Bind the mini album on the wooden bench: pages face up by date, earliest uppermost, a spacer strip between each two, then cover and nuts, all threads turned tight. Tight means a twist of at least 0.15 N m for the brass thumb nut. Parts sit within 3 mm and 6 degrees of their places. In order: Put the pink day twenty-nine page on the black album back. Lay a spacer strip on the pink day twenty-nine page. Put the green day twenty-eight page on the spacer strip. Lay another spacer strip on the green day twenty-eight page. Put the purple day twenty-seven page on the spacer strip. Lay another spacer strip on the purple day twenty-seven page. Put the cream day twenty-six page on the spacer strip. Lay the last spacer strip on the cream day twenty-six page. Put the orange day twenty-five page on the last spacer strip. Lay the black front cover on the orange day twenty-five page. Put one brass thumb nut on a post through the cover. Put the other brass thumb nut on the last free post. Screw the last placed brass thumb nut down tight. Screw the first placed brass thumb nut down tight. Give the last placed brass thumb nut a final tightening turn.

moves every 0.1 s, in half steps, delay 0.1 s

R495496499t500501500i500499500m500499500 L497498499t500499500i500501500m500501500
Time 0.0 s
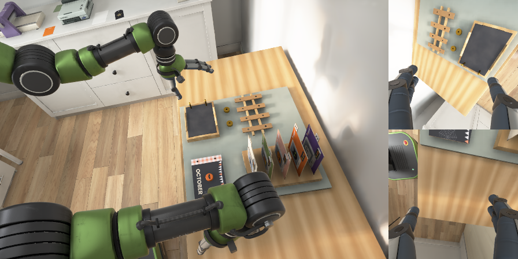C555 R489660272500600500593500536126t500425646i512574647m488574647e426574256 L469646397545588517418548469126t500575645i512426647m488426647e377583362

R500504488497498495500t500509500i500491500m500491500 L497496502502506499500t500495500i500505500m500505500
R508514474494496490500t500512500i500488500m500488500 L497494506504514500500t500495500i500505500m500505500
R521524453488490479500t500511499i500489499m500489499 L496492509508524498500t500495500i500505500m500505500
R534532436483486471500t500510499i500490499m500490499 L495490512512534497500t500497501i500502501m500502501
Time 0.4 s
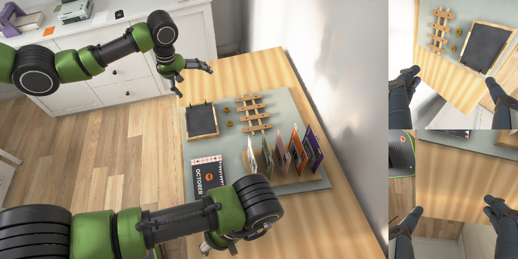C555 R491662268505600497593497538108t500437646i512562647m488562647e425576255 L469645398546587516416549475121t500570646i512432647m488432647e376584362

R540534425478482467500t500511500i500489500m500489500 L495488512513540499500t500489503i500508502m500508502
R542530422477480465500t500512500i500488500m500488500 L493486511513544499500t500496501i500503501m500503501
R545524422477478465500t500512500i500488500m500488500 L491486508514546501500t500491501i500507501m500507501
R547516426477476465500t500512500i500488500m500488500 L490488506514546501500t500486502i500511502m500511502
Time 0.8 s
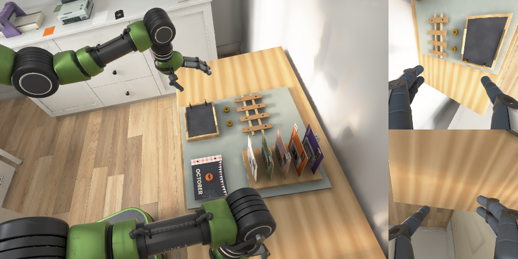C555 R499668255525596487586485549081t500450645i512548647m488548647e421581252 L468644399550586510414550500108t500562648i512437648m488437648e374585362

R546510433477476465500t500512500i500488500m500488500 L489488502513546502500t500501499i500499499m500499499
R545502439475474466500t500512500i500488500m500488500 L487488498511546503500t500510497i500493498m500493498
R545496443476474468500t500512500i500488500m500488500 L485486495512548505500
R546490447476472468500t500512500i500488500m500488500 L484486493512548505500
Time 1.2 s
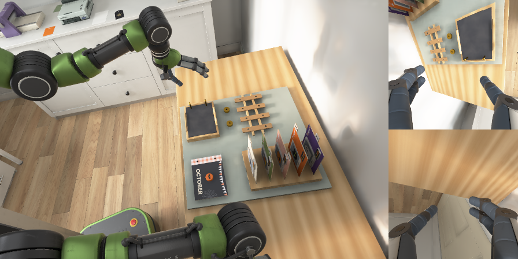C555 R507669244545587479574477563052t500465646i512534647m488534647e416586249 L467642399551586503417548527112t500565646i512435647m488435647e372587361

R544484453477472469500t500512500i500488500m500488500 L483486491510546506500
R543478458477472469500t500512500i500488500m500488500 L481488488510546506500
R542472466476470470500t500512500i500488500m500488500 L482486485510546506500t500501500
R542468473476470470500t500506498i500495499m500495499 L479486484510546506500
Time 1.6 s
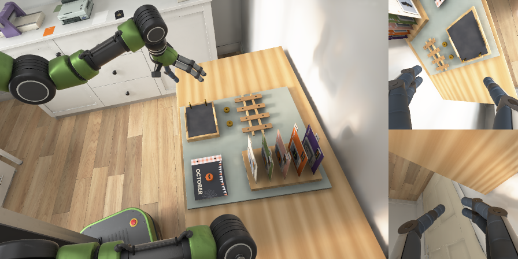C555 R516666237563575478558475578023t500480646i512520647m488520647e411590247 L464640397547588495426543552116t500567645i512434647m488434647e370589360

R539466479477468472500t500503500i500497500m500497500 L478486483509546507500
R537462485477468472500t500505499i500496499m500496499 L477486481509546507500
R533460490478468474500t500513496i500490497m500490497 L476484479509548507500
R533454497478468474500t500503499i500497499m500497499 L473486479509548507500
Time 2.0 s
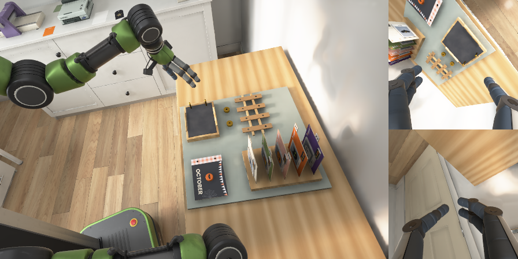C555 R523660234577561482538479590009t500488644i512514645m488514645e406593245 L460638394541590487442537572117t500568645i512434647m488434647e367592358

R530452503479466476500t500507497i500493498m500493498 L472484477507546508500
R528450509479466476500t500493503i500504502m500504502 L471484478508546509500
R525450515479464476500 L470484476510546508500
R524448521477464477500 L470484476509546507500
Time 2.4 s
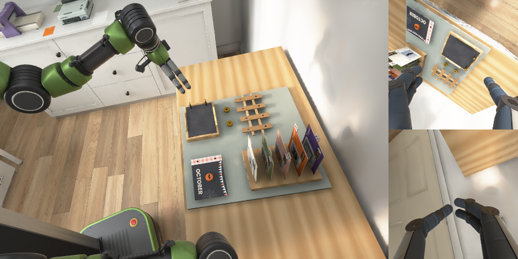C555 R529651235588548491517486598010t500486645i512513646m488513646e402596243 L456635390532593481462531587117t500568645i512434647m488434647e364594356

R518448527478464478500 L470482473509546507500
R515446533478464478500 L469482474509548507500
R511448538481464479500 L468482473509548507500
R508448542479462480500 L468480473509548507500
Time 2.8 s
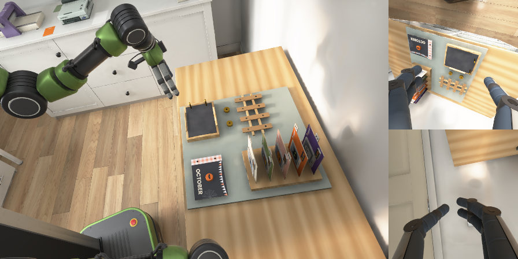C555 R533643241593536505495499600014t500484646i512515646m488515646e397599242 L451633386523595478487525596117t500568645i512434647m488434647e360596354

R503448545479462480500 L468480473509546507500
R499448549480462482500 L469478474509546507500
R495450554480460482500 L468480473509546507500
R491450559481460483500 L468478473509546504500
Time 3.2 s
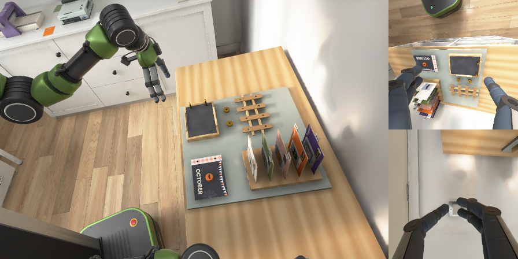C555 R533634249593528522474512596014t500484646i512515646m488515646e393601241 L445629381513597478512520597117t500568645i512434647m488434647e357598351

R486452562479460484500 L466478474509546504500
R482452564480460486500 L466476474511546503500
R476456565479458489500 L469476474511548503500
R472458567479458489500 L469476474511548503500
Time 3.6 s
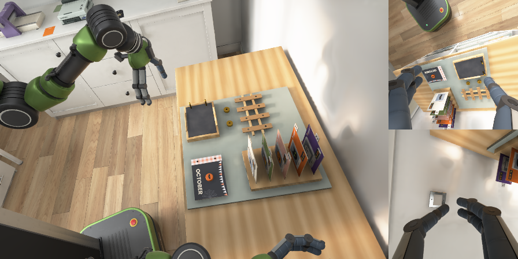C555 R531627260588525541454526585014t500484646i512515646m488515646e389602241 L440626377506598482538515591117t500568645i512434647m488434647e353601349

R471464561482462490500 L469474474511546503500
R473470553486468492500 L469474474513546502500
R479478536491478496500 L469474474512546500500
R486486520 L470472473513546499500
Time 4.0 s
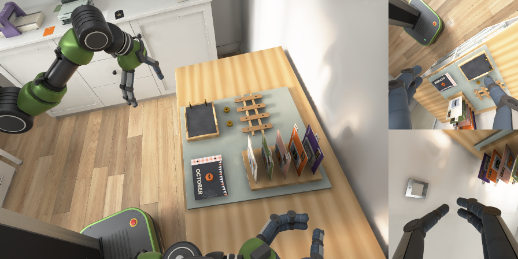C555 R527622270580525555440536572014t500484646i512515646m488515646e386603240 L435622372500599488561509578117t500568645i512434647m488434647e348602347

R491494508497494499500 L470472473513546499500
R495496503 L471470475515546498500
L474474476512542497500
L479476480511534498500
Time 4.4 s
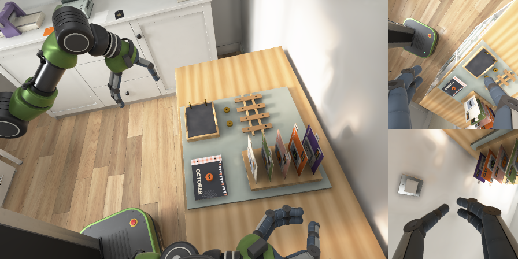C555 R526621271579526556438537570014t500484646i512515646m488515646e386603240 L431617368499600497580503560117t500568645i512434647m488434647e344604345

L485484486506524499500
hold
hold
L497498499
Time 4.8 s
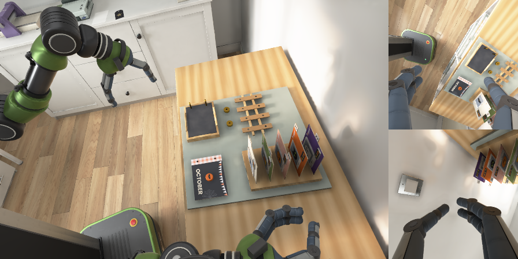C555 R526621271578526556438537570014t500484646i512515646m488515646e386603240 L429615367500600500586501551117t500568645i512434647m488434647e342605344

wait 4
R496496500 L496498500
R496494500
L496498500
L496498500
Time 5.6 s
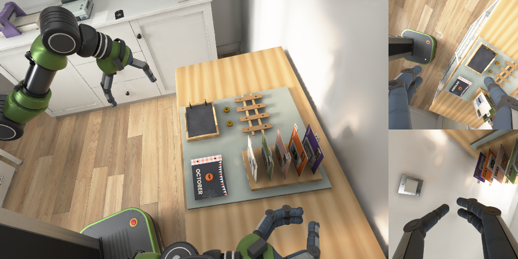C555 R526621271579526556438537570014t500484646i512515646m488515646e386603240 L429615367500600500586501551117t500568645i512434647m488434647e342605344

hold
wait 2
R497496502
R494488510501496497500
R489476525500488496500
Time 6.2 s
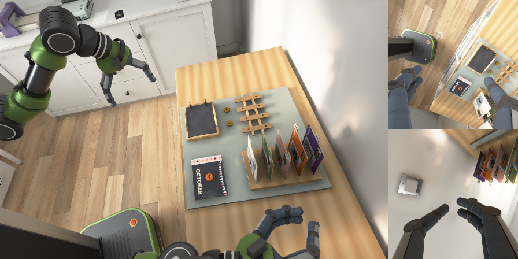C555 R526620272578526557438537569014t500484646i512515646m488515646e386603240 L429615367500600500586501551117t500568645i512434647m488434647e342605344

R482458543499478494500
R472444563498468492500
R461430579496458493500
R445424591494450494500
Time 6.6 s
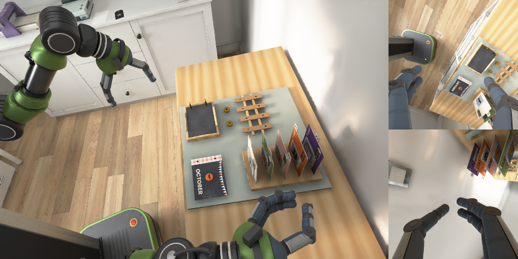C555 R522613281569524568429540558014t500484646i512515646m488515647e385604240 L429615367500600500586501551117t500568645i512434647m488434647e342605344

R429420596489446497500
R413426596485442502500
R397434589481442507500
R386446574475444513500
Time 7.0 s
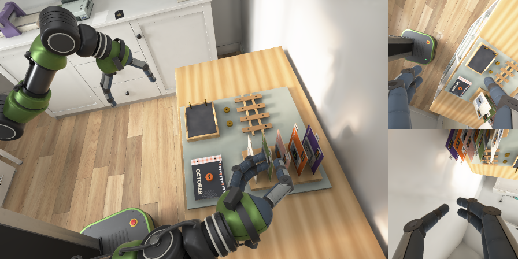C555 R508601297544530585415543530014t500484646i512515647m488515647e384604241 L429615367500600500586501551117t500568645i512434647m488434647e342605344

R379458558470448520500
R378470537466456525500
R379480516464464530500
R384486496464474533500
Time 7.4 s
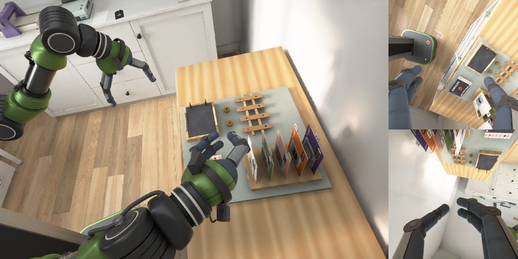C555 R488596305517549585406534499014t500484646i512515647m488515647e382604241 L429615367500600499586501551117t500568645i512434647m488434647e342605344

R391490481462484534500
R399490471465492535500
R410490465467500534500
R422490462472504531500
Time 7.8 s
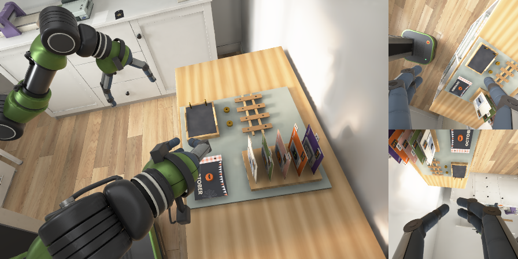C555 R471595301500567574402514488014t500484646i512515647m488515647e381605241 L429615367500600499586501551117t500568645i512434647m488434647e342605344

R435490464476508526500
R449492469480508521500
R461494477486508515500
R475496485492504510500
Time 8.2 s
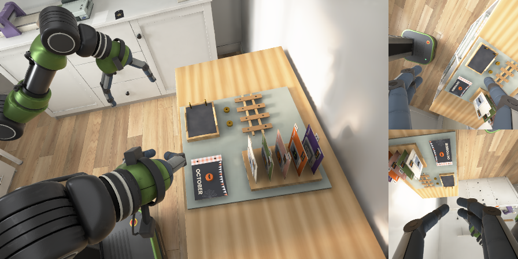C555 R461594295494575565400499492014t500484646i512515647m488515647e381605242 L429615367500600499586501551117t500568645i512434647m488434647e342605344

hold
hold
R497498499498500501500
hold
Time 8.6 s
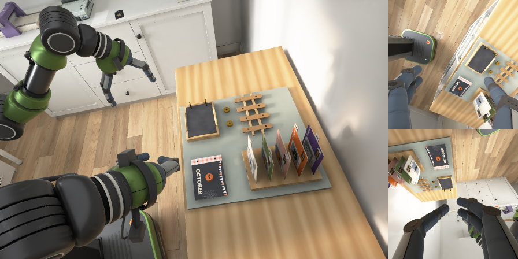C555 R460594294493576564400497493014t500484646i512515647m488515647e381605242 L429615367500600499586501551117t500568645i512434647m488434647e342605344

hold
hold
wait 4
B500501499
B503505496
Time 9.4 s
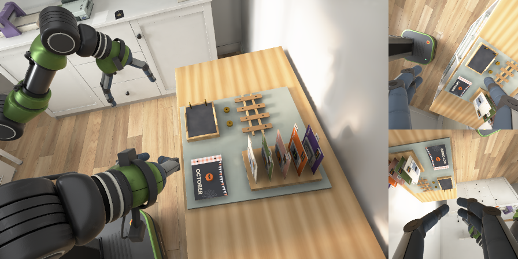C555 R460594294493577564400497493014t500484646i512515647m488515647e381605242 L429615367500600500586501551117t500568645i512434647m488434647e342605344

B508512491
B515521484
L500502507500500500500 B520529478
B526536472
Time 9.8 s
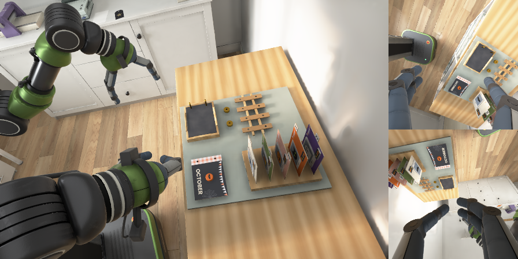C555 R462594296496576564400497497014t500484646i512515647m488515647e382605249 L434614370500600500588500547117t500568645i512434647m488434647e347605352

B530542467
B534548463
B537552459
L497498499 B540554457
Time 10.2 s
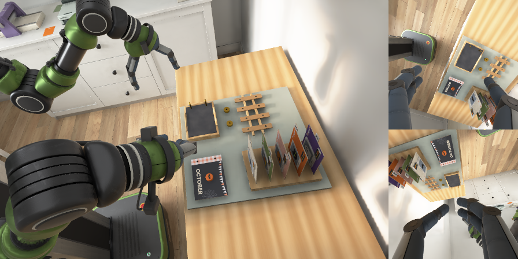C555 R470594305503577564400497508014t500484646i512515647m488515647e384605265 L450615381500600500593500538117t500568645i512434647m488434647e361605372

B541555455
B541556455
B540556455
B539555457
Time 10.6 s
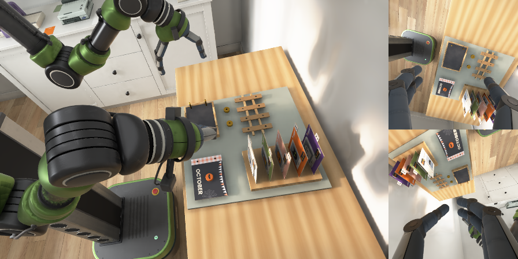C555 R481594313511577563402497521014t500484646i512515647m488515647e390605285 L471615391499600500597501525117t500568645i512434647m488434647e381605393

B537551460
B534547463
B529541467
B525535472
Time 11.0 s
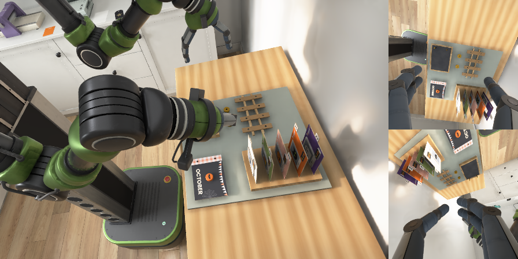C555 R490594320518577561405497532014t500484646i512515647m488515647e397605301 L489615398499600500599501514117t500568645i512434647m488434647e400605410

B520528478
B514521484
B508513490
hold
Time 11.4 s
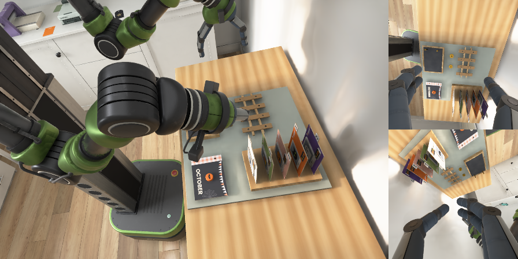C555 R495594322521577560407497537014t500484646i512515647m488515647e400605308 L498615400499600500600501509117t500568645i512434647m488434647e409605417

hold
hold
R498500497
hold
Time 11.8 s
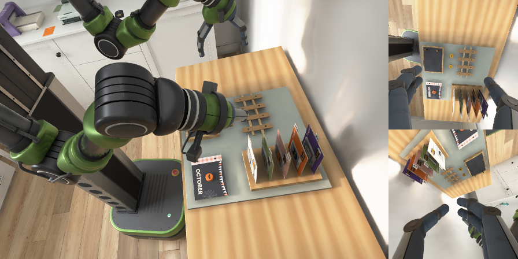C555 R494594321521577561407497537014t500484646i512515647m488515647e401605308 L497614399500600500600500509117t500568645i512434647m488434647e409605417

hold
hold
hold
hold
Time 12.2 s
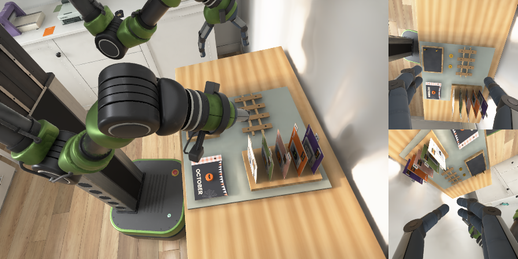C555 R495594321521577561407497537014t500484646i512515647m488515647e401605308 L498615400499600500600501509117t500568645i512434647m488434647e410605417

hold
hold
hold
hold
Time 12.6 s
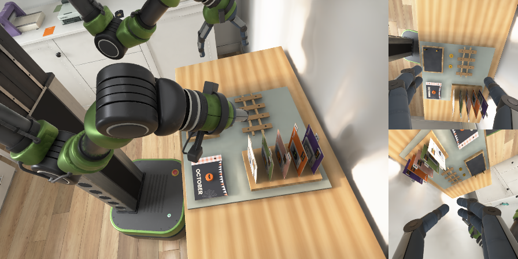C555 R495594321521577561407497537014t500484646i512515647m488515647e401605308 L498615399500600500600500509117t500568645i512434647m488434647e409605417

R498500501 L498500501
R497508502e502508499 L498508501e502508499
R496520500e502520499 L496520500e502520499
R496536500e502536499 L496536500e502536499
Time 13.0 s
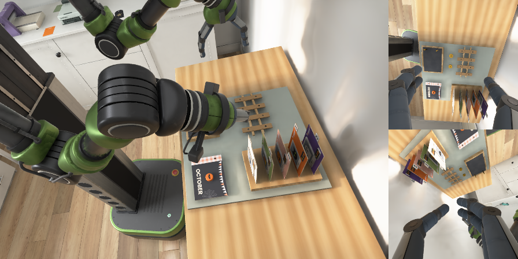C555 R495595321521577561407497537014t500484646i512515647m488515647e400606308 L498616400500600500600500509117t500568645i512434647m488434647e409606417

R498548501e500548500 L498550501e500548500
R498562501e496554500 L498562501e498554501
R498564501e496556500 L498564501e497556502
R498560501e498556501 L498558501e498554501
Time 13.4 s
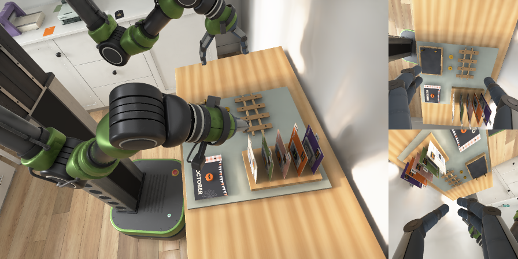C555 R495605321521577561407497537014t500484646i512515647m488515647e400614308 L498626400499600500600501509117t500568645i512434647m488434647e409614417

R498554501e500554500 L498554501e502554499
R497552502e502552499 L498552501e502552499
R496548500e504552500 L498548501e504552500
R497552499e502552499 L498552501e502552499
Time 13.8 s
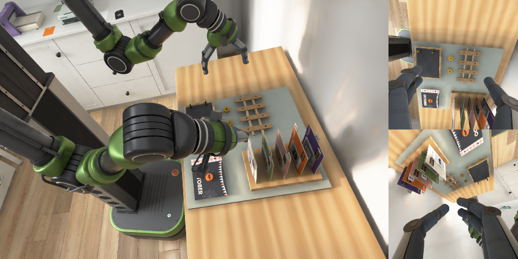C555 R495614321521577561407497537014t500484646i512515647m488515647e399624308 L498635400500600500600500509117t500568645i512434647m488434647e409623417

R498552501e502552499 L497552499e502552499
R498550501e502552499 L497552499e502552499
R498550501e503552501 L497550499e502552499
R498550501e502552499 L497550502e502552499
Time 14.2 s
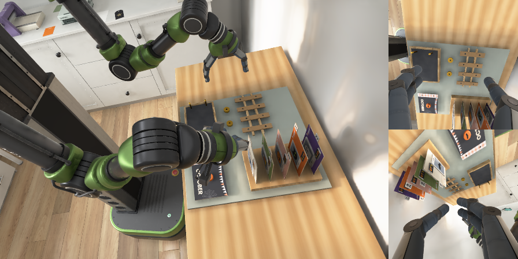C555 R495623321521577561407497537014t500484646i512515647m488515647e400632308 L498644399500600500600500509117t500568645i512434647m488434647e409632417

R498550501e502552499 L498550501e502552499
R498548501e504552500 L498548501e504552500
R497538499e511550498 L498538501e510550497
R497524499e511536498 L498524501e508538498
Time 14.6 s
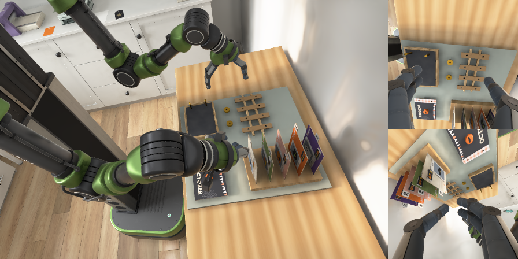C555 R495631321521577561407497537014t500484646i512515647m488515647e400641308 L498652400499600500600500509117t500568645i512434647m488434647e409641417

hold
hold
hold
hold
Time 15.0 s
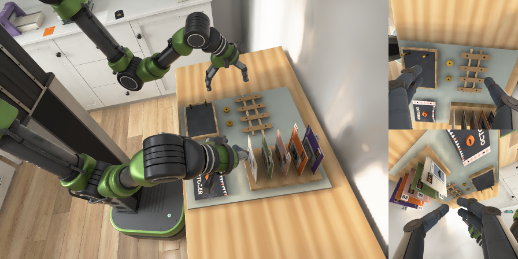C555 R495633321521577561407497537014t500484646i512515647m488515647e401644308 L498653400500600500600500509117t500568645i512434647m488434647e410644417

hold
hold
R498500501
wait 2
R521500497502492499500 L511516507504500500500
R549504492502484499500 L529536513510502501500
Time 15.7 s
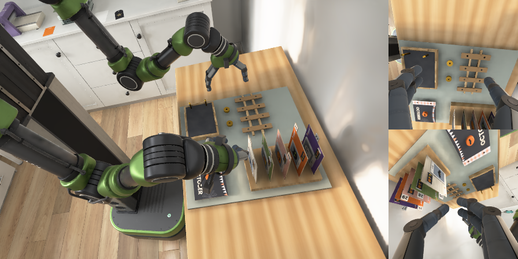C555 R495633321521577561407497537014t500484646i512515647m488515647e401643307 L498654400500600500600500509117t500568645i512434647m488434647e410644417

R584506485504472500500 L550562522515502503500
R607510481504464500500 L566578526518504503500
R620510478506460499500 L574588531521504504500
R621510477505460497500 L572588532523504503500
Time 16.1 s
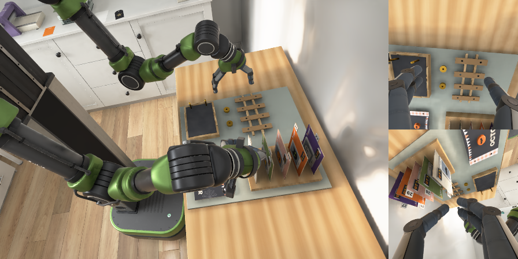C555 R509634319511575565402496521014t500484646i512515647m488515647e418637303 L506664403498600509600502508117t500568645i512434647m488434647e414642416

R615512478505462497500 L560574527520504502500
R604518483505464497500 L544556520514502501500
R584534490505470497500 L526532513509502499500
R563546497503476498500
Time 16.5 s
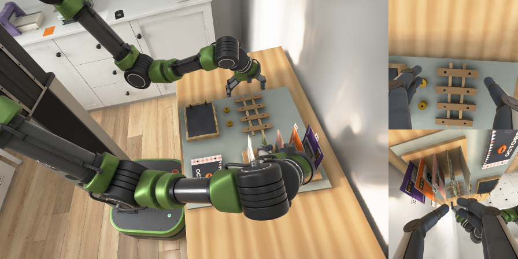C555 R528637315496573568400496498014t500484646i512515647m488515647e436624297 L517676408496598519600503506117t500568645i512434647m488434647e419640415

R540552504502484496500
R521550511501490497500
R506544515
R500538519
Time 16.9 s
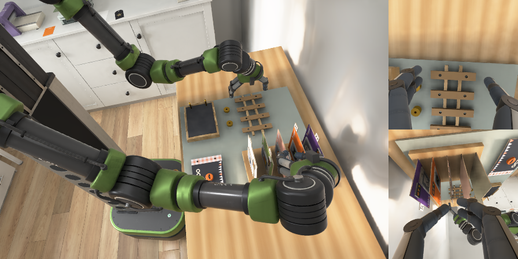C555 R535645316489572569401497488014t500484646i512515647m488515647e440620297 L518677408496598521600503506117t500568645i512434647m488434647e419640415

R497532518
R496526516
R496516509
hold
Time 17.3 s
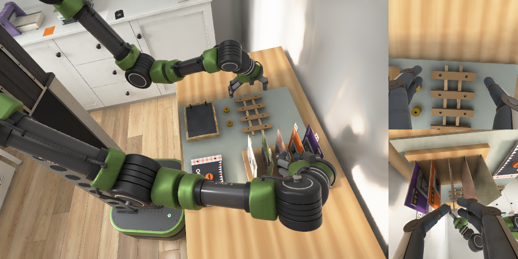C555 R535651319490572569401498488014t500484646i512515647m488515647e439621298 L518677408496598521600503506117t500568645i512434647m488434647e419640415

hold
Rt500504500i500496500m500496500
Rt500505500i500495500m500495500
Rt500505500i500495500m500495500
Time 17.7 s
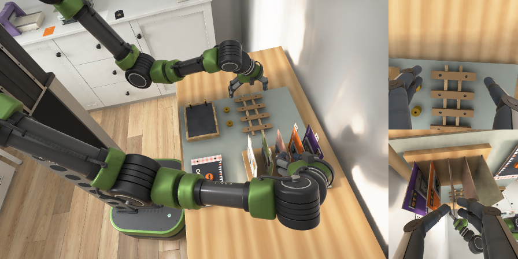C555 R535652319490572569401498488011t500486646i512513647m488513647e439621298 L518677408496598521600503506117t500568645i512434647m488434647e419640415

Rt500505500i500495500m500495500
Rt500505500i500495500m500495500
Rt500505500i500495500m500495500
Rt500504498i500497499m500497499
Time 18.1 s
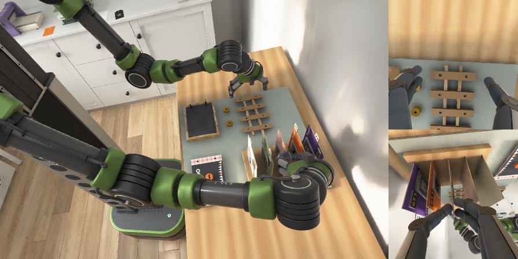C555 R535652319490572569401498488000t500491646i512508647m488508647e439621298 L518677408496598521600503506117t500568645i512434647m488434647e419640415

Rt500512493i500491495m500491495
Rt500519489i500486492m500485492
Rt500520488i500484492m500484492
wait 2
R498494501
R498474501t500519490m500484492
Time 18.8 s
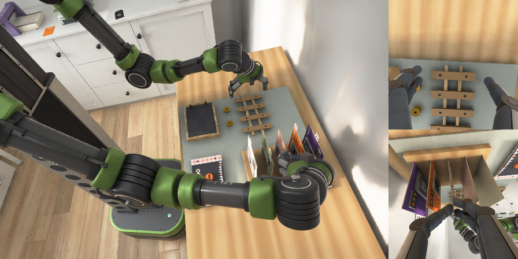C555 R535652319490572569401498488000t500493644i512507646m488507646e439621298 L518677408496598521600503506117t500568645i512434647m488434647e419640415

R498448501
R498422501504500500500
R498404501510500501500
R497386499520500502500
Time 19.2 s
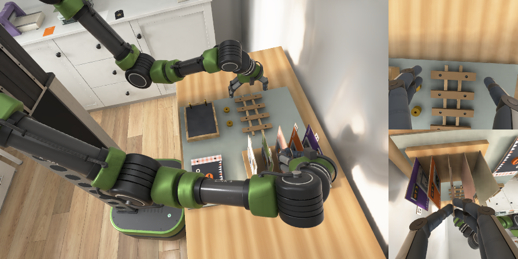C555 R535643319490571570401498488000t500494644i512507646m488507646e441620297 L518677408496598521600503506117t500568645i512434647m488434647e419640415

R497372499527500503500
R496364498533500504500
R496364498534500503500
R496382498530500503500
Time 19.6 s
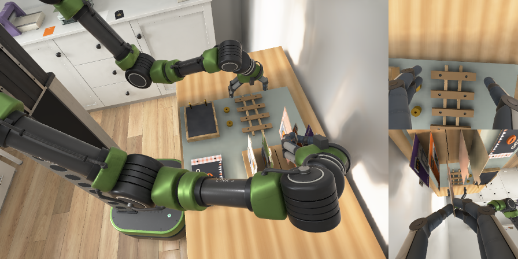C555 R535622319489560580401498488000t500494644i512507646m488507646e445615294 L518677408496598521600503506117t500568645i512434647m488434647e419640415

R497406499524500502500
R497442502
hold
hold
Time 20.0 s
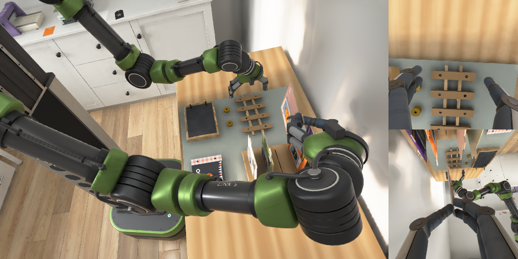C555 R535607319488549586401498488000t500494644i512507646m488507646e447612292 L518677408496598521600503506117t500568645i512434647m488434647e419640415

hold
R498498501
hold
R489498502502502503500 L498508501
R476498503508506509500 L498526501
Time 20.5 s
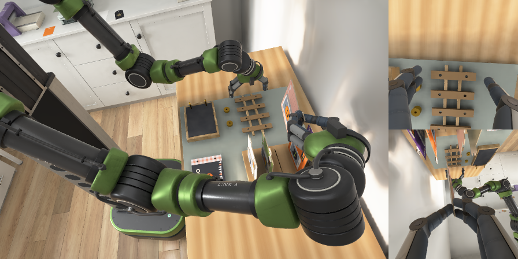C555 R535607319488548587401498488000t500494644i512507646m488507646e447612292 L518677408496598521600503506117t500568645i512434647m488434647e419640415

R455500503513512518500 L498540501
R438500504517518525500 L498540501
R426500504520522530500 L498534501
R421500505521524532500 L498526501
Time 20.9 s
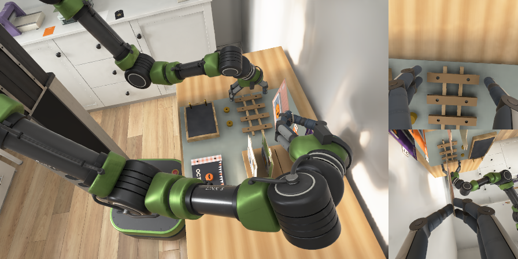C555 R526607319491539591401486496000t500494644i512507646m488507646e439620292 L518684408496598521600503506117t500568645i512434647m488434647e418641415

R421502505522524533500 L498520501
R420502506522522533500
R421502507522522533500 Lt500494500i500504500m500504500
R420500506522522533500
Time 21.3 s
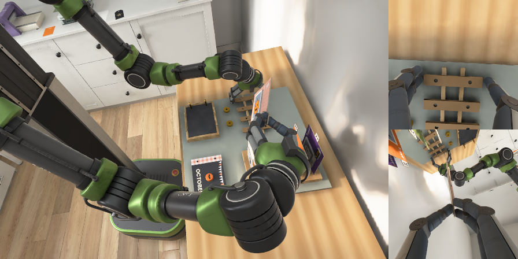C555 R513607320498526596406467507000t500494644i512507646m488507646e427630294 L518687408496598521600503506115t500567645i512435647m488435647e418641415

R421502507522522533500 Lt500495500i500504500m500504500
R422506509522524533500 Lt500496500i500504500m500504500
R424516513522524533500 Lt500499500i500504500m500499500
R426528516524524532500 Lt500491501i500505501m500506501
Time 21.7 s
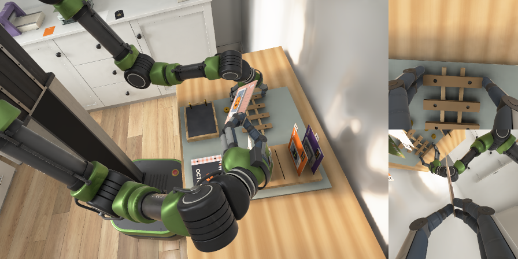C555 R501608321508515599416448515000t500494644i512507646m488507646e414638297 L518687408496598521600503506106t500562645i512440647m488437647e418641415

R430540523524522532500 Lt500482502i500511502m500514502
R431554529522522533500 Lt500475501i500516502m500521502
R436566533521522532500t500518491i500484492 L498496501t500481501i500511501
R439580538521522532500 L498488501t500484500m500520502
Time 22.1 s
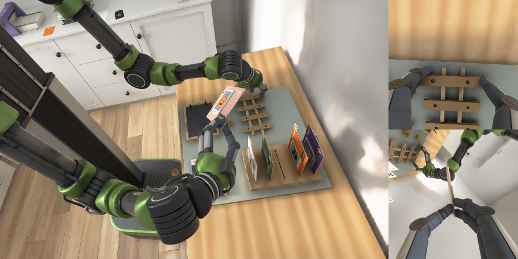C555 R490616325520504598430431518000t500494644i512507646m488507646e397644304 L518687408496598521600503506094t500555646i512454649m488434646e418641415

R441588542521522532500 L498474501t500491500i500498499m500517502
R440594545522522533500 L498458501t500495500i500494499m500515502
R441596546522524533500 L489436497t500498500i500492499m500513502
R441596546522524533500 L473416490t500498501i500492499m500511502
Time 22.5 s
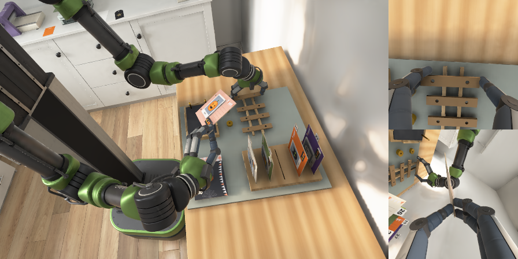C555 R480631332533497594447417516000t500493644i512507646m488507646e377647313 L517681408496598521600502506097t500557645i512450648m488435646e419641415

R443596545522524533500 L448412479500502500500t500498501i500494499m500509502
R443596545521524532500 L418426467500504500500t500498500i500495499m500508501
R443598545521524532500 L397444459500506500500t500498500m500507501
R441598546519524533500 L385456454500506500500t500496501i500499500m500508502
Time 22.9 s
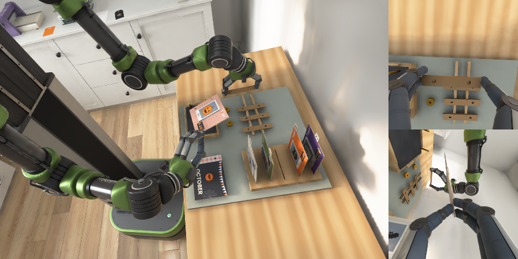C555 R472647340547493588466407511000t500494644i512507646m488507646e357645319 L506668403498598521600502504102t500560645i512443647m488437646e412643415

R444592547519522533500 L381464456t500496501m500507502
R448582549516520528500 L377470461499504503500i500499500m500506501
R456564552514516520500 L374478468t500494500i500501500m500509501
R464542556507510512500 L372486476t500491501i500504501m500512502
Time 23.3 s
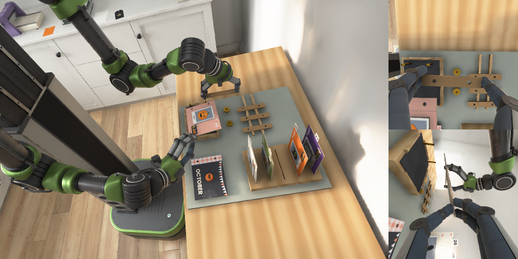C555 R463662348559493581482402504000t500494644i512507646m488507646e343641319 L486662396498598520600502501102t500559645i512443647m488437646e399646417

R473526556504504507500 L383494483
R479514554 L403498490t500494501i500501500m500509502
R483508542 L433500493t500496501i500498500m500508502
R489504525 L463500496t500497500i500497499m500507501
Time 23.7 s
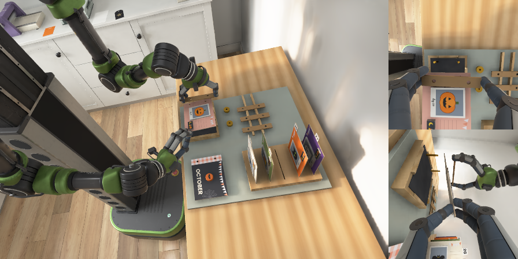C555 R459666357560493579485401503000t500494644i512507646m488507646e338639313 L469661394498598520600502501101t500559645i512445648m488436646e388647422

Rm500483491 L486500499500500500500t500498500i500497499
Lt500496501i500499500m500510502
Lt500496501m500507501
Lt500496501
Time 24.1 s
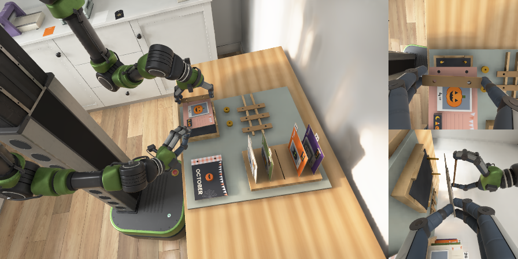C555 R459666358560493579486401503000t500493644i512507646m488507646e337639312 L468662394498598520600502501103t500560645i512443647m488437646e386647422

R498498501 Lt500494501i500501500m500508501
Lt500492501i500503500m500510502
hold
Lt500493501m500509502
Lt500495501i500499500m500509502
Lt500497501i500498500m500508502
R499500503 Lt500498501i500497500m500506501
R496502514495502503500 Lt500497501m500507501
R496504525491502505500 Lt500493501i500501500m500510501
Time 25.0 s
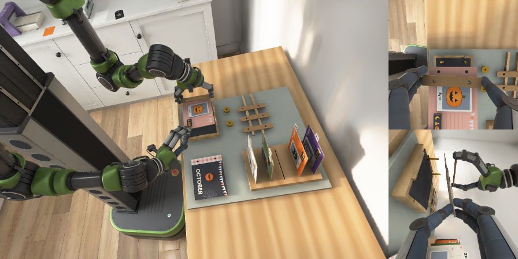C555 R459666358560493579486401503000t500493644i512507646m488507646e338639311 L468662394498598520600502501103t500560645i512444647m488437646e386647422

R495504531490502506500 Lt500488501i500505501m500513502
R496508528 Lt500484501i500508501m500515502
R497506518 Lt500486501
Lt500490501i500502500m500513502
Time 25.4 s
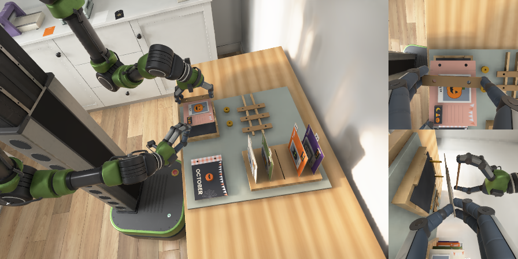C555 R458667363561499579489401508000t500493644i512507646m488507646e338639307 L468662394498598520600502501098t500558645i512449648m488436646e386647422

R498500504 Lt500495501i500497500m500511502
Lt500496500i500495499m500510501
Lt500498500i500494499m500509501
Li500495499m500507501
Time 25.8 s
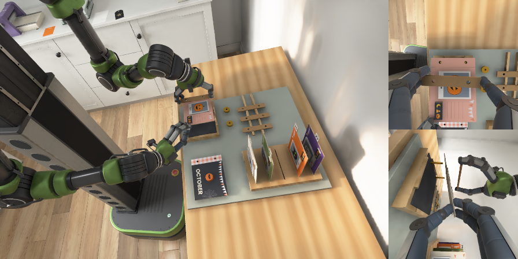C555 R458667364561499579489401508000t500493644i512507646m488507646e338639306 L468662394498598520600502501100t500559645i512447648m488436646e386647422

Lt500498500m500506501
Lt500498501i500497500m500505501
hold
hold
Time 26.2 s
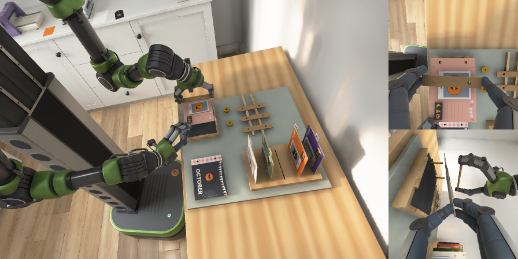C555 R458667364561499579489401508000t500493644i512507646m488507646e338639306 L468662394498598520600502501104t500560645i512442647m488437646e386647422

Lt500494501i500502500m500508502
Lt500490501i500505500m500511502
Rt500517491i500483491 Lt500486501i500509500m500515502
Lt500488501i500506501
R500500500 Lt500492501i500501500m500511502
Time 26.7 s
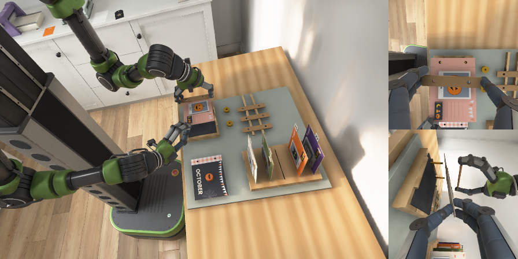C555 R458667364561499579489401508000t500493644i512507646m488507646e338639306 L468662394498598520600502501098t500558645i512449648m488437646e386647422

Lt500495501i500497500m500510502
Lt500497501i500495500m500508502
Lm500508501
Lt500498500i500496499m500507501
Lt500495501i500499500m500510502
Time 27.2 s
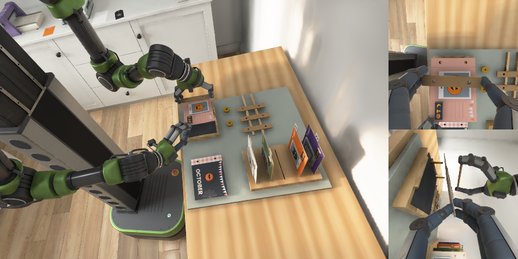C555 R459668364561499579489401508000t500493644i512507646m488507646e338639306 L468662394498598520600502501102t500560645i512443647m488437646e386647422

Lt500491501i500503500m500512502
hold
R498500501500502500500
R498502501 Lt500493501i500501500m500509502
R498506501 Lt500495501i500498500m500508502
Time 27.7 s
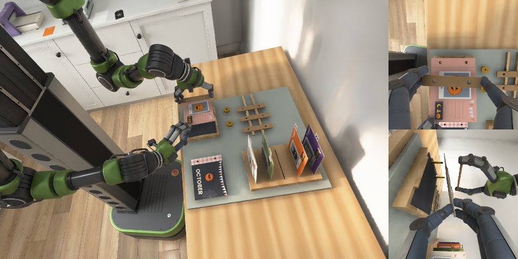C555 R459668364562499579489401508000t500493644i512507646m488507646e338639306 L468662394498598520600502501100t500559645i512447648m488437646e386647422

R498510501 Lt500497500i500497499m500507501
R498514501
R498514501 Li500498500
R497512499
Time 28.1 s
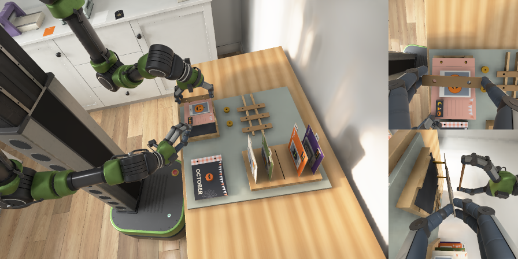C555 R459670364562499578489401508000t500493644i512507646m488507646e338639306 L468662394498598520600502501102t500560645i512444647m488437646e386647422

R499510498 Lt500497501i500498500m500506501
Lm500505501
R500502500
Lt500494501i500502500m500508501
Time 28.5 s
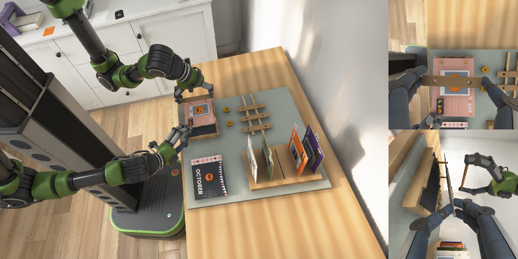C555 R459671363562499578489401508000t500493644i512507646m488507646e339639306 L468662394498598520600502501103t500560645i512442647m488437646e386647422

Lt500491501i500504500m500510501
Lm500511502
Lt500492501m500509502
Lt500495501i500499501m500508502
Lt500497500i500498500m500507501
Lt500498500i500497500
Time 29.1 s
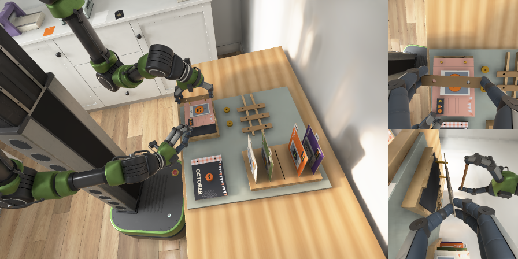C555 R459671363562499578489401508000t500493644i512507646m488507646e339639306 L468662394498598520600502501101t500559645i512444647m488436646e386647422

Rt500513494i500487494m500487493 Lm500506501
R498502501493494504500t500504498i500495498m500495498
R500504500486486508500t500499500i500501500m500501500 Lt500498501i500498500
R502508499480478514500t500498500i500502500m500502500
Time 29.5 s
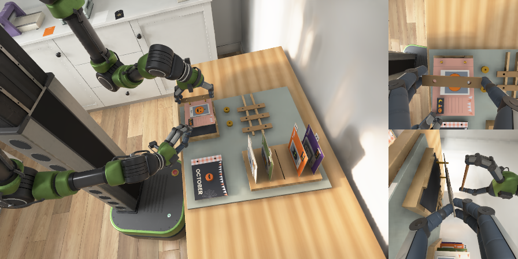C555 R459672364560503580490401511000t500492645i512507646m488507646e340639307 L468662394498598520600502501103t500560645i512443647m488437646e386647422

R503510498476472519500t500497500i500503500m500503500 Lt500497501i500499500
R504512500473468521500i500503500m500503500 Lt500493501i500503500m500509502
R504512500471466522500 Lt500489501i500506500m500512502
R504512500471466522500i500501500 Lt500487501i500507501m500514502
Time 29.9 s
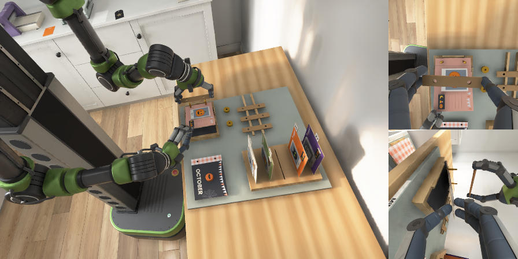C555 R459674364544521587498403524005t500489645i512511646m488511646e349643310 L468662394498598520600502501101t500559645i512444647m488437646e386647422

R504512500471466522500 Lt500490501m500512502
R504512500471466522500 Lt500493501i500501500m500511502
R505512501471468522500 Lt500495501i500497500m500509502
R503512498474472520500 Lt500497501i500496499m500508501
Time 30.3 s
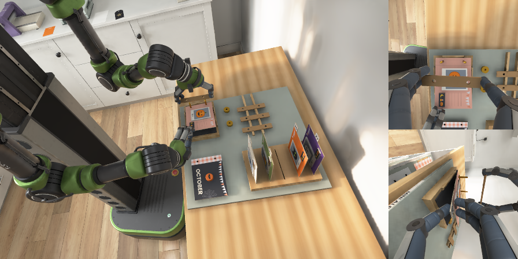C555 R460677363523540589504409540005t500489645i512511646m488511646e362646311 L468662394498598520600502501099t500558645i512448648m488436646e386647422

R503510494480476517500 Li500496499m500507501
R501510483486484511500 Lt500497500i500497499
R501508474
R502502468 Lm500507501
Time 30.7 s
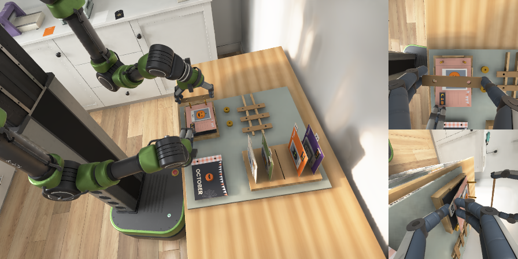C555 R460679361510550586506413550005t500489645i512511646m488511646e371647312 L468662394498598520600502501102t500560645i512444647m488437646e386647422

R501492469497500499500 Lt500496501
R500476477 Lt500497501i500499500m500506501
R500464481500500500500
R500468488t500499500i500501500m500501500 Lm500505501
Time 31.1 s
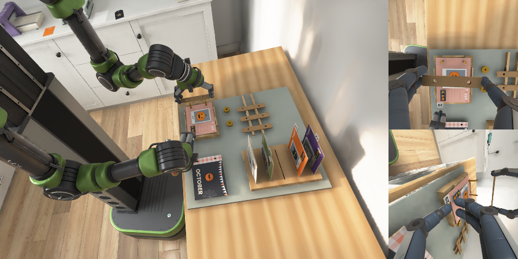C555 R461676356510551586506414551005t500489645i512511646m488511646e371647313 L468662394498598520600502501103t500560645i512443647m488437646e386647422

Rt500498500 Lt500496501m500507501
R497492499502500499500 Lt500494501i500501500m500509501
Ri500501500 Li500502501
Lt500493501
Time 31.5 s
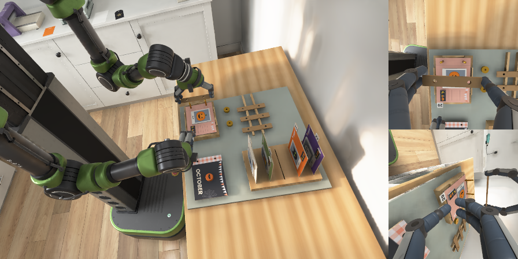C555 R461674356510550586506413550008t500487645i512512646m488512646e371647313 L468662394498598520600502501102t500560645i512443647m488438646e386647422

R498500501 Lm500508502
R506492494498496497500 L499504505t500494501m500507502
R518480483498490492500 L497516515502498499500
R535462465495482484500 L496526525503496501500t500494501i500501500m500511502
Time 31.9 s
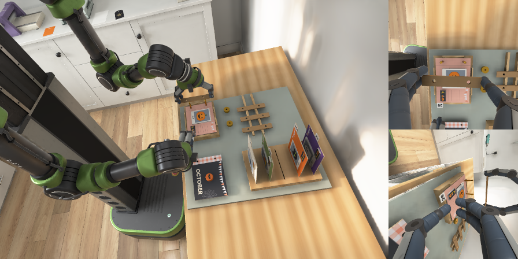C555 R462673355509550586503414550008t500487645i512512646m488512646e373647313 L468662395498598520600502501101t500559645i512445648m488436646e386647423

R549446453493474476500 L496534533504496500500t500493501i500502500m500512502
R558436445491470473500 L497536534504496500500t500492501m500513502
R562430440490466471500 L495536531503496498500
R564428439490466471500 L497534523t500493501m500510502
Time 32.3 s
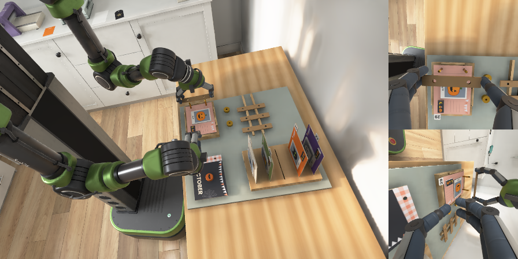C555 R471663346502553585483417553008t500487645i512512646m488512646e385647313 L467668400497597523600502504100t500559645i512446648m488437646e381647425

R563428437489466469500 L496530514t500494501
R563428437489466469500 L497522506t500495500i500499499m500509501
R563428437489466469500 L498512501
R564430439490466471500 Lt500496500m500509501
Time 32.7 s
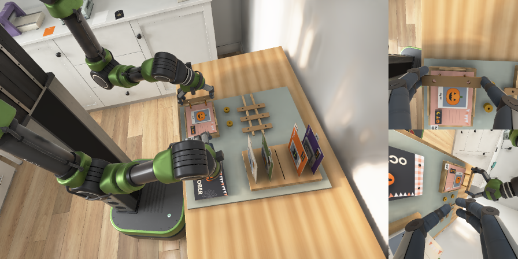C555 R482652336495559581458425552008t500487645i512512646m488512646e400644310 L467673402498597523600501504101t500559645i512446647m488437646e379647426

R563432442492466470500 Lt500497501i500498500m500507501
R562436447492466470500t500497500i500503500m500503500 Li500497500
R560444453491468468500 Lt500497501m500506501
R558454461489468469500i500502500 Li500498500m500505501
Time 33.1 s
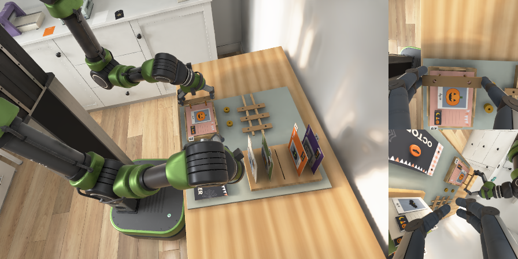C555 R492641326490564576436437544012t500485645i512514646m488514646e414639306 L467673402498597523600501504103t500560645i512443647m488437646e379647427

R558464468489468469500 Lt500496501i500499500m500507501
R557472475489466469500 Lt500494501i500502500m500509502
R557482483491466468500 Lt500493501i500503500m500510502
R556488488491466468500 Lt500492501
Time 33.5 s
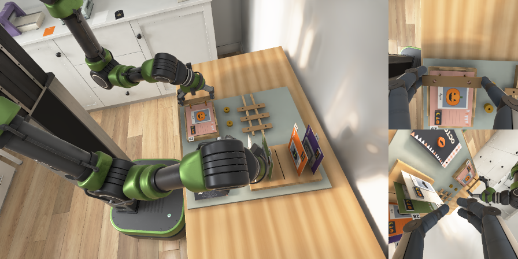C555 R502636321487570570419452533014t500484645i512515646m488515646e423634303 L467673402498597523600501504102t500560645i512444647m488437646e379647427

R554494494492468470500 Lm500509502
R554496496490468471500 Lt500494500m500508501
R552500497489468469500 Lt500496500i500499500m500508501
R550504498491466468500 Lt500497500i500498500m500507501
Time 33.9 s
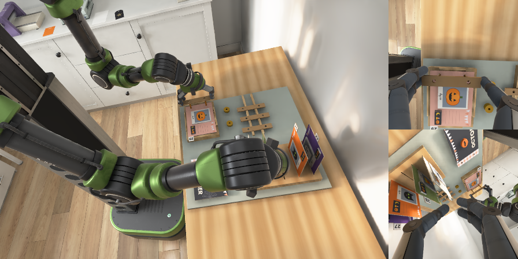C555 R512636320487576563407469518014t500484645i512515646m488515646e429630302 L467673402498597523600501504101t500559645i512445647m488437646e379647427

R547514500491466468500 Lt500498501i500497500m500506501
R543524502491466468500
R537534504489468469500 Lm500505501
R531534505491472473500 Lt500496501m500507501
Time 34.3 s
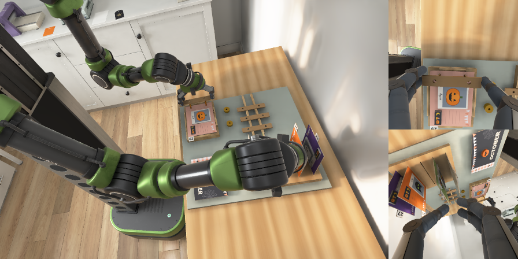C555 R520640320489582556401487500014t500484645i512515646m488515646e432628303 L467673402498597523600501504103t500560645i512443647m488437646e379647427

R524528505494476478500 Lt500493501i500503500m500510502
R516520504495484484500 Lt500491501i500504501m500511502
hold
Lt500493501i500502500m500509501
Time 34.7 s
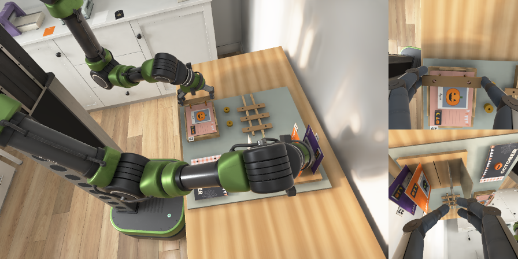C555 R524644320491585552401497489014t500484645i512515646m488515646e432628303 L467673402498597523600501504100t500559645i512446648m488437646e379647427

Lt500495501i500499500
Lt500496500m500508501
Lt500497500i500497499m500507501
Li500497499m500506501
Lt500497501
Li500498500m500505501
Lt500497501
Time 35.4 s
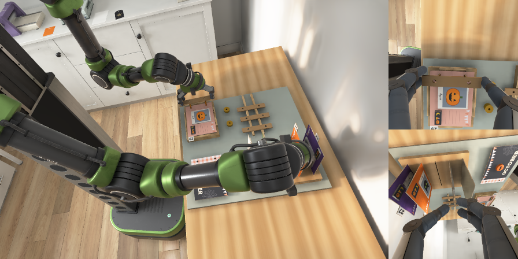C555 R524644320492585552401497489014t500484645i512515646m488515646e432628303 L467673402498597523600501504103t500560645i512442647m488437646e379647427

R496496500
Lt500495501i500502500m500508502
Lt500493501i500504500m500510502
Lt500492501m500511502
R498500501500498500500 Lm500509502
Lt500495500i500499500m500508501
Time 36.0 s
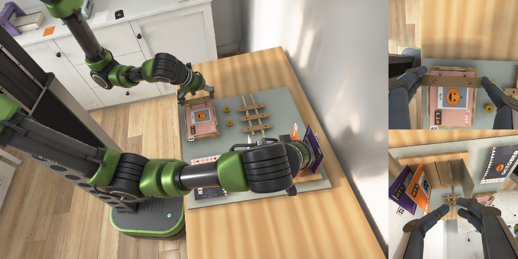C555 R523644320492585552401497489014t500484645i512515646m488515646e432628303 L467673402498597523600501504101t500559645i512445647m488437646e379647427

R498508504 Lt500496500m500507501
R498518508 Lt500497500i500498500m500507501
R495528512 L498504501t500498501i500498500m500506501
R496532514 L498508501i500498500
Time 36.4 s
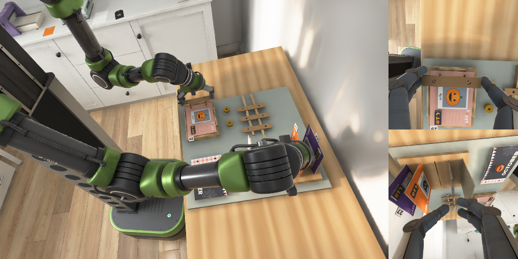C555 R524646321491585552401497488014t500484645i512515646m488515646e431629304 L467673402498597523600501504102t500559645i512444647m488437646e379647427

R495530512 L498512501i500498500m500505501
R497526511t500503500i500496500m500496500 L498512501t500496501i500499500m500506501
R497516506t500504500 L497512499t500493501i500502500m500509502
Ri500495500m500495500 L497510499t500491501i500504501m500511502
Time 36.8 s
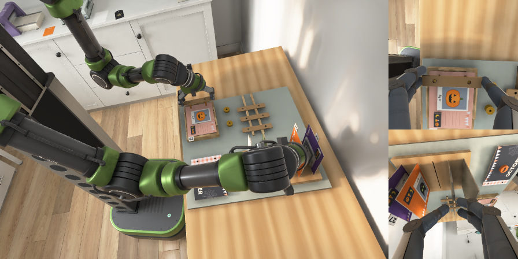C555 R523651323491585552401497488011t500485645i512513646m488513646e429630304 L467675402498597523600501504103t500560645i512442647m488437646e378647427

Rt500504500i500495500m500495500 L497508499t500491501i500505501m500512502
Rt500504500i500495500m500495500 Lt500492501i500503501m500510502
Ri500495500m500495500 Lt500494501i500500499m500509502
Rt500499500i500499500m500499500 L498500501t500495500i500498499m500508501
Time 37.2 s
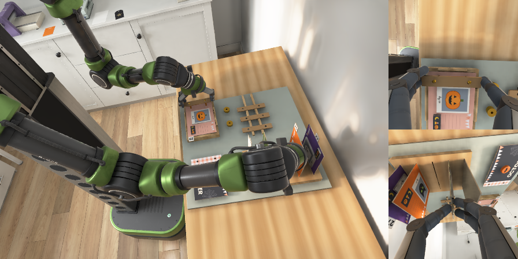C555 R523652323491585552401497488002t500489645i512509647m488508647e429630305 L467676401498597523600501504100t500559645i512447648m488437646e378647427

Rt500507496i500493496m500495497 Lt500496500i500497499m500507501
Rt500516492i500488494m500489494 Lt500497501i500497500
Rt500521489i500484492m500486493 Li500497500m500506501
Rt500519490m500487493 Lt500497501
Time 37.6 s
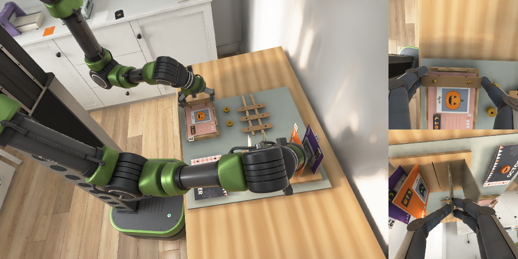C555 R523652323491585552401497488000t500491644i512506646m488505645e429630305 L467676402497597523600502504102t500560645i512444647m488437646e378647427

Ri500487494m500486493
Lt500494501i500502500m500510502
Lt500492501i500504500m500511502
hold
R498486501 L498504501t500493501m500509502
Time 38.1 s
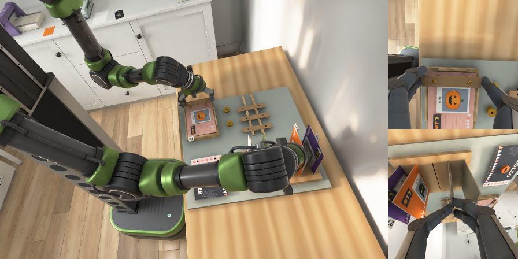C555 R523652323491585552401497488000t500492644i512505645m488505645e429630305 L467676402498597523600502504101t500559645i512445647m488437646e378647427

R498462501 L498512501t500495500i500499500m500508501
R498434501503500498500 L497518502t500496500i500498500m500507501
R498414501507500500500 L497524502t500497500i500497500
R498394501514500501500 L497524502t500499501i500499500m500503501
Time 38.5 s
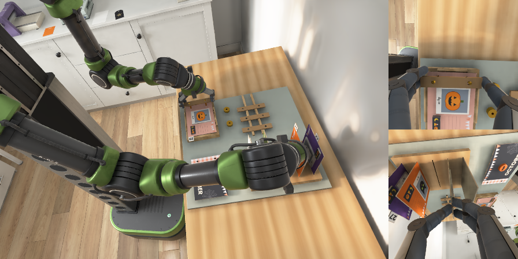C555 R523645323491585553401497488000t500492644i512505645m488505645e432628304 L467678402498597523600501504100t500559645i512445647m488438646e377646427

R499378498524500502500i500488495m500484492 L498522501t500500501i500501500m500499500
R498366497532500502500 L497516499t500501500i500501500m500496500
R498360497534500503500t500514493i500490495m500486493 L497510499t500502500i500498500m500495500
R496372498532500502500t500511495i500492497m500489495 Lt500504500i500497500m500495500
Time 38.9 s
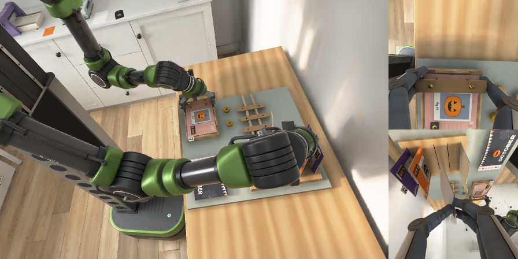C555 R523625323490576564401497488000t500493643i512505645m488506646e438623300 L467681402498597523600502504103t500560645i512444647m488436646e376646428

R496392498527500503500 Lt500508500i500489500m500493500
R497426499518500503500t500511495 L498486501t500510500i500486499m500494500
R497458499510500501500i500491496 L498460501t500506500i500488499m500499500
L510434501i500496499
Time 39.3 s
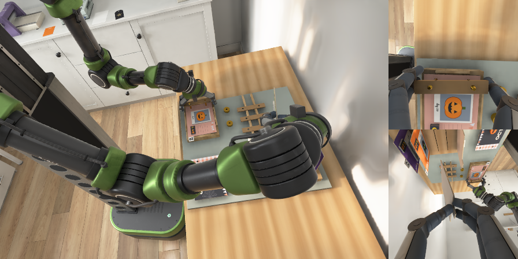C555 R523608323489566574401498488000t500492644i512506646m488506646e442618296 L467681402498597523600501504123t500570645i512432647m488428646e377646428

L530418499
L561426497498500501500
L594452493498502501500i500501500
L617478494498504501500
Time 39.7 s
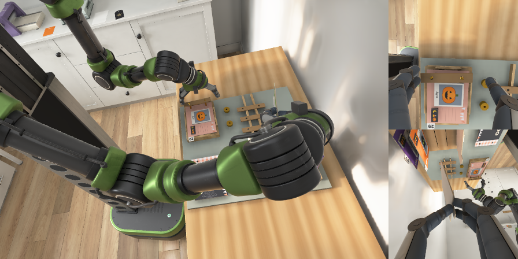C555 R523607323489566575401498488000t500492644i512506646m488506646e442618296 L473669401498597522600502504123t500571645i512430646m488431646e387647422

L627492495498504501500
L630498495497504499500
L629502494497504499500
L623516488
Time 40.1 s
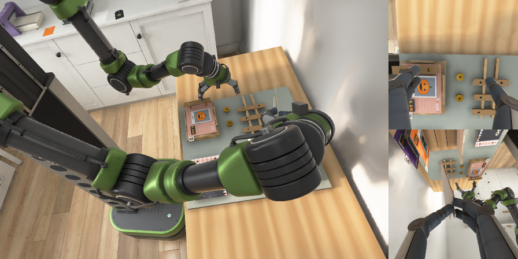C555 R523607323489566575401498488000t500492644i512506646m488506646e442618296 L495667400497598521600503502123t500571645i512431646m488431646e406644415

L617534482
L602546479
R498498501 L578548479
L549536485
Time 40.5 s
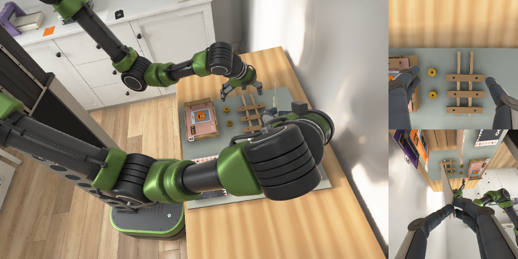C555 R523607323489566575401498488000t500492644i512506646m488506646e442618296 L514673397496598521600503501123t500571645i512431646m488431646e420640411

L524520493
hold
hold
hold
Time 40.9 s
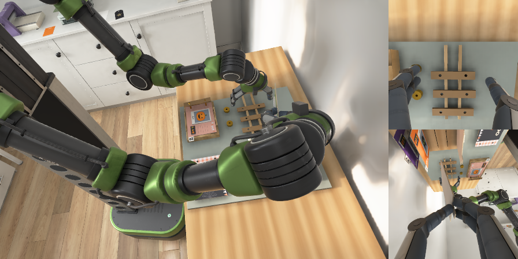C555 R523607323489566575401498488000t500492644i512506646m488506646e442618296 L519677396497598521600503501123t500571645i512431646m488431646e422639411

hold
hold
hold
R485498502504504507500 L497518499t500497501i500503501m500503501
R472498503511510514500 L497538499t500492502i500506502m500507502
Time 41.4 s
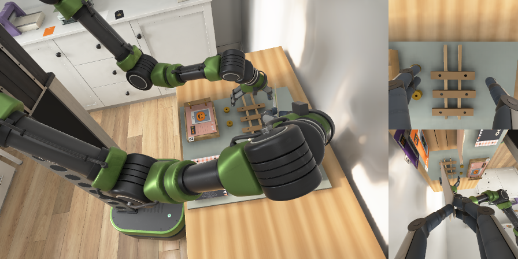C555 R523607323489565575401497488000t500492644i512506646m488506646e442618296 L519677396497598521600502501122t500570645i512431646m488431646e422639411

R455500503516516523500 L496548500t500497501i500503501m500503501
R445500502519520528500 L497542502t500493501i500505501m500506501
R439500503521522532500 L497534502t500502499i500499499m500498499
R437500503522524533500 L498526501i500498499
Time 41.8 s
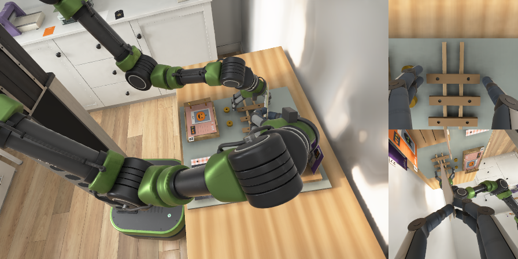C555 R515607323489556582401483498000t500492644i512506646m488506646e436623296 L519685396497598521600503501110t500564647i512436648m488437647e421639411

R438500504522524533500 L498516501
R438500504520524534500 Lt500497500i500503500m500504500
R438500504520524534500 Lt500496500i500504500
R436502505522522533500 Lt500496500i500504500m500505500
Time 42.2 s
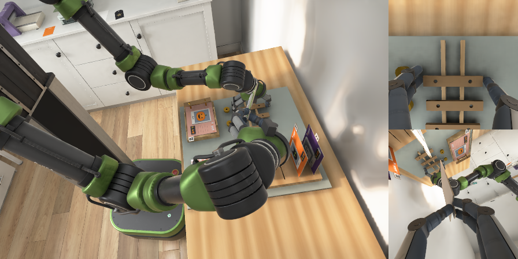C555 R505607324492543590407464509000t500492644i512506646m488506646e428629296 L519687396497598521600502501110t500564646i512437647m488437647e421639411

R436504505522522533500 Lt500496500i500504500m500505500
R437510507523522535500 Lt500501500i500501500m500499500
R440520512523524535500 Lt500492501i500505501m500506501
R445532516522524533500 Lt500482502i500512502m500514502
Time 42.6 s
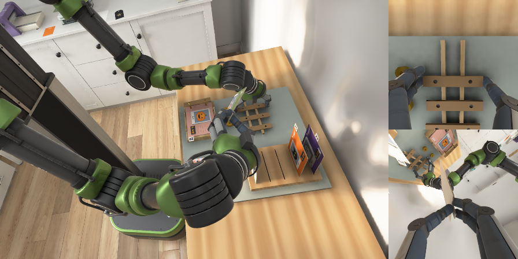C555 R495608325497529596418444515000t500492644i512506646m488506646e418636298 L519687396497598521600502501106t500562646i512440647m488438647e421639411

R448546522522524533500 Lt500474501i500518502m500521502
R450558525522522533500t500510495i500490495m500489494 Lt500478501m500522502
R453572530522522533500 L498492501t500480500i500510499m500525501
R455584534522522533500 L498484501t500487500i500501499m500521502
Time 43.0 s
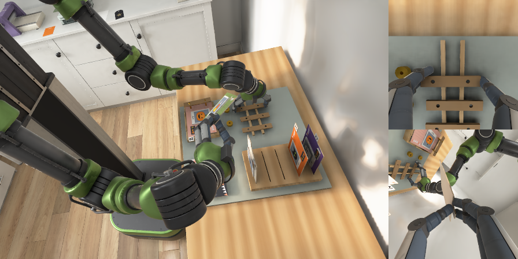C555 R487617329506517598433428517000t500492644i512506646m488505645e404642302 L519687396497598521600502501092t500556646i512457649m488435646e421639411

R455592538522524533500 L498466501t500493500i500494499m500517502
R456596540522524533500 L496448500t500497500i500490499m500515502
R457598542520524534500 L482426501t500498501i500490500m500513502
R459598541520524534500 L463412501t500499501i500492500m500510502
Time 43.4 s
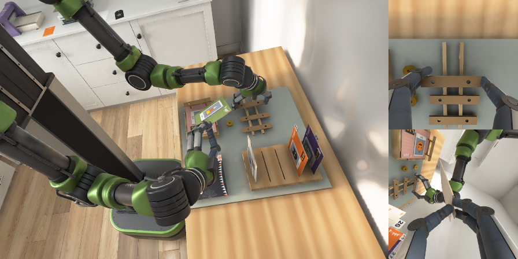C555 R480633335518507598451414515000t500492644i512506646m488505645e386646310 L518679396498598521600502501098t500558645i512450648m488437646e421639411

R459598541520524534500 L431418501t500499500m500509501
R458596539522524533500 L403434501i500497499m500507501
R456596540522524533500 L383450502t500494501i500500499m500511502
R457594542521524532500 L375458502t500491502i500503500m500511502
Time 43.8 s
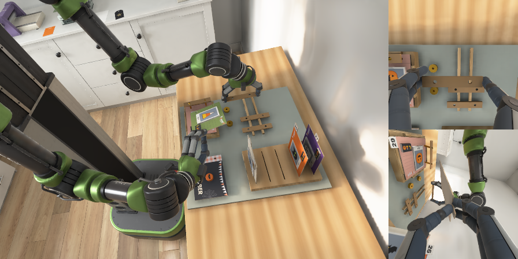C555 R474649342531499595471405508000t500492644i512506646m488505645e370647315 L505667396498598521600502501102t500561645i512445647m488439646e412642413

R459588545518522531500 L372464499t500492501i500502500m500509501
R463578547515518526500 L372472496t500494501i500499500m500508501
R468558552511512519500 L371482495t500496501m500508501
R471538557506508510500 L375490493t500498501i500497500m500507502
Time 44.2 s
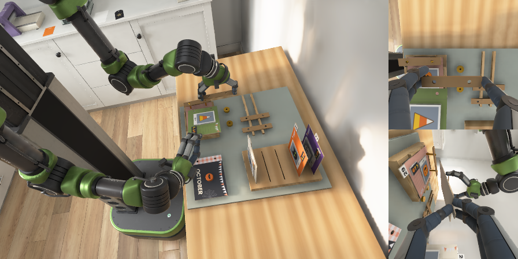C555 R468663350542496591487401501000t500492644i512506646m488505645e358645317 L484662395498598521600502501101t500560645i512446647m488438646e398646417

R475520556 L394496493m500507501
R479512552 L417500493t500495501i500499500m500509502
R487504533 L451500496t500491501i500503500m500511501
L476500498t500486501i500507500m500515501
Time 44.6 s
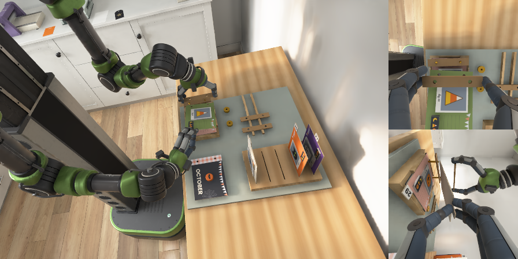C555 R464665358543495590489401500000t500492644i512506646m488505645e353644315 L468662394498598521600502501102t500561646i512445647m488439646e387647422

Lt500485501i500508500m500516501
R498500501 Lt500489501i500504501m500513502
Lt500494501i500498500m500512502
L498500501t500497501i500495500m500510502
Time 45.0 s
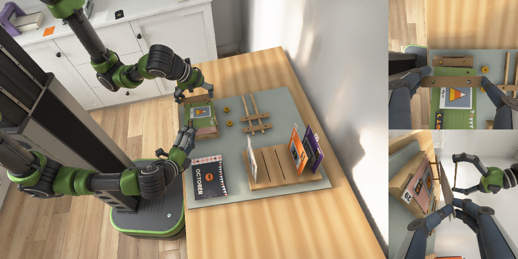C555 R464666359543496590489401500000t500492644i512506646m488505645e352644315 L468662394497598521600502501097t500558646i512450648m488437646e387647422

Lt500498501i500494500m500509502
Lt500498500i500495499m500508501
Lt500498500m500507501
Lt500494501i500501500m500510502
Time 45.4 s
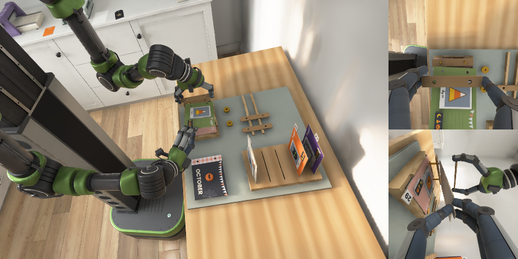C555 R464666359543496590489401500000t500492644i512506646m488505645e352644315 L468662394497598521600502501102t500561645i512444647m488439646e387647422

Lt500492501m500510501
Lt500493501m500509501
R499500503502498499500 Lt500495501i500499500m500508501
R500500504504494495500 Lt500496501m500507502
R501502506508490493500 Lt500497501i500498500
R502502508509488492500 Lm500507501
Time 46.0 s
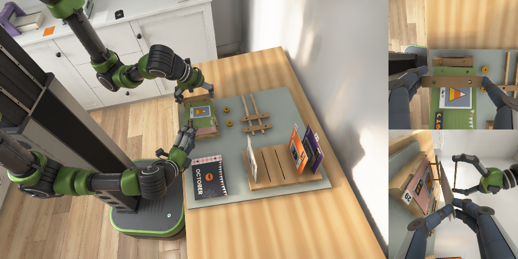C555 R464666359541494591488401499000t500492644i512506646m488505645e354644315 L468662394497598521600502501102t500561645i512445647m488438646e387647422

R500504512508490493500 Lt500494501i500501500m500510501
R499504517 Lt500490501i500504500m500512501
R496504521 Lt500487501i500506500m500513501
R493504520 Lt500489501
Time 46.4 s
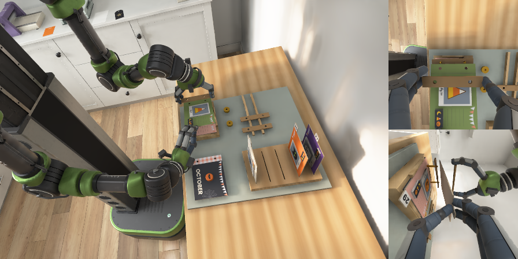C555 R465666361536489593484401494000t500492644i512506646m488505645e356645314 L468662394497598521600502501100t500560645i512447647m488439646e387647422

R496504516 Lt500493501i500501500m500511502
R496502509 Lt500496501i500497500m500510502
Lt500497501i500495500m500509502
Lt500498500m500508501
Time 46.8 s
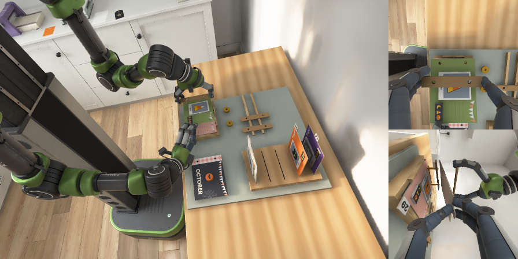C555 R464667364536489593484401494000t500492644i512506646m488505645e356645314 L468662394497598521600502501100t500560645i512448647m488438646e387647422

Lt500498500i500496499m500507501
Lt500496500i500499499m500508501
Lt500495501
Lt500496501m500507501
Lt500497501i500499500m500506501
Li500498500m500505501
Lt500497501
hold
R498500501 Lt500495501i500501500m500507501
R498504501 Lt500493501i500503501m500509501
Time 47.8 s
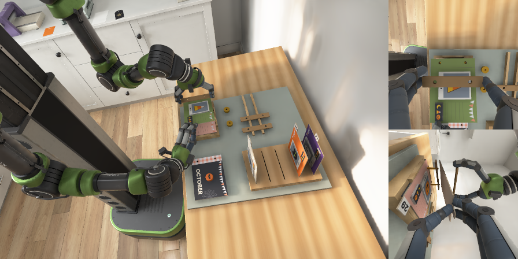C555 R464667364536489593484401494000t500492644i512506646m488505645e356645314 L468662394497598521600502501103t500561645i512443647m488439646e387647422

R498508501 Lt500492501i500504501
R498512501
R498514501 Lt500494501i500501500m500508501
R497514499 Lt500496501i500498500m500507502
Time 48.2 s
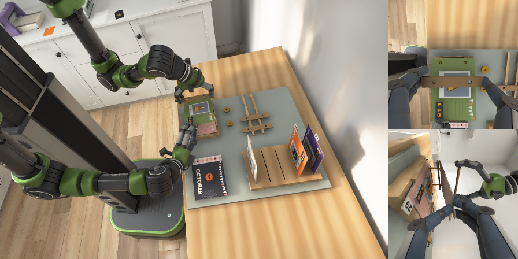C555 R464669364536489593484401494000t500492644i512506646m488505645e356645314 L468662394497598521600502501100t500560645i512447648m488439646e387647422

R497512499 Lt500497500m500507501
Lt500498500i500497499m500506501
Lt500496501i500499500m500508502
R498500501 Lm500507501
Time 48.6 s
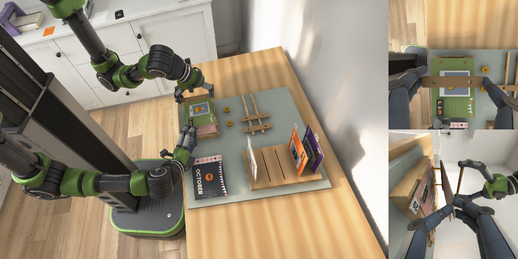C555 R464671364536489593484401494000t500492644i512506646m488505645e356645314 L468662394497598521600502501102t500561645i512444647m488439646e387647422

Lm500506501
Lt500494501i500501500m500508501
Lt500491501i500504500m500511501
Lt500490501i500505500m500512501
Li500503500m500511501
Lt500494501i500499500m500509501
Lt500496501i500497500m500508502
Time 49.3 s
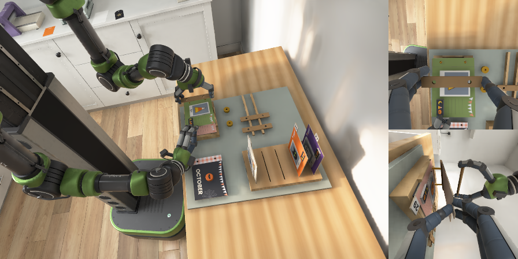C555 R464671364536489593484401494000t500492644i512506646m488505645e356645314 L468662394497598521600502501101t500560645i512446647m488438646e387647422

Lt500498501i500496500m500507502
R496498500 Lt500498500m500506501
hold
Lt500494501i500501500m500509501
R497500499 Lt500492501i500503500m500510501
R497504499 Lt500493501i500502500m500509501
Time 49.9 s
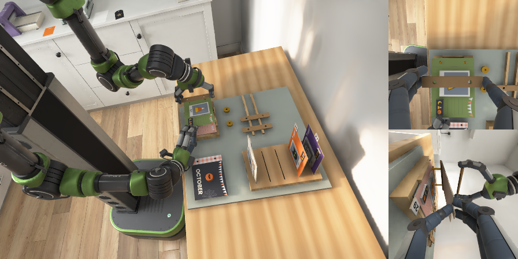C555 R464671364536489593484401494000t500492644i512506646m488505645e356645314 L468662394497598521600502501101t500560645i512445647m488439646e387647422

R497506499 Lt500495501i500500499m500508501
R498508501 Lt500497501i500498500m500507501
R498506501 Li500497500m500506501
Lt500498501
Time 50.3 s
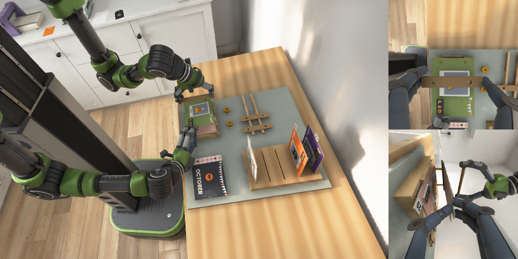C555 R464672363536489592484401494000t500492644i512506646m488505645e356645314 L468662394497598521600502501102t500561645i512444647m488439646e387647422

hold
Lt500494501i500501500m500508502
Lt500490501i500504500m500510502
Lt500488501i500506500m500512501
hold
Lt500493501i500501500m500510501
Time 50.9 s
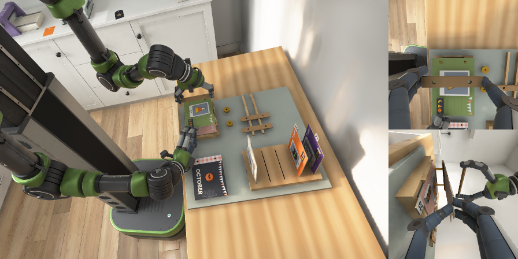C555 R464672363536489593484401494000t500491644i512506646m488505645e356645314 L468662394497598521600502501099t500559645i512448647m488438646e387647422

Lt500496501i500497500m500509502
Lt500498501i500496500m500508502
Lt500499501i500496500m500507502
R499500498 Lt500498500i500497500m500506501
R499500498500498500500t500510496i500489495m500490495 Lt500496501i500499500m500507501
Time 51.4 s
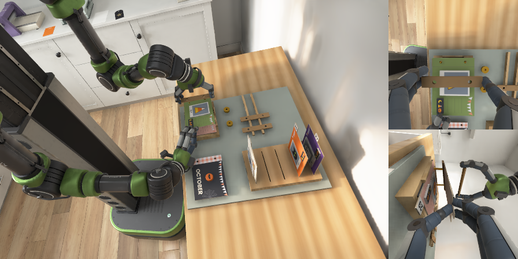C555 R464672363536489593484401494000t500491644i512506646m488505645e356645314 L468662394497598521600502501102t500561646i512445647m488439646e387647422

Lt500492501i500503500m500510501
Lt500488501i500505500m500512501
R500502500 Lt500489501
R500504500 Lt500492501i500501500m500510501
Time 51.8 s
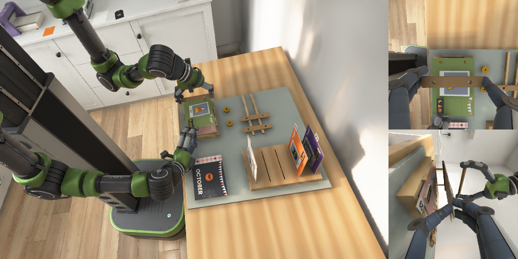C555 R464672363535489593485401494000t500491644i512506646m488505645e357645314 L468662394497598521600502501099t500559645i512448647m488439646e387647422

R500506500 Lt500496501i500498500m500509502
R497506499 Lt500497501i500497500m500508502
R497506499 Lt500498501i500496500
Lt500498500m500506501
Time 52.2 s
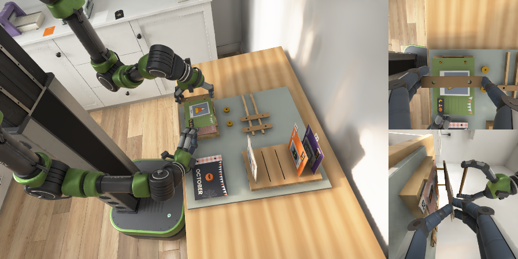C555 R464674363535489593485401494000t500491644i512505646m488505645e357645314 L468662394497598521600502501101t500560645i512446647m488439646e387647422

Lt500496501m500508501
Rt500511495i500491495 Lt500492501i500502500m500510501
R498498501 Lt500490501i500504500m500511501
Ri500491496
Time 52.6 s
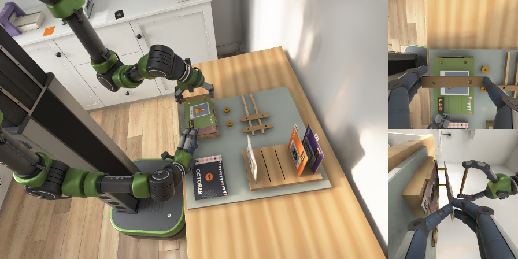C555 R464674363535489593485401494000t500491644i512505645m488505645e357645314 L468662394497598521600502501101t500561645i512445647m488439646e387647422

Lt500493501i500501500m500509501
Lt500496501i500498500m500509502
Lt500497501i500497500m500508502
Lt500498500i500497499m500507501
Li500497500m500506501
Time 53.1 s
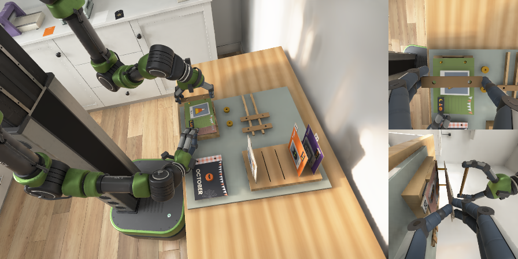C555 R464674363535489593485401494000t500491644i512505645m488505645e357645314 L468662394497598521600502501102t500561645i512445647m488439646e387647422

R497500499 Lt500496501i500499500m500508501
Lm500506501
hold
R497500499 Lt500494501i500502500m500508501
R497504499 Lt500492501i500503500m500510501
R497506499 Lt500491501i500503500
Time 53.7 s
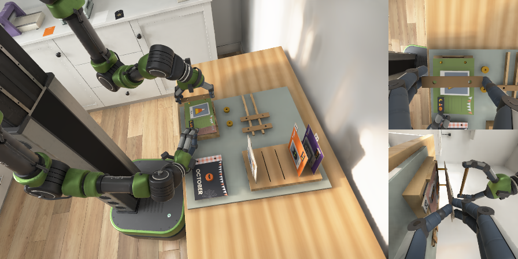C555 R464674363535489593485401494000t500491644i512505645m488505645e357645314 L468662394497598521600502501101t500561645i512445647m488439646e387647422

Lt500492501m500509501
R498502501 Lt500495501i500499500m500508501
Lt500497500i500498500m500507501
Lt500498500i500497500
Lm500506501
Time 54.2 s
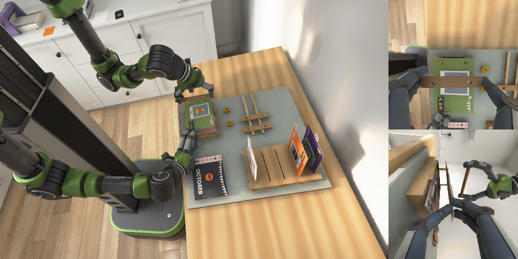C555 R464675363535489593485401494000t500491644i512505645m488505645e357645314 L468662394497598521600502501102t500561645i512445647m488439646e387647422

Lt500498501i500498500m500505501
Li500498500
Lm500504501
Lt500495501i500501500m500506501
Lt500491501i500504500m500509501
Lt500488501i500507500m500512501
R499500498500498500500 Li500505500
Lt500493501i500501500m500510502
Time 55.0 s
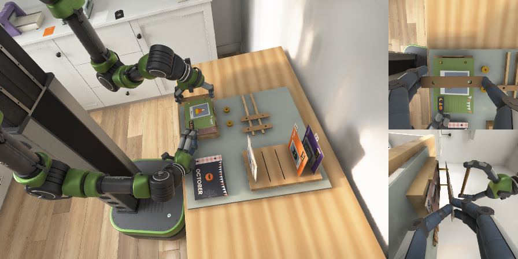C555 R464675363535489593485401494000t500491644i512505645m488505645e357645314 L468662394497598521600502501099t500559645i512448647m488439646e387647422

Lt500496501i500497500m500509502
R500504500 Lt500498501i500496500m500508502
R498508501t500513494 Lt500498501i500496500m500507502
Rt500512495i500492496 Lt500498500m500506501
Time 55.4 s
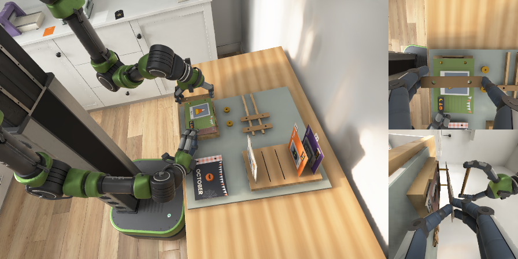C555 R464676363535489593485401494000t500491644i512505645m488505645e358645314 L468662394497598521600502501101t500560645i512446647m488439646e387647422

R497504499t500514493i500490495m500489494 Lt500496501m500507501
Rt500516492i500488494m500487494 Lt500493501i500502500m500510501
Rt500518491i500486493m500485493 Lt500491501i500503500
hold
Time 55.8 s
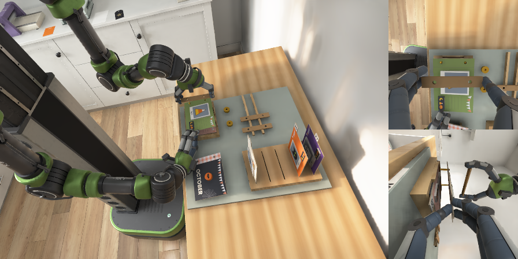C555 R464676363535489593485401494000t500492644i512505645m488505645e358645314 L468662394497598521600502501101t500561645i512445647m488440646e387647422

Lt500493501i500501500m500508501
Lt500496501i500499500m500508501
Lt500497501i500498500m500507502
Lt500498500i500497499m500506501
Lt500498500i500497500
R498498501495500499500 Lt500496501i500499500m500507501
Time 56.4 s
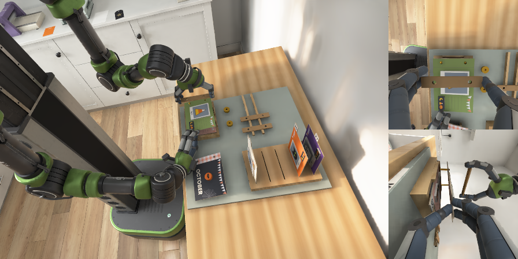C555 R464676363535489593485401494000t500492644i512505645m488505645e358645314 L468662394497598521600502501102t500561645i512444647m488439646e387647422

R498492501487500498500 Lt500496501m500506501
R498488501480500498500
R498486501477500497500 Lt500494501i500502500m500508501
R497488502480500498500 Lt500493501
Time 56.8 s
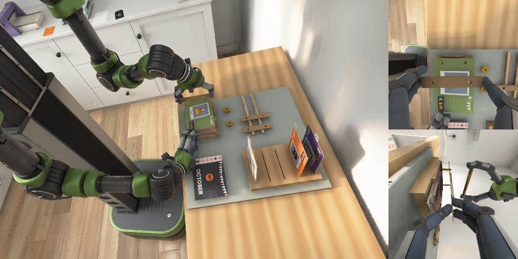C555 R464675363534497594484401502000t500491644i512506645m488504645e357645314 L468662394497598521600502501102t500561645i512444647m488439646e387647422

R497494502487500498500
Lt500495501m500507501
Lt500496501i500499500m500506501
Lt500497500
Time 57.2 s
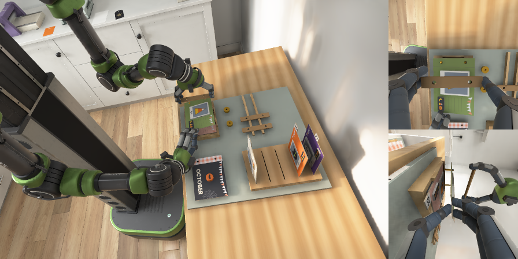C555 R464675363534501594483402507000t500491644i512506645m488504645e356645313 L468662394497598521600502501102t500561645i512444647m488439646e387647422

R498498501 Lt500498500i500498500m500505501
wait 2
Rt500510496i500493497m500493497
Rt500499500i500499500m500499500 Lt500497501
Rt500499500i500502500m500501500
Rt500497500i500503500m500503500
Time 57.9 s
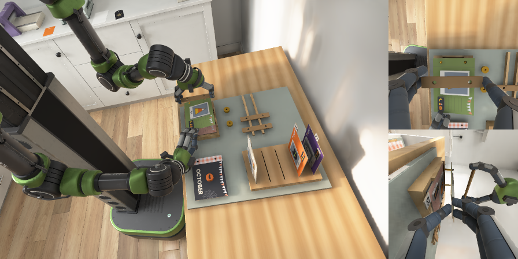C555 R464675363534501594483402507000t500490645i512506646m488505646e356645313 L468662394497598521600502501103t500561645i512443647m488439646e387647422

Ri500503500 Lt500495501i500501500m500507501
Lt500493501i500503500m500508501
Lt500492501m500509501
Lt500493501m500508501
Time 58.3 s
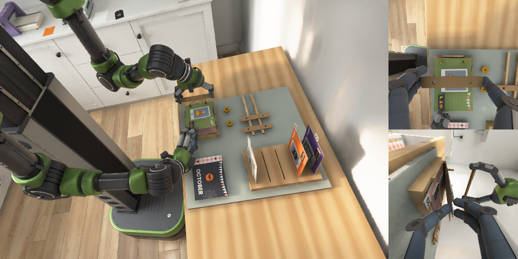C555 R464674363534502594483402508004t500487645i512509646m488508646e356645313 L468662394497598521600502501101t500560645i512445647m488439646e387647422

Lt500495501i500499500m500507501
Lt500497500m500506501
Lt500498500i500498500
Li500498500m500505501
Lt500498501i500498500
Lm500504501
hold
Lt500495501i500501500m500506501
R498500501498500501500 Lt500492501i500504500m500509501
R500500500493496504500 Lt500490501i500505500m500511501
R501500502485494509500 Lt500491501
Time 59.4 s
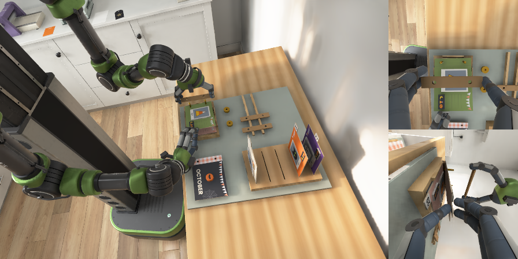C555 R464675363534502594484402508004t500487645i512510646m488508646e357645313 L468662394497598521600502501101t500560645i512445647m488439646e387647422

R504500502474488515500 Lt500494501i500500501m500508502
R505502504467486519500 Lt500496501i500498500m500507502
R505502504465484523500 Lt500497501i500497500
R505504504463484524500 Lt500498500i500497499m500506501
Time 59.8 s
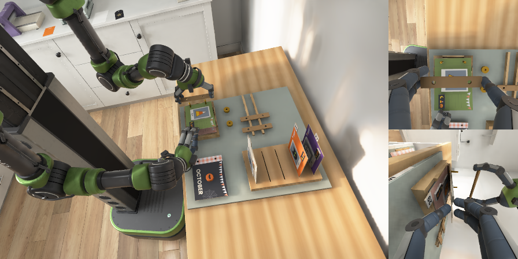C555 R464675363527518594491403521004t500487645i512510646m488508646e363646313 L468662394497598521600502501100t500560645i512446647m488438646e387647422

R505502504461484525500 Lm500506501
R506502503462484522500 Lt500495501i500501500m500509501
R506502499467486519500 Li500501500m500507501
R505504492474488515500 Lt500496501
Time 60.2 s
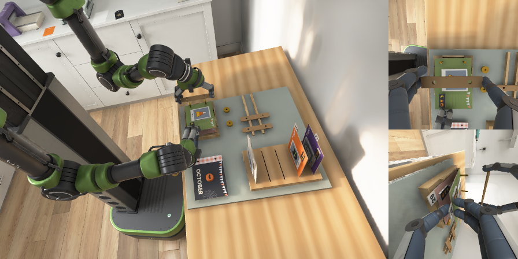C555 R465677364515541590502409542005t500487645i512510646m488508646e373647313 L468662394497598521600502501102t500561645i512444647m488439646e387647422

R503506482483492510500 Lt500497501i500499500m500505501
R501506474
R501500469
R502490471498500501500 Lt500494501i500501500m500508501
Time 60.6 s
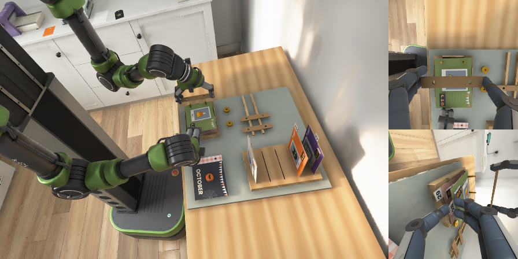C555 R466678360508551586505414550005t500487645i512510646m488508646e377647313 L468662394497598521600502501102t500561646i512444647m488439646e387647422

R500474477500500500500 Lt500491501i500503500m500510501
R501464483i500501500m500502500 Lt500490501i500504501
R499468491502500499500i500502500m500503500 Lt500492501
Rm500504500 Lt500495500i500499500m500508501
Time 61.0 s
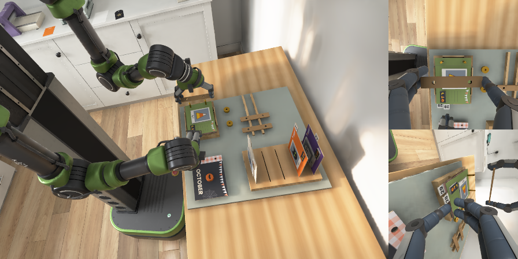C555 R466674357508551586505414551005t500487645i512510646m488509646e378647313 L468662394497598521600502501099t500559646i512447647m488439646e387647422

Rt500499501m500503501 Lt500497500m500507501
Ri500501501 Lt500498500i500497499
Li500497499m500506501
Rm500501500 Lt500498501m500505501
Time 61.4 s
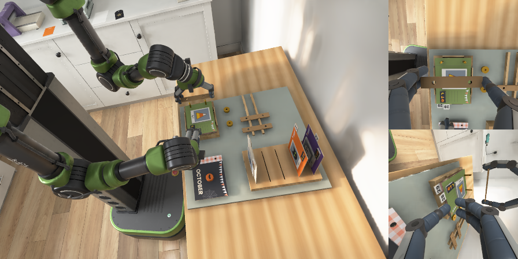C555 R466673356508550586505414550009t500486646i512512647m488512647e378647313 L468662394497598521600502501102t500561645i512444647m488439646e387647422

R505492492499496498500 L499506505i500498500
R515478482498490492500 L497518515501502497500t500498501m500504501
R528462469495482484500 L496530525502502496500
R541446459493474476500 L493538532504500495500t500495500i500501500m500506501
R548436451490468471500 L494540534504500495500t500492501i500504500m500509501
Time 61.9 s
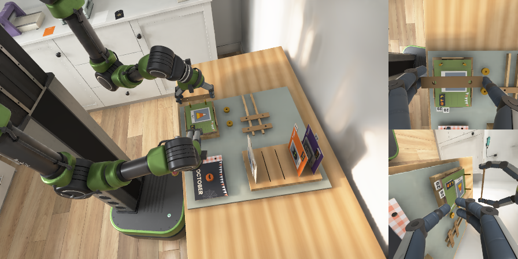C555 R470669353506551586497414551009t500486646i512512647m488513646e384647313 L468665396499598521600501500103t500561645i512443647m488439646e383647425

R552430446489466469500 L495540531504500495500t500491501
R554430445491466468500 L497536523t500494501m500508501
R554430445491466468500 L497530511t500496501i500499501m500507502
R554430445491466468500 L498524504502500499500t500497500i500498500m500506501
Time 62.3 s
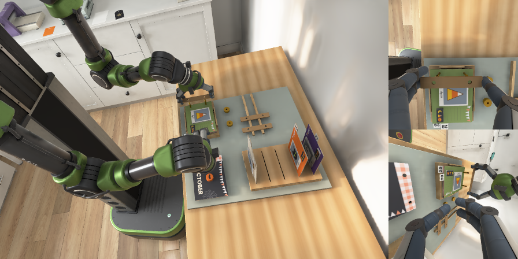C555 R478658344498556583472420553009t500486646i512512647m488513646e396645312 L467672401501597524600499500100t500560645i512446647m488439646e378647427

R552428446489466469500 Lt500498500i500498500
R555430447490466471500 L498504501i500498500m500505501
R558434449490466471500 Lt500498501
R566440454492466470500t500498499i500503499m500502500
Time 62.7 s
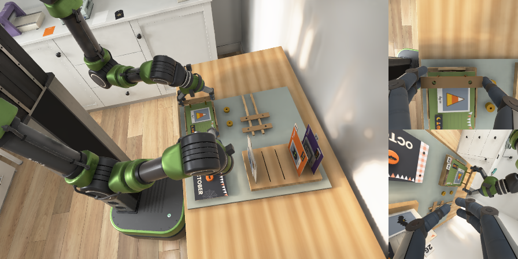C555 R488646335492561579448430549009t500486646i512512647m488513646e410641308 L467674401501597524600499500102t500561645i512444647m488439646e377646428

R577446461491466468500 Lm500504501
R589456470491466468500t500498500i500502500 Lt500495501i500501500m500506501
R604464480491466468500 Lt500491501i500504500m500509501
R617476489489466469500 Lt500490501i500506500m500511501
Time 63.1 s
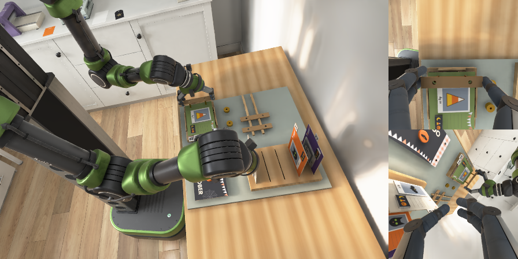C555 R501638328488567573428443540013t500484645i512515646m488514646e424634305 L467674401501597524600499500102t500561645i512443647m488439646e377646428

R625484496489468469500 Li500504500
R631492502490470471500 Lt500494501i500501500m500508501
R633496505492470470500 Lt500497501i500498500m500507501
R634498507492470470500 Li500497500m500506501
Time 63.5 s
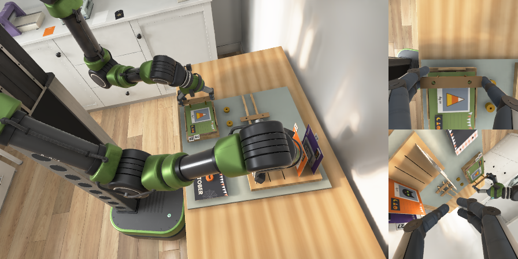C555 R523636327486573567413459527014t500484646i512515647m488515646e440622305 L467674401501597524600499500099t500559645i512448647m488439646e377646428

R632500508492470470500 Lt500498500i500496500
R621504508492470470500 Lm500505501
R602514507491470468500 Lt500498500
R579524507491470468500 Li500498500
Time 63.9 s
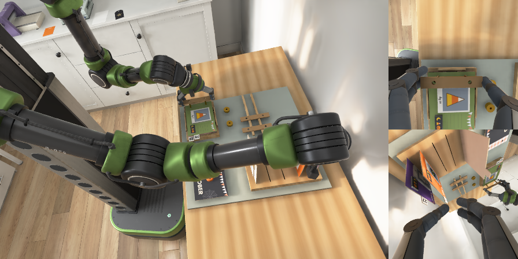C555 R545636328486578561404474511014t500484646i512515647m488515646e453607305 L467674401501597524600499500102t500561645i512444647m488439646e377646428

R557534506491470468500 Lt500498501m500504501
R538536505490472471500
R525532504492476475500 Lt500497501m500505501
R515522503494484482500 Lt500494501i500503500m500508501
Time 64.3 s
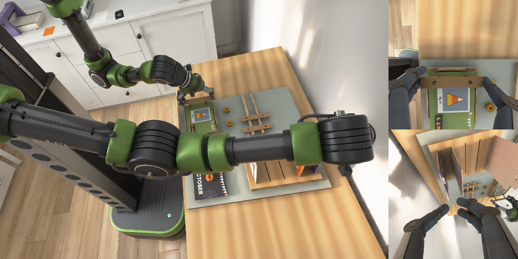C555 R555642329489583554401491494014t500484646i512515647m488515646e457600305 L467674401501597524600499500103t500561645i512443647m488439646e377646428

Lt500490501i500506500m500511501
R501504502 Lt500489501i500506500
Lt500491501i500503500m500509502
Lt500495501i500499500m500508502
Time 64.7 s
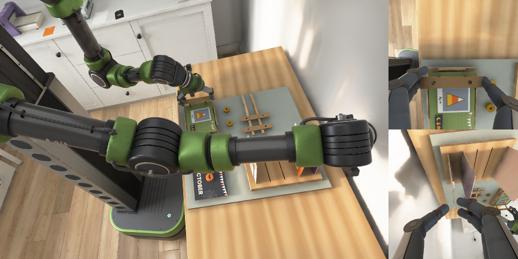C555 R557644329491585552401497489014t500484646i512515647m488515646e458600306 L467674401501597524600499500098t500559645i512448647m488439646e377646428

Lt500497501i500497500m500507502
R497500502 Lt500499500i500496500m500507501
R496508505 Lm500506501
R496518509 L497500499i500497500m500505501
R495528512500498500500 L497504499
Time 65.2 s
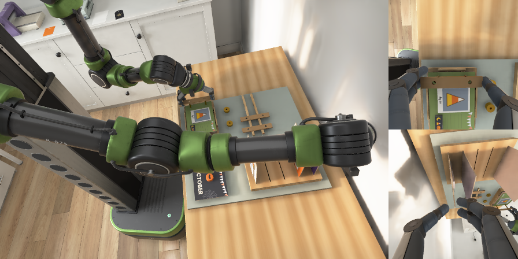C555 R557645329491585552401497489014t500484646i512515647m488515646e458600306 L467674401501597524600499500102t500561645i512444647m488440646e377646428

R494532513 L498508501
R495528512 L498512501i500501500m500506501
R494524510t500505500i500496500m500496500 L498514501t500495501m500507501
R495514508i500495500m500495500 L497514499i500502500
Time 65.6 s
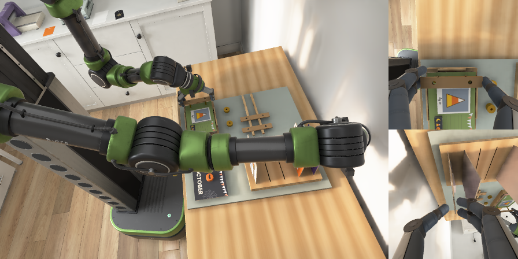C555 R557650331491585552401497488014t500484646i512515647m488515646e458600307 L467675401501597524600499500102t500561645i512443647m488439646e376646428

Rt500506500i500495500 L497512499i500501500
Rt500506500i500495500m500495500 Lt500496501m500506501
Rt500506500i500495500m500495500 Lt500497501i500499500m500505501
Ri500495500m500495500 L498500501t500498501
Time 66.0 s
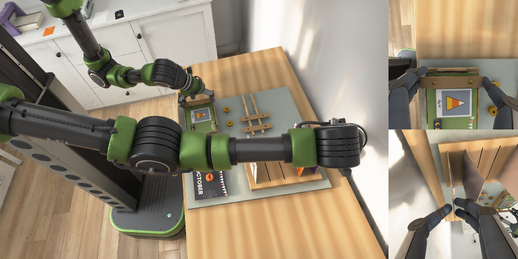C555 R556652332491585552401497488001t500491646i512509647m488509647e457600307 L467677401501597524600499500101t500560645i512444647m488440646e376646428

Rt500504498i500497499m500497499
Rt500512493i500491495m500491495 Lt500494501i500501500m500507501
Rt500520488i500485492m500486492 Lt500490501i500504500m500510501
Rt500521487i500483491m500484491 Lt500489501i500506500m500511501
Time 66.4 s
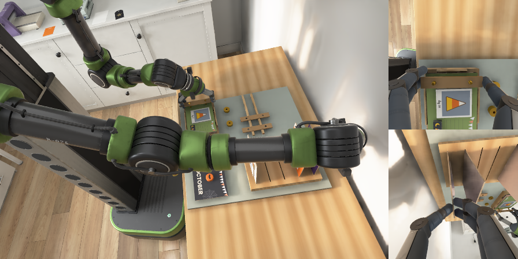C555 R556652332491585552401497488000t500493645i512507647m488507646e457600307 L467678401501597524600499500101t500560646i512444647m488440646e376646428

Rt500520488m500484492 Lt500491501i500504500m500510501
Lt500494501i500499500m500509502
Rt500519489 Lt500497501i500497500m500507502
Lt500498501i500496500
Lt500498500i500497500m500506501
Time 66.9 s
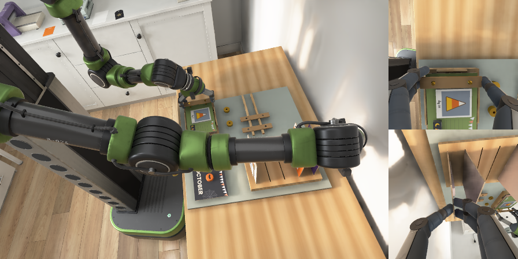C555 R556652332491585552401497488000t500494644i512507646m488507646e457600307 L467678401501597524600499500100t500560646i512446647m488439646e376646428

R497486499 L497504499
R497462499 L497514499t500493501i500501500m500508501
R497434499502500499500 L498520501t500497501i500501500m500504501
R497412499507500500500 L498524501t500500501m500499500
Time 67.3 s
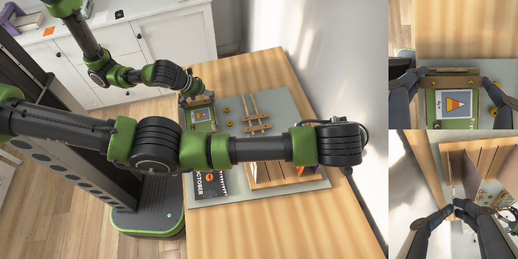C555 R556647332491585552401497488000t500494644i512507646m488507646e457600307 L467679401501597524600499500101t500560645i512445647m488439646e375646429

R497396499514500501500 L498518501t500502500i500498500m500498500
R497378499524500502500 Lt500503500i500496500m500498500
R497366499530500503500 Lt500504500i500495500m500497500
R496358498534500503500 Lt500508500i500490500m500493500
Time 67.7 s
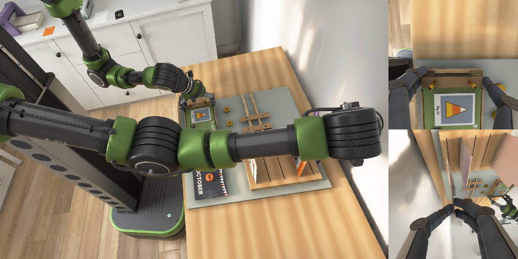C555 R556628332490578561401497488000t500494644i512507646m488507646e459597304 L467682401501597524600499500108t500564646i512442647m488436646e375646429

R496370498533500504500 L498486501i500490500m500492501
R496392498527500503500 L498460501i500492499m500493500
R497424499518500503500 L513434495m500499500
R497458499510500501500 L540424486498500501500m500502500
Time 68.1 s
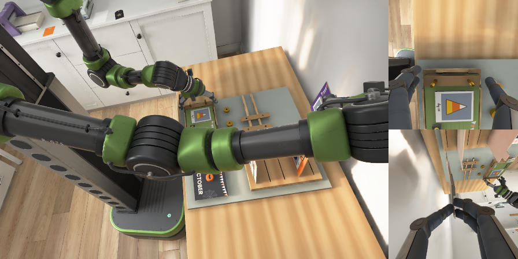C555 R556609332489567573401498488000t500494644i512507646m488507646e461591301 L468677401501597524600499500124t500571645i512432647m488428646e376646428

L571434474i500499500
L601458466497500502500
L618478460498500504500m500501500
L627488455498500504500
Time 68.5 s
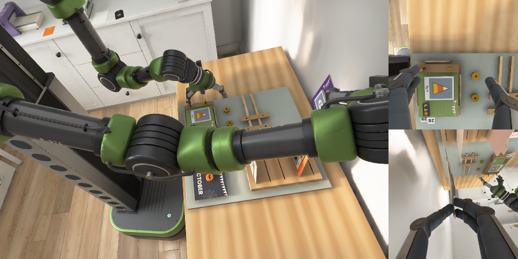C555 R556607332489566574401497488000t500494644i512507646m488507646e462590300 L482668396500597523600500500123t500571645i512431647m488430647e393647419

L627492455497500502500
L627498455496500500500
L624512459496500500500
L619532462
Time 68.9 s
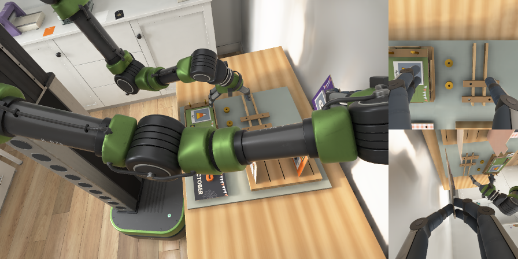C555 R556607332489566574401497488000t500494644i512507646m488507646e462591300 L504668389498598521600502500123t500571645i512431647m488431647e413642410

L604546468
L581548475
L554536485
L525520492
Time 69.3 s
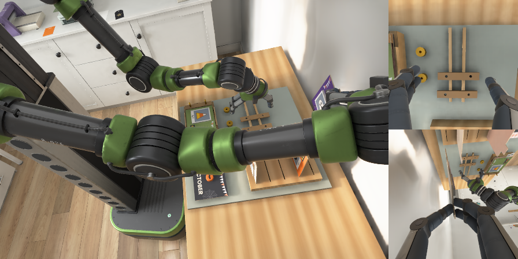C555 R557607332489566574401497488000t500494644i512507646m488507646e462591300 L520676384497598521600503501123t500571645i512431647m488431647e425637406

L508508498
hold
hold
hold
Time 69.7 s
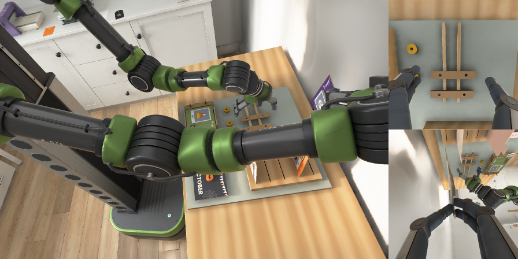C555 R556607332489566574401497488000t500494644i512507646m488507646e461591300 L521677383498598520600502500123t500571645i512431647m488431647e426636406

Rt500518490i500482491
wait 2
R475498501504504507500 L499516503t500498501i500501501m500502501
R453498500510510513500 L499534503t500490503i500507502m500507502
R426500497516516523500 L499544503t500497501i500502501m500503501
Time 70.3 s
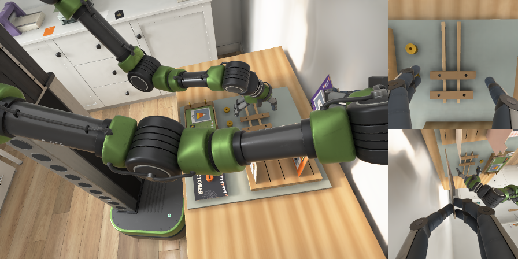C555 R554607332489564576401495490000t500494644i512507646m488507646e460594300 L521679384498598520600502500118t500568647i512432648m488433647e426636406

R407500497519520528500 L498540501t500490502i500507502m500508502
R397500496521522532500 L498532501t500483502i500513502m500513502
R393500496522524533500 L498524501t500481502i500515502m500515502
R391500497523524535500 L497516502t500508498i500493498m500495499
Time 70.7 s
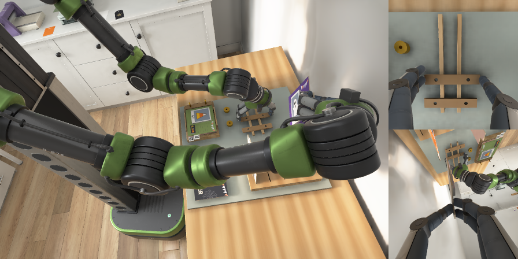C555 R538607331490553584402479501000t500494644i512507646m488507646e450610299 L522685383498598521600502500099t500558648i512445650m488438648e425636406

R392500499523522535500 Lt500505499i500491498m500501500
R394502498523522535500 Lt500503499m500503500
R394502498523522535500 Lt500497500i500500499
R394504498523522535500 Lt500495500i500502500m500503500
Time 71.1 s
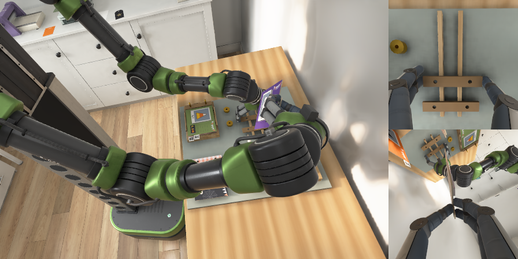C555 R521607330493540591409459511000t500494644i512507646m488507646e437623298 L521687384498598520600502500108t500563647i512437648m488438648e425637406

R398508500523522535500 Lt500494501i500503501m500504501
R403520504523522535500 Lt500493501i500504501m500507501
R410532509523522535500 Lt500493500i500505500m500509501
R420548515523522535500 Lt500493500m500510501
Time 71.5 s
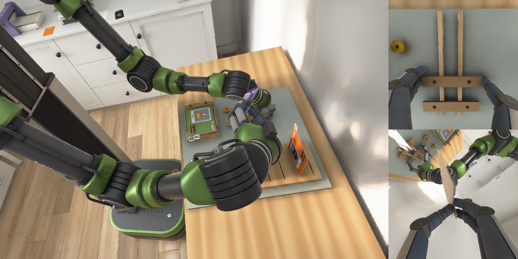C555 R505609331499527596421441516000t500494644i512507646m488508646e423634299 L521687384498598520600502500103t500559647i512441649m488437647e425637406

R428560519523522535500t500517491m500482491 Lt500492500i500504500m500512501
R437572523523522535500 L498492501t500489501i500505500m500515501
R442582527522524533500 L498482501t500488501i500506500m500516501
R447590532522524533500 L498462501t500487501i500506500m500518502
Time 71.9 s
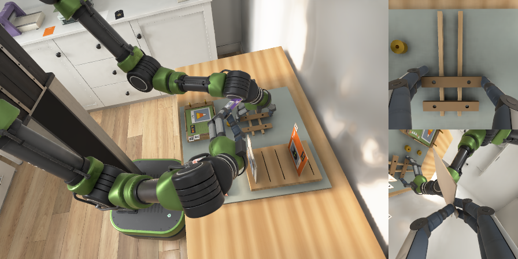C555 R494620334509514599437424517000t500494644i512507646m488508647e406642304 L521686384498598520600502500099t500558646i512447649m488437646e425637406

R449596532520524534500 L495444503t500485501i500505500m500520502
R452598533520522534500 L477422509t500484500i500505500
R452598533520522534500 L455412518m500519502
R450598534522524533500 L423420527t500489501i500499500m500517502
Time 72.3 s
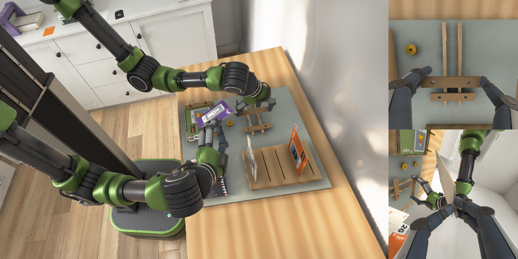C555 R486637339520505598456411514000t500494644i512507646m488508647e388646310 L518675385498598520600502500095t500556646i512453648m488436646e424637407

R448596533522524533500 L399438537t500495501i500495500m500515502
R448596533522524533500 L381454542t500497500i500493499m500513502
R450594534519524533500 L375462544t500498500i500493499m500511502
R454590536518522531500 L374468538t500498500i500494499m500509501
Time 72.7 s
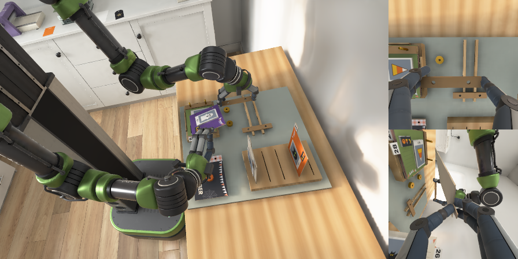C555 R478653345534498594476403506000t500494644i512507646m488508647e372647314 L501665391499598520600501500100t500559645i512447648m488437646e410643412

R457578542515520526500t500516492i500482490m500481490 L371474530t500498500i500495499m500508501
R463558547511514519500 L367482516m500507501
R469536553 L369490506
R474520555 L387496497t500496501
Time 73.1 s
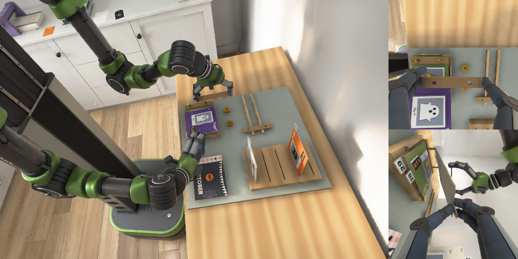C555 R472664352543496590489401501000t500494644i512507646m488508646e361646315 L479662394499598520600501500103t500560645i512442647m488438646e394646418

R479512552 L412498496
R488506535 L447500497
Lm500508501
Lt500495501i500501500
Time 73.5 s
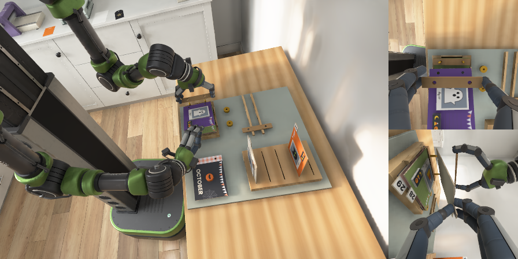C555 R470666359543496590489401501000t500494644i512507646m488508646e358645314 L468661394498598520600502500103t500560645i512442647m488438646e386647422

Lt500494501m500509501
hold
Lm500508501
Lt500495501m500507501
hold
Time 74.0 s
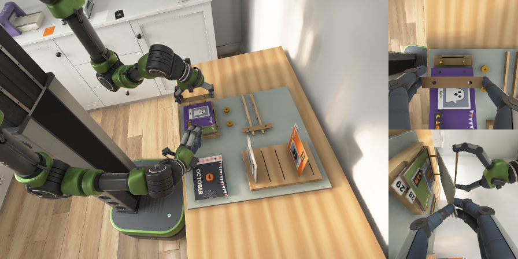C555 R470666359543496590489401501000t500494644i512507646m488508646e358645314 L468662394498598520600502500103t500560645i512443647m488438646e386647422

Lt500496501i500499500m500506502
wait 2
Lt500494501i500502501m500510502
Lt500490501i500505501m500513502
Lt500488501i500506501m500514502
hold
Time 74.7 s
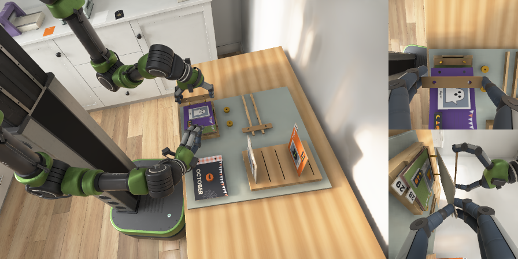C555 R470666359543496590489401501000t500494644i512507646m488508646e358645314 L468662394498598520600502500100t500559645i512446648m488438646e386647422

Lt500490501i500502500m500512501
R498502504505500501500 Lt500494501i500498500m500510501
R498506508513502502500t500516492m500480489 Lt500496501i500496499m500509501
R496508514515502503500 Lt500498500i500495499m500508501
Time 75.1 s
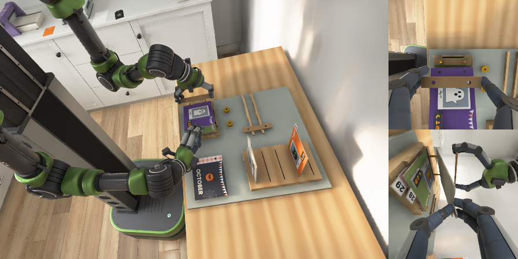C555 R470666359543494590490401498000t500494644i512507646m488508646e358645314 L468662394498598520600502500100t500559645i512446648m488437646e387647422

R496510521513502502500 Li500496499m500507501
R495508524507500500500
R496506525 Lt500497501i500498500
R495504519502500499500 Lm500506501
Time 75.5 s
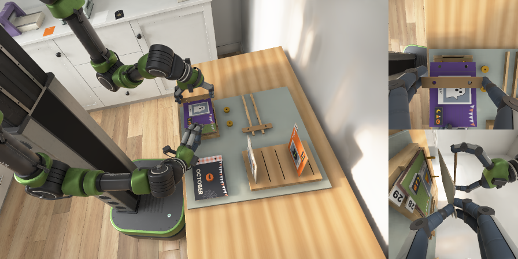C555 R470667363544489589490401492000t500494644i512507646m488507646e358645313 L468662394498598520600502500103t500560645i512442647m488438646e386647422

Lt500498501i500498500m500505501
Lt500495501i500501500m500508501
Lt500491502i500504501m500511502
R498498501 Lt500488501i500507501m500513502
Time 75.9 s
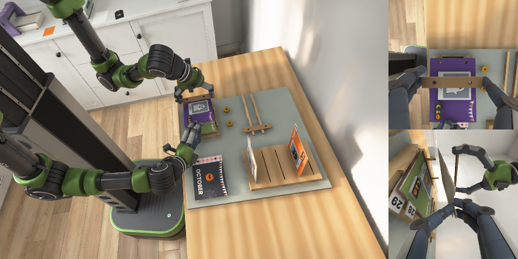C555 R469668364544488589490401492000t500494644i512507646m488507646e358645313 L468662394498598520600502500103t500560645i512442647m488438646e386647422

hold
Lt500490501i500503500m500514502
Lt500494501i500499500m500511502
Lt500496501i500497500m500510502
Lt500497500i500496499m500508501
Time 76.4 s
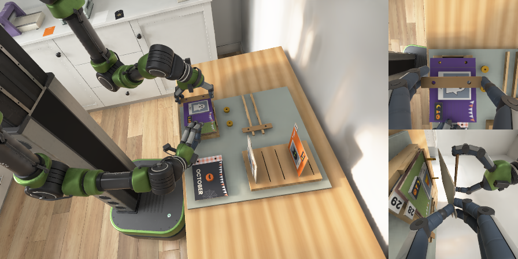C555 R469668364544489589490401492000t500494644i512507646m488507646e358645313 L468662394498598520600502500100t500559646i512446648m488437646e387647422

Lt500497500i500496499
Lt500495501i500499500m500511502
Lt500495501m500508502
Lt500496501i500499500
R497500499 Lt500495501i500500499m500509502
R497504499 Lt500492501i500502500m500511501
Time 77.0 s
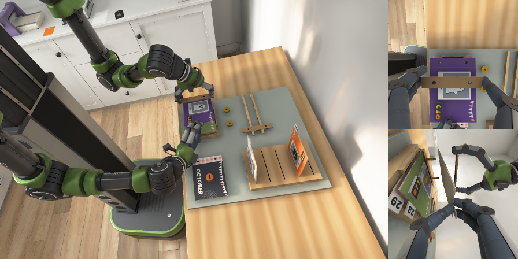C555 R469668364544489589490401492000t500494644i512507646m488507646e358645313 L468662394498598520600502500102t500560645i512443647m488438646e387647422

R497508499 Lt500490501i500503500m500512501
R497512499 Lt500491501m500511501
R497514499 Lt500493501i500500501m500509501
R497514499 Lt500496501i500498500m500508501
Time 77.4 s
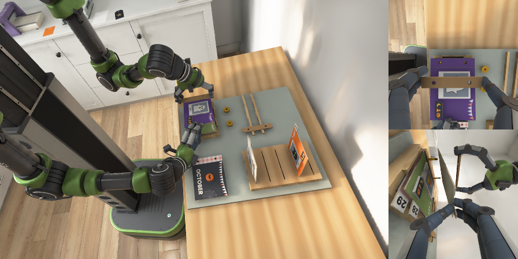C555 R469670364544488589490401492000t500494644i512507646m488507646e358645313 L468662394498598520600502500100t500559645i512446647m488438646e387647422

R498514501t500515493 Lt500497501i500497500m500507502
R498512501 Lt500498500i500497499m500507501
R497512502 Lt500496501i500498500m500508502
Lt500493501i500502500m500511502
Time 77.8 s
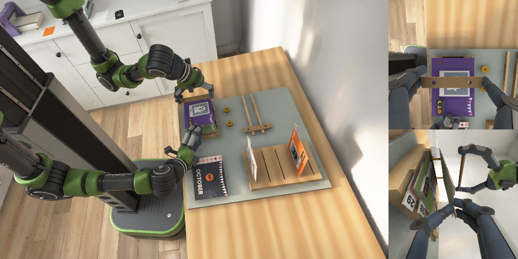C555 R469672364544488589490401492000t500494645i512506646m488507646e358645313 L468662394498598520600502500103t500560645i512442647m488438646e387647422

Lt500492501
Lt500491501i500504500m500511501
Lm500510501
Lt500493501i500500501m500509501
Lt500496501i500498500m500508501
Lt500497501i500497500m500507502
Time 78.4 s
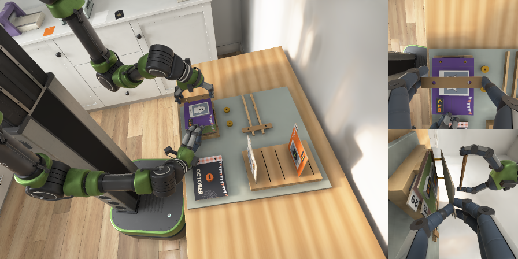C555 R469673364544488589490401492000t500493645i512506646m488507646e358645313 L468662394498598520600502500101t500559645i512445648m488438646e386647422

Li500497499m500507501
Li500499500m500508502
Lt500492501i500502500m500511502
Rt500508497i500491496m500490495 Lt500490501i500504501m500513502
Rt500501500i500499500m500499500 Lt500489501i500505500
Rt500499500i500501500m500501500 Lt500490501i500503500m500512501
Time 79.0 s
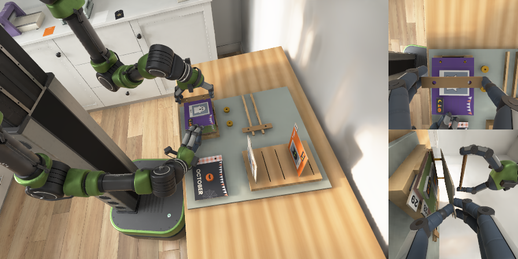C555 R469673364544488589490401492000t500493645i512507646m488507646e358645313 L468662394498598520600502500100t500559645i512445648m488438646e386647422

Rt500497500i500503500m500502500 Lt500492501i500500499m500511501
Rt500496499i500503499m500503499 Lt500495501i500497500m500509502
Lt500497501i500496500m500508502
Lt500498501i500496500m500507502
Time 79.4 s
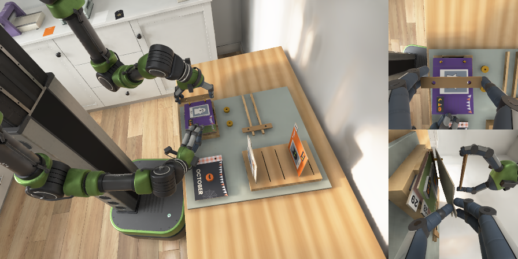C555 R469673364544488589490401492004t500490645i512510646m488510646e358645313 L468662394498598520600502500100t500559645i512446647m488437646e386647422

Rt500498500 Li500497499m500507501
R500500500497498502500 Lt500494501i500501500m500510501
R500500500489494504500t500498501 Lt500489501i500504501m500513502
R502502499479488508500 Lt500486501i500507501m500514502
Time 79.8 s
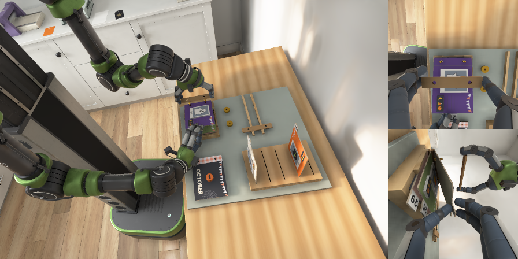C555 R469673364543490590491401493006t500489644i512511646m488512646e359645313 L468662394498598520600502500102t500560646i512444647m488439646e387647422

R503502501469484511500 Lt500487501i500505501
R503502501464480514500 Lt500491501i500501500m500512501
R503500501460478514500t500501500 Lt500495501i500497500m500511502
R503500501460478514500 Lt500497500i500495499m500509501
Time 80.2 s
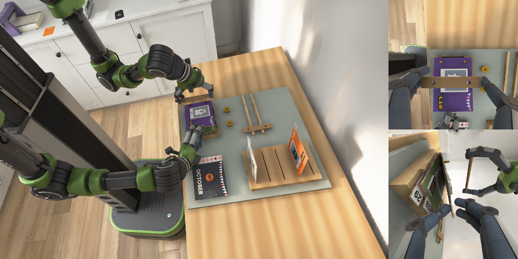C555 R470674364535508593497401510007t500487645i512511646m488512646e365646313 L468662394498598520600502500098t500558645i512448648m488437646e387647422

R505500501460478514500 Lt500498500i500495499m500508501
R505502501461478516500 Li500496499m500507501
R505502501461478516500 Lt500497501
R504502500463480515500 Lt500497501i500498500m500505501
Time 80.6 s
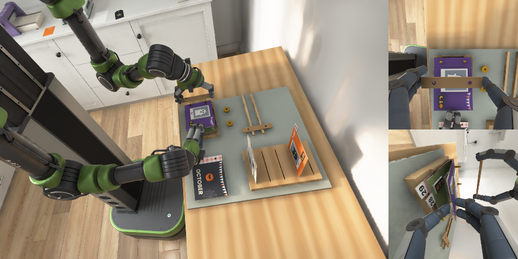C555 R470675364521532592503405532006t500488645i512511646m488512646e375647313 L468662394498598520600502500102t500560645i512443647m488438646e386647422

R502502496468484512500 Li500498500
R502504487477488509500 Lt500495501i500500501m500507501
R503506477 Lt500492501i500503500m500510501
R503504470494496501500 Lt500490502i500505501m500512502
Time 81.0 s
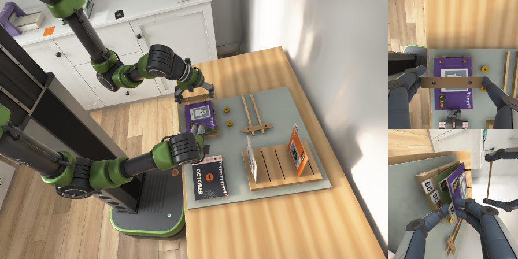C555 R471676363510549587506413549006t500488645i512511646m488512646e382647314 L468662394498598520600502500103t500560645i512442647m488438646e386647422

R502496468496500500500 Lt500489501i500506500m500513502
R501482474 Lt500491501i500503500m500511502
R499468479500500500500 Lt500493501i500500499m500510502
R499466487t500499500i500501500 Lt500496501i500497500m500509502
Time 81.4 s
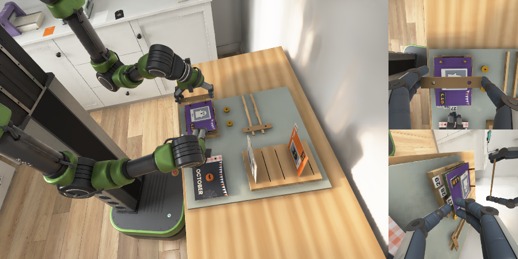C555 R472675358509551585506414551006t500488645i512511646m488512646e383647313 L468662394498598520600502500099t500558646i512447648m488438646e386647422

R498476492 Lt500497501i500496500m500508502
R498488497502500499500i500501501m500501501 Lt500498500i500496500m500507501
Rt500499501 Lt500496500i500498500m500509501
Lt500492501i500502500m500512501
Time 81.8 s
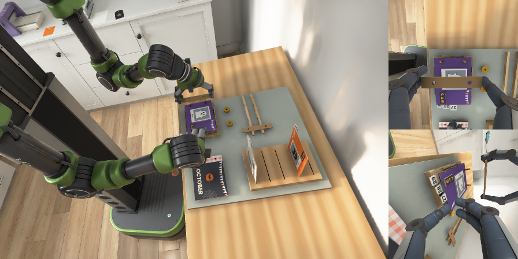C555 R472671357509550586505414550008t500487645i512512646m488512646e383647313 L468662394498598520600502500102t500560645i512443647m488438646e386647422

Rt500499500 Lt500489501i500505500m500513501
R500496500 L497500502t500490501i500503500m500510501
R507486491497494495500 L497510511t500493501m500509502
R517472481496486489500 L496524521t500496501i500497500m500508502
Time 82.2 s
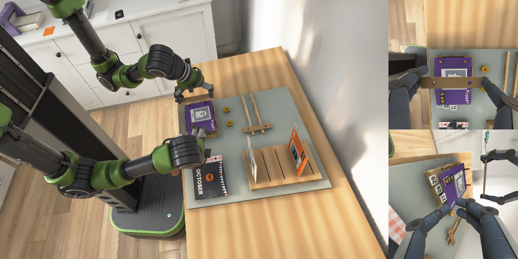C555 R472671357509550586505413550009t500486645i512512647m488513647e384647313 L468662394498598520600502500099t500559645i512446647m488438646e386647423

R528456469493476481500 L496534533t500497501i500496500m500507502
R536444463492470475500 L495540535499500498500t500498501
R540438458490468471500 L495540535
R541434455492468470500 L496538528t500493501i500501500m500510501
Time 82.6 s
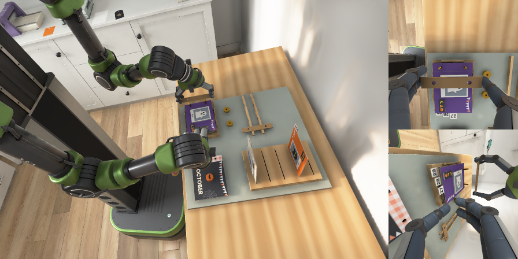C555 R476664351503553585489416553009t500486645i512512647m488513647e392646313 L467667399498598520600502500103t500560645i512443647m488438646e380647426

R541432455492466470500 L496532521499500498500t500489501i500505500m500512501
R542432454492466470500 L497528511t500485501i500508501m500515502
R542434454489466469500 L498518504t500487501i500505501
R542434454489466469500 Lt500492501i500501500m500512502
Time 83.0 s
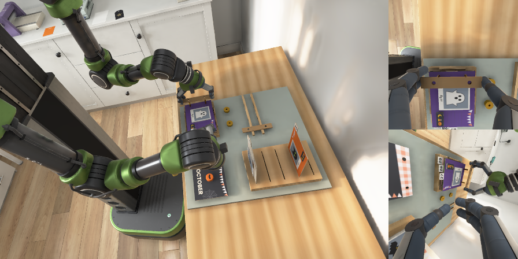C555 R484653344496557582464423552009t500486645i512512647m488513647e403643311 L467673402499598520600501500098t500558645i512448648m488438646e377646427

R542436457489466469500 Lt500495501i500496500m500510502
R540438458492466470500t500498500i500503500m500502500 Lt500497500i500495499m500509501
R536444463492466470500 Lt500498500i500495499m500508501
R535452468492466470500 Li500496499m500507501
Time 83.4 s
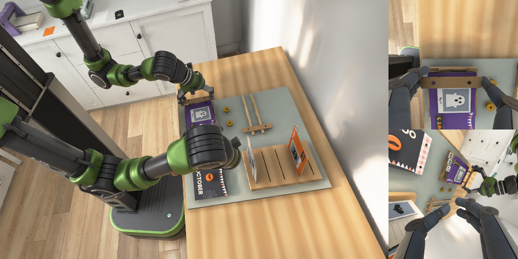C555 R491643336491563577441434547011t500485645i512513647m488513647e413639309 L467674402499598520600501500101t500559645i512445648m488438646e377646427

R533462473489468469500 Lt500498501i500497500m500506501
R532470479489468469500 Li500497500m500505501
R529480485489468469500
R526486489492466470500 Lt500494501i500502500m500508501
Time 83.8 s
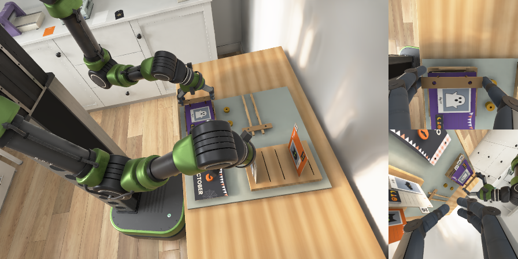C555 R497637331488569571423448537014t500484645i512515647m488515647e419636307 L467674402499598520600501500104t500561645i512441647m488439646e377646427

R524494493492466470500 Lt500490501i500505500m500511501
R525496495492466470500 Lt500486501i500508501m500514502
R523498496491466468500 Lt500488501i500506501m500513502
R524500497491468468500 Lt500492501i500501500m500510502
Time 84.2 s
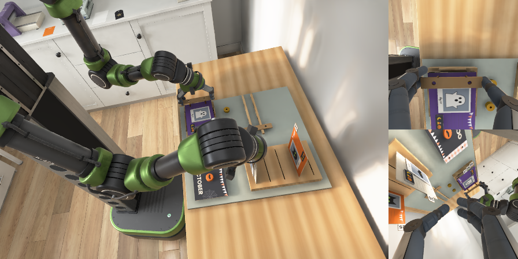C555 R501636330486575565409465522014t500484645i512515647m488515647e422635307 L467674402499598520600501500099t500558645i512447648m488438646e377646427

R525510499492468470500 Lt500495501i500497500m500509502
R528520500490468471500 Lt500497501i500495499m500508501
R532530502490466471500 Lt500498500i500495499m500507501
R533534504490468471500
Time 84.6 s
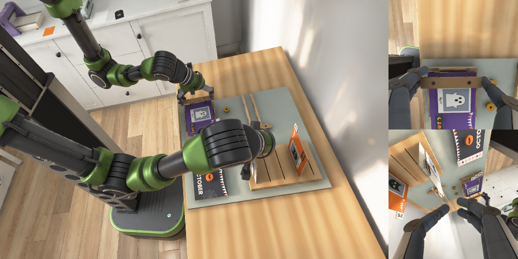C555 R506638329488581558402482505014t500484645i512515647m488515647e422635307 L467674402499598520600501500101t500559645i512445648m488438646e377646427

R528532504492472475500 Lm500506501
R521526504495480480500 Lt500497501i500498500
R511516503497488488500 Lt500498501m500505501
hold
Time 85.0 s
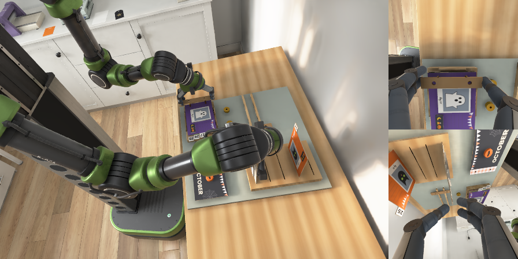C555 R511643330491584553401495490014t500484645i512515647m488515647e422635308 L467674402499598520600501500103t500560645i512442647m488438646e377646427

R498500501 Lt500496501i500501500m500506501
Lt500492501i500504500m500509501
Lt500489502i500506501m500512502
Lt500490501m500511502
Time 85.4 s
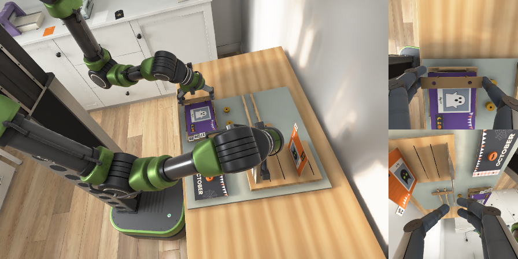C555 R511644330491585552401497489014t500484645i512515647m488515647e422635308 L467674402499598520600501500101t500559645i512444647m488439646e377646427

R497504502 Lt500494501i500501501m500509502
R497514506 Lt500496501i500498500m500508502
R496524509 L498502501t500497500i500496499m500507501
R495530512 L498506501i500498499m500510501
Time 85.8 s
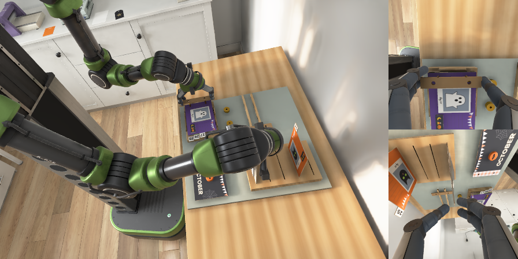C555 R511646331491585552401497489014t500484645i512515647m488515647e421635308 L467674402499598520600501500101t500559646i512444648m488438646e377646427

R495530512 L498512501t500492501i500502500m500512502
R495528512 L497514499t500492501i500502500m500510501
R496522509t500505500i500494500m500495500 L497514499t500494501i500501500m500508501
L497512499t500496501i500498500m500507501
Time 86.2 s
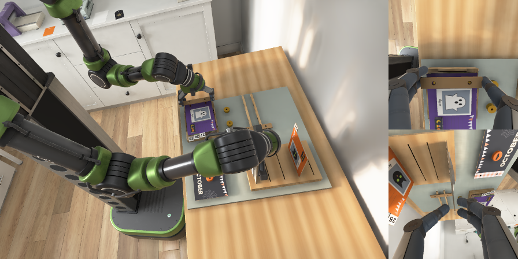C555 R511651333491585552401497489012t500485645i512514647m488514647e419637309 L467676402499598520600501500100t500559645i512445647m488439646e376646428

Rt500505500i500494500m500495500 L498508501t500497501i500497500m500506501
Rt500505500i500494500m500494500 Lt500498500m500505501
Rt500505500i500494500m500495500 L498502501t500496501m500507502
Rt500505500m500495500 Lt500493501i500502500m500509502
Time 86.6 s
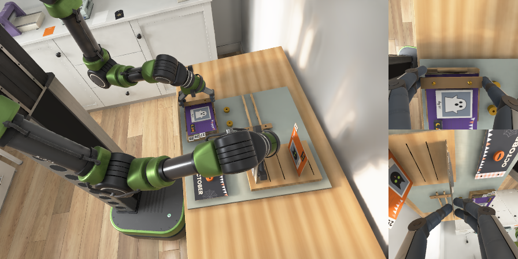C555 R511652333491585552401497489000t500491646i512507647m488508647e419637309 L467677402499598520600501500102t500560645i512443647m488439646e376646428

Rt500507496i500494497m500494497 Lt500492501m500510501
Rt500515491i500488493m500488493 Lt500491501i500504500m500511501
Rt500521487i500483490m500484491 Li500502500
Rt500520489 Lt500494501i500500501m500509502
Rm500484492 Lt500496501i500498500m500507502
Lt500497501i500497500
Lm500507501
Lt500493501i500501500m500510501
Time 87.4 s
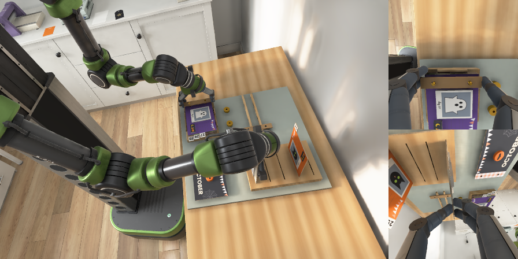C555 R511652333491585552401497489000t500493644i512506646m488506646e419637309 L467677402499598520600501500102t500560646i512443648m488439646e376646428

R498494501 Lt500489501i500505500m500513501
R498474501 L498504501t500486501i500506500m500514501
R498450501 L498510501t500491501i500503500m500510501
R499424498504500500500 L497514499t500498500i500498500m500504501
R499406498510500501500 L497514499t500502500i500495500m500500501
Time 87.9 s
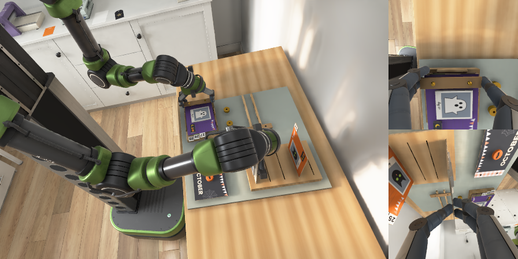C555 R511647333491585553401497489000t500493644i512506646m488506646e421636309 L467678402499598520600501500098t500558645i512448648m488438646e375646428

R499386498519500500500 L497510499t500504500i500494500m500499501
R498372497527500503500 Lt500504500i500494500m500498500
R498362497532500502500 Lt500504500i500494500m500497500
R498362497533498504500 L498496501t500508500i500490499m500493500
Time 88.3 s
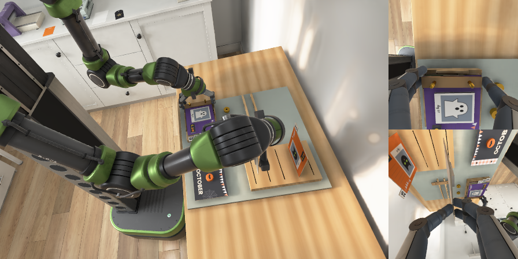C555 R511628333491578562401497489000t500493644i512506646m488506646e428631305 L467680402499598520600501500107t500563645i512441648m488436646e375646428

R496380498530498503500 L498474501i500491499m500495500
R497406499523498503500 L502452499
R497442499514500501500 L521434485
L546434468
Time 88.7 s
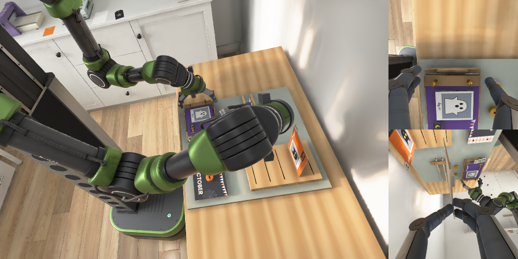C555 R511609333489567573401498488000t500493644i512506646m488506646e435626302 L467675402499598520600501500122t500571645i512432647m488430646e377647427

L574452452i500499500
L593474441501498502500
L602488433
L605492431
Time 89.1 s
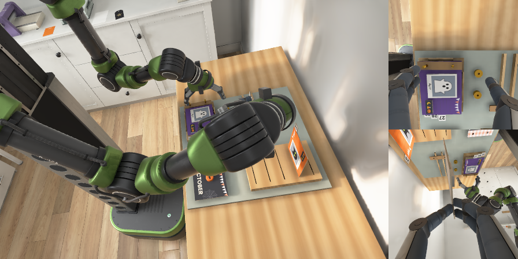C555 R511607333489566574401498488000t500493644i512506646m488506646e435625301 L480668394498598520600502501123t500571645i512431647m488430646e395646418

L603494430500500500500
L604496432
L603500434
L605510438500500500500
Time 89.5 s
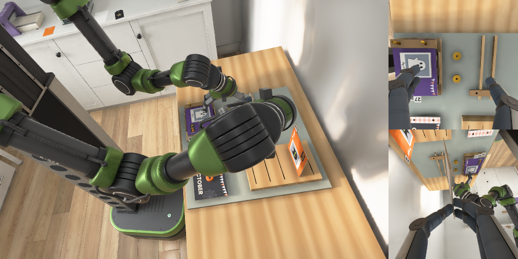C555 R511607333489566574401498488000t500493644i512506646m488506646e435626301 L498668382497598520600503501123t500571645i512431647m488430646e412642408

L604528448
L598542458
L580546471
L559540482
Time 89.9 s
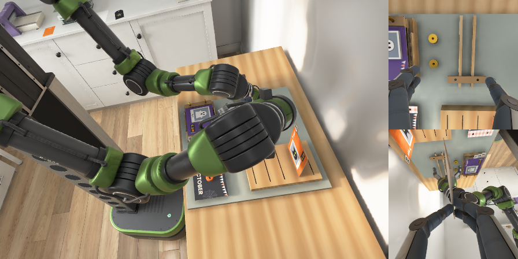C555 R511607332489566574401498488000t500493644i512506646m488506646e435626301 L515673373496598521600504501123t500571645i512431647m488430646e426635401

L533526492
hold
hold
hold
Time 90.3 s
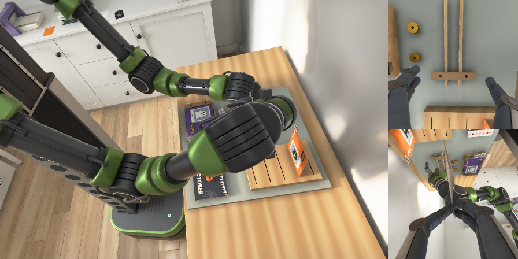C555 R511607332489566574401498488000t500493644i512506646m488506646e435626301 L522677371497598521600503501123t500571645i512431647m488430646e429633400

hold
hold
hold
R489498502504504507500 L497518499t500497501i500501500m500503501
R478498502509510515500 L499536498t500491502i500505501m500507502
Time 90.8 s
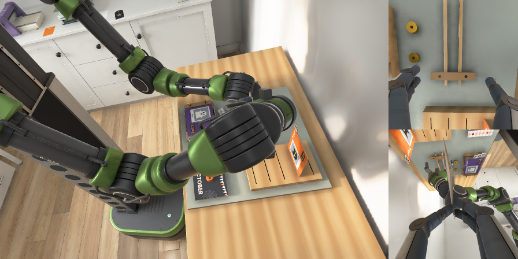C555 R511607333489565575401497488000t500493644i512506646m488506646e435626301 L522678371497598520600503501122t500570645i512431647m488431646e429633400

R466500501516516523500 L496544498500502500500t500497501i500501500m500503501
R459500501519520528500 L497540499t500492502i500506502m500507502
R453500500521522532500 L497532499t500503499i500500499m500499499
R453500500522524533500 L498526501
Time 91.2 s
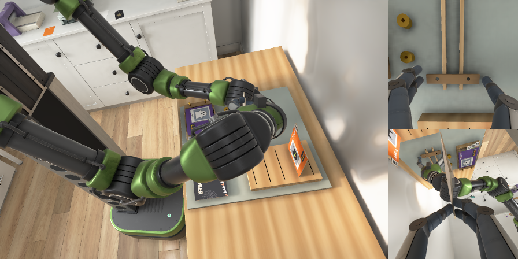C555 R505607332488556582401483498000t500493644i512506646m488507647e430629301 L522685371497598521600503500110t500563647i512435648m488437648e429633400

R453500500522524533500
R453500500522524533500t500518490m500482490 Lt500498499i500502499m500503499
R453500502522522533500 Lt500496500i500505500m500505500
R453500502523522535500 Lt500496500i500505500m500505500
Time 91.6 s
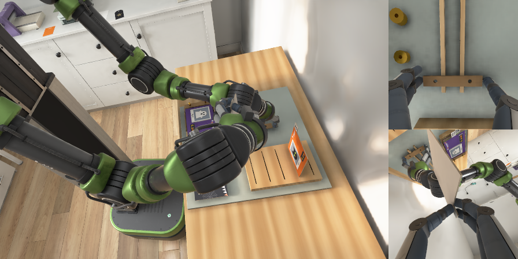C555 R497607332491543590407464508000t500494644i512506646m488508647e423633300 L522687371497598521600503500110t500565646i512437646m488437646e429633400

R453504502523522535500 Lt500495500i500505500m500504500
R454508504523524535500 Lt500498500m500501500
R457520507522524533500 Lt500492501i500506501m500507501
R462532511522524533500t500516492i500483492m500480489 Lt500483502i500512502m500516502
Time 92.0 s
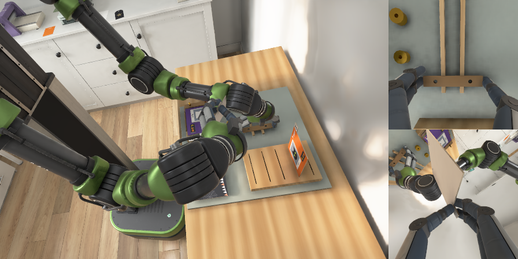C555 R490608333497530595418444515000t500494643i512506646m488508647e415638301 L522687371497598521600503500105t500562646i512442647m488438646e429633400

R467546515522522533500 Lt500478502i500515502m500520502
R472558519522522533500 Lt500484502i500510501m500519502
R477572523522522533500 L498492501t500487501i500505500m500518502
R479584527522524533500 L498484501t500493500i500498499m500516501
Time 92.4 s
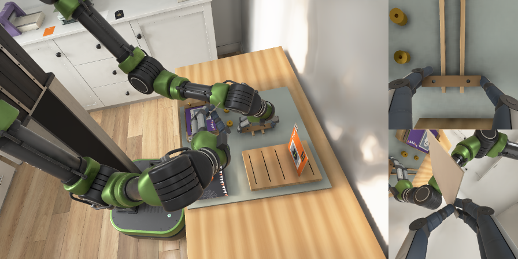C555 R486617335505518598433428517000t500494644i512506646m488508647e403643305 L522687371497598521600503500095t500557646i512455648m488437646e429633400

R480592528522524533500 L498468501t500496500i500494499m500513501
R482596529522524533500 L495450503t500498500i500493499m500511501
R482596529522524533500 L486428511t500498501i500493500m500509502
R482598529520524534500 L471414522t500498501i500495500m500508502
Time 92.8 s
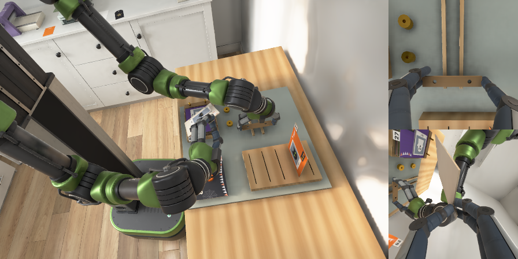C555 R483632340517507598451414514000t500494644i512507646m488507646e388646309 L521679371497598521600503500100t500561645i512448647m488438646e429633400

R482596529520524534500 L446422541t500498500i500496499m500507501
R483598531520524534500 L421442558t500496500i500499499m500508501
R483596531520526534500 L405460570t500492501i500502500m500511501
R483596531519524533500 L400466575500498500500t500490502i500504501
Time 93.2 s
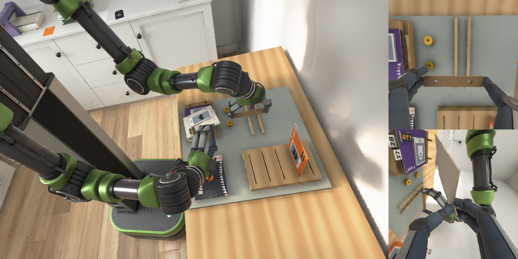C555 R481649345530499595471405508000t500494644i512507646m488507646e376647313 L510668379498598520600502500102t500562645i512446647m488439646e420639405

R481588535518522531500 L399468576t500493501i500501500m500508501
R481578539515520526500 L397470573t500496501i500499500m500507501
R479558547511514519500 L392476561t500498501i500497500
R478538553506508510500 L385480549i500497500m500507502
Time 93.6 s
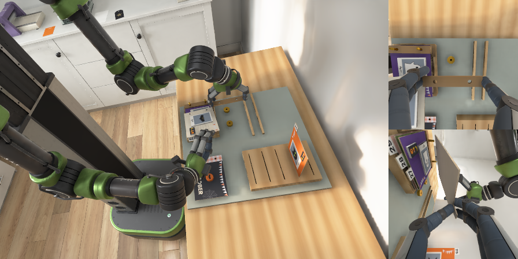C555 R479662351541496591487401501000t500494644i512507646m488507646e368647314 L493663391498598520600502501102t500561645i512447647m488438646e405644413

R479522554 L380486529t500498500m500506501
R481512551 L380492513t500494501i500501500m500509502
R488506535 L398496500t500490501i500504500m500511501
L421500496t500488501i500506500m500513501
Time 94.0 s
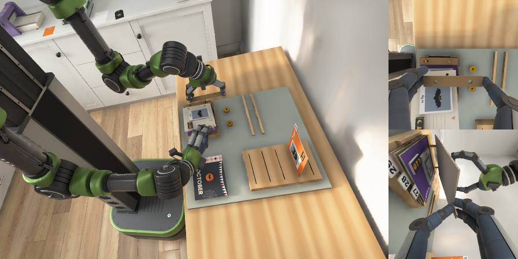C555 R476666359542496590489401500000t500494644i512507646m488507646e364646314 L474662394498598520600502501101t500561645i512446647m488439646e390647420

L451500496t500489501i500504500
R498498501 Lt500493501i500501500m500511501
Lt500497501i500497500m500510502
Lt500498501i500496500m500509502
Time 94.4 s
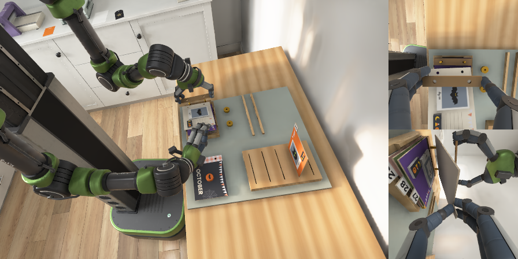C555 R475666360542496590489401500000t500494644i512507646m488507646e364646314 L468662394498598520600502501099t500560645i512449647m488438646e386647422

Lt500498501i500496500m500508502
Lt500498500i500497499m500506501
Lt500495501i500499500m500508501
Lt500491501i500503500m500510501
Lt500492501
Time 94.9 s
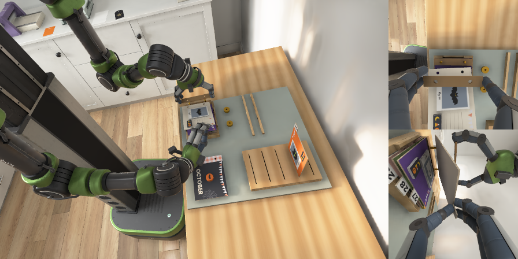C555 R475665360542496591489401501000t500494644i512507646m488507646e364646314 L468662394497598520600502501102t500561645i512446647m488439646e386647422

Li500502500m500509501
Rt500516493i500482491 Lt500495501i500499500m500508501
Lt500497501i500498500m500508501
Lt500498501i500497500m500507501
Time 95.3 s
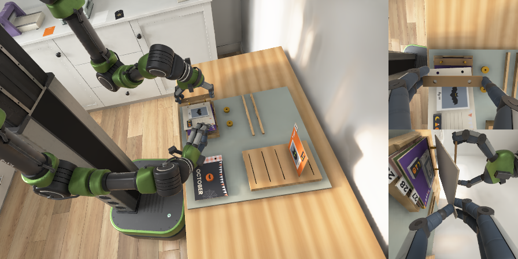C555 R475666360542496591489401500000t500493644i512506646m488507646e364646314 L468662394497598520600502501101t500561645i512447647m488438646e386647422

Li500497500m500506501
R498500501503502498500 Lm500506501
R498500501510504497500 Lt500494501i500501500m500509501
R497500502515506494500 Lt500490501i500505500m500512501
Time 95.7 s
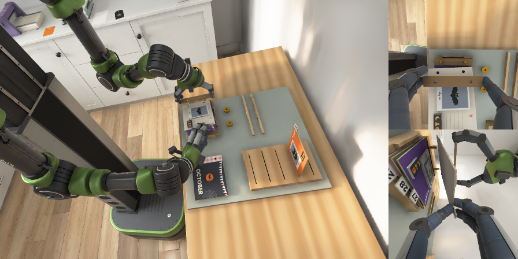C555 R475666360543494590488401499000t500493644i512506646m488507646e363646314 L468662394497598520600502501103t500562646i512445647m488439646e386647422

R497500502517506493500 Lt500488501i500506500m500513501
R496500500513504495500 Lt500490501i500504500m500512502
Lt500494501i500499500m500510502
R497500499503502498500 Lt500497501i500497500m500509502
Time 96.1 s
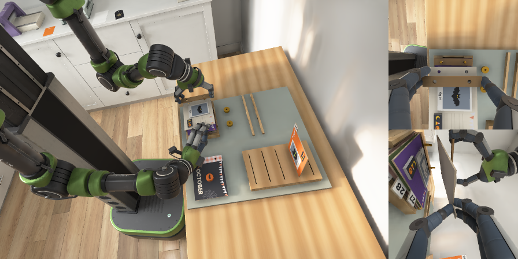C555 R475665360545485588485402491000t500493644i512506646m488507646e362646314 L468662394497598520600502501099t500560645i512450647m488438646e386647422

Lt500498501i500496500m500509502
Lt500498500i500496500m500508501
R498498501 Lt500498500m500507501
Lt500494501i500501500m500509501
Lt500493501m500509501
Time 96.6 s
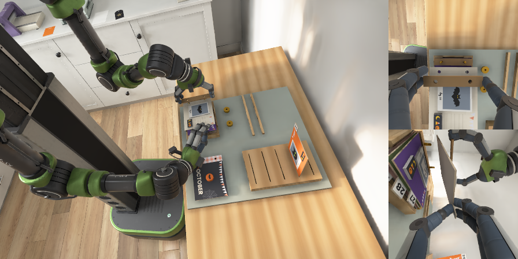C555 R475666360546485588484402491000t500493644i512506646m488507646e361646314 L468662394497598520600502501101t500561645i512447647m488439646e386647422

hold
Lt500494501m500508501
Lt500496501i500499500m500507501
Lt500497501i500498500
R498500504 Lt500498501m500506501
R496502514495500503500
R495504524491500508500 Lt500494501i500501500m500508501
R494506529489500509500 Lt500490501i500504500m500511501
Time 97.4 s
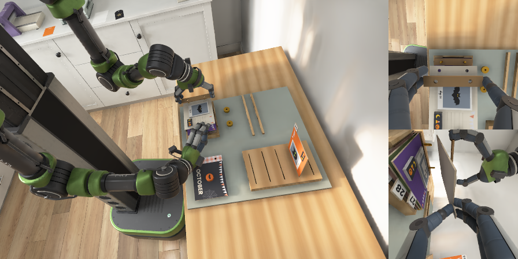C555 R475666362546487588486401493000t500493644i512506646m488507646e361646313 L468662394497598520600502501103t500562645i512445647m488439646e386647422

R495508526 Lt500488501i500505500m500512501
R495508519 Lt500490501
R496504509 Lt500494501i500499500m500510502
Lt500497501i500497500m500509502
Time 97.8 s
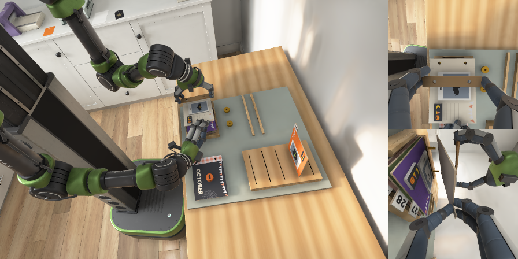C555 R475667365546491588488401496000t500493644i512506646m488507646e361646312 L468662394497598520600502501099t500560645i512449647m488438646e386647422

Lt500498501i500496500m500508502
Lt500498501i500497500
Lt500498500m500507501
Lt500494501i500501500m500509501
Lt500490501i500504500m500512501
Lt500489501
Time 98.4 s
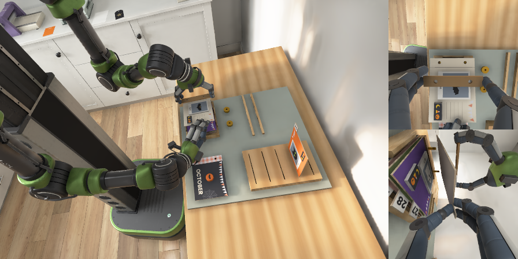C555 R474667365546491588488401496000t500493644i512506646m488507646e361646312 L468662394497598520600502501101t500561645i512447647m488439646e386647422

Lt500491501m500511501
Lt500495501i500499500m500509501
Rt500516492m500480489 Lt500497501i500497500m500509502
R500498500500502500500 Lt500498501i500496500m500508502
R499498498 Lt500498500m500507501
R497502499
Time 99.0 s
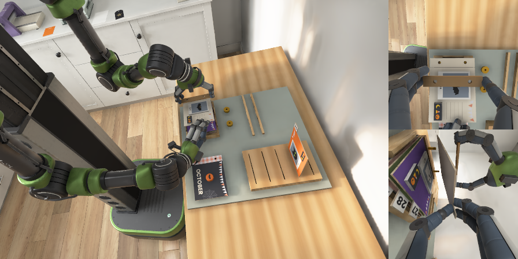C555 R475667365547491588488401496000t500493644i512506646m488507646e361646312 L468662394497598520600502501102t500562645i512446647m488439646e386647422

R497508499 Lt500493501i500501500m500509501
R497512499 Lt500492501i500502500m500509501
R498514501 Lt500493501m500508501
R498514501 Lt500495501i500499500m500507501
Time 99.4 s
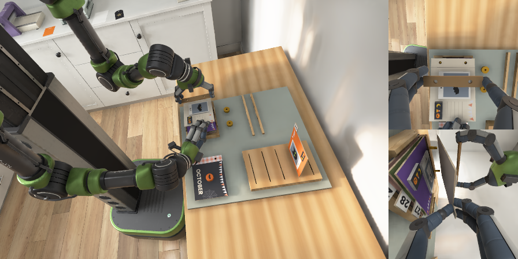C555 R474669365547491588489401496000t500493644i512506646m488507646e361646312 L468662394497598520600502501101t500561645i512446647m488439646e386647422

R498512501 Lt500497501m500507501
R498510501 Lt500498501i500498500m500506501
Li500498500
Li500499500m500507501
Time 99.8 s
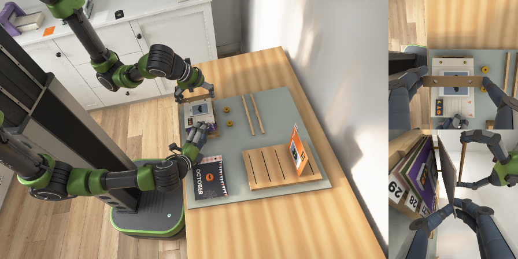C555 R475671365547491588488401496000t500493644i512506646m488506646e361646312 L468662394497598520600502501103t500562645i512445647m488439646e386647422

Lt500493501i500502500m500509501
Lt500490501i500504500m500511501
Li500504500
Lt500493501i500502500m500510502
Lt500496501i500499500m500509502
Lt500497501i500497500m500508502
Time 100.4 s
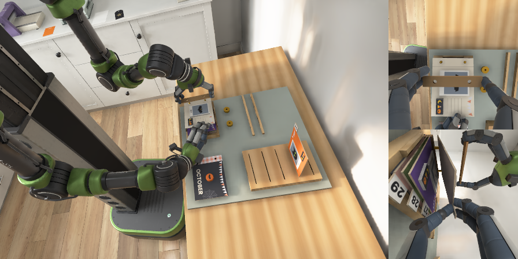C555 R475671365547491588488401496000t500493644i512506646m488506646e361646312 L468662394497598520600502501101t500561645i512448647m488438646e386647422

Lt500498501
R499500498498500501500t500512494i500487493m500485492 Lt500498501i500497500m500506501
R499500498493496504500t500504498i500495498m500495498 Lt500496501i500499500m500508501
R502500499483492507500t500499500i500501500m500501500 Lt500492501i500502500m500510501
R503500501476484510500t500498500i500502500m500502500 Lt500487501i500506500m500513501
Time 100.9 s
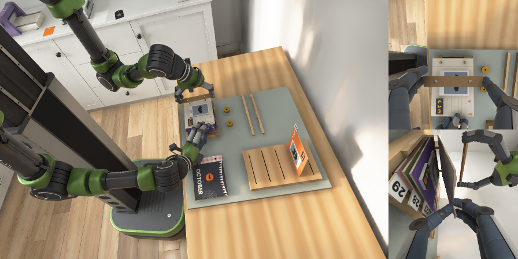C555 R475671365546494589490401498000t500492645i512506647m488507646e362646312 L468662394497598520600502501103t500562645i512445647m488439646e386647422

R503502501469480514500t500497500i500503500m500503500 Lt500486501i500507500m500514501
R503502501464476517500t500497500i500503500m500503500 Lt500490501i500503500m500512501
R503502501462476518500 Lt500495501i500499500m500511502
R504500500462476518500m500502500 Lt500497501i500496500m500510502
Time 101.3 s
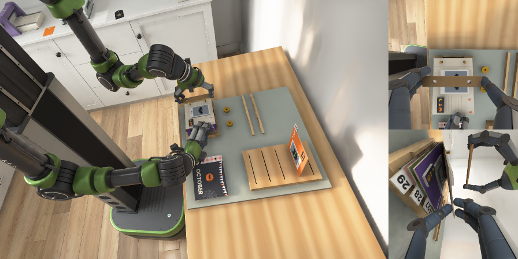C555 R475672365535514593497401516005t500489645i512510647m488510647e370647313 L468662394497598520600502501098t500559645i512451647m488437646e387647422

R504500500462476518500 Lt500498501i500495500m500509502
R505500501462476518500 Lt500498500m500508501
R505502501464478517500 Lt500498500i500497499m500507501
R505504497470480516500 Lt500496501i500499500m500509502
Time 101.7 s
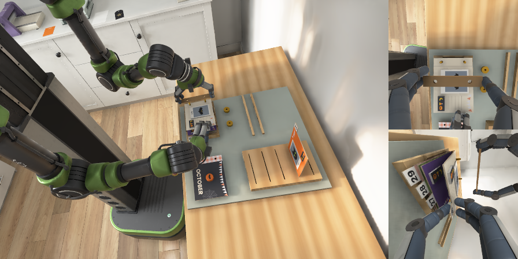C555 R476673365520537591503407537006t500488645i512511647m488512647e381647313 L468662394497598520600502501102t500562645i512446647m488439646e386647422

R504504491477484512500 Lt500495501m500507501
R502504480483490507500
R501504474 Lt500494501i500501500m500508501
R501498469 Lt500493501i500502500m500509501
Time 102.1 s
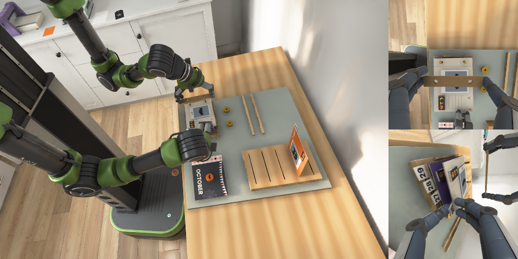C555 R476675363510550586505413550006t500488645i512511647m488512647e388646314 L468662394497598520600502501102t500562645i512445647m488439646e386647422

R500490472
R500474477 Lt500494501i500501500m500508501
R500464481i500501500 Lt500496501i500499500m500507501
R500470488i500502500 Lt500497501i500498500
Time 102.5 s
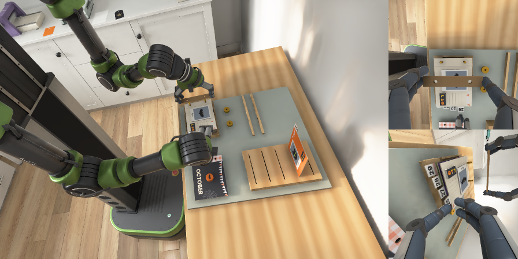C555 R477673358509551586506414550006t500488645i512511647m488512647e388646314 L468662394497598520600502501101t500561645i512447647m488439646e386647422

Rt500499501m500501500 Lm500506501
R497494499 Lt500497501
Lt500494501i500501500m500509501
Rt500499500 Lt500491501i500503500m500511501
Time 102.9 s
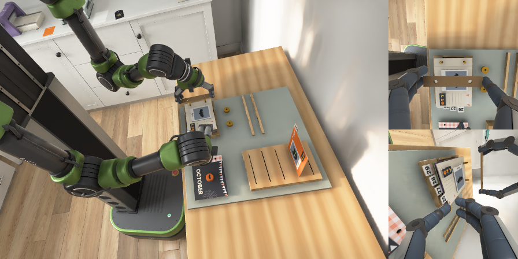C555 R477670357509551586506414550009t500487646i512513647m488512647e389646314 L468662394497598520600502501103t500562645i512445647m488439646e386647422

Lt500490501i500504500
R502492496501496497500 L499504505t500492501
R508480490499490491500 L497516515501500502500t500495501i500499500m500509502
R518466480495482484500 L495526526503500501500t500497501m500508502
R525452471493474476500 L492534533t500498501i500497500
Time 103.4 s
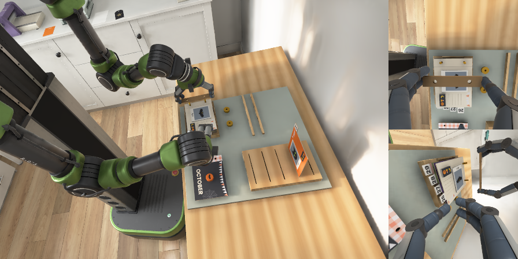C555 R478668356508550586502414550010t500486646i512513647m488513647e391646314 L468663395497598521600503501100t500560645i512448647m488438646e385647423

R528442465491470473500 L493536535503500501500i500497500m500507501
R530438464490468471500 L494536529i500498500m500508501
R530436461489466469500 L496534521t500492501i500502500m500510501
R531436463489466469500 L495530512t500488501i500505500m500512501
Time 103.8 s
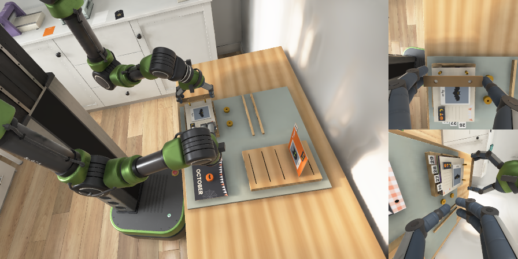C555 R483659351501554584480418553010t500486646i512513647m488513647e399644313 L467669401496598522600503501103t500562645i512445647m488439646e380647426

R530436461492466470500 L497522506t500487501i500506500m500513501
R531436463492466470500 L498512501t500490501i500503500m500512501
R533436462492466470500 Lt500495501i500499500m500511502
R537438464489466469500 Lt500497501i500496500m500510502
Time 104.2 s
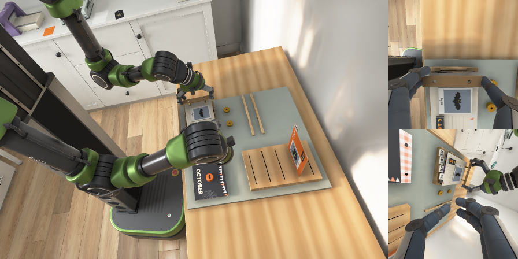C555 R488648344494559581455426551010t500486646i512513647m488513647e408642311 L467673402496597522600503501098t500559645i512450647m488438646e379647427

R542444468489466469500t500498500i500502500m500502500 Lt500498501i500496500m500509502
R549452473490466471500 Lt500498500i500496499m500508501
R562460479492466470500 Lm500507501
R574468484492466470500 Lt500495501i500499500m500509501
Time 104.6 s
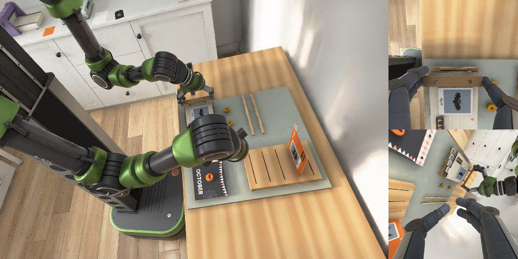C555 R496639339489565575434439544013t500485646i512514647m488514647e418637310 L467673402496597522600503501102t500562645i512446647m488439646e379647427

R585476491491466468500 Lt500495501m500507501
R596484497489468469500 Lt500496501i500499500m500506501
R605490501489468469500 Lt500497501
R610494505491468468500
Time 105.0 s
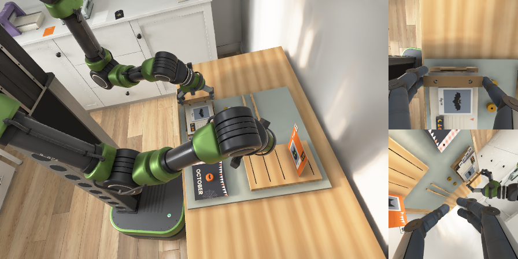C555 R511636337487571569417454531013t500484646i512515647m488515647e430630309 L467673402497597522600503501103t500562645i512445647m488439646e379647427

R612496506491468468500 Lt500495501i500501500m500507501
R611498507491468468500 Lt500493501i500503500m500509501
R602504507491468468500 Lt500492501m500510501
R586514507491468468500 Lm500509501
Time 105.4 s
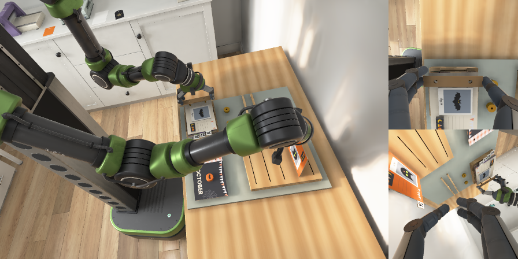C555 R530636338487577562406471516013t500484646i512515647m488515647e442620310 L467673402497597522600503501102t500561645i512446647m488439646e378647427

R566526505491468468500 Lt500495501i500500501m500508501
R548534506491468468500 Lt500497501i500498500m500507501
R535536505491470473500
R525530504493476476500 Lt500497501i500498500m500506501
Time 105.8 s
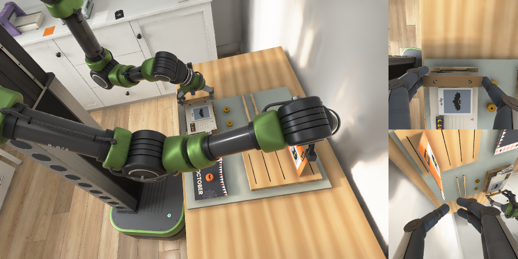C555 R541640338489582556401488498013t500484646i512515647m488515647e447615310 L467673402497597522600503501102t500562645i512446647m488439646e378647427

R515520503495484484500 Lt500495501i500499500m500508501
Lt500494501i500502500m500509501
R501502502 Lt500491501i500504500m500511501
hold
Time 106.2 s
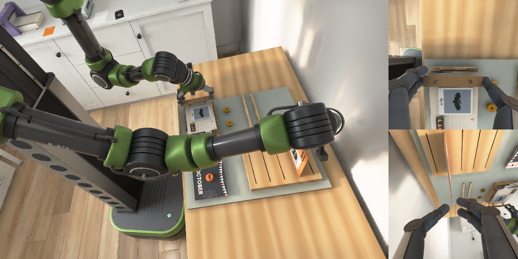C555 R545644339491585552401496489013t500484646i512515647m488515647e447615310 L467673402496597522600503501102t500561645i512446647m488439646e378647427

Lt500493501m500510501
Lt500496501i500499500m500509502
R497500499 Lt500498501i500497500m500507502
R498510504 Lt500498500
R495520508 Lt500498500i500497500m500506501
R495528512 L498504501t500494501i500501500m500509501
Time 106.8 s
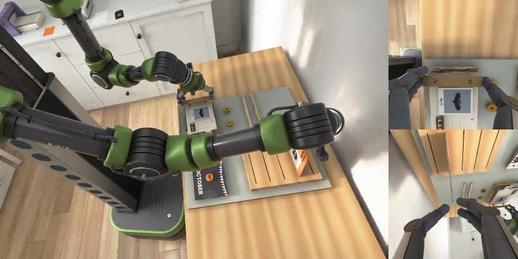C555 R545645339491585552401497489013t500484646i512515647m488515647e447615311 L467673402496597522600503501102t500562645i512446647m488439646e378647427

R494530513 L498508501t500492501i500502500m500510501
R495528512 L498512501
R494524510t500505500i500495500m500496500 L497512499t500493501m500508501
R497516506i500494500m500495500 L497512499t500496501i500499500m500508501
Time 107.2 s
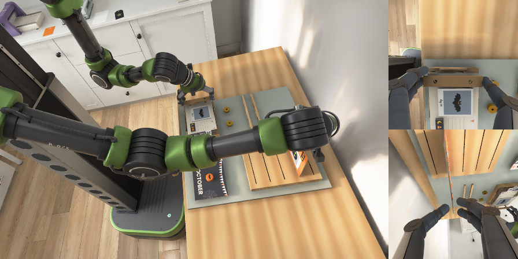C555 R544650341491585552401497489013t500484646i512514647m488514647e446616312 L467674402496597522600503501101t500561645i512447647m488439646e378647427

Rt500505500i500494500m500495500 L497510499t500497501i500498500m500507501
Rt500506500i500494500m500495500 Lt500498501
Rt500505500i500494500m500495500 L498502501i500498500m500506501
Rt500503500i500498500m500497500 Lt500495501i500499500m500508501
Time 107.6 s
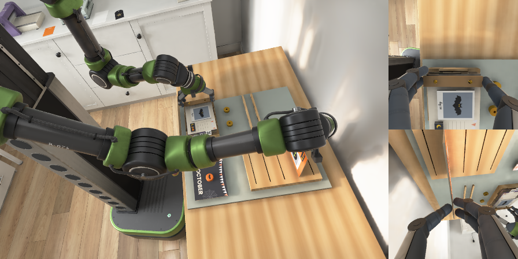C555 R544652342491585552401497489000t500491646i512508647m488509647e446616312 L467676402496597522600503501103t500562645i512445647m488439646e377647427

Rt500508496i500493496m500494497 L498500501t500492501i500502500m500510501
Rt500516491i500487493m500489494 Lt500489501i500505500m500511501
Rt500521487i500482490m500484491 Lt500490501
Ri500483491 Lt500493501i500501500m500510501
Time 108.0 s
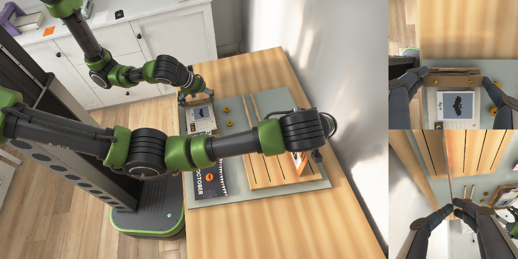C555 R544652342491585552401497489000t500493645i512507647m488507646e446616312 L467676402496597522600503501100t500560645i512448647m488439646e377647427

Ri500482491m500484492 Lt500496501i500498500m500509502
Lt500497501i500497500m500508502
Lt500498501i500497500m500507502
Li500497500m500506501
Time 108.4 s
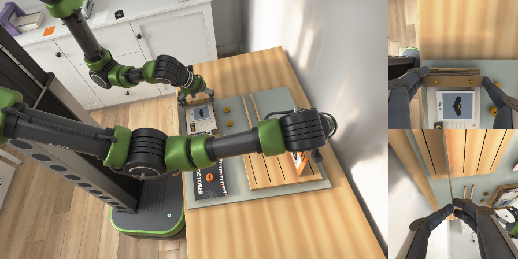C555 R544652342491585552401497489000t500493644i512506646m488507646e446616312 L467676402496597522600503501102t500562645i512446647m488439646e377647427

Lt500495501i500499500m500508501
R498484501 L499502498t500497500m500504500
R498462501 L497506499t500499500i500501500m500499500
R498434501502500499500 L497508499t500502500i500499500m500498500
R497414499506500499500 Lt500503500i500498500m500497500
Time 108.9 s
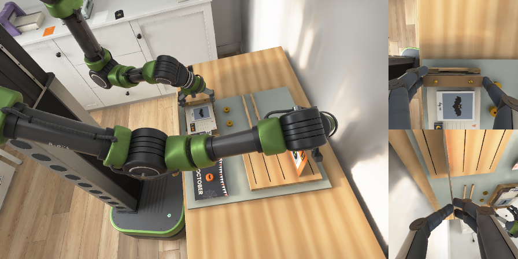C555 R544648342491585552401497489000t500493644i512506646m488507646e446616312 L467677402496597522600503501103t500562645i512445647m488438646e377646427

R497394499514500501500 Lt500504500i500496500m500497500
R496378498524498502500 Lt500507500i500488500m500493500
R498366497530498503500 L498488501i500488499m500495500
R498360497534500503500 L500468500i500491499
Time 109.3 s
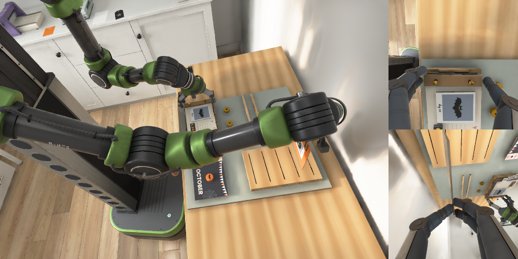C555 R544631342491580560401497488000t500493644i512506646m488507646e450611309 L467678402496597522600503501117t500569645i512437647m488432646e377646427

R498372497533500504500 L501442490
R496392498527500503500 L501422474i500498500m500500501
R498424497518500503500 L501424462499500498500
R497458499510498501500 L502438457497500499500
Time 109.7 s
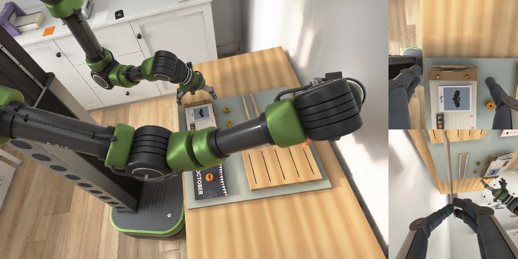C555 R544610341490568573401498488000t500493644i512506646m488507646e454606306 L467668399497598522600503501123t500571645i512431647m488430646e382647425

L502460464497500499500
hold
hold
hold
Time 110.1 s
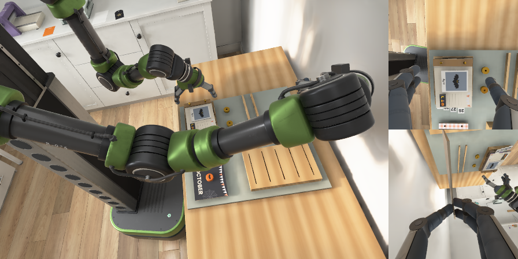C555 R544607341489566575401498487000t500493644i512506646m488507646e454605305 L468662394497598521600503501123t500571645i512431647m488430647e386647422

hold
hold
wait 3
R479498501504506507500
R460500498508512514500
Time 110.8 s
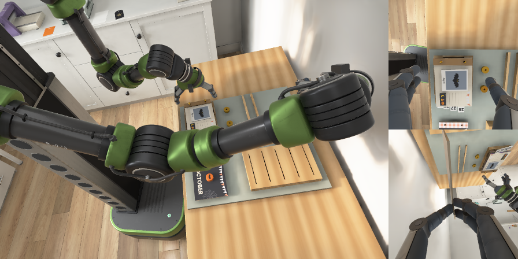C555 R544607341489565575401497488000t500493644i512506646m488507646e454605305 L468662394497598521600503501123t500571645i512431647m488430647e386647422

R436500494513518522500
R421500493516522528500
R413498491519524533500
R410500493520524534500
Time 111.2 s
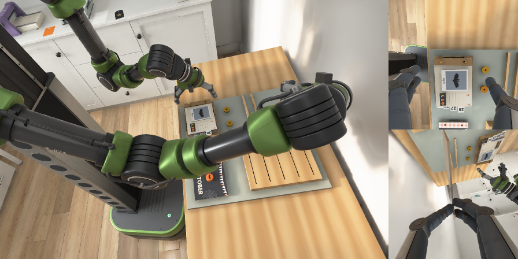C555 R532607340489557582401483499000t500493644i512506646m488507646e446615304 L468662394497598521600503501123t500571645i512431647m488430647e386647422

R409500491522524533500
R409500491522524533500t500519490i500481490
R409500491520524534500
R408500494520524534500
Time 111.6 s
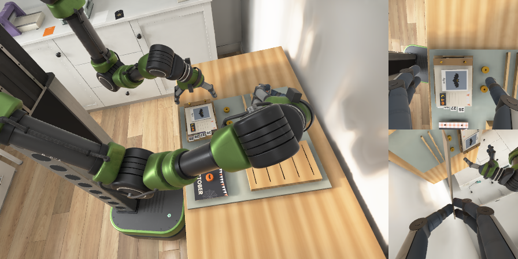C555 R517607339492544589407464510000t500493644i512506646m488507646e436625303 L468662394497598521600503501123t500571645i512431647m488430647e386647422

R411504495520524534500
R415510497520524534500
R423520499520524534500
R431530501519524533500
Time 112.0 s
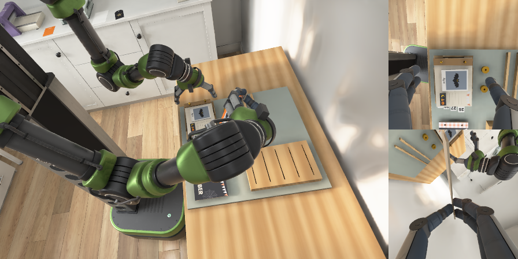C555 R503608338499533595419445518000t500493644i512506646m488507646e424634303 L468662394497598521600503501123t500571645i512431647m488430647e386647422

R440546505519524533500
R448558510519524533500
R457572514520524534500
R466582518522524533500
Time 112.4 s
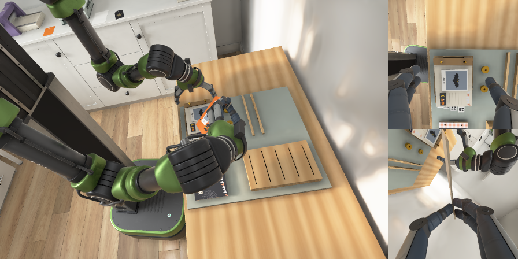C555 R494617339507522597434428521000t500493644i512506646m488507646e409641305 L468662394497598521600503501123t500571645i512431647m488430647e387647422

R472590519522526533500
R476596521519526533500
R476596521519526533500
R476596521519524533500
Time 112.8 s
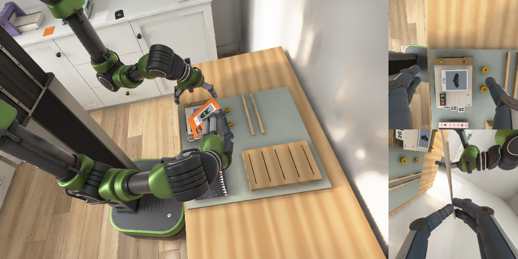C555 R491632343519512597453414520000t500493644i512506646m488507646e395645309 L468662394497598521600503501123t500571645i512431647m488430647e387647422

R476596521519526533500
R478598522519526533500
R478598522519526533500
R477596523519526533500
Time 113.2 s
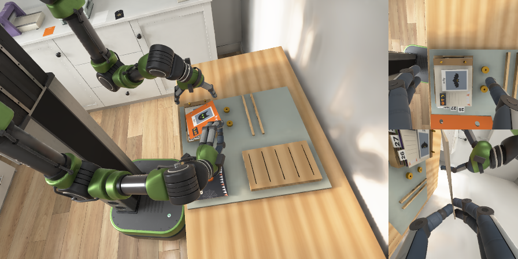C555 R487649346531506595473405515000t500493644i512506646m488507646e382647312 L468662394497598521600503501123t500571645i512431647m488430647e387647422

R474588527518524531500
R475578533516520528500
R474558543511514519500
R477538551
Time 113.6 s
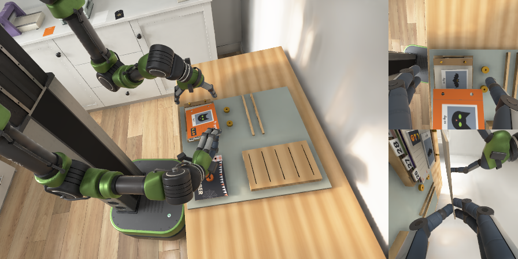C555 R484662351542503591490401508000t500493644i512506646m488507646e373647313 L468662394497598521600503501123t500571645i512431647m488430647e387647422

R477522555
R481512551
R485506534
R492500518500500500500
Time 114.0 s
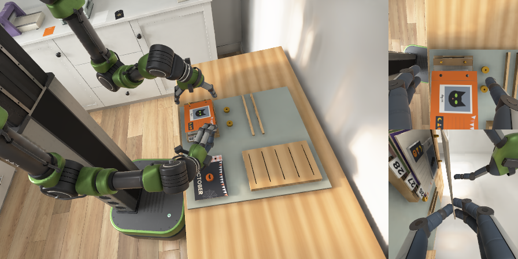C555 R481666360543503590492401507000t500493644i512506646m488507646e369647313 L468662394497598521600503501123t500571645i512431647m488430647e387647422

hold
R498498501
hold
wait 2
R496502514499500503500
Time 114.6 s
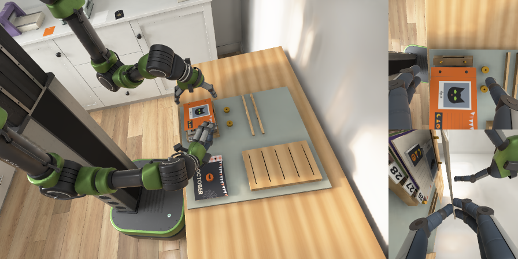C555 R481665360543503590492401507000t500493644i512506646m488507646e369647313 L468662394497598521600503501123t500571645i512431647m488430647e387647422

R496504528498500504500
R494506534498500504500
R495508526
R496506516499500503500
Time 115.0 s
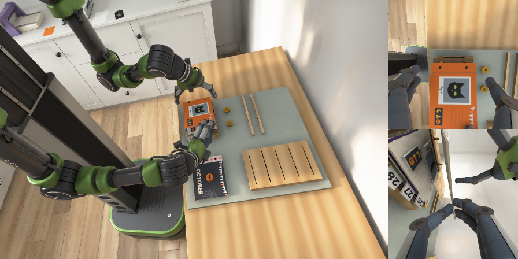C555 R480666364543504590494401508000t500493644i512506646m488507646e369647313 L468662394497598521600503501123t500571645i512431647m488430647e387647422

hold
hold
hold
hold
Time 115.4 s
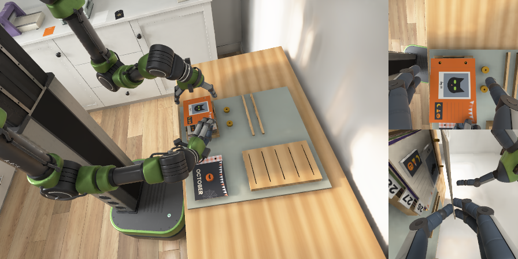C555 R480667366543505590495400508000t500493644i512506646m488507646e369647313 L468662394497598521600503501123t500571645i512431647m488430647e387647422

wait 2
R497504499
R497510499
R497514499
R498514501
R498514501
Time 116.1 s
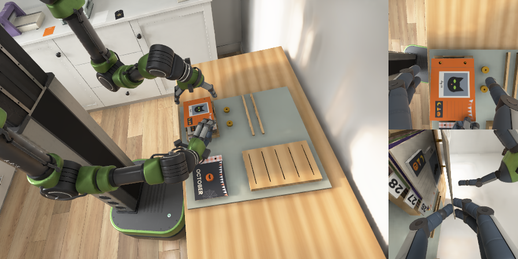C555 R480669366543505590495400508000t500493644i512506646m488507646e369647313 L468662394497598521600503501123t500571645i512431647m488430647e387647422

R498514501
hold
hold
hold
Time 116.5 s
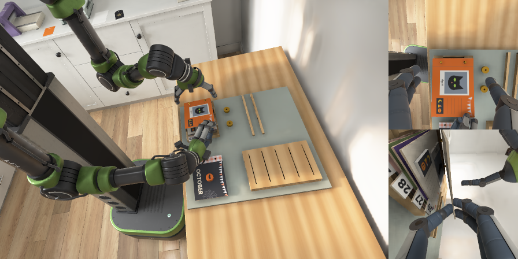C555 R480671366543505590495400508000t500493644i512506646m488507646e369647313 L468662394497598521600503501123t500571645i512431647m488430647e387647422

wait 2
R500498500492496502500t500509496i500490496m500492497
R502500499485490506500t500501500i500499500m500499500
R503500501477482512500t500499500i500501500m500501500
R505500501470478516500t500498500i500503500m500503500
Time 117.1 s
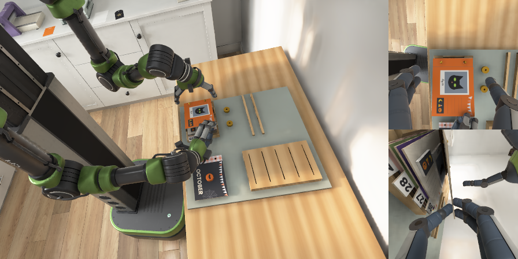C555 R480671366539512591497401515000t500491645i512507647m488508646e372647313 L468662394497598521600503501123t500571645i512431647m488430647e387647422

R505500501465476516500t500497499i500503499m500504499
R505500501464474517500
R504500500464474517500m500502500
R504498500465474519500i500501500
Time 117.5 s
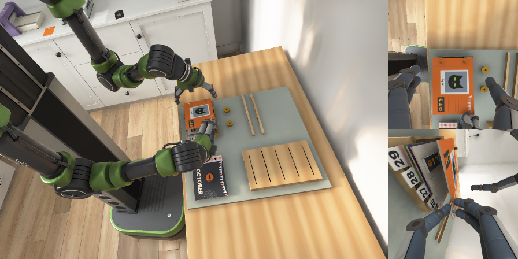C555 R481672366523534591503406534005t500489644i512510646m488511646e383647314 L468662394497598521600503501123t500571645i512431647m488430647e387647422

R504500495470478516500
R504500491475484513500
R503504482483490507500
R503504473
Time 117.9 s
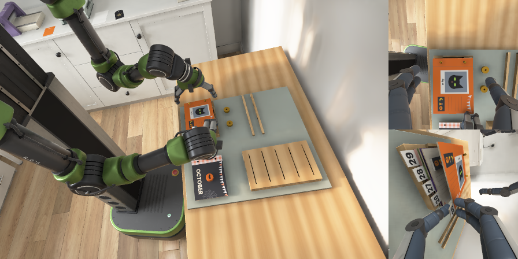C555 R482673364511549586506413549006t500488644i512510646m488512646e392646315 L468662394497598521600503501123t500571645i512431647m488430647e387647422

R501500469
R502490471
R500474477
R500464481i500502500
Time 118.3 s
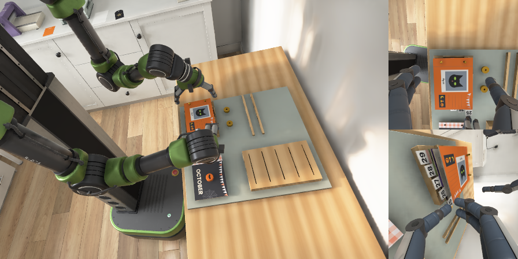C555 R482672359510550586506414550006t500488644i512510646m488512646e393645314 L468662394497598521600503501123t500571645i512431647m488430647e387647422

R498468489t500499500
Rt500498501m500501500
hold
hold
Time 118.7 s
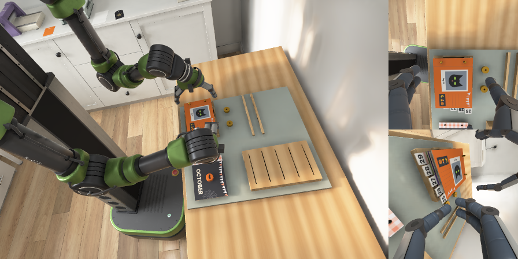C555 R482668358510551586506414550009t500487645i512512646m488512646e394645314 L468662394497598521600503501123t500571645i512431647m488430647e387647422

hold
R500496477501504497500 L500504477497500499500
R503492450501510495500 L504508449495498499500
R504486416501518490500 L507516414492496498500
R505482395500524488500 L508518391490494499500
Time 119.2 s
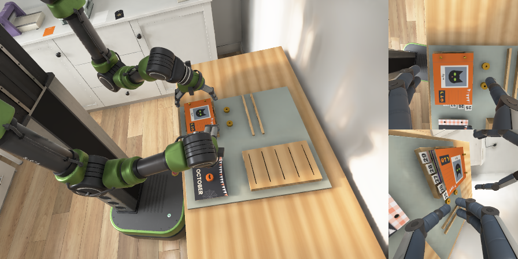C555 R483667351515550585506413549009t500487645i512512646m488512646e392646313 L469663387498598518600502502123t500571645i512431647m488430647e389647420

R504480381499526487500 L509522378489494497500
R506478376499528487500 L509522374489494497500
R506478376499528487500 L511524373487496498500
R506480376499528487500 L510524376487496498500
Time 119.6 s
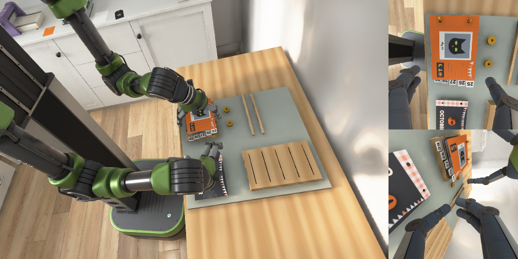C555 R485664331532548582507413548009t500487645i512512646m488512646e387646311 L470667366498599513600501505123t500571645i512431647m488430647e396646413

R506480376499528487500 L510524376486496496500
R506480376499528487500 L510522376486494496500
R505478379500528484500 L510522376486494496500
R505478379498528485500 L510520380487494498500
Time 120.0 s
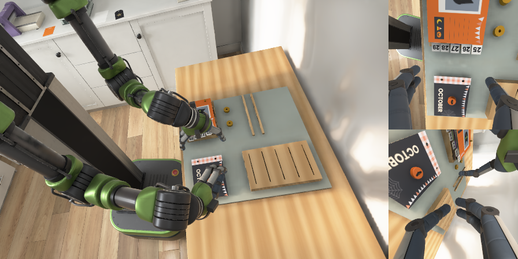C555 R486660309548545575508412547009t500487645i512512646m488512646e386646309 L473671345499600506600500508123t500571645i512431647m488430647e403643403

R506480380499528487500 L507518398489496497500
R505480383499526487500 L505514423490496499500
R505484402500522488500 L503508454
R503486426499518491500
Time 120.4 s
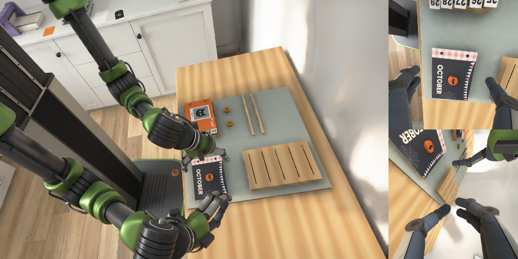C555 R488657289562541567508412546009t500487645i512512646m488512646e387646306 L474674329500600501599500511123t500571645i512431647m488430647e407640395

R501490458
R499494482499506498500
hold
hold
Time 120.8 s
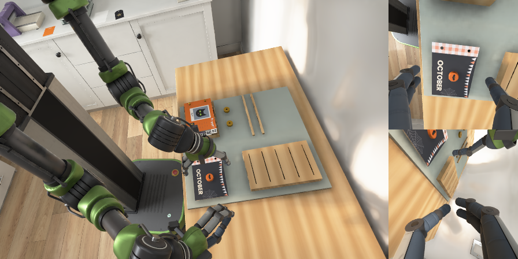C555 R488656283566539563508412546009t500487645i512512646m488512646e387646305 L474674329500600500599500511123t500571645i512431647m488430647e407640394

hold
hold
hold
R500498504 L499498503
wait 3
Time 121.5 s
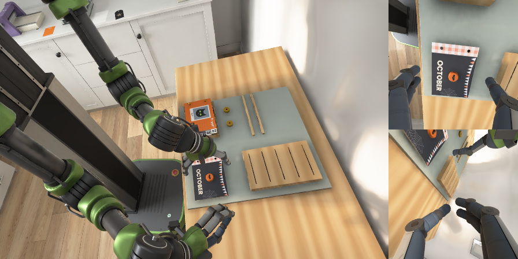C555 R489656284566539563509412546009t500487645i512512646m488512646e387646305 L474674329500600500599500511123t500571645i512431647m488430647e407640394

hold
L498522501500502500500t500497501i500501500m500501500
L498544501t500490503i500507502m500506502
L497560502t500497501i500502500m500501500
L497556502500502500500t500491502i500507502m500507502
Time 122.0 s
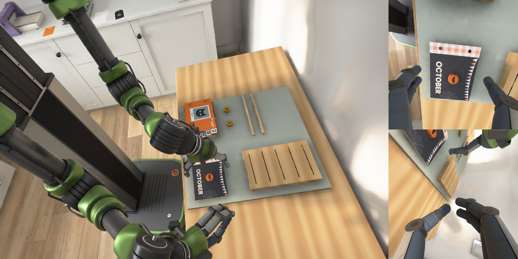C555 R489656284566539563509412546009t500487645i512512646m488512646e387646305 L474680329500600500600500510114t500565647i512435648m488433648e406640395

L497546502t500503498i500499499m500500499
L498532501t500498500i500502500m500502500
L499520503t500505498i500497498m500498498
Li500497499m500498499
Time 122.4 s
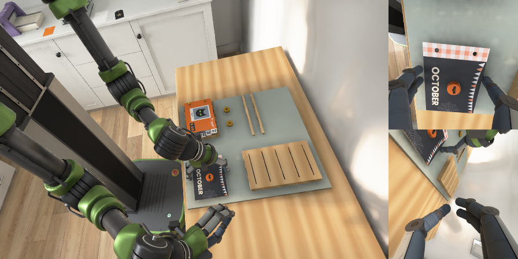C555 R489656284566539563509412546009t500487645i512512646m488512646e387646305 L474687328500600500600500509112t500564646i512436647m488435647e406641396

hold
Li500499500
L498498501t500496500i500504500m500504500
Lt500495500i500505500
Lt500495500i500505500m500504500
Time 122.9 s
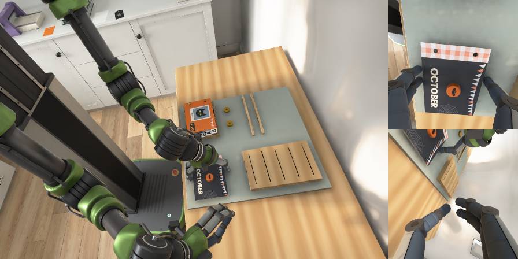C555 R489656284566539563509412546009t500487645i512512646m488512646e387646305 L474687329500600500600500509110t500564646i512437647m488437647e405641396

Lt500495500i500505500m500504500
Lt500501500i500501500m500504500
Lt500494501i500504501m500503501
Lt500484502i500511502m500510502
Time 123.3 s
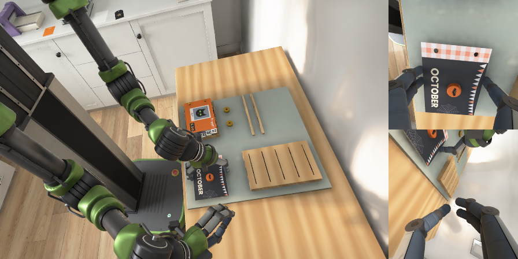C555 R489656284566539563509412546009t500487645i512512646m488512646e387646305 L474687329500600500600500509107t500563645i512439647m488439647e405641396

Lt500473501i500518502m500517502
Lt500474501i500521502m500520502
Lt500474500i500522501m500522501
Lt500475501
Lt500476501m500521502
Lt500477501i500520502m500519502
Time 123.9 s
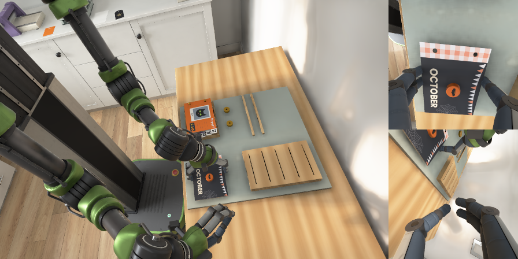C555 R489656284566539563509412546009t500487645i512512646m488512646e387646305 L474687329500600500600500509104t500560645i512439647m488439647e405641396

Lt500479502i500518502m500517502
Li500517502
L498492501t500480502m500516502
L498482501
L498464501t500479502i500518502m500517502
L499446505
L497424518
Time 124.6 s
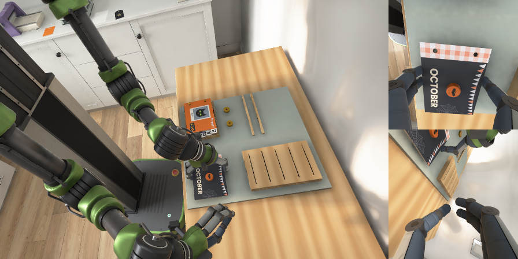C555 R489656284566539563509412546009t500487645i512512646m488512646e387646305 L474684328500600500600500509104t500560645i512439647m488439647e406641396

L496412540t500478501m500518502
L492428572
L487458603t500477501i500519502
L485486625500498500500
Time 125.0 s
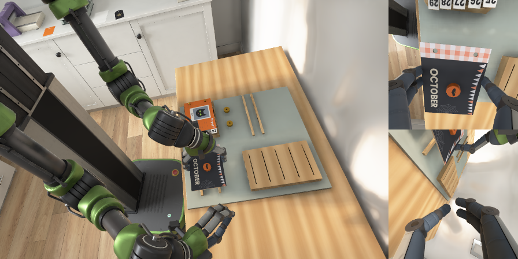C555 R489656284566539563508412546009t500487645i512512646m488512646e387646305 L474671336500600500600500509104t500560645i512439647m488439647e404642400

L485496632t500478501
L486500634i500518502
L485500632499500498500
L484502630
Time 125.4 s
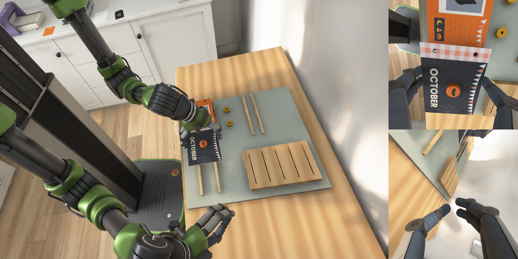C555 R489656284566539563508412546009t500487645i512512646m488512646e387646305 L471670357500600499599500510104t500560645i512439647m488439647e395646414

L485500627
L486502610500498500500
L487504589
L490506566t500479502m500517502
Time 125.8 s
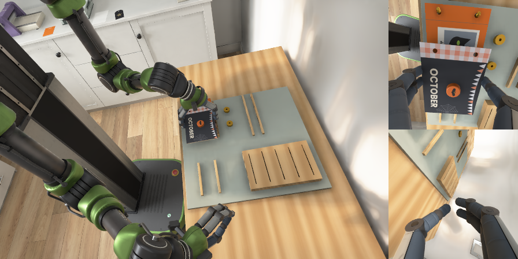C555 R489656284566539563508412546009t500487645i512512646m488512646e387646305 L469671378501600498599500510104t500560645i512439647m488439647e385647423

L494508552500500500500
L495510542
L495508535
L494506525t500477501i500519502m500518502
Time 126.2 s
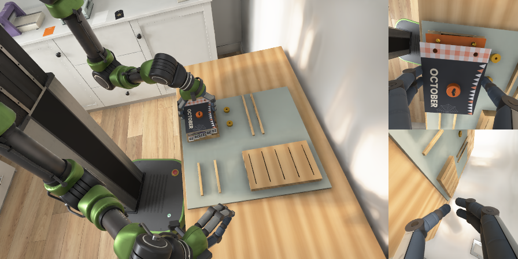C555 R489656284566539563509412546009t500487645i512512646m488512646e387646305 L468672387500600498599500510104t500560646i512439647m488439647e380647426

hold
hold
hold
hold
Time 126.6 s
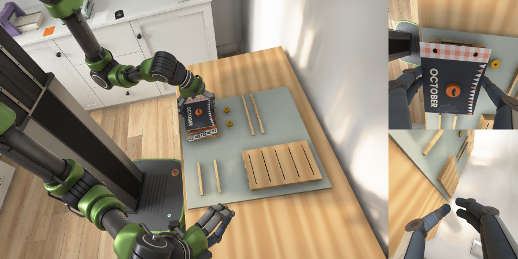C555 R489656284566539563509412546009t500487645i512512646m488512646e387646305 L468673389500600498599500510104t500560645i512439647m488439647e379647427

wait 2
L501498502
L501500502t500479501
L501504502
L498510501
L498514501
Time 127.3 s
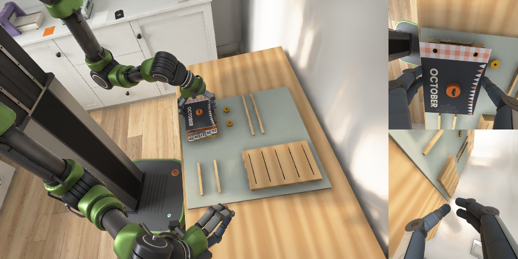C555 R489656284566540563509412546009t500487645i512512646m488512646e387646305 L468674389500600498599500510104t500560645i512439647m488439647e379647427

L498514501
L498514501
L498512501
L498508501
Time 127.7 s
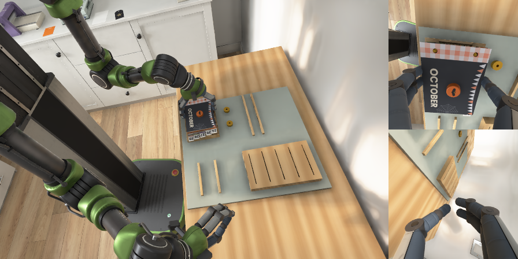C555 R489656284566539563509412546009t500487645i512512646m488512646e387646305 L468676389500600498599500510104t500560645i512439647m488439647e378647427

L498504501i500518502m500517502
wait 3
Lt500490501i500509501m500508501
L498504501t500501500i500500501m500500501
Lt500501500i500498500m500498500
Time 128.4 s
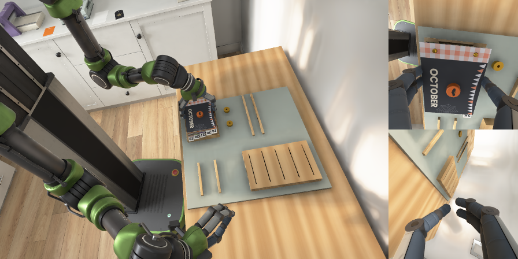C555 R489656284566539563509412546009t500487645i512512646m488512646e387646305 L468676389500600498599500510105t500561645i512439646m488439647e378647427

Lt500502500i500497500m500498500
Lt500503500i500497500m500497500
Lt500508500i500493500m500492500
Lt500508500
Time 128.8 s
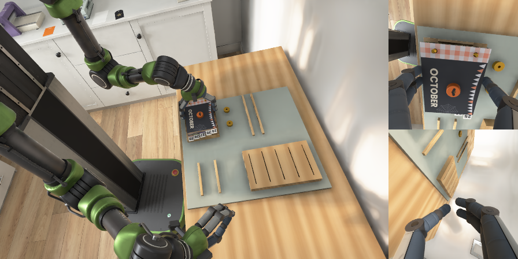C555 R489656284566540563509412546009t500487645i512512646m488512646e387646305 L468677389500600498599500510113t500564645i512435647m488435647e378647427

Lm500497500
hold
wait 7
L498492501
L498478501
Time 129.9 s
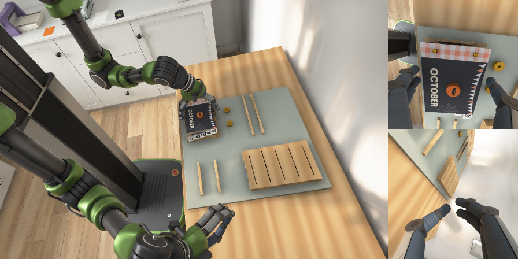C555 R489656284566539563509412546009t500487645i512512646m488512646e387646305 L468677389500600498599500510125t500572645i512429646m488430647e378647427

L498462501
L498448501
L498446501
L498448501
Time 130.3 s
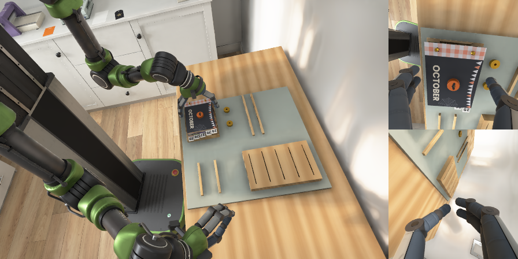C555 R489656284566539563509412546009t500487645i512512646m488512646e387646305 L468671389500600498599500510125t500572645i512429646m488430647e380647426

L498460501
hold
hold
hold
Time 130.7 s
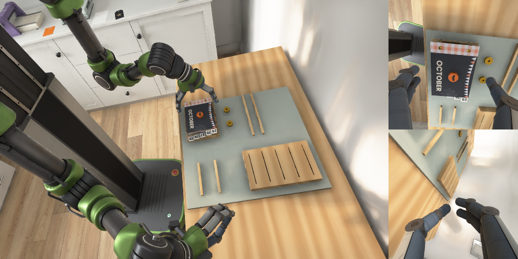C555 R489656284566539563509412546009t500487645i512512646m488512646e387646305 L468665389500600498599500510125t500572645i512429646m488430647e382647425

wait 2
R498492501 L498500501
R498484501e500486500 Le493484504
R498472501e500472500 Le488472507
R498462501e498460501 Le485460509
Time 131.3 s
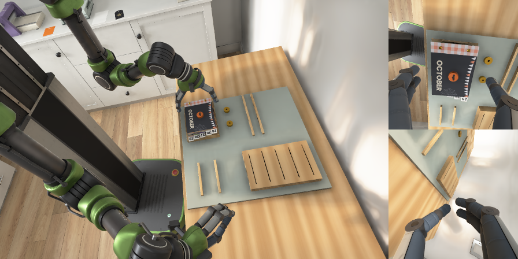C555 R489655284567539563509412546009t500487645i512512646m488512646e387644305 L468665389500600498599500510125t500572645i512429646m488430647e382645425

R497460502e498458501 Le485458509
R497460502e498460501 Le486460508
R498466501e500466500 Le488466507
R498476501e500476500 L498498501
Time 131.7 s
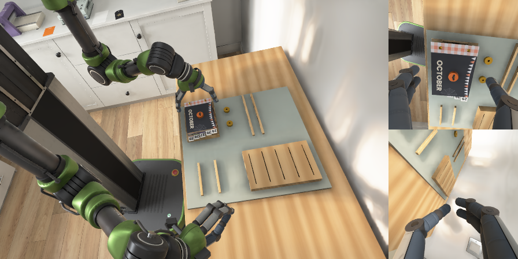C555 R489648284567539563508412546009t500487645i512512646m488512646e387638305 L468665389500600498599500510125t500572645i512429646m488430647e379638426

hold
R498494501
hold
hold
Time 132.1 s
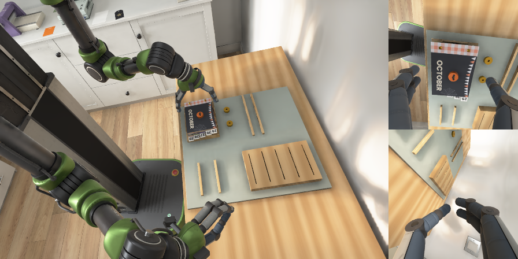C555 R489646284566540563509412546009t500487645i512512646m488512646e387636305 L468665389500600498599500510125t500572645i512429646m488430647e379637427

L504500500500492500500t500492501i500507500m500506500
L514498496500482500500t500486501i500512500m500511500
L525498492500470500500t500487500i500512500m500511499
L533496490500462500500t500489500i500512500m500510500
L537498488500458500500t500489500i500512500m500511500
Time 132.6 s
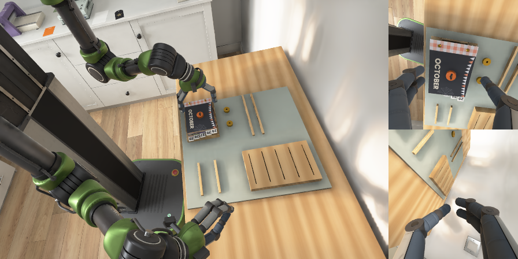C555 R489646284567540563509412546009t500487645i512512646m488512646e387636305 L471665388500600498598500521099t500558646i512442647m488442647e383637424

L537496488500456500500t500488500i500512500m500512500
L537496488500456500500t500489500i500512500m500511500
L538496489502454499500t500489500i500512500m500511500
L538496489503454501500t500488500i500512500m500512500
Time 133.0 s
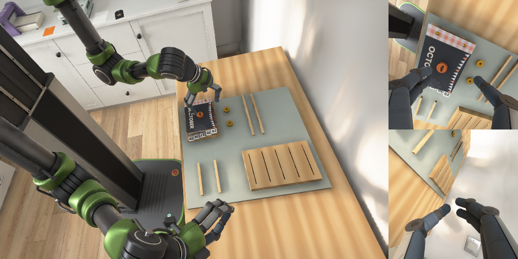C555 R489646284566540563509412546009t500487645i512512646m488512646e387636305 L478664386500600498589500545072t500545646i512456647m488455647e392637419

L538498489501456502500t500488500i500512500m500512500
L537498488500456500500t500488500i500512500m500512500
L537498488500456500500t500499500i500502500m500504500
L538496489502456499500t500493498i500505499m500505499
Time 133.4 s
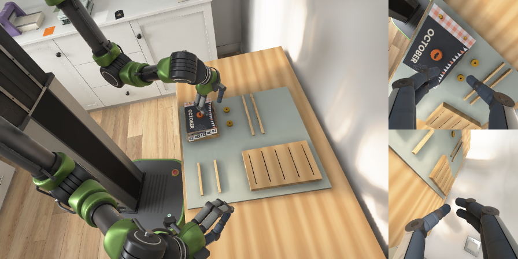C555 R489646284566540563509412546009t500487645i512512646m488512646e387636305 L484664383500600499574500567044t500531646i512470647m488468647e402635413

L538496489500456500500t500496500i500504500m500504500
L538496489500456500500i500505500m500505500
L538498489500454500500t500497500i500503500m500503500
L538506489501456502500t500488497i500509498m500510498
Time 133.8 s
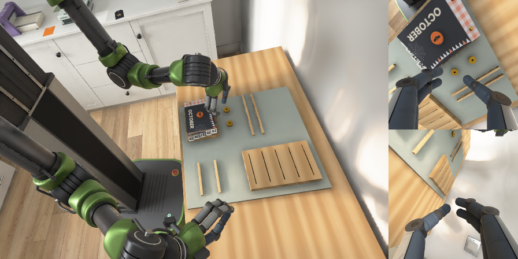C555 R489646284567539563509412546009t500487645i512512646m488512646e387636305 L491664381501600499554500584036t500527646i512474647m488473647e411632408

L533516490501460502500t500499500i500501500m500502500
L522532494500472500500t500503501
L510542497m500497501
L501536502
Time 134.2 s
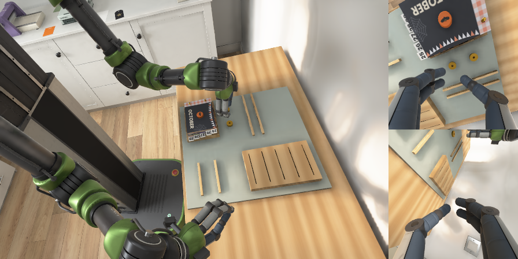C555 R489646284566540563509412546009t500487645i512512646m488512646e387636305 L496667379500600500535500594031t500525645i512476646m488476646e417630405

L498520501i500499500
hold
hold
hold
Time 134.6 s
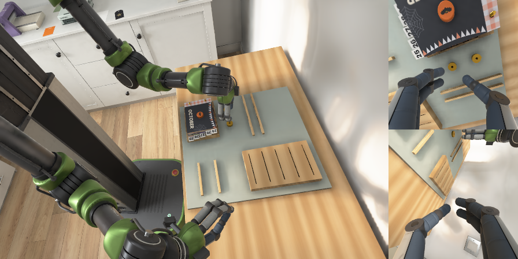C555 R489646284566539563509412546009t500487645i512512646m488512646e387636305 L497671379500600500534500594034t500526646i512475646m488475647e416630405

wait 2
L498520501
L498542501
L498562501
L500566500
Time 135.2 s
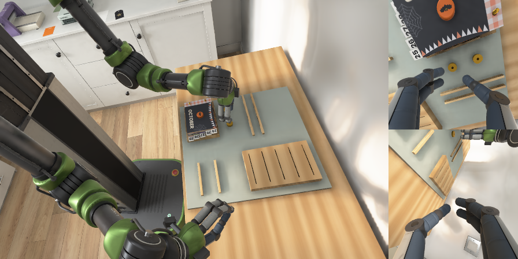C555 R489646284566539563509412546009t500487645i512512646m488512646e387636305 L497675379500600500534500594034t500526646i512475646m488475647e416630406

L500558500500500500500
L498544501
L498532501
L497524502
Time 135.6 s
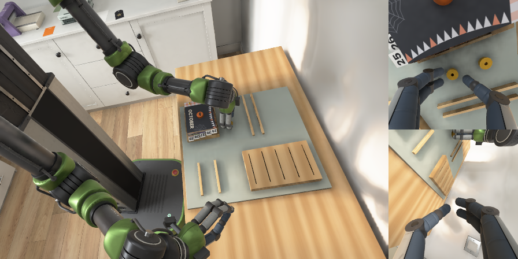C555 R489646284566540563509412546009t500487645i512512646m488512646e387636305 L497685379500600500534500594034t500526646i512475646m488475647e416630406

L499516503
hold
hold
Lt500496500i500504500m500504500
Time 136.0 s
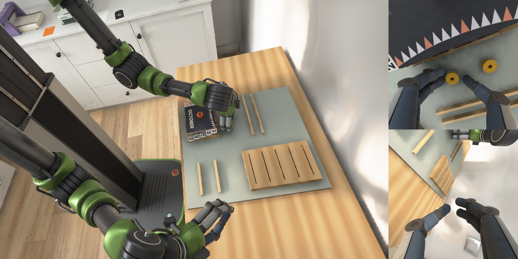C555 R489646284567539563508412546009t500487645i512512646m488512646e387636305 L497687379500600500534500594034t500526646i512475646m488475647e416630406

Lt500495500m500505500
Li500505500
L498502501t500494500i500505500m500506500
Lt500494500i500504500m500506500
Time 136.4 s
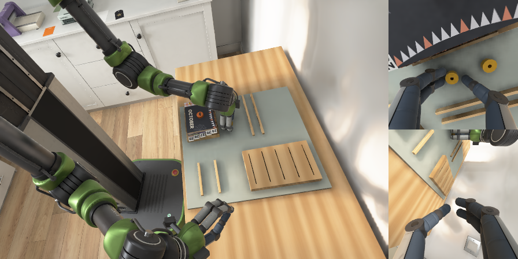C555 R489646284566539563508412546009t500487645i512512646m488512646e387636305 L497687379500600500534500594028t500524646i512480646m488478647e416630406

Lt500494500i500505501m500506500
Lt500493499i500505500m500506500
Lt500492499i500500499m500501500
Lt500492499i500499499
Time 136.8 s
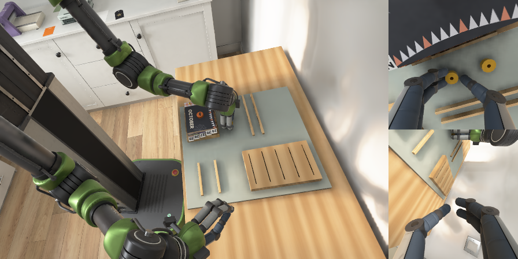C555 R489646284566539563508412546009t500487645i512512646m488512646e387636305 L497687379500600500534500594019t500520646i512483647m488484647e416630405

hold
Lt500493499
Lt500493499
Lt500498499m500502499
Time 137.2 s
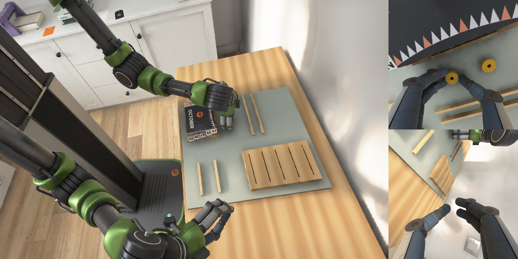C555 R489646284566540563508412546009t500487645i512512646m488512646e387636305 L497687379500600500534499594018t500517646i512481646m488482647e416630406

Lt500494497i500504499m500505498
Lt500490496i500507498m500508497
Lt500487495i500508497m500510497
Lt500489496
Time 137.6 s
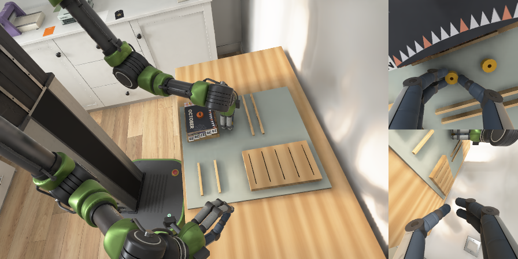C555 R489646284566539563509412546009t500487645i512512646m488512646e387636305 L497687379500600500534500594015t500516645i512483646m488484646e416630406

Lt500489496
hold
Lm500508497
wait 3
L497492502
L497478502
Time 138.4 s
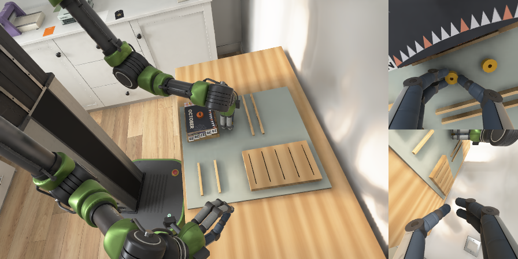C555 R489646284566539563509412546009t500487645i512512646m488512646e387636305 L497687379500600500534500594014t500515645i512483646m488484646e416630406

L498450501
L498422501
L493402504500506500500
L487398510500514500500
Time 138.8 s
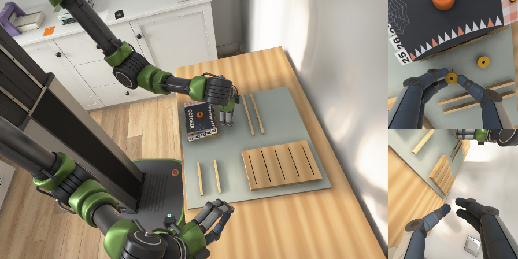C555 R489646284566539563508412546009t500487645i512512646m488512646e387636305 L497676379500600500535500594014t500515645i512483646m488484646e416630406

L478426518500526500500
L471458526500538500500
L467486531500544500500
L465496532500546500500
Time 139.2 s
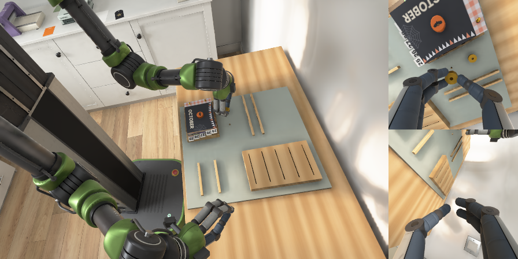C555 R489646284566539563508412546009t500487645i512512646m488512646e387636305 L493667383500600500552500586014t500515645i512483646m488484646e410632409

L464500530500546500500
L464500530500548500500
L464500530500548500500
L464498530500548500500
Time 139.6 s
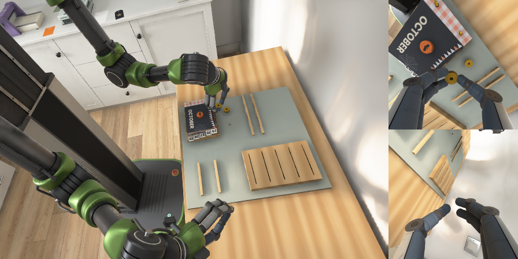C555 R489646284566539563508412546009t500487645i512512646m488512646e387636305 L487667387500600500573500568014t500515645i512483646m488484646e401635415

L464498530500546500500
L464498530500546500500
L464500530500546500500
L464500530499546498500
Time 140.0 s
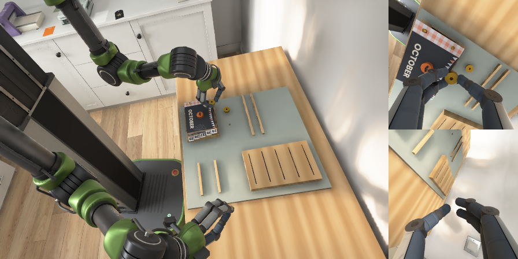C555 R489646284566539563508412546009t500487645i512512646m488512646e387636305 L482667392500600500589500546014t500515645i512483646m488484646e392637420

L465500528499546498500
L467502527500542500500
L476512519500530500500
L485524514500518500500
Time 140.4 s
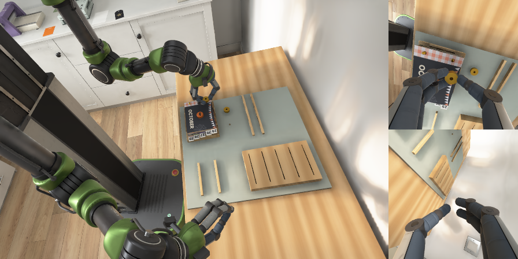C555 R489646284566539563508412546009t500487645i512512646m488512646e387636305 L476668396500600500597500523014t500515645i512483646m488484646e383637424

L492522507
hold
L498504501
hold
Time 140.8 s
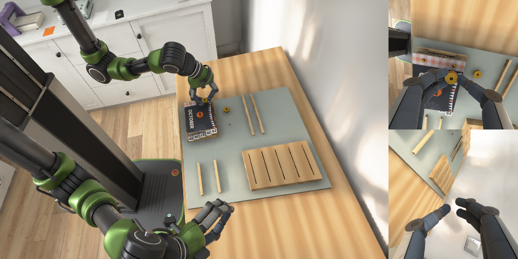C555 R489646284566540563509412546009t500487645i512512646m488512646e387636305 L476671397500600500598500519014t500515645i512483646m488484646e381637425

hold
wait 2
L497498511
L498498520
L497498527
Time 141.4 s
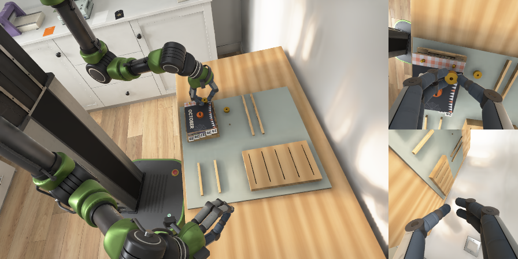C555 R489646284566539563509412546009t500487645i512512646m488512646e387636305 L476671398500600500598500520014t500515645i512483646m488484646e380637425

L497500527
hold
hold
L499502503
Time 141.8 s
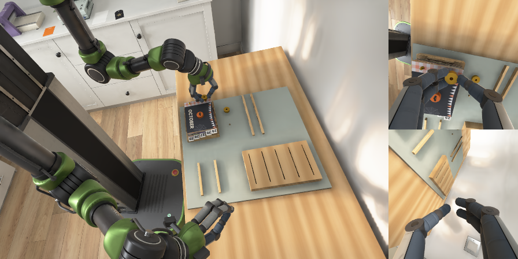C555 R489646284566539563509412546009t500487645i512512646m488512646e387636305 L475671402500600500598500520014t500515645i512483646m488484646e379637425

L498506501
L498510501
L498512501
L498512501t500491497i500508498m500509497
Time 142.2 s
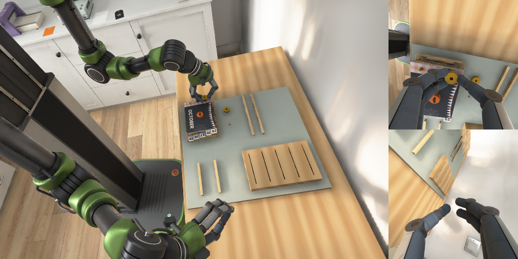C555 R489646284566540563509412546009t500487645i512512646m488512646e387636305 L476672402500600500598500520014t500515645i512483646m488484646e379637425

L498510501
L498506501
hold
hold
hold
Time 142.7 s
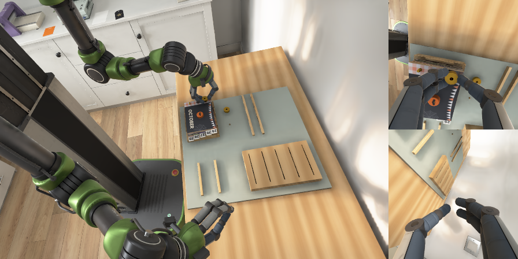C555 R489646284566539563508412546009t500487645i512512646m488512646e387636305 L476673402500600500598500520016t500516646i512483646m488484647e379637425

hold
Lt500495499i500504499m500505499
Lt500501500i500501500m500501500
Lt500501500i500499500m500499500
Lt500503500i500497500m500497500
Lt500503500i500496500m500496500
Lt500509500i500491500m500492500
Lm500492500
Lt500508500i500497500m500495500
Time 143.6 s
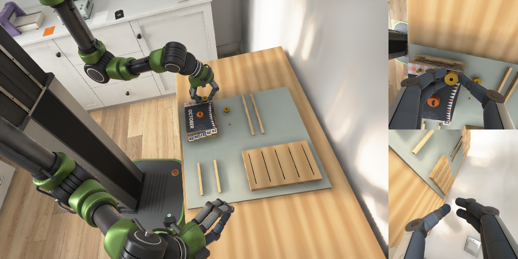C555 R489646284566540563509412546009t500487645i512512646m488512646e387636305 L476674402500600500598500520028t500522646i512476646m488478647e378637425

Lt500503500m500499500
hold
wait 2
L498490501
L498470501
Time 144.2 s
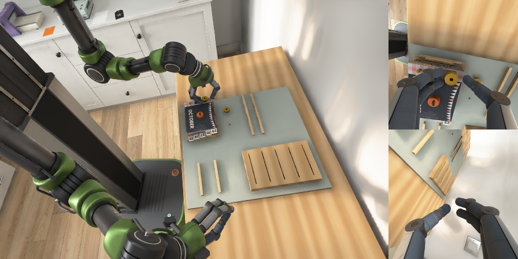C555 R489646284566540563509412546009t500487645i512512646m488512646e387636305 L476674402500600500598500520035t500527646i512475646m488475647e378637425

L500454500500496500500
L506448499500488500500
L514456496500476500500
L521472497500466500500
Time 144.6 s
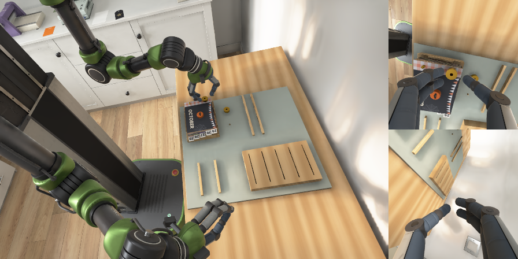C555 R489646284566539563508412546009t500487645i512512646m488512646e387636305 L476667401500600500597500523035t500527646i512475646m488475647e382637424

L527486495500458500500
L529494494500454500500
L528496493500454500500
L528498493500454500500
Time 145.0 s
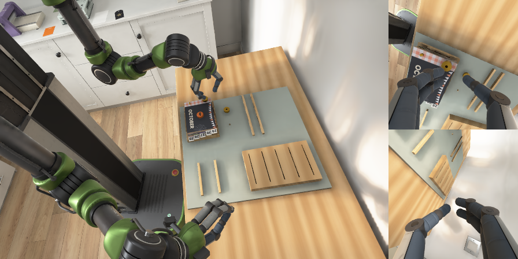C555 R489646284566540563509412546009t500487645i512512646m488512646e387636305 L481664400500600500589500546035t500527646i512475646m488475647e390637421

L526498494502454499500
L529496494502452499500
L529496494500452500500
L529496494500454500500
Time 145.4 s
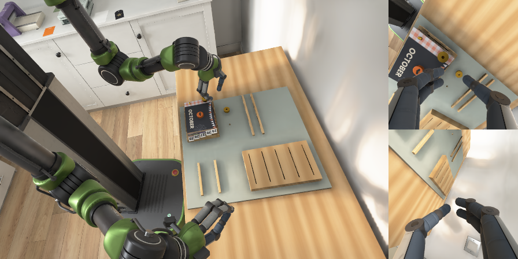C555 R489646284566540563509412546009t500487645i512512646m488512646e387636305 L486664399500600500573500568035t500527646i512475646m488475647e398636418

L528498493500454500500
L528498493500454500500
L528502493500454500500
L527508495500454500500
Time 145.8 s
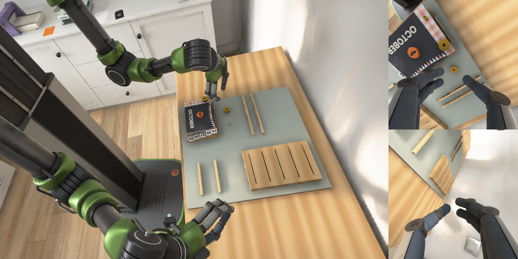C555 R489646284566540563509412546009t500487645i512512646m488512646e387636305 L491664398500600500552500585035t500527646i512475646m488475647e407634414

L521522497500464500500
L513540499500476500500
L504542500
L498530501
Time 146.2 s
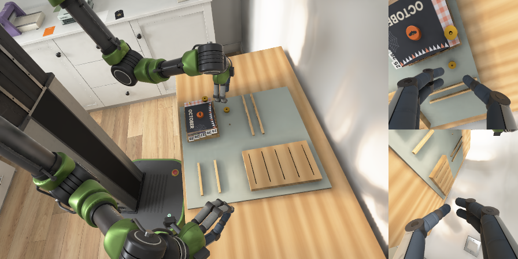C555 R489646284566540563509412546009t500487645i512512646m488512646e387636305 L495668397500600500534500594035t500527646i512475646m488475647e411633412

hold
hold
L498500501
hold
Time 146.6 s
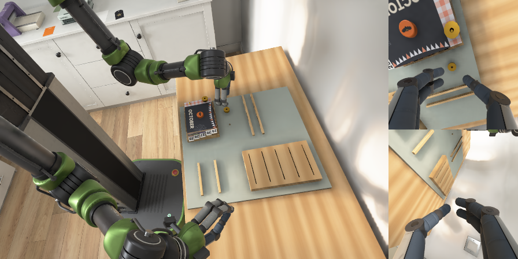C555 R489646284566539563509412546009t500487645i512512646m488512646e387636305 L495671397500600500534500594035t500527646i512475646m488475647e411633413

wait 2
L498520501
L498542501
L499562498
L499568498
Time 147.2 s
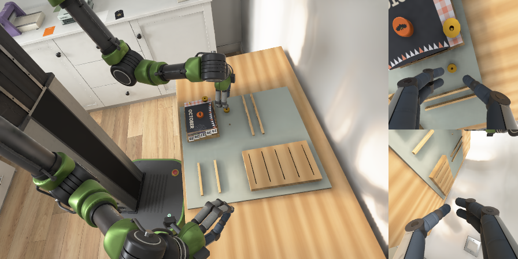C555 R489646284566539563509412546009t500487645i512512646m488512646e387636305 L495677397500600500534500594035t500527646i512475646m488475647e410633413

L499558498
L498546501
L498532501
L498524501
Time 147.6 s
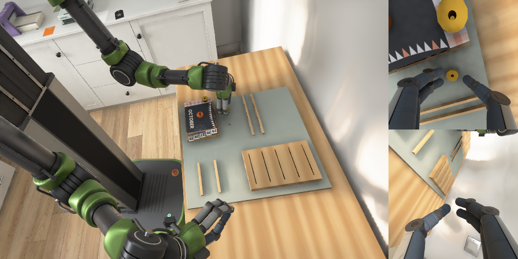C555 R489646284566540563509412546009t500487645i512512646m488512646e387636305 L495686397500600500534500594035t500527646i512475646m488475647e409633413

L498514501
hold
L498502501
Lt500495500i500504500m500505500
hold
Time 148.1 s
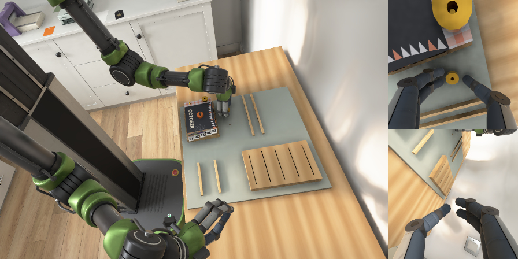C555 R489646284566539563508412546009t500487645i512512646m488512646e387636305 L495687396500600500534500594034t500527646i512476646m488475647e409633413

Li500504500
Lt500494500i500504501m500506500
Lt500494500i500504501
Lt500494500i500505500m500506500
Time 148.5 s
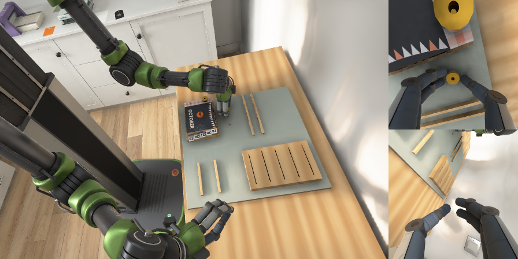C555 R489646284567539563508412546009t500487645i512512646m488512646e387636305 L495687396500600500534500594024t500520646i512481647m488477647e409633413

Lt500494499i500506499m500507499
Lt500499499i500506499
Li500502500m500508499
Li500500499
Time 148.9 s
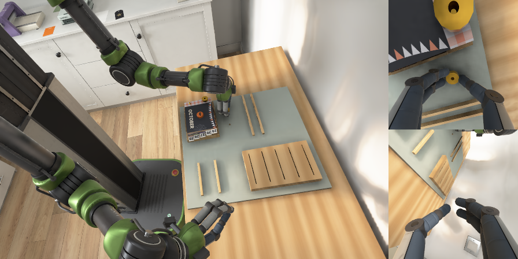C555 R489646284567539563508412546009t500487645i512512646m488512646e387636305 L495687396500600499534500594020t500519645i512484647m488479647e409633413

hold
Lt500500501m500507499
hold
Li500499501m500507499
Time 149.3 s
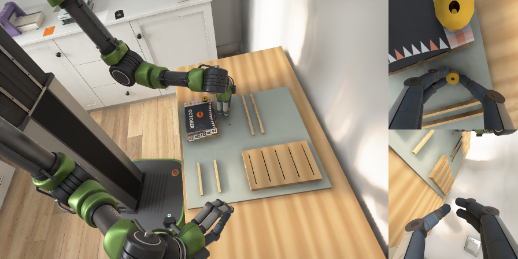C555 R489646284567539563508412546009t500487645i512512646m488512646e387636305 L495687396500600500534500594018t500519646i512484646m488483647e409633413

Lm500506500
Lt500496499i500502500m500503499
Lt500492497i500506498m500506498
Lt500488495i500508497m500508496
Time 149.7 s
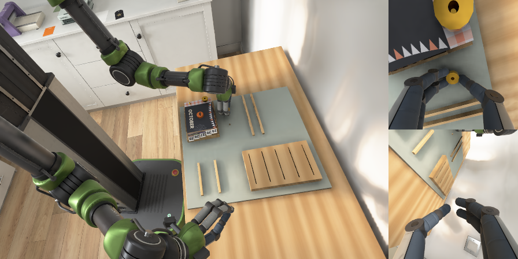C555 R489646284566539563508412546009t500487645i512512646m488512646e387636305 L495687396500600500534500594016t500517646i512484647m488485647e409633413

Lm500509496
Lm500510496
hold
Li500508497m500509497
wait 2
L499496503
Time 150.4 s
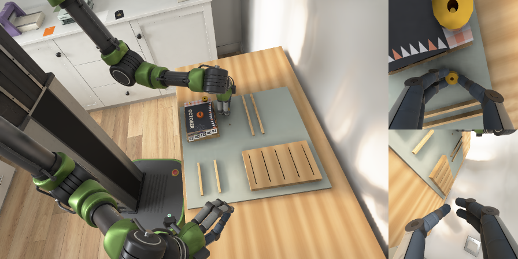C555 R489646284566539563508412546009t500487645i512512646m488512646e387636305 L495687396500600500534500594014t500516645i512484646m488485646e409633413

L498486504
L499464503
L498436501
L494412501500504500500
L486396499500510500500
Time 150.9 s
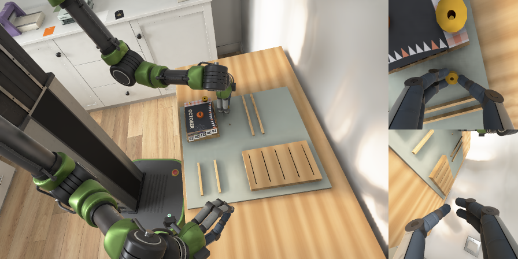C555 R489646284566539563509412546009t500487645i512512646m488512646e387636305 L495681397500600500534500594014t500516645i512484646m488485646e409633413

L472408500500522500500
L459442501500532500500
L447474501500542500500
L443494501500546500500
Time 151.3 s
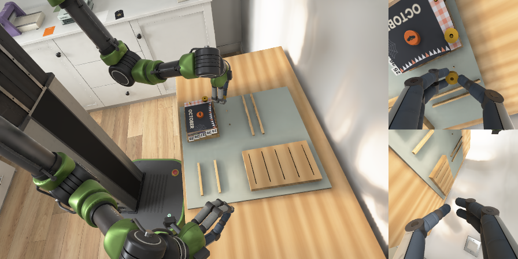C555 R489646284566539563508412546009t500487645i512512646m488512646e387636305 L491667396500600500546500589014t500516645i512484646m488485646e404635415

L442498500500546500500
L443500501500546500500
L443500501500546500500
L443500501500548500500
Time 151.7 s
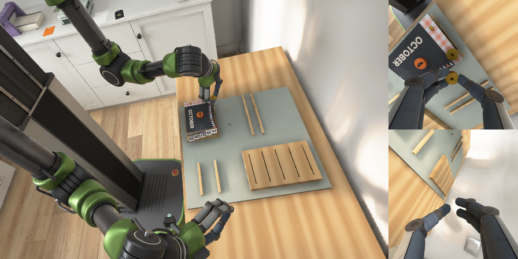C555 R489646284566539563508412546009t500487645i512512646m488512646e387636305 L481667396500600500568500573014t500516645i512484646m488485646e393637419

L442500500500548500500
L442498500500548500500
L442498500500546500500
L442500500500546500500
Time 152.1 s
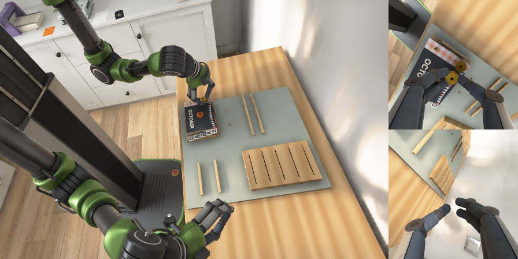C555 R489646284566539563508412546009t500487645i512512646m488512646e387636305 L472667396500600500586500552014t500516645i512484646m488485646e382637425

L444500500500546500500
L446500499500544500500
L456506500498536501500
L469520499498524501500
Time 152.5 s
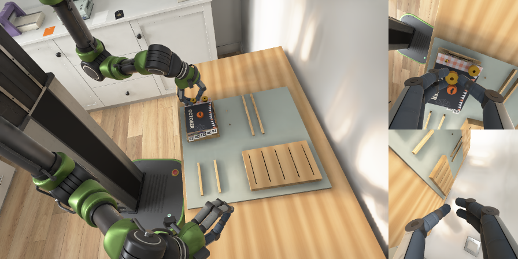C555 R489646284566539563508412546009t500487645i512512646m488512646e387636305 L463667396501600500596499527014t500516645i512484646m488485646e371636431

L482524501
L491518501500506500500
hold
L498502501
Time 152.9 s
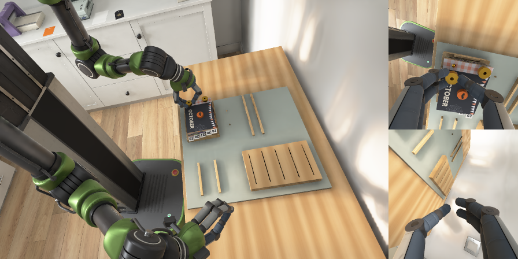C555 R489646284566540563509412546009t500487645i512512646m488512646e387636305 L460670396500600500598500519014t500516645i512484646m488485646e369635432

hold
hold
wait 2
L497500511
L496498521
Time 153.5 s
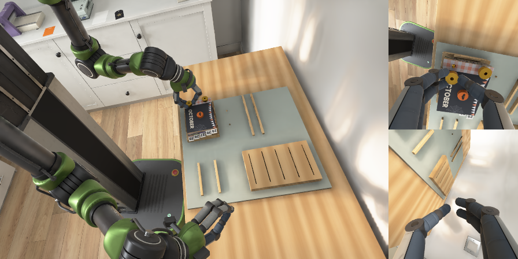C555 R489646284566540563509412546009t500487645i512512646m488512646e387636305 L460671396500600500598500519014t500516645i512484646m488485646e368635432

L495498526
L496498525
hold
L498500508
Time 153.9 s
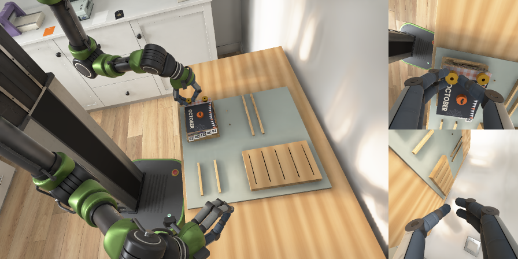C555 R489646284566539563508412546009t500487645i512512646m488512646e387636305 L460671400500600500598500519014t500516645i512484646m488485646e366634432

L498504504
L499508503
L498510501
L498512501
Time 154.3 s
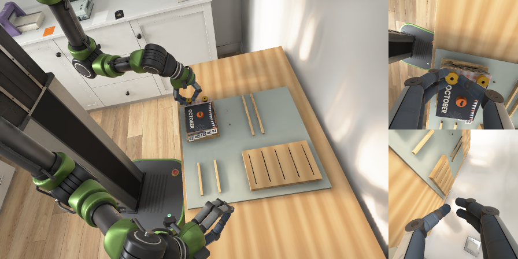C555 R489646284566540563509412546009t500487645i512512646m488512646e387636305 L460672400500600500598500519014t500516645i512484646m488485646e366634432

L498512501
L498512501
hold
hold
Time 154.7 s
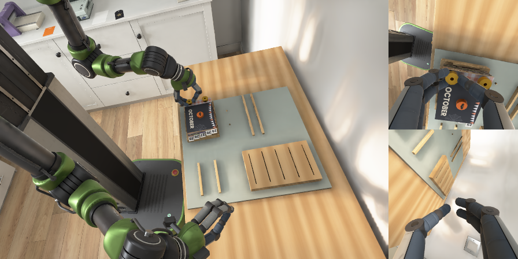C555 R489646284566539563509412546009t500487645i512512646m488512646e387636305 L460673400500600500598500519014t500516645i512484646m488485646e365634432

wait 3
Lt500496499i500504499m500505499
Lt500501500i500501500m500501500
Lt500501500i500499500m500499500
Lt500502500i500497500m500497500
Lt500503500i500496500m500496500
Lt500506500i500494500m500494500
Lm500494500
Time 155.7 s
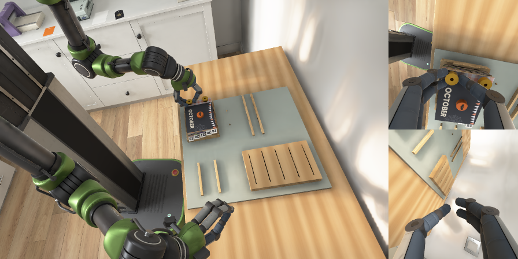C555 R489646284566540563509412546009t500487645i512512646m488512646e387636305 L460674400500600500598500519021t500519645i512481646m488482646e365634432

Lm500494500
Lm500495500
Lm500498500
Lm500501500
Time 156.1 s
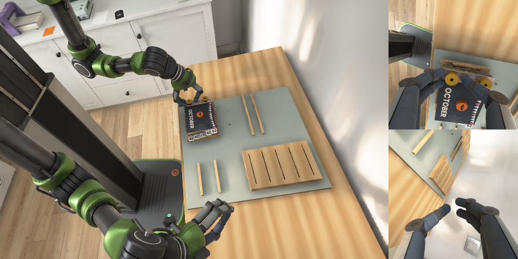C555 R489646284566539563508412546009t500487645i512512646m488512646e387636305 L460674400500600500598500519030t500524645i512477646m488475646e365634432

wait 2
L498500501
R498492501
R498486501e500488500 Le498488501
R498478501e498478501 Le497478502
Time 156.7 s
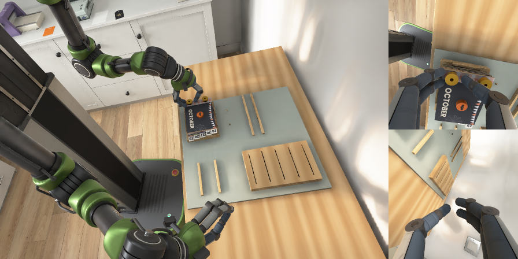C555 R489645284567539563509412546009t500487645i512512646m488512646e387636305 L460674400500600500598500519030t500524645i512477646m488477646e365634432

R498472501e498470501 Le497468502
R498466501e498464501 L498502501e495464503
R498460501e498460501 Le495458503
R498454501e498454501 Le497454502
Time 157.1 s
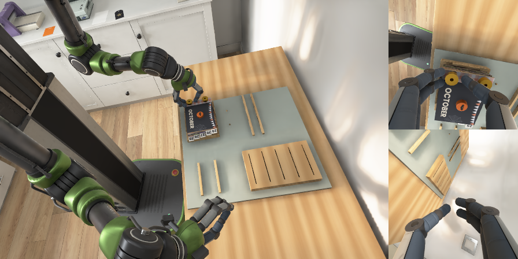C555 R489640284567539563508412546009t500487645i512512646m488512646e387630305 L460674400500600500598500519030t500524645i512477646m488477646e364628433

R498450501e498450501 Le497450502
R498448501e498448501 Le497448502
R498444501e500446500 Lt500501501e498446501
R498444501e500446500 Le500446500
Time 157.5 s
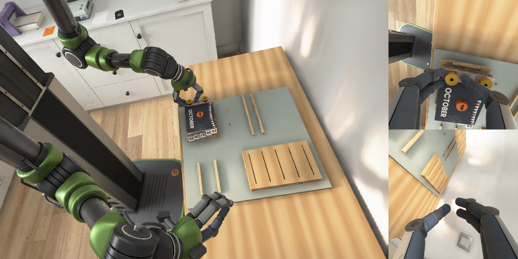C555 R489632284567540563509412546009t500487645i512512646m488512646e387621305 L460674400500600500598500519030t500524645i512477646m488477646e364619433

R498444501e500446500 Le500446500
R498446501e498446501 Le502446499
R498448501e498448501 Le503450498
R497452502e498452501 L497500502e503454498
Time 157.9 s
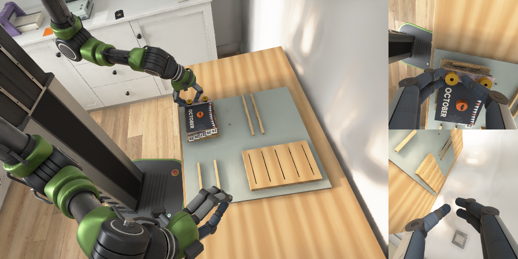C555 R489622284567540563509412546009t500487645i512512646m488512646e387612305 L460674400500600500598500519030t500524646i512477646m488477646e364610433

R497458502e498458501 Le503460498
R498462501e498464501 Le503466498
R498468501e500470500 Lt500501500e505472497
R498476501e500478500
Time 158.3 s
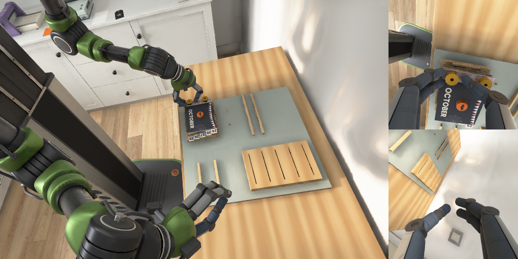C555 R489616284567540563509412546009t500487645i512512646m488512646e387606305 L460674400500600500598500519030t500524646i512477646m488477646e365604433

R497484502e498486501
R497490502 Lt500501500
hold
R498496501
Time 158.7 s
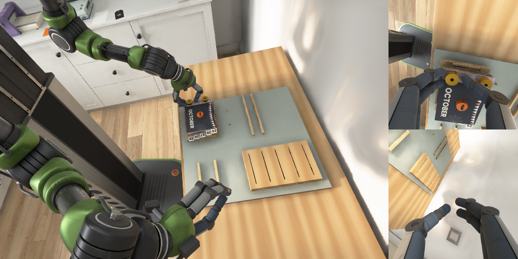C555 R489614284566540563509412546009t500487645i512512646m488512646e387604305 L460674400500600500598500519030t500524645i512477646m488477646e365602432

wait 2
R495504512499492494500 L498496501500488500500t500500501i500501500m500501500
R492512526495484487500 L498496501500470500500t500497500i500502500m500502500
R487522540492476479500 L498496501500440500500t500491497i500507498m500507498
R486528550490470476500 L497496502500416500500t500485495i500511497m500511497
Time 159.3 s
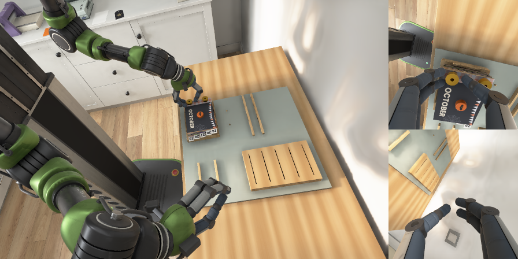C555 R488616286565538566502412548009t500487645i512512646m488512646e385604306 L459674400500600500596500529028t500523646i512478646m488478646e367603432

R484532556489466474500 L499496503500398500500t500502501i500499501m500499501
R485532558488464472500 L499496503500390500500t500507502
R483534559490462471500 L498496501500386500500t500507502i500495502m500495502
R483532559490462471500 L498498501502386499500t500503501
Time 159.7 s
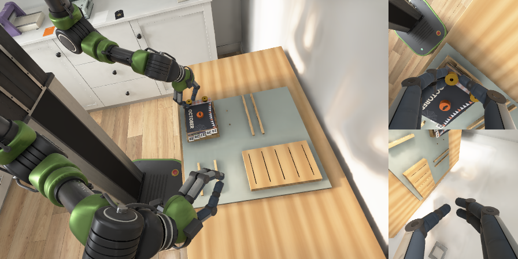C555 R486621295556533576479417551009t500487645i512512646m488513646e381605310 L459673401500600499565500576025t500522645i512479646m488479647e375604429

R485532558490464471500 L498498501501388502500i500499500m500499500
R485532558488464472500 L498498501501390502500t500495500i500505500m500505500
R485532558488464472500 L497498502501404502500t500494500i500506500m500506500
R485532560488464472500 L497498502501426502500t500494500m500506500
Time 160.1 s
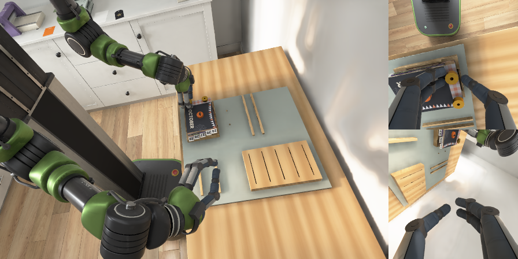C555 R483627305543530585455425549009t500487645i512512646m488513646e378605312 L459673400500600499505501600024t500521646i512480647m488480647e384605424

R486532559490464471500 L497498502501468502500t500494498i500505498m500505498
R485532560491464473500 L498498501500510500500t500493497i500506498m500506498
R485532560491462473500 L498500501500560500500t500496498i500504498m500503498
R485530560488462472500 L500498500500596500500t500496499i500505499m500504499
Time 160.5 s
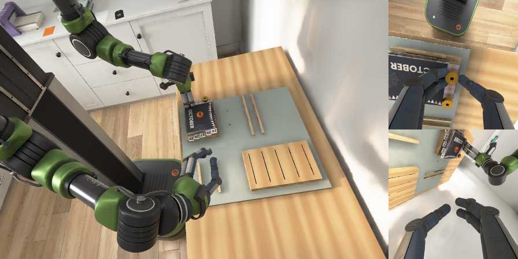C555 R481632315529529591434437541009t500487645i512512646m488513646e377605313 L459673401500600500489500599016t500516645i512483647m488484646e385605423

R486530559488464472500 L500498500500620500500t500495499
R485530558488464472500 L500498500500628500500t500493498i500506499m500505499
R485532558490464471500 L498498501499630498500i500506498
R486532559490464471500 L498498501499628498500t500494498
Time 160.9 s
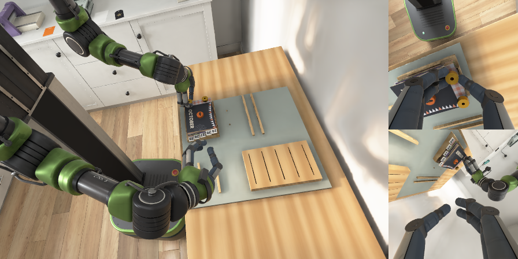C555 R478638325513532594417451528009t500487645i512512646m488513646e378605312 L459673400499600500553501585015t500516645i512484647m488485646e375604429

R486532559490464471500 L498498501499622498500i500505498m500504499
R486530559488464472500 L498498501501614497500t500495498
R485530560488462472500 L498498501500602496500t500496499i500504499m500503499
R485530560488462472500 L498498501498590497500i500503499
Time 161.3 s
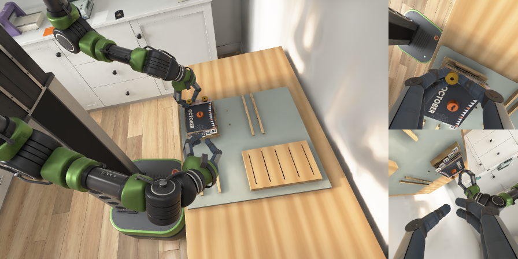C555 R476643335499537593406467512009t500487645i512512646m488513646e379605312 L459673400499600500595501531015t500517645i512484647m488484647e366602432

R485530560490464471500 L500498500498572497500t500497499
R485532560491464473500 L501498502499554498500m500502499
R486530562490464471500 L501498502499532498500t500497499
R487530561488464472500 Li500503499
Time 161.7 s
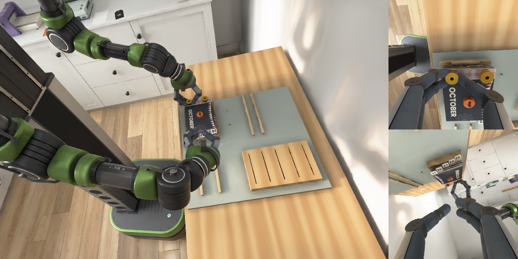C555 R473649345485544589402483492009t500487645i512512646m488513646e382605312 L459673400500600500600500490016t500517645i512483647m488484647e362602432

R487530561488464472500
R485530560488464472500 Lt500497499i500504499m500504499
R483530561490462471500
R483530561490462471500
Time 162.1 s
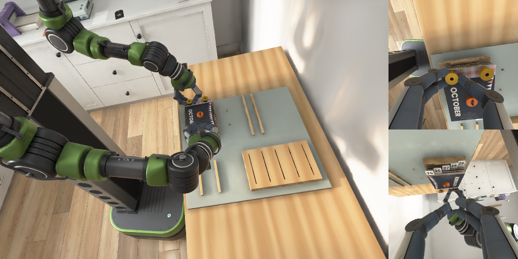C555 R471655355475553581404498472009t500487645i512512646m488513646e385605312 L460673400500600500599500486016t500517645i512483647m488484647e362602432

R484532563491464473500 L498498501500500500500
R484536563490466476500
R488544563492474479500
R489552560495482487500 Lm500503499
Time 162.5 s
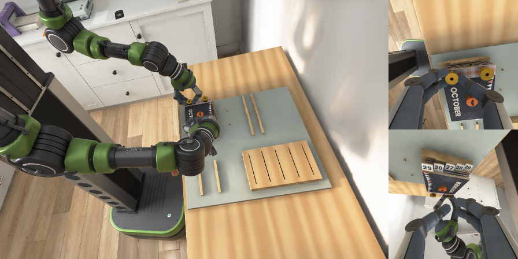C555 R468661365467562572413510452009t500487645i512512646m488513646e389604314 L460673400500600500599500486016t500517645i512483647m488484647e362602432

R489556553 Li500503499
R493550544
R496540528499500498500
R496528514
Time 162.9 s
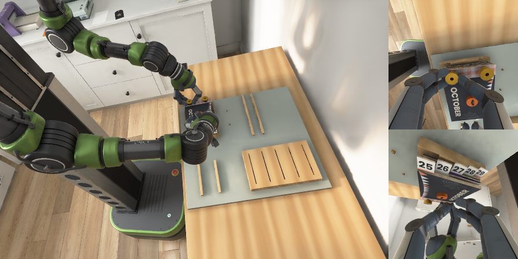C555 R467670374466564569416513447009t500487645i512512646m488513646e393604315 L460673400500600500599500486016t500517645i512483647m488484647e362602432

R498516504
hold
hold
Ri500501501
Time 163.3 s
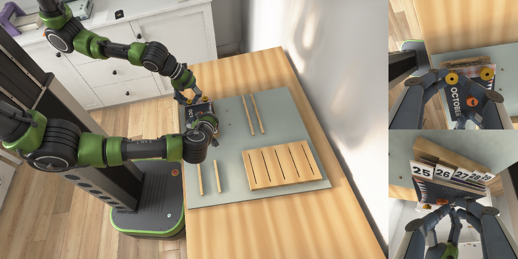C555 R467672375466564569416513447009t500487645i512512646m488513646e393603316 L460673400501600500599499486016t500517645i512483647m488484647e362602432

hold
hold
L498498501498490501500t500499500i500502500m500501500
Ri500502502 L498498501498476501500t500501500i500501500m500501500
L497500502498450501500t500501500i500498500m500498500
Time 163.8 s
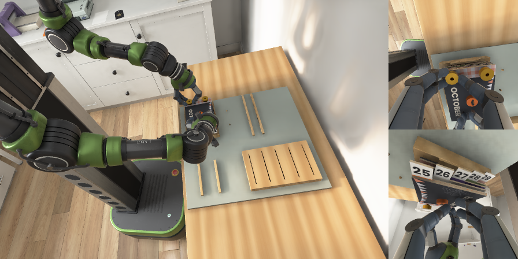C555 R467672375466564569416513447009t500487645i512512646m488513646e393603316 L460673400500600500600500491017t500517646i512483647m488483647e363602432

L497500502500426500500t500503500i500497500m500497500
L498500501500404500500t500504500i500495500m500496500
L501498502502392499500i500495500m500496500
L501498502502384499500t500503500
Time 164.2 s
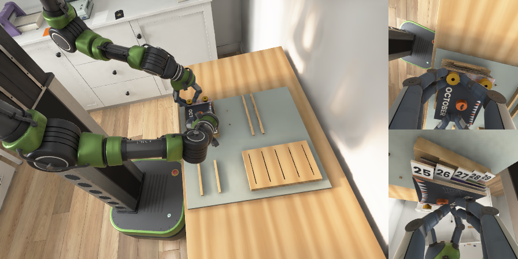C555 R467672375466564569416513447009t500487645i512512646m488513646e393603316 L459673400500600500592501538025t500522646i512479647m488480647e367603432

L501498502502382499500t500501500m500498500
Ri500503502 L498498501500382500500
L498498501500382500500i500501500
L498498501500382500500
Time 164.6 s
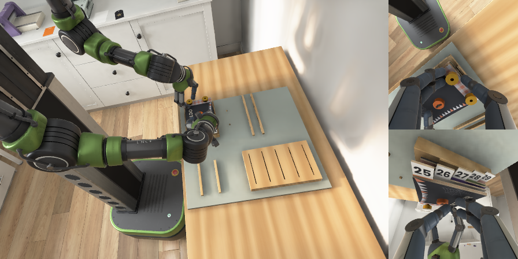C555 R467672375466564569416513447009t500487645i512512647m488513646e393603316 L459673400500600499547500588028t500523646i512477647m488478647e377604428

L498500501501384502500t500495500i500505500m500505500
L496500500501398502500i500506500m500506500
L497498499501420502500t500499499i500502499m500502499
L498498501501464502500t500493498i500506498m500506498
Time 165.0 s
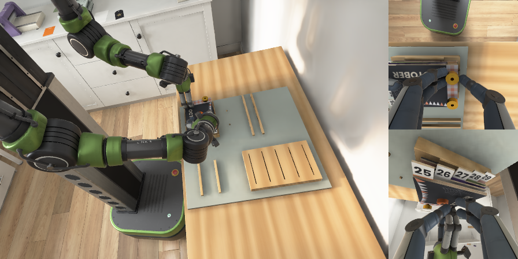C555 R467672375466564569416513447009t500487645i512512647m488513646e393603316 L459673400500600500488500599020t500519646i512482647m488482647e385605423

L498498501500510500500t500499500i500501500m500501500
L498500501500560500500t500495499i500505499m500505499
L500500500500596500500t500491496i500509497m500508497
Ri500503501 L500500500500618500500t500489496i500510497m500509497
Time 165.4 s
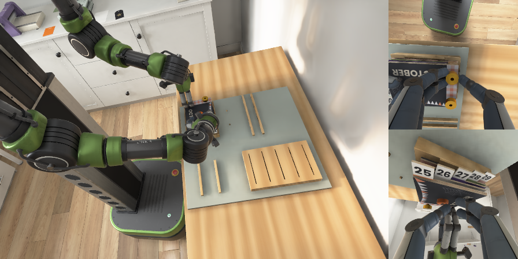C555 R467672375466564569416513447009t500487645i512512647m488513646e393603316 L459673400500600500509500600015t500517645i512484646m488485646e383605425

L500498500500628500500i500508497
L500498500500630500500t500489496i500508497
L500498500501630497500m500508497
L500498500501624497500
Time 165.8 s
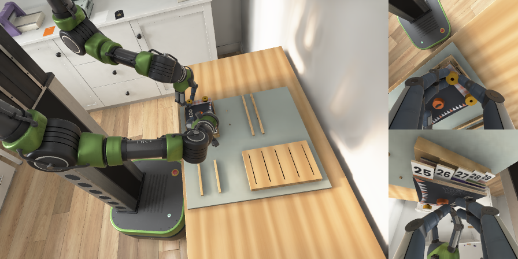C555 R467672375466564569416513447009t500487645i512512646m488513646e393603316 L459673400499600500574501567014t500516645i512485646m488485646e373604430

L499498498501616497500
L499498498499602498500t500491497i500507498m500507498
L500498500499590498500
L500498500498572497500
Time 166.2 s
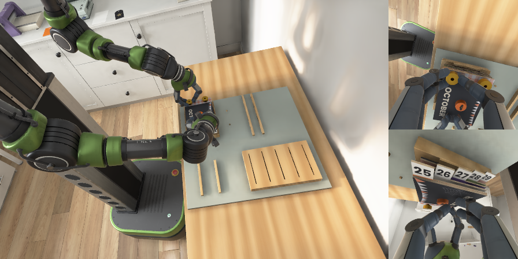C555 R467672375466564569416513447009t500487645i512512646m488513646e393603316 L459673400499600501599501511014t500516645i512485646m488485646e365602432

Ri500504502 L500498500498554497500i500506498m500506498
L500498500499532498500t500492497
hold
Lt500493498m500506498
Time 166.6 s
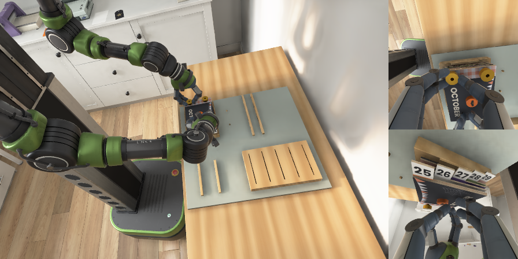C555 R467672375466564569416513447009t500487645i512512646m488513646e394603316 L460673400500600500599500487014t500516645i512485646m488485646e363602431

Li500505498
hold
Lt500494498m500505498
L498498501500496500500t500497499i500503499m500503499
L498498501500486500500t500500499i500501500m500501500
L498498501500466500500t500502500i500499500m500499500
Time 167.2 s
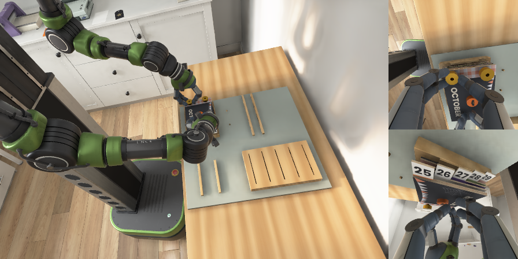C555 R467672375466564569416513447009t500487645i512513646m488513646e394603316 L460673400500600500599500488015t500517645i512484646m488484646e363602432

L498498501500440500500t500503500i500497500m500497500
L498500501500416500500t500503500i500496500m500496500
L498500501500398500500t500503500i500496500
L498500501500388500500
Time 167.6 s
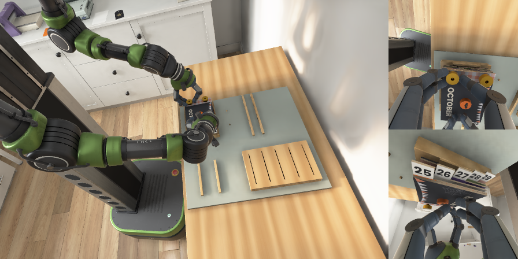C555 R467672375466564569416513447009t500487645i512513646m488513646e394603316 L459673400499600500597501523022t500520645i512481647m488481647e366603432

L500498500501382497500i500498500m500498500
L500498500502380499500
L500498500502380499500t500501500i500499500
L498498501500382500500m500499500
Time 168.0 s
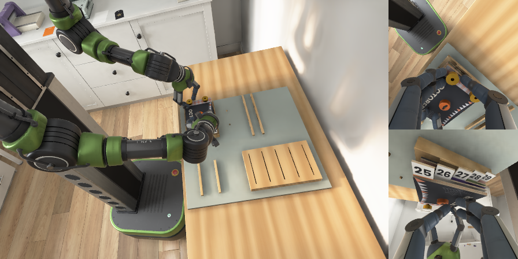C555 R467672375466564569416513447009t500487645i512513646m488513646e394603316 L459673400500600500561500579026t500522645i512479647m488479647e376604429

L498498501500382500500
L497498502501390502500t500496500i500505500m500505500
L497498499501406502500
L497500499501442502500i500505500m500505500
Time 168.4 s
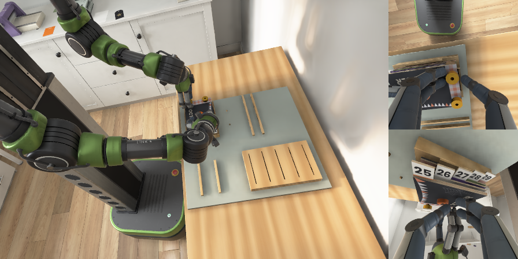C555 R467672375466564569416513447009t500487645i512513647m488513646e393603316 L459673400501600500499500600023t500521645i512481647m488481647e385605423

L498500501501486502500t500500501i500501500m500501500
L498500501500536500500t500492498i500506498m500506498
L498500501500580500500t500484493i500512495m500512495
L500500500500610500500t500482492i500515494m500514494
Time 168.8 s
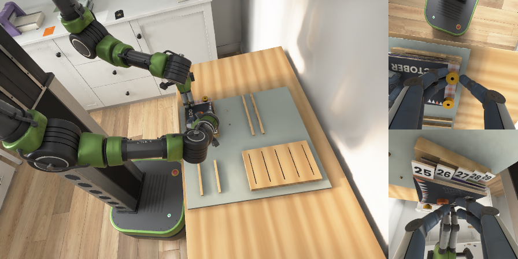C555 R467672375466564569416513447009t500487645i512513647m488513646e393603316 L459673400500600500494500600016t500518645i512483646m488484646e384605424

L500498500500624500500t500488495i500511496m500509497
L500498500500630500500t500487495i500512496m500511496
L499498498501632497500
L499498498501628497500t500488495i500511496
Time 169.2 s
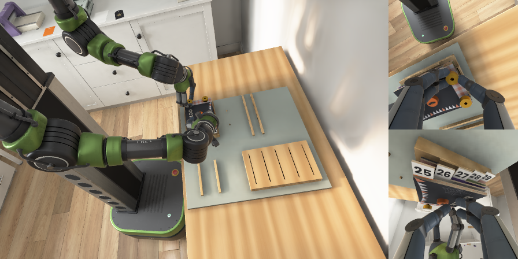C555 R467672375466564569416513447009t500487645i512513647m488513646e393603316 L459673400499600500560501580014t500516644i512485646m488485646e374604430

L499496498501620497500
L500496500499608498500t500488496i500510497m500509497
L500498500499598498500
L500498500498582497500
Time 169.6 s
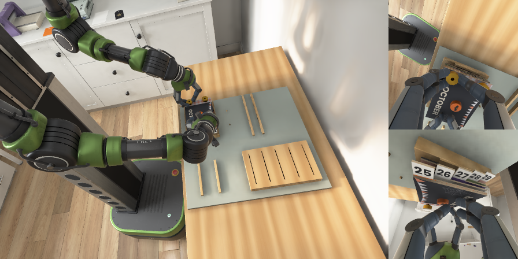C555 R467672375466564569416513447009t500487645i512513647m488513646e393603316 L459673400499600500597501525014t500517644i512485646m488486646e365602432

L500498500498564497500t500489496i500509497m500508497
L500496500498544497500t500490496i500508497
Lt500492497i500507497m500506498
hold
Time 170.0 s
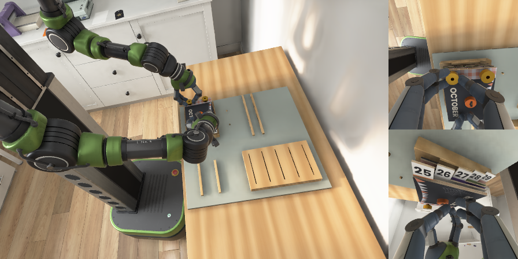C555 R467672375466564569416513447009t500487645i512513646m488513646e394603316 L459673400500600500599500489014t500517645i512485646m488486646e362602431

L500498500t500495498i500505498m500504499
hold
hold
L500498500500490500500t500497499i500503499m500502499
L500500500500478500500t500499500i500501500m500501500
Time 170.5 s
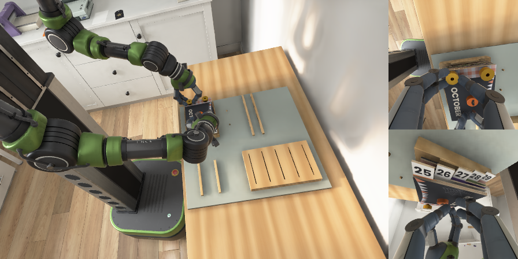C555 R467672375466564569416513447009t500487645i512513646m488513646e394603316 L459673400500600500599500487015t500517645i512484646m488485646e362602431

L500500500501452502500t500501500i500499500m500499500
L498500501501428502500t500503500i500497500m500498500
L498500501500406500500t500504500i500496500m500496500
L498500501502392499500
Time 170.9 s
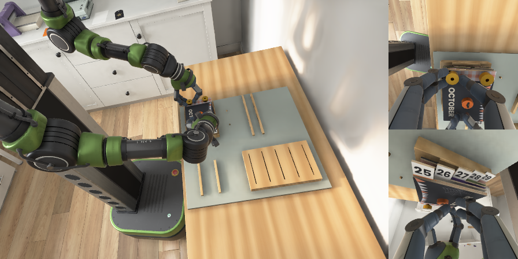C555 R467672375466564569416513447009t500487645i512513646m488513646e394603316 L459673400499600500599501516020t500520645i512482646m488483647e366602432

L498500501502384499500m500497500
L500498500502382499500i500498500m500498500
L500498500502380499500m500498500
L498498501502380499500t500501500
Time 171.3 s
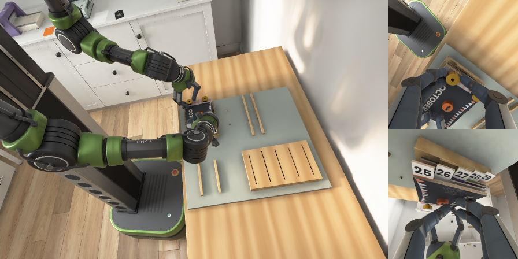C555 R467672375466564569416513447009t500487645i512513647m488513646e394603316 L459674400500600500568501573026t500522645i512479647m488479647e375604429

L498498501500380500500
L497500502500384500500t500497500i500504500m500504500
L498500501501400502500i500505500m500505500
Ri500505502 L497500499501422502500t500496500i500505500m500505500
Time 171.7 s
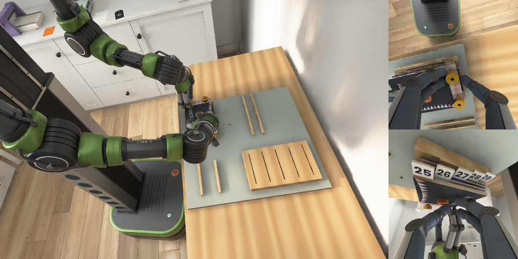C555 R467672375466564569416513447009t500487645i512513647m488513646e393603316 L459674400501600499506501600024t500521645i512480647m488480647e384605424

L498498501501464502500t500499500i500501500m500501500
L498498501500508500500t500495498i500504498m500504498
L498500501500560500500t500487495i500510496m500510496
L497500499500598500500t500481492i500516494m500515494
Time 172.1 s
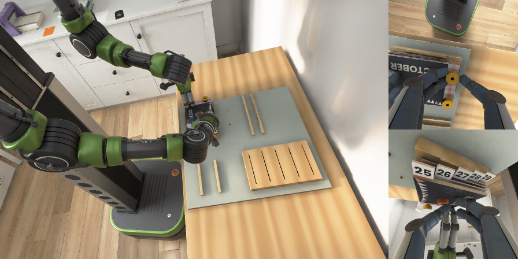C555 R467672375466564569416513447009t500487645i512513647m488513646e393603316 L459674400500600500488500599018t500518644i512483646m488484646e385605423

L500498500500620500500t500482492i500516494
L500498500500628500500t500482492i500516494m500513495
L500498500502630499500
L499498498501630497500t500484493
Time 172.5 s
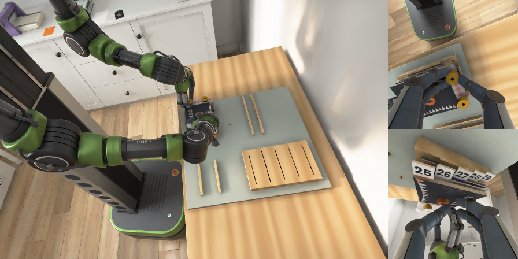C555 R467672375466564569416513447009t500487645i512513647m488513646e393603316 L459674400499600499552501585014t500516644i512484646m488486645e375604429

L499498498501624497500i500515494m500512495
L500496500499616498500
L500496500499604498500
Ri500504502 L500496500499592498500
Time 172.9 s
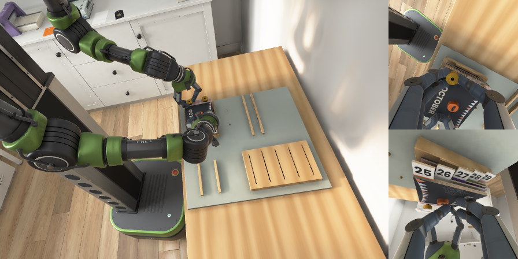C555 R467672375466564569416513447009t500487645i512513647m488513646e393603316 L459674400499600500595501531014t500516644i512484646m488486645e366603432

L500496500500574496500t500484494m500511496
L500496500500556496500
L500496500500534496500
L500496500499516498500
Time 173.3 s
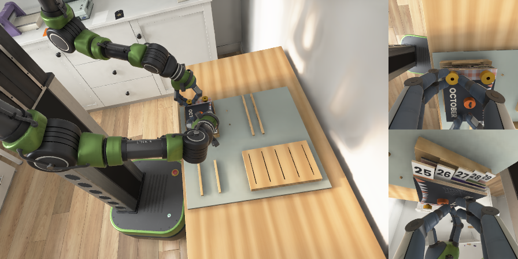C555 R467672375466564569416513447009t500487645i512513647m488513646e394603316 L459674400500600500600500491014t500516644i512484646m488486645e363602432

Lt500486494i500514495m500511496
Li500513495m500510496
Lt500487495
Lm500509497
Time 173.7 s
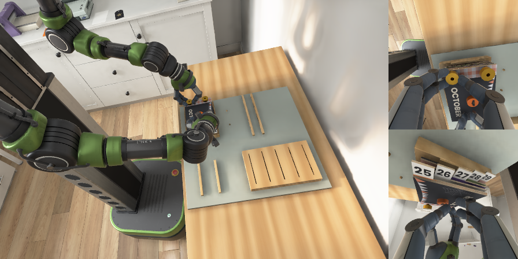C555 R467672375466564569416513447009t500487645i512513647m488513646e394603316 L459674400500600500599500487014t500516644i512484646m488486646e362602431

L500498500500496500500t500493498i500507498m500505499
L500498500500486500500t500500499i500501500m500501500
L498498501500466500500t500501500i500499500m500499500
Ri500504503 L498498501500440500500t500503500i500498500m500498500
L499500503500416500500i500497499m500497499
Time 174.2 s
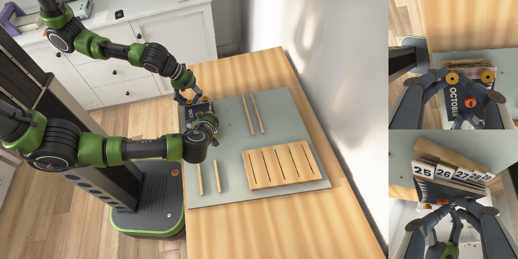C555 R467672375466564569416513447009t500487645i512513647m488513646e394603316 L459673400500600500600500503019t500519645i512482647m488483646e364602432

L499500503500398500500
L499500503502388499500t500501500
L498498501502382499500i500499500m500498500
L498498501502380499500t500502501i500499501m500497501
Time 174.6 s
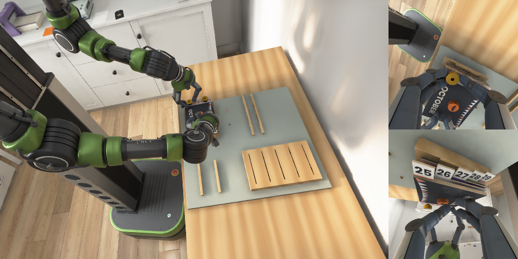C555 R467672375466564569416513447009t500487645i512512647m488513646e394603316 L459674400500600500580501560023t500520644i512480646m488481645e371603431

Ri500505501 L498498501502380499500i500499501
L498498501500382500500t500502501
L498498501500382500500
L498498501500390500500t500495500i500505500m500504500
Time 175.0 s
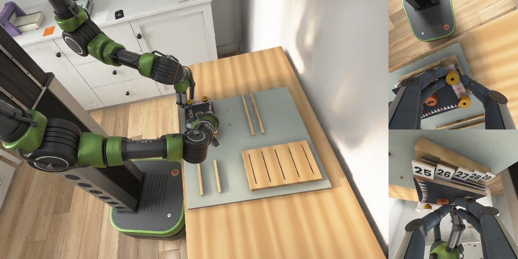C555 R467672375466564569416513447009t500487645i512513647m488513646e394603316 L459674400501600499523501597026t500522646i512479647m488479646e381605426

L497498499501406502500
L497500499501442502500t500495500i500505500m500505500
L498500501501486502500t500497499i500502499m500502500
L498500501500536500500t500492497i500505498m500505498
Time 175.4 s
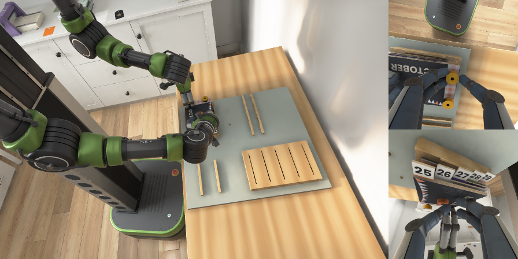C555 R467672375466564569416513447009t500487645i512513647m488513646e393603316 L459673400500600500483500599018t500519646i512483647m488483647e386605423

L500500500500580500500t500487495i500508497m500508497
L500500500500610500500t500489495
L500498500500624500500t500489495i500509497
L499498498500630500500m500508497
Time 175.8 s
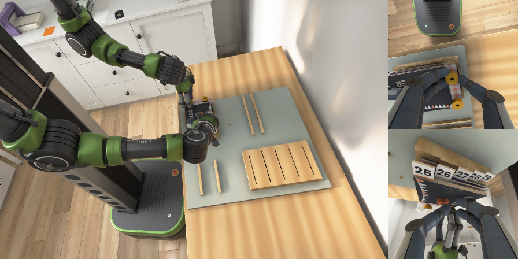C555 R467672375466564569416513447009t500487645i512513647m488513646e393603316 L459674400500600499535501594016t500517644i512484646m488484646e379605427

Ri500504502 L499498498502632499500t500488495i500510496m500509497
L499498498501628497500t500487494m500510496
L499498498501620497500t500485494i500511496m500511496
L499498498499610498500i500511496
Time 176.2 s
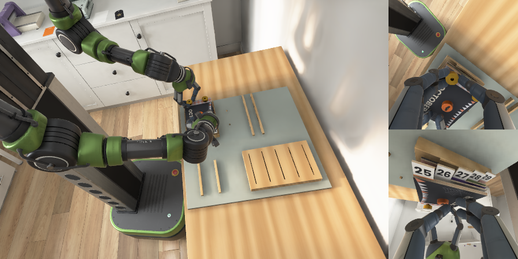C555 R467672375466564569416513447009t500487645i512513647m488513646e393603316 L459674400499600500589501546015t500517644i512485646m488484646e369603432

L499496498499598498500t500484494i500512496m500512496
L500496500498582497500
L500496500498564497500
L500496500498544497500
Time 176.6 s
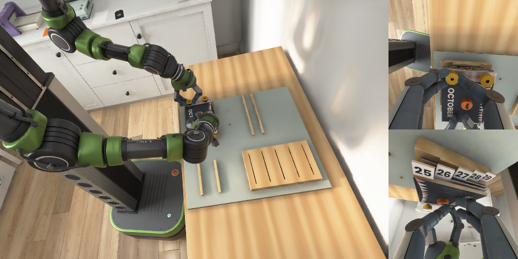C555 R467672375466564569416513447009t500487645i512513647m488513646e393603316 L459674400499600500600501497014t500516644i512485646m488484646e363602432

Lt500486494i500510496m500511496
L500498500499512498500
Lt500487495i500509496m500509496
Lt500488495
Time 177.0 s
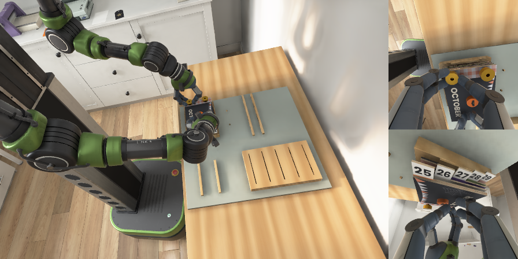C555 R467672375466564569416513447009t500487645i512513647m488513646e394603316 L460674400500600500599500486015t500516644i512485646m488484646e362602431

Lm500509497
L500496500500498500500t500491497i500507498m500507498
L498496501500490500500t500497499i500503499m500503499
L498496501500476500500t500501500i500499500m500499500
L498496501500452500500t500502500i500498500m500498500
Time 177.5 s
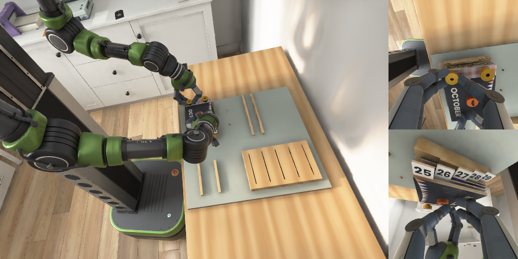C555 R467672375466564569416513447009t500487645i512513647m488513646e394603316 L460674400500600500599500489016t500517645i512484646m488483646e363602432

L498496501500428500500t500503500i500497500m500497500
L498498501502406499500
L498500501502392499500i500498500
L500500500502384499500t500502500i500498500m500499500
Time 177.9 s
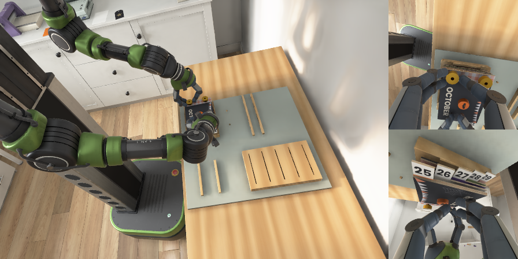C555 R467672375466564569416513447009t500487645i512513647m488513646e394603316 L459673400499600500595501530022t500520645i512481646m488480646e367603432

L500498500500380500500i500498500
L500498500500380500500m500499500
L498498501500382500500t500501500
L498498501502382499500i500499500m500499500
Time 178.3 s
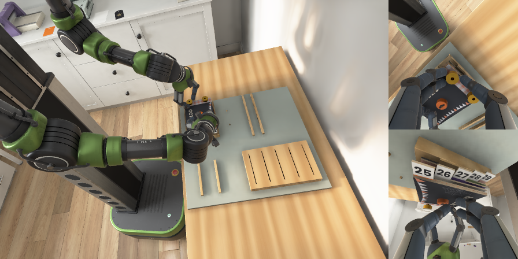C555 R467672375466564569416513447009t500487645i512513647m488513646e394603316 L459673400500600499554501584025t500522645i512479646m488479646e377604428

L497500502501384502500t500497501i500503501m500503501
L496500500501398502500i500504501m500504501
L496500500501422502500t500496500i500504500m500505500
L498498501501464502500t500497499m500503499
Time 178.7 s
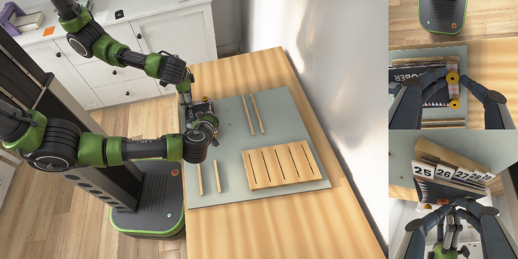C555 R467672375466564569416513447009t500487645i512513647m488513646e393603316 L459673400501600500493501600021t500519646i512482647m488482647e385605423

L498498501501510502500t500491497i500507498m500507498
L500498500500560500500t500488496i500509497m500509497
L500500500500596500500t500491497i500508497m500507498
L500498500500618500500
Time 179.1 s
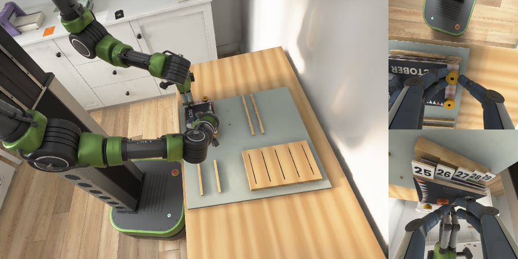C555 R467672375466564569416513447009t500487645i512513647m488513646e393603316 L459673400500600500501500600014t500516645i512484646m488485646e383605424

L500498500500628500500t500491497
L500498500500630500500t500493498i500505499m500505499
L499498498499628498500i500506498m500505498
L499498498499622498500t500492497m500506498
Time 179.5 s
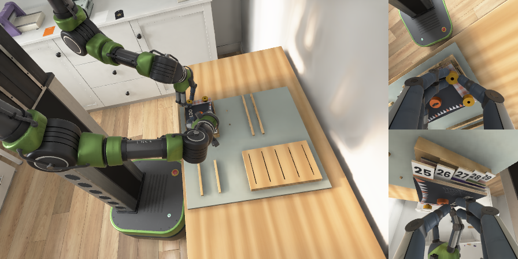C555 R467672375466564569416513447009t500487645i512513647m488513646e393603316 L459673400499600500568501574015t500516645i512484646m488485646e373604430

L499498498500614496500t500493497
L499498498500602496500i500505498m500504498
L499498498498590497500t500494498
L500498500499572498500t500493498
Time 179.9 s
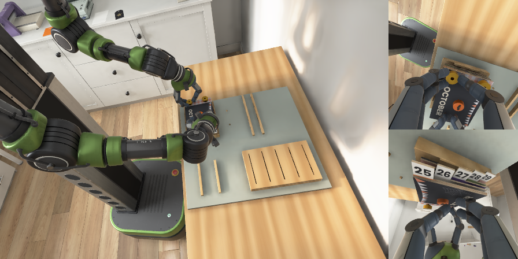C555 R467672375466564569416513447009t500487645i512513647m488513646e394603316 L459673400499600501598500517015t500517645i512484646m488485646e365602432

L500498500499554498500
L500498500499532498500t500494498m500504499
L500498500499516498500
hold
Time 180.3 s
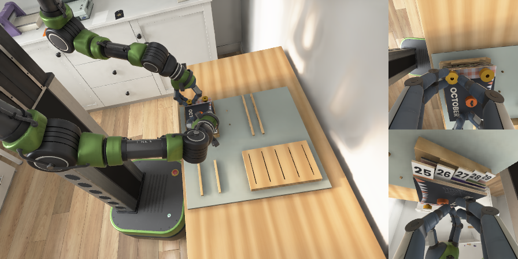C555 R467672375466564569416513447009t500487645i512513647m488513646e394603316 L460673400500600500599500488015t500516645i512484646m488485646e362602432

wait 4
L499498498
hold
hold
L499498498500490500500t500497499i500504499m500503499
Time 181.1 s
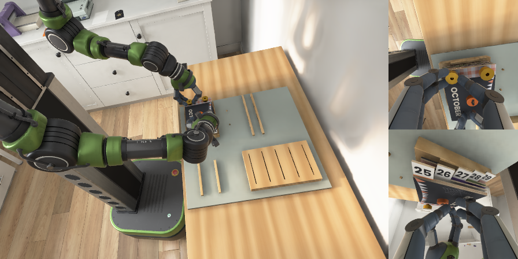C555 R467672375466564569416513447009t500487645i512513647m488513646e394603316 L460673400500600500599500486015t500516645i512484646m488485646e362602432

L499498498500478500500t500499500i500501500m500501500
L497498499500452500500t500501500i500499500m500499500
L497498499500428500500t500502500i500498500m500498500
L498500501500404500500t500503500i500497500m500497500
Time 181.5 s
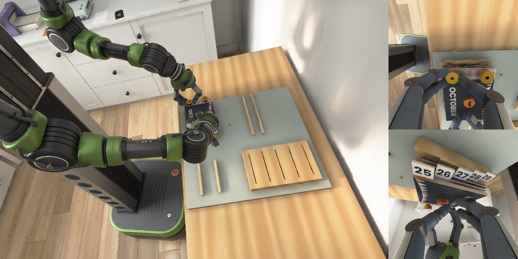C555 R467672375466564569416513447009t500487645i512513647m488513646e394603316 L459673400500600500600500509018t500519645i512482647m488484646e364602432

L499500503500390500500t500503500i500496500m500496500
L499500503500384500500
L501498502502382499500
L498498501502382499500t500501500m500498500
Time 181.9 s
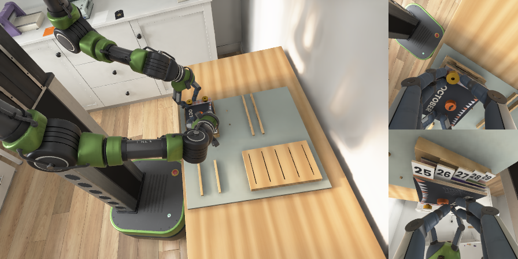C555 R467672375466564569416513447009t500487645i512513647m488513646e394603316 L459673400500600499574501567025t500521645i512479647m488480646e372604431

L498498501503382501500
L497498499501380502500t500501500
L497498499501384502500t500496500i500504500m500504500
L496498500501398502500i500505500m500505500
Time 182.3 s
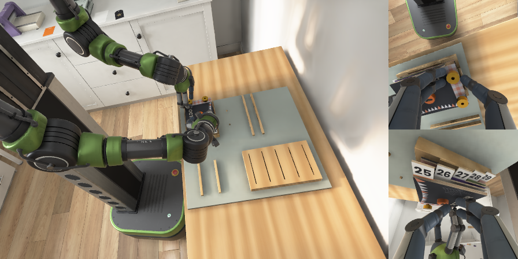C555 R467672375466564569416513447009t500487645i512513647m488513646e394603316 L459673400500600500514500599025t500521645i512479647m488479647e382605425

L497500502501422502500t500495500i500505500m500505500
L497500502500464500500t500498499i500502499m500501499
L500500500500508500500t500492497i500505498m500505498
L499500498500560500500t500488495i500508497m500507497
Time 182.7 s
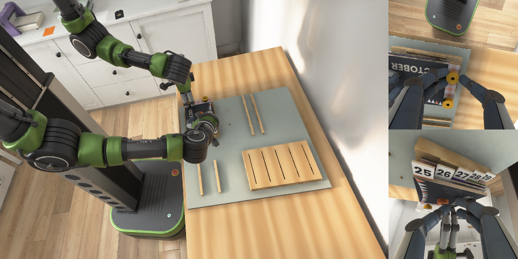C555 R467672375466564569416513447009t500487645i512513647m488513646e393603316 L459673400500600500485500599017t500518645i512483646m488484646e386605423

L499498498500596500500t500486494i500510496m500509497
L500498500500620500500t500485494i500511496m500509497
L502498499500628500500t500484493i500511496m500510496
L501498497500632500500
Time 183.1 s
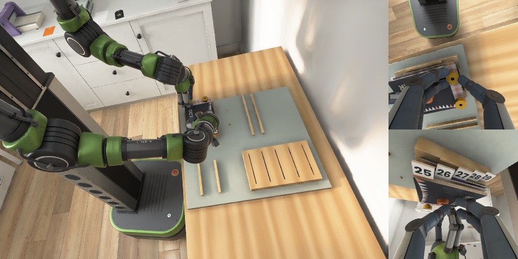C555 R467672375466564569416513447009t500487645i512513647m488513646e393603316 L459674400499600500544501590014t500516644i512485645m488486645e378605427

L501498497499630498500
L501496497499624498500
L501496497500616496500
L501496497500604496500
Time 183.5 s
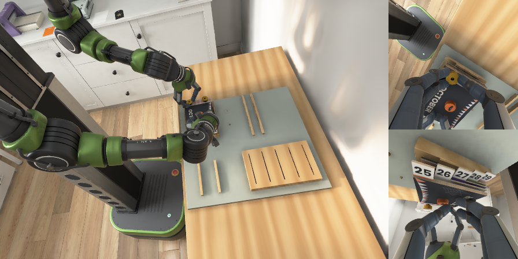C555 R467672375466564569416513447009t500487645i512513647m488513646e393603316 L459674400498600500592502539013t500516644i512485646m488486645e368603432

L501496497500592496500
L501496497498574497500
L501496497498556497500
L501496497499534498500
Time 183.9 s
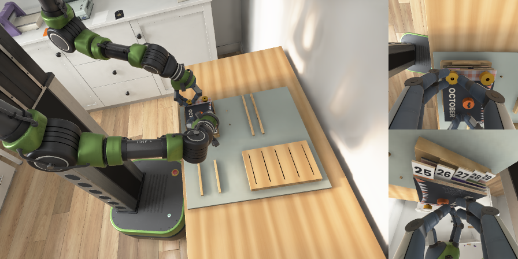C555 R467672375466564569416513447009t500487645i512513647m488513646e394603316 L459674400500600500600500493013t500516644i512485646m488486645e363602432

hold
hold
hold
hold
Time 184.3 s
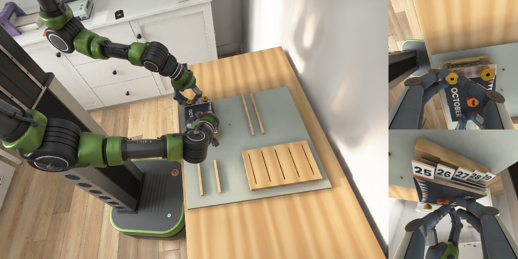C555 R467672375466564569416513447009t500487645i512513647m488513646e394603316 L459674400500600500599500486013t500516644i512485646m488486645e363602431

L499496498499490498500t500489496i500509497m500508497
L499496498499476498500t500496499i500503499m500503499
L499496498500450500500t500501500i500499500m500499500
L499498498500426500500t500502500i500498500m500498500
L500498500500404500500t500502500i500497500m500497500
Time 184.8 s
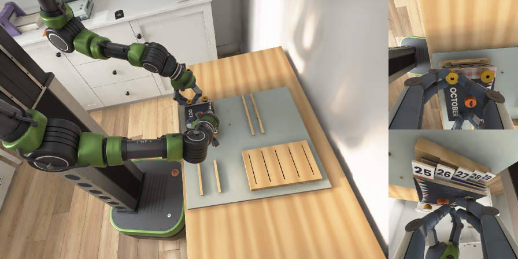C555 R467672375466564569416513447009t500487645i512513647m488513646e394603316 L459673400500600500600500502017t500518645i512484646m488484645e364602432

L500498500502390499500
L499498503502382499500t500501499
L499498503502380499500t500500499
L499498503502380499500
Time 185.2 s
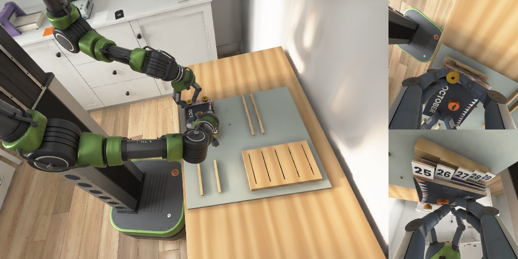C555 R467672375466564569416513447009t500487645i512513647m488513646e394603316 L459673400499600499580501560021t500520644i512481646m488482645e372604431

L498498501502382499500i500499500m500499500
L498498501502382499500
L496498500501384502500t500503501i500503500m500502501
L496498500501398502500
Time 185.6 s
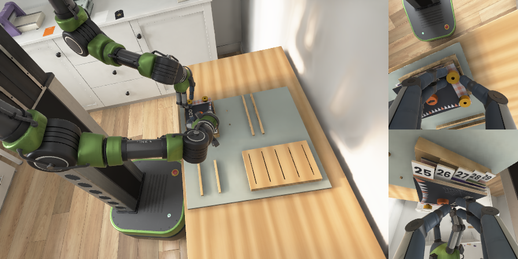C555 R467672375466564569416513447009t500487645i512513647m488513646e394603316 L459673400501600500523500597022t500520644i512481646m488481645e382605425

L497498502501422502500t500503502m500503501
L498500501501466502500t500498500i500501500m500501500
L500500500500510500500t500490497i500506498m500506498
L500500500500560500500t500482493i500512495m500511495
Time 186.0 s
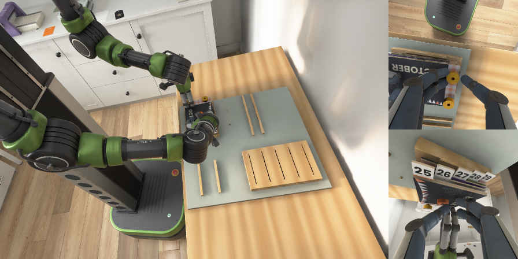C555 R467672375466564569416513447009t500487645i512513647m488513646e393603316 L459673400500600500483500599021t500522645i512483646m488484646e386605423

L500500500500596500500t500483493i500513495m500512495
L500498500500618500500t500489496i500509497m500507497
L500498500500628500500t500487495i500510496m500508497
L502498499500630500500t500486495i500511496m500509497
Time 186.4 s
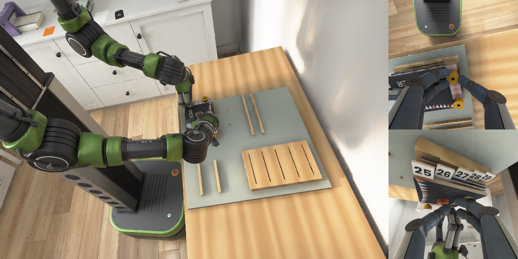C555 R467672375466564569416513447009t500487645i512513647m488513646e393603316 L459673400499600500536501593014t500517643i512486645m488487645e378605427

L502498499499628498500t500484494i500513495m500511496
L501498497501622497500t500484493m500512495
L501498497500614496500t500483493i500515494m500513495
L501498497500602496500
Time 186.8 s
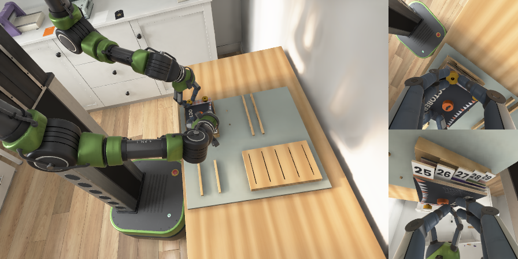C555 R467672375466564569416513447009t500487645i512513647m488513646e394603316 L459673400499600500589501545013t500517643i512486645m488487645e368603432

L501498497499590498500
L501496497499572498500
L501498497499554498500
L501498497499532498500
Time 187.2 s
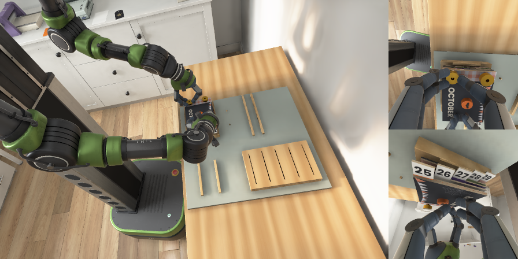C555 R467672375466564569416513447009t500487645i512513647m488513646e394603316 L459673400500600500600500497013t500516643i512486645m488487645e363602432

hold
hold
Lt500485494
Ri500504501
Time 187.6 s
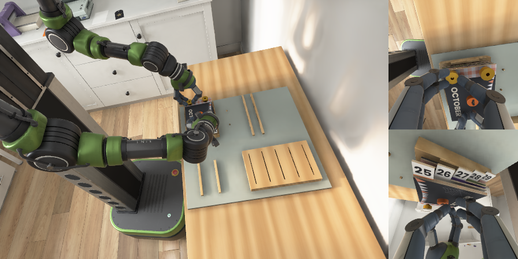C555 R467672375466564569416513447009t500487645i512513647m488513646e394603316 L459673400500600500599500486013t500516643i512485646m488486645e362602432

hold
L499498498500494500500t500493497i500508497m500507497
L499498498500486500500t500499500i500501500m500501500
L499498498500466500500t500501500i500499500m500499500
Ri500503502 L499498498500438500500t500502500i500498500m500498500
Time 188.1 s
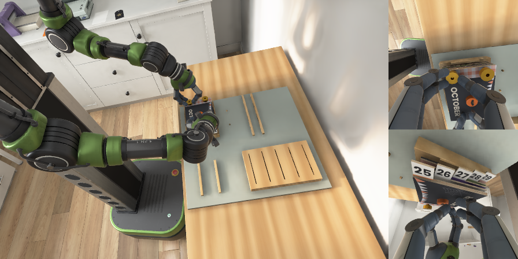C555 R467672375466564569416513447009t500487645i512513646m488513646e394603316 L459673400500600500600500493016t500517644i512484646m488485646e363602432

L498500501501414502500t500502500m500498500
L498500501500396500500
L499500503500386500500i500499500m500499500
Ri500504502 L499500503502382499500
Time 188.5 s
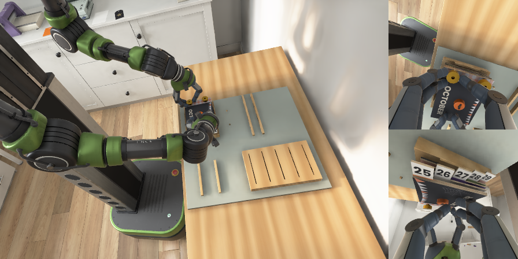C555 R467672375466564569416513447009t500487645i512513646m488513646e394603316 L459673400500600499589501546020t500520644i512482646m488483646e369603432

L499498503502380499500
L498498501502380499500
L498498501500382500500
L498498501501382502500
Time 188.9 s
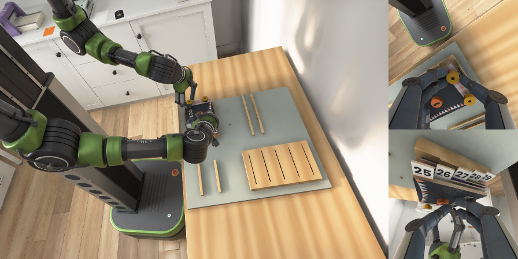C555 R467672375466564569416513447009t500487645i512513646m488513646e394603316 L459673400501600499539500592021t500520644i512481646m488483646e378605427

L498498501501392502500t500502501
Ri500504502 L497498499501408502500t500495499i500505499m500505499
L497498499501442502500t500487495i500511496m500511496
Ri500504502 L498498501501486502500t500481492i500516494m500515494
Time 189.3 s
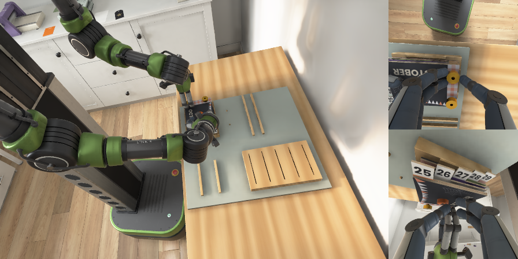C555 R467672375466564569416513447009t500487645i512513646m488513646e393603316 L459673400501600500485500599016t500518644i512484645m488486645e386605423

Ri500504502 L498498501500536500500t500486494i500511496m500510496
Ri500504502 L500498500500580500500t500485495i500512496m500511496
Ri500504503 L499498498500610500500t500486495
L499500498500626500500t500485495i500513496m500512496
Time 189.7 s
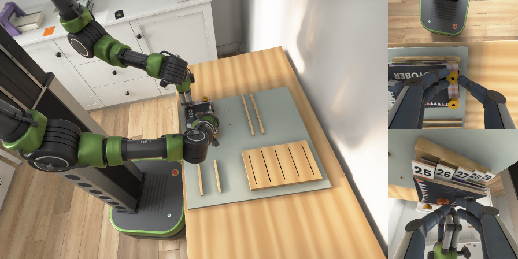C555 R467672375466564569416513447009t500487645i512513647m488513646e393603316 L459673400500600500518500598013t500517643i512485645m488487645e382605425

L499500498500632500500t500483493i500514495m500513495
L500500500499632498500m500513495
Ri500504502 L502500499499628498500
L501500497499620498500
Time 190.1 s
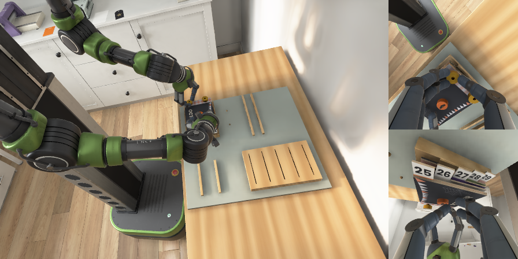C555 R467672375466564569416513447009t500487645i512512647m488513646e393603316 L459673400499600500581501559013t500517643i512486646m488487645e371604431

L501500497501610497500
L501500497498598497500t500484494m500512496
L501498497498582497500
Ri500504501 L502498499498562497500
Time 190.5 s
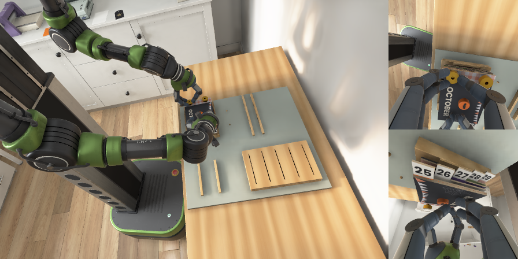C555 R467672375466564569416513447009t500487645i512512647m488513646e394603316 L459673400499600500600501503013t500516643i512485646m488487646e364602432

L502500499499542498500t500486495i500513495m500512495
Ri500505501 Lt500488495m500511495
L500500500500510500500t500490496i500513495
Li500512495m500510496
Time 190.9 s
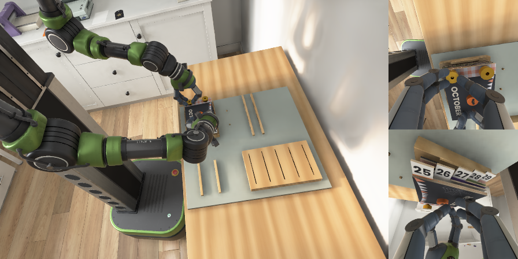C555 R467672375466564569416513447009t500487645i512512646m488513646e394603316 L459673400500600500599500485012t500515643i512485646m488487646e362602431

Lt500491497
hold
Ri500505502 L500500500500498500500t500493498i500509497m500507497
L500502500500490500500t500497499i500503499m500503499
L500502500500476500500t500501500i500499500m500499500
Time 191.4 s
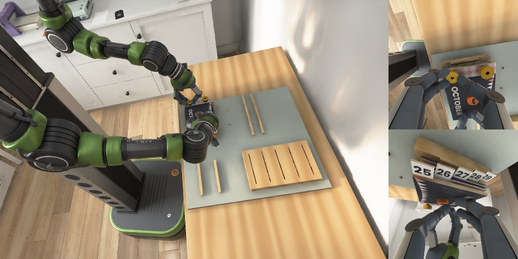C555 R467672375466564569416513447009t500487645i512512646m488513646e394603316 L459673400500600500599499485013t500516644i512484646m488486646e362602432

L500504500501452502500t500502500i500498500m500498500
L498502501501426502500t500503500i500497500m500497500
Ri500506502 L498502501500404500500
L499500503500390500500
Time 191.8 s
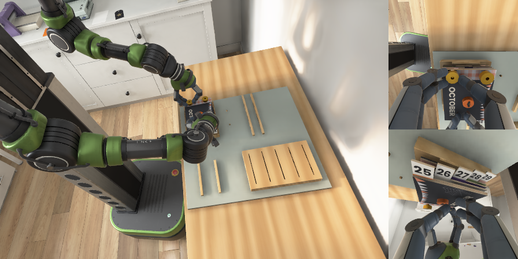C555 R467672375466564569416513447009t500487645i512512646m488513646e394603316 L459673400499600500599501514020t500519644i512481646m488483646e366602432

L499500503502384499500
L500498500502380499500
L498498501502380499500i500499500m500497500
L498498501502380499500t500502501i500498500m500496500
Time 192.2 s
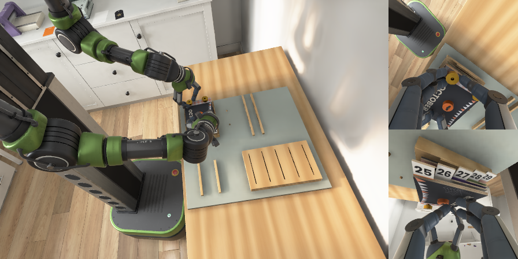C555 R467672375466564569416513447009t500487645i512513646m488513646e394603316 L459674400500600499569501572021t500520644i512480647m488482646e375604429

Ri500505502 L497498499500380500500
Ri500505502 L497498499501382502500t500499501i500504500m500504500
Ri500505503 L496498500501398502500t500497501m500504500
L497498502501420502500i500505500
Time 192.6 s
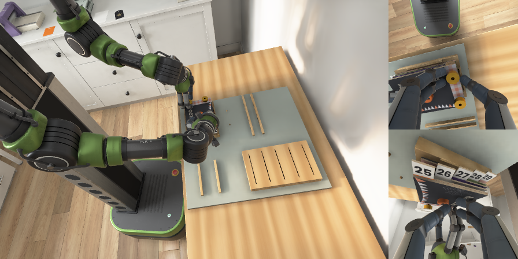C555 R467672375466564569416513447009t500487645i512513646m488513646e393603316 L459674400500600499507501600022t500520645i512480647m488481646e384605424

L498498501501464502500t500499500i500501500m500501500
Ri500504502 L500498500500508500500t500493497i500505498m500504498
L499500498500560500500t500487494i500510496m500509497
L499500498500598500500t500485493i500511495m500510496
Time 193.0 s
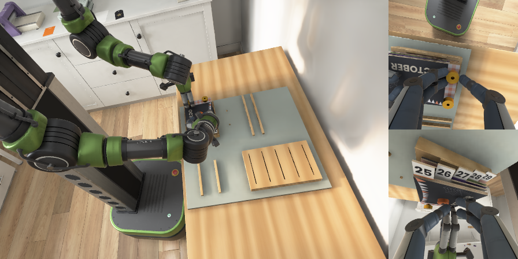C555 R467672375466564569416513447009t500487645i512513647m488513646e393603316 L459673400500600500489500599017t500518645i512483646m488484645e385605423

L500498500500622500500t500484493i500513495m500510496
L500498500500630500500t500482492i500515494m500511496
L500498500502632499500
L499498498501632497500t500482492i500516494m500512496
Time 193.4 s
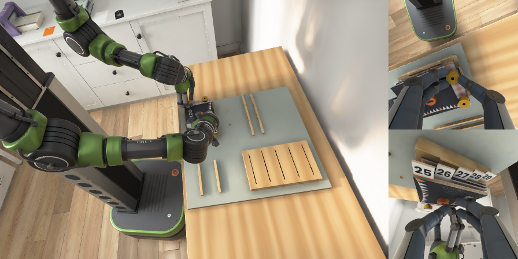C555 R467672375466564569416513447009t500487645i512512647m488513646e393603316 L459674400499600499553501585014t500516644i512484646m488486645e375604429

L499498498501626497500
L500496500499618498500
L500496500499604498500
L500496500500592496500
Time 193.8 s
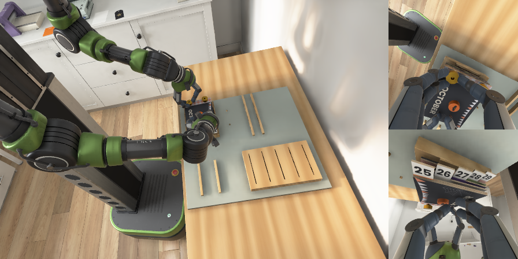C555 R467672375466564569416513447009t500487645i512512647m488513646e393603316 L459674400498600500596502530014t500516644i512484646m488487645e366603432

L500496500500574496500
L500496500500556496500
Ri500505501 L503496501499532498500t500486494i500514495m500510496
L503498501499516498500t500484494i500515494m500511496
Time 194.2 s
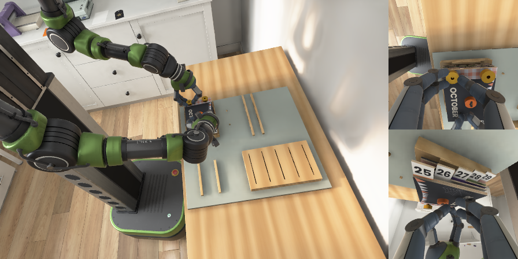C555 R467672375466564569416513447009t500487645i512512647m488513646e394603316 L459674399500600500599500489014t500516644i512484646m488486645e363602432

Lt500490496i500511496m500507497
Ri500506502 L500498500t500489496i500512496
Lt500487495i500514495m500509496
Lt500485494i500515494m500511496
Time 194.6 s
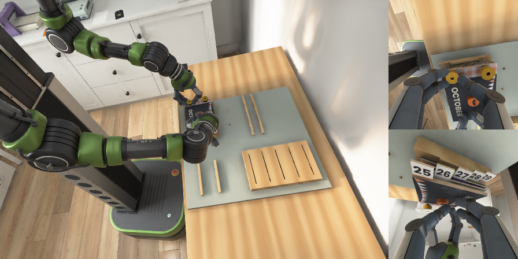C555 R467672375466564569416513447009t500487645i512512646m488513646e394603316 L459674400500600500599500484015t500516644i512483646m488486645e363602431

L500496500500494500500t500493497i500508497m500506498
L500496500500484500500t500501500i500500501m500500501
L498496501500464500500t500502500i500498500m500498500
L498496501500440500500t500502500i500497500m500497500
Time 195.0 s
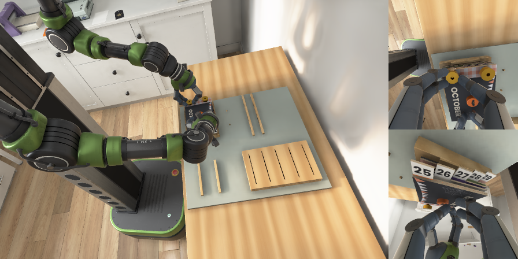C555 R467672375466564569416513447009t500487645i512512646m488513646e394603316 L459673400500600500600500492018t500518644i512482647m488484646e363602432

L498498501500416500500t500502500
Ri500506503 L498500501500398500500
L499500503502386499500
L501498502502382499500
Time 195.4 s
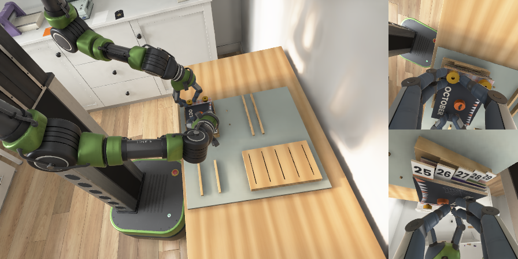C555 R467672375466564569416513447009t500487645i512513647m488513646e394603316 L459673400499600499590501544022t500520644i512480646m488482646e369603432

L500498500502380499500i500499500m500499500
L498498501502380499500t500501500m500497500
L497498499502380499500t500502501i500499500m500497501
L497498499500380500500t500502501i500499500m500497501
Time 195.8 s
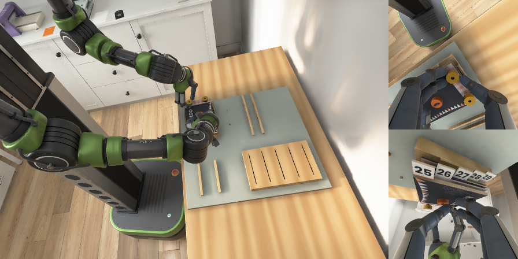C555 R467672375466564569416513447009t500487645i512513647m488513646e394603316 L459673400500600500540500592024t500521644i512479646m488480646e378605427

L497498499500388500500t500497501i500505500m500503501
L497498502501406502500i500505500m500504500
Ri500506502 L498500501501442502500t500496500i500505500m500505500
L498500501501486502500t500498499i500501499m500502499
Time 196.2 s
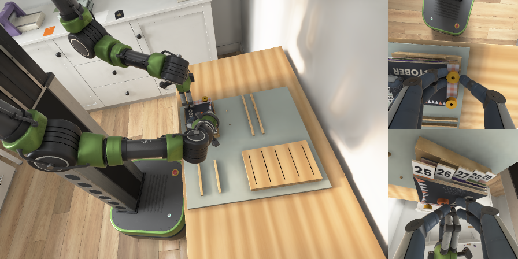C555 R467672375466564569416513447009t500487645i512513647m488513646e393603316 L459673400500600500485500599019t500519646i512483647m488483647e386605423

L499500498500536500500t500493497i500504498m500505498
L499500498500580500500t500488495i500507497m500508497
L499498498500612500500t500487495i500509497m500509497
L500498500500626500500t500484493i500512496m500511496
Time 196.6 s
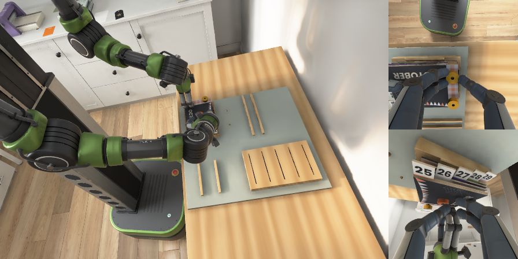C555 R467672375466564569416513447009t500487645i512513647m488513646e393603316 L459673400500600500518500598015t500517644i512484646m488485646e382605425

L500498500500632500500t500483492i500512495m500512495
L500498500500632500500t500483493i500513495m500513495
L499498498501628497500
L499498498501622497500t500483493i500514495
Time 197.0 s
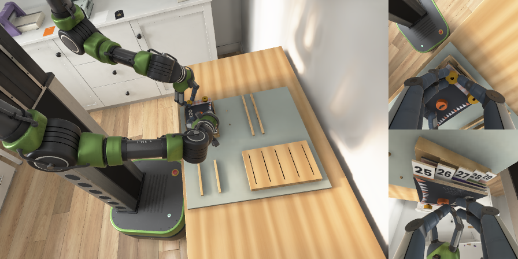C555 R467672375466564569416513447009t500487645i512513647m488513646e393603316 L459674400498600500581501559014t500516644i512485645m488485646e371604431

L499498498500610496500
L500496500498598497500
Ri500505502 L500496500498582497500
L500498500499564498500t500484494i500513495
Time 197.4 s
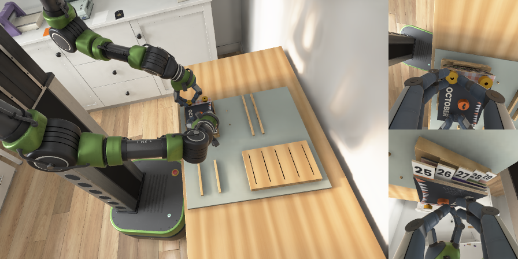C555 R467672375466564569416513447009t500487645i512513647m488513646e394603316 L459673400499600500600501504014t500516644i512485646m488485646e364602432

L500498500499544498500
L500498500499524498500
Lt500486494i500513495m500512495
hold
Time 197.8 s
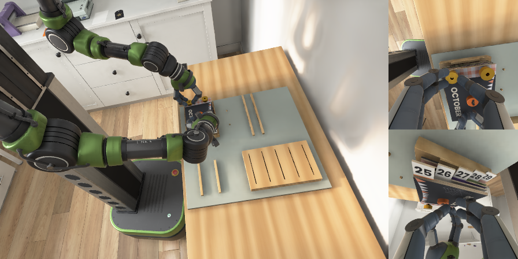C555 R467672375466564569416513447009t500487645i512513647m488513646e394603316 L459673400500600500599500485014t500516644i512485646m488485646e362602431

L500498500t500487495i500512496m500511496
Li500511496
Lt500491497i500509497m500508497
L500498500500492500500t500497499i500503499m500503499
L498498501500478500500t500501500i500499500m500499500
L498498501500452500500t500502500i500498500m500498500
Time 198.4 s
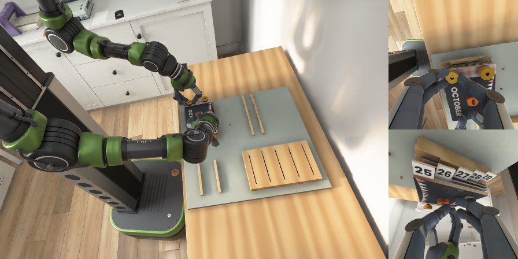C555 R467672375466564569416513447009t500487645i512513647m488513646e394603316 L459673400500600500599500488016t500517644i512484646m488484646e363602432

L498498501500428500500t500503500i500497500m500497500
Ri500504502 L498500501500406500500
L498500501500392500500
L498500501502384499500t500501500i500498500m500498500
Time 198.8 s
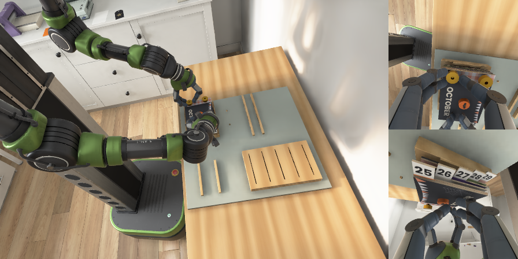C555 R467672375466564569416513447009t500487645i512513647m488513646e394603316 L459673400500600499596501529022t500520644i512481646m488481646e367603432

L500498500502380499500t500501500
L500498500502378499500
L498498501500378500500t500501500i500499500m500499500
L498498501500380500500t500502500m500499500
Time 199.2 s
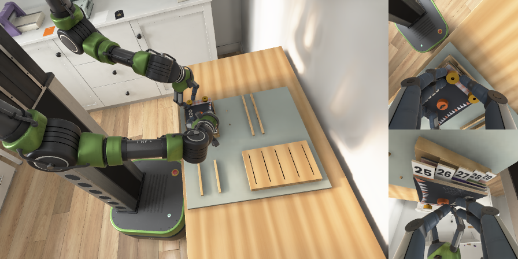C555 R467672375466564569416513447009t500487645i512513647m488513646e394603316 L459673400500600500555500583024t500521645i512479646m488480646e377604428

L497498502501384502500t500498501i500503500m500503500
L496498500501398502500i500504500m500504500
L497498499501420502500t500497500i500504500
L498500501501464502500t500499500i500500501m500500501
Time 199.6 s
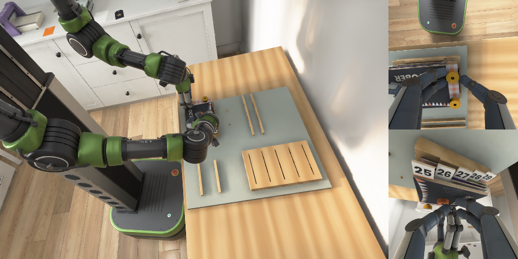C555 R467672375466564569416513447009t500487645i512513647m488513646e393603316 L459673400501600500494500600021t500520645i512482646m488482646e385605423

L500500500501510502500t500494498i500504499m500504499
L498500501500560500500t500486495i500510497m500510497
L499500498500598500500t500479491i500516494m500516494
L500498500500620500500t500484493i500512496m500511496
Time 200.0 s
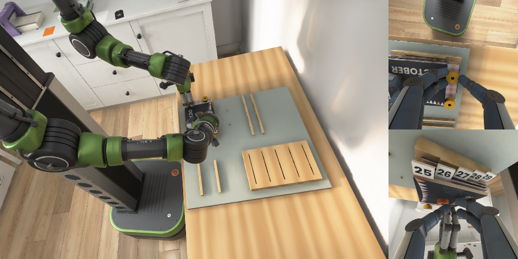C555 R467672375466564569416513447009t500487645i512513647m488513646e393603316 L459673400500600500501500600014t500516644i512485646m488485646e383605424

L501498497500630500500t500484494m500511496
L501498497500634500500t500486494i500510496m500510496
L501498497499632498500t500487495m500509497
L499498498499626498500t500488496i500509497m500508498
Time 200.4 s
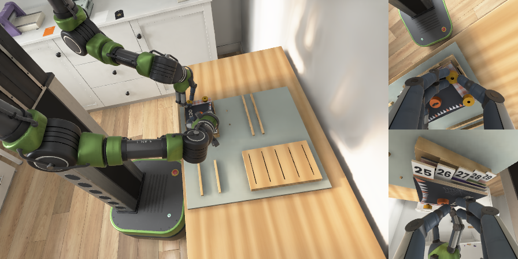C555 R467672375466564569416513447009t500487645i512513647m488513646e393603316 L459673400499600500568501573013t500516644i512485646m488486646e373604430

L499498498499618498500t500489496m500507497
L499500498501606497500m500507497
L497500499500594496500t500490497i500509497m500505498
L497500502500574496500t500492497i500511495m500502499
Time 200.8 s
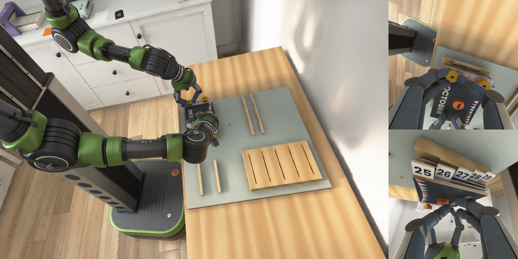C555 R467672375466564569416513447009t500487645i512512647m488513646e394603316 L460673399499600500599501517012t500514644i512482647m488488645e365602432

L498502504499556498500t500494498i500513495
Ri500505502 L499502503499534498500t500496499i500511496m500498501
L501504502t500500501i500505499m500497502
Lm500497501
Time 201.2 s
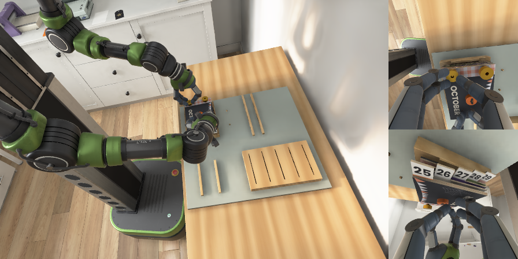C555 R467672375466564569416513447009t500487645i512512647m488513646e394603316 L459673399500600500599500486010t500514644i512484646m488488645e362602432

Lt500499500m500498501
hold
hold
Ri500506502 L498506501500492500500t500499500i500503499
L499506503501480502500t500501500i500501500m500501500
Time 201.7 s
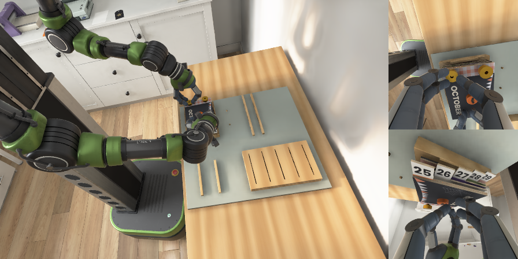C555 R467672375466564569416513447009t500487645i512512647m488513646e394603316 L460672399501600500599499485012t500514644i512484646m488487645e362602432

L497508502501456502500t500502500i500498500m500498500
L498506504500432500500t500503500i500497500m500497500
L498506504500408500500t500504500i500495500m500495500
L499504503500394500500t500503500i500496500m500496500
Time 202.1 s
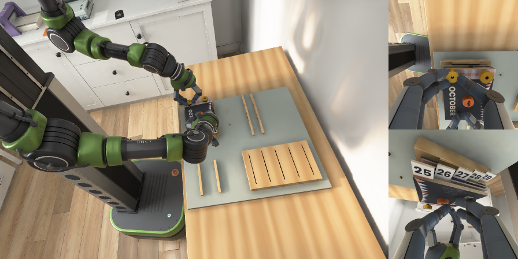C555 R467672375466564569416513447009t500487645i512513647m488513646e394603316 L459673400500600500599500512017t500518644i512482646m488485645e365602432

L499500503502388499500t500502500i500498500m500497500
L500498500502386499500
L500498500502386499500
L500498500502384499500t500501500m500499500
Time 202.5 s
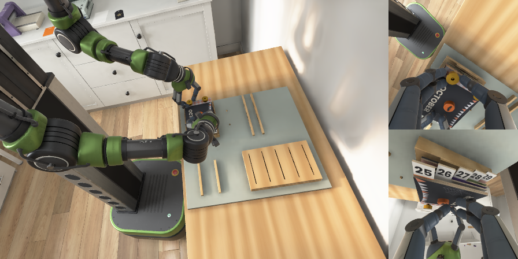C555 R467672375466564569416513447009t500487645i512513647m488513646e394603316 L459674400500600500572501569023t500520644i512479646m488481645e374604430

Ri500505502 L498498501500384500500t500502501m500498501
L497498502500388500500i500499500m500497501
L496498500500402500500
L497498499501422502500t500501500
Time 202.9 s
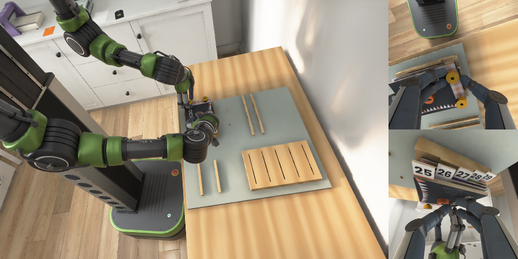C555 R467672375466564569416513447009t500487645i512513647m488513646e393603316 L459673400501600499514501599026t500522645i512479646m488479646e383605425

L497502499501452502500
L498506501501476502500
hold
Ri500504502
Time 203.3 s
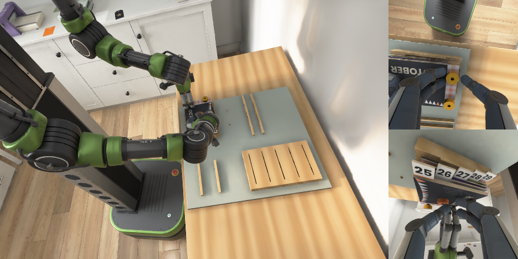C555 R467672375466564569416513447009t500487645i512513647m488513646e393603316 L459674400500600500486500599027t500523645i512478646m488479646e386605423

Li500500501
Lt500496501i500503501m500503501
Lt500496500i500504500m500504500
Ri500505502 Lt500495500i500505500m500504500
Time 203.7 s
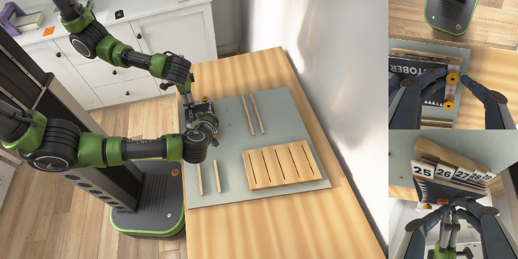C555 R467672375466564569416513447009t500487645i512512646m488513646e393603316 L459674400500600500486500599023t500520646i512480647m488480647e386605423

Lt500494500i500505500m500505500
Lt500499500i500505500
Li500505500m500505500
Lt500501499i500501500m500505500
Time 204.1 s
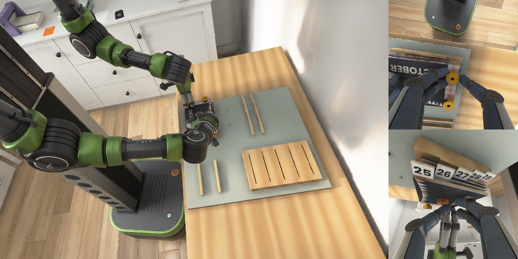C555 R467672375466564569416513447009t500487645i512512646m488513646e393603316 L459674400500600500486500599018t500520646i512484647m488485647e386605423

Lt500497499m500501500
Lt500488496i500507498m500505498
Lt500480492i500513495m500512495
Lt500477489i500518493m500516493
Lm500516493
Ri500505502 L497502499500502500500t500479490m500516493
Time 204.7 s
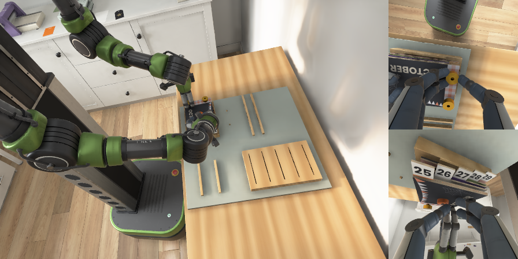C555 R467672375466564569416513447009t500487645i512513647m488513646e393603316 L459674400500600500486500599014t500516645i512485646m488486646e386605423

L497502499500508500500
L499500498500520500500
L499500498502538499500
L500500500502556499500
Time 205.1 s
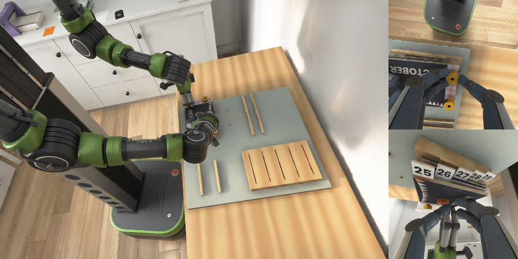C555 R467672375466564569416513447009t500487645i512513647m488513646e393603316 L459674400500600499492501600013t500516645i512485646m488486646e385605423

L500500500502568499500
L500500500500574500500
L497500499500576500500
L497502499500576500500
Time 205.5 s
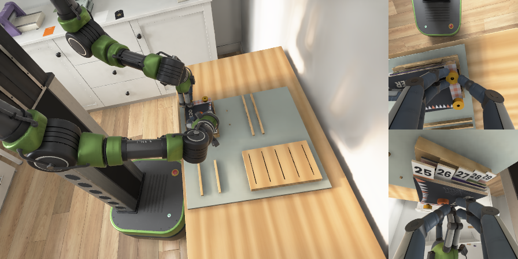C555 R467672375466564569416513447009t500487645i512513647m488513646e393603316 L459674400500600500529500596012t500516644i512485646m488488645e380605426

L497502499502576499500
L497500499501576497500
L497500499501578497500
L497502499499576498500
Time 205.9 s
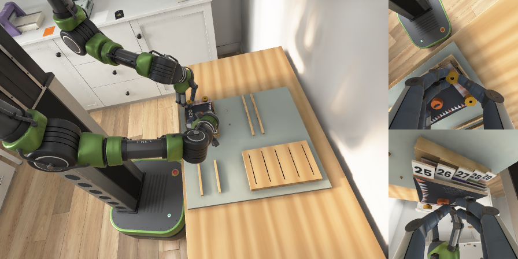C555 R467672375466564569416513447009t500487645i512513647m488513646e393603316 L460674400500600500566500575012t500516644i512485646m488488645e373604430

L497500499500566500500
L498500501500552500500t500480491i500518493m500513495
L498500501501534497500
hold
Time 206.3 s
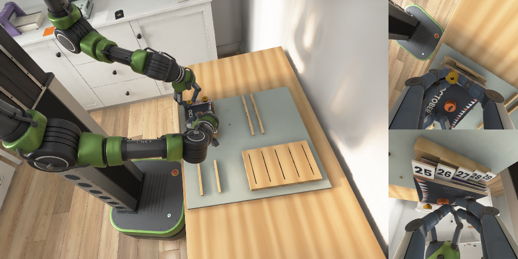C555 R467672375466564569416513447009t500487645i512513647m488513646e393603316 L460674400499600500588501547013t500516645i512484646m488488646e369603432

hold
L497502502500504500500i500520492m500511495
hold
hold
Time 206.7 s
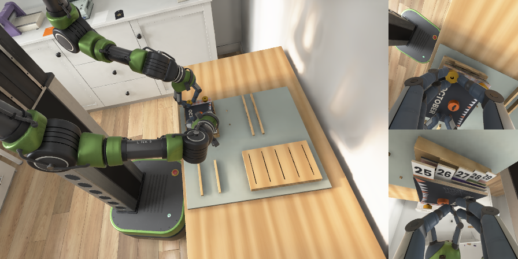C555 R467672375466564569416513447009t500487645i512513647m488513646e394603316 L460674399500600500590500543012t500516645i512484646m488489645e369603432

hold
L495498503t500490496i500510496m500506497
L495492503t500501500i500501500m500500501
L496480505t500501500i500499500m500498500
L498468504500498500500t500502500i500498500m500497500
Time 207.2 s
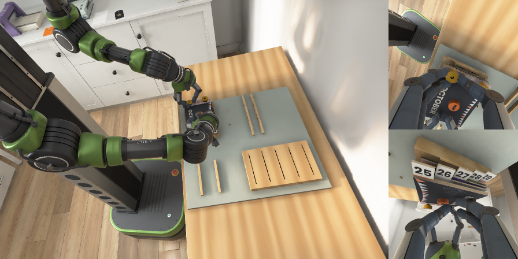C555 R467672375466564569416513447009t500487645i512513647m488513646e393603316 L460674399500600500590500543015t500518645i512482647m488488646e368603432

L502468503500488500500t500503500i500497500m500497499
L505478501500476500500t500504500i500496500m500493500
L513490502500466500500t500504501m500492501
L514496501500458500500
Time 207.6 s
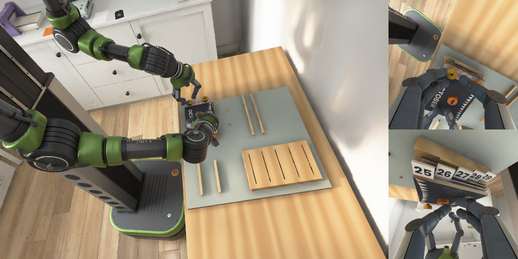C555 R467672375466564569416513447009t500487645i512513647m488513646e394603316 L460669400500600500587500550023t500521645i512479647m488483646e370603431

L515498503500456500500i500499500
Ri500504502 L515498503500454500500t500501500m500498500
L515498503500454500500
L515498503500452500500t500501500
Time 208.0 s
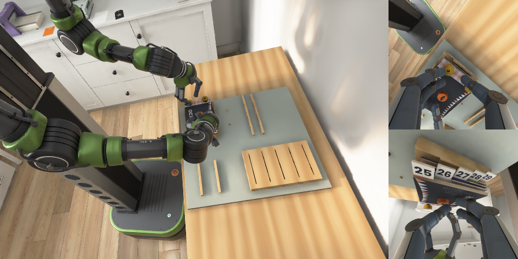C555 R467672375466564569416513447009t500487645i512513647m488513646e394603316 L463669400500600499571500570028t500523646i512478647m488478647e375604428

L515498503502452499500
L515498503500454500500
L514500501500454500500
L515498503500454500500
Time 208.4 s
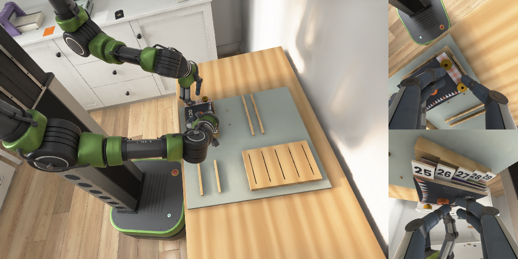C555 R467672375466564569416513447009t500487645i512513647m488513646e394603316 L466669401500600500549500587028t500523646i512478647m488478647e381605425

L514498504501454502500
L515498503501454502500
L514500504501454502500
L515500503500454500500
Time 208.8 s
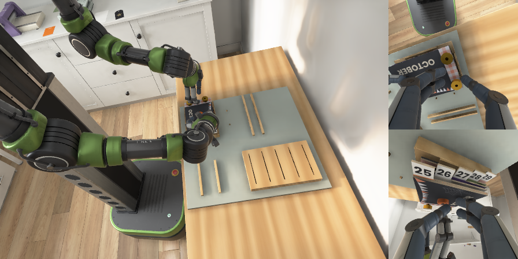C555 R467672375466564569416513447009t500487645i512513647m488513646e393603316 L468669401500600500524500597029t500523646i512478647m488478647e388605422

L515498503500454500500
L515498503500454500500
L515498503500454500500
L514498501500454500500
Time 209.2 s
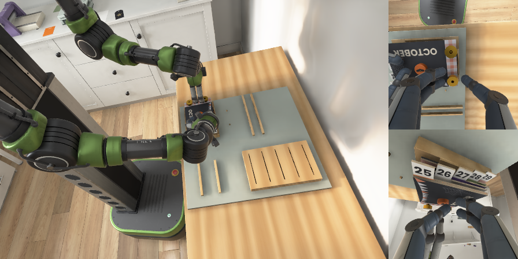C555 R467672375466564569416513447009t500487645i512513647m488513646e393603316 L471669402500600500497500600029t500523646i512478647m488478647e394605419

L513498502500454500500
L513500502500456500500
L511506503500466500500
L508514502500476500500
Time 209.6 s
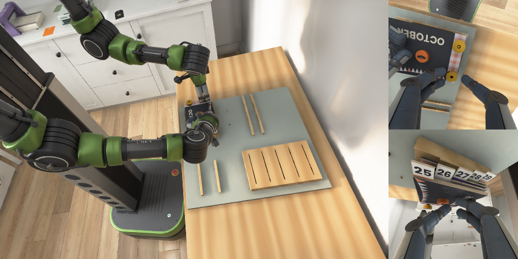C555 R467672375466564569416513447009t500487645i512513647m488513646e393603316 L474669402500600500471500596029t500523646i512478647m488478647e399604417

L503522501
L498528501
L498520501
hold
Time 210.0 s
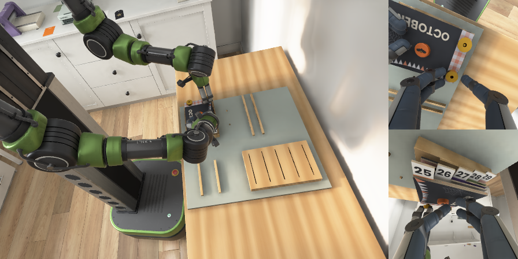C555 R467672375466564569416513447009t500487645i512513647m488513646e393603316 L474672402500600500464500593029t500523646i512478647m488478647e401603417

L500502500
hold
hold
Lt500495500i500506500m500505500
L502500499500502500500
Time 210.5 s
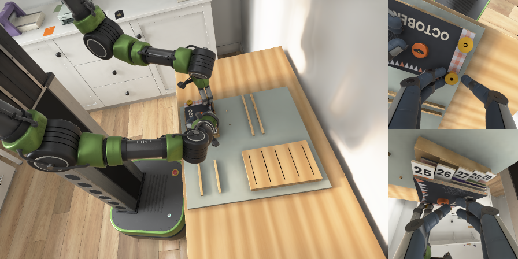C555 R467672375466564569416513447009t500487645i512513647m488513646e393603316 L475673402500600500464500593027t500523646i512479647m488478647e401603417

L502500499500516500500t500495500i500506500m500505500
L502498499500534500500t500498499i500502499m500501499
L500498500500568500500t500493497i500506497m500505498
L500500500500600500500t500493497
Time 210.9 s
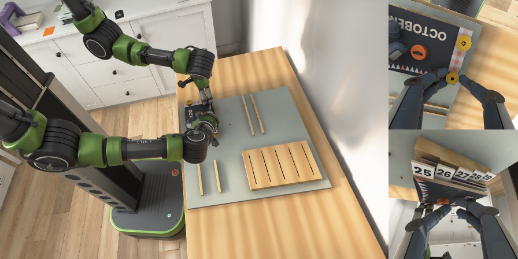C555 R467672375466564569416513447009t500487645i512513647m488513646e393603316 L475673402500600500481500598017t500518645i512483646m488483646e399604417

L500500500500622500500t500495498i500504498m500503499
L500498500502630499500t500492497i500506498m500505499
L500498500501632497500t500489496i500509498m500507498
L500498500501632497500t500488495i500510497m500508497
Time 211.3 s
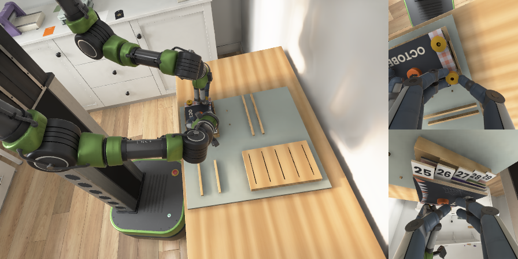C555 R467672375466564569416513447009t500487645i512513647m488513646e393603316 L475673402499600500551501586015t500516644i512484646m488485645e389605422

L500498500499626498500t500487495i500510497m500508497
L500498500501618497500t500486495i500511496m500509497
L499498498501606497500t500485494i500512495m500510496
L499498498501596497500m500511496
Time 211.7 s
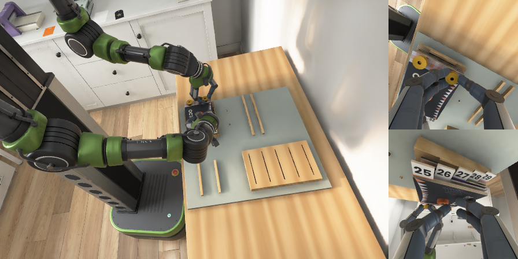C555 R467672375466564569416513447009t500487645i512513647m488513646e393603316 L475673402499600500594501533014t500516644i512485646m488485645e379605425

L500498500499576498500t500486494i500512496
L500498500499558498500t500487495i500511496m500510497
L500498500499534498500t500492497i500507498m500506498
Li500508498
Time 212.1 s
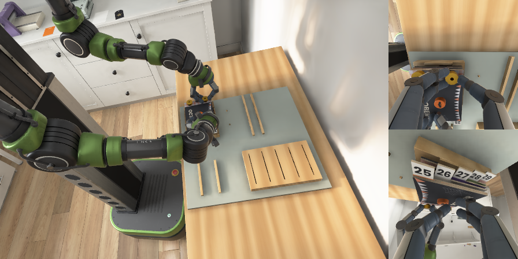C555 R467672375466564569416513447009t500487645i512512647m488513646e393603316 L476673401500600500600500496014t500516644i512484646m488485645e376604426

Lt500493498i500507498
Lm500506498
hold
Lt500492497
L498498501500496500500t500496499i500504499m500503499
L498498501500486500500t500501500i500501500m500501500
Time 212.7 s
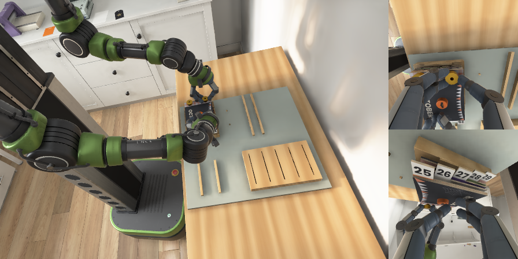C555 R467672375466564569416513447009t500487645i512512647m488513646e394603316 L476673401500600500600500494014t500516645i512484646m488485646e376604426

L498498501500464500500t500502500i500498500m500499500
L498500501500434500500t500503500i500497500m500497500
L498500501500410500500t500503500i500496500m500496500
L498500501500392500500m500497500
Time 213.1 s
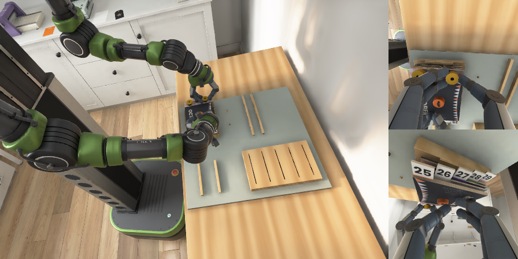C555 R467672375466564569416513447009t500487645i512512647m488513646e394603316 L475673402500600500598500518020t500519645i512482647m488482646e378605426

L498498501500384500500m500499500
L498498501502378499500t500501500i500498500m500499500
L498498501502378499500t500501500
L498498501502378499500t500502500m500498500
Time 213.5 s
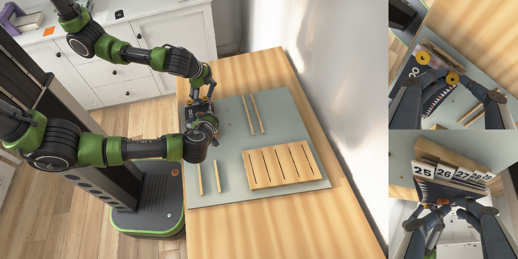C555 R467672375466564569416513447009t500487645i512513647m488513646e393603316 L475673402500600499566501575024t500521645i512479647m488480646e386605423

L498498501500378500500
L497498499500378500500
L497498499501388502500t500496501i500505500m500504501
L498498501501406502500m500504501
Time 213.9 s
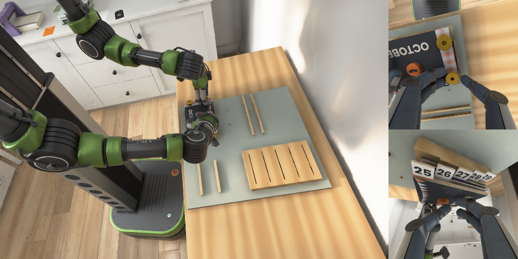C555 R467672375466564569416513447009t500487645i512513647m488513646e393603316 L475673402501600499501501600027t500522645i512478647m488479646e397604418

L498498501501442502500t500496500i500505500m500504500
L498500501501486502500t500497499i500503499
Ri500505502 L498500501500536500500t500491497i500507498m500507498
L500500500500580500500t500487495i500510497m500510497
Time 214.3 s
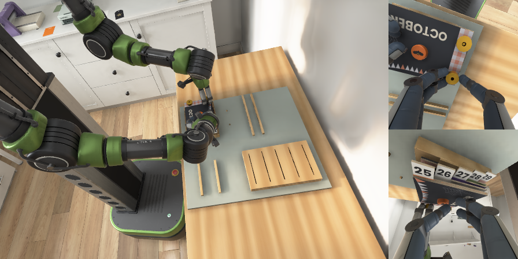C555 R467672375466564569416513447009t500487645i512513647m488513646e393603316 L475673402500600500472500596018t500518645i512483647m488483646e400604417

L500498500500612500500i500510496m500508497
L502498499500626500500t500491497i500508497m500505498
L500498500500632500500i500507498
L500498500500632500500m500506498
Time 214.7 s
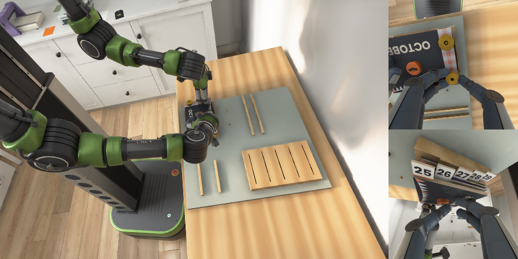C555 R467672375466564569416513447009t500487645i512513647m488513646e393603316 L475673402499600500533501595015t500517645i512485646m488485646e390605421

L499498498501630497500t500493497i500506498m500504498
L501498497501624497500t500492498m500505499
L499498498498614497500t500492497
L499498498499602498500t500491497i500507498
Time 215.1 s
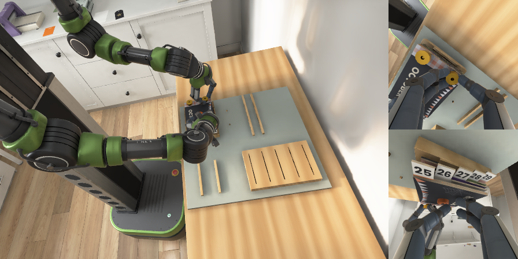C555 R467672375466564569416513447009t500487645i512513647m488513646e393603316 L475673402499600500588501547015t500517645i512485646m488485646e380605425

L500498500498586497500t500492497i500506498
L501498497499568498500m500504498
L499498498499546498500t500495499i500504499m500503499
Lt500496499i500503499m500502499
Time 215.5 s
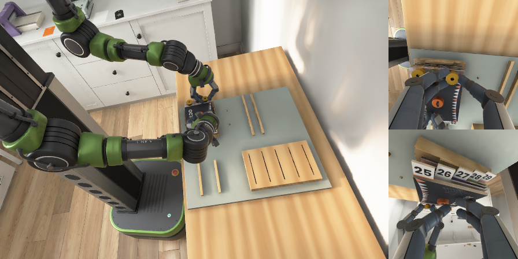C555 R467672375466564569416513447009t500487645i512513647m488513646e393603316 L475673401500600500600500501015t500517645i512484646m488485646e376604426

L500498500499510498500
Lt500497499
Lm500502499
hold
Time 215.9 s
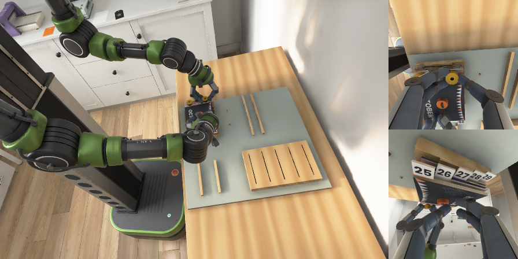C555 R467672375466564569416513447009t500487645i512513647m488513646e393603316 L476673401500600500600500493016t500517645i512483647m488484646e376604426

L500498500500498500500t500498499i500503499m500501499
L500500500500490500500t500499500i500501500m500501500
L499500498500476500500t500501500i500499500m500499500
L497500499500448500500t500502500i500498500m500498500
L497500499500422500500t500504500i500497500m500497500
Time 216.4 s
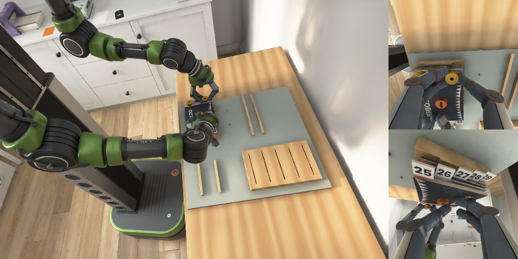C555 R467672375466564569416513447009t500487645i512513647m488513646e393603316 L476673401500600500600500501018t500518645i512482647m488483646e376604426

L498500501500400500500t500504500i500496500m500496500
L499500503500388500500t500503500
L499500503502380499500
L498498501502378499500
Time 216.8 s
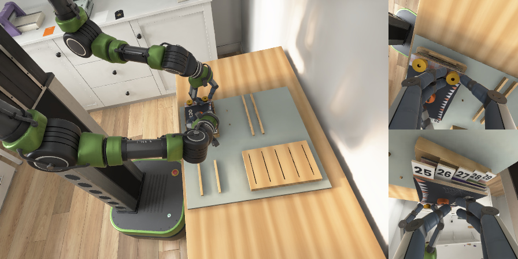C555 R467672375466564569416513447009t500487645i512513647m488513646e393603316 L475674402500600499584501555026t500522645i512478647m488479646e383605424

L500498500502378499500m500499500
L498498501500378500500
L497498499501378502500
L497498499501382502500t500496500i500505499m500504500
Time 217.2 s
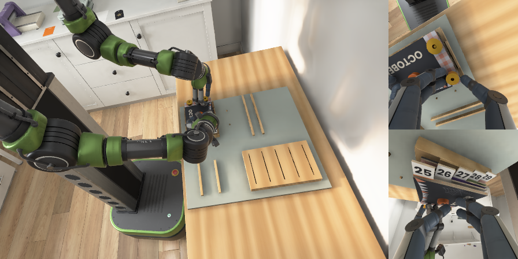C555 R467672375466564569416513447009t500487645i512513647m488513646e393603316 L475674402501600499528500596027t500522646i512478647m488478646e393605419

L497498499501396502500t500495500i500506499
L498498501501420502500t500495500i500506500m500505500
L497498502501464502500t500498499i500501499m500501499
L498498501500510500500t500492497i500504498m500505498
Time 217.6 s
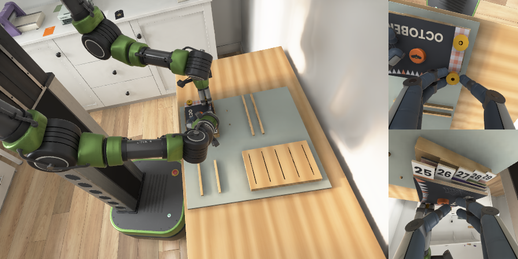C555 R467672375466564569416513447009t500487645i512513647m488513646e393603316 L475673402500600500471500596019t500519646i512483647m488483646e401603417

L500500500500560500500t500488495i500508497m500508497
Ri500504502 L500500500500598500500t500485493i500511496m500511496
L499498498500622500500t500483492i500513495m500512495
L499498498500630500500t500482492i500514495m500513495
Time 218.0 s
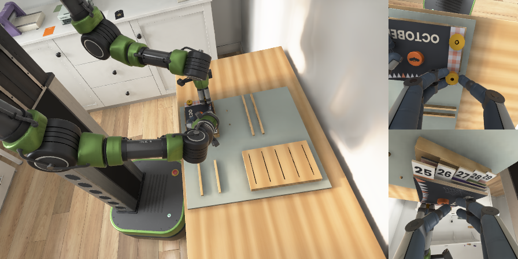C555 R467672375466564569416513447009t500487645i512513647m488513646e393603316 L475674402500600500505500600015t500517644i512484646m488484645e395604419

L501498497500634500500
L501498497499632498500t500482492i500514495m500514495
L501498497499628498500i500513495
L499496498501620497500m500513495
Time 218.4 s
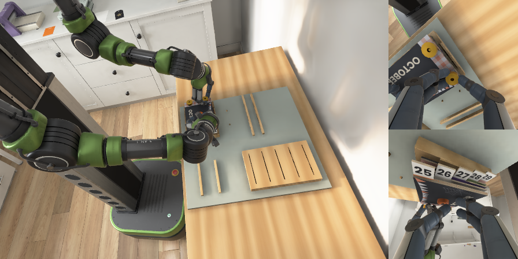C555 R467672375466564569416513447009t500487645i512513647m488513646e393603316 L475674402499600500572501569014t500516644i512485645m488485645e383605424

L499496498500608496500i500512495
L499496498500596496500
L501496497498578497500t500483493m500512496
L501496497499560498500
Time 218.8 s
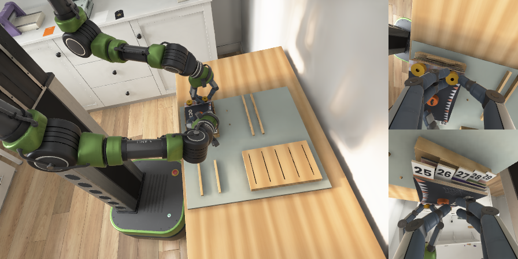C555 R467672375466564569416513447009t500487645i512513647m488513646e393603316 L475674402499600500599501515014t500516644i512485645m488485645e377605426

L502496499499536498500
Lt500486494i500510496m500511496
Lt500490496i500508497m500508497
hold
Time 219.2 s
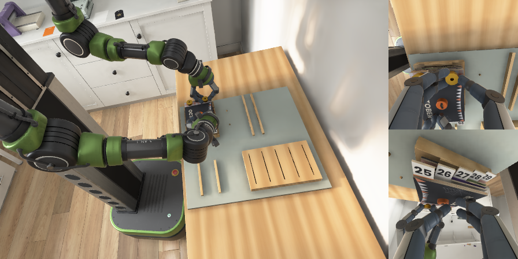C555 R467672375466564569416513447009t500487645i512513647m488513646e393603316 L476674401500600500600500494015t500516644i512485646m488484646e376604426

hold
Lm500509497
hold
hold
L499496498
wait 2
L499496498500490500500t500495499i500505499m500505499
L497496499500476500500t500501500i500501500m500501500
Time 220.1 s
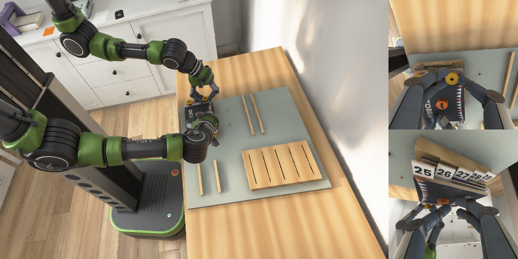C555 R467672375466564569416513447009t500487645i512513647m488513646e393603316 L476674401500600500600500495016t500517644i512484646m488483646e376604426

L497498499500448500500t500501500i500499500m500499500
L497498499500422500500t500502500i500497500m500497500
L498500501500400500500t500502500
L498500501502386499500
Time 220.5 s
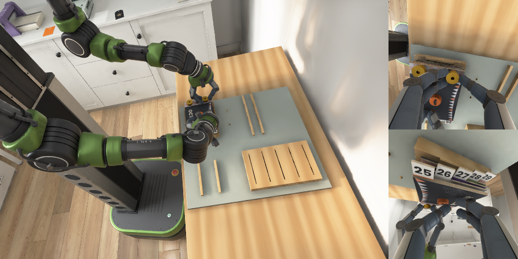C555 R467672375466564569416513447009t500487645i512512647m488513646e393603316 L475673401499600499595501532021t500519645i512482646m488481646e379605425

L499500503502380499500
L499498503502378499500t500500499
L498498501502378499500
L498498501500378500500i500499500m500499500
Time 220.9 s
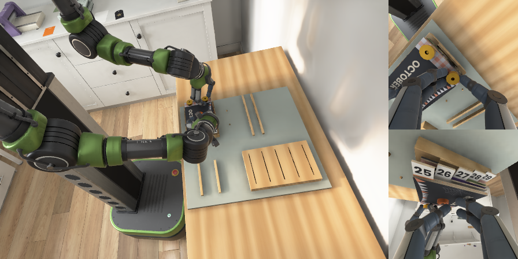C555 R467672375466564569416513447009t500487645i512513647m488513646e393603316 L475673402500600500552500586022t500520644i512481646m488480646e388605422

L497498499500378500500t500502501i500498500
L498498501500382500500t500499501i500503500m500504500
L498498501501396502500t500498501i500504500
L498498501501420502500t500497500m500504500
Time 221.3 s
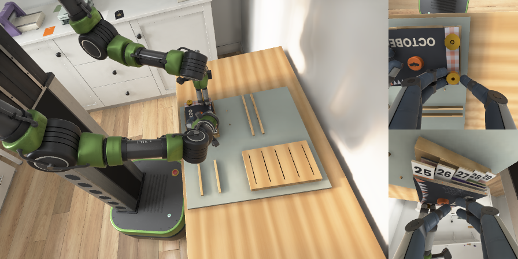C555 R467672375466564569416513447009t500487645i512513647m488513646e393603316 L475673402501600500486501599021t500520645i512482646m488482646e398604418

L498498501501464502500t500501500i500499500m500500501
L498498501501510502500t500494498i500504499m500504499
L500500500500560500500t500488496i500509497m500509497
Ri500505501 L500500500500598500500t500491497i500507498m500507497
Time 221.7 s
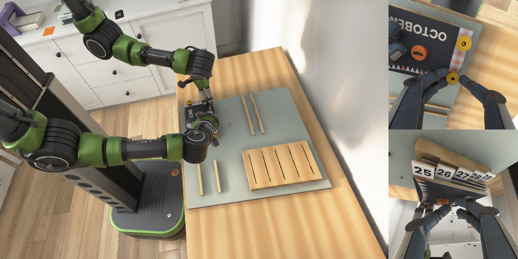C555 R467672375466564569416513447009t500487645i512513647m488513646e393603316 L475673402500600500481500598015t500517644i512485646m488485646e400604417

L499500498500622500500t500492497i500506498
L500498500500630500500t500491497i500506498m500506498
Ri500505502 L500498500500632500500t500490496i500507497
L499498498499632498500t500489496i500509497m500508497
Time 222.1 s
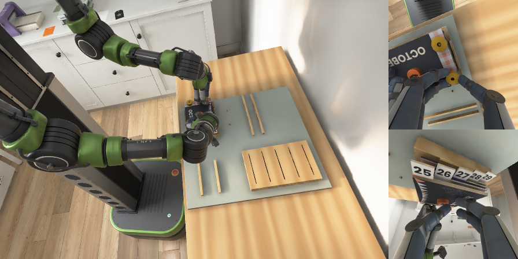C555 R467672375466564569416513447009t500487645i512513646m488513646e393603316 L475673402499600500550501586014t500517644i512485646m488486646e389605421

L499498498501626497500t500490496i500507497m500507497
L499498498501618497500i500508497
L499498498501608497500t500488496i500509497m500508497
Ri500505503 L501498497499596498500t500487495i500510497m500509497
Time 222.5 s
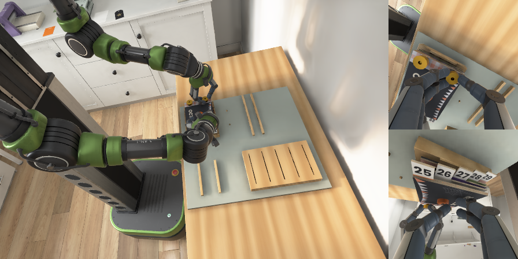C555 R467672375466564569416513447009t500487645i512513646m488513646e393603316 L475673401499600501594501533014t500517644i512485646m488486646e379605425

L501498497498576497500i500510496
L500498500498558497500t500486495i500511496m500510497
L500498500499534498500t500487495
hold
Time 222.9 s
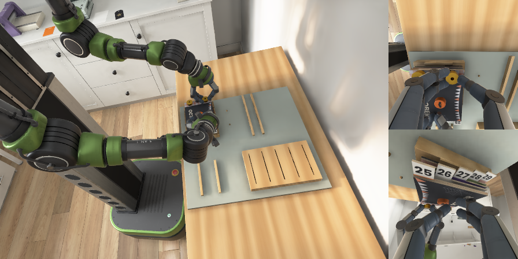C555 R467672375466564569416513447009t500487645i512513647m488513646e393603316 L475673401500600500600500496013t500516644i512485646m488486646e376604426

L499498498500506500500t500489496i500510497m500509497
Ri500505502 Lt500490497i500509497
Lt500491497m500508497
Li500509497m500507497
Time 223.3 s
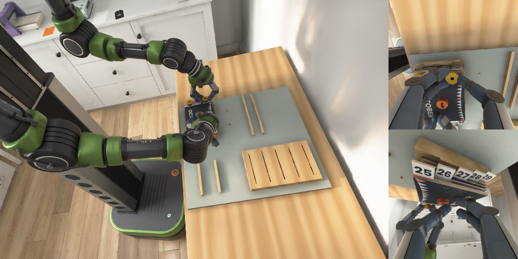C555 R467672375466564569416513447009t500487645i512513647m488513646e393603316 L475673401500600500600500493014t500516644i512485646m488486646e376604426

L500498500500494500500t500496499i500504499m500504499
L499498498500484500500t500500499i500501500m500501500
L499498498500462500500t500501500i500499500m500499500
L498500501500434500500t500502500i500497500m500498500
L498500501500410500500t500503500i500496500m500496500
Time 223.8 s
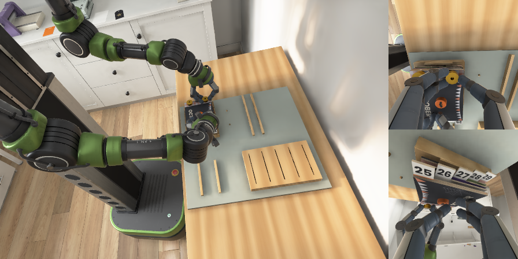C555 R467672375466564569416513447009t500487645i512513647m488513646e393603316 L475673401500600500600500506017t500518645i512483647m488484647e377605426

Ri500504502 L498500501500392500500
L498500501502382499500t500502500
L498498501502378499500
L498498501502378499500i500499500m500498500
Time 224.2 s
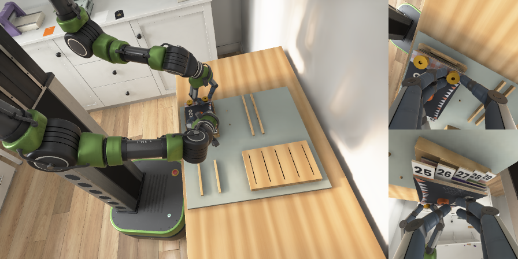C555 R467672375466564569416513447009t500487645i512513647m488513646e393603316 L475674401499600499578501562023t500521645i512480647m488481647e384605424

L498498501502378499500i500499500
L498498501500378500500t500501501i500499500m500498500
L498498501501378502500i500499500
L498498501501388502500t500496501i500505500m500505500
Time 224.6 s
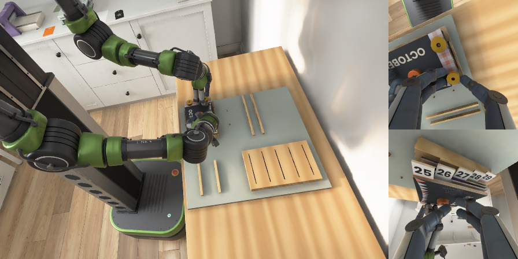C555 R467672375466564569416513447009t500487645i512513647m488513646e393603316 L475673401501600499519501598026t500522645i512479647m488479647e395604419

L498498501501406502500t500495500
Ri500505502 L498498501501442502500t500498500i500502500m500502500
L498498501501486502500t500495498i500503499m500503499
L497500499500536500500t500491496i500505497m500505497
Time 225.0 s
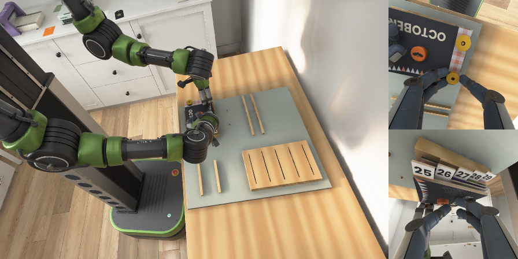C555 R467672375466564569416513447009t500487645i512513647m488513646e393603316 L475673402500600500470500595020t500519646i512483647m488483647e401603417

L499500498500582500500t500490495i500507497m500506497
L500498500500612500500t500491496m500505498
L502498499500628500500t500487495i500508497m500507498
L502498499500632500500t500482493i500512496m500511496
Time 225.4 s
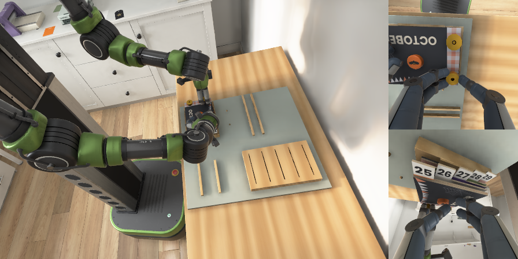C555 R467672375466564569416513447009t500487645i512513647m488513646e393603316 L475674402499600500514500599015t500517644i512485645m488485645e393605419

L501496497501634497500t500481491i500513495m500512495
Ri500504502 L501496497501630497500i500514495m500513495
L501496497501624497500t500482492i500513495m500512495
L501496497499614498500m500512496
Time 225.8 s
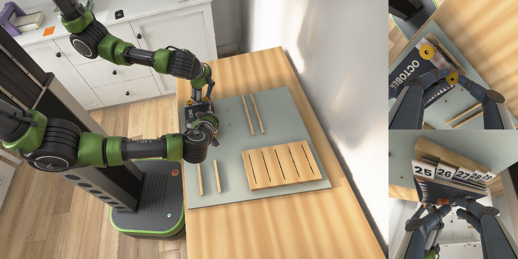C555 R467672375466564569416513447009t500487645i512513647m488513646e393603316 L475674402499600500578501562013t500516644i512485645m488486645e382605424

L501496497498604497500t500483493
L501496497498588497500
L501496497500570496500i500512496m500511496
L499496498500548496500t500486495i500510497m500509497
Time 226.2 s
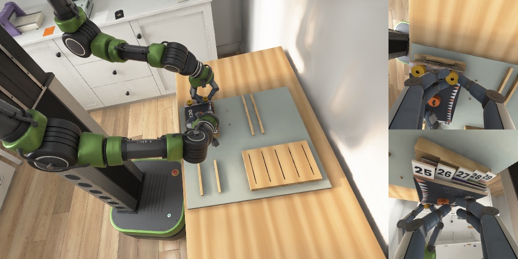C555 R467672375466564569416513447009t500487645i512513647m488513646e393603315 L475674401499600500600501509013t500516644i512485645m488486645e377605426

L499496498t500486494i500511496m500510496
L499496498499510498500t500491497i500507498m500506498
hold
Lt500490496i500508497
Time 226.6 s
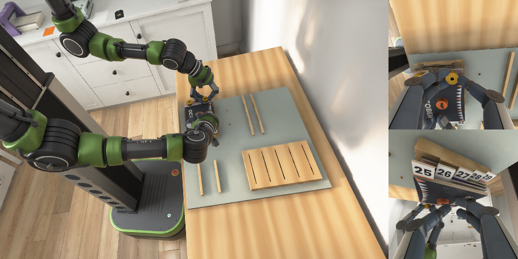C555 R467672375466564569416513447009t500487645i512513647m488513646e393603316 L475673401500600500600500494014t500516644i512484646m488485646e376604426

Lt500489496i500509497m500508497
Lt500491497i500507498m500506498
L499498498500490500500t500497499i500502499m500502499
L499498498500476500500t500501500i500499500m500499500
L499498498500448500500t500502500i500498500m500498500
L497498499500422500500t500503500i500497500m500497500
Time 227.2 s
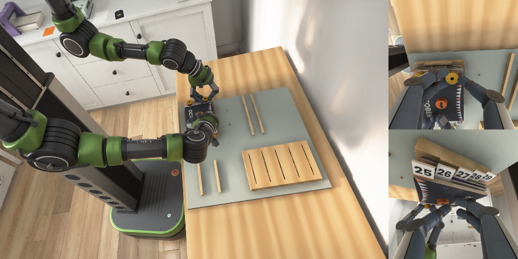C555 R467672375466564569416513447009t500487645i512513647m488513646e393603316 L476673401500600500600500501017t500518645i512483646m488484646e376605426

L498498501500398500500
L499500503500386500500t500502500i500498500
L499500503502380499500
L499498503502378499500
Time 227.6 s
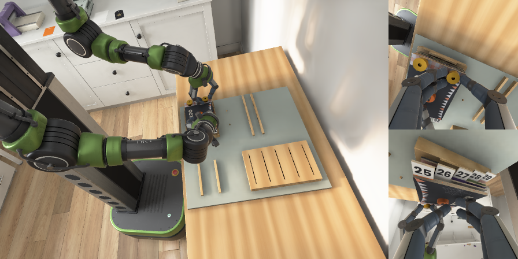C555 R467672375466564569416513447009t500487645i512512647m488513646e393603316 L475673401499600499583501555023t500521645i512480646m488481646e383605424

L498498501502378499500i500499500m500498500
L498498501500378500500t500501500i500499500m500497500
L497498499500380500500i500499500
L498498501501382502500t500497501i500504501m500503501
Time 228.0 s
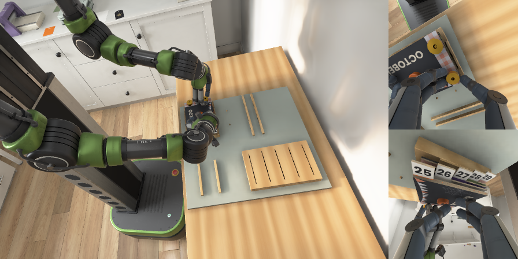C555 R467672375466564569416513447009t500487645i512513647m488513646e393603316 L475673401501600499527501596025t500522645i512479646m488479646e393605419

L498498501501396502500i500504500
L498498501501420502500t500496500i500505500
L498498501501464502500t500498499i500502499m500501499
L497500499500510500500t500493497i500505498m500504498
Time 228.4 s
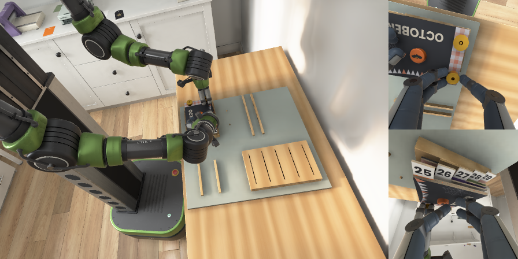C555 R467672375466564569416513447009t500487645i512513647m488513646e393603316 L475673402500600500471500596020t500519646i512483647m488482647e401603417

L499500498500560500500t500488495i500508497m500507497
L499500498500598500500t500486494i500510496m500510497
L500498500500622500500t500484493i500512495m500510496
L502498499500632500500t500483492i500512495m500510496
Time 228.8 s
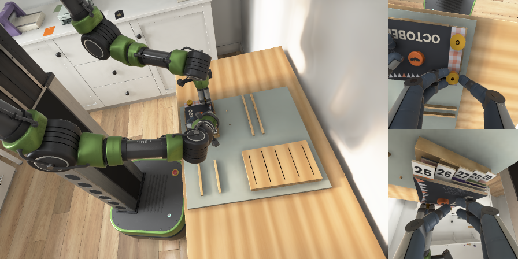C555 R467672375466564569416513447009t500487645i512513647m488513646e393603316 L475674402500600500504500600016t500518645i512485646m488485645e395604419

L501496497500634500500t500482492i500514495m500510496
L501496497501634497500m500511496
L499496498501628497500t500481492i500515494
L499496498500620496500m500511496
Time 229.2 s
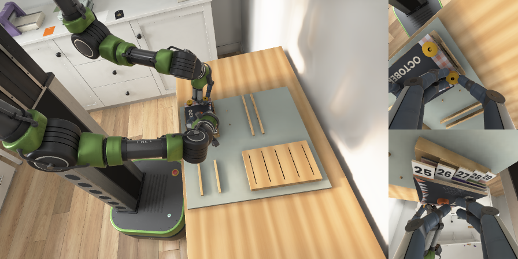C555 R467672375466564569416513447009t500487645i512513647m488513646e393603316 L475674401499600500572501569014t500517644i512484646m488486645e384605424

L499496498501610497500t500482492
L501496497500598496500t500482493
L502496499500580496500
L502496499498560497500
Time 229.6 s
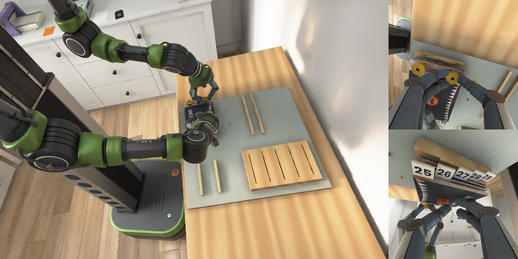C555 R467672375466564569416513447009t500487645i512513647m488513646e393603315 L475674401499600500599501515014t500516644i512484646m488486645e377605426

L502496499499536498500t500489496i500511496m500506498
Lt500490496i500510496m500505498
Lt500491497i500510497m500505498
hold
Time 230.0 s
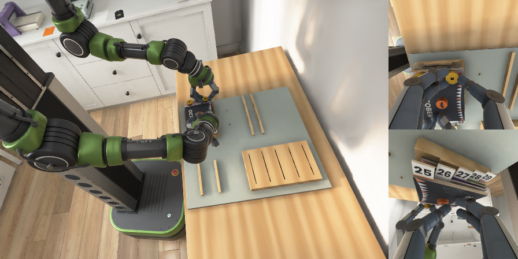C555 R467672375466564569416513447009t500487645i512513647m488513646e393603316 L476673401500600500600500494015t500516644i512483646m488485646e376604426

Li500511496m500506498
Lt500489496i500513495m500508497
L500498500499494498500t500494498i500507498m500504499
Ri500505501 L500498500500484500500t500501500i500500501m500500501
L498498501500464500500t500502500i500498500m500499500
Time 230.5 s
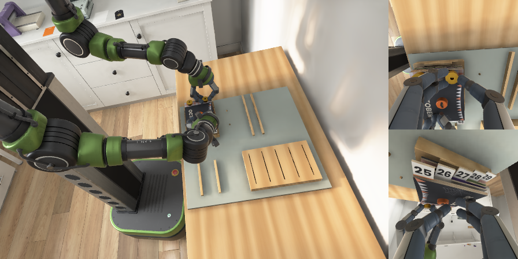C555 R467672375466564569416513447009t500487645i512513647m488513646e393603316 L476673401500600500600500497016t500517645i512482647m488484646e376604426

L498498501500436500500t500503500i500497500m500498500
Ri500505502 L497500499500410500500m500498499
L498500501502392499500t500502500
L497500502502382499500
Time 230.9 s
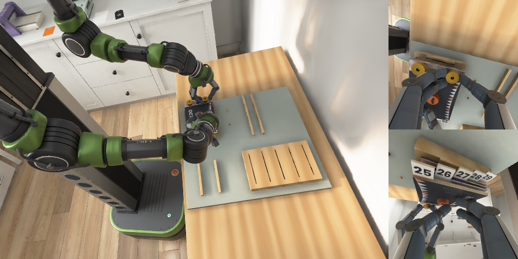C555 R467672375466564569416513447009t500487645i512513646m488513646e394603316 L475673401499600499592501540022t500520645i512480647m488482646e380605425

L498498501502378499500i500499500m500499500
L498498501500378500500t500501500m500498500
L498498501500378500500m500498501
Ri500504503 L498498501500378500500t500501501m500498501
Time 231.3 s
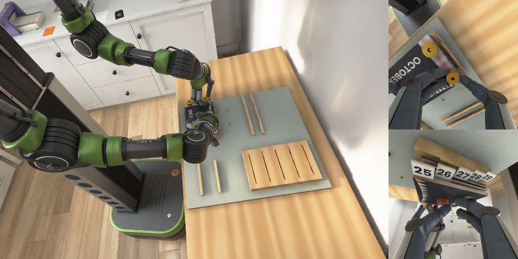C555 R467672375466564569416513447009t500487645i512513646m488513646e393603316 L475673401500600499544501590024t500521645i512479647m488480646e389605421

L497498499501378502500t500501501
L497498499501388502500t500496501i500506500m500504501
L498498501501406502500t500495500m500505500
L497500502501442502500t500498499i500502499m500501499
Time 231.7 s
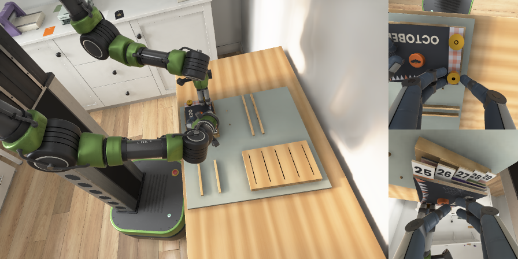C555 R467672375466564569416513447009t500487645i512513647m488513646e393603316 L475673401501600500480500598021t500520646i512482647m488482647e399604417

L498500501501486502500t500493497i500504498m500504498
L497500499500536500500t500487494i500507496m500508496
L500498500500582500500t500487495i500508497m500509497
L502498499500612500500t500484493i500510496m500511496
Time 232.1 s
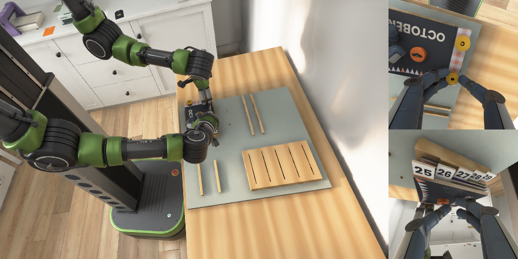C555 R467672375466564569416513447009t500487645i512513647m488513646e393603316 L475674402500600500487500599015t500517644i512485645m488484645e398604417

L502496499500628500500t500482492i500511496m500513495
L502498499500634500500i500511496
L501496497501634497500t500481491i500513495m500513495
L501496497501632497500t500481492
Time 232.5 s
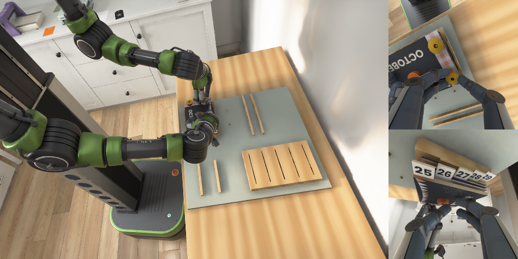C555 R467672375466564569416513447009t500487645i512513647m488513646e393603316 L475674402499600500558501582014t500516644i512486645m488485645e388605422

L501496497501626497500
L501496497501616497500
Ri500504501 L501496497498604497500
L501496497498588497500
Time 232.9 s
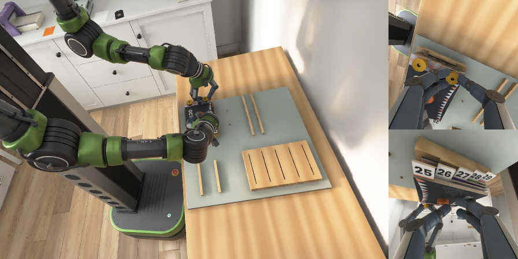C555 R467672375466564569416513447009t500487645i512513647m488513646e393603315 L475674401498600500596501527013t500516644i512486645m488485645e379605425

L501496497498570497500
L501496497500548496500
Ri500504502
Lt500483493
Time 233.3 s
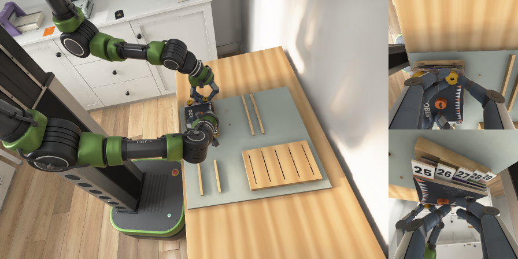C555 R467672375466564569416513447009t500487645i512513646m488513646e393603316 L476674401500600500600500495013t500516644i512485645m488485645e376604426

L499496498499504498500
hold
Lt500484493i500512495m500512495
hold
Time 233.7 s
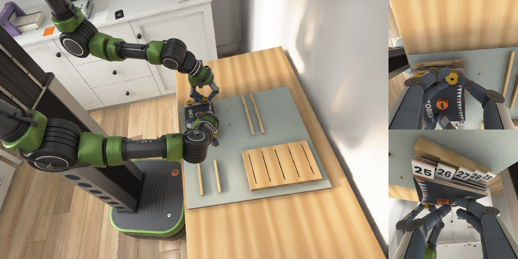C555 R467672375466564569416513447009t500487645i512513646m488513646e393603316 L476674401500600500600500493013t500516644i512485645m488485645e376604426

L499496498500498500500t500488495i500509497m500509497
L499496498500488500500t500496499i500503499m500503499
L499496498500474500500t500501500i500499500m500499500
L499498498500448500500t500502500i500498500m500498500
L497498499500422500500t500502500i500497500m500498500
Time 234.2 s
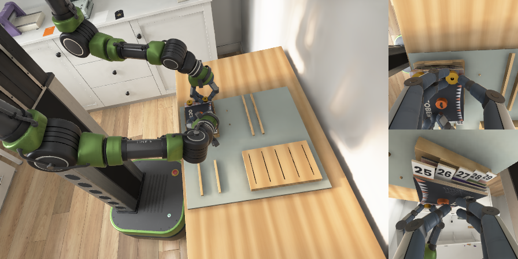C555 R467672375466564569416513447009t500487645i512513646m488513646e393603316 L475673401500600500600500502017t500518644i512484646m488484646e377605426

L498498501500400500500m500498500
L499498503502386499500
Ri500504503 L499498503502380499500
L499498503502378499500t500500499
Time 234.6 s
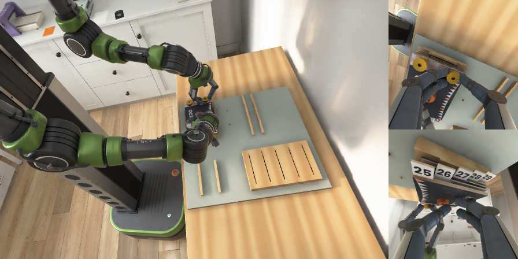C555 R467672375466564569416513447009t500487645i512513646m488513646e393603316 L475673401499600499583501555021t500520645i512482646m488482646e383605424

L500498500502378499500
L498498501502378499500
L498498501500378500500i500499500m500499500
L498498501500382500500t500503502i500502501m500502501
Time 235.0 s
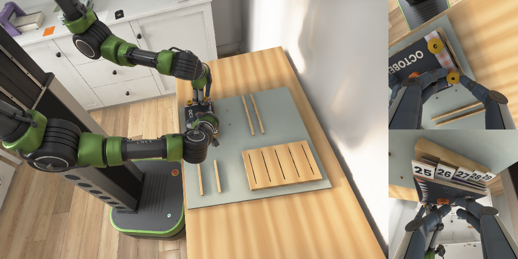C555 R467672375466564569416513447009t500487645i512512647m488513646e393603316 L475673401501600500527500596022t500521644i512482646m488482646e394605419

L498498501501396502500t500503502m500503501
L498498501501420502500t500503501i500503501
L498498501501464502500t500494499i500503499m500503499
Ri500504501 L498500501500510500500t500496500i500501500m500501500
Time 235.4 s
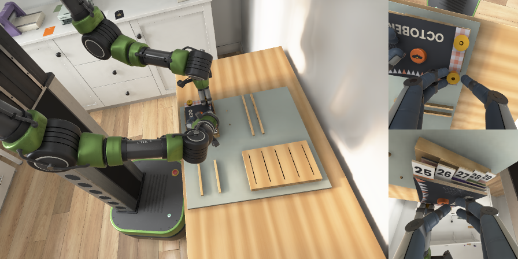C555 R467672375466564569416513447009t500487645i512512647m488513646e393603316 L475673401500600500471500596022t500523645i512483647m488484647e401603417

L500500500500560500500t500496500
Ri500505501 L500500500500598500500t500498500i500502500m500502500
L500500500500622500500t500492497i500508498m500506498
L500498500500630500500t500491496i500508497m500507497
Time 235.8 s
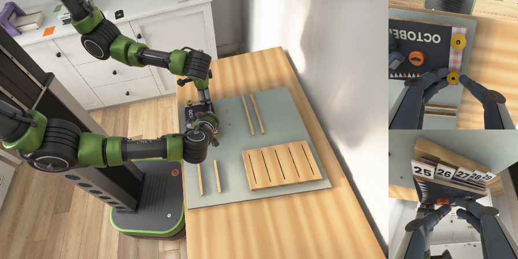C555 R467672375466564569416513447009t500487645i512512646m488513646e393603316 L475673401500600500505500600017t500519645i512484647m488485646e395604419

L500498500500632500500t500490497i500508498m500507498
L500498500501632497500t500491497i500508497m500507498
L500498500501626497500
L500498500501618497500i500507497
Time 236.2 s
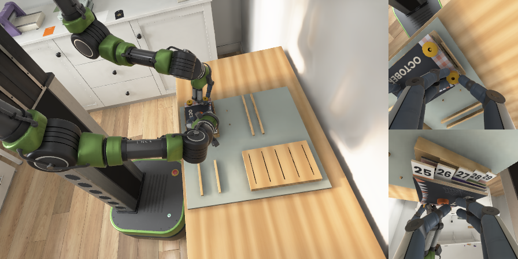C555 R467672375466564569416513447009t500487645i512513646m488513646e393603316 L475674401499600500573501569015t500518645i512486646m488487646e383605424

L500498500501608497500t500492497i500506498m500505498
L502496499501596497500
L502496499499578498500
L502498499499558498500t500493498
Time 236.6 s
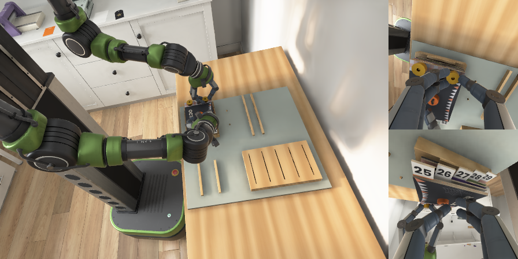C555 R467672375466564569416513447009t500487645i512513646m488513646e393603316 L475673401499600500599501514015t500518645i512485646m488486646e377605426

Ri500504502 L502498499499534498500
hold
Ri500504503 Lt500493498i500509497m500507498
hold
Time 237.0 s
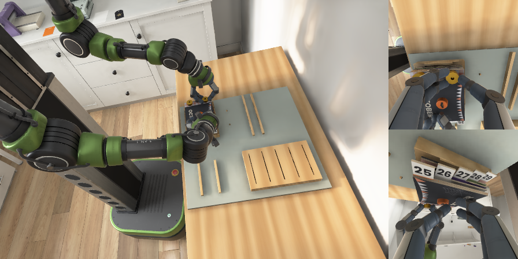C555 R467672375466564569416513447009t500487645i512513646m488513646e394603316 L475673401500600500600500494015t500517645i512485647m488486646e376604426

hold
L500498500500490500500t500497499i500504499m500503499
L500498500500476500500t500500499i500501500m500500499
L500498500500448500500t500502500i500498500m500498500
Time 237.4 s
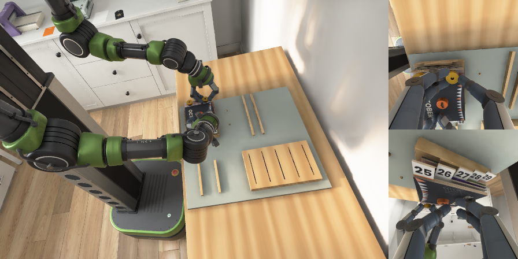C555 R467672375466564569416513447009t500487645i512512647m488513646e394603316 L475673401500600500600500496015t500517645i512484647m488485646e376604426

L498498501500420500500t500503500i500497500m500498500
L498498501500398500500t500504500i500496500m500497500
L498498501502384499500m500497500
L499498503502380499500t500501500i500497500m500496500
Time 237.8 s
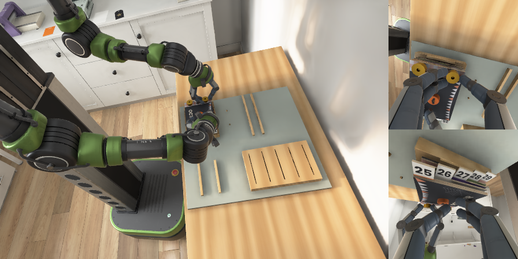C555 R467672375466564569416513447009t500487645i512513647m488513646e394603316 L475673401499600499592501540022t500521645i512481647m488482646e381605425

Ri500505501 L499498503502378499500
L499498503502378499500t500500501
L498498501503378501500t500501501m500498500
L498498501501378502500m500499500
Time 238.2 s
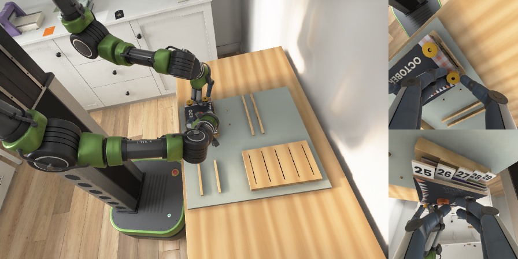C555 R467672375466564569416513447009t500487645i512513646m488513646e393603316 L475673401500600499544501590026t500522645i512479647m488479646e391605421

L498498501501382502500t500496500i500505500m500504500
L498498501501396502500t500495500i500506500
L498498501501420502500t500495500m500505500
L498498501501464502500t500497499i500503499m500502500
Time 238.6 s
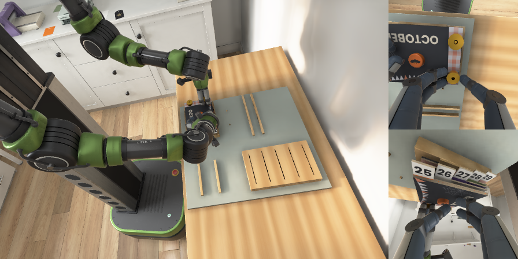C555 R467672375466564569416513447009t500487645i512513646m488513646e393603316 L475673401500600500480500598020t500519646i512483647m488482646e400604417

Ri500504502 L497500499500510500500t500493497i500505498m500504499
L499500498500560500500t500490496i500507497m500506498
L499500498500598500500t500492497m500505498
L500498500500622500500t500490496i500508497m500505498
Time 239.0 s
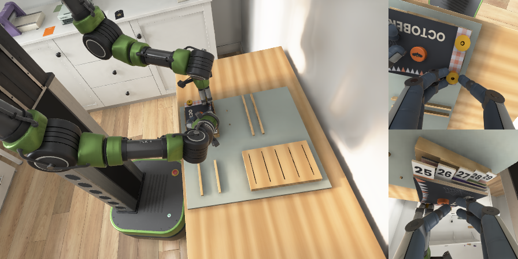C555 R467672375466564569416513447009t500487645i512513646m488513646e393603316 L475673402500600500488500599015t500517645i512485646m488485646e397604418

L502498499500632500500t500489496m500505498
L502498499501634497500
L501498497501634497500t500489496i500508497m500506498
L501498497501628497500
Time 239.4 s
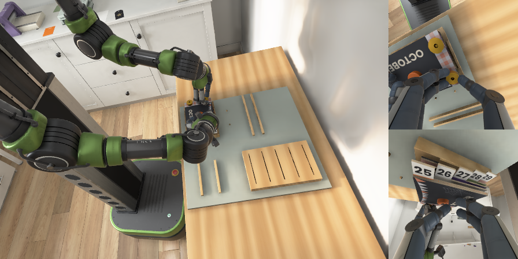C555 R467672375466564569416513447009t500487645i512513646m488513646e393603316 L475674402499600500558501581014t500517645i512485646m488486646e386605423

L501498497501620497500
L501496497499608498500
L501496497498596497500
L501496497498578497500
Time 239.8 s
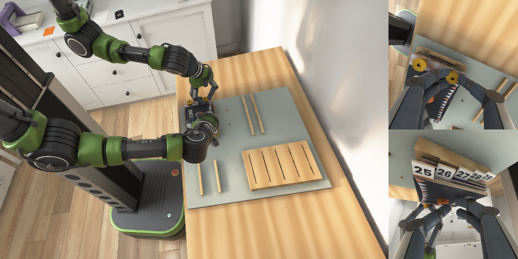C555 R467672375466564569416513447009t500487645i512513646m488513646e393603316 L475674401499600500596501527014t500517645i512485646m488486646e378605426

Ri500504503 L501496497500560496500
L501496497501536497500
hold
hold
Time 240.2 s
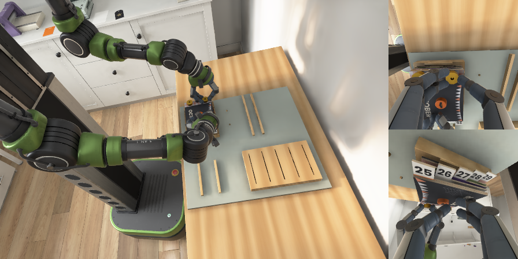C555 R467672375466564569416513447009t500487645i512513647m488513646e393603316 L476673401500600501600500494014t500516645i512484646m488485646e376604426

hold
Lt500491497
Ri500504502
L500498500497494499500t500495499i500504499m500503499
L500498500498484501500t500500499i500501500m500501500
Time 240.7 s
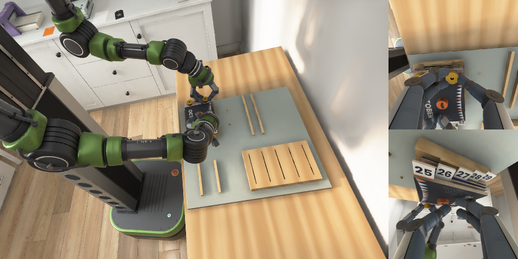C555 R467672375466564569416513447009t500487645i512513647m488513646e393603316 L476673401500600500600500494015t500516645i512484646m488485646e376604426

L500498500500462500500t500501500i500499500m500499500
Ri500504501 L497498499500434500500t500503500i500497500m500497500
L497498499500408500500t500503500i500496500m500496500
L498498501500390500500
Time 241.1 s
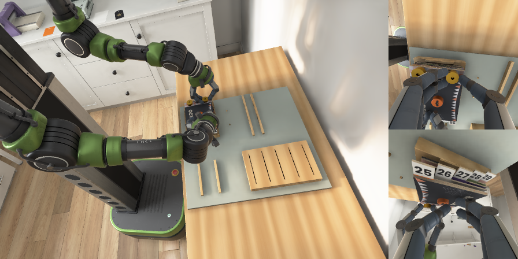C555 R467672375466564569416513447009t500487645i512512647m488513646e393603316 L475673401499600499597501524021t500520645i512481647m488482646e378605426

L499498503502382499500
L499498503502378499500t500501500
L499498503502378499500
L499498503502378499500i500499500m500499500
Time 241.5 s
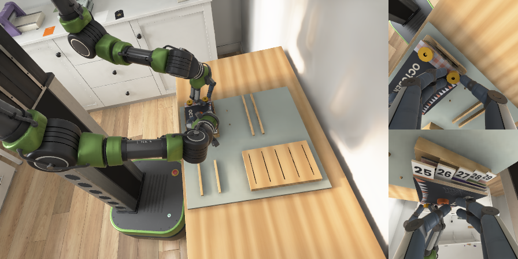C555 R467672375466564569416513447009t500487645i512513646m488513646e393603316 L475673401500600499559501581024t500521645i512479647m488480646e387605422

L498498501502378499500t500501500m500498500
L497498499501378502500
L497498499501388502500t500496500i500505500m500504500
L498498501501406502500
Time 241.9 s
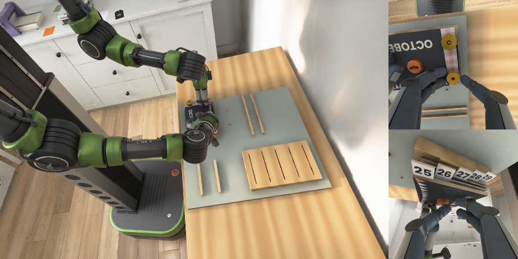C555 R467672375466564569416513447009t500487645i512513646m488513646e393603316 L475673401501600500493501600025t500521645i512480647m488479646e398604418

L498500501501442502500i500505500
Ri500504502 L498500501501486502500t500499500i500501500m500501500
L498500501500536500500t500493497i500505498m500504498
L500500500500582500500t500486495i500510496m500509497
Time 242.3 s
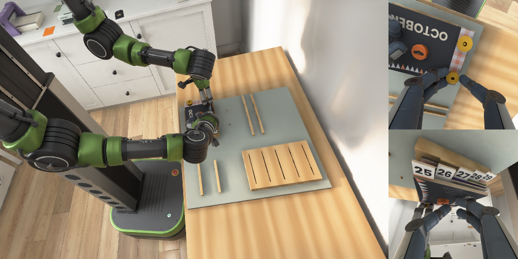C555 R467672375466564569416513447009t500487645i512513646m488513646e393603316 L475673402500600500475500597018t500519645i512483647m488484646e400604417

L500498500500612500500t500485493i500511495m500510496
L500498500500626500500t500484493i500513495m500510496
L502498499500632500500t500484493i500513495
L501498497499634498500t500483493i500514495m500512496
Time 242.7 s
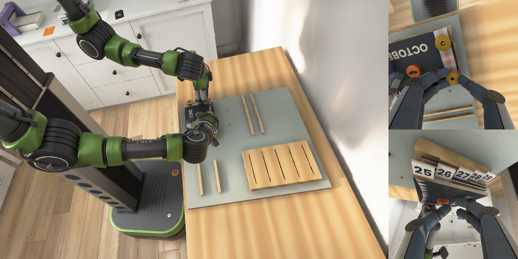C555 R467672375466564569416513447009t500487645i512513646m488513646e393603316 L475674402499600500541501591014t500516644i512485646m488486645e391605421

L501496497501630497500t500482493
L501496497501624497500
L501496497501614497500t500483493
L501498497498604497500t500484493i500513495m500510496
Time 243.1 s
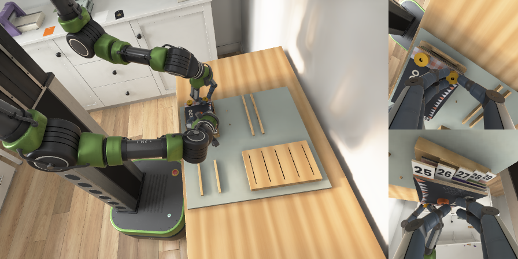C555 R467672375466564569416513447009t500487645i512513646m488513646e393603316 L475673401499600501591501541014t500516644i512485646m488486645e381605425

L501498497498588497500t500485494i500512495
L501496497498570497500t500486494m500509496
L501496497499546498500t500487495i500511496
L502496499499526498500m500508497
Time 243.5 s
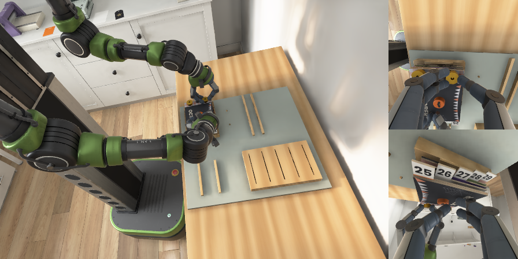C555 R467672375466564569416513447009t500487645i512513646m488513646e393603316 L475673401500600500600500498014t500516644i512485646m488486645e376605426

hold
hold
L499498498
Lt500489496
L499498498500496500500t500492497i500509497m500507498
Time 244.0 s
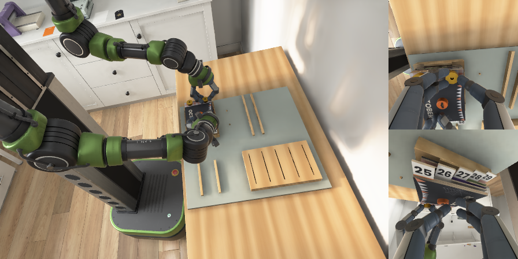C555 R467672375466564569416513447009t500487645i512513646m488513646e393603316 L476673401500600500600500493014t500516644i512484646m488485646e376604426

L499498498500488500500t500497499i500503499m500502499
L499498498500474500500t500501500i500499500m500499500
L499498498500448500500t500502500i500498500m500498500
L498498501500422500500t500503500i500497500m500497500
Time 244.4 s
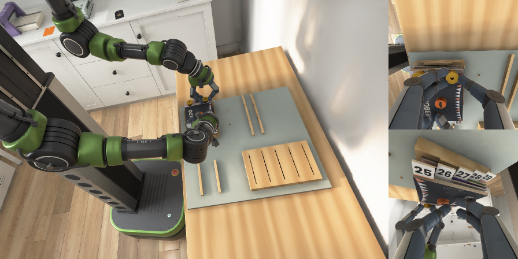C555 R467672375466564569416513447009t500487645i512513646m488513646e393603316 L475673401500600500600500506018t500518644i512482647m488484646e377605426

L498498501500398500500
L499500503500386500500
L499500503502380499500
L499498503502378499500
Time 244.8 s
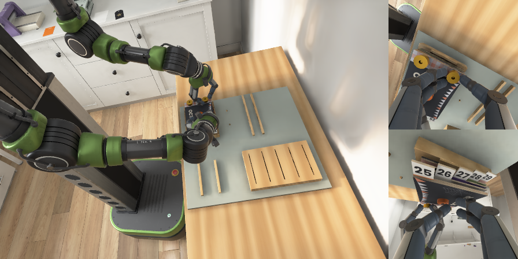C555 R467672375466564569416513447009t500487645i512513646m488513646e393603316 L475673401499600499578501562022t500520644i512480647m488481646e383605424

L498498501502378499500t500501500i500498500m500498500
L498498501502378499500
L497498499500380500500t500501501
L497498499501382502500t500498501i500504500m500503501
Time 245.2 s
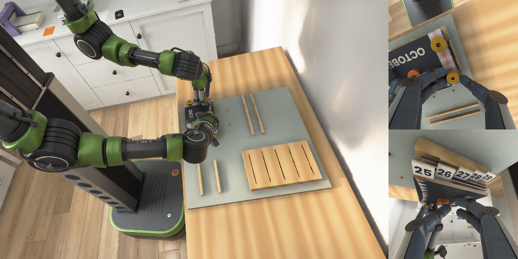C555 R467672375466564569416513447009t500487645i512513646m488513646e393603316 L475673401501600500519500598025t500521645i512479647m488480646e394605419

L498498501501396502500t500497501i500505500
L498498501501420502500t500496500i500505500m500504500
L498498501501464502500t500497499i500501499m500501499
L497498499500510500500t500492497i500504498m500505498
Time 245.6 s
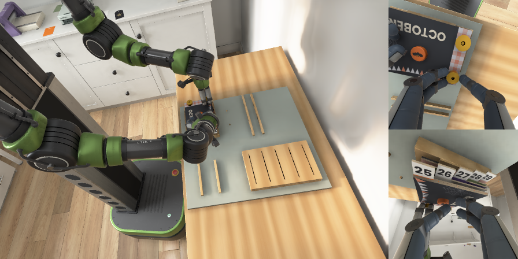C555 R467672375466564569416513447009t500487645i512513647m488513646e393603316 L475673402500600500470500595019t500519646i512483646m488483646e401603417

L499500498500560500500t500487495i500508497m500508497
L500500500500598500500t500485493i500510496m500511496
L502498499500622500500t500484493i500510496m500511496
L502498499500632500500t500483493i500511496m500512496
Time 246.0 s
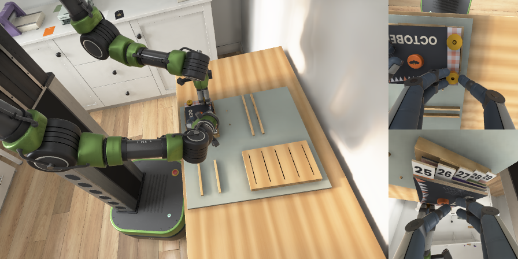C555 R467672375466564569416513447009t500487645i512513647m488513646e393603316 L475674402500600500513500599015t500517644i512485645m488485646e395604419

L501498497499634498500t500482493i500512496m500513495
L501498497501634497500m500514495
L501496497501628497500t500482492m500513495
L501496497501622497500t500482493
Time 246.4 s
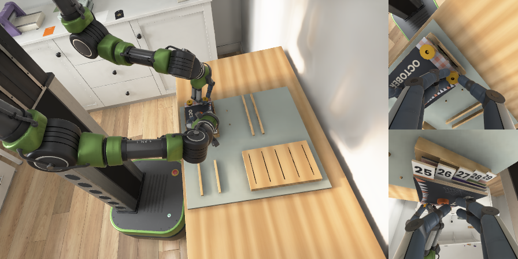C555 R467672375466564569416513447009t500487645i512513647m488513646e393603316 L475674401499600500578501563014t500517644i512486645m488485645e384605424

L501498497501610497500t500483493i500511496m500512496
L501498497498598497500
Ri500503502 L501496497498580497500t500484494i500510496m500511496
L501496497498560497500
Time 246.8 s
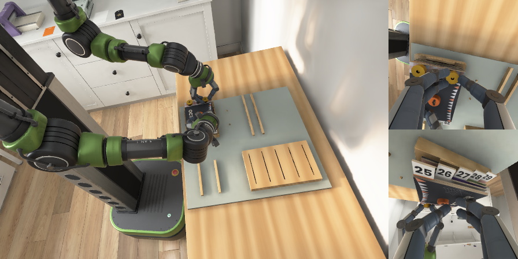C555 R467672375466564569416513447009t500487645i512513647m488513646e393603316 L475673401499600500600501509015t500517644i512485646m488485646e377605426

L501498497500536496500t500485494
L501498497501518497500m500510496
Lt500486495
hold
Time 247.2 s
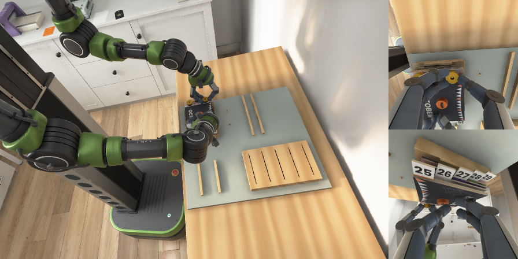C555 R467672375466564569416513447009t500487645i512513647m488513646e393603316 L475673401500600500600500494015t500517644i512484646m488485646e376604426

Lt500487495
hold
L500498500499494498500t500493497i500506498m500505498
L500498500499484498500t500499500i500501500m500501500
L500498500500460500500t500502500i500499500m500499500
Ri500504502 L500498500500430500500t500503500i500497500m500498500
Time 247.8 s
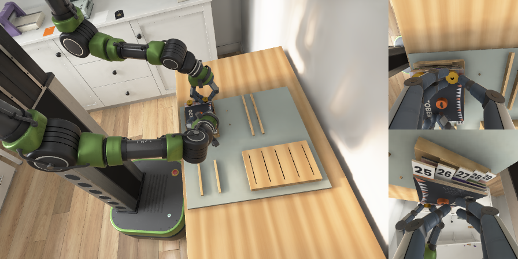C555 R467672375466564569416513447009t500487645i512513647m488513646e393603316 L476673401500600500600500499017t500518645i512484646m488484646e376604426

L498498501500402500500t500503500i500497500m500497500
L498498501500384500500
L499498503502374499500t500501500i500498500
L501498502502370499500t500501500m500498500
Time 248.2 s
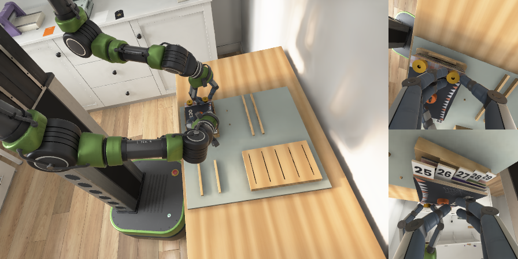C555 R467672375466564569416513447009t500487645i512513647m488513646e393603316 L475673401499600499586501551023t500521645i512481646m488481646e383605424

L498498501502368499500
L498498501502368499500i500499500
L498498501502380499500t500501500i500499500m500499500
L498498501501398502500
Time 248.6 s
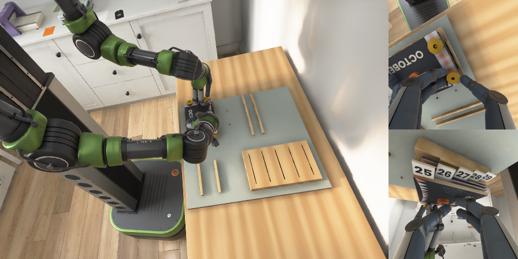C555 R467672375466564569416513447009t500487645i512513647m488513646e393603316 L475673401501600500526500596025t500522645i512480646m488479646e394605419

L498500501501428502500i500499500m500499500
L498502501501460502500
L498504501500484500500
hold
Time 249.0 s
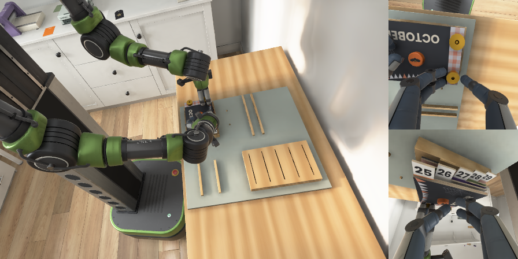C555 R467672375466564569416513447009t500487645i512513647m488513646e393603316 L475674401500600500487500599027t500522645i512479646m488478646e399604417

hold
hold
Lt500496500i500504500m500504500
hold
Lm500504500
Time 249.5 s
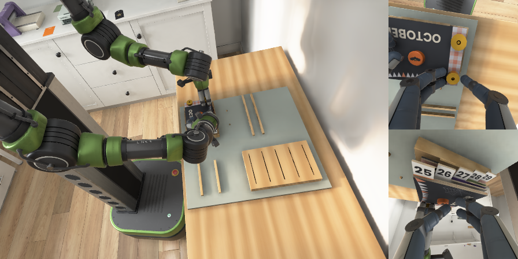C555 R467672375466564569416513447009t500487645i512512647m488513646e393603316 L475674401500600500486500599023t500521645i512480646m488480646e399604417

Lt500496500i500504500m500504500
Lt500501500m500504500
Li500504500m500504500
Lt500502500i500504500m500505500
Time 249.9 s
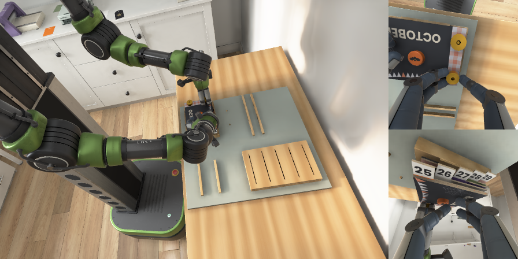C555 R467672375466564569416513447009t500487645i512512647m488513646e393603316 L475674401500600500486500599019t500520645i512485646m488484647e399604417

Lt500499500i500499500m500501500
Lt500491497i500505498m500506498
Lt500483493i500511495m500512495
Ri500505501 Lt500479490i500516493m500516492
Lt500481492m500516493
hold
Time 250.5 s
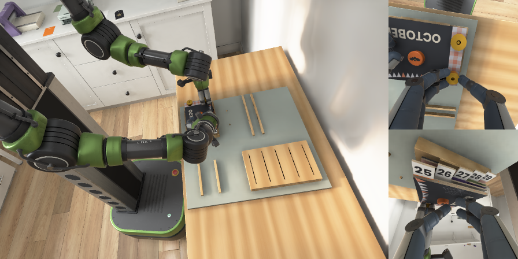C555 R467672375466564569416513447009t500487645i512513646m488513646e393603316 L475674402500600500486500599013t500517644i512486645m488487646e399604417

hold
Ri500504502 L497498499500504500500i500515494
L498498501500514500500
L500498500500530500500
L500500500500550500500
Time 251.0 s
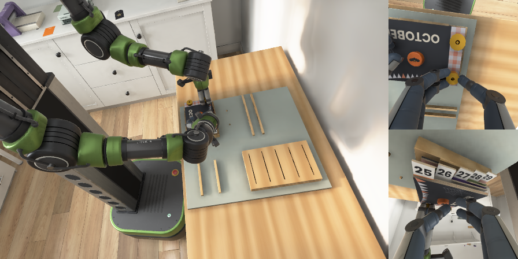C555 R467672375466564569416513447009t500487645i512513646m488513646e393603316 L475674402500600500493500600013t500517644i512486645m488487646e398604418

L500498500500566500500
L500498500500576500500
L500498500502578499500
Ri500504503 L500500500502578499500
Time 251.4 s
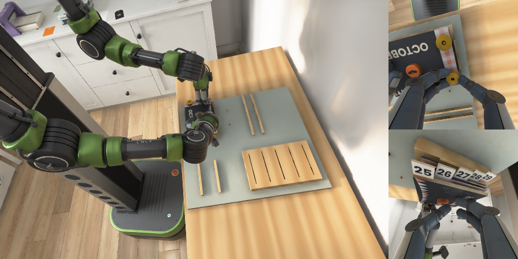C555 R467672375466564569416513447009t500487645i512513646m488513646e393603316 L475674401499600500532500595013t500517644i512486646m488487646e392605420

L500498500499578498500
L500498500499578498500
L500498500499578498500
L499498498502580499500
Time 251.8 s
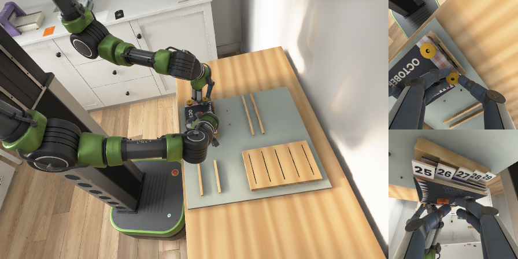C555 R467672375466564569416513447009t500487645i512512647m488513646e393603316 L475674401500600500570501571013t500517644i512486646m488487646e385605423

L502498499502574499500
L500498500499562498500
L500498500499544498500
Li500518492m500514494
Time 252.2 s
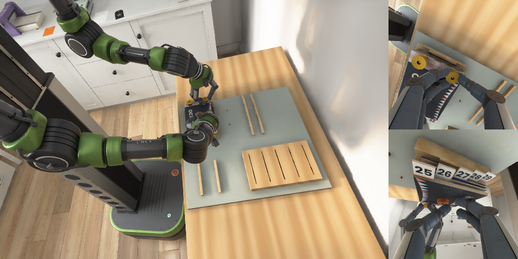C555 R467672375466564569416513447009t500487645i512512647m488513646e393603316 L476674401500600500591500540013t500516644i512484646m488489645e380605425

hold
Li500520492m500512495
Ri500505501
L499500503500500500500
L498500504500498500500t500487495i500516494m500509496
L499496505500486500500t500495499i500506499m500503499
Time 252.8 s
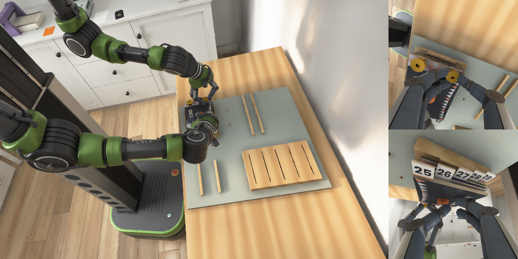C555 R467672375466564569416513447009t500487645i512512646m488513646e393603316 L476674401500600500593500536012t500516644i512484646m488489645e379605425

L497494506500468500500t500501500i500499500m500499500
L497494506500438500500t500502500i500498500m500498500
Ri500505502 L497496506501410502500t500503499i500497499m500498499
L496498505501390502500m500499499
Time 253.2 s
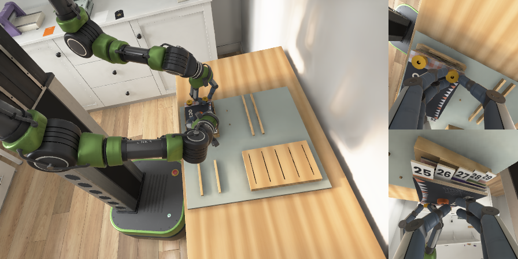C555 R467672375466564569416513447009t500487645i512513646m488513646e393603316 L476673401500600499583500555018t500519644i512481647m488485646e383605424

L497498502500384500500t500502500i500498500
L498498501502382499500t500499500m500500499
L498498501503384501500
L498498501501398502500t500499500m500501499
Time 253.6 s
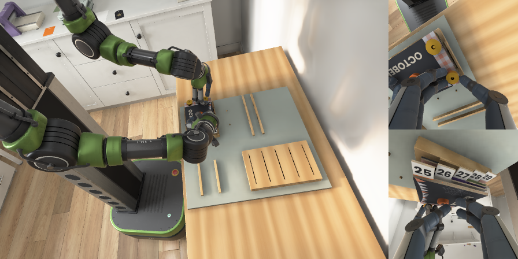C555 R467672375466564569416513447009t500487645i512513646m488513646e393603316 L475673402501600499531500595021t500520644i512480646m488483646e393605420

L497500502501420502500
L497502502501450502500m500501500
L498504501i500499500m500500501
hold
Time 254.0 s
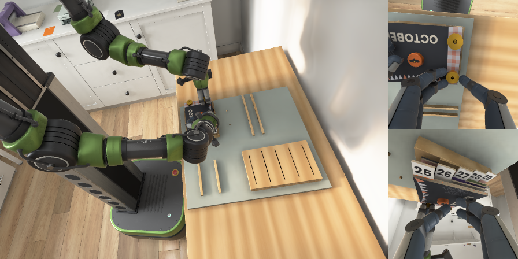C555 R467672375466564569416513447009t500487645i512513646m488513646e393603316 L475673402500600500488500599020t500519644i512480646m488484645e399604417

L499502498500498500500
hold
Lt500500502i500504501m500503501
L498500501t500499502m500504501
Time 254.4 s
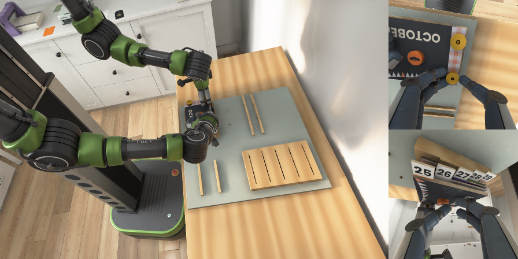C555 R467672375466564569416513447009t500487645i512513646m488513646e393603316 L475674402500600500486500599021t500519644i512480646m488484646e399604417

Ri500505502 Lt500498501i500505500m500504500
Li500506499
Ri500505503 Lt500501500i500506500m500501500
Lt500496499i500503499m500504499
Lt500487495i500509496m500511496
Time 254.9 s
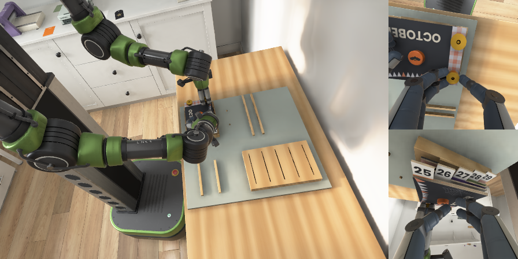C555 R467672375466564569416513447009t500487645i512512647m488513646e393603316 L475674402500600500486500599017t500519646i512484647m488486647e399604417

Lt500479491i500515494m500516493
Lt500478490i500516493m500518492
hold
R496506500i500505502 Li500516493
L498500501500506500500
L498500501500514500500t500480491
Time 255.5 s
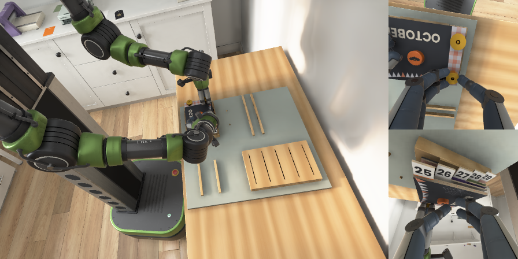C555 R467672375466564569416513447009t500487645i512512647m488513646e393603316 L475674402500600500486500599013t500516645i512485646m488487646e399604417

L500500500500530500500
L500500500500542500500
L500500500500552500500
Ri500505501 L498500501500554500500
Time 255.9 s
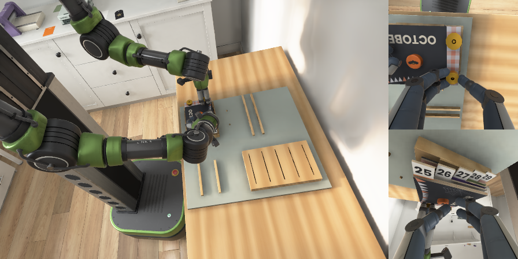C555 R467672375466564569416513447009t500487645i512512647m488513646e393603316 L475674402500600500503500600012t500516645i512485646m488488646e396604418

L497500499500548500500
L497500499500538500500
Ri500505502 L497500499500526500500
Li500519493m500513494
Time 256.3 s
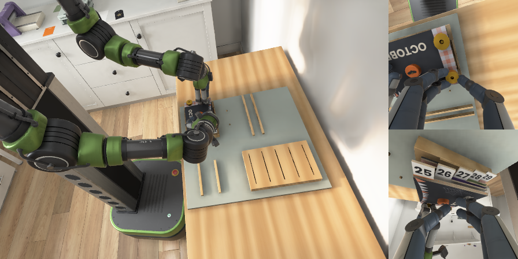C555 R467672375466564569416513447009t500487645i512513646m488513646e393603316 L476674402500600500529500596012t500516645i512484646m488490646e392605420

hold
hold
hold
Ri500504502 L492496502502490499500t500490496i500510497m500506498
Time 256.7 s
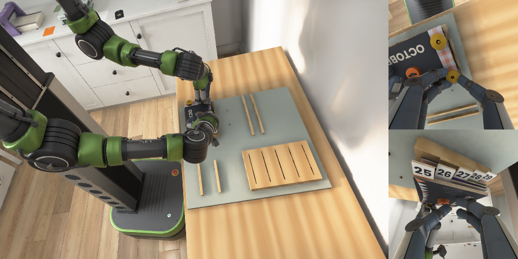C555 R467672375466564569416513447009t500487645i512513646m488513646e393603316 L476674402500600499533501595011t500516644i512483646m488491645e392605420

L490494503502476499500t500501500i500501500m500501500
L490494503500454500500t500502500i500499500m500499500
L492496502500436500500t500502500i500498500m500498499
L492496502501434502500t500502500i500496500m500498499
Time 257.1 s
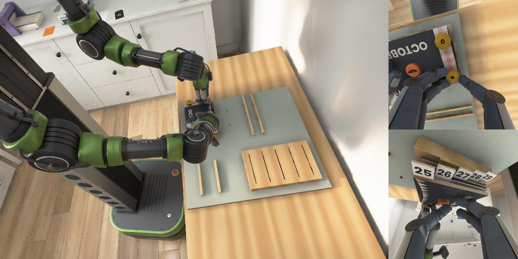C555 R467672375466564569416513447009t500487645i512513646m488513646e393603316 L475673402501600499512500599017t500519645i512482647m488487647e394605419

L494498501501442502500t500504500i500495500m500492499
L496498500501464502500i500498499m500491499
L498498501500482500500i500499500m500492500
L500502500m500496501
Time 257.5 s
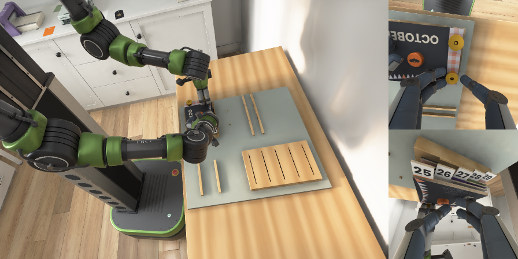C555 R467672375466564569416513447009t500487645i512513646m488513646e393603316 L474673402500600500487500599027t500522645i512478646m488479646e398604418

L500504500m500499500
hold
Lm500501500
Lt500497501i500505500m500503501
Lt500496501m500504501
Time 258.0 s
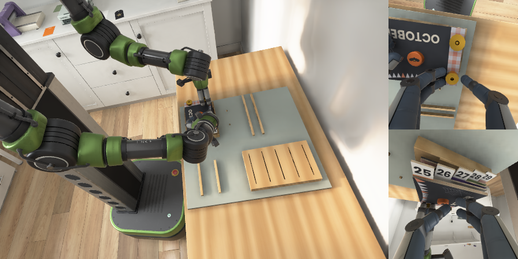C555 R467672375466564569416513447009t500487645i512513646m488513646e393603316 L475674402500600500486500599028t500523645i512478647m488478646e398604418

Lt500496500i500506500m500505500
Lt500494500i500506500m500506500
Ri500504503 Lt500494500i500506500m500506500
Lt500499500i500501500m500505500
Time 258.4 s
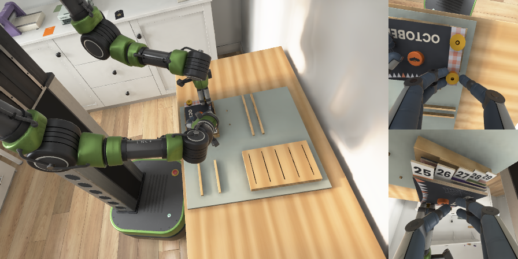C555 R467672375466564569416513447009t500487645i512513646m488513646e393603316 L475674402500600500486500599017t500518646i512483647m488483647e398604418

L498502501t500495498i500504499m500503499
Ri500505502 Lt500487494i500510496m500509496
Lt500479490i500516493m500515493
Lt500477489i500518493m500517493
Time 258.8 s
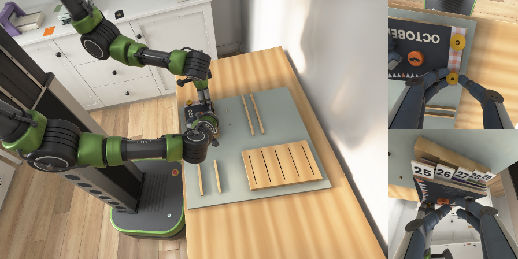C555 R467672375466564569416513447009t500487645i512512647m488513646e393603316 L475674402500600500486500599013t500516645i512485646m488486646e398604418

Li500517493
Lt500479490
hold
L498500501500506500500
L498500501500514500500
L500500500500528500500
Ri500505501 L500500500500542500500
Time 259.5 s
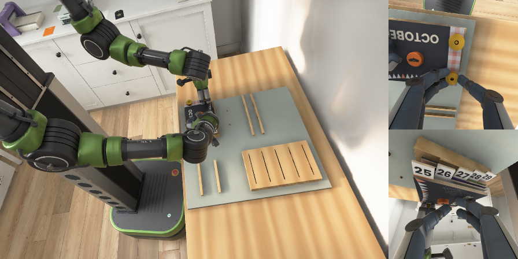C555 R467672375466564569416513447009t500487645i512513647m488513646e393603316 L475674402500600500491500600013t500515645i512485646m488486646e397604418

L500500500500552500500
L498500501502554499500
L497500499502548499500
L497500499502538499500
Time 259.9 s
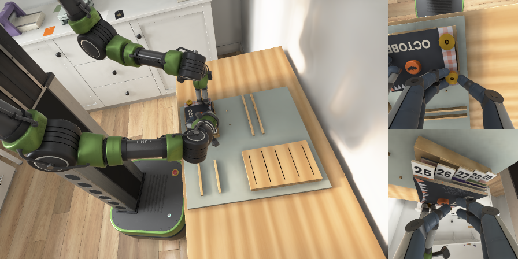C555 R467672375466564569416513447009t500487645i512513646m488513646e393603316 L475674402500600500518500598013t500515645i512485646m488487646e393605420

L497500499500526500500
Ri500504502
hold
hold
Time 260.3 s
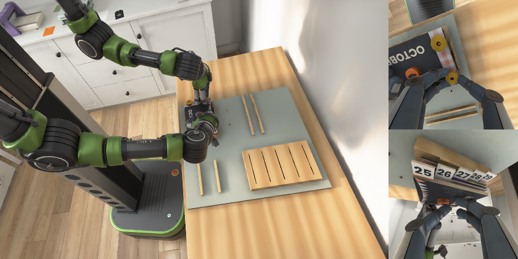C555 R467672375466564569416513447009t500487645i512513646m488513646e393603316 L475674402500600500532500595013t500516645i512485646m488487646e391605420

hold
L496498500500492500500t500489496i500510497m500507497
L496494500500478500500t500499500i500501500m500501500
L496494500500456500500t500501500i500499500m500499500
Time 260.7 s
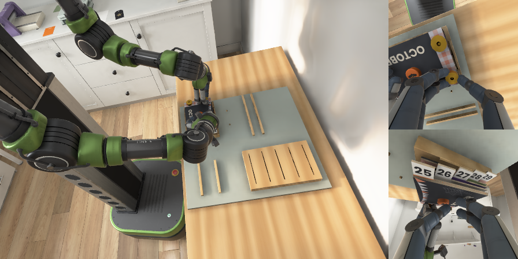C555 R467672375466564569416513447009t500487645i512513646m488513646e393603316 L475674402500600499527501596014t500516645i512484647m488486646e392605420

L496496500500438500500t500502500i500497500m500498500
L496496500501436502500t500503499i500496499m500497499
L498496501503444501500t500505500i500495500m500494500
L498498501501464502500m500494500
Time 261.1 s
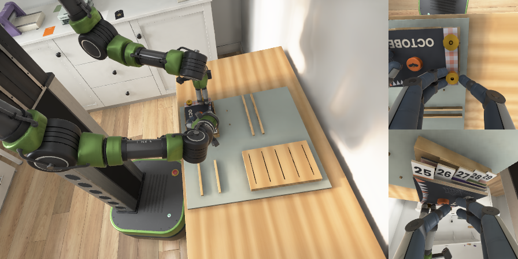C555 R467672375466564569416513447009t500487645i512513646m488513646e393603316 L474673402500600500494500600022t500520645i512480646m488482646e397604418

Lm500496500
L500502500500494500500
Ri500504503 L500504500
hold
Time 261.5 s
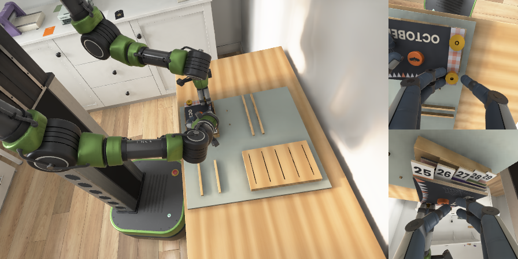C555 R467672375466564569416513447009t500487645i512513646m488513646e393603316 L475674402500600500486500599028t500523645i512478647m488478646e398604417

hold
hold
Lt500496500i500505500m500505500
hold
Lt500496500i500505500
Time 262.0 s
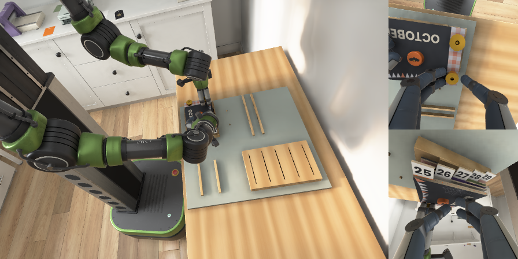C555 R467672375466564569416513447009t500487645i512512647m488513646e393603316 L475674402500600500486500599024t500521645i512480647m488480646e399604417

Lt500496500i500505500m500505500
Lt500496500i500505500m500505500
Ri500505501 Lt500501500i500501500m500505500
L498502501t500495498i500504498m500503498
Lt500486494i500511496m500509496
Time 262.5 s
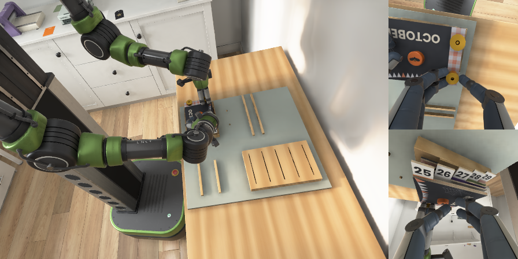C555 R467672375466564569416513447009t500487645i512512647m488513646e393603316 L475674402500600500486500599018t500519645i512483647m488484647e399604417

Lt500479490i500516493m500515493
Lt500479490i500517493m500516493
hold
hold
L497500499500504500500
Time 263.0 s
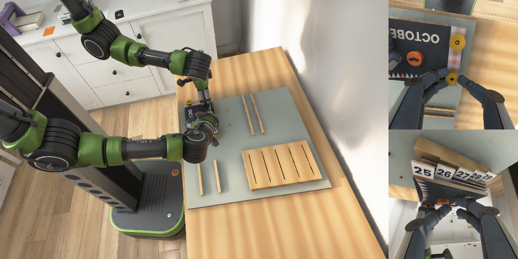C555 R467672375466564569416513447009t500487645i512513646m488513646e393603316 L475674402500600500486500599014t500516644i512484646m488485646e399604417

Ri500504502 L497500499500510500500
L498498501500520500500
L498498501500534500500
L500498500500546500500
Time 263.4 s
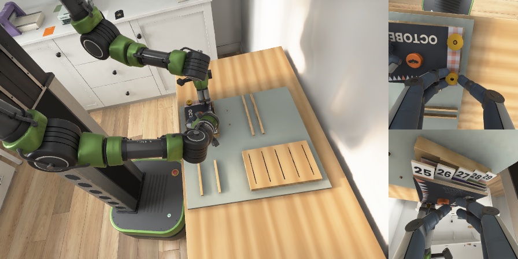C555 R467672375466564569416513447009t500487645i512513646m488513646e393603316 L475674402500600500496500600013t500516644i512485646m488485646e397604418

L500498500502554499500
L499498498502552499500
L497498499502544499500
L497498499500532500500
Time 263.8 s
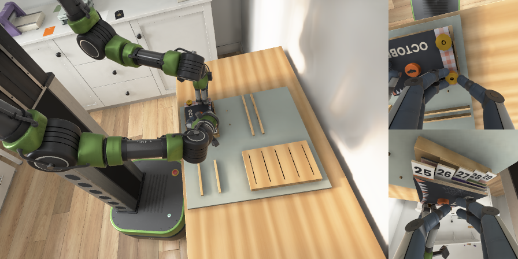C555 R467672375466564569416513447009t500487645i512513646m488513646e393603316 L475674402500600500525500597012t500515644i512485646m488487645e393605420

hold
hold
Lt500481492i500518493m500512495
hold
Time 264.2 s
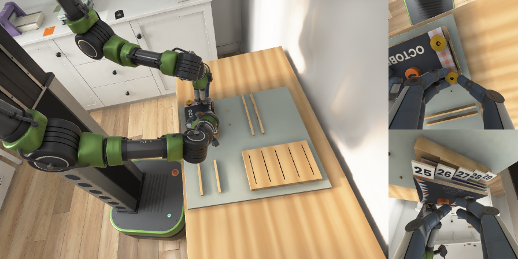C555 R467672375466564569416513447009t500487645i512513646m488513646e393603316 L475674402500600500531500595013t500515644i512484646m488487645e392605420

hold
L496496500t500490496i500509497m500506498
L496492500t500500499i500501500m500501500
L496480500t500501500i500499500m500499500
L493470500t500502500i500498500m500497500
L486470499500492500500t500503500i500497499m500497499
L476478498500482500500i500496500m500495500
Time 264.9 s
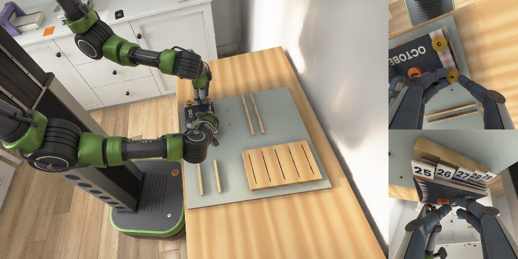C555 R467672375466564569416513447009t500487645i512513646m488513646e393603316 L475671402500600500532500595017t500518644i512482647m488485646e391605421

Ri500504502 L466488497500472500500t500504501m500495501
Ri500504503 L456494496500464500500t500503501i500497500m500495501
L450496495500460500500t500503501
L448498494500456500500i500499500
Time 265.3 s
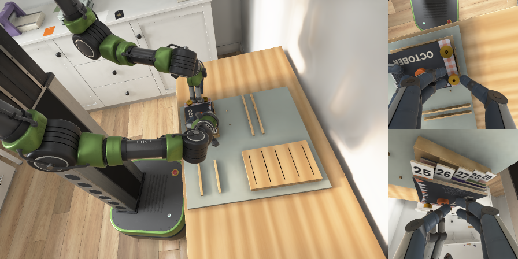C555 R467672375466564569416513447009t500487645i512512647m488513646e393603316 L469669401500600500516500599026t500522645i512478646m488479646e388605422

L449498496500458500500
L454500497500462500500
L464508498500472500500
L476518498500480500500
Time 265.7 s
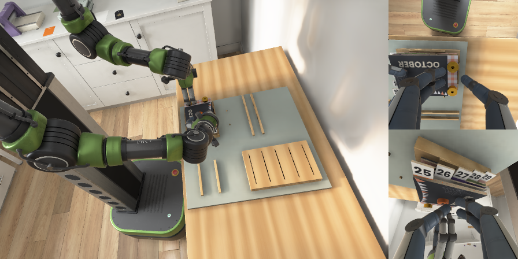C555 R467672375466564569416513447009t500487645i512512647m488513646e393603316 L461669401501600500492500600028t500523645i512478646m488478646e385605423

L487524498
Ri500505501 L495526499
L498518501
L498510501
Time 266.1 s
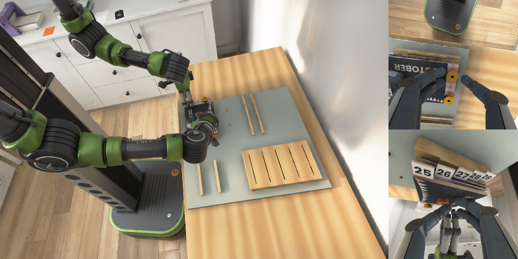C555 R467672375466564569416513447009t500487645i512512647m488513646e394603316 L459673400501600500486500599028t500523645i512478646m488478646e385605423

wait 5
L500500500
hold
hold
L500504500
L500508500t500496500i500504500m500504500
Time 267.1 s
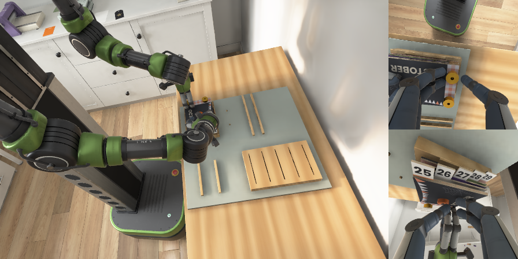C555 R467672375466564569416513447009t500487645i512513646m488513646e393603316 L459673400500600500486500599028t500523645i512478646m488478646e386605423

hold
Lt500496500i500504500m500504500
Lt500496500i500504500m500504500
Lt500501500i500504500m500504500
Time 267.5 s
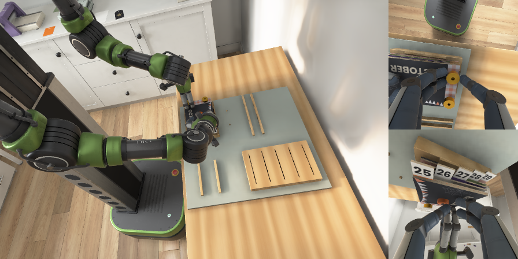C555 R467672375466564569416513447009t500487645i512512646m488513646e393603316 L459674400501600500486500599021t500519645i512481646m488481646e386605423

Lt500501500i500504500m500504500
Li500504500m500504500
Li500504500m500504500
Li500499500m500504500
L498504504i500499500m500502500
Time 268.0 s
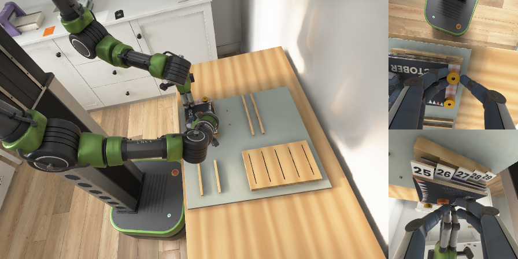C555 R467672375466564569416513447009t500487645i512513646m488513646e394603316 L459674400501600500486500599017t500519645i512484646m488486646e386605423

Lt500492497i500506498m500505498
Ri500505502 Lt500484493i500512495m500512495
L498504504501500502500t500478490i500517493m500517492
Lt500480491m500516493
Lt500481492
Ri500505502 L497502502500506500500
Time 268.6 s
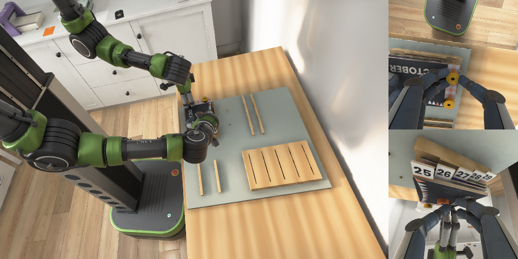C555 R467672375466564569416513447009t500487645i512513646m488513646e394603316 L459674400500600500486500599013t500517644i512485645m488487645e386605423

Ri500505503 L497502502500514500500t500482492
L498502501500530500500
L498502501501542502500
L498502501502552499500
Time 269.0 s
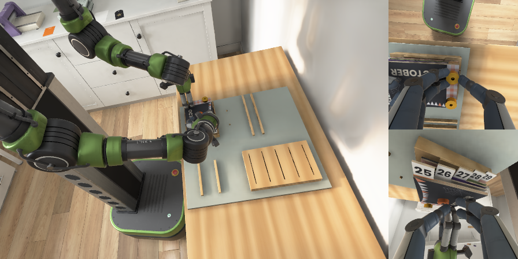C555 R467672375466564569416513447009t500487645i512513647m488513646e393603316 L459674400500600499500501600013t500517644i512485645m488488645e384605424

L498502501502554499500
L497502502502548499500
Ri500505502 L497502502500540500500
L497502502500526500500
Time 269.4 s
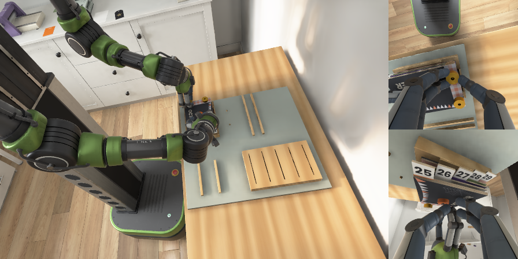C555 R467672375466564569416513447009t500487645i512513647m488513646e393603316 L459674400500600500527500596012t500517644i512485645m488489645e381605426

hold
hold
Ri500505501
hold
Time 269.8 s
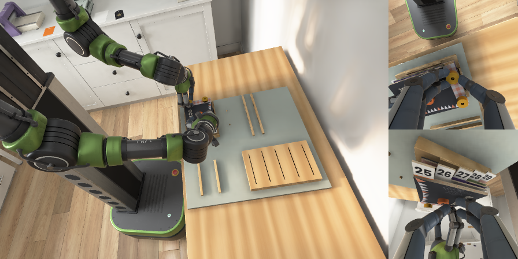C555 R467672375466564569416513447009t500487645i512513647m488513646e393603316 L459674400500600499532500595012t500517644i512485645m488489645e380605426

hold
L497498502502492499500t500491497i500508498m500507498
L497494502502478499500t500501500i500501500m500501500
L497494502500456500500t500502500i500499500m500499500
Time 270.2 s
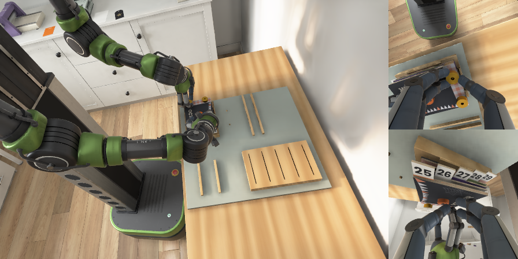C555 R467672375466564569416513447009t500487645i512513646m488513646e393603316 L459674400501600500528500596014t500517644i512484646m488488646e380605426

Ri500504502 L497494502501438502500t500503500i500498500m500498500
L497496502501434502500i500497499m500498499
L497498502501444502500
L497498502500464500500t500499500
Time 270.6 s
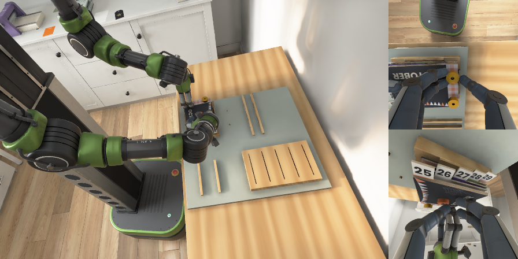C555 R467672375466564569416513447009t500487645i512513647m488513646e393603316 L459674400500600500494500600020t500520644i512482645m488484646e385605423

L498500501
L500502500
L500506500m500503499
hold
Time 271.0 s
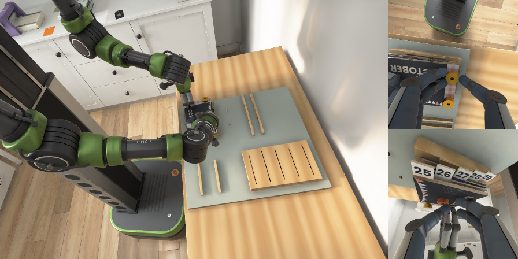C555 R467672375466564569416513447009t500487645i512512646m488513646e393603316 L459674401500600500486500599020t500519644i512481645m488483646e386605423

L497504499m500503499
Lm500503499
Lt500503502i500501502m500499501
L498502501t500503501m500497501
Li500502501
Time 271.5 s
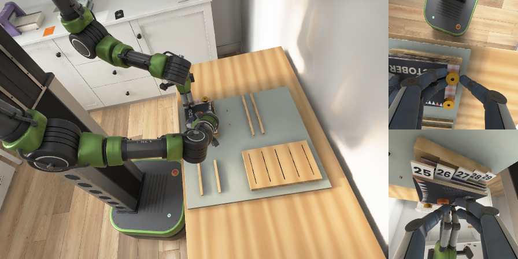C555 R467672375466564569416513447009t500487645i512512646m488513646e393603316 L459674400500600500486500599022t500521645i512482646m488483646e386605423

Li500504501
hold
Li500504500
Li500505500
Ri500506502 Li500505500
Li500505500
Li500501500
Lt500492497i500507497m500506498
Lt500483494i500513495m500512496
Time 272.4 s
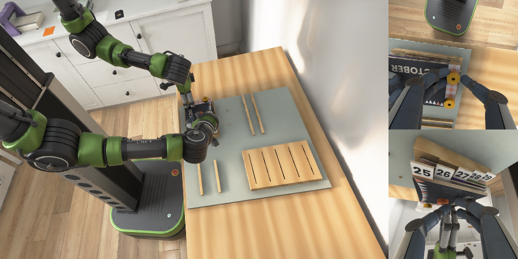C555 R467672375466564569416513447009t500487645i512512646m488513646e394603316 L459674400500600499486501599020t500521645i512485646m488482646e386605423

Lt500479491i500517493m500516494
Lt500482492m500512495
Lt500482492i500518493m500513495
hold
Ri500506503
L498502501502506499500
L498502501502514499500
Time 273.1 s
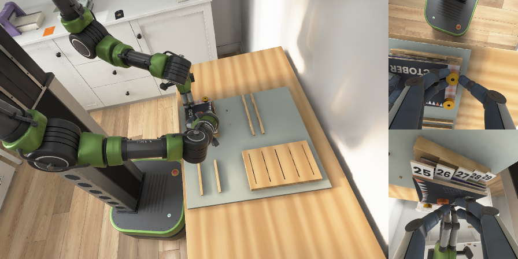C555 R467672375466564569416513447009t500487645i512512647m488513646e394603316 L459674400500600499486501599015t500518644i512486646m488486645e386605423

L498502501502530499500
Ri500507502 L498502501500542500500
L498502501500552500500
L498502501502554499500
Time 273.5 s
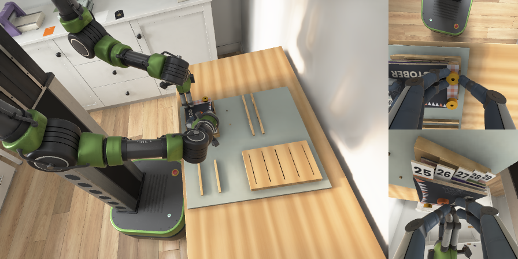C555 R467672375466564569416513447009t500487645i512512647m488513646e393603316 L459674400500600499503501600013t500517643i512487645m488487645e383605424

L498502501502548499500
L498502501502540499500
L497502502502526499500
hold
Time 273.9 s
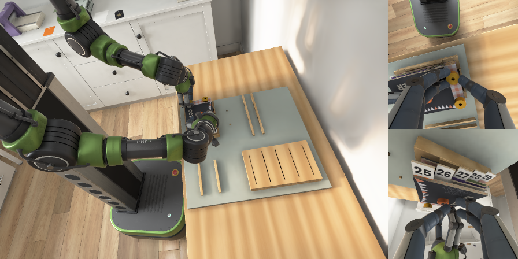C555 R467672375466564569416513447009t500487645i512513647m488513646e393603316 L459674400500600499529500596013t500517643i512487645m488488644e380605426

hold
hold
L498498504500492500500t500486495i500514495m500508497
L498494504500478500500t500495498i500505498m500503499
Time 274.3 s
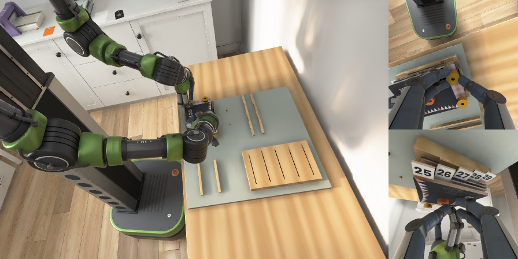C555 R467672375466564569416513447009t500487645i512513647m488513646e393603316 L459674400500600500532500595013t500517643i512487645m488488644e380605426

L498494504500456500500t500501500i500499500m500499500
L498494504500438500500t500502500i500499500m500499500
L498496501501436502500t500503500i500499499m500499499
L498496501501444502500t500502500
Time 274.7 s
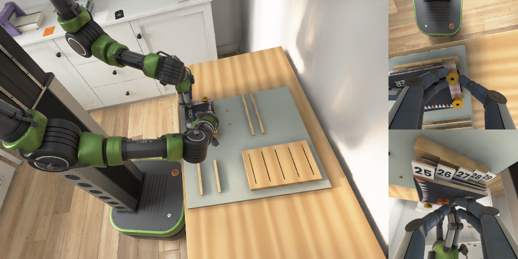C555 R467672375466564569416513447009t500487645i512513647m488513646e393603316 L459674401500600499506501600018t500519644i512484646m488484646e383605424

L500498500501464502500
Lt500498500
L500502500m500503499
L498506501m500504499
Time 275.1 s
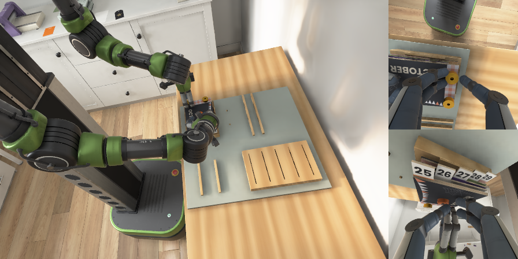C555 R467672375466564569416513447009t500487645i512513647m488513646e393603316 L459674401500600500486500599019t500519644i512483645m488482645e386605423

Li500501500
Lm500504499
Lm500504499
L498502501t500501501i500500501m500501501
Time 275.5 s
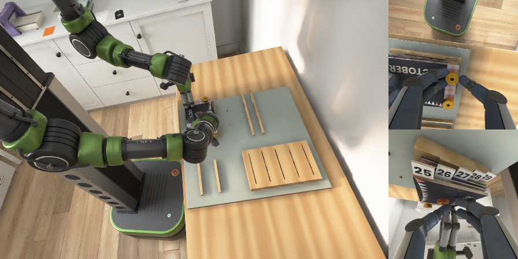C555 R467672375466564569416513447009t500487645i512513647m488513646e393603316 L459674401500600500486500599019t500519644i512483646m488483645e386605423

Lt500493498i500506498m500506499
Lt500484494i500512496m500512496
Lt500482492i500514494m500514494
Lt500483493i500515495m500515495
Lm500515495
Li500515495
L498502501502506499500
L498502501502514499500
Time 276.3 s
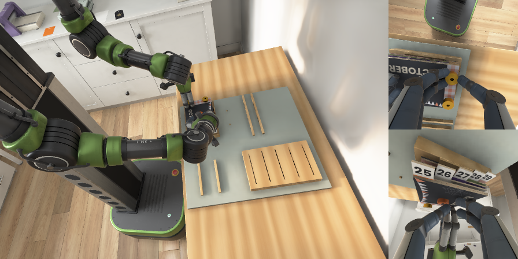C555 R467672375466564569416513447009t500487645i512513647m488513646e393603316 L459674401500600500486500599015t500516643i512485645m488484645e386605423

L498502501502530499500
L498502501500544500500
L498502501500552500500
L498502501500554500500
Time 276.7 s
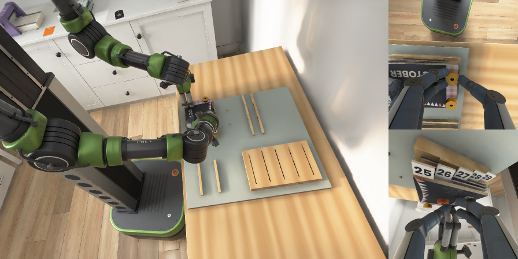C555 R467672375466564569416513447009t500487645i512513647m488513646e393603316 L459674401500600500503500600015t500517643i512485645m488485645e383605424

L498502501502548499500
L497502502502540499500i500516494m500511496
L497502502502526499500
hold
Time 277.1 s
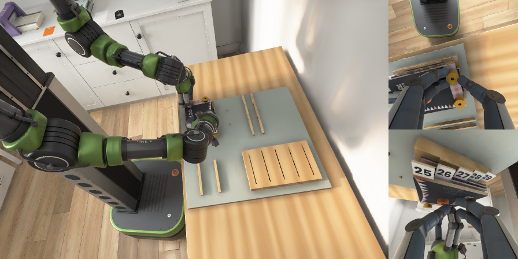C555 R467672375466564569416513447009t500487645i512513647m488513646e393603316 L459674400500600500528500596013t500516643i512484646m488487645e380605426

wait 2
Lt500488495i500512496m500508497
L497502502500502500500t500496499i500504499m500503499
Lt500501500i500499500m500499500
Lt500502500i500498500m500498500
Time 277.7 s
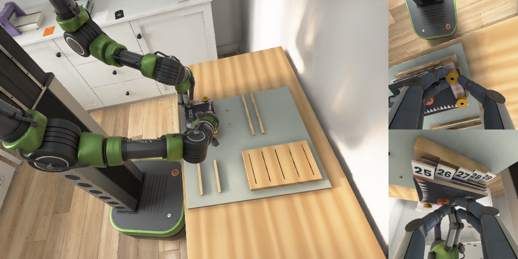C555 R467672375466564569416513447009t500487645i512513647m488513646e393603316 L459674401500600500532500595016t500517644i512483646m488486645e380605426

Lt500503500i500497500m500497500
Lt500504500i500496500m500496500
Lt500509501i500490501m500488501
Li500488501m500486501
Lt500506501i500487501m500485501
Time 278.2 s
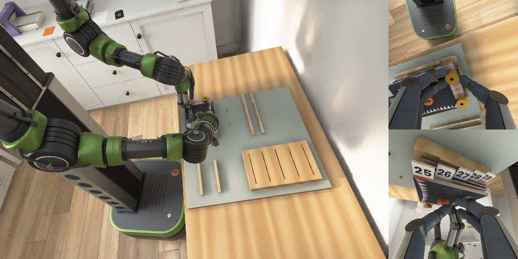C555 R467672375466564569416513447009t500487645i512513647m488513646e393603316 L459674401500600500532500595027t500524644i512479645m488480645e379605426

Lt500503501i500489502m500487501
L498500497t500502501
L498486497m500493502
R496502498 L497468499
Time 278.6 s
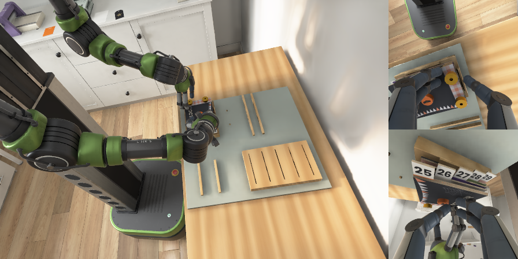C555 R467672375466564569416513447009t500487645i512513647m488513646e394603316 L459674401500600500532500595042t500528645i512471646m488467646e379605426

R496488498 L498452504i500499501m500503501
R495472496t500495500i500511502m500505500 L497444511i500504500m500507500
R497456483t500487500i500521501m500513501 L495436531i500505499
R502448464t500486500i500513499m500514501 L491430552
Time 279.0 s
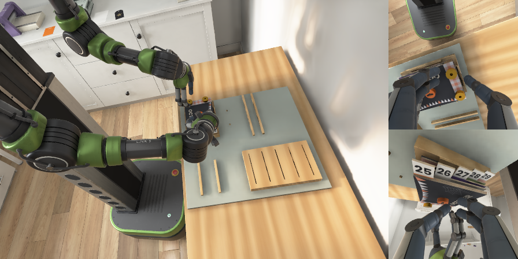C555 R467670375466564569416513447017t500484645i512520648m488515646e391604315 L459667402500600500532500595043t500529646i512469647m488469647e377605427

R503446438i500505498 L490426569m500502499
R505444418t500495500i500499498 L489426576i500501500
R507444405i500498499 L490436566
R509446404 L493452551
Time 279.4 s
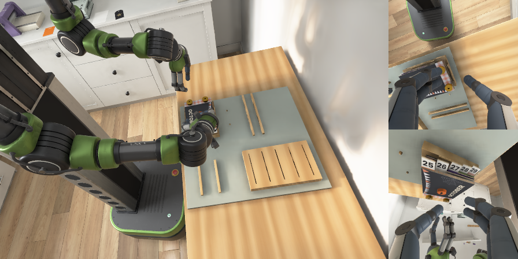C555 R468660365467564569416513447039t500472645i512529647m488527647e389604313 L458654413500600499532501595040t500529646i512471646m488472646e371604428

R508456419 L497472530
R506466439
R502480464
L497498502
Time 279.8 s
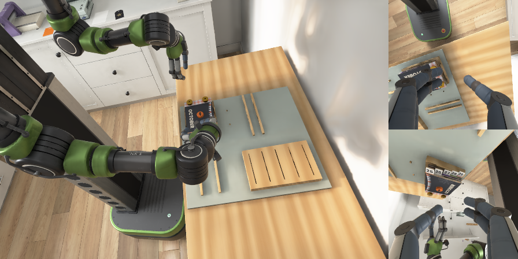C555 R470653351467564569416513447040t500471645i512528646m488527647e389604312 L457650418500600500532500595040t500529646i512472646m488472646e370604428

hold
hold
hold
hold
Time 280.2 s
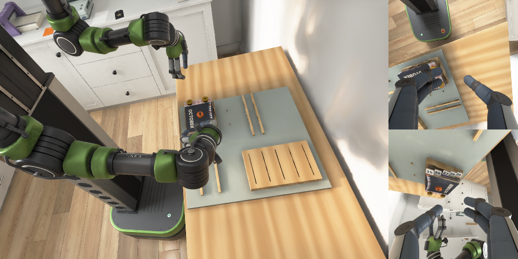C555 R470653350466564569416513447040t500471645i512528646m488527647e389604312 L457649418500600500532500595040t500529646i512472647m488472646e370604428

hold
hold
R497500499
hold
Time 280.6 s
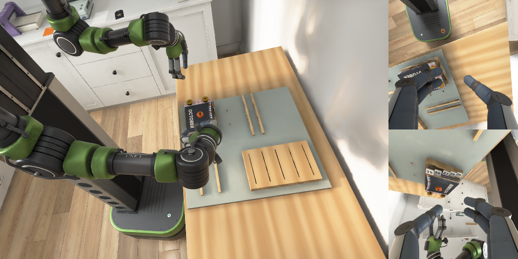C555 R470653350466564569416513447040t500471645i512528646m488527647e389604312 L457649418500600500532500595040t500529646i512472647m488472646e370604428

hold
hold
hold
hold
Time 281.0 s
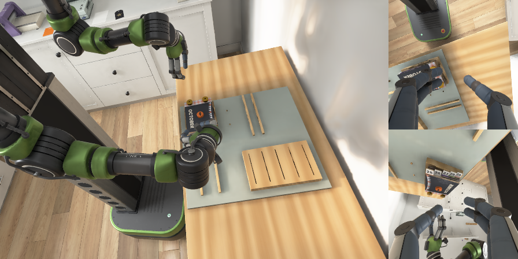C555 R470653350466564569416513447040t500471645i512528646m488527647e389604312 L457649418500600500532500595040t500529646i512472647m488472646e370604428

done
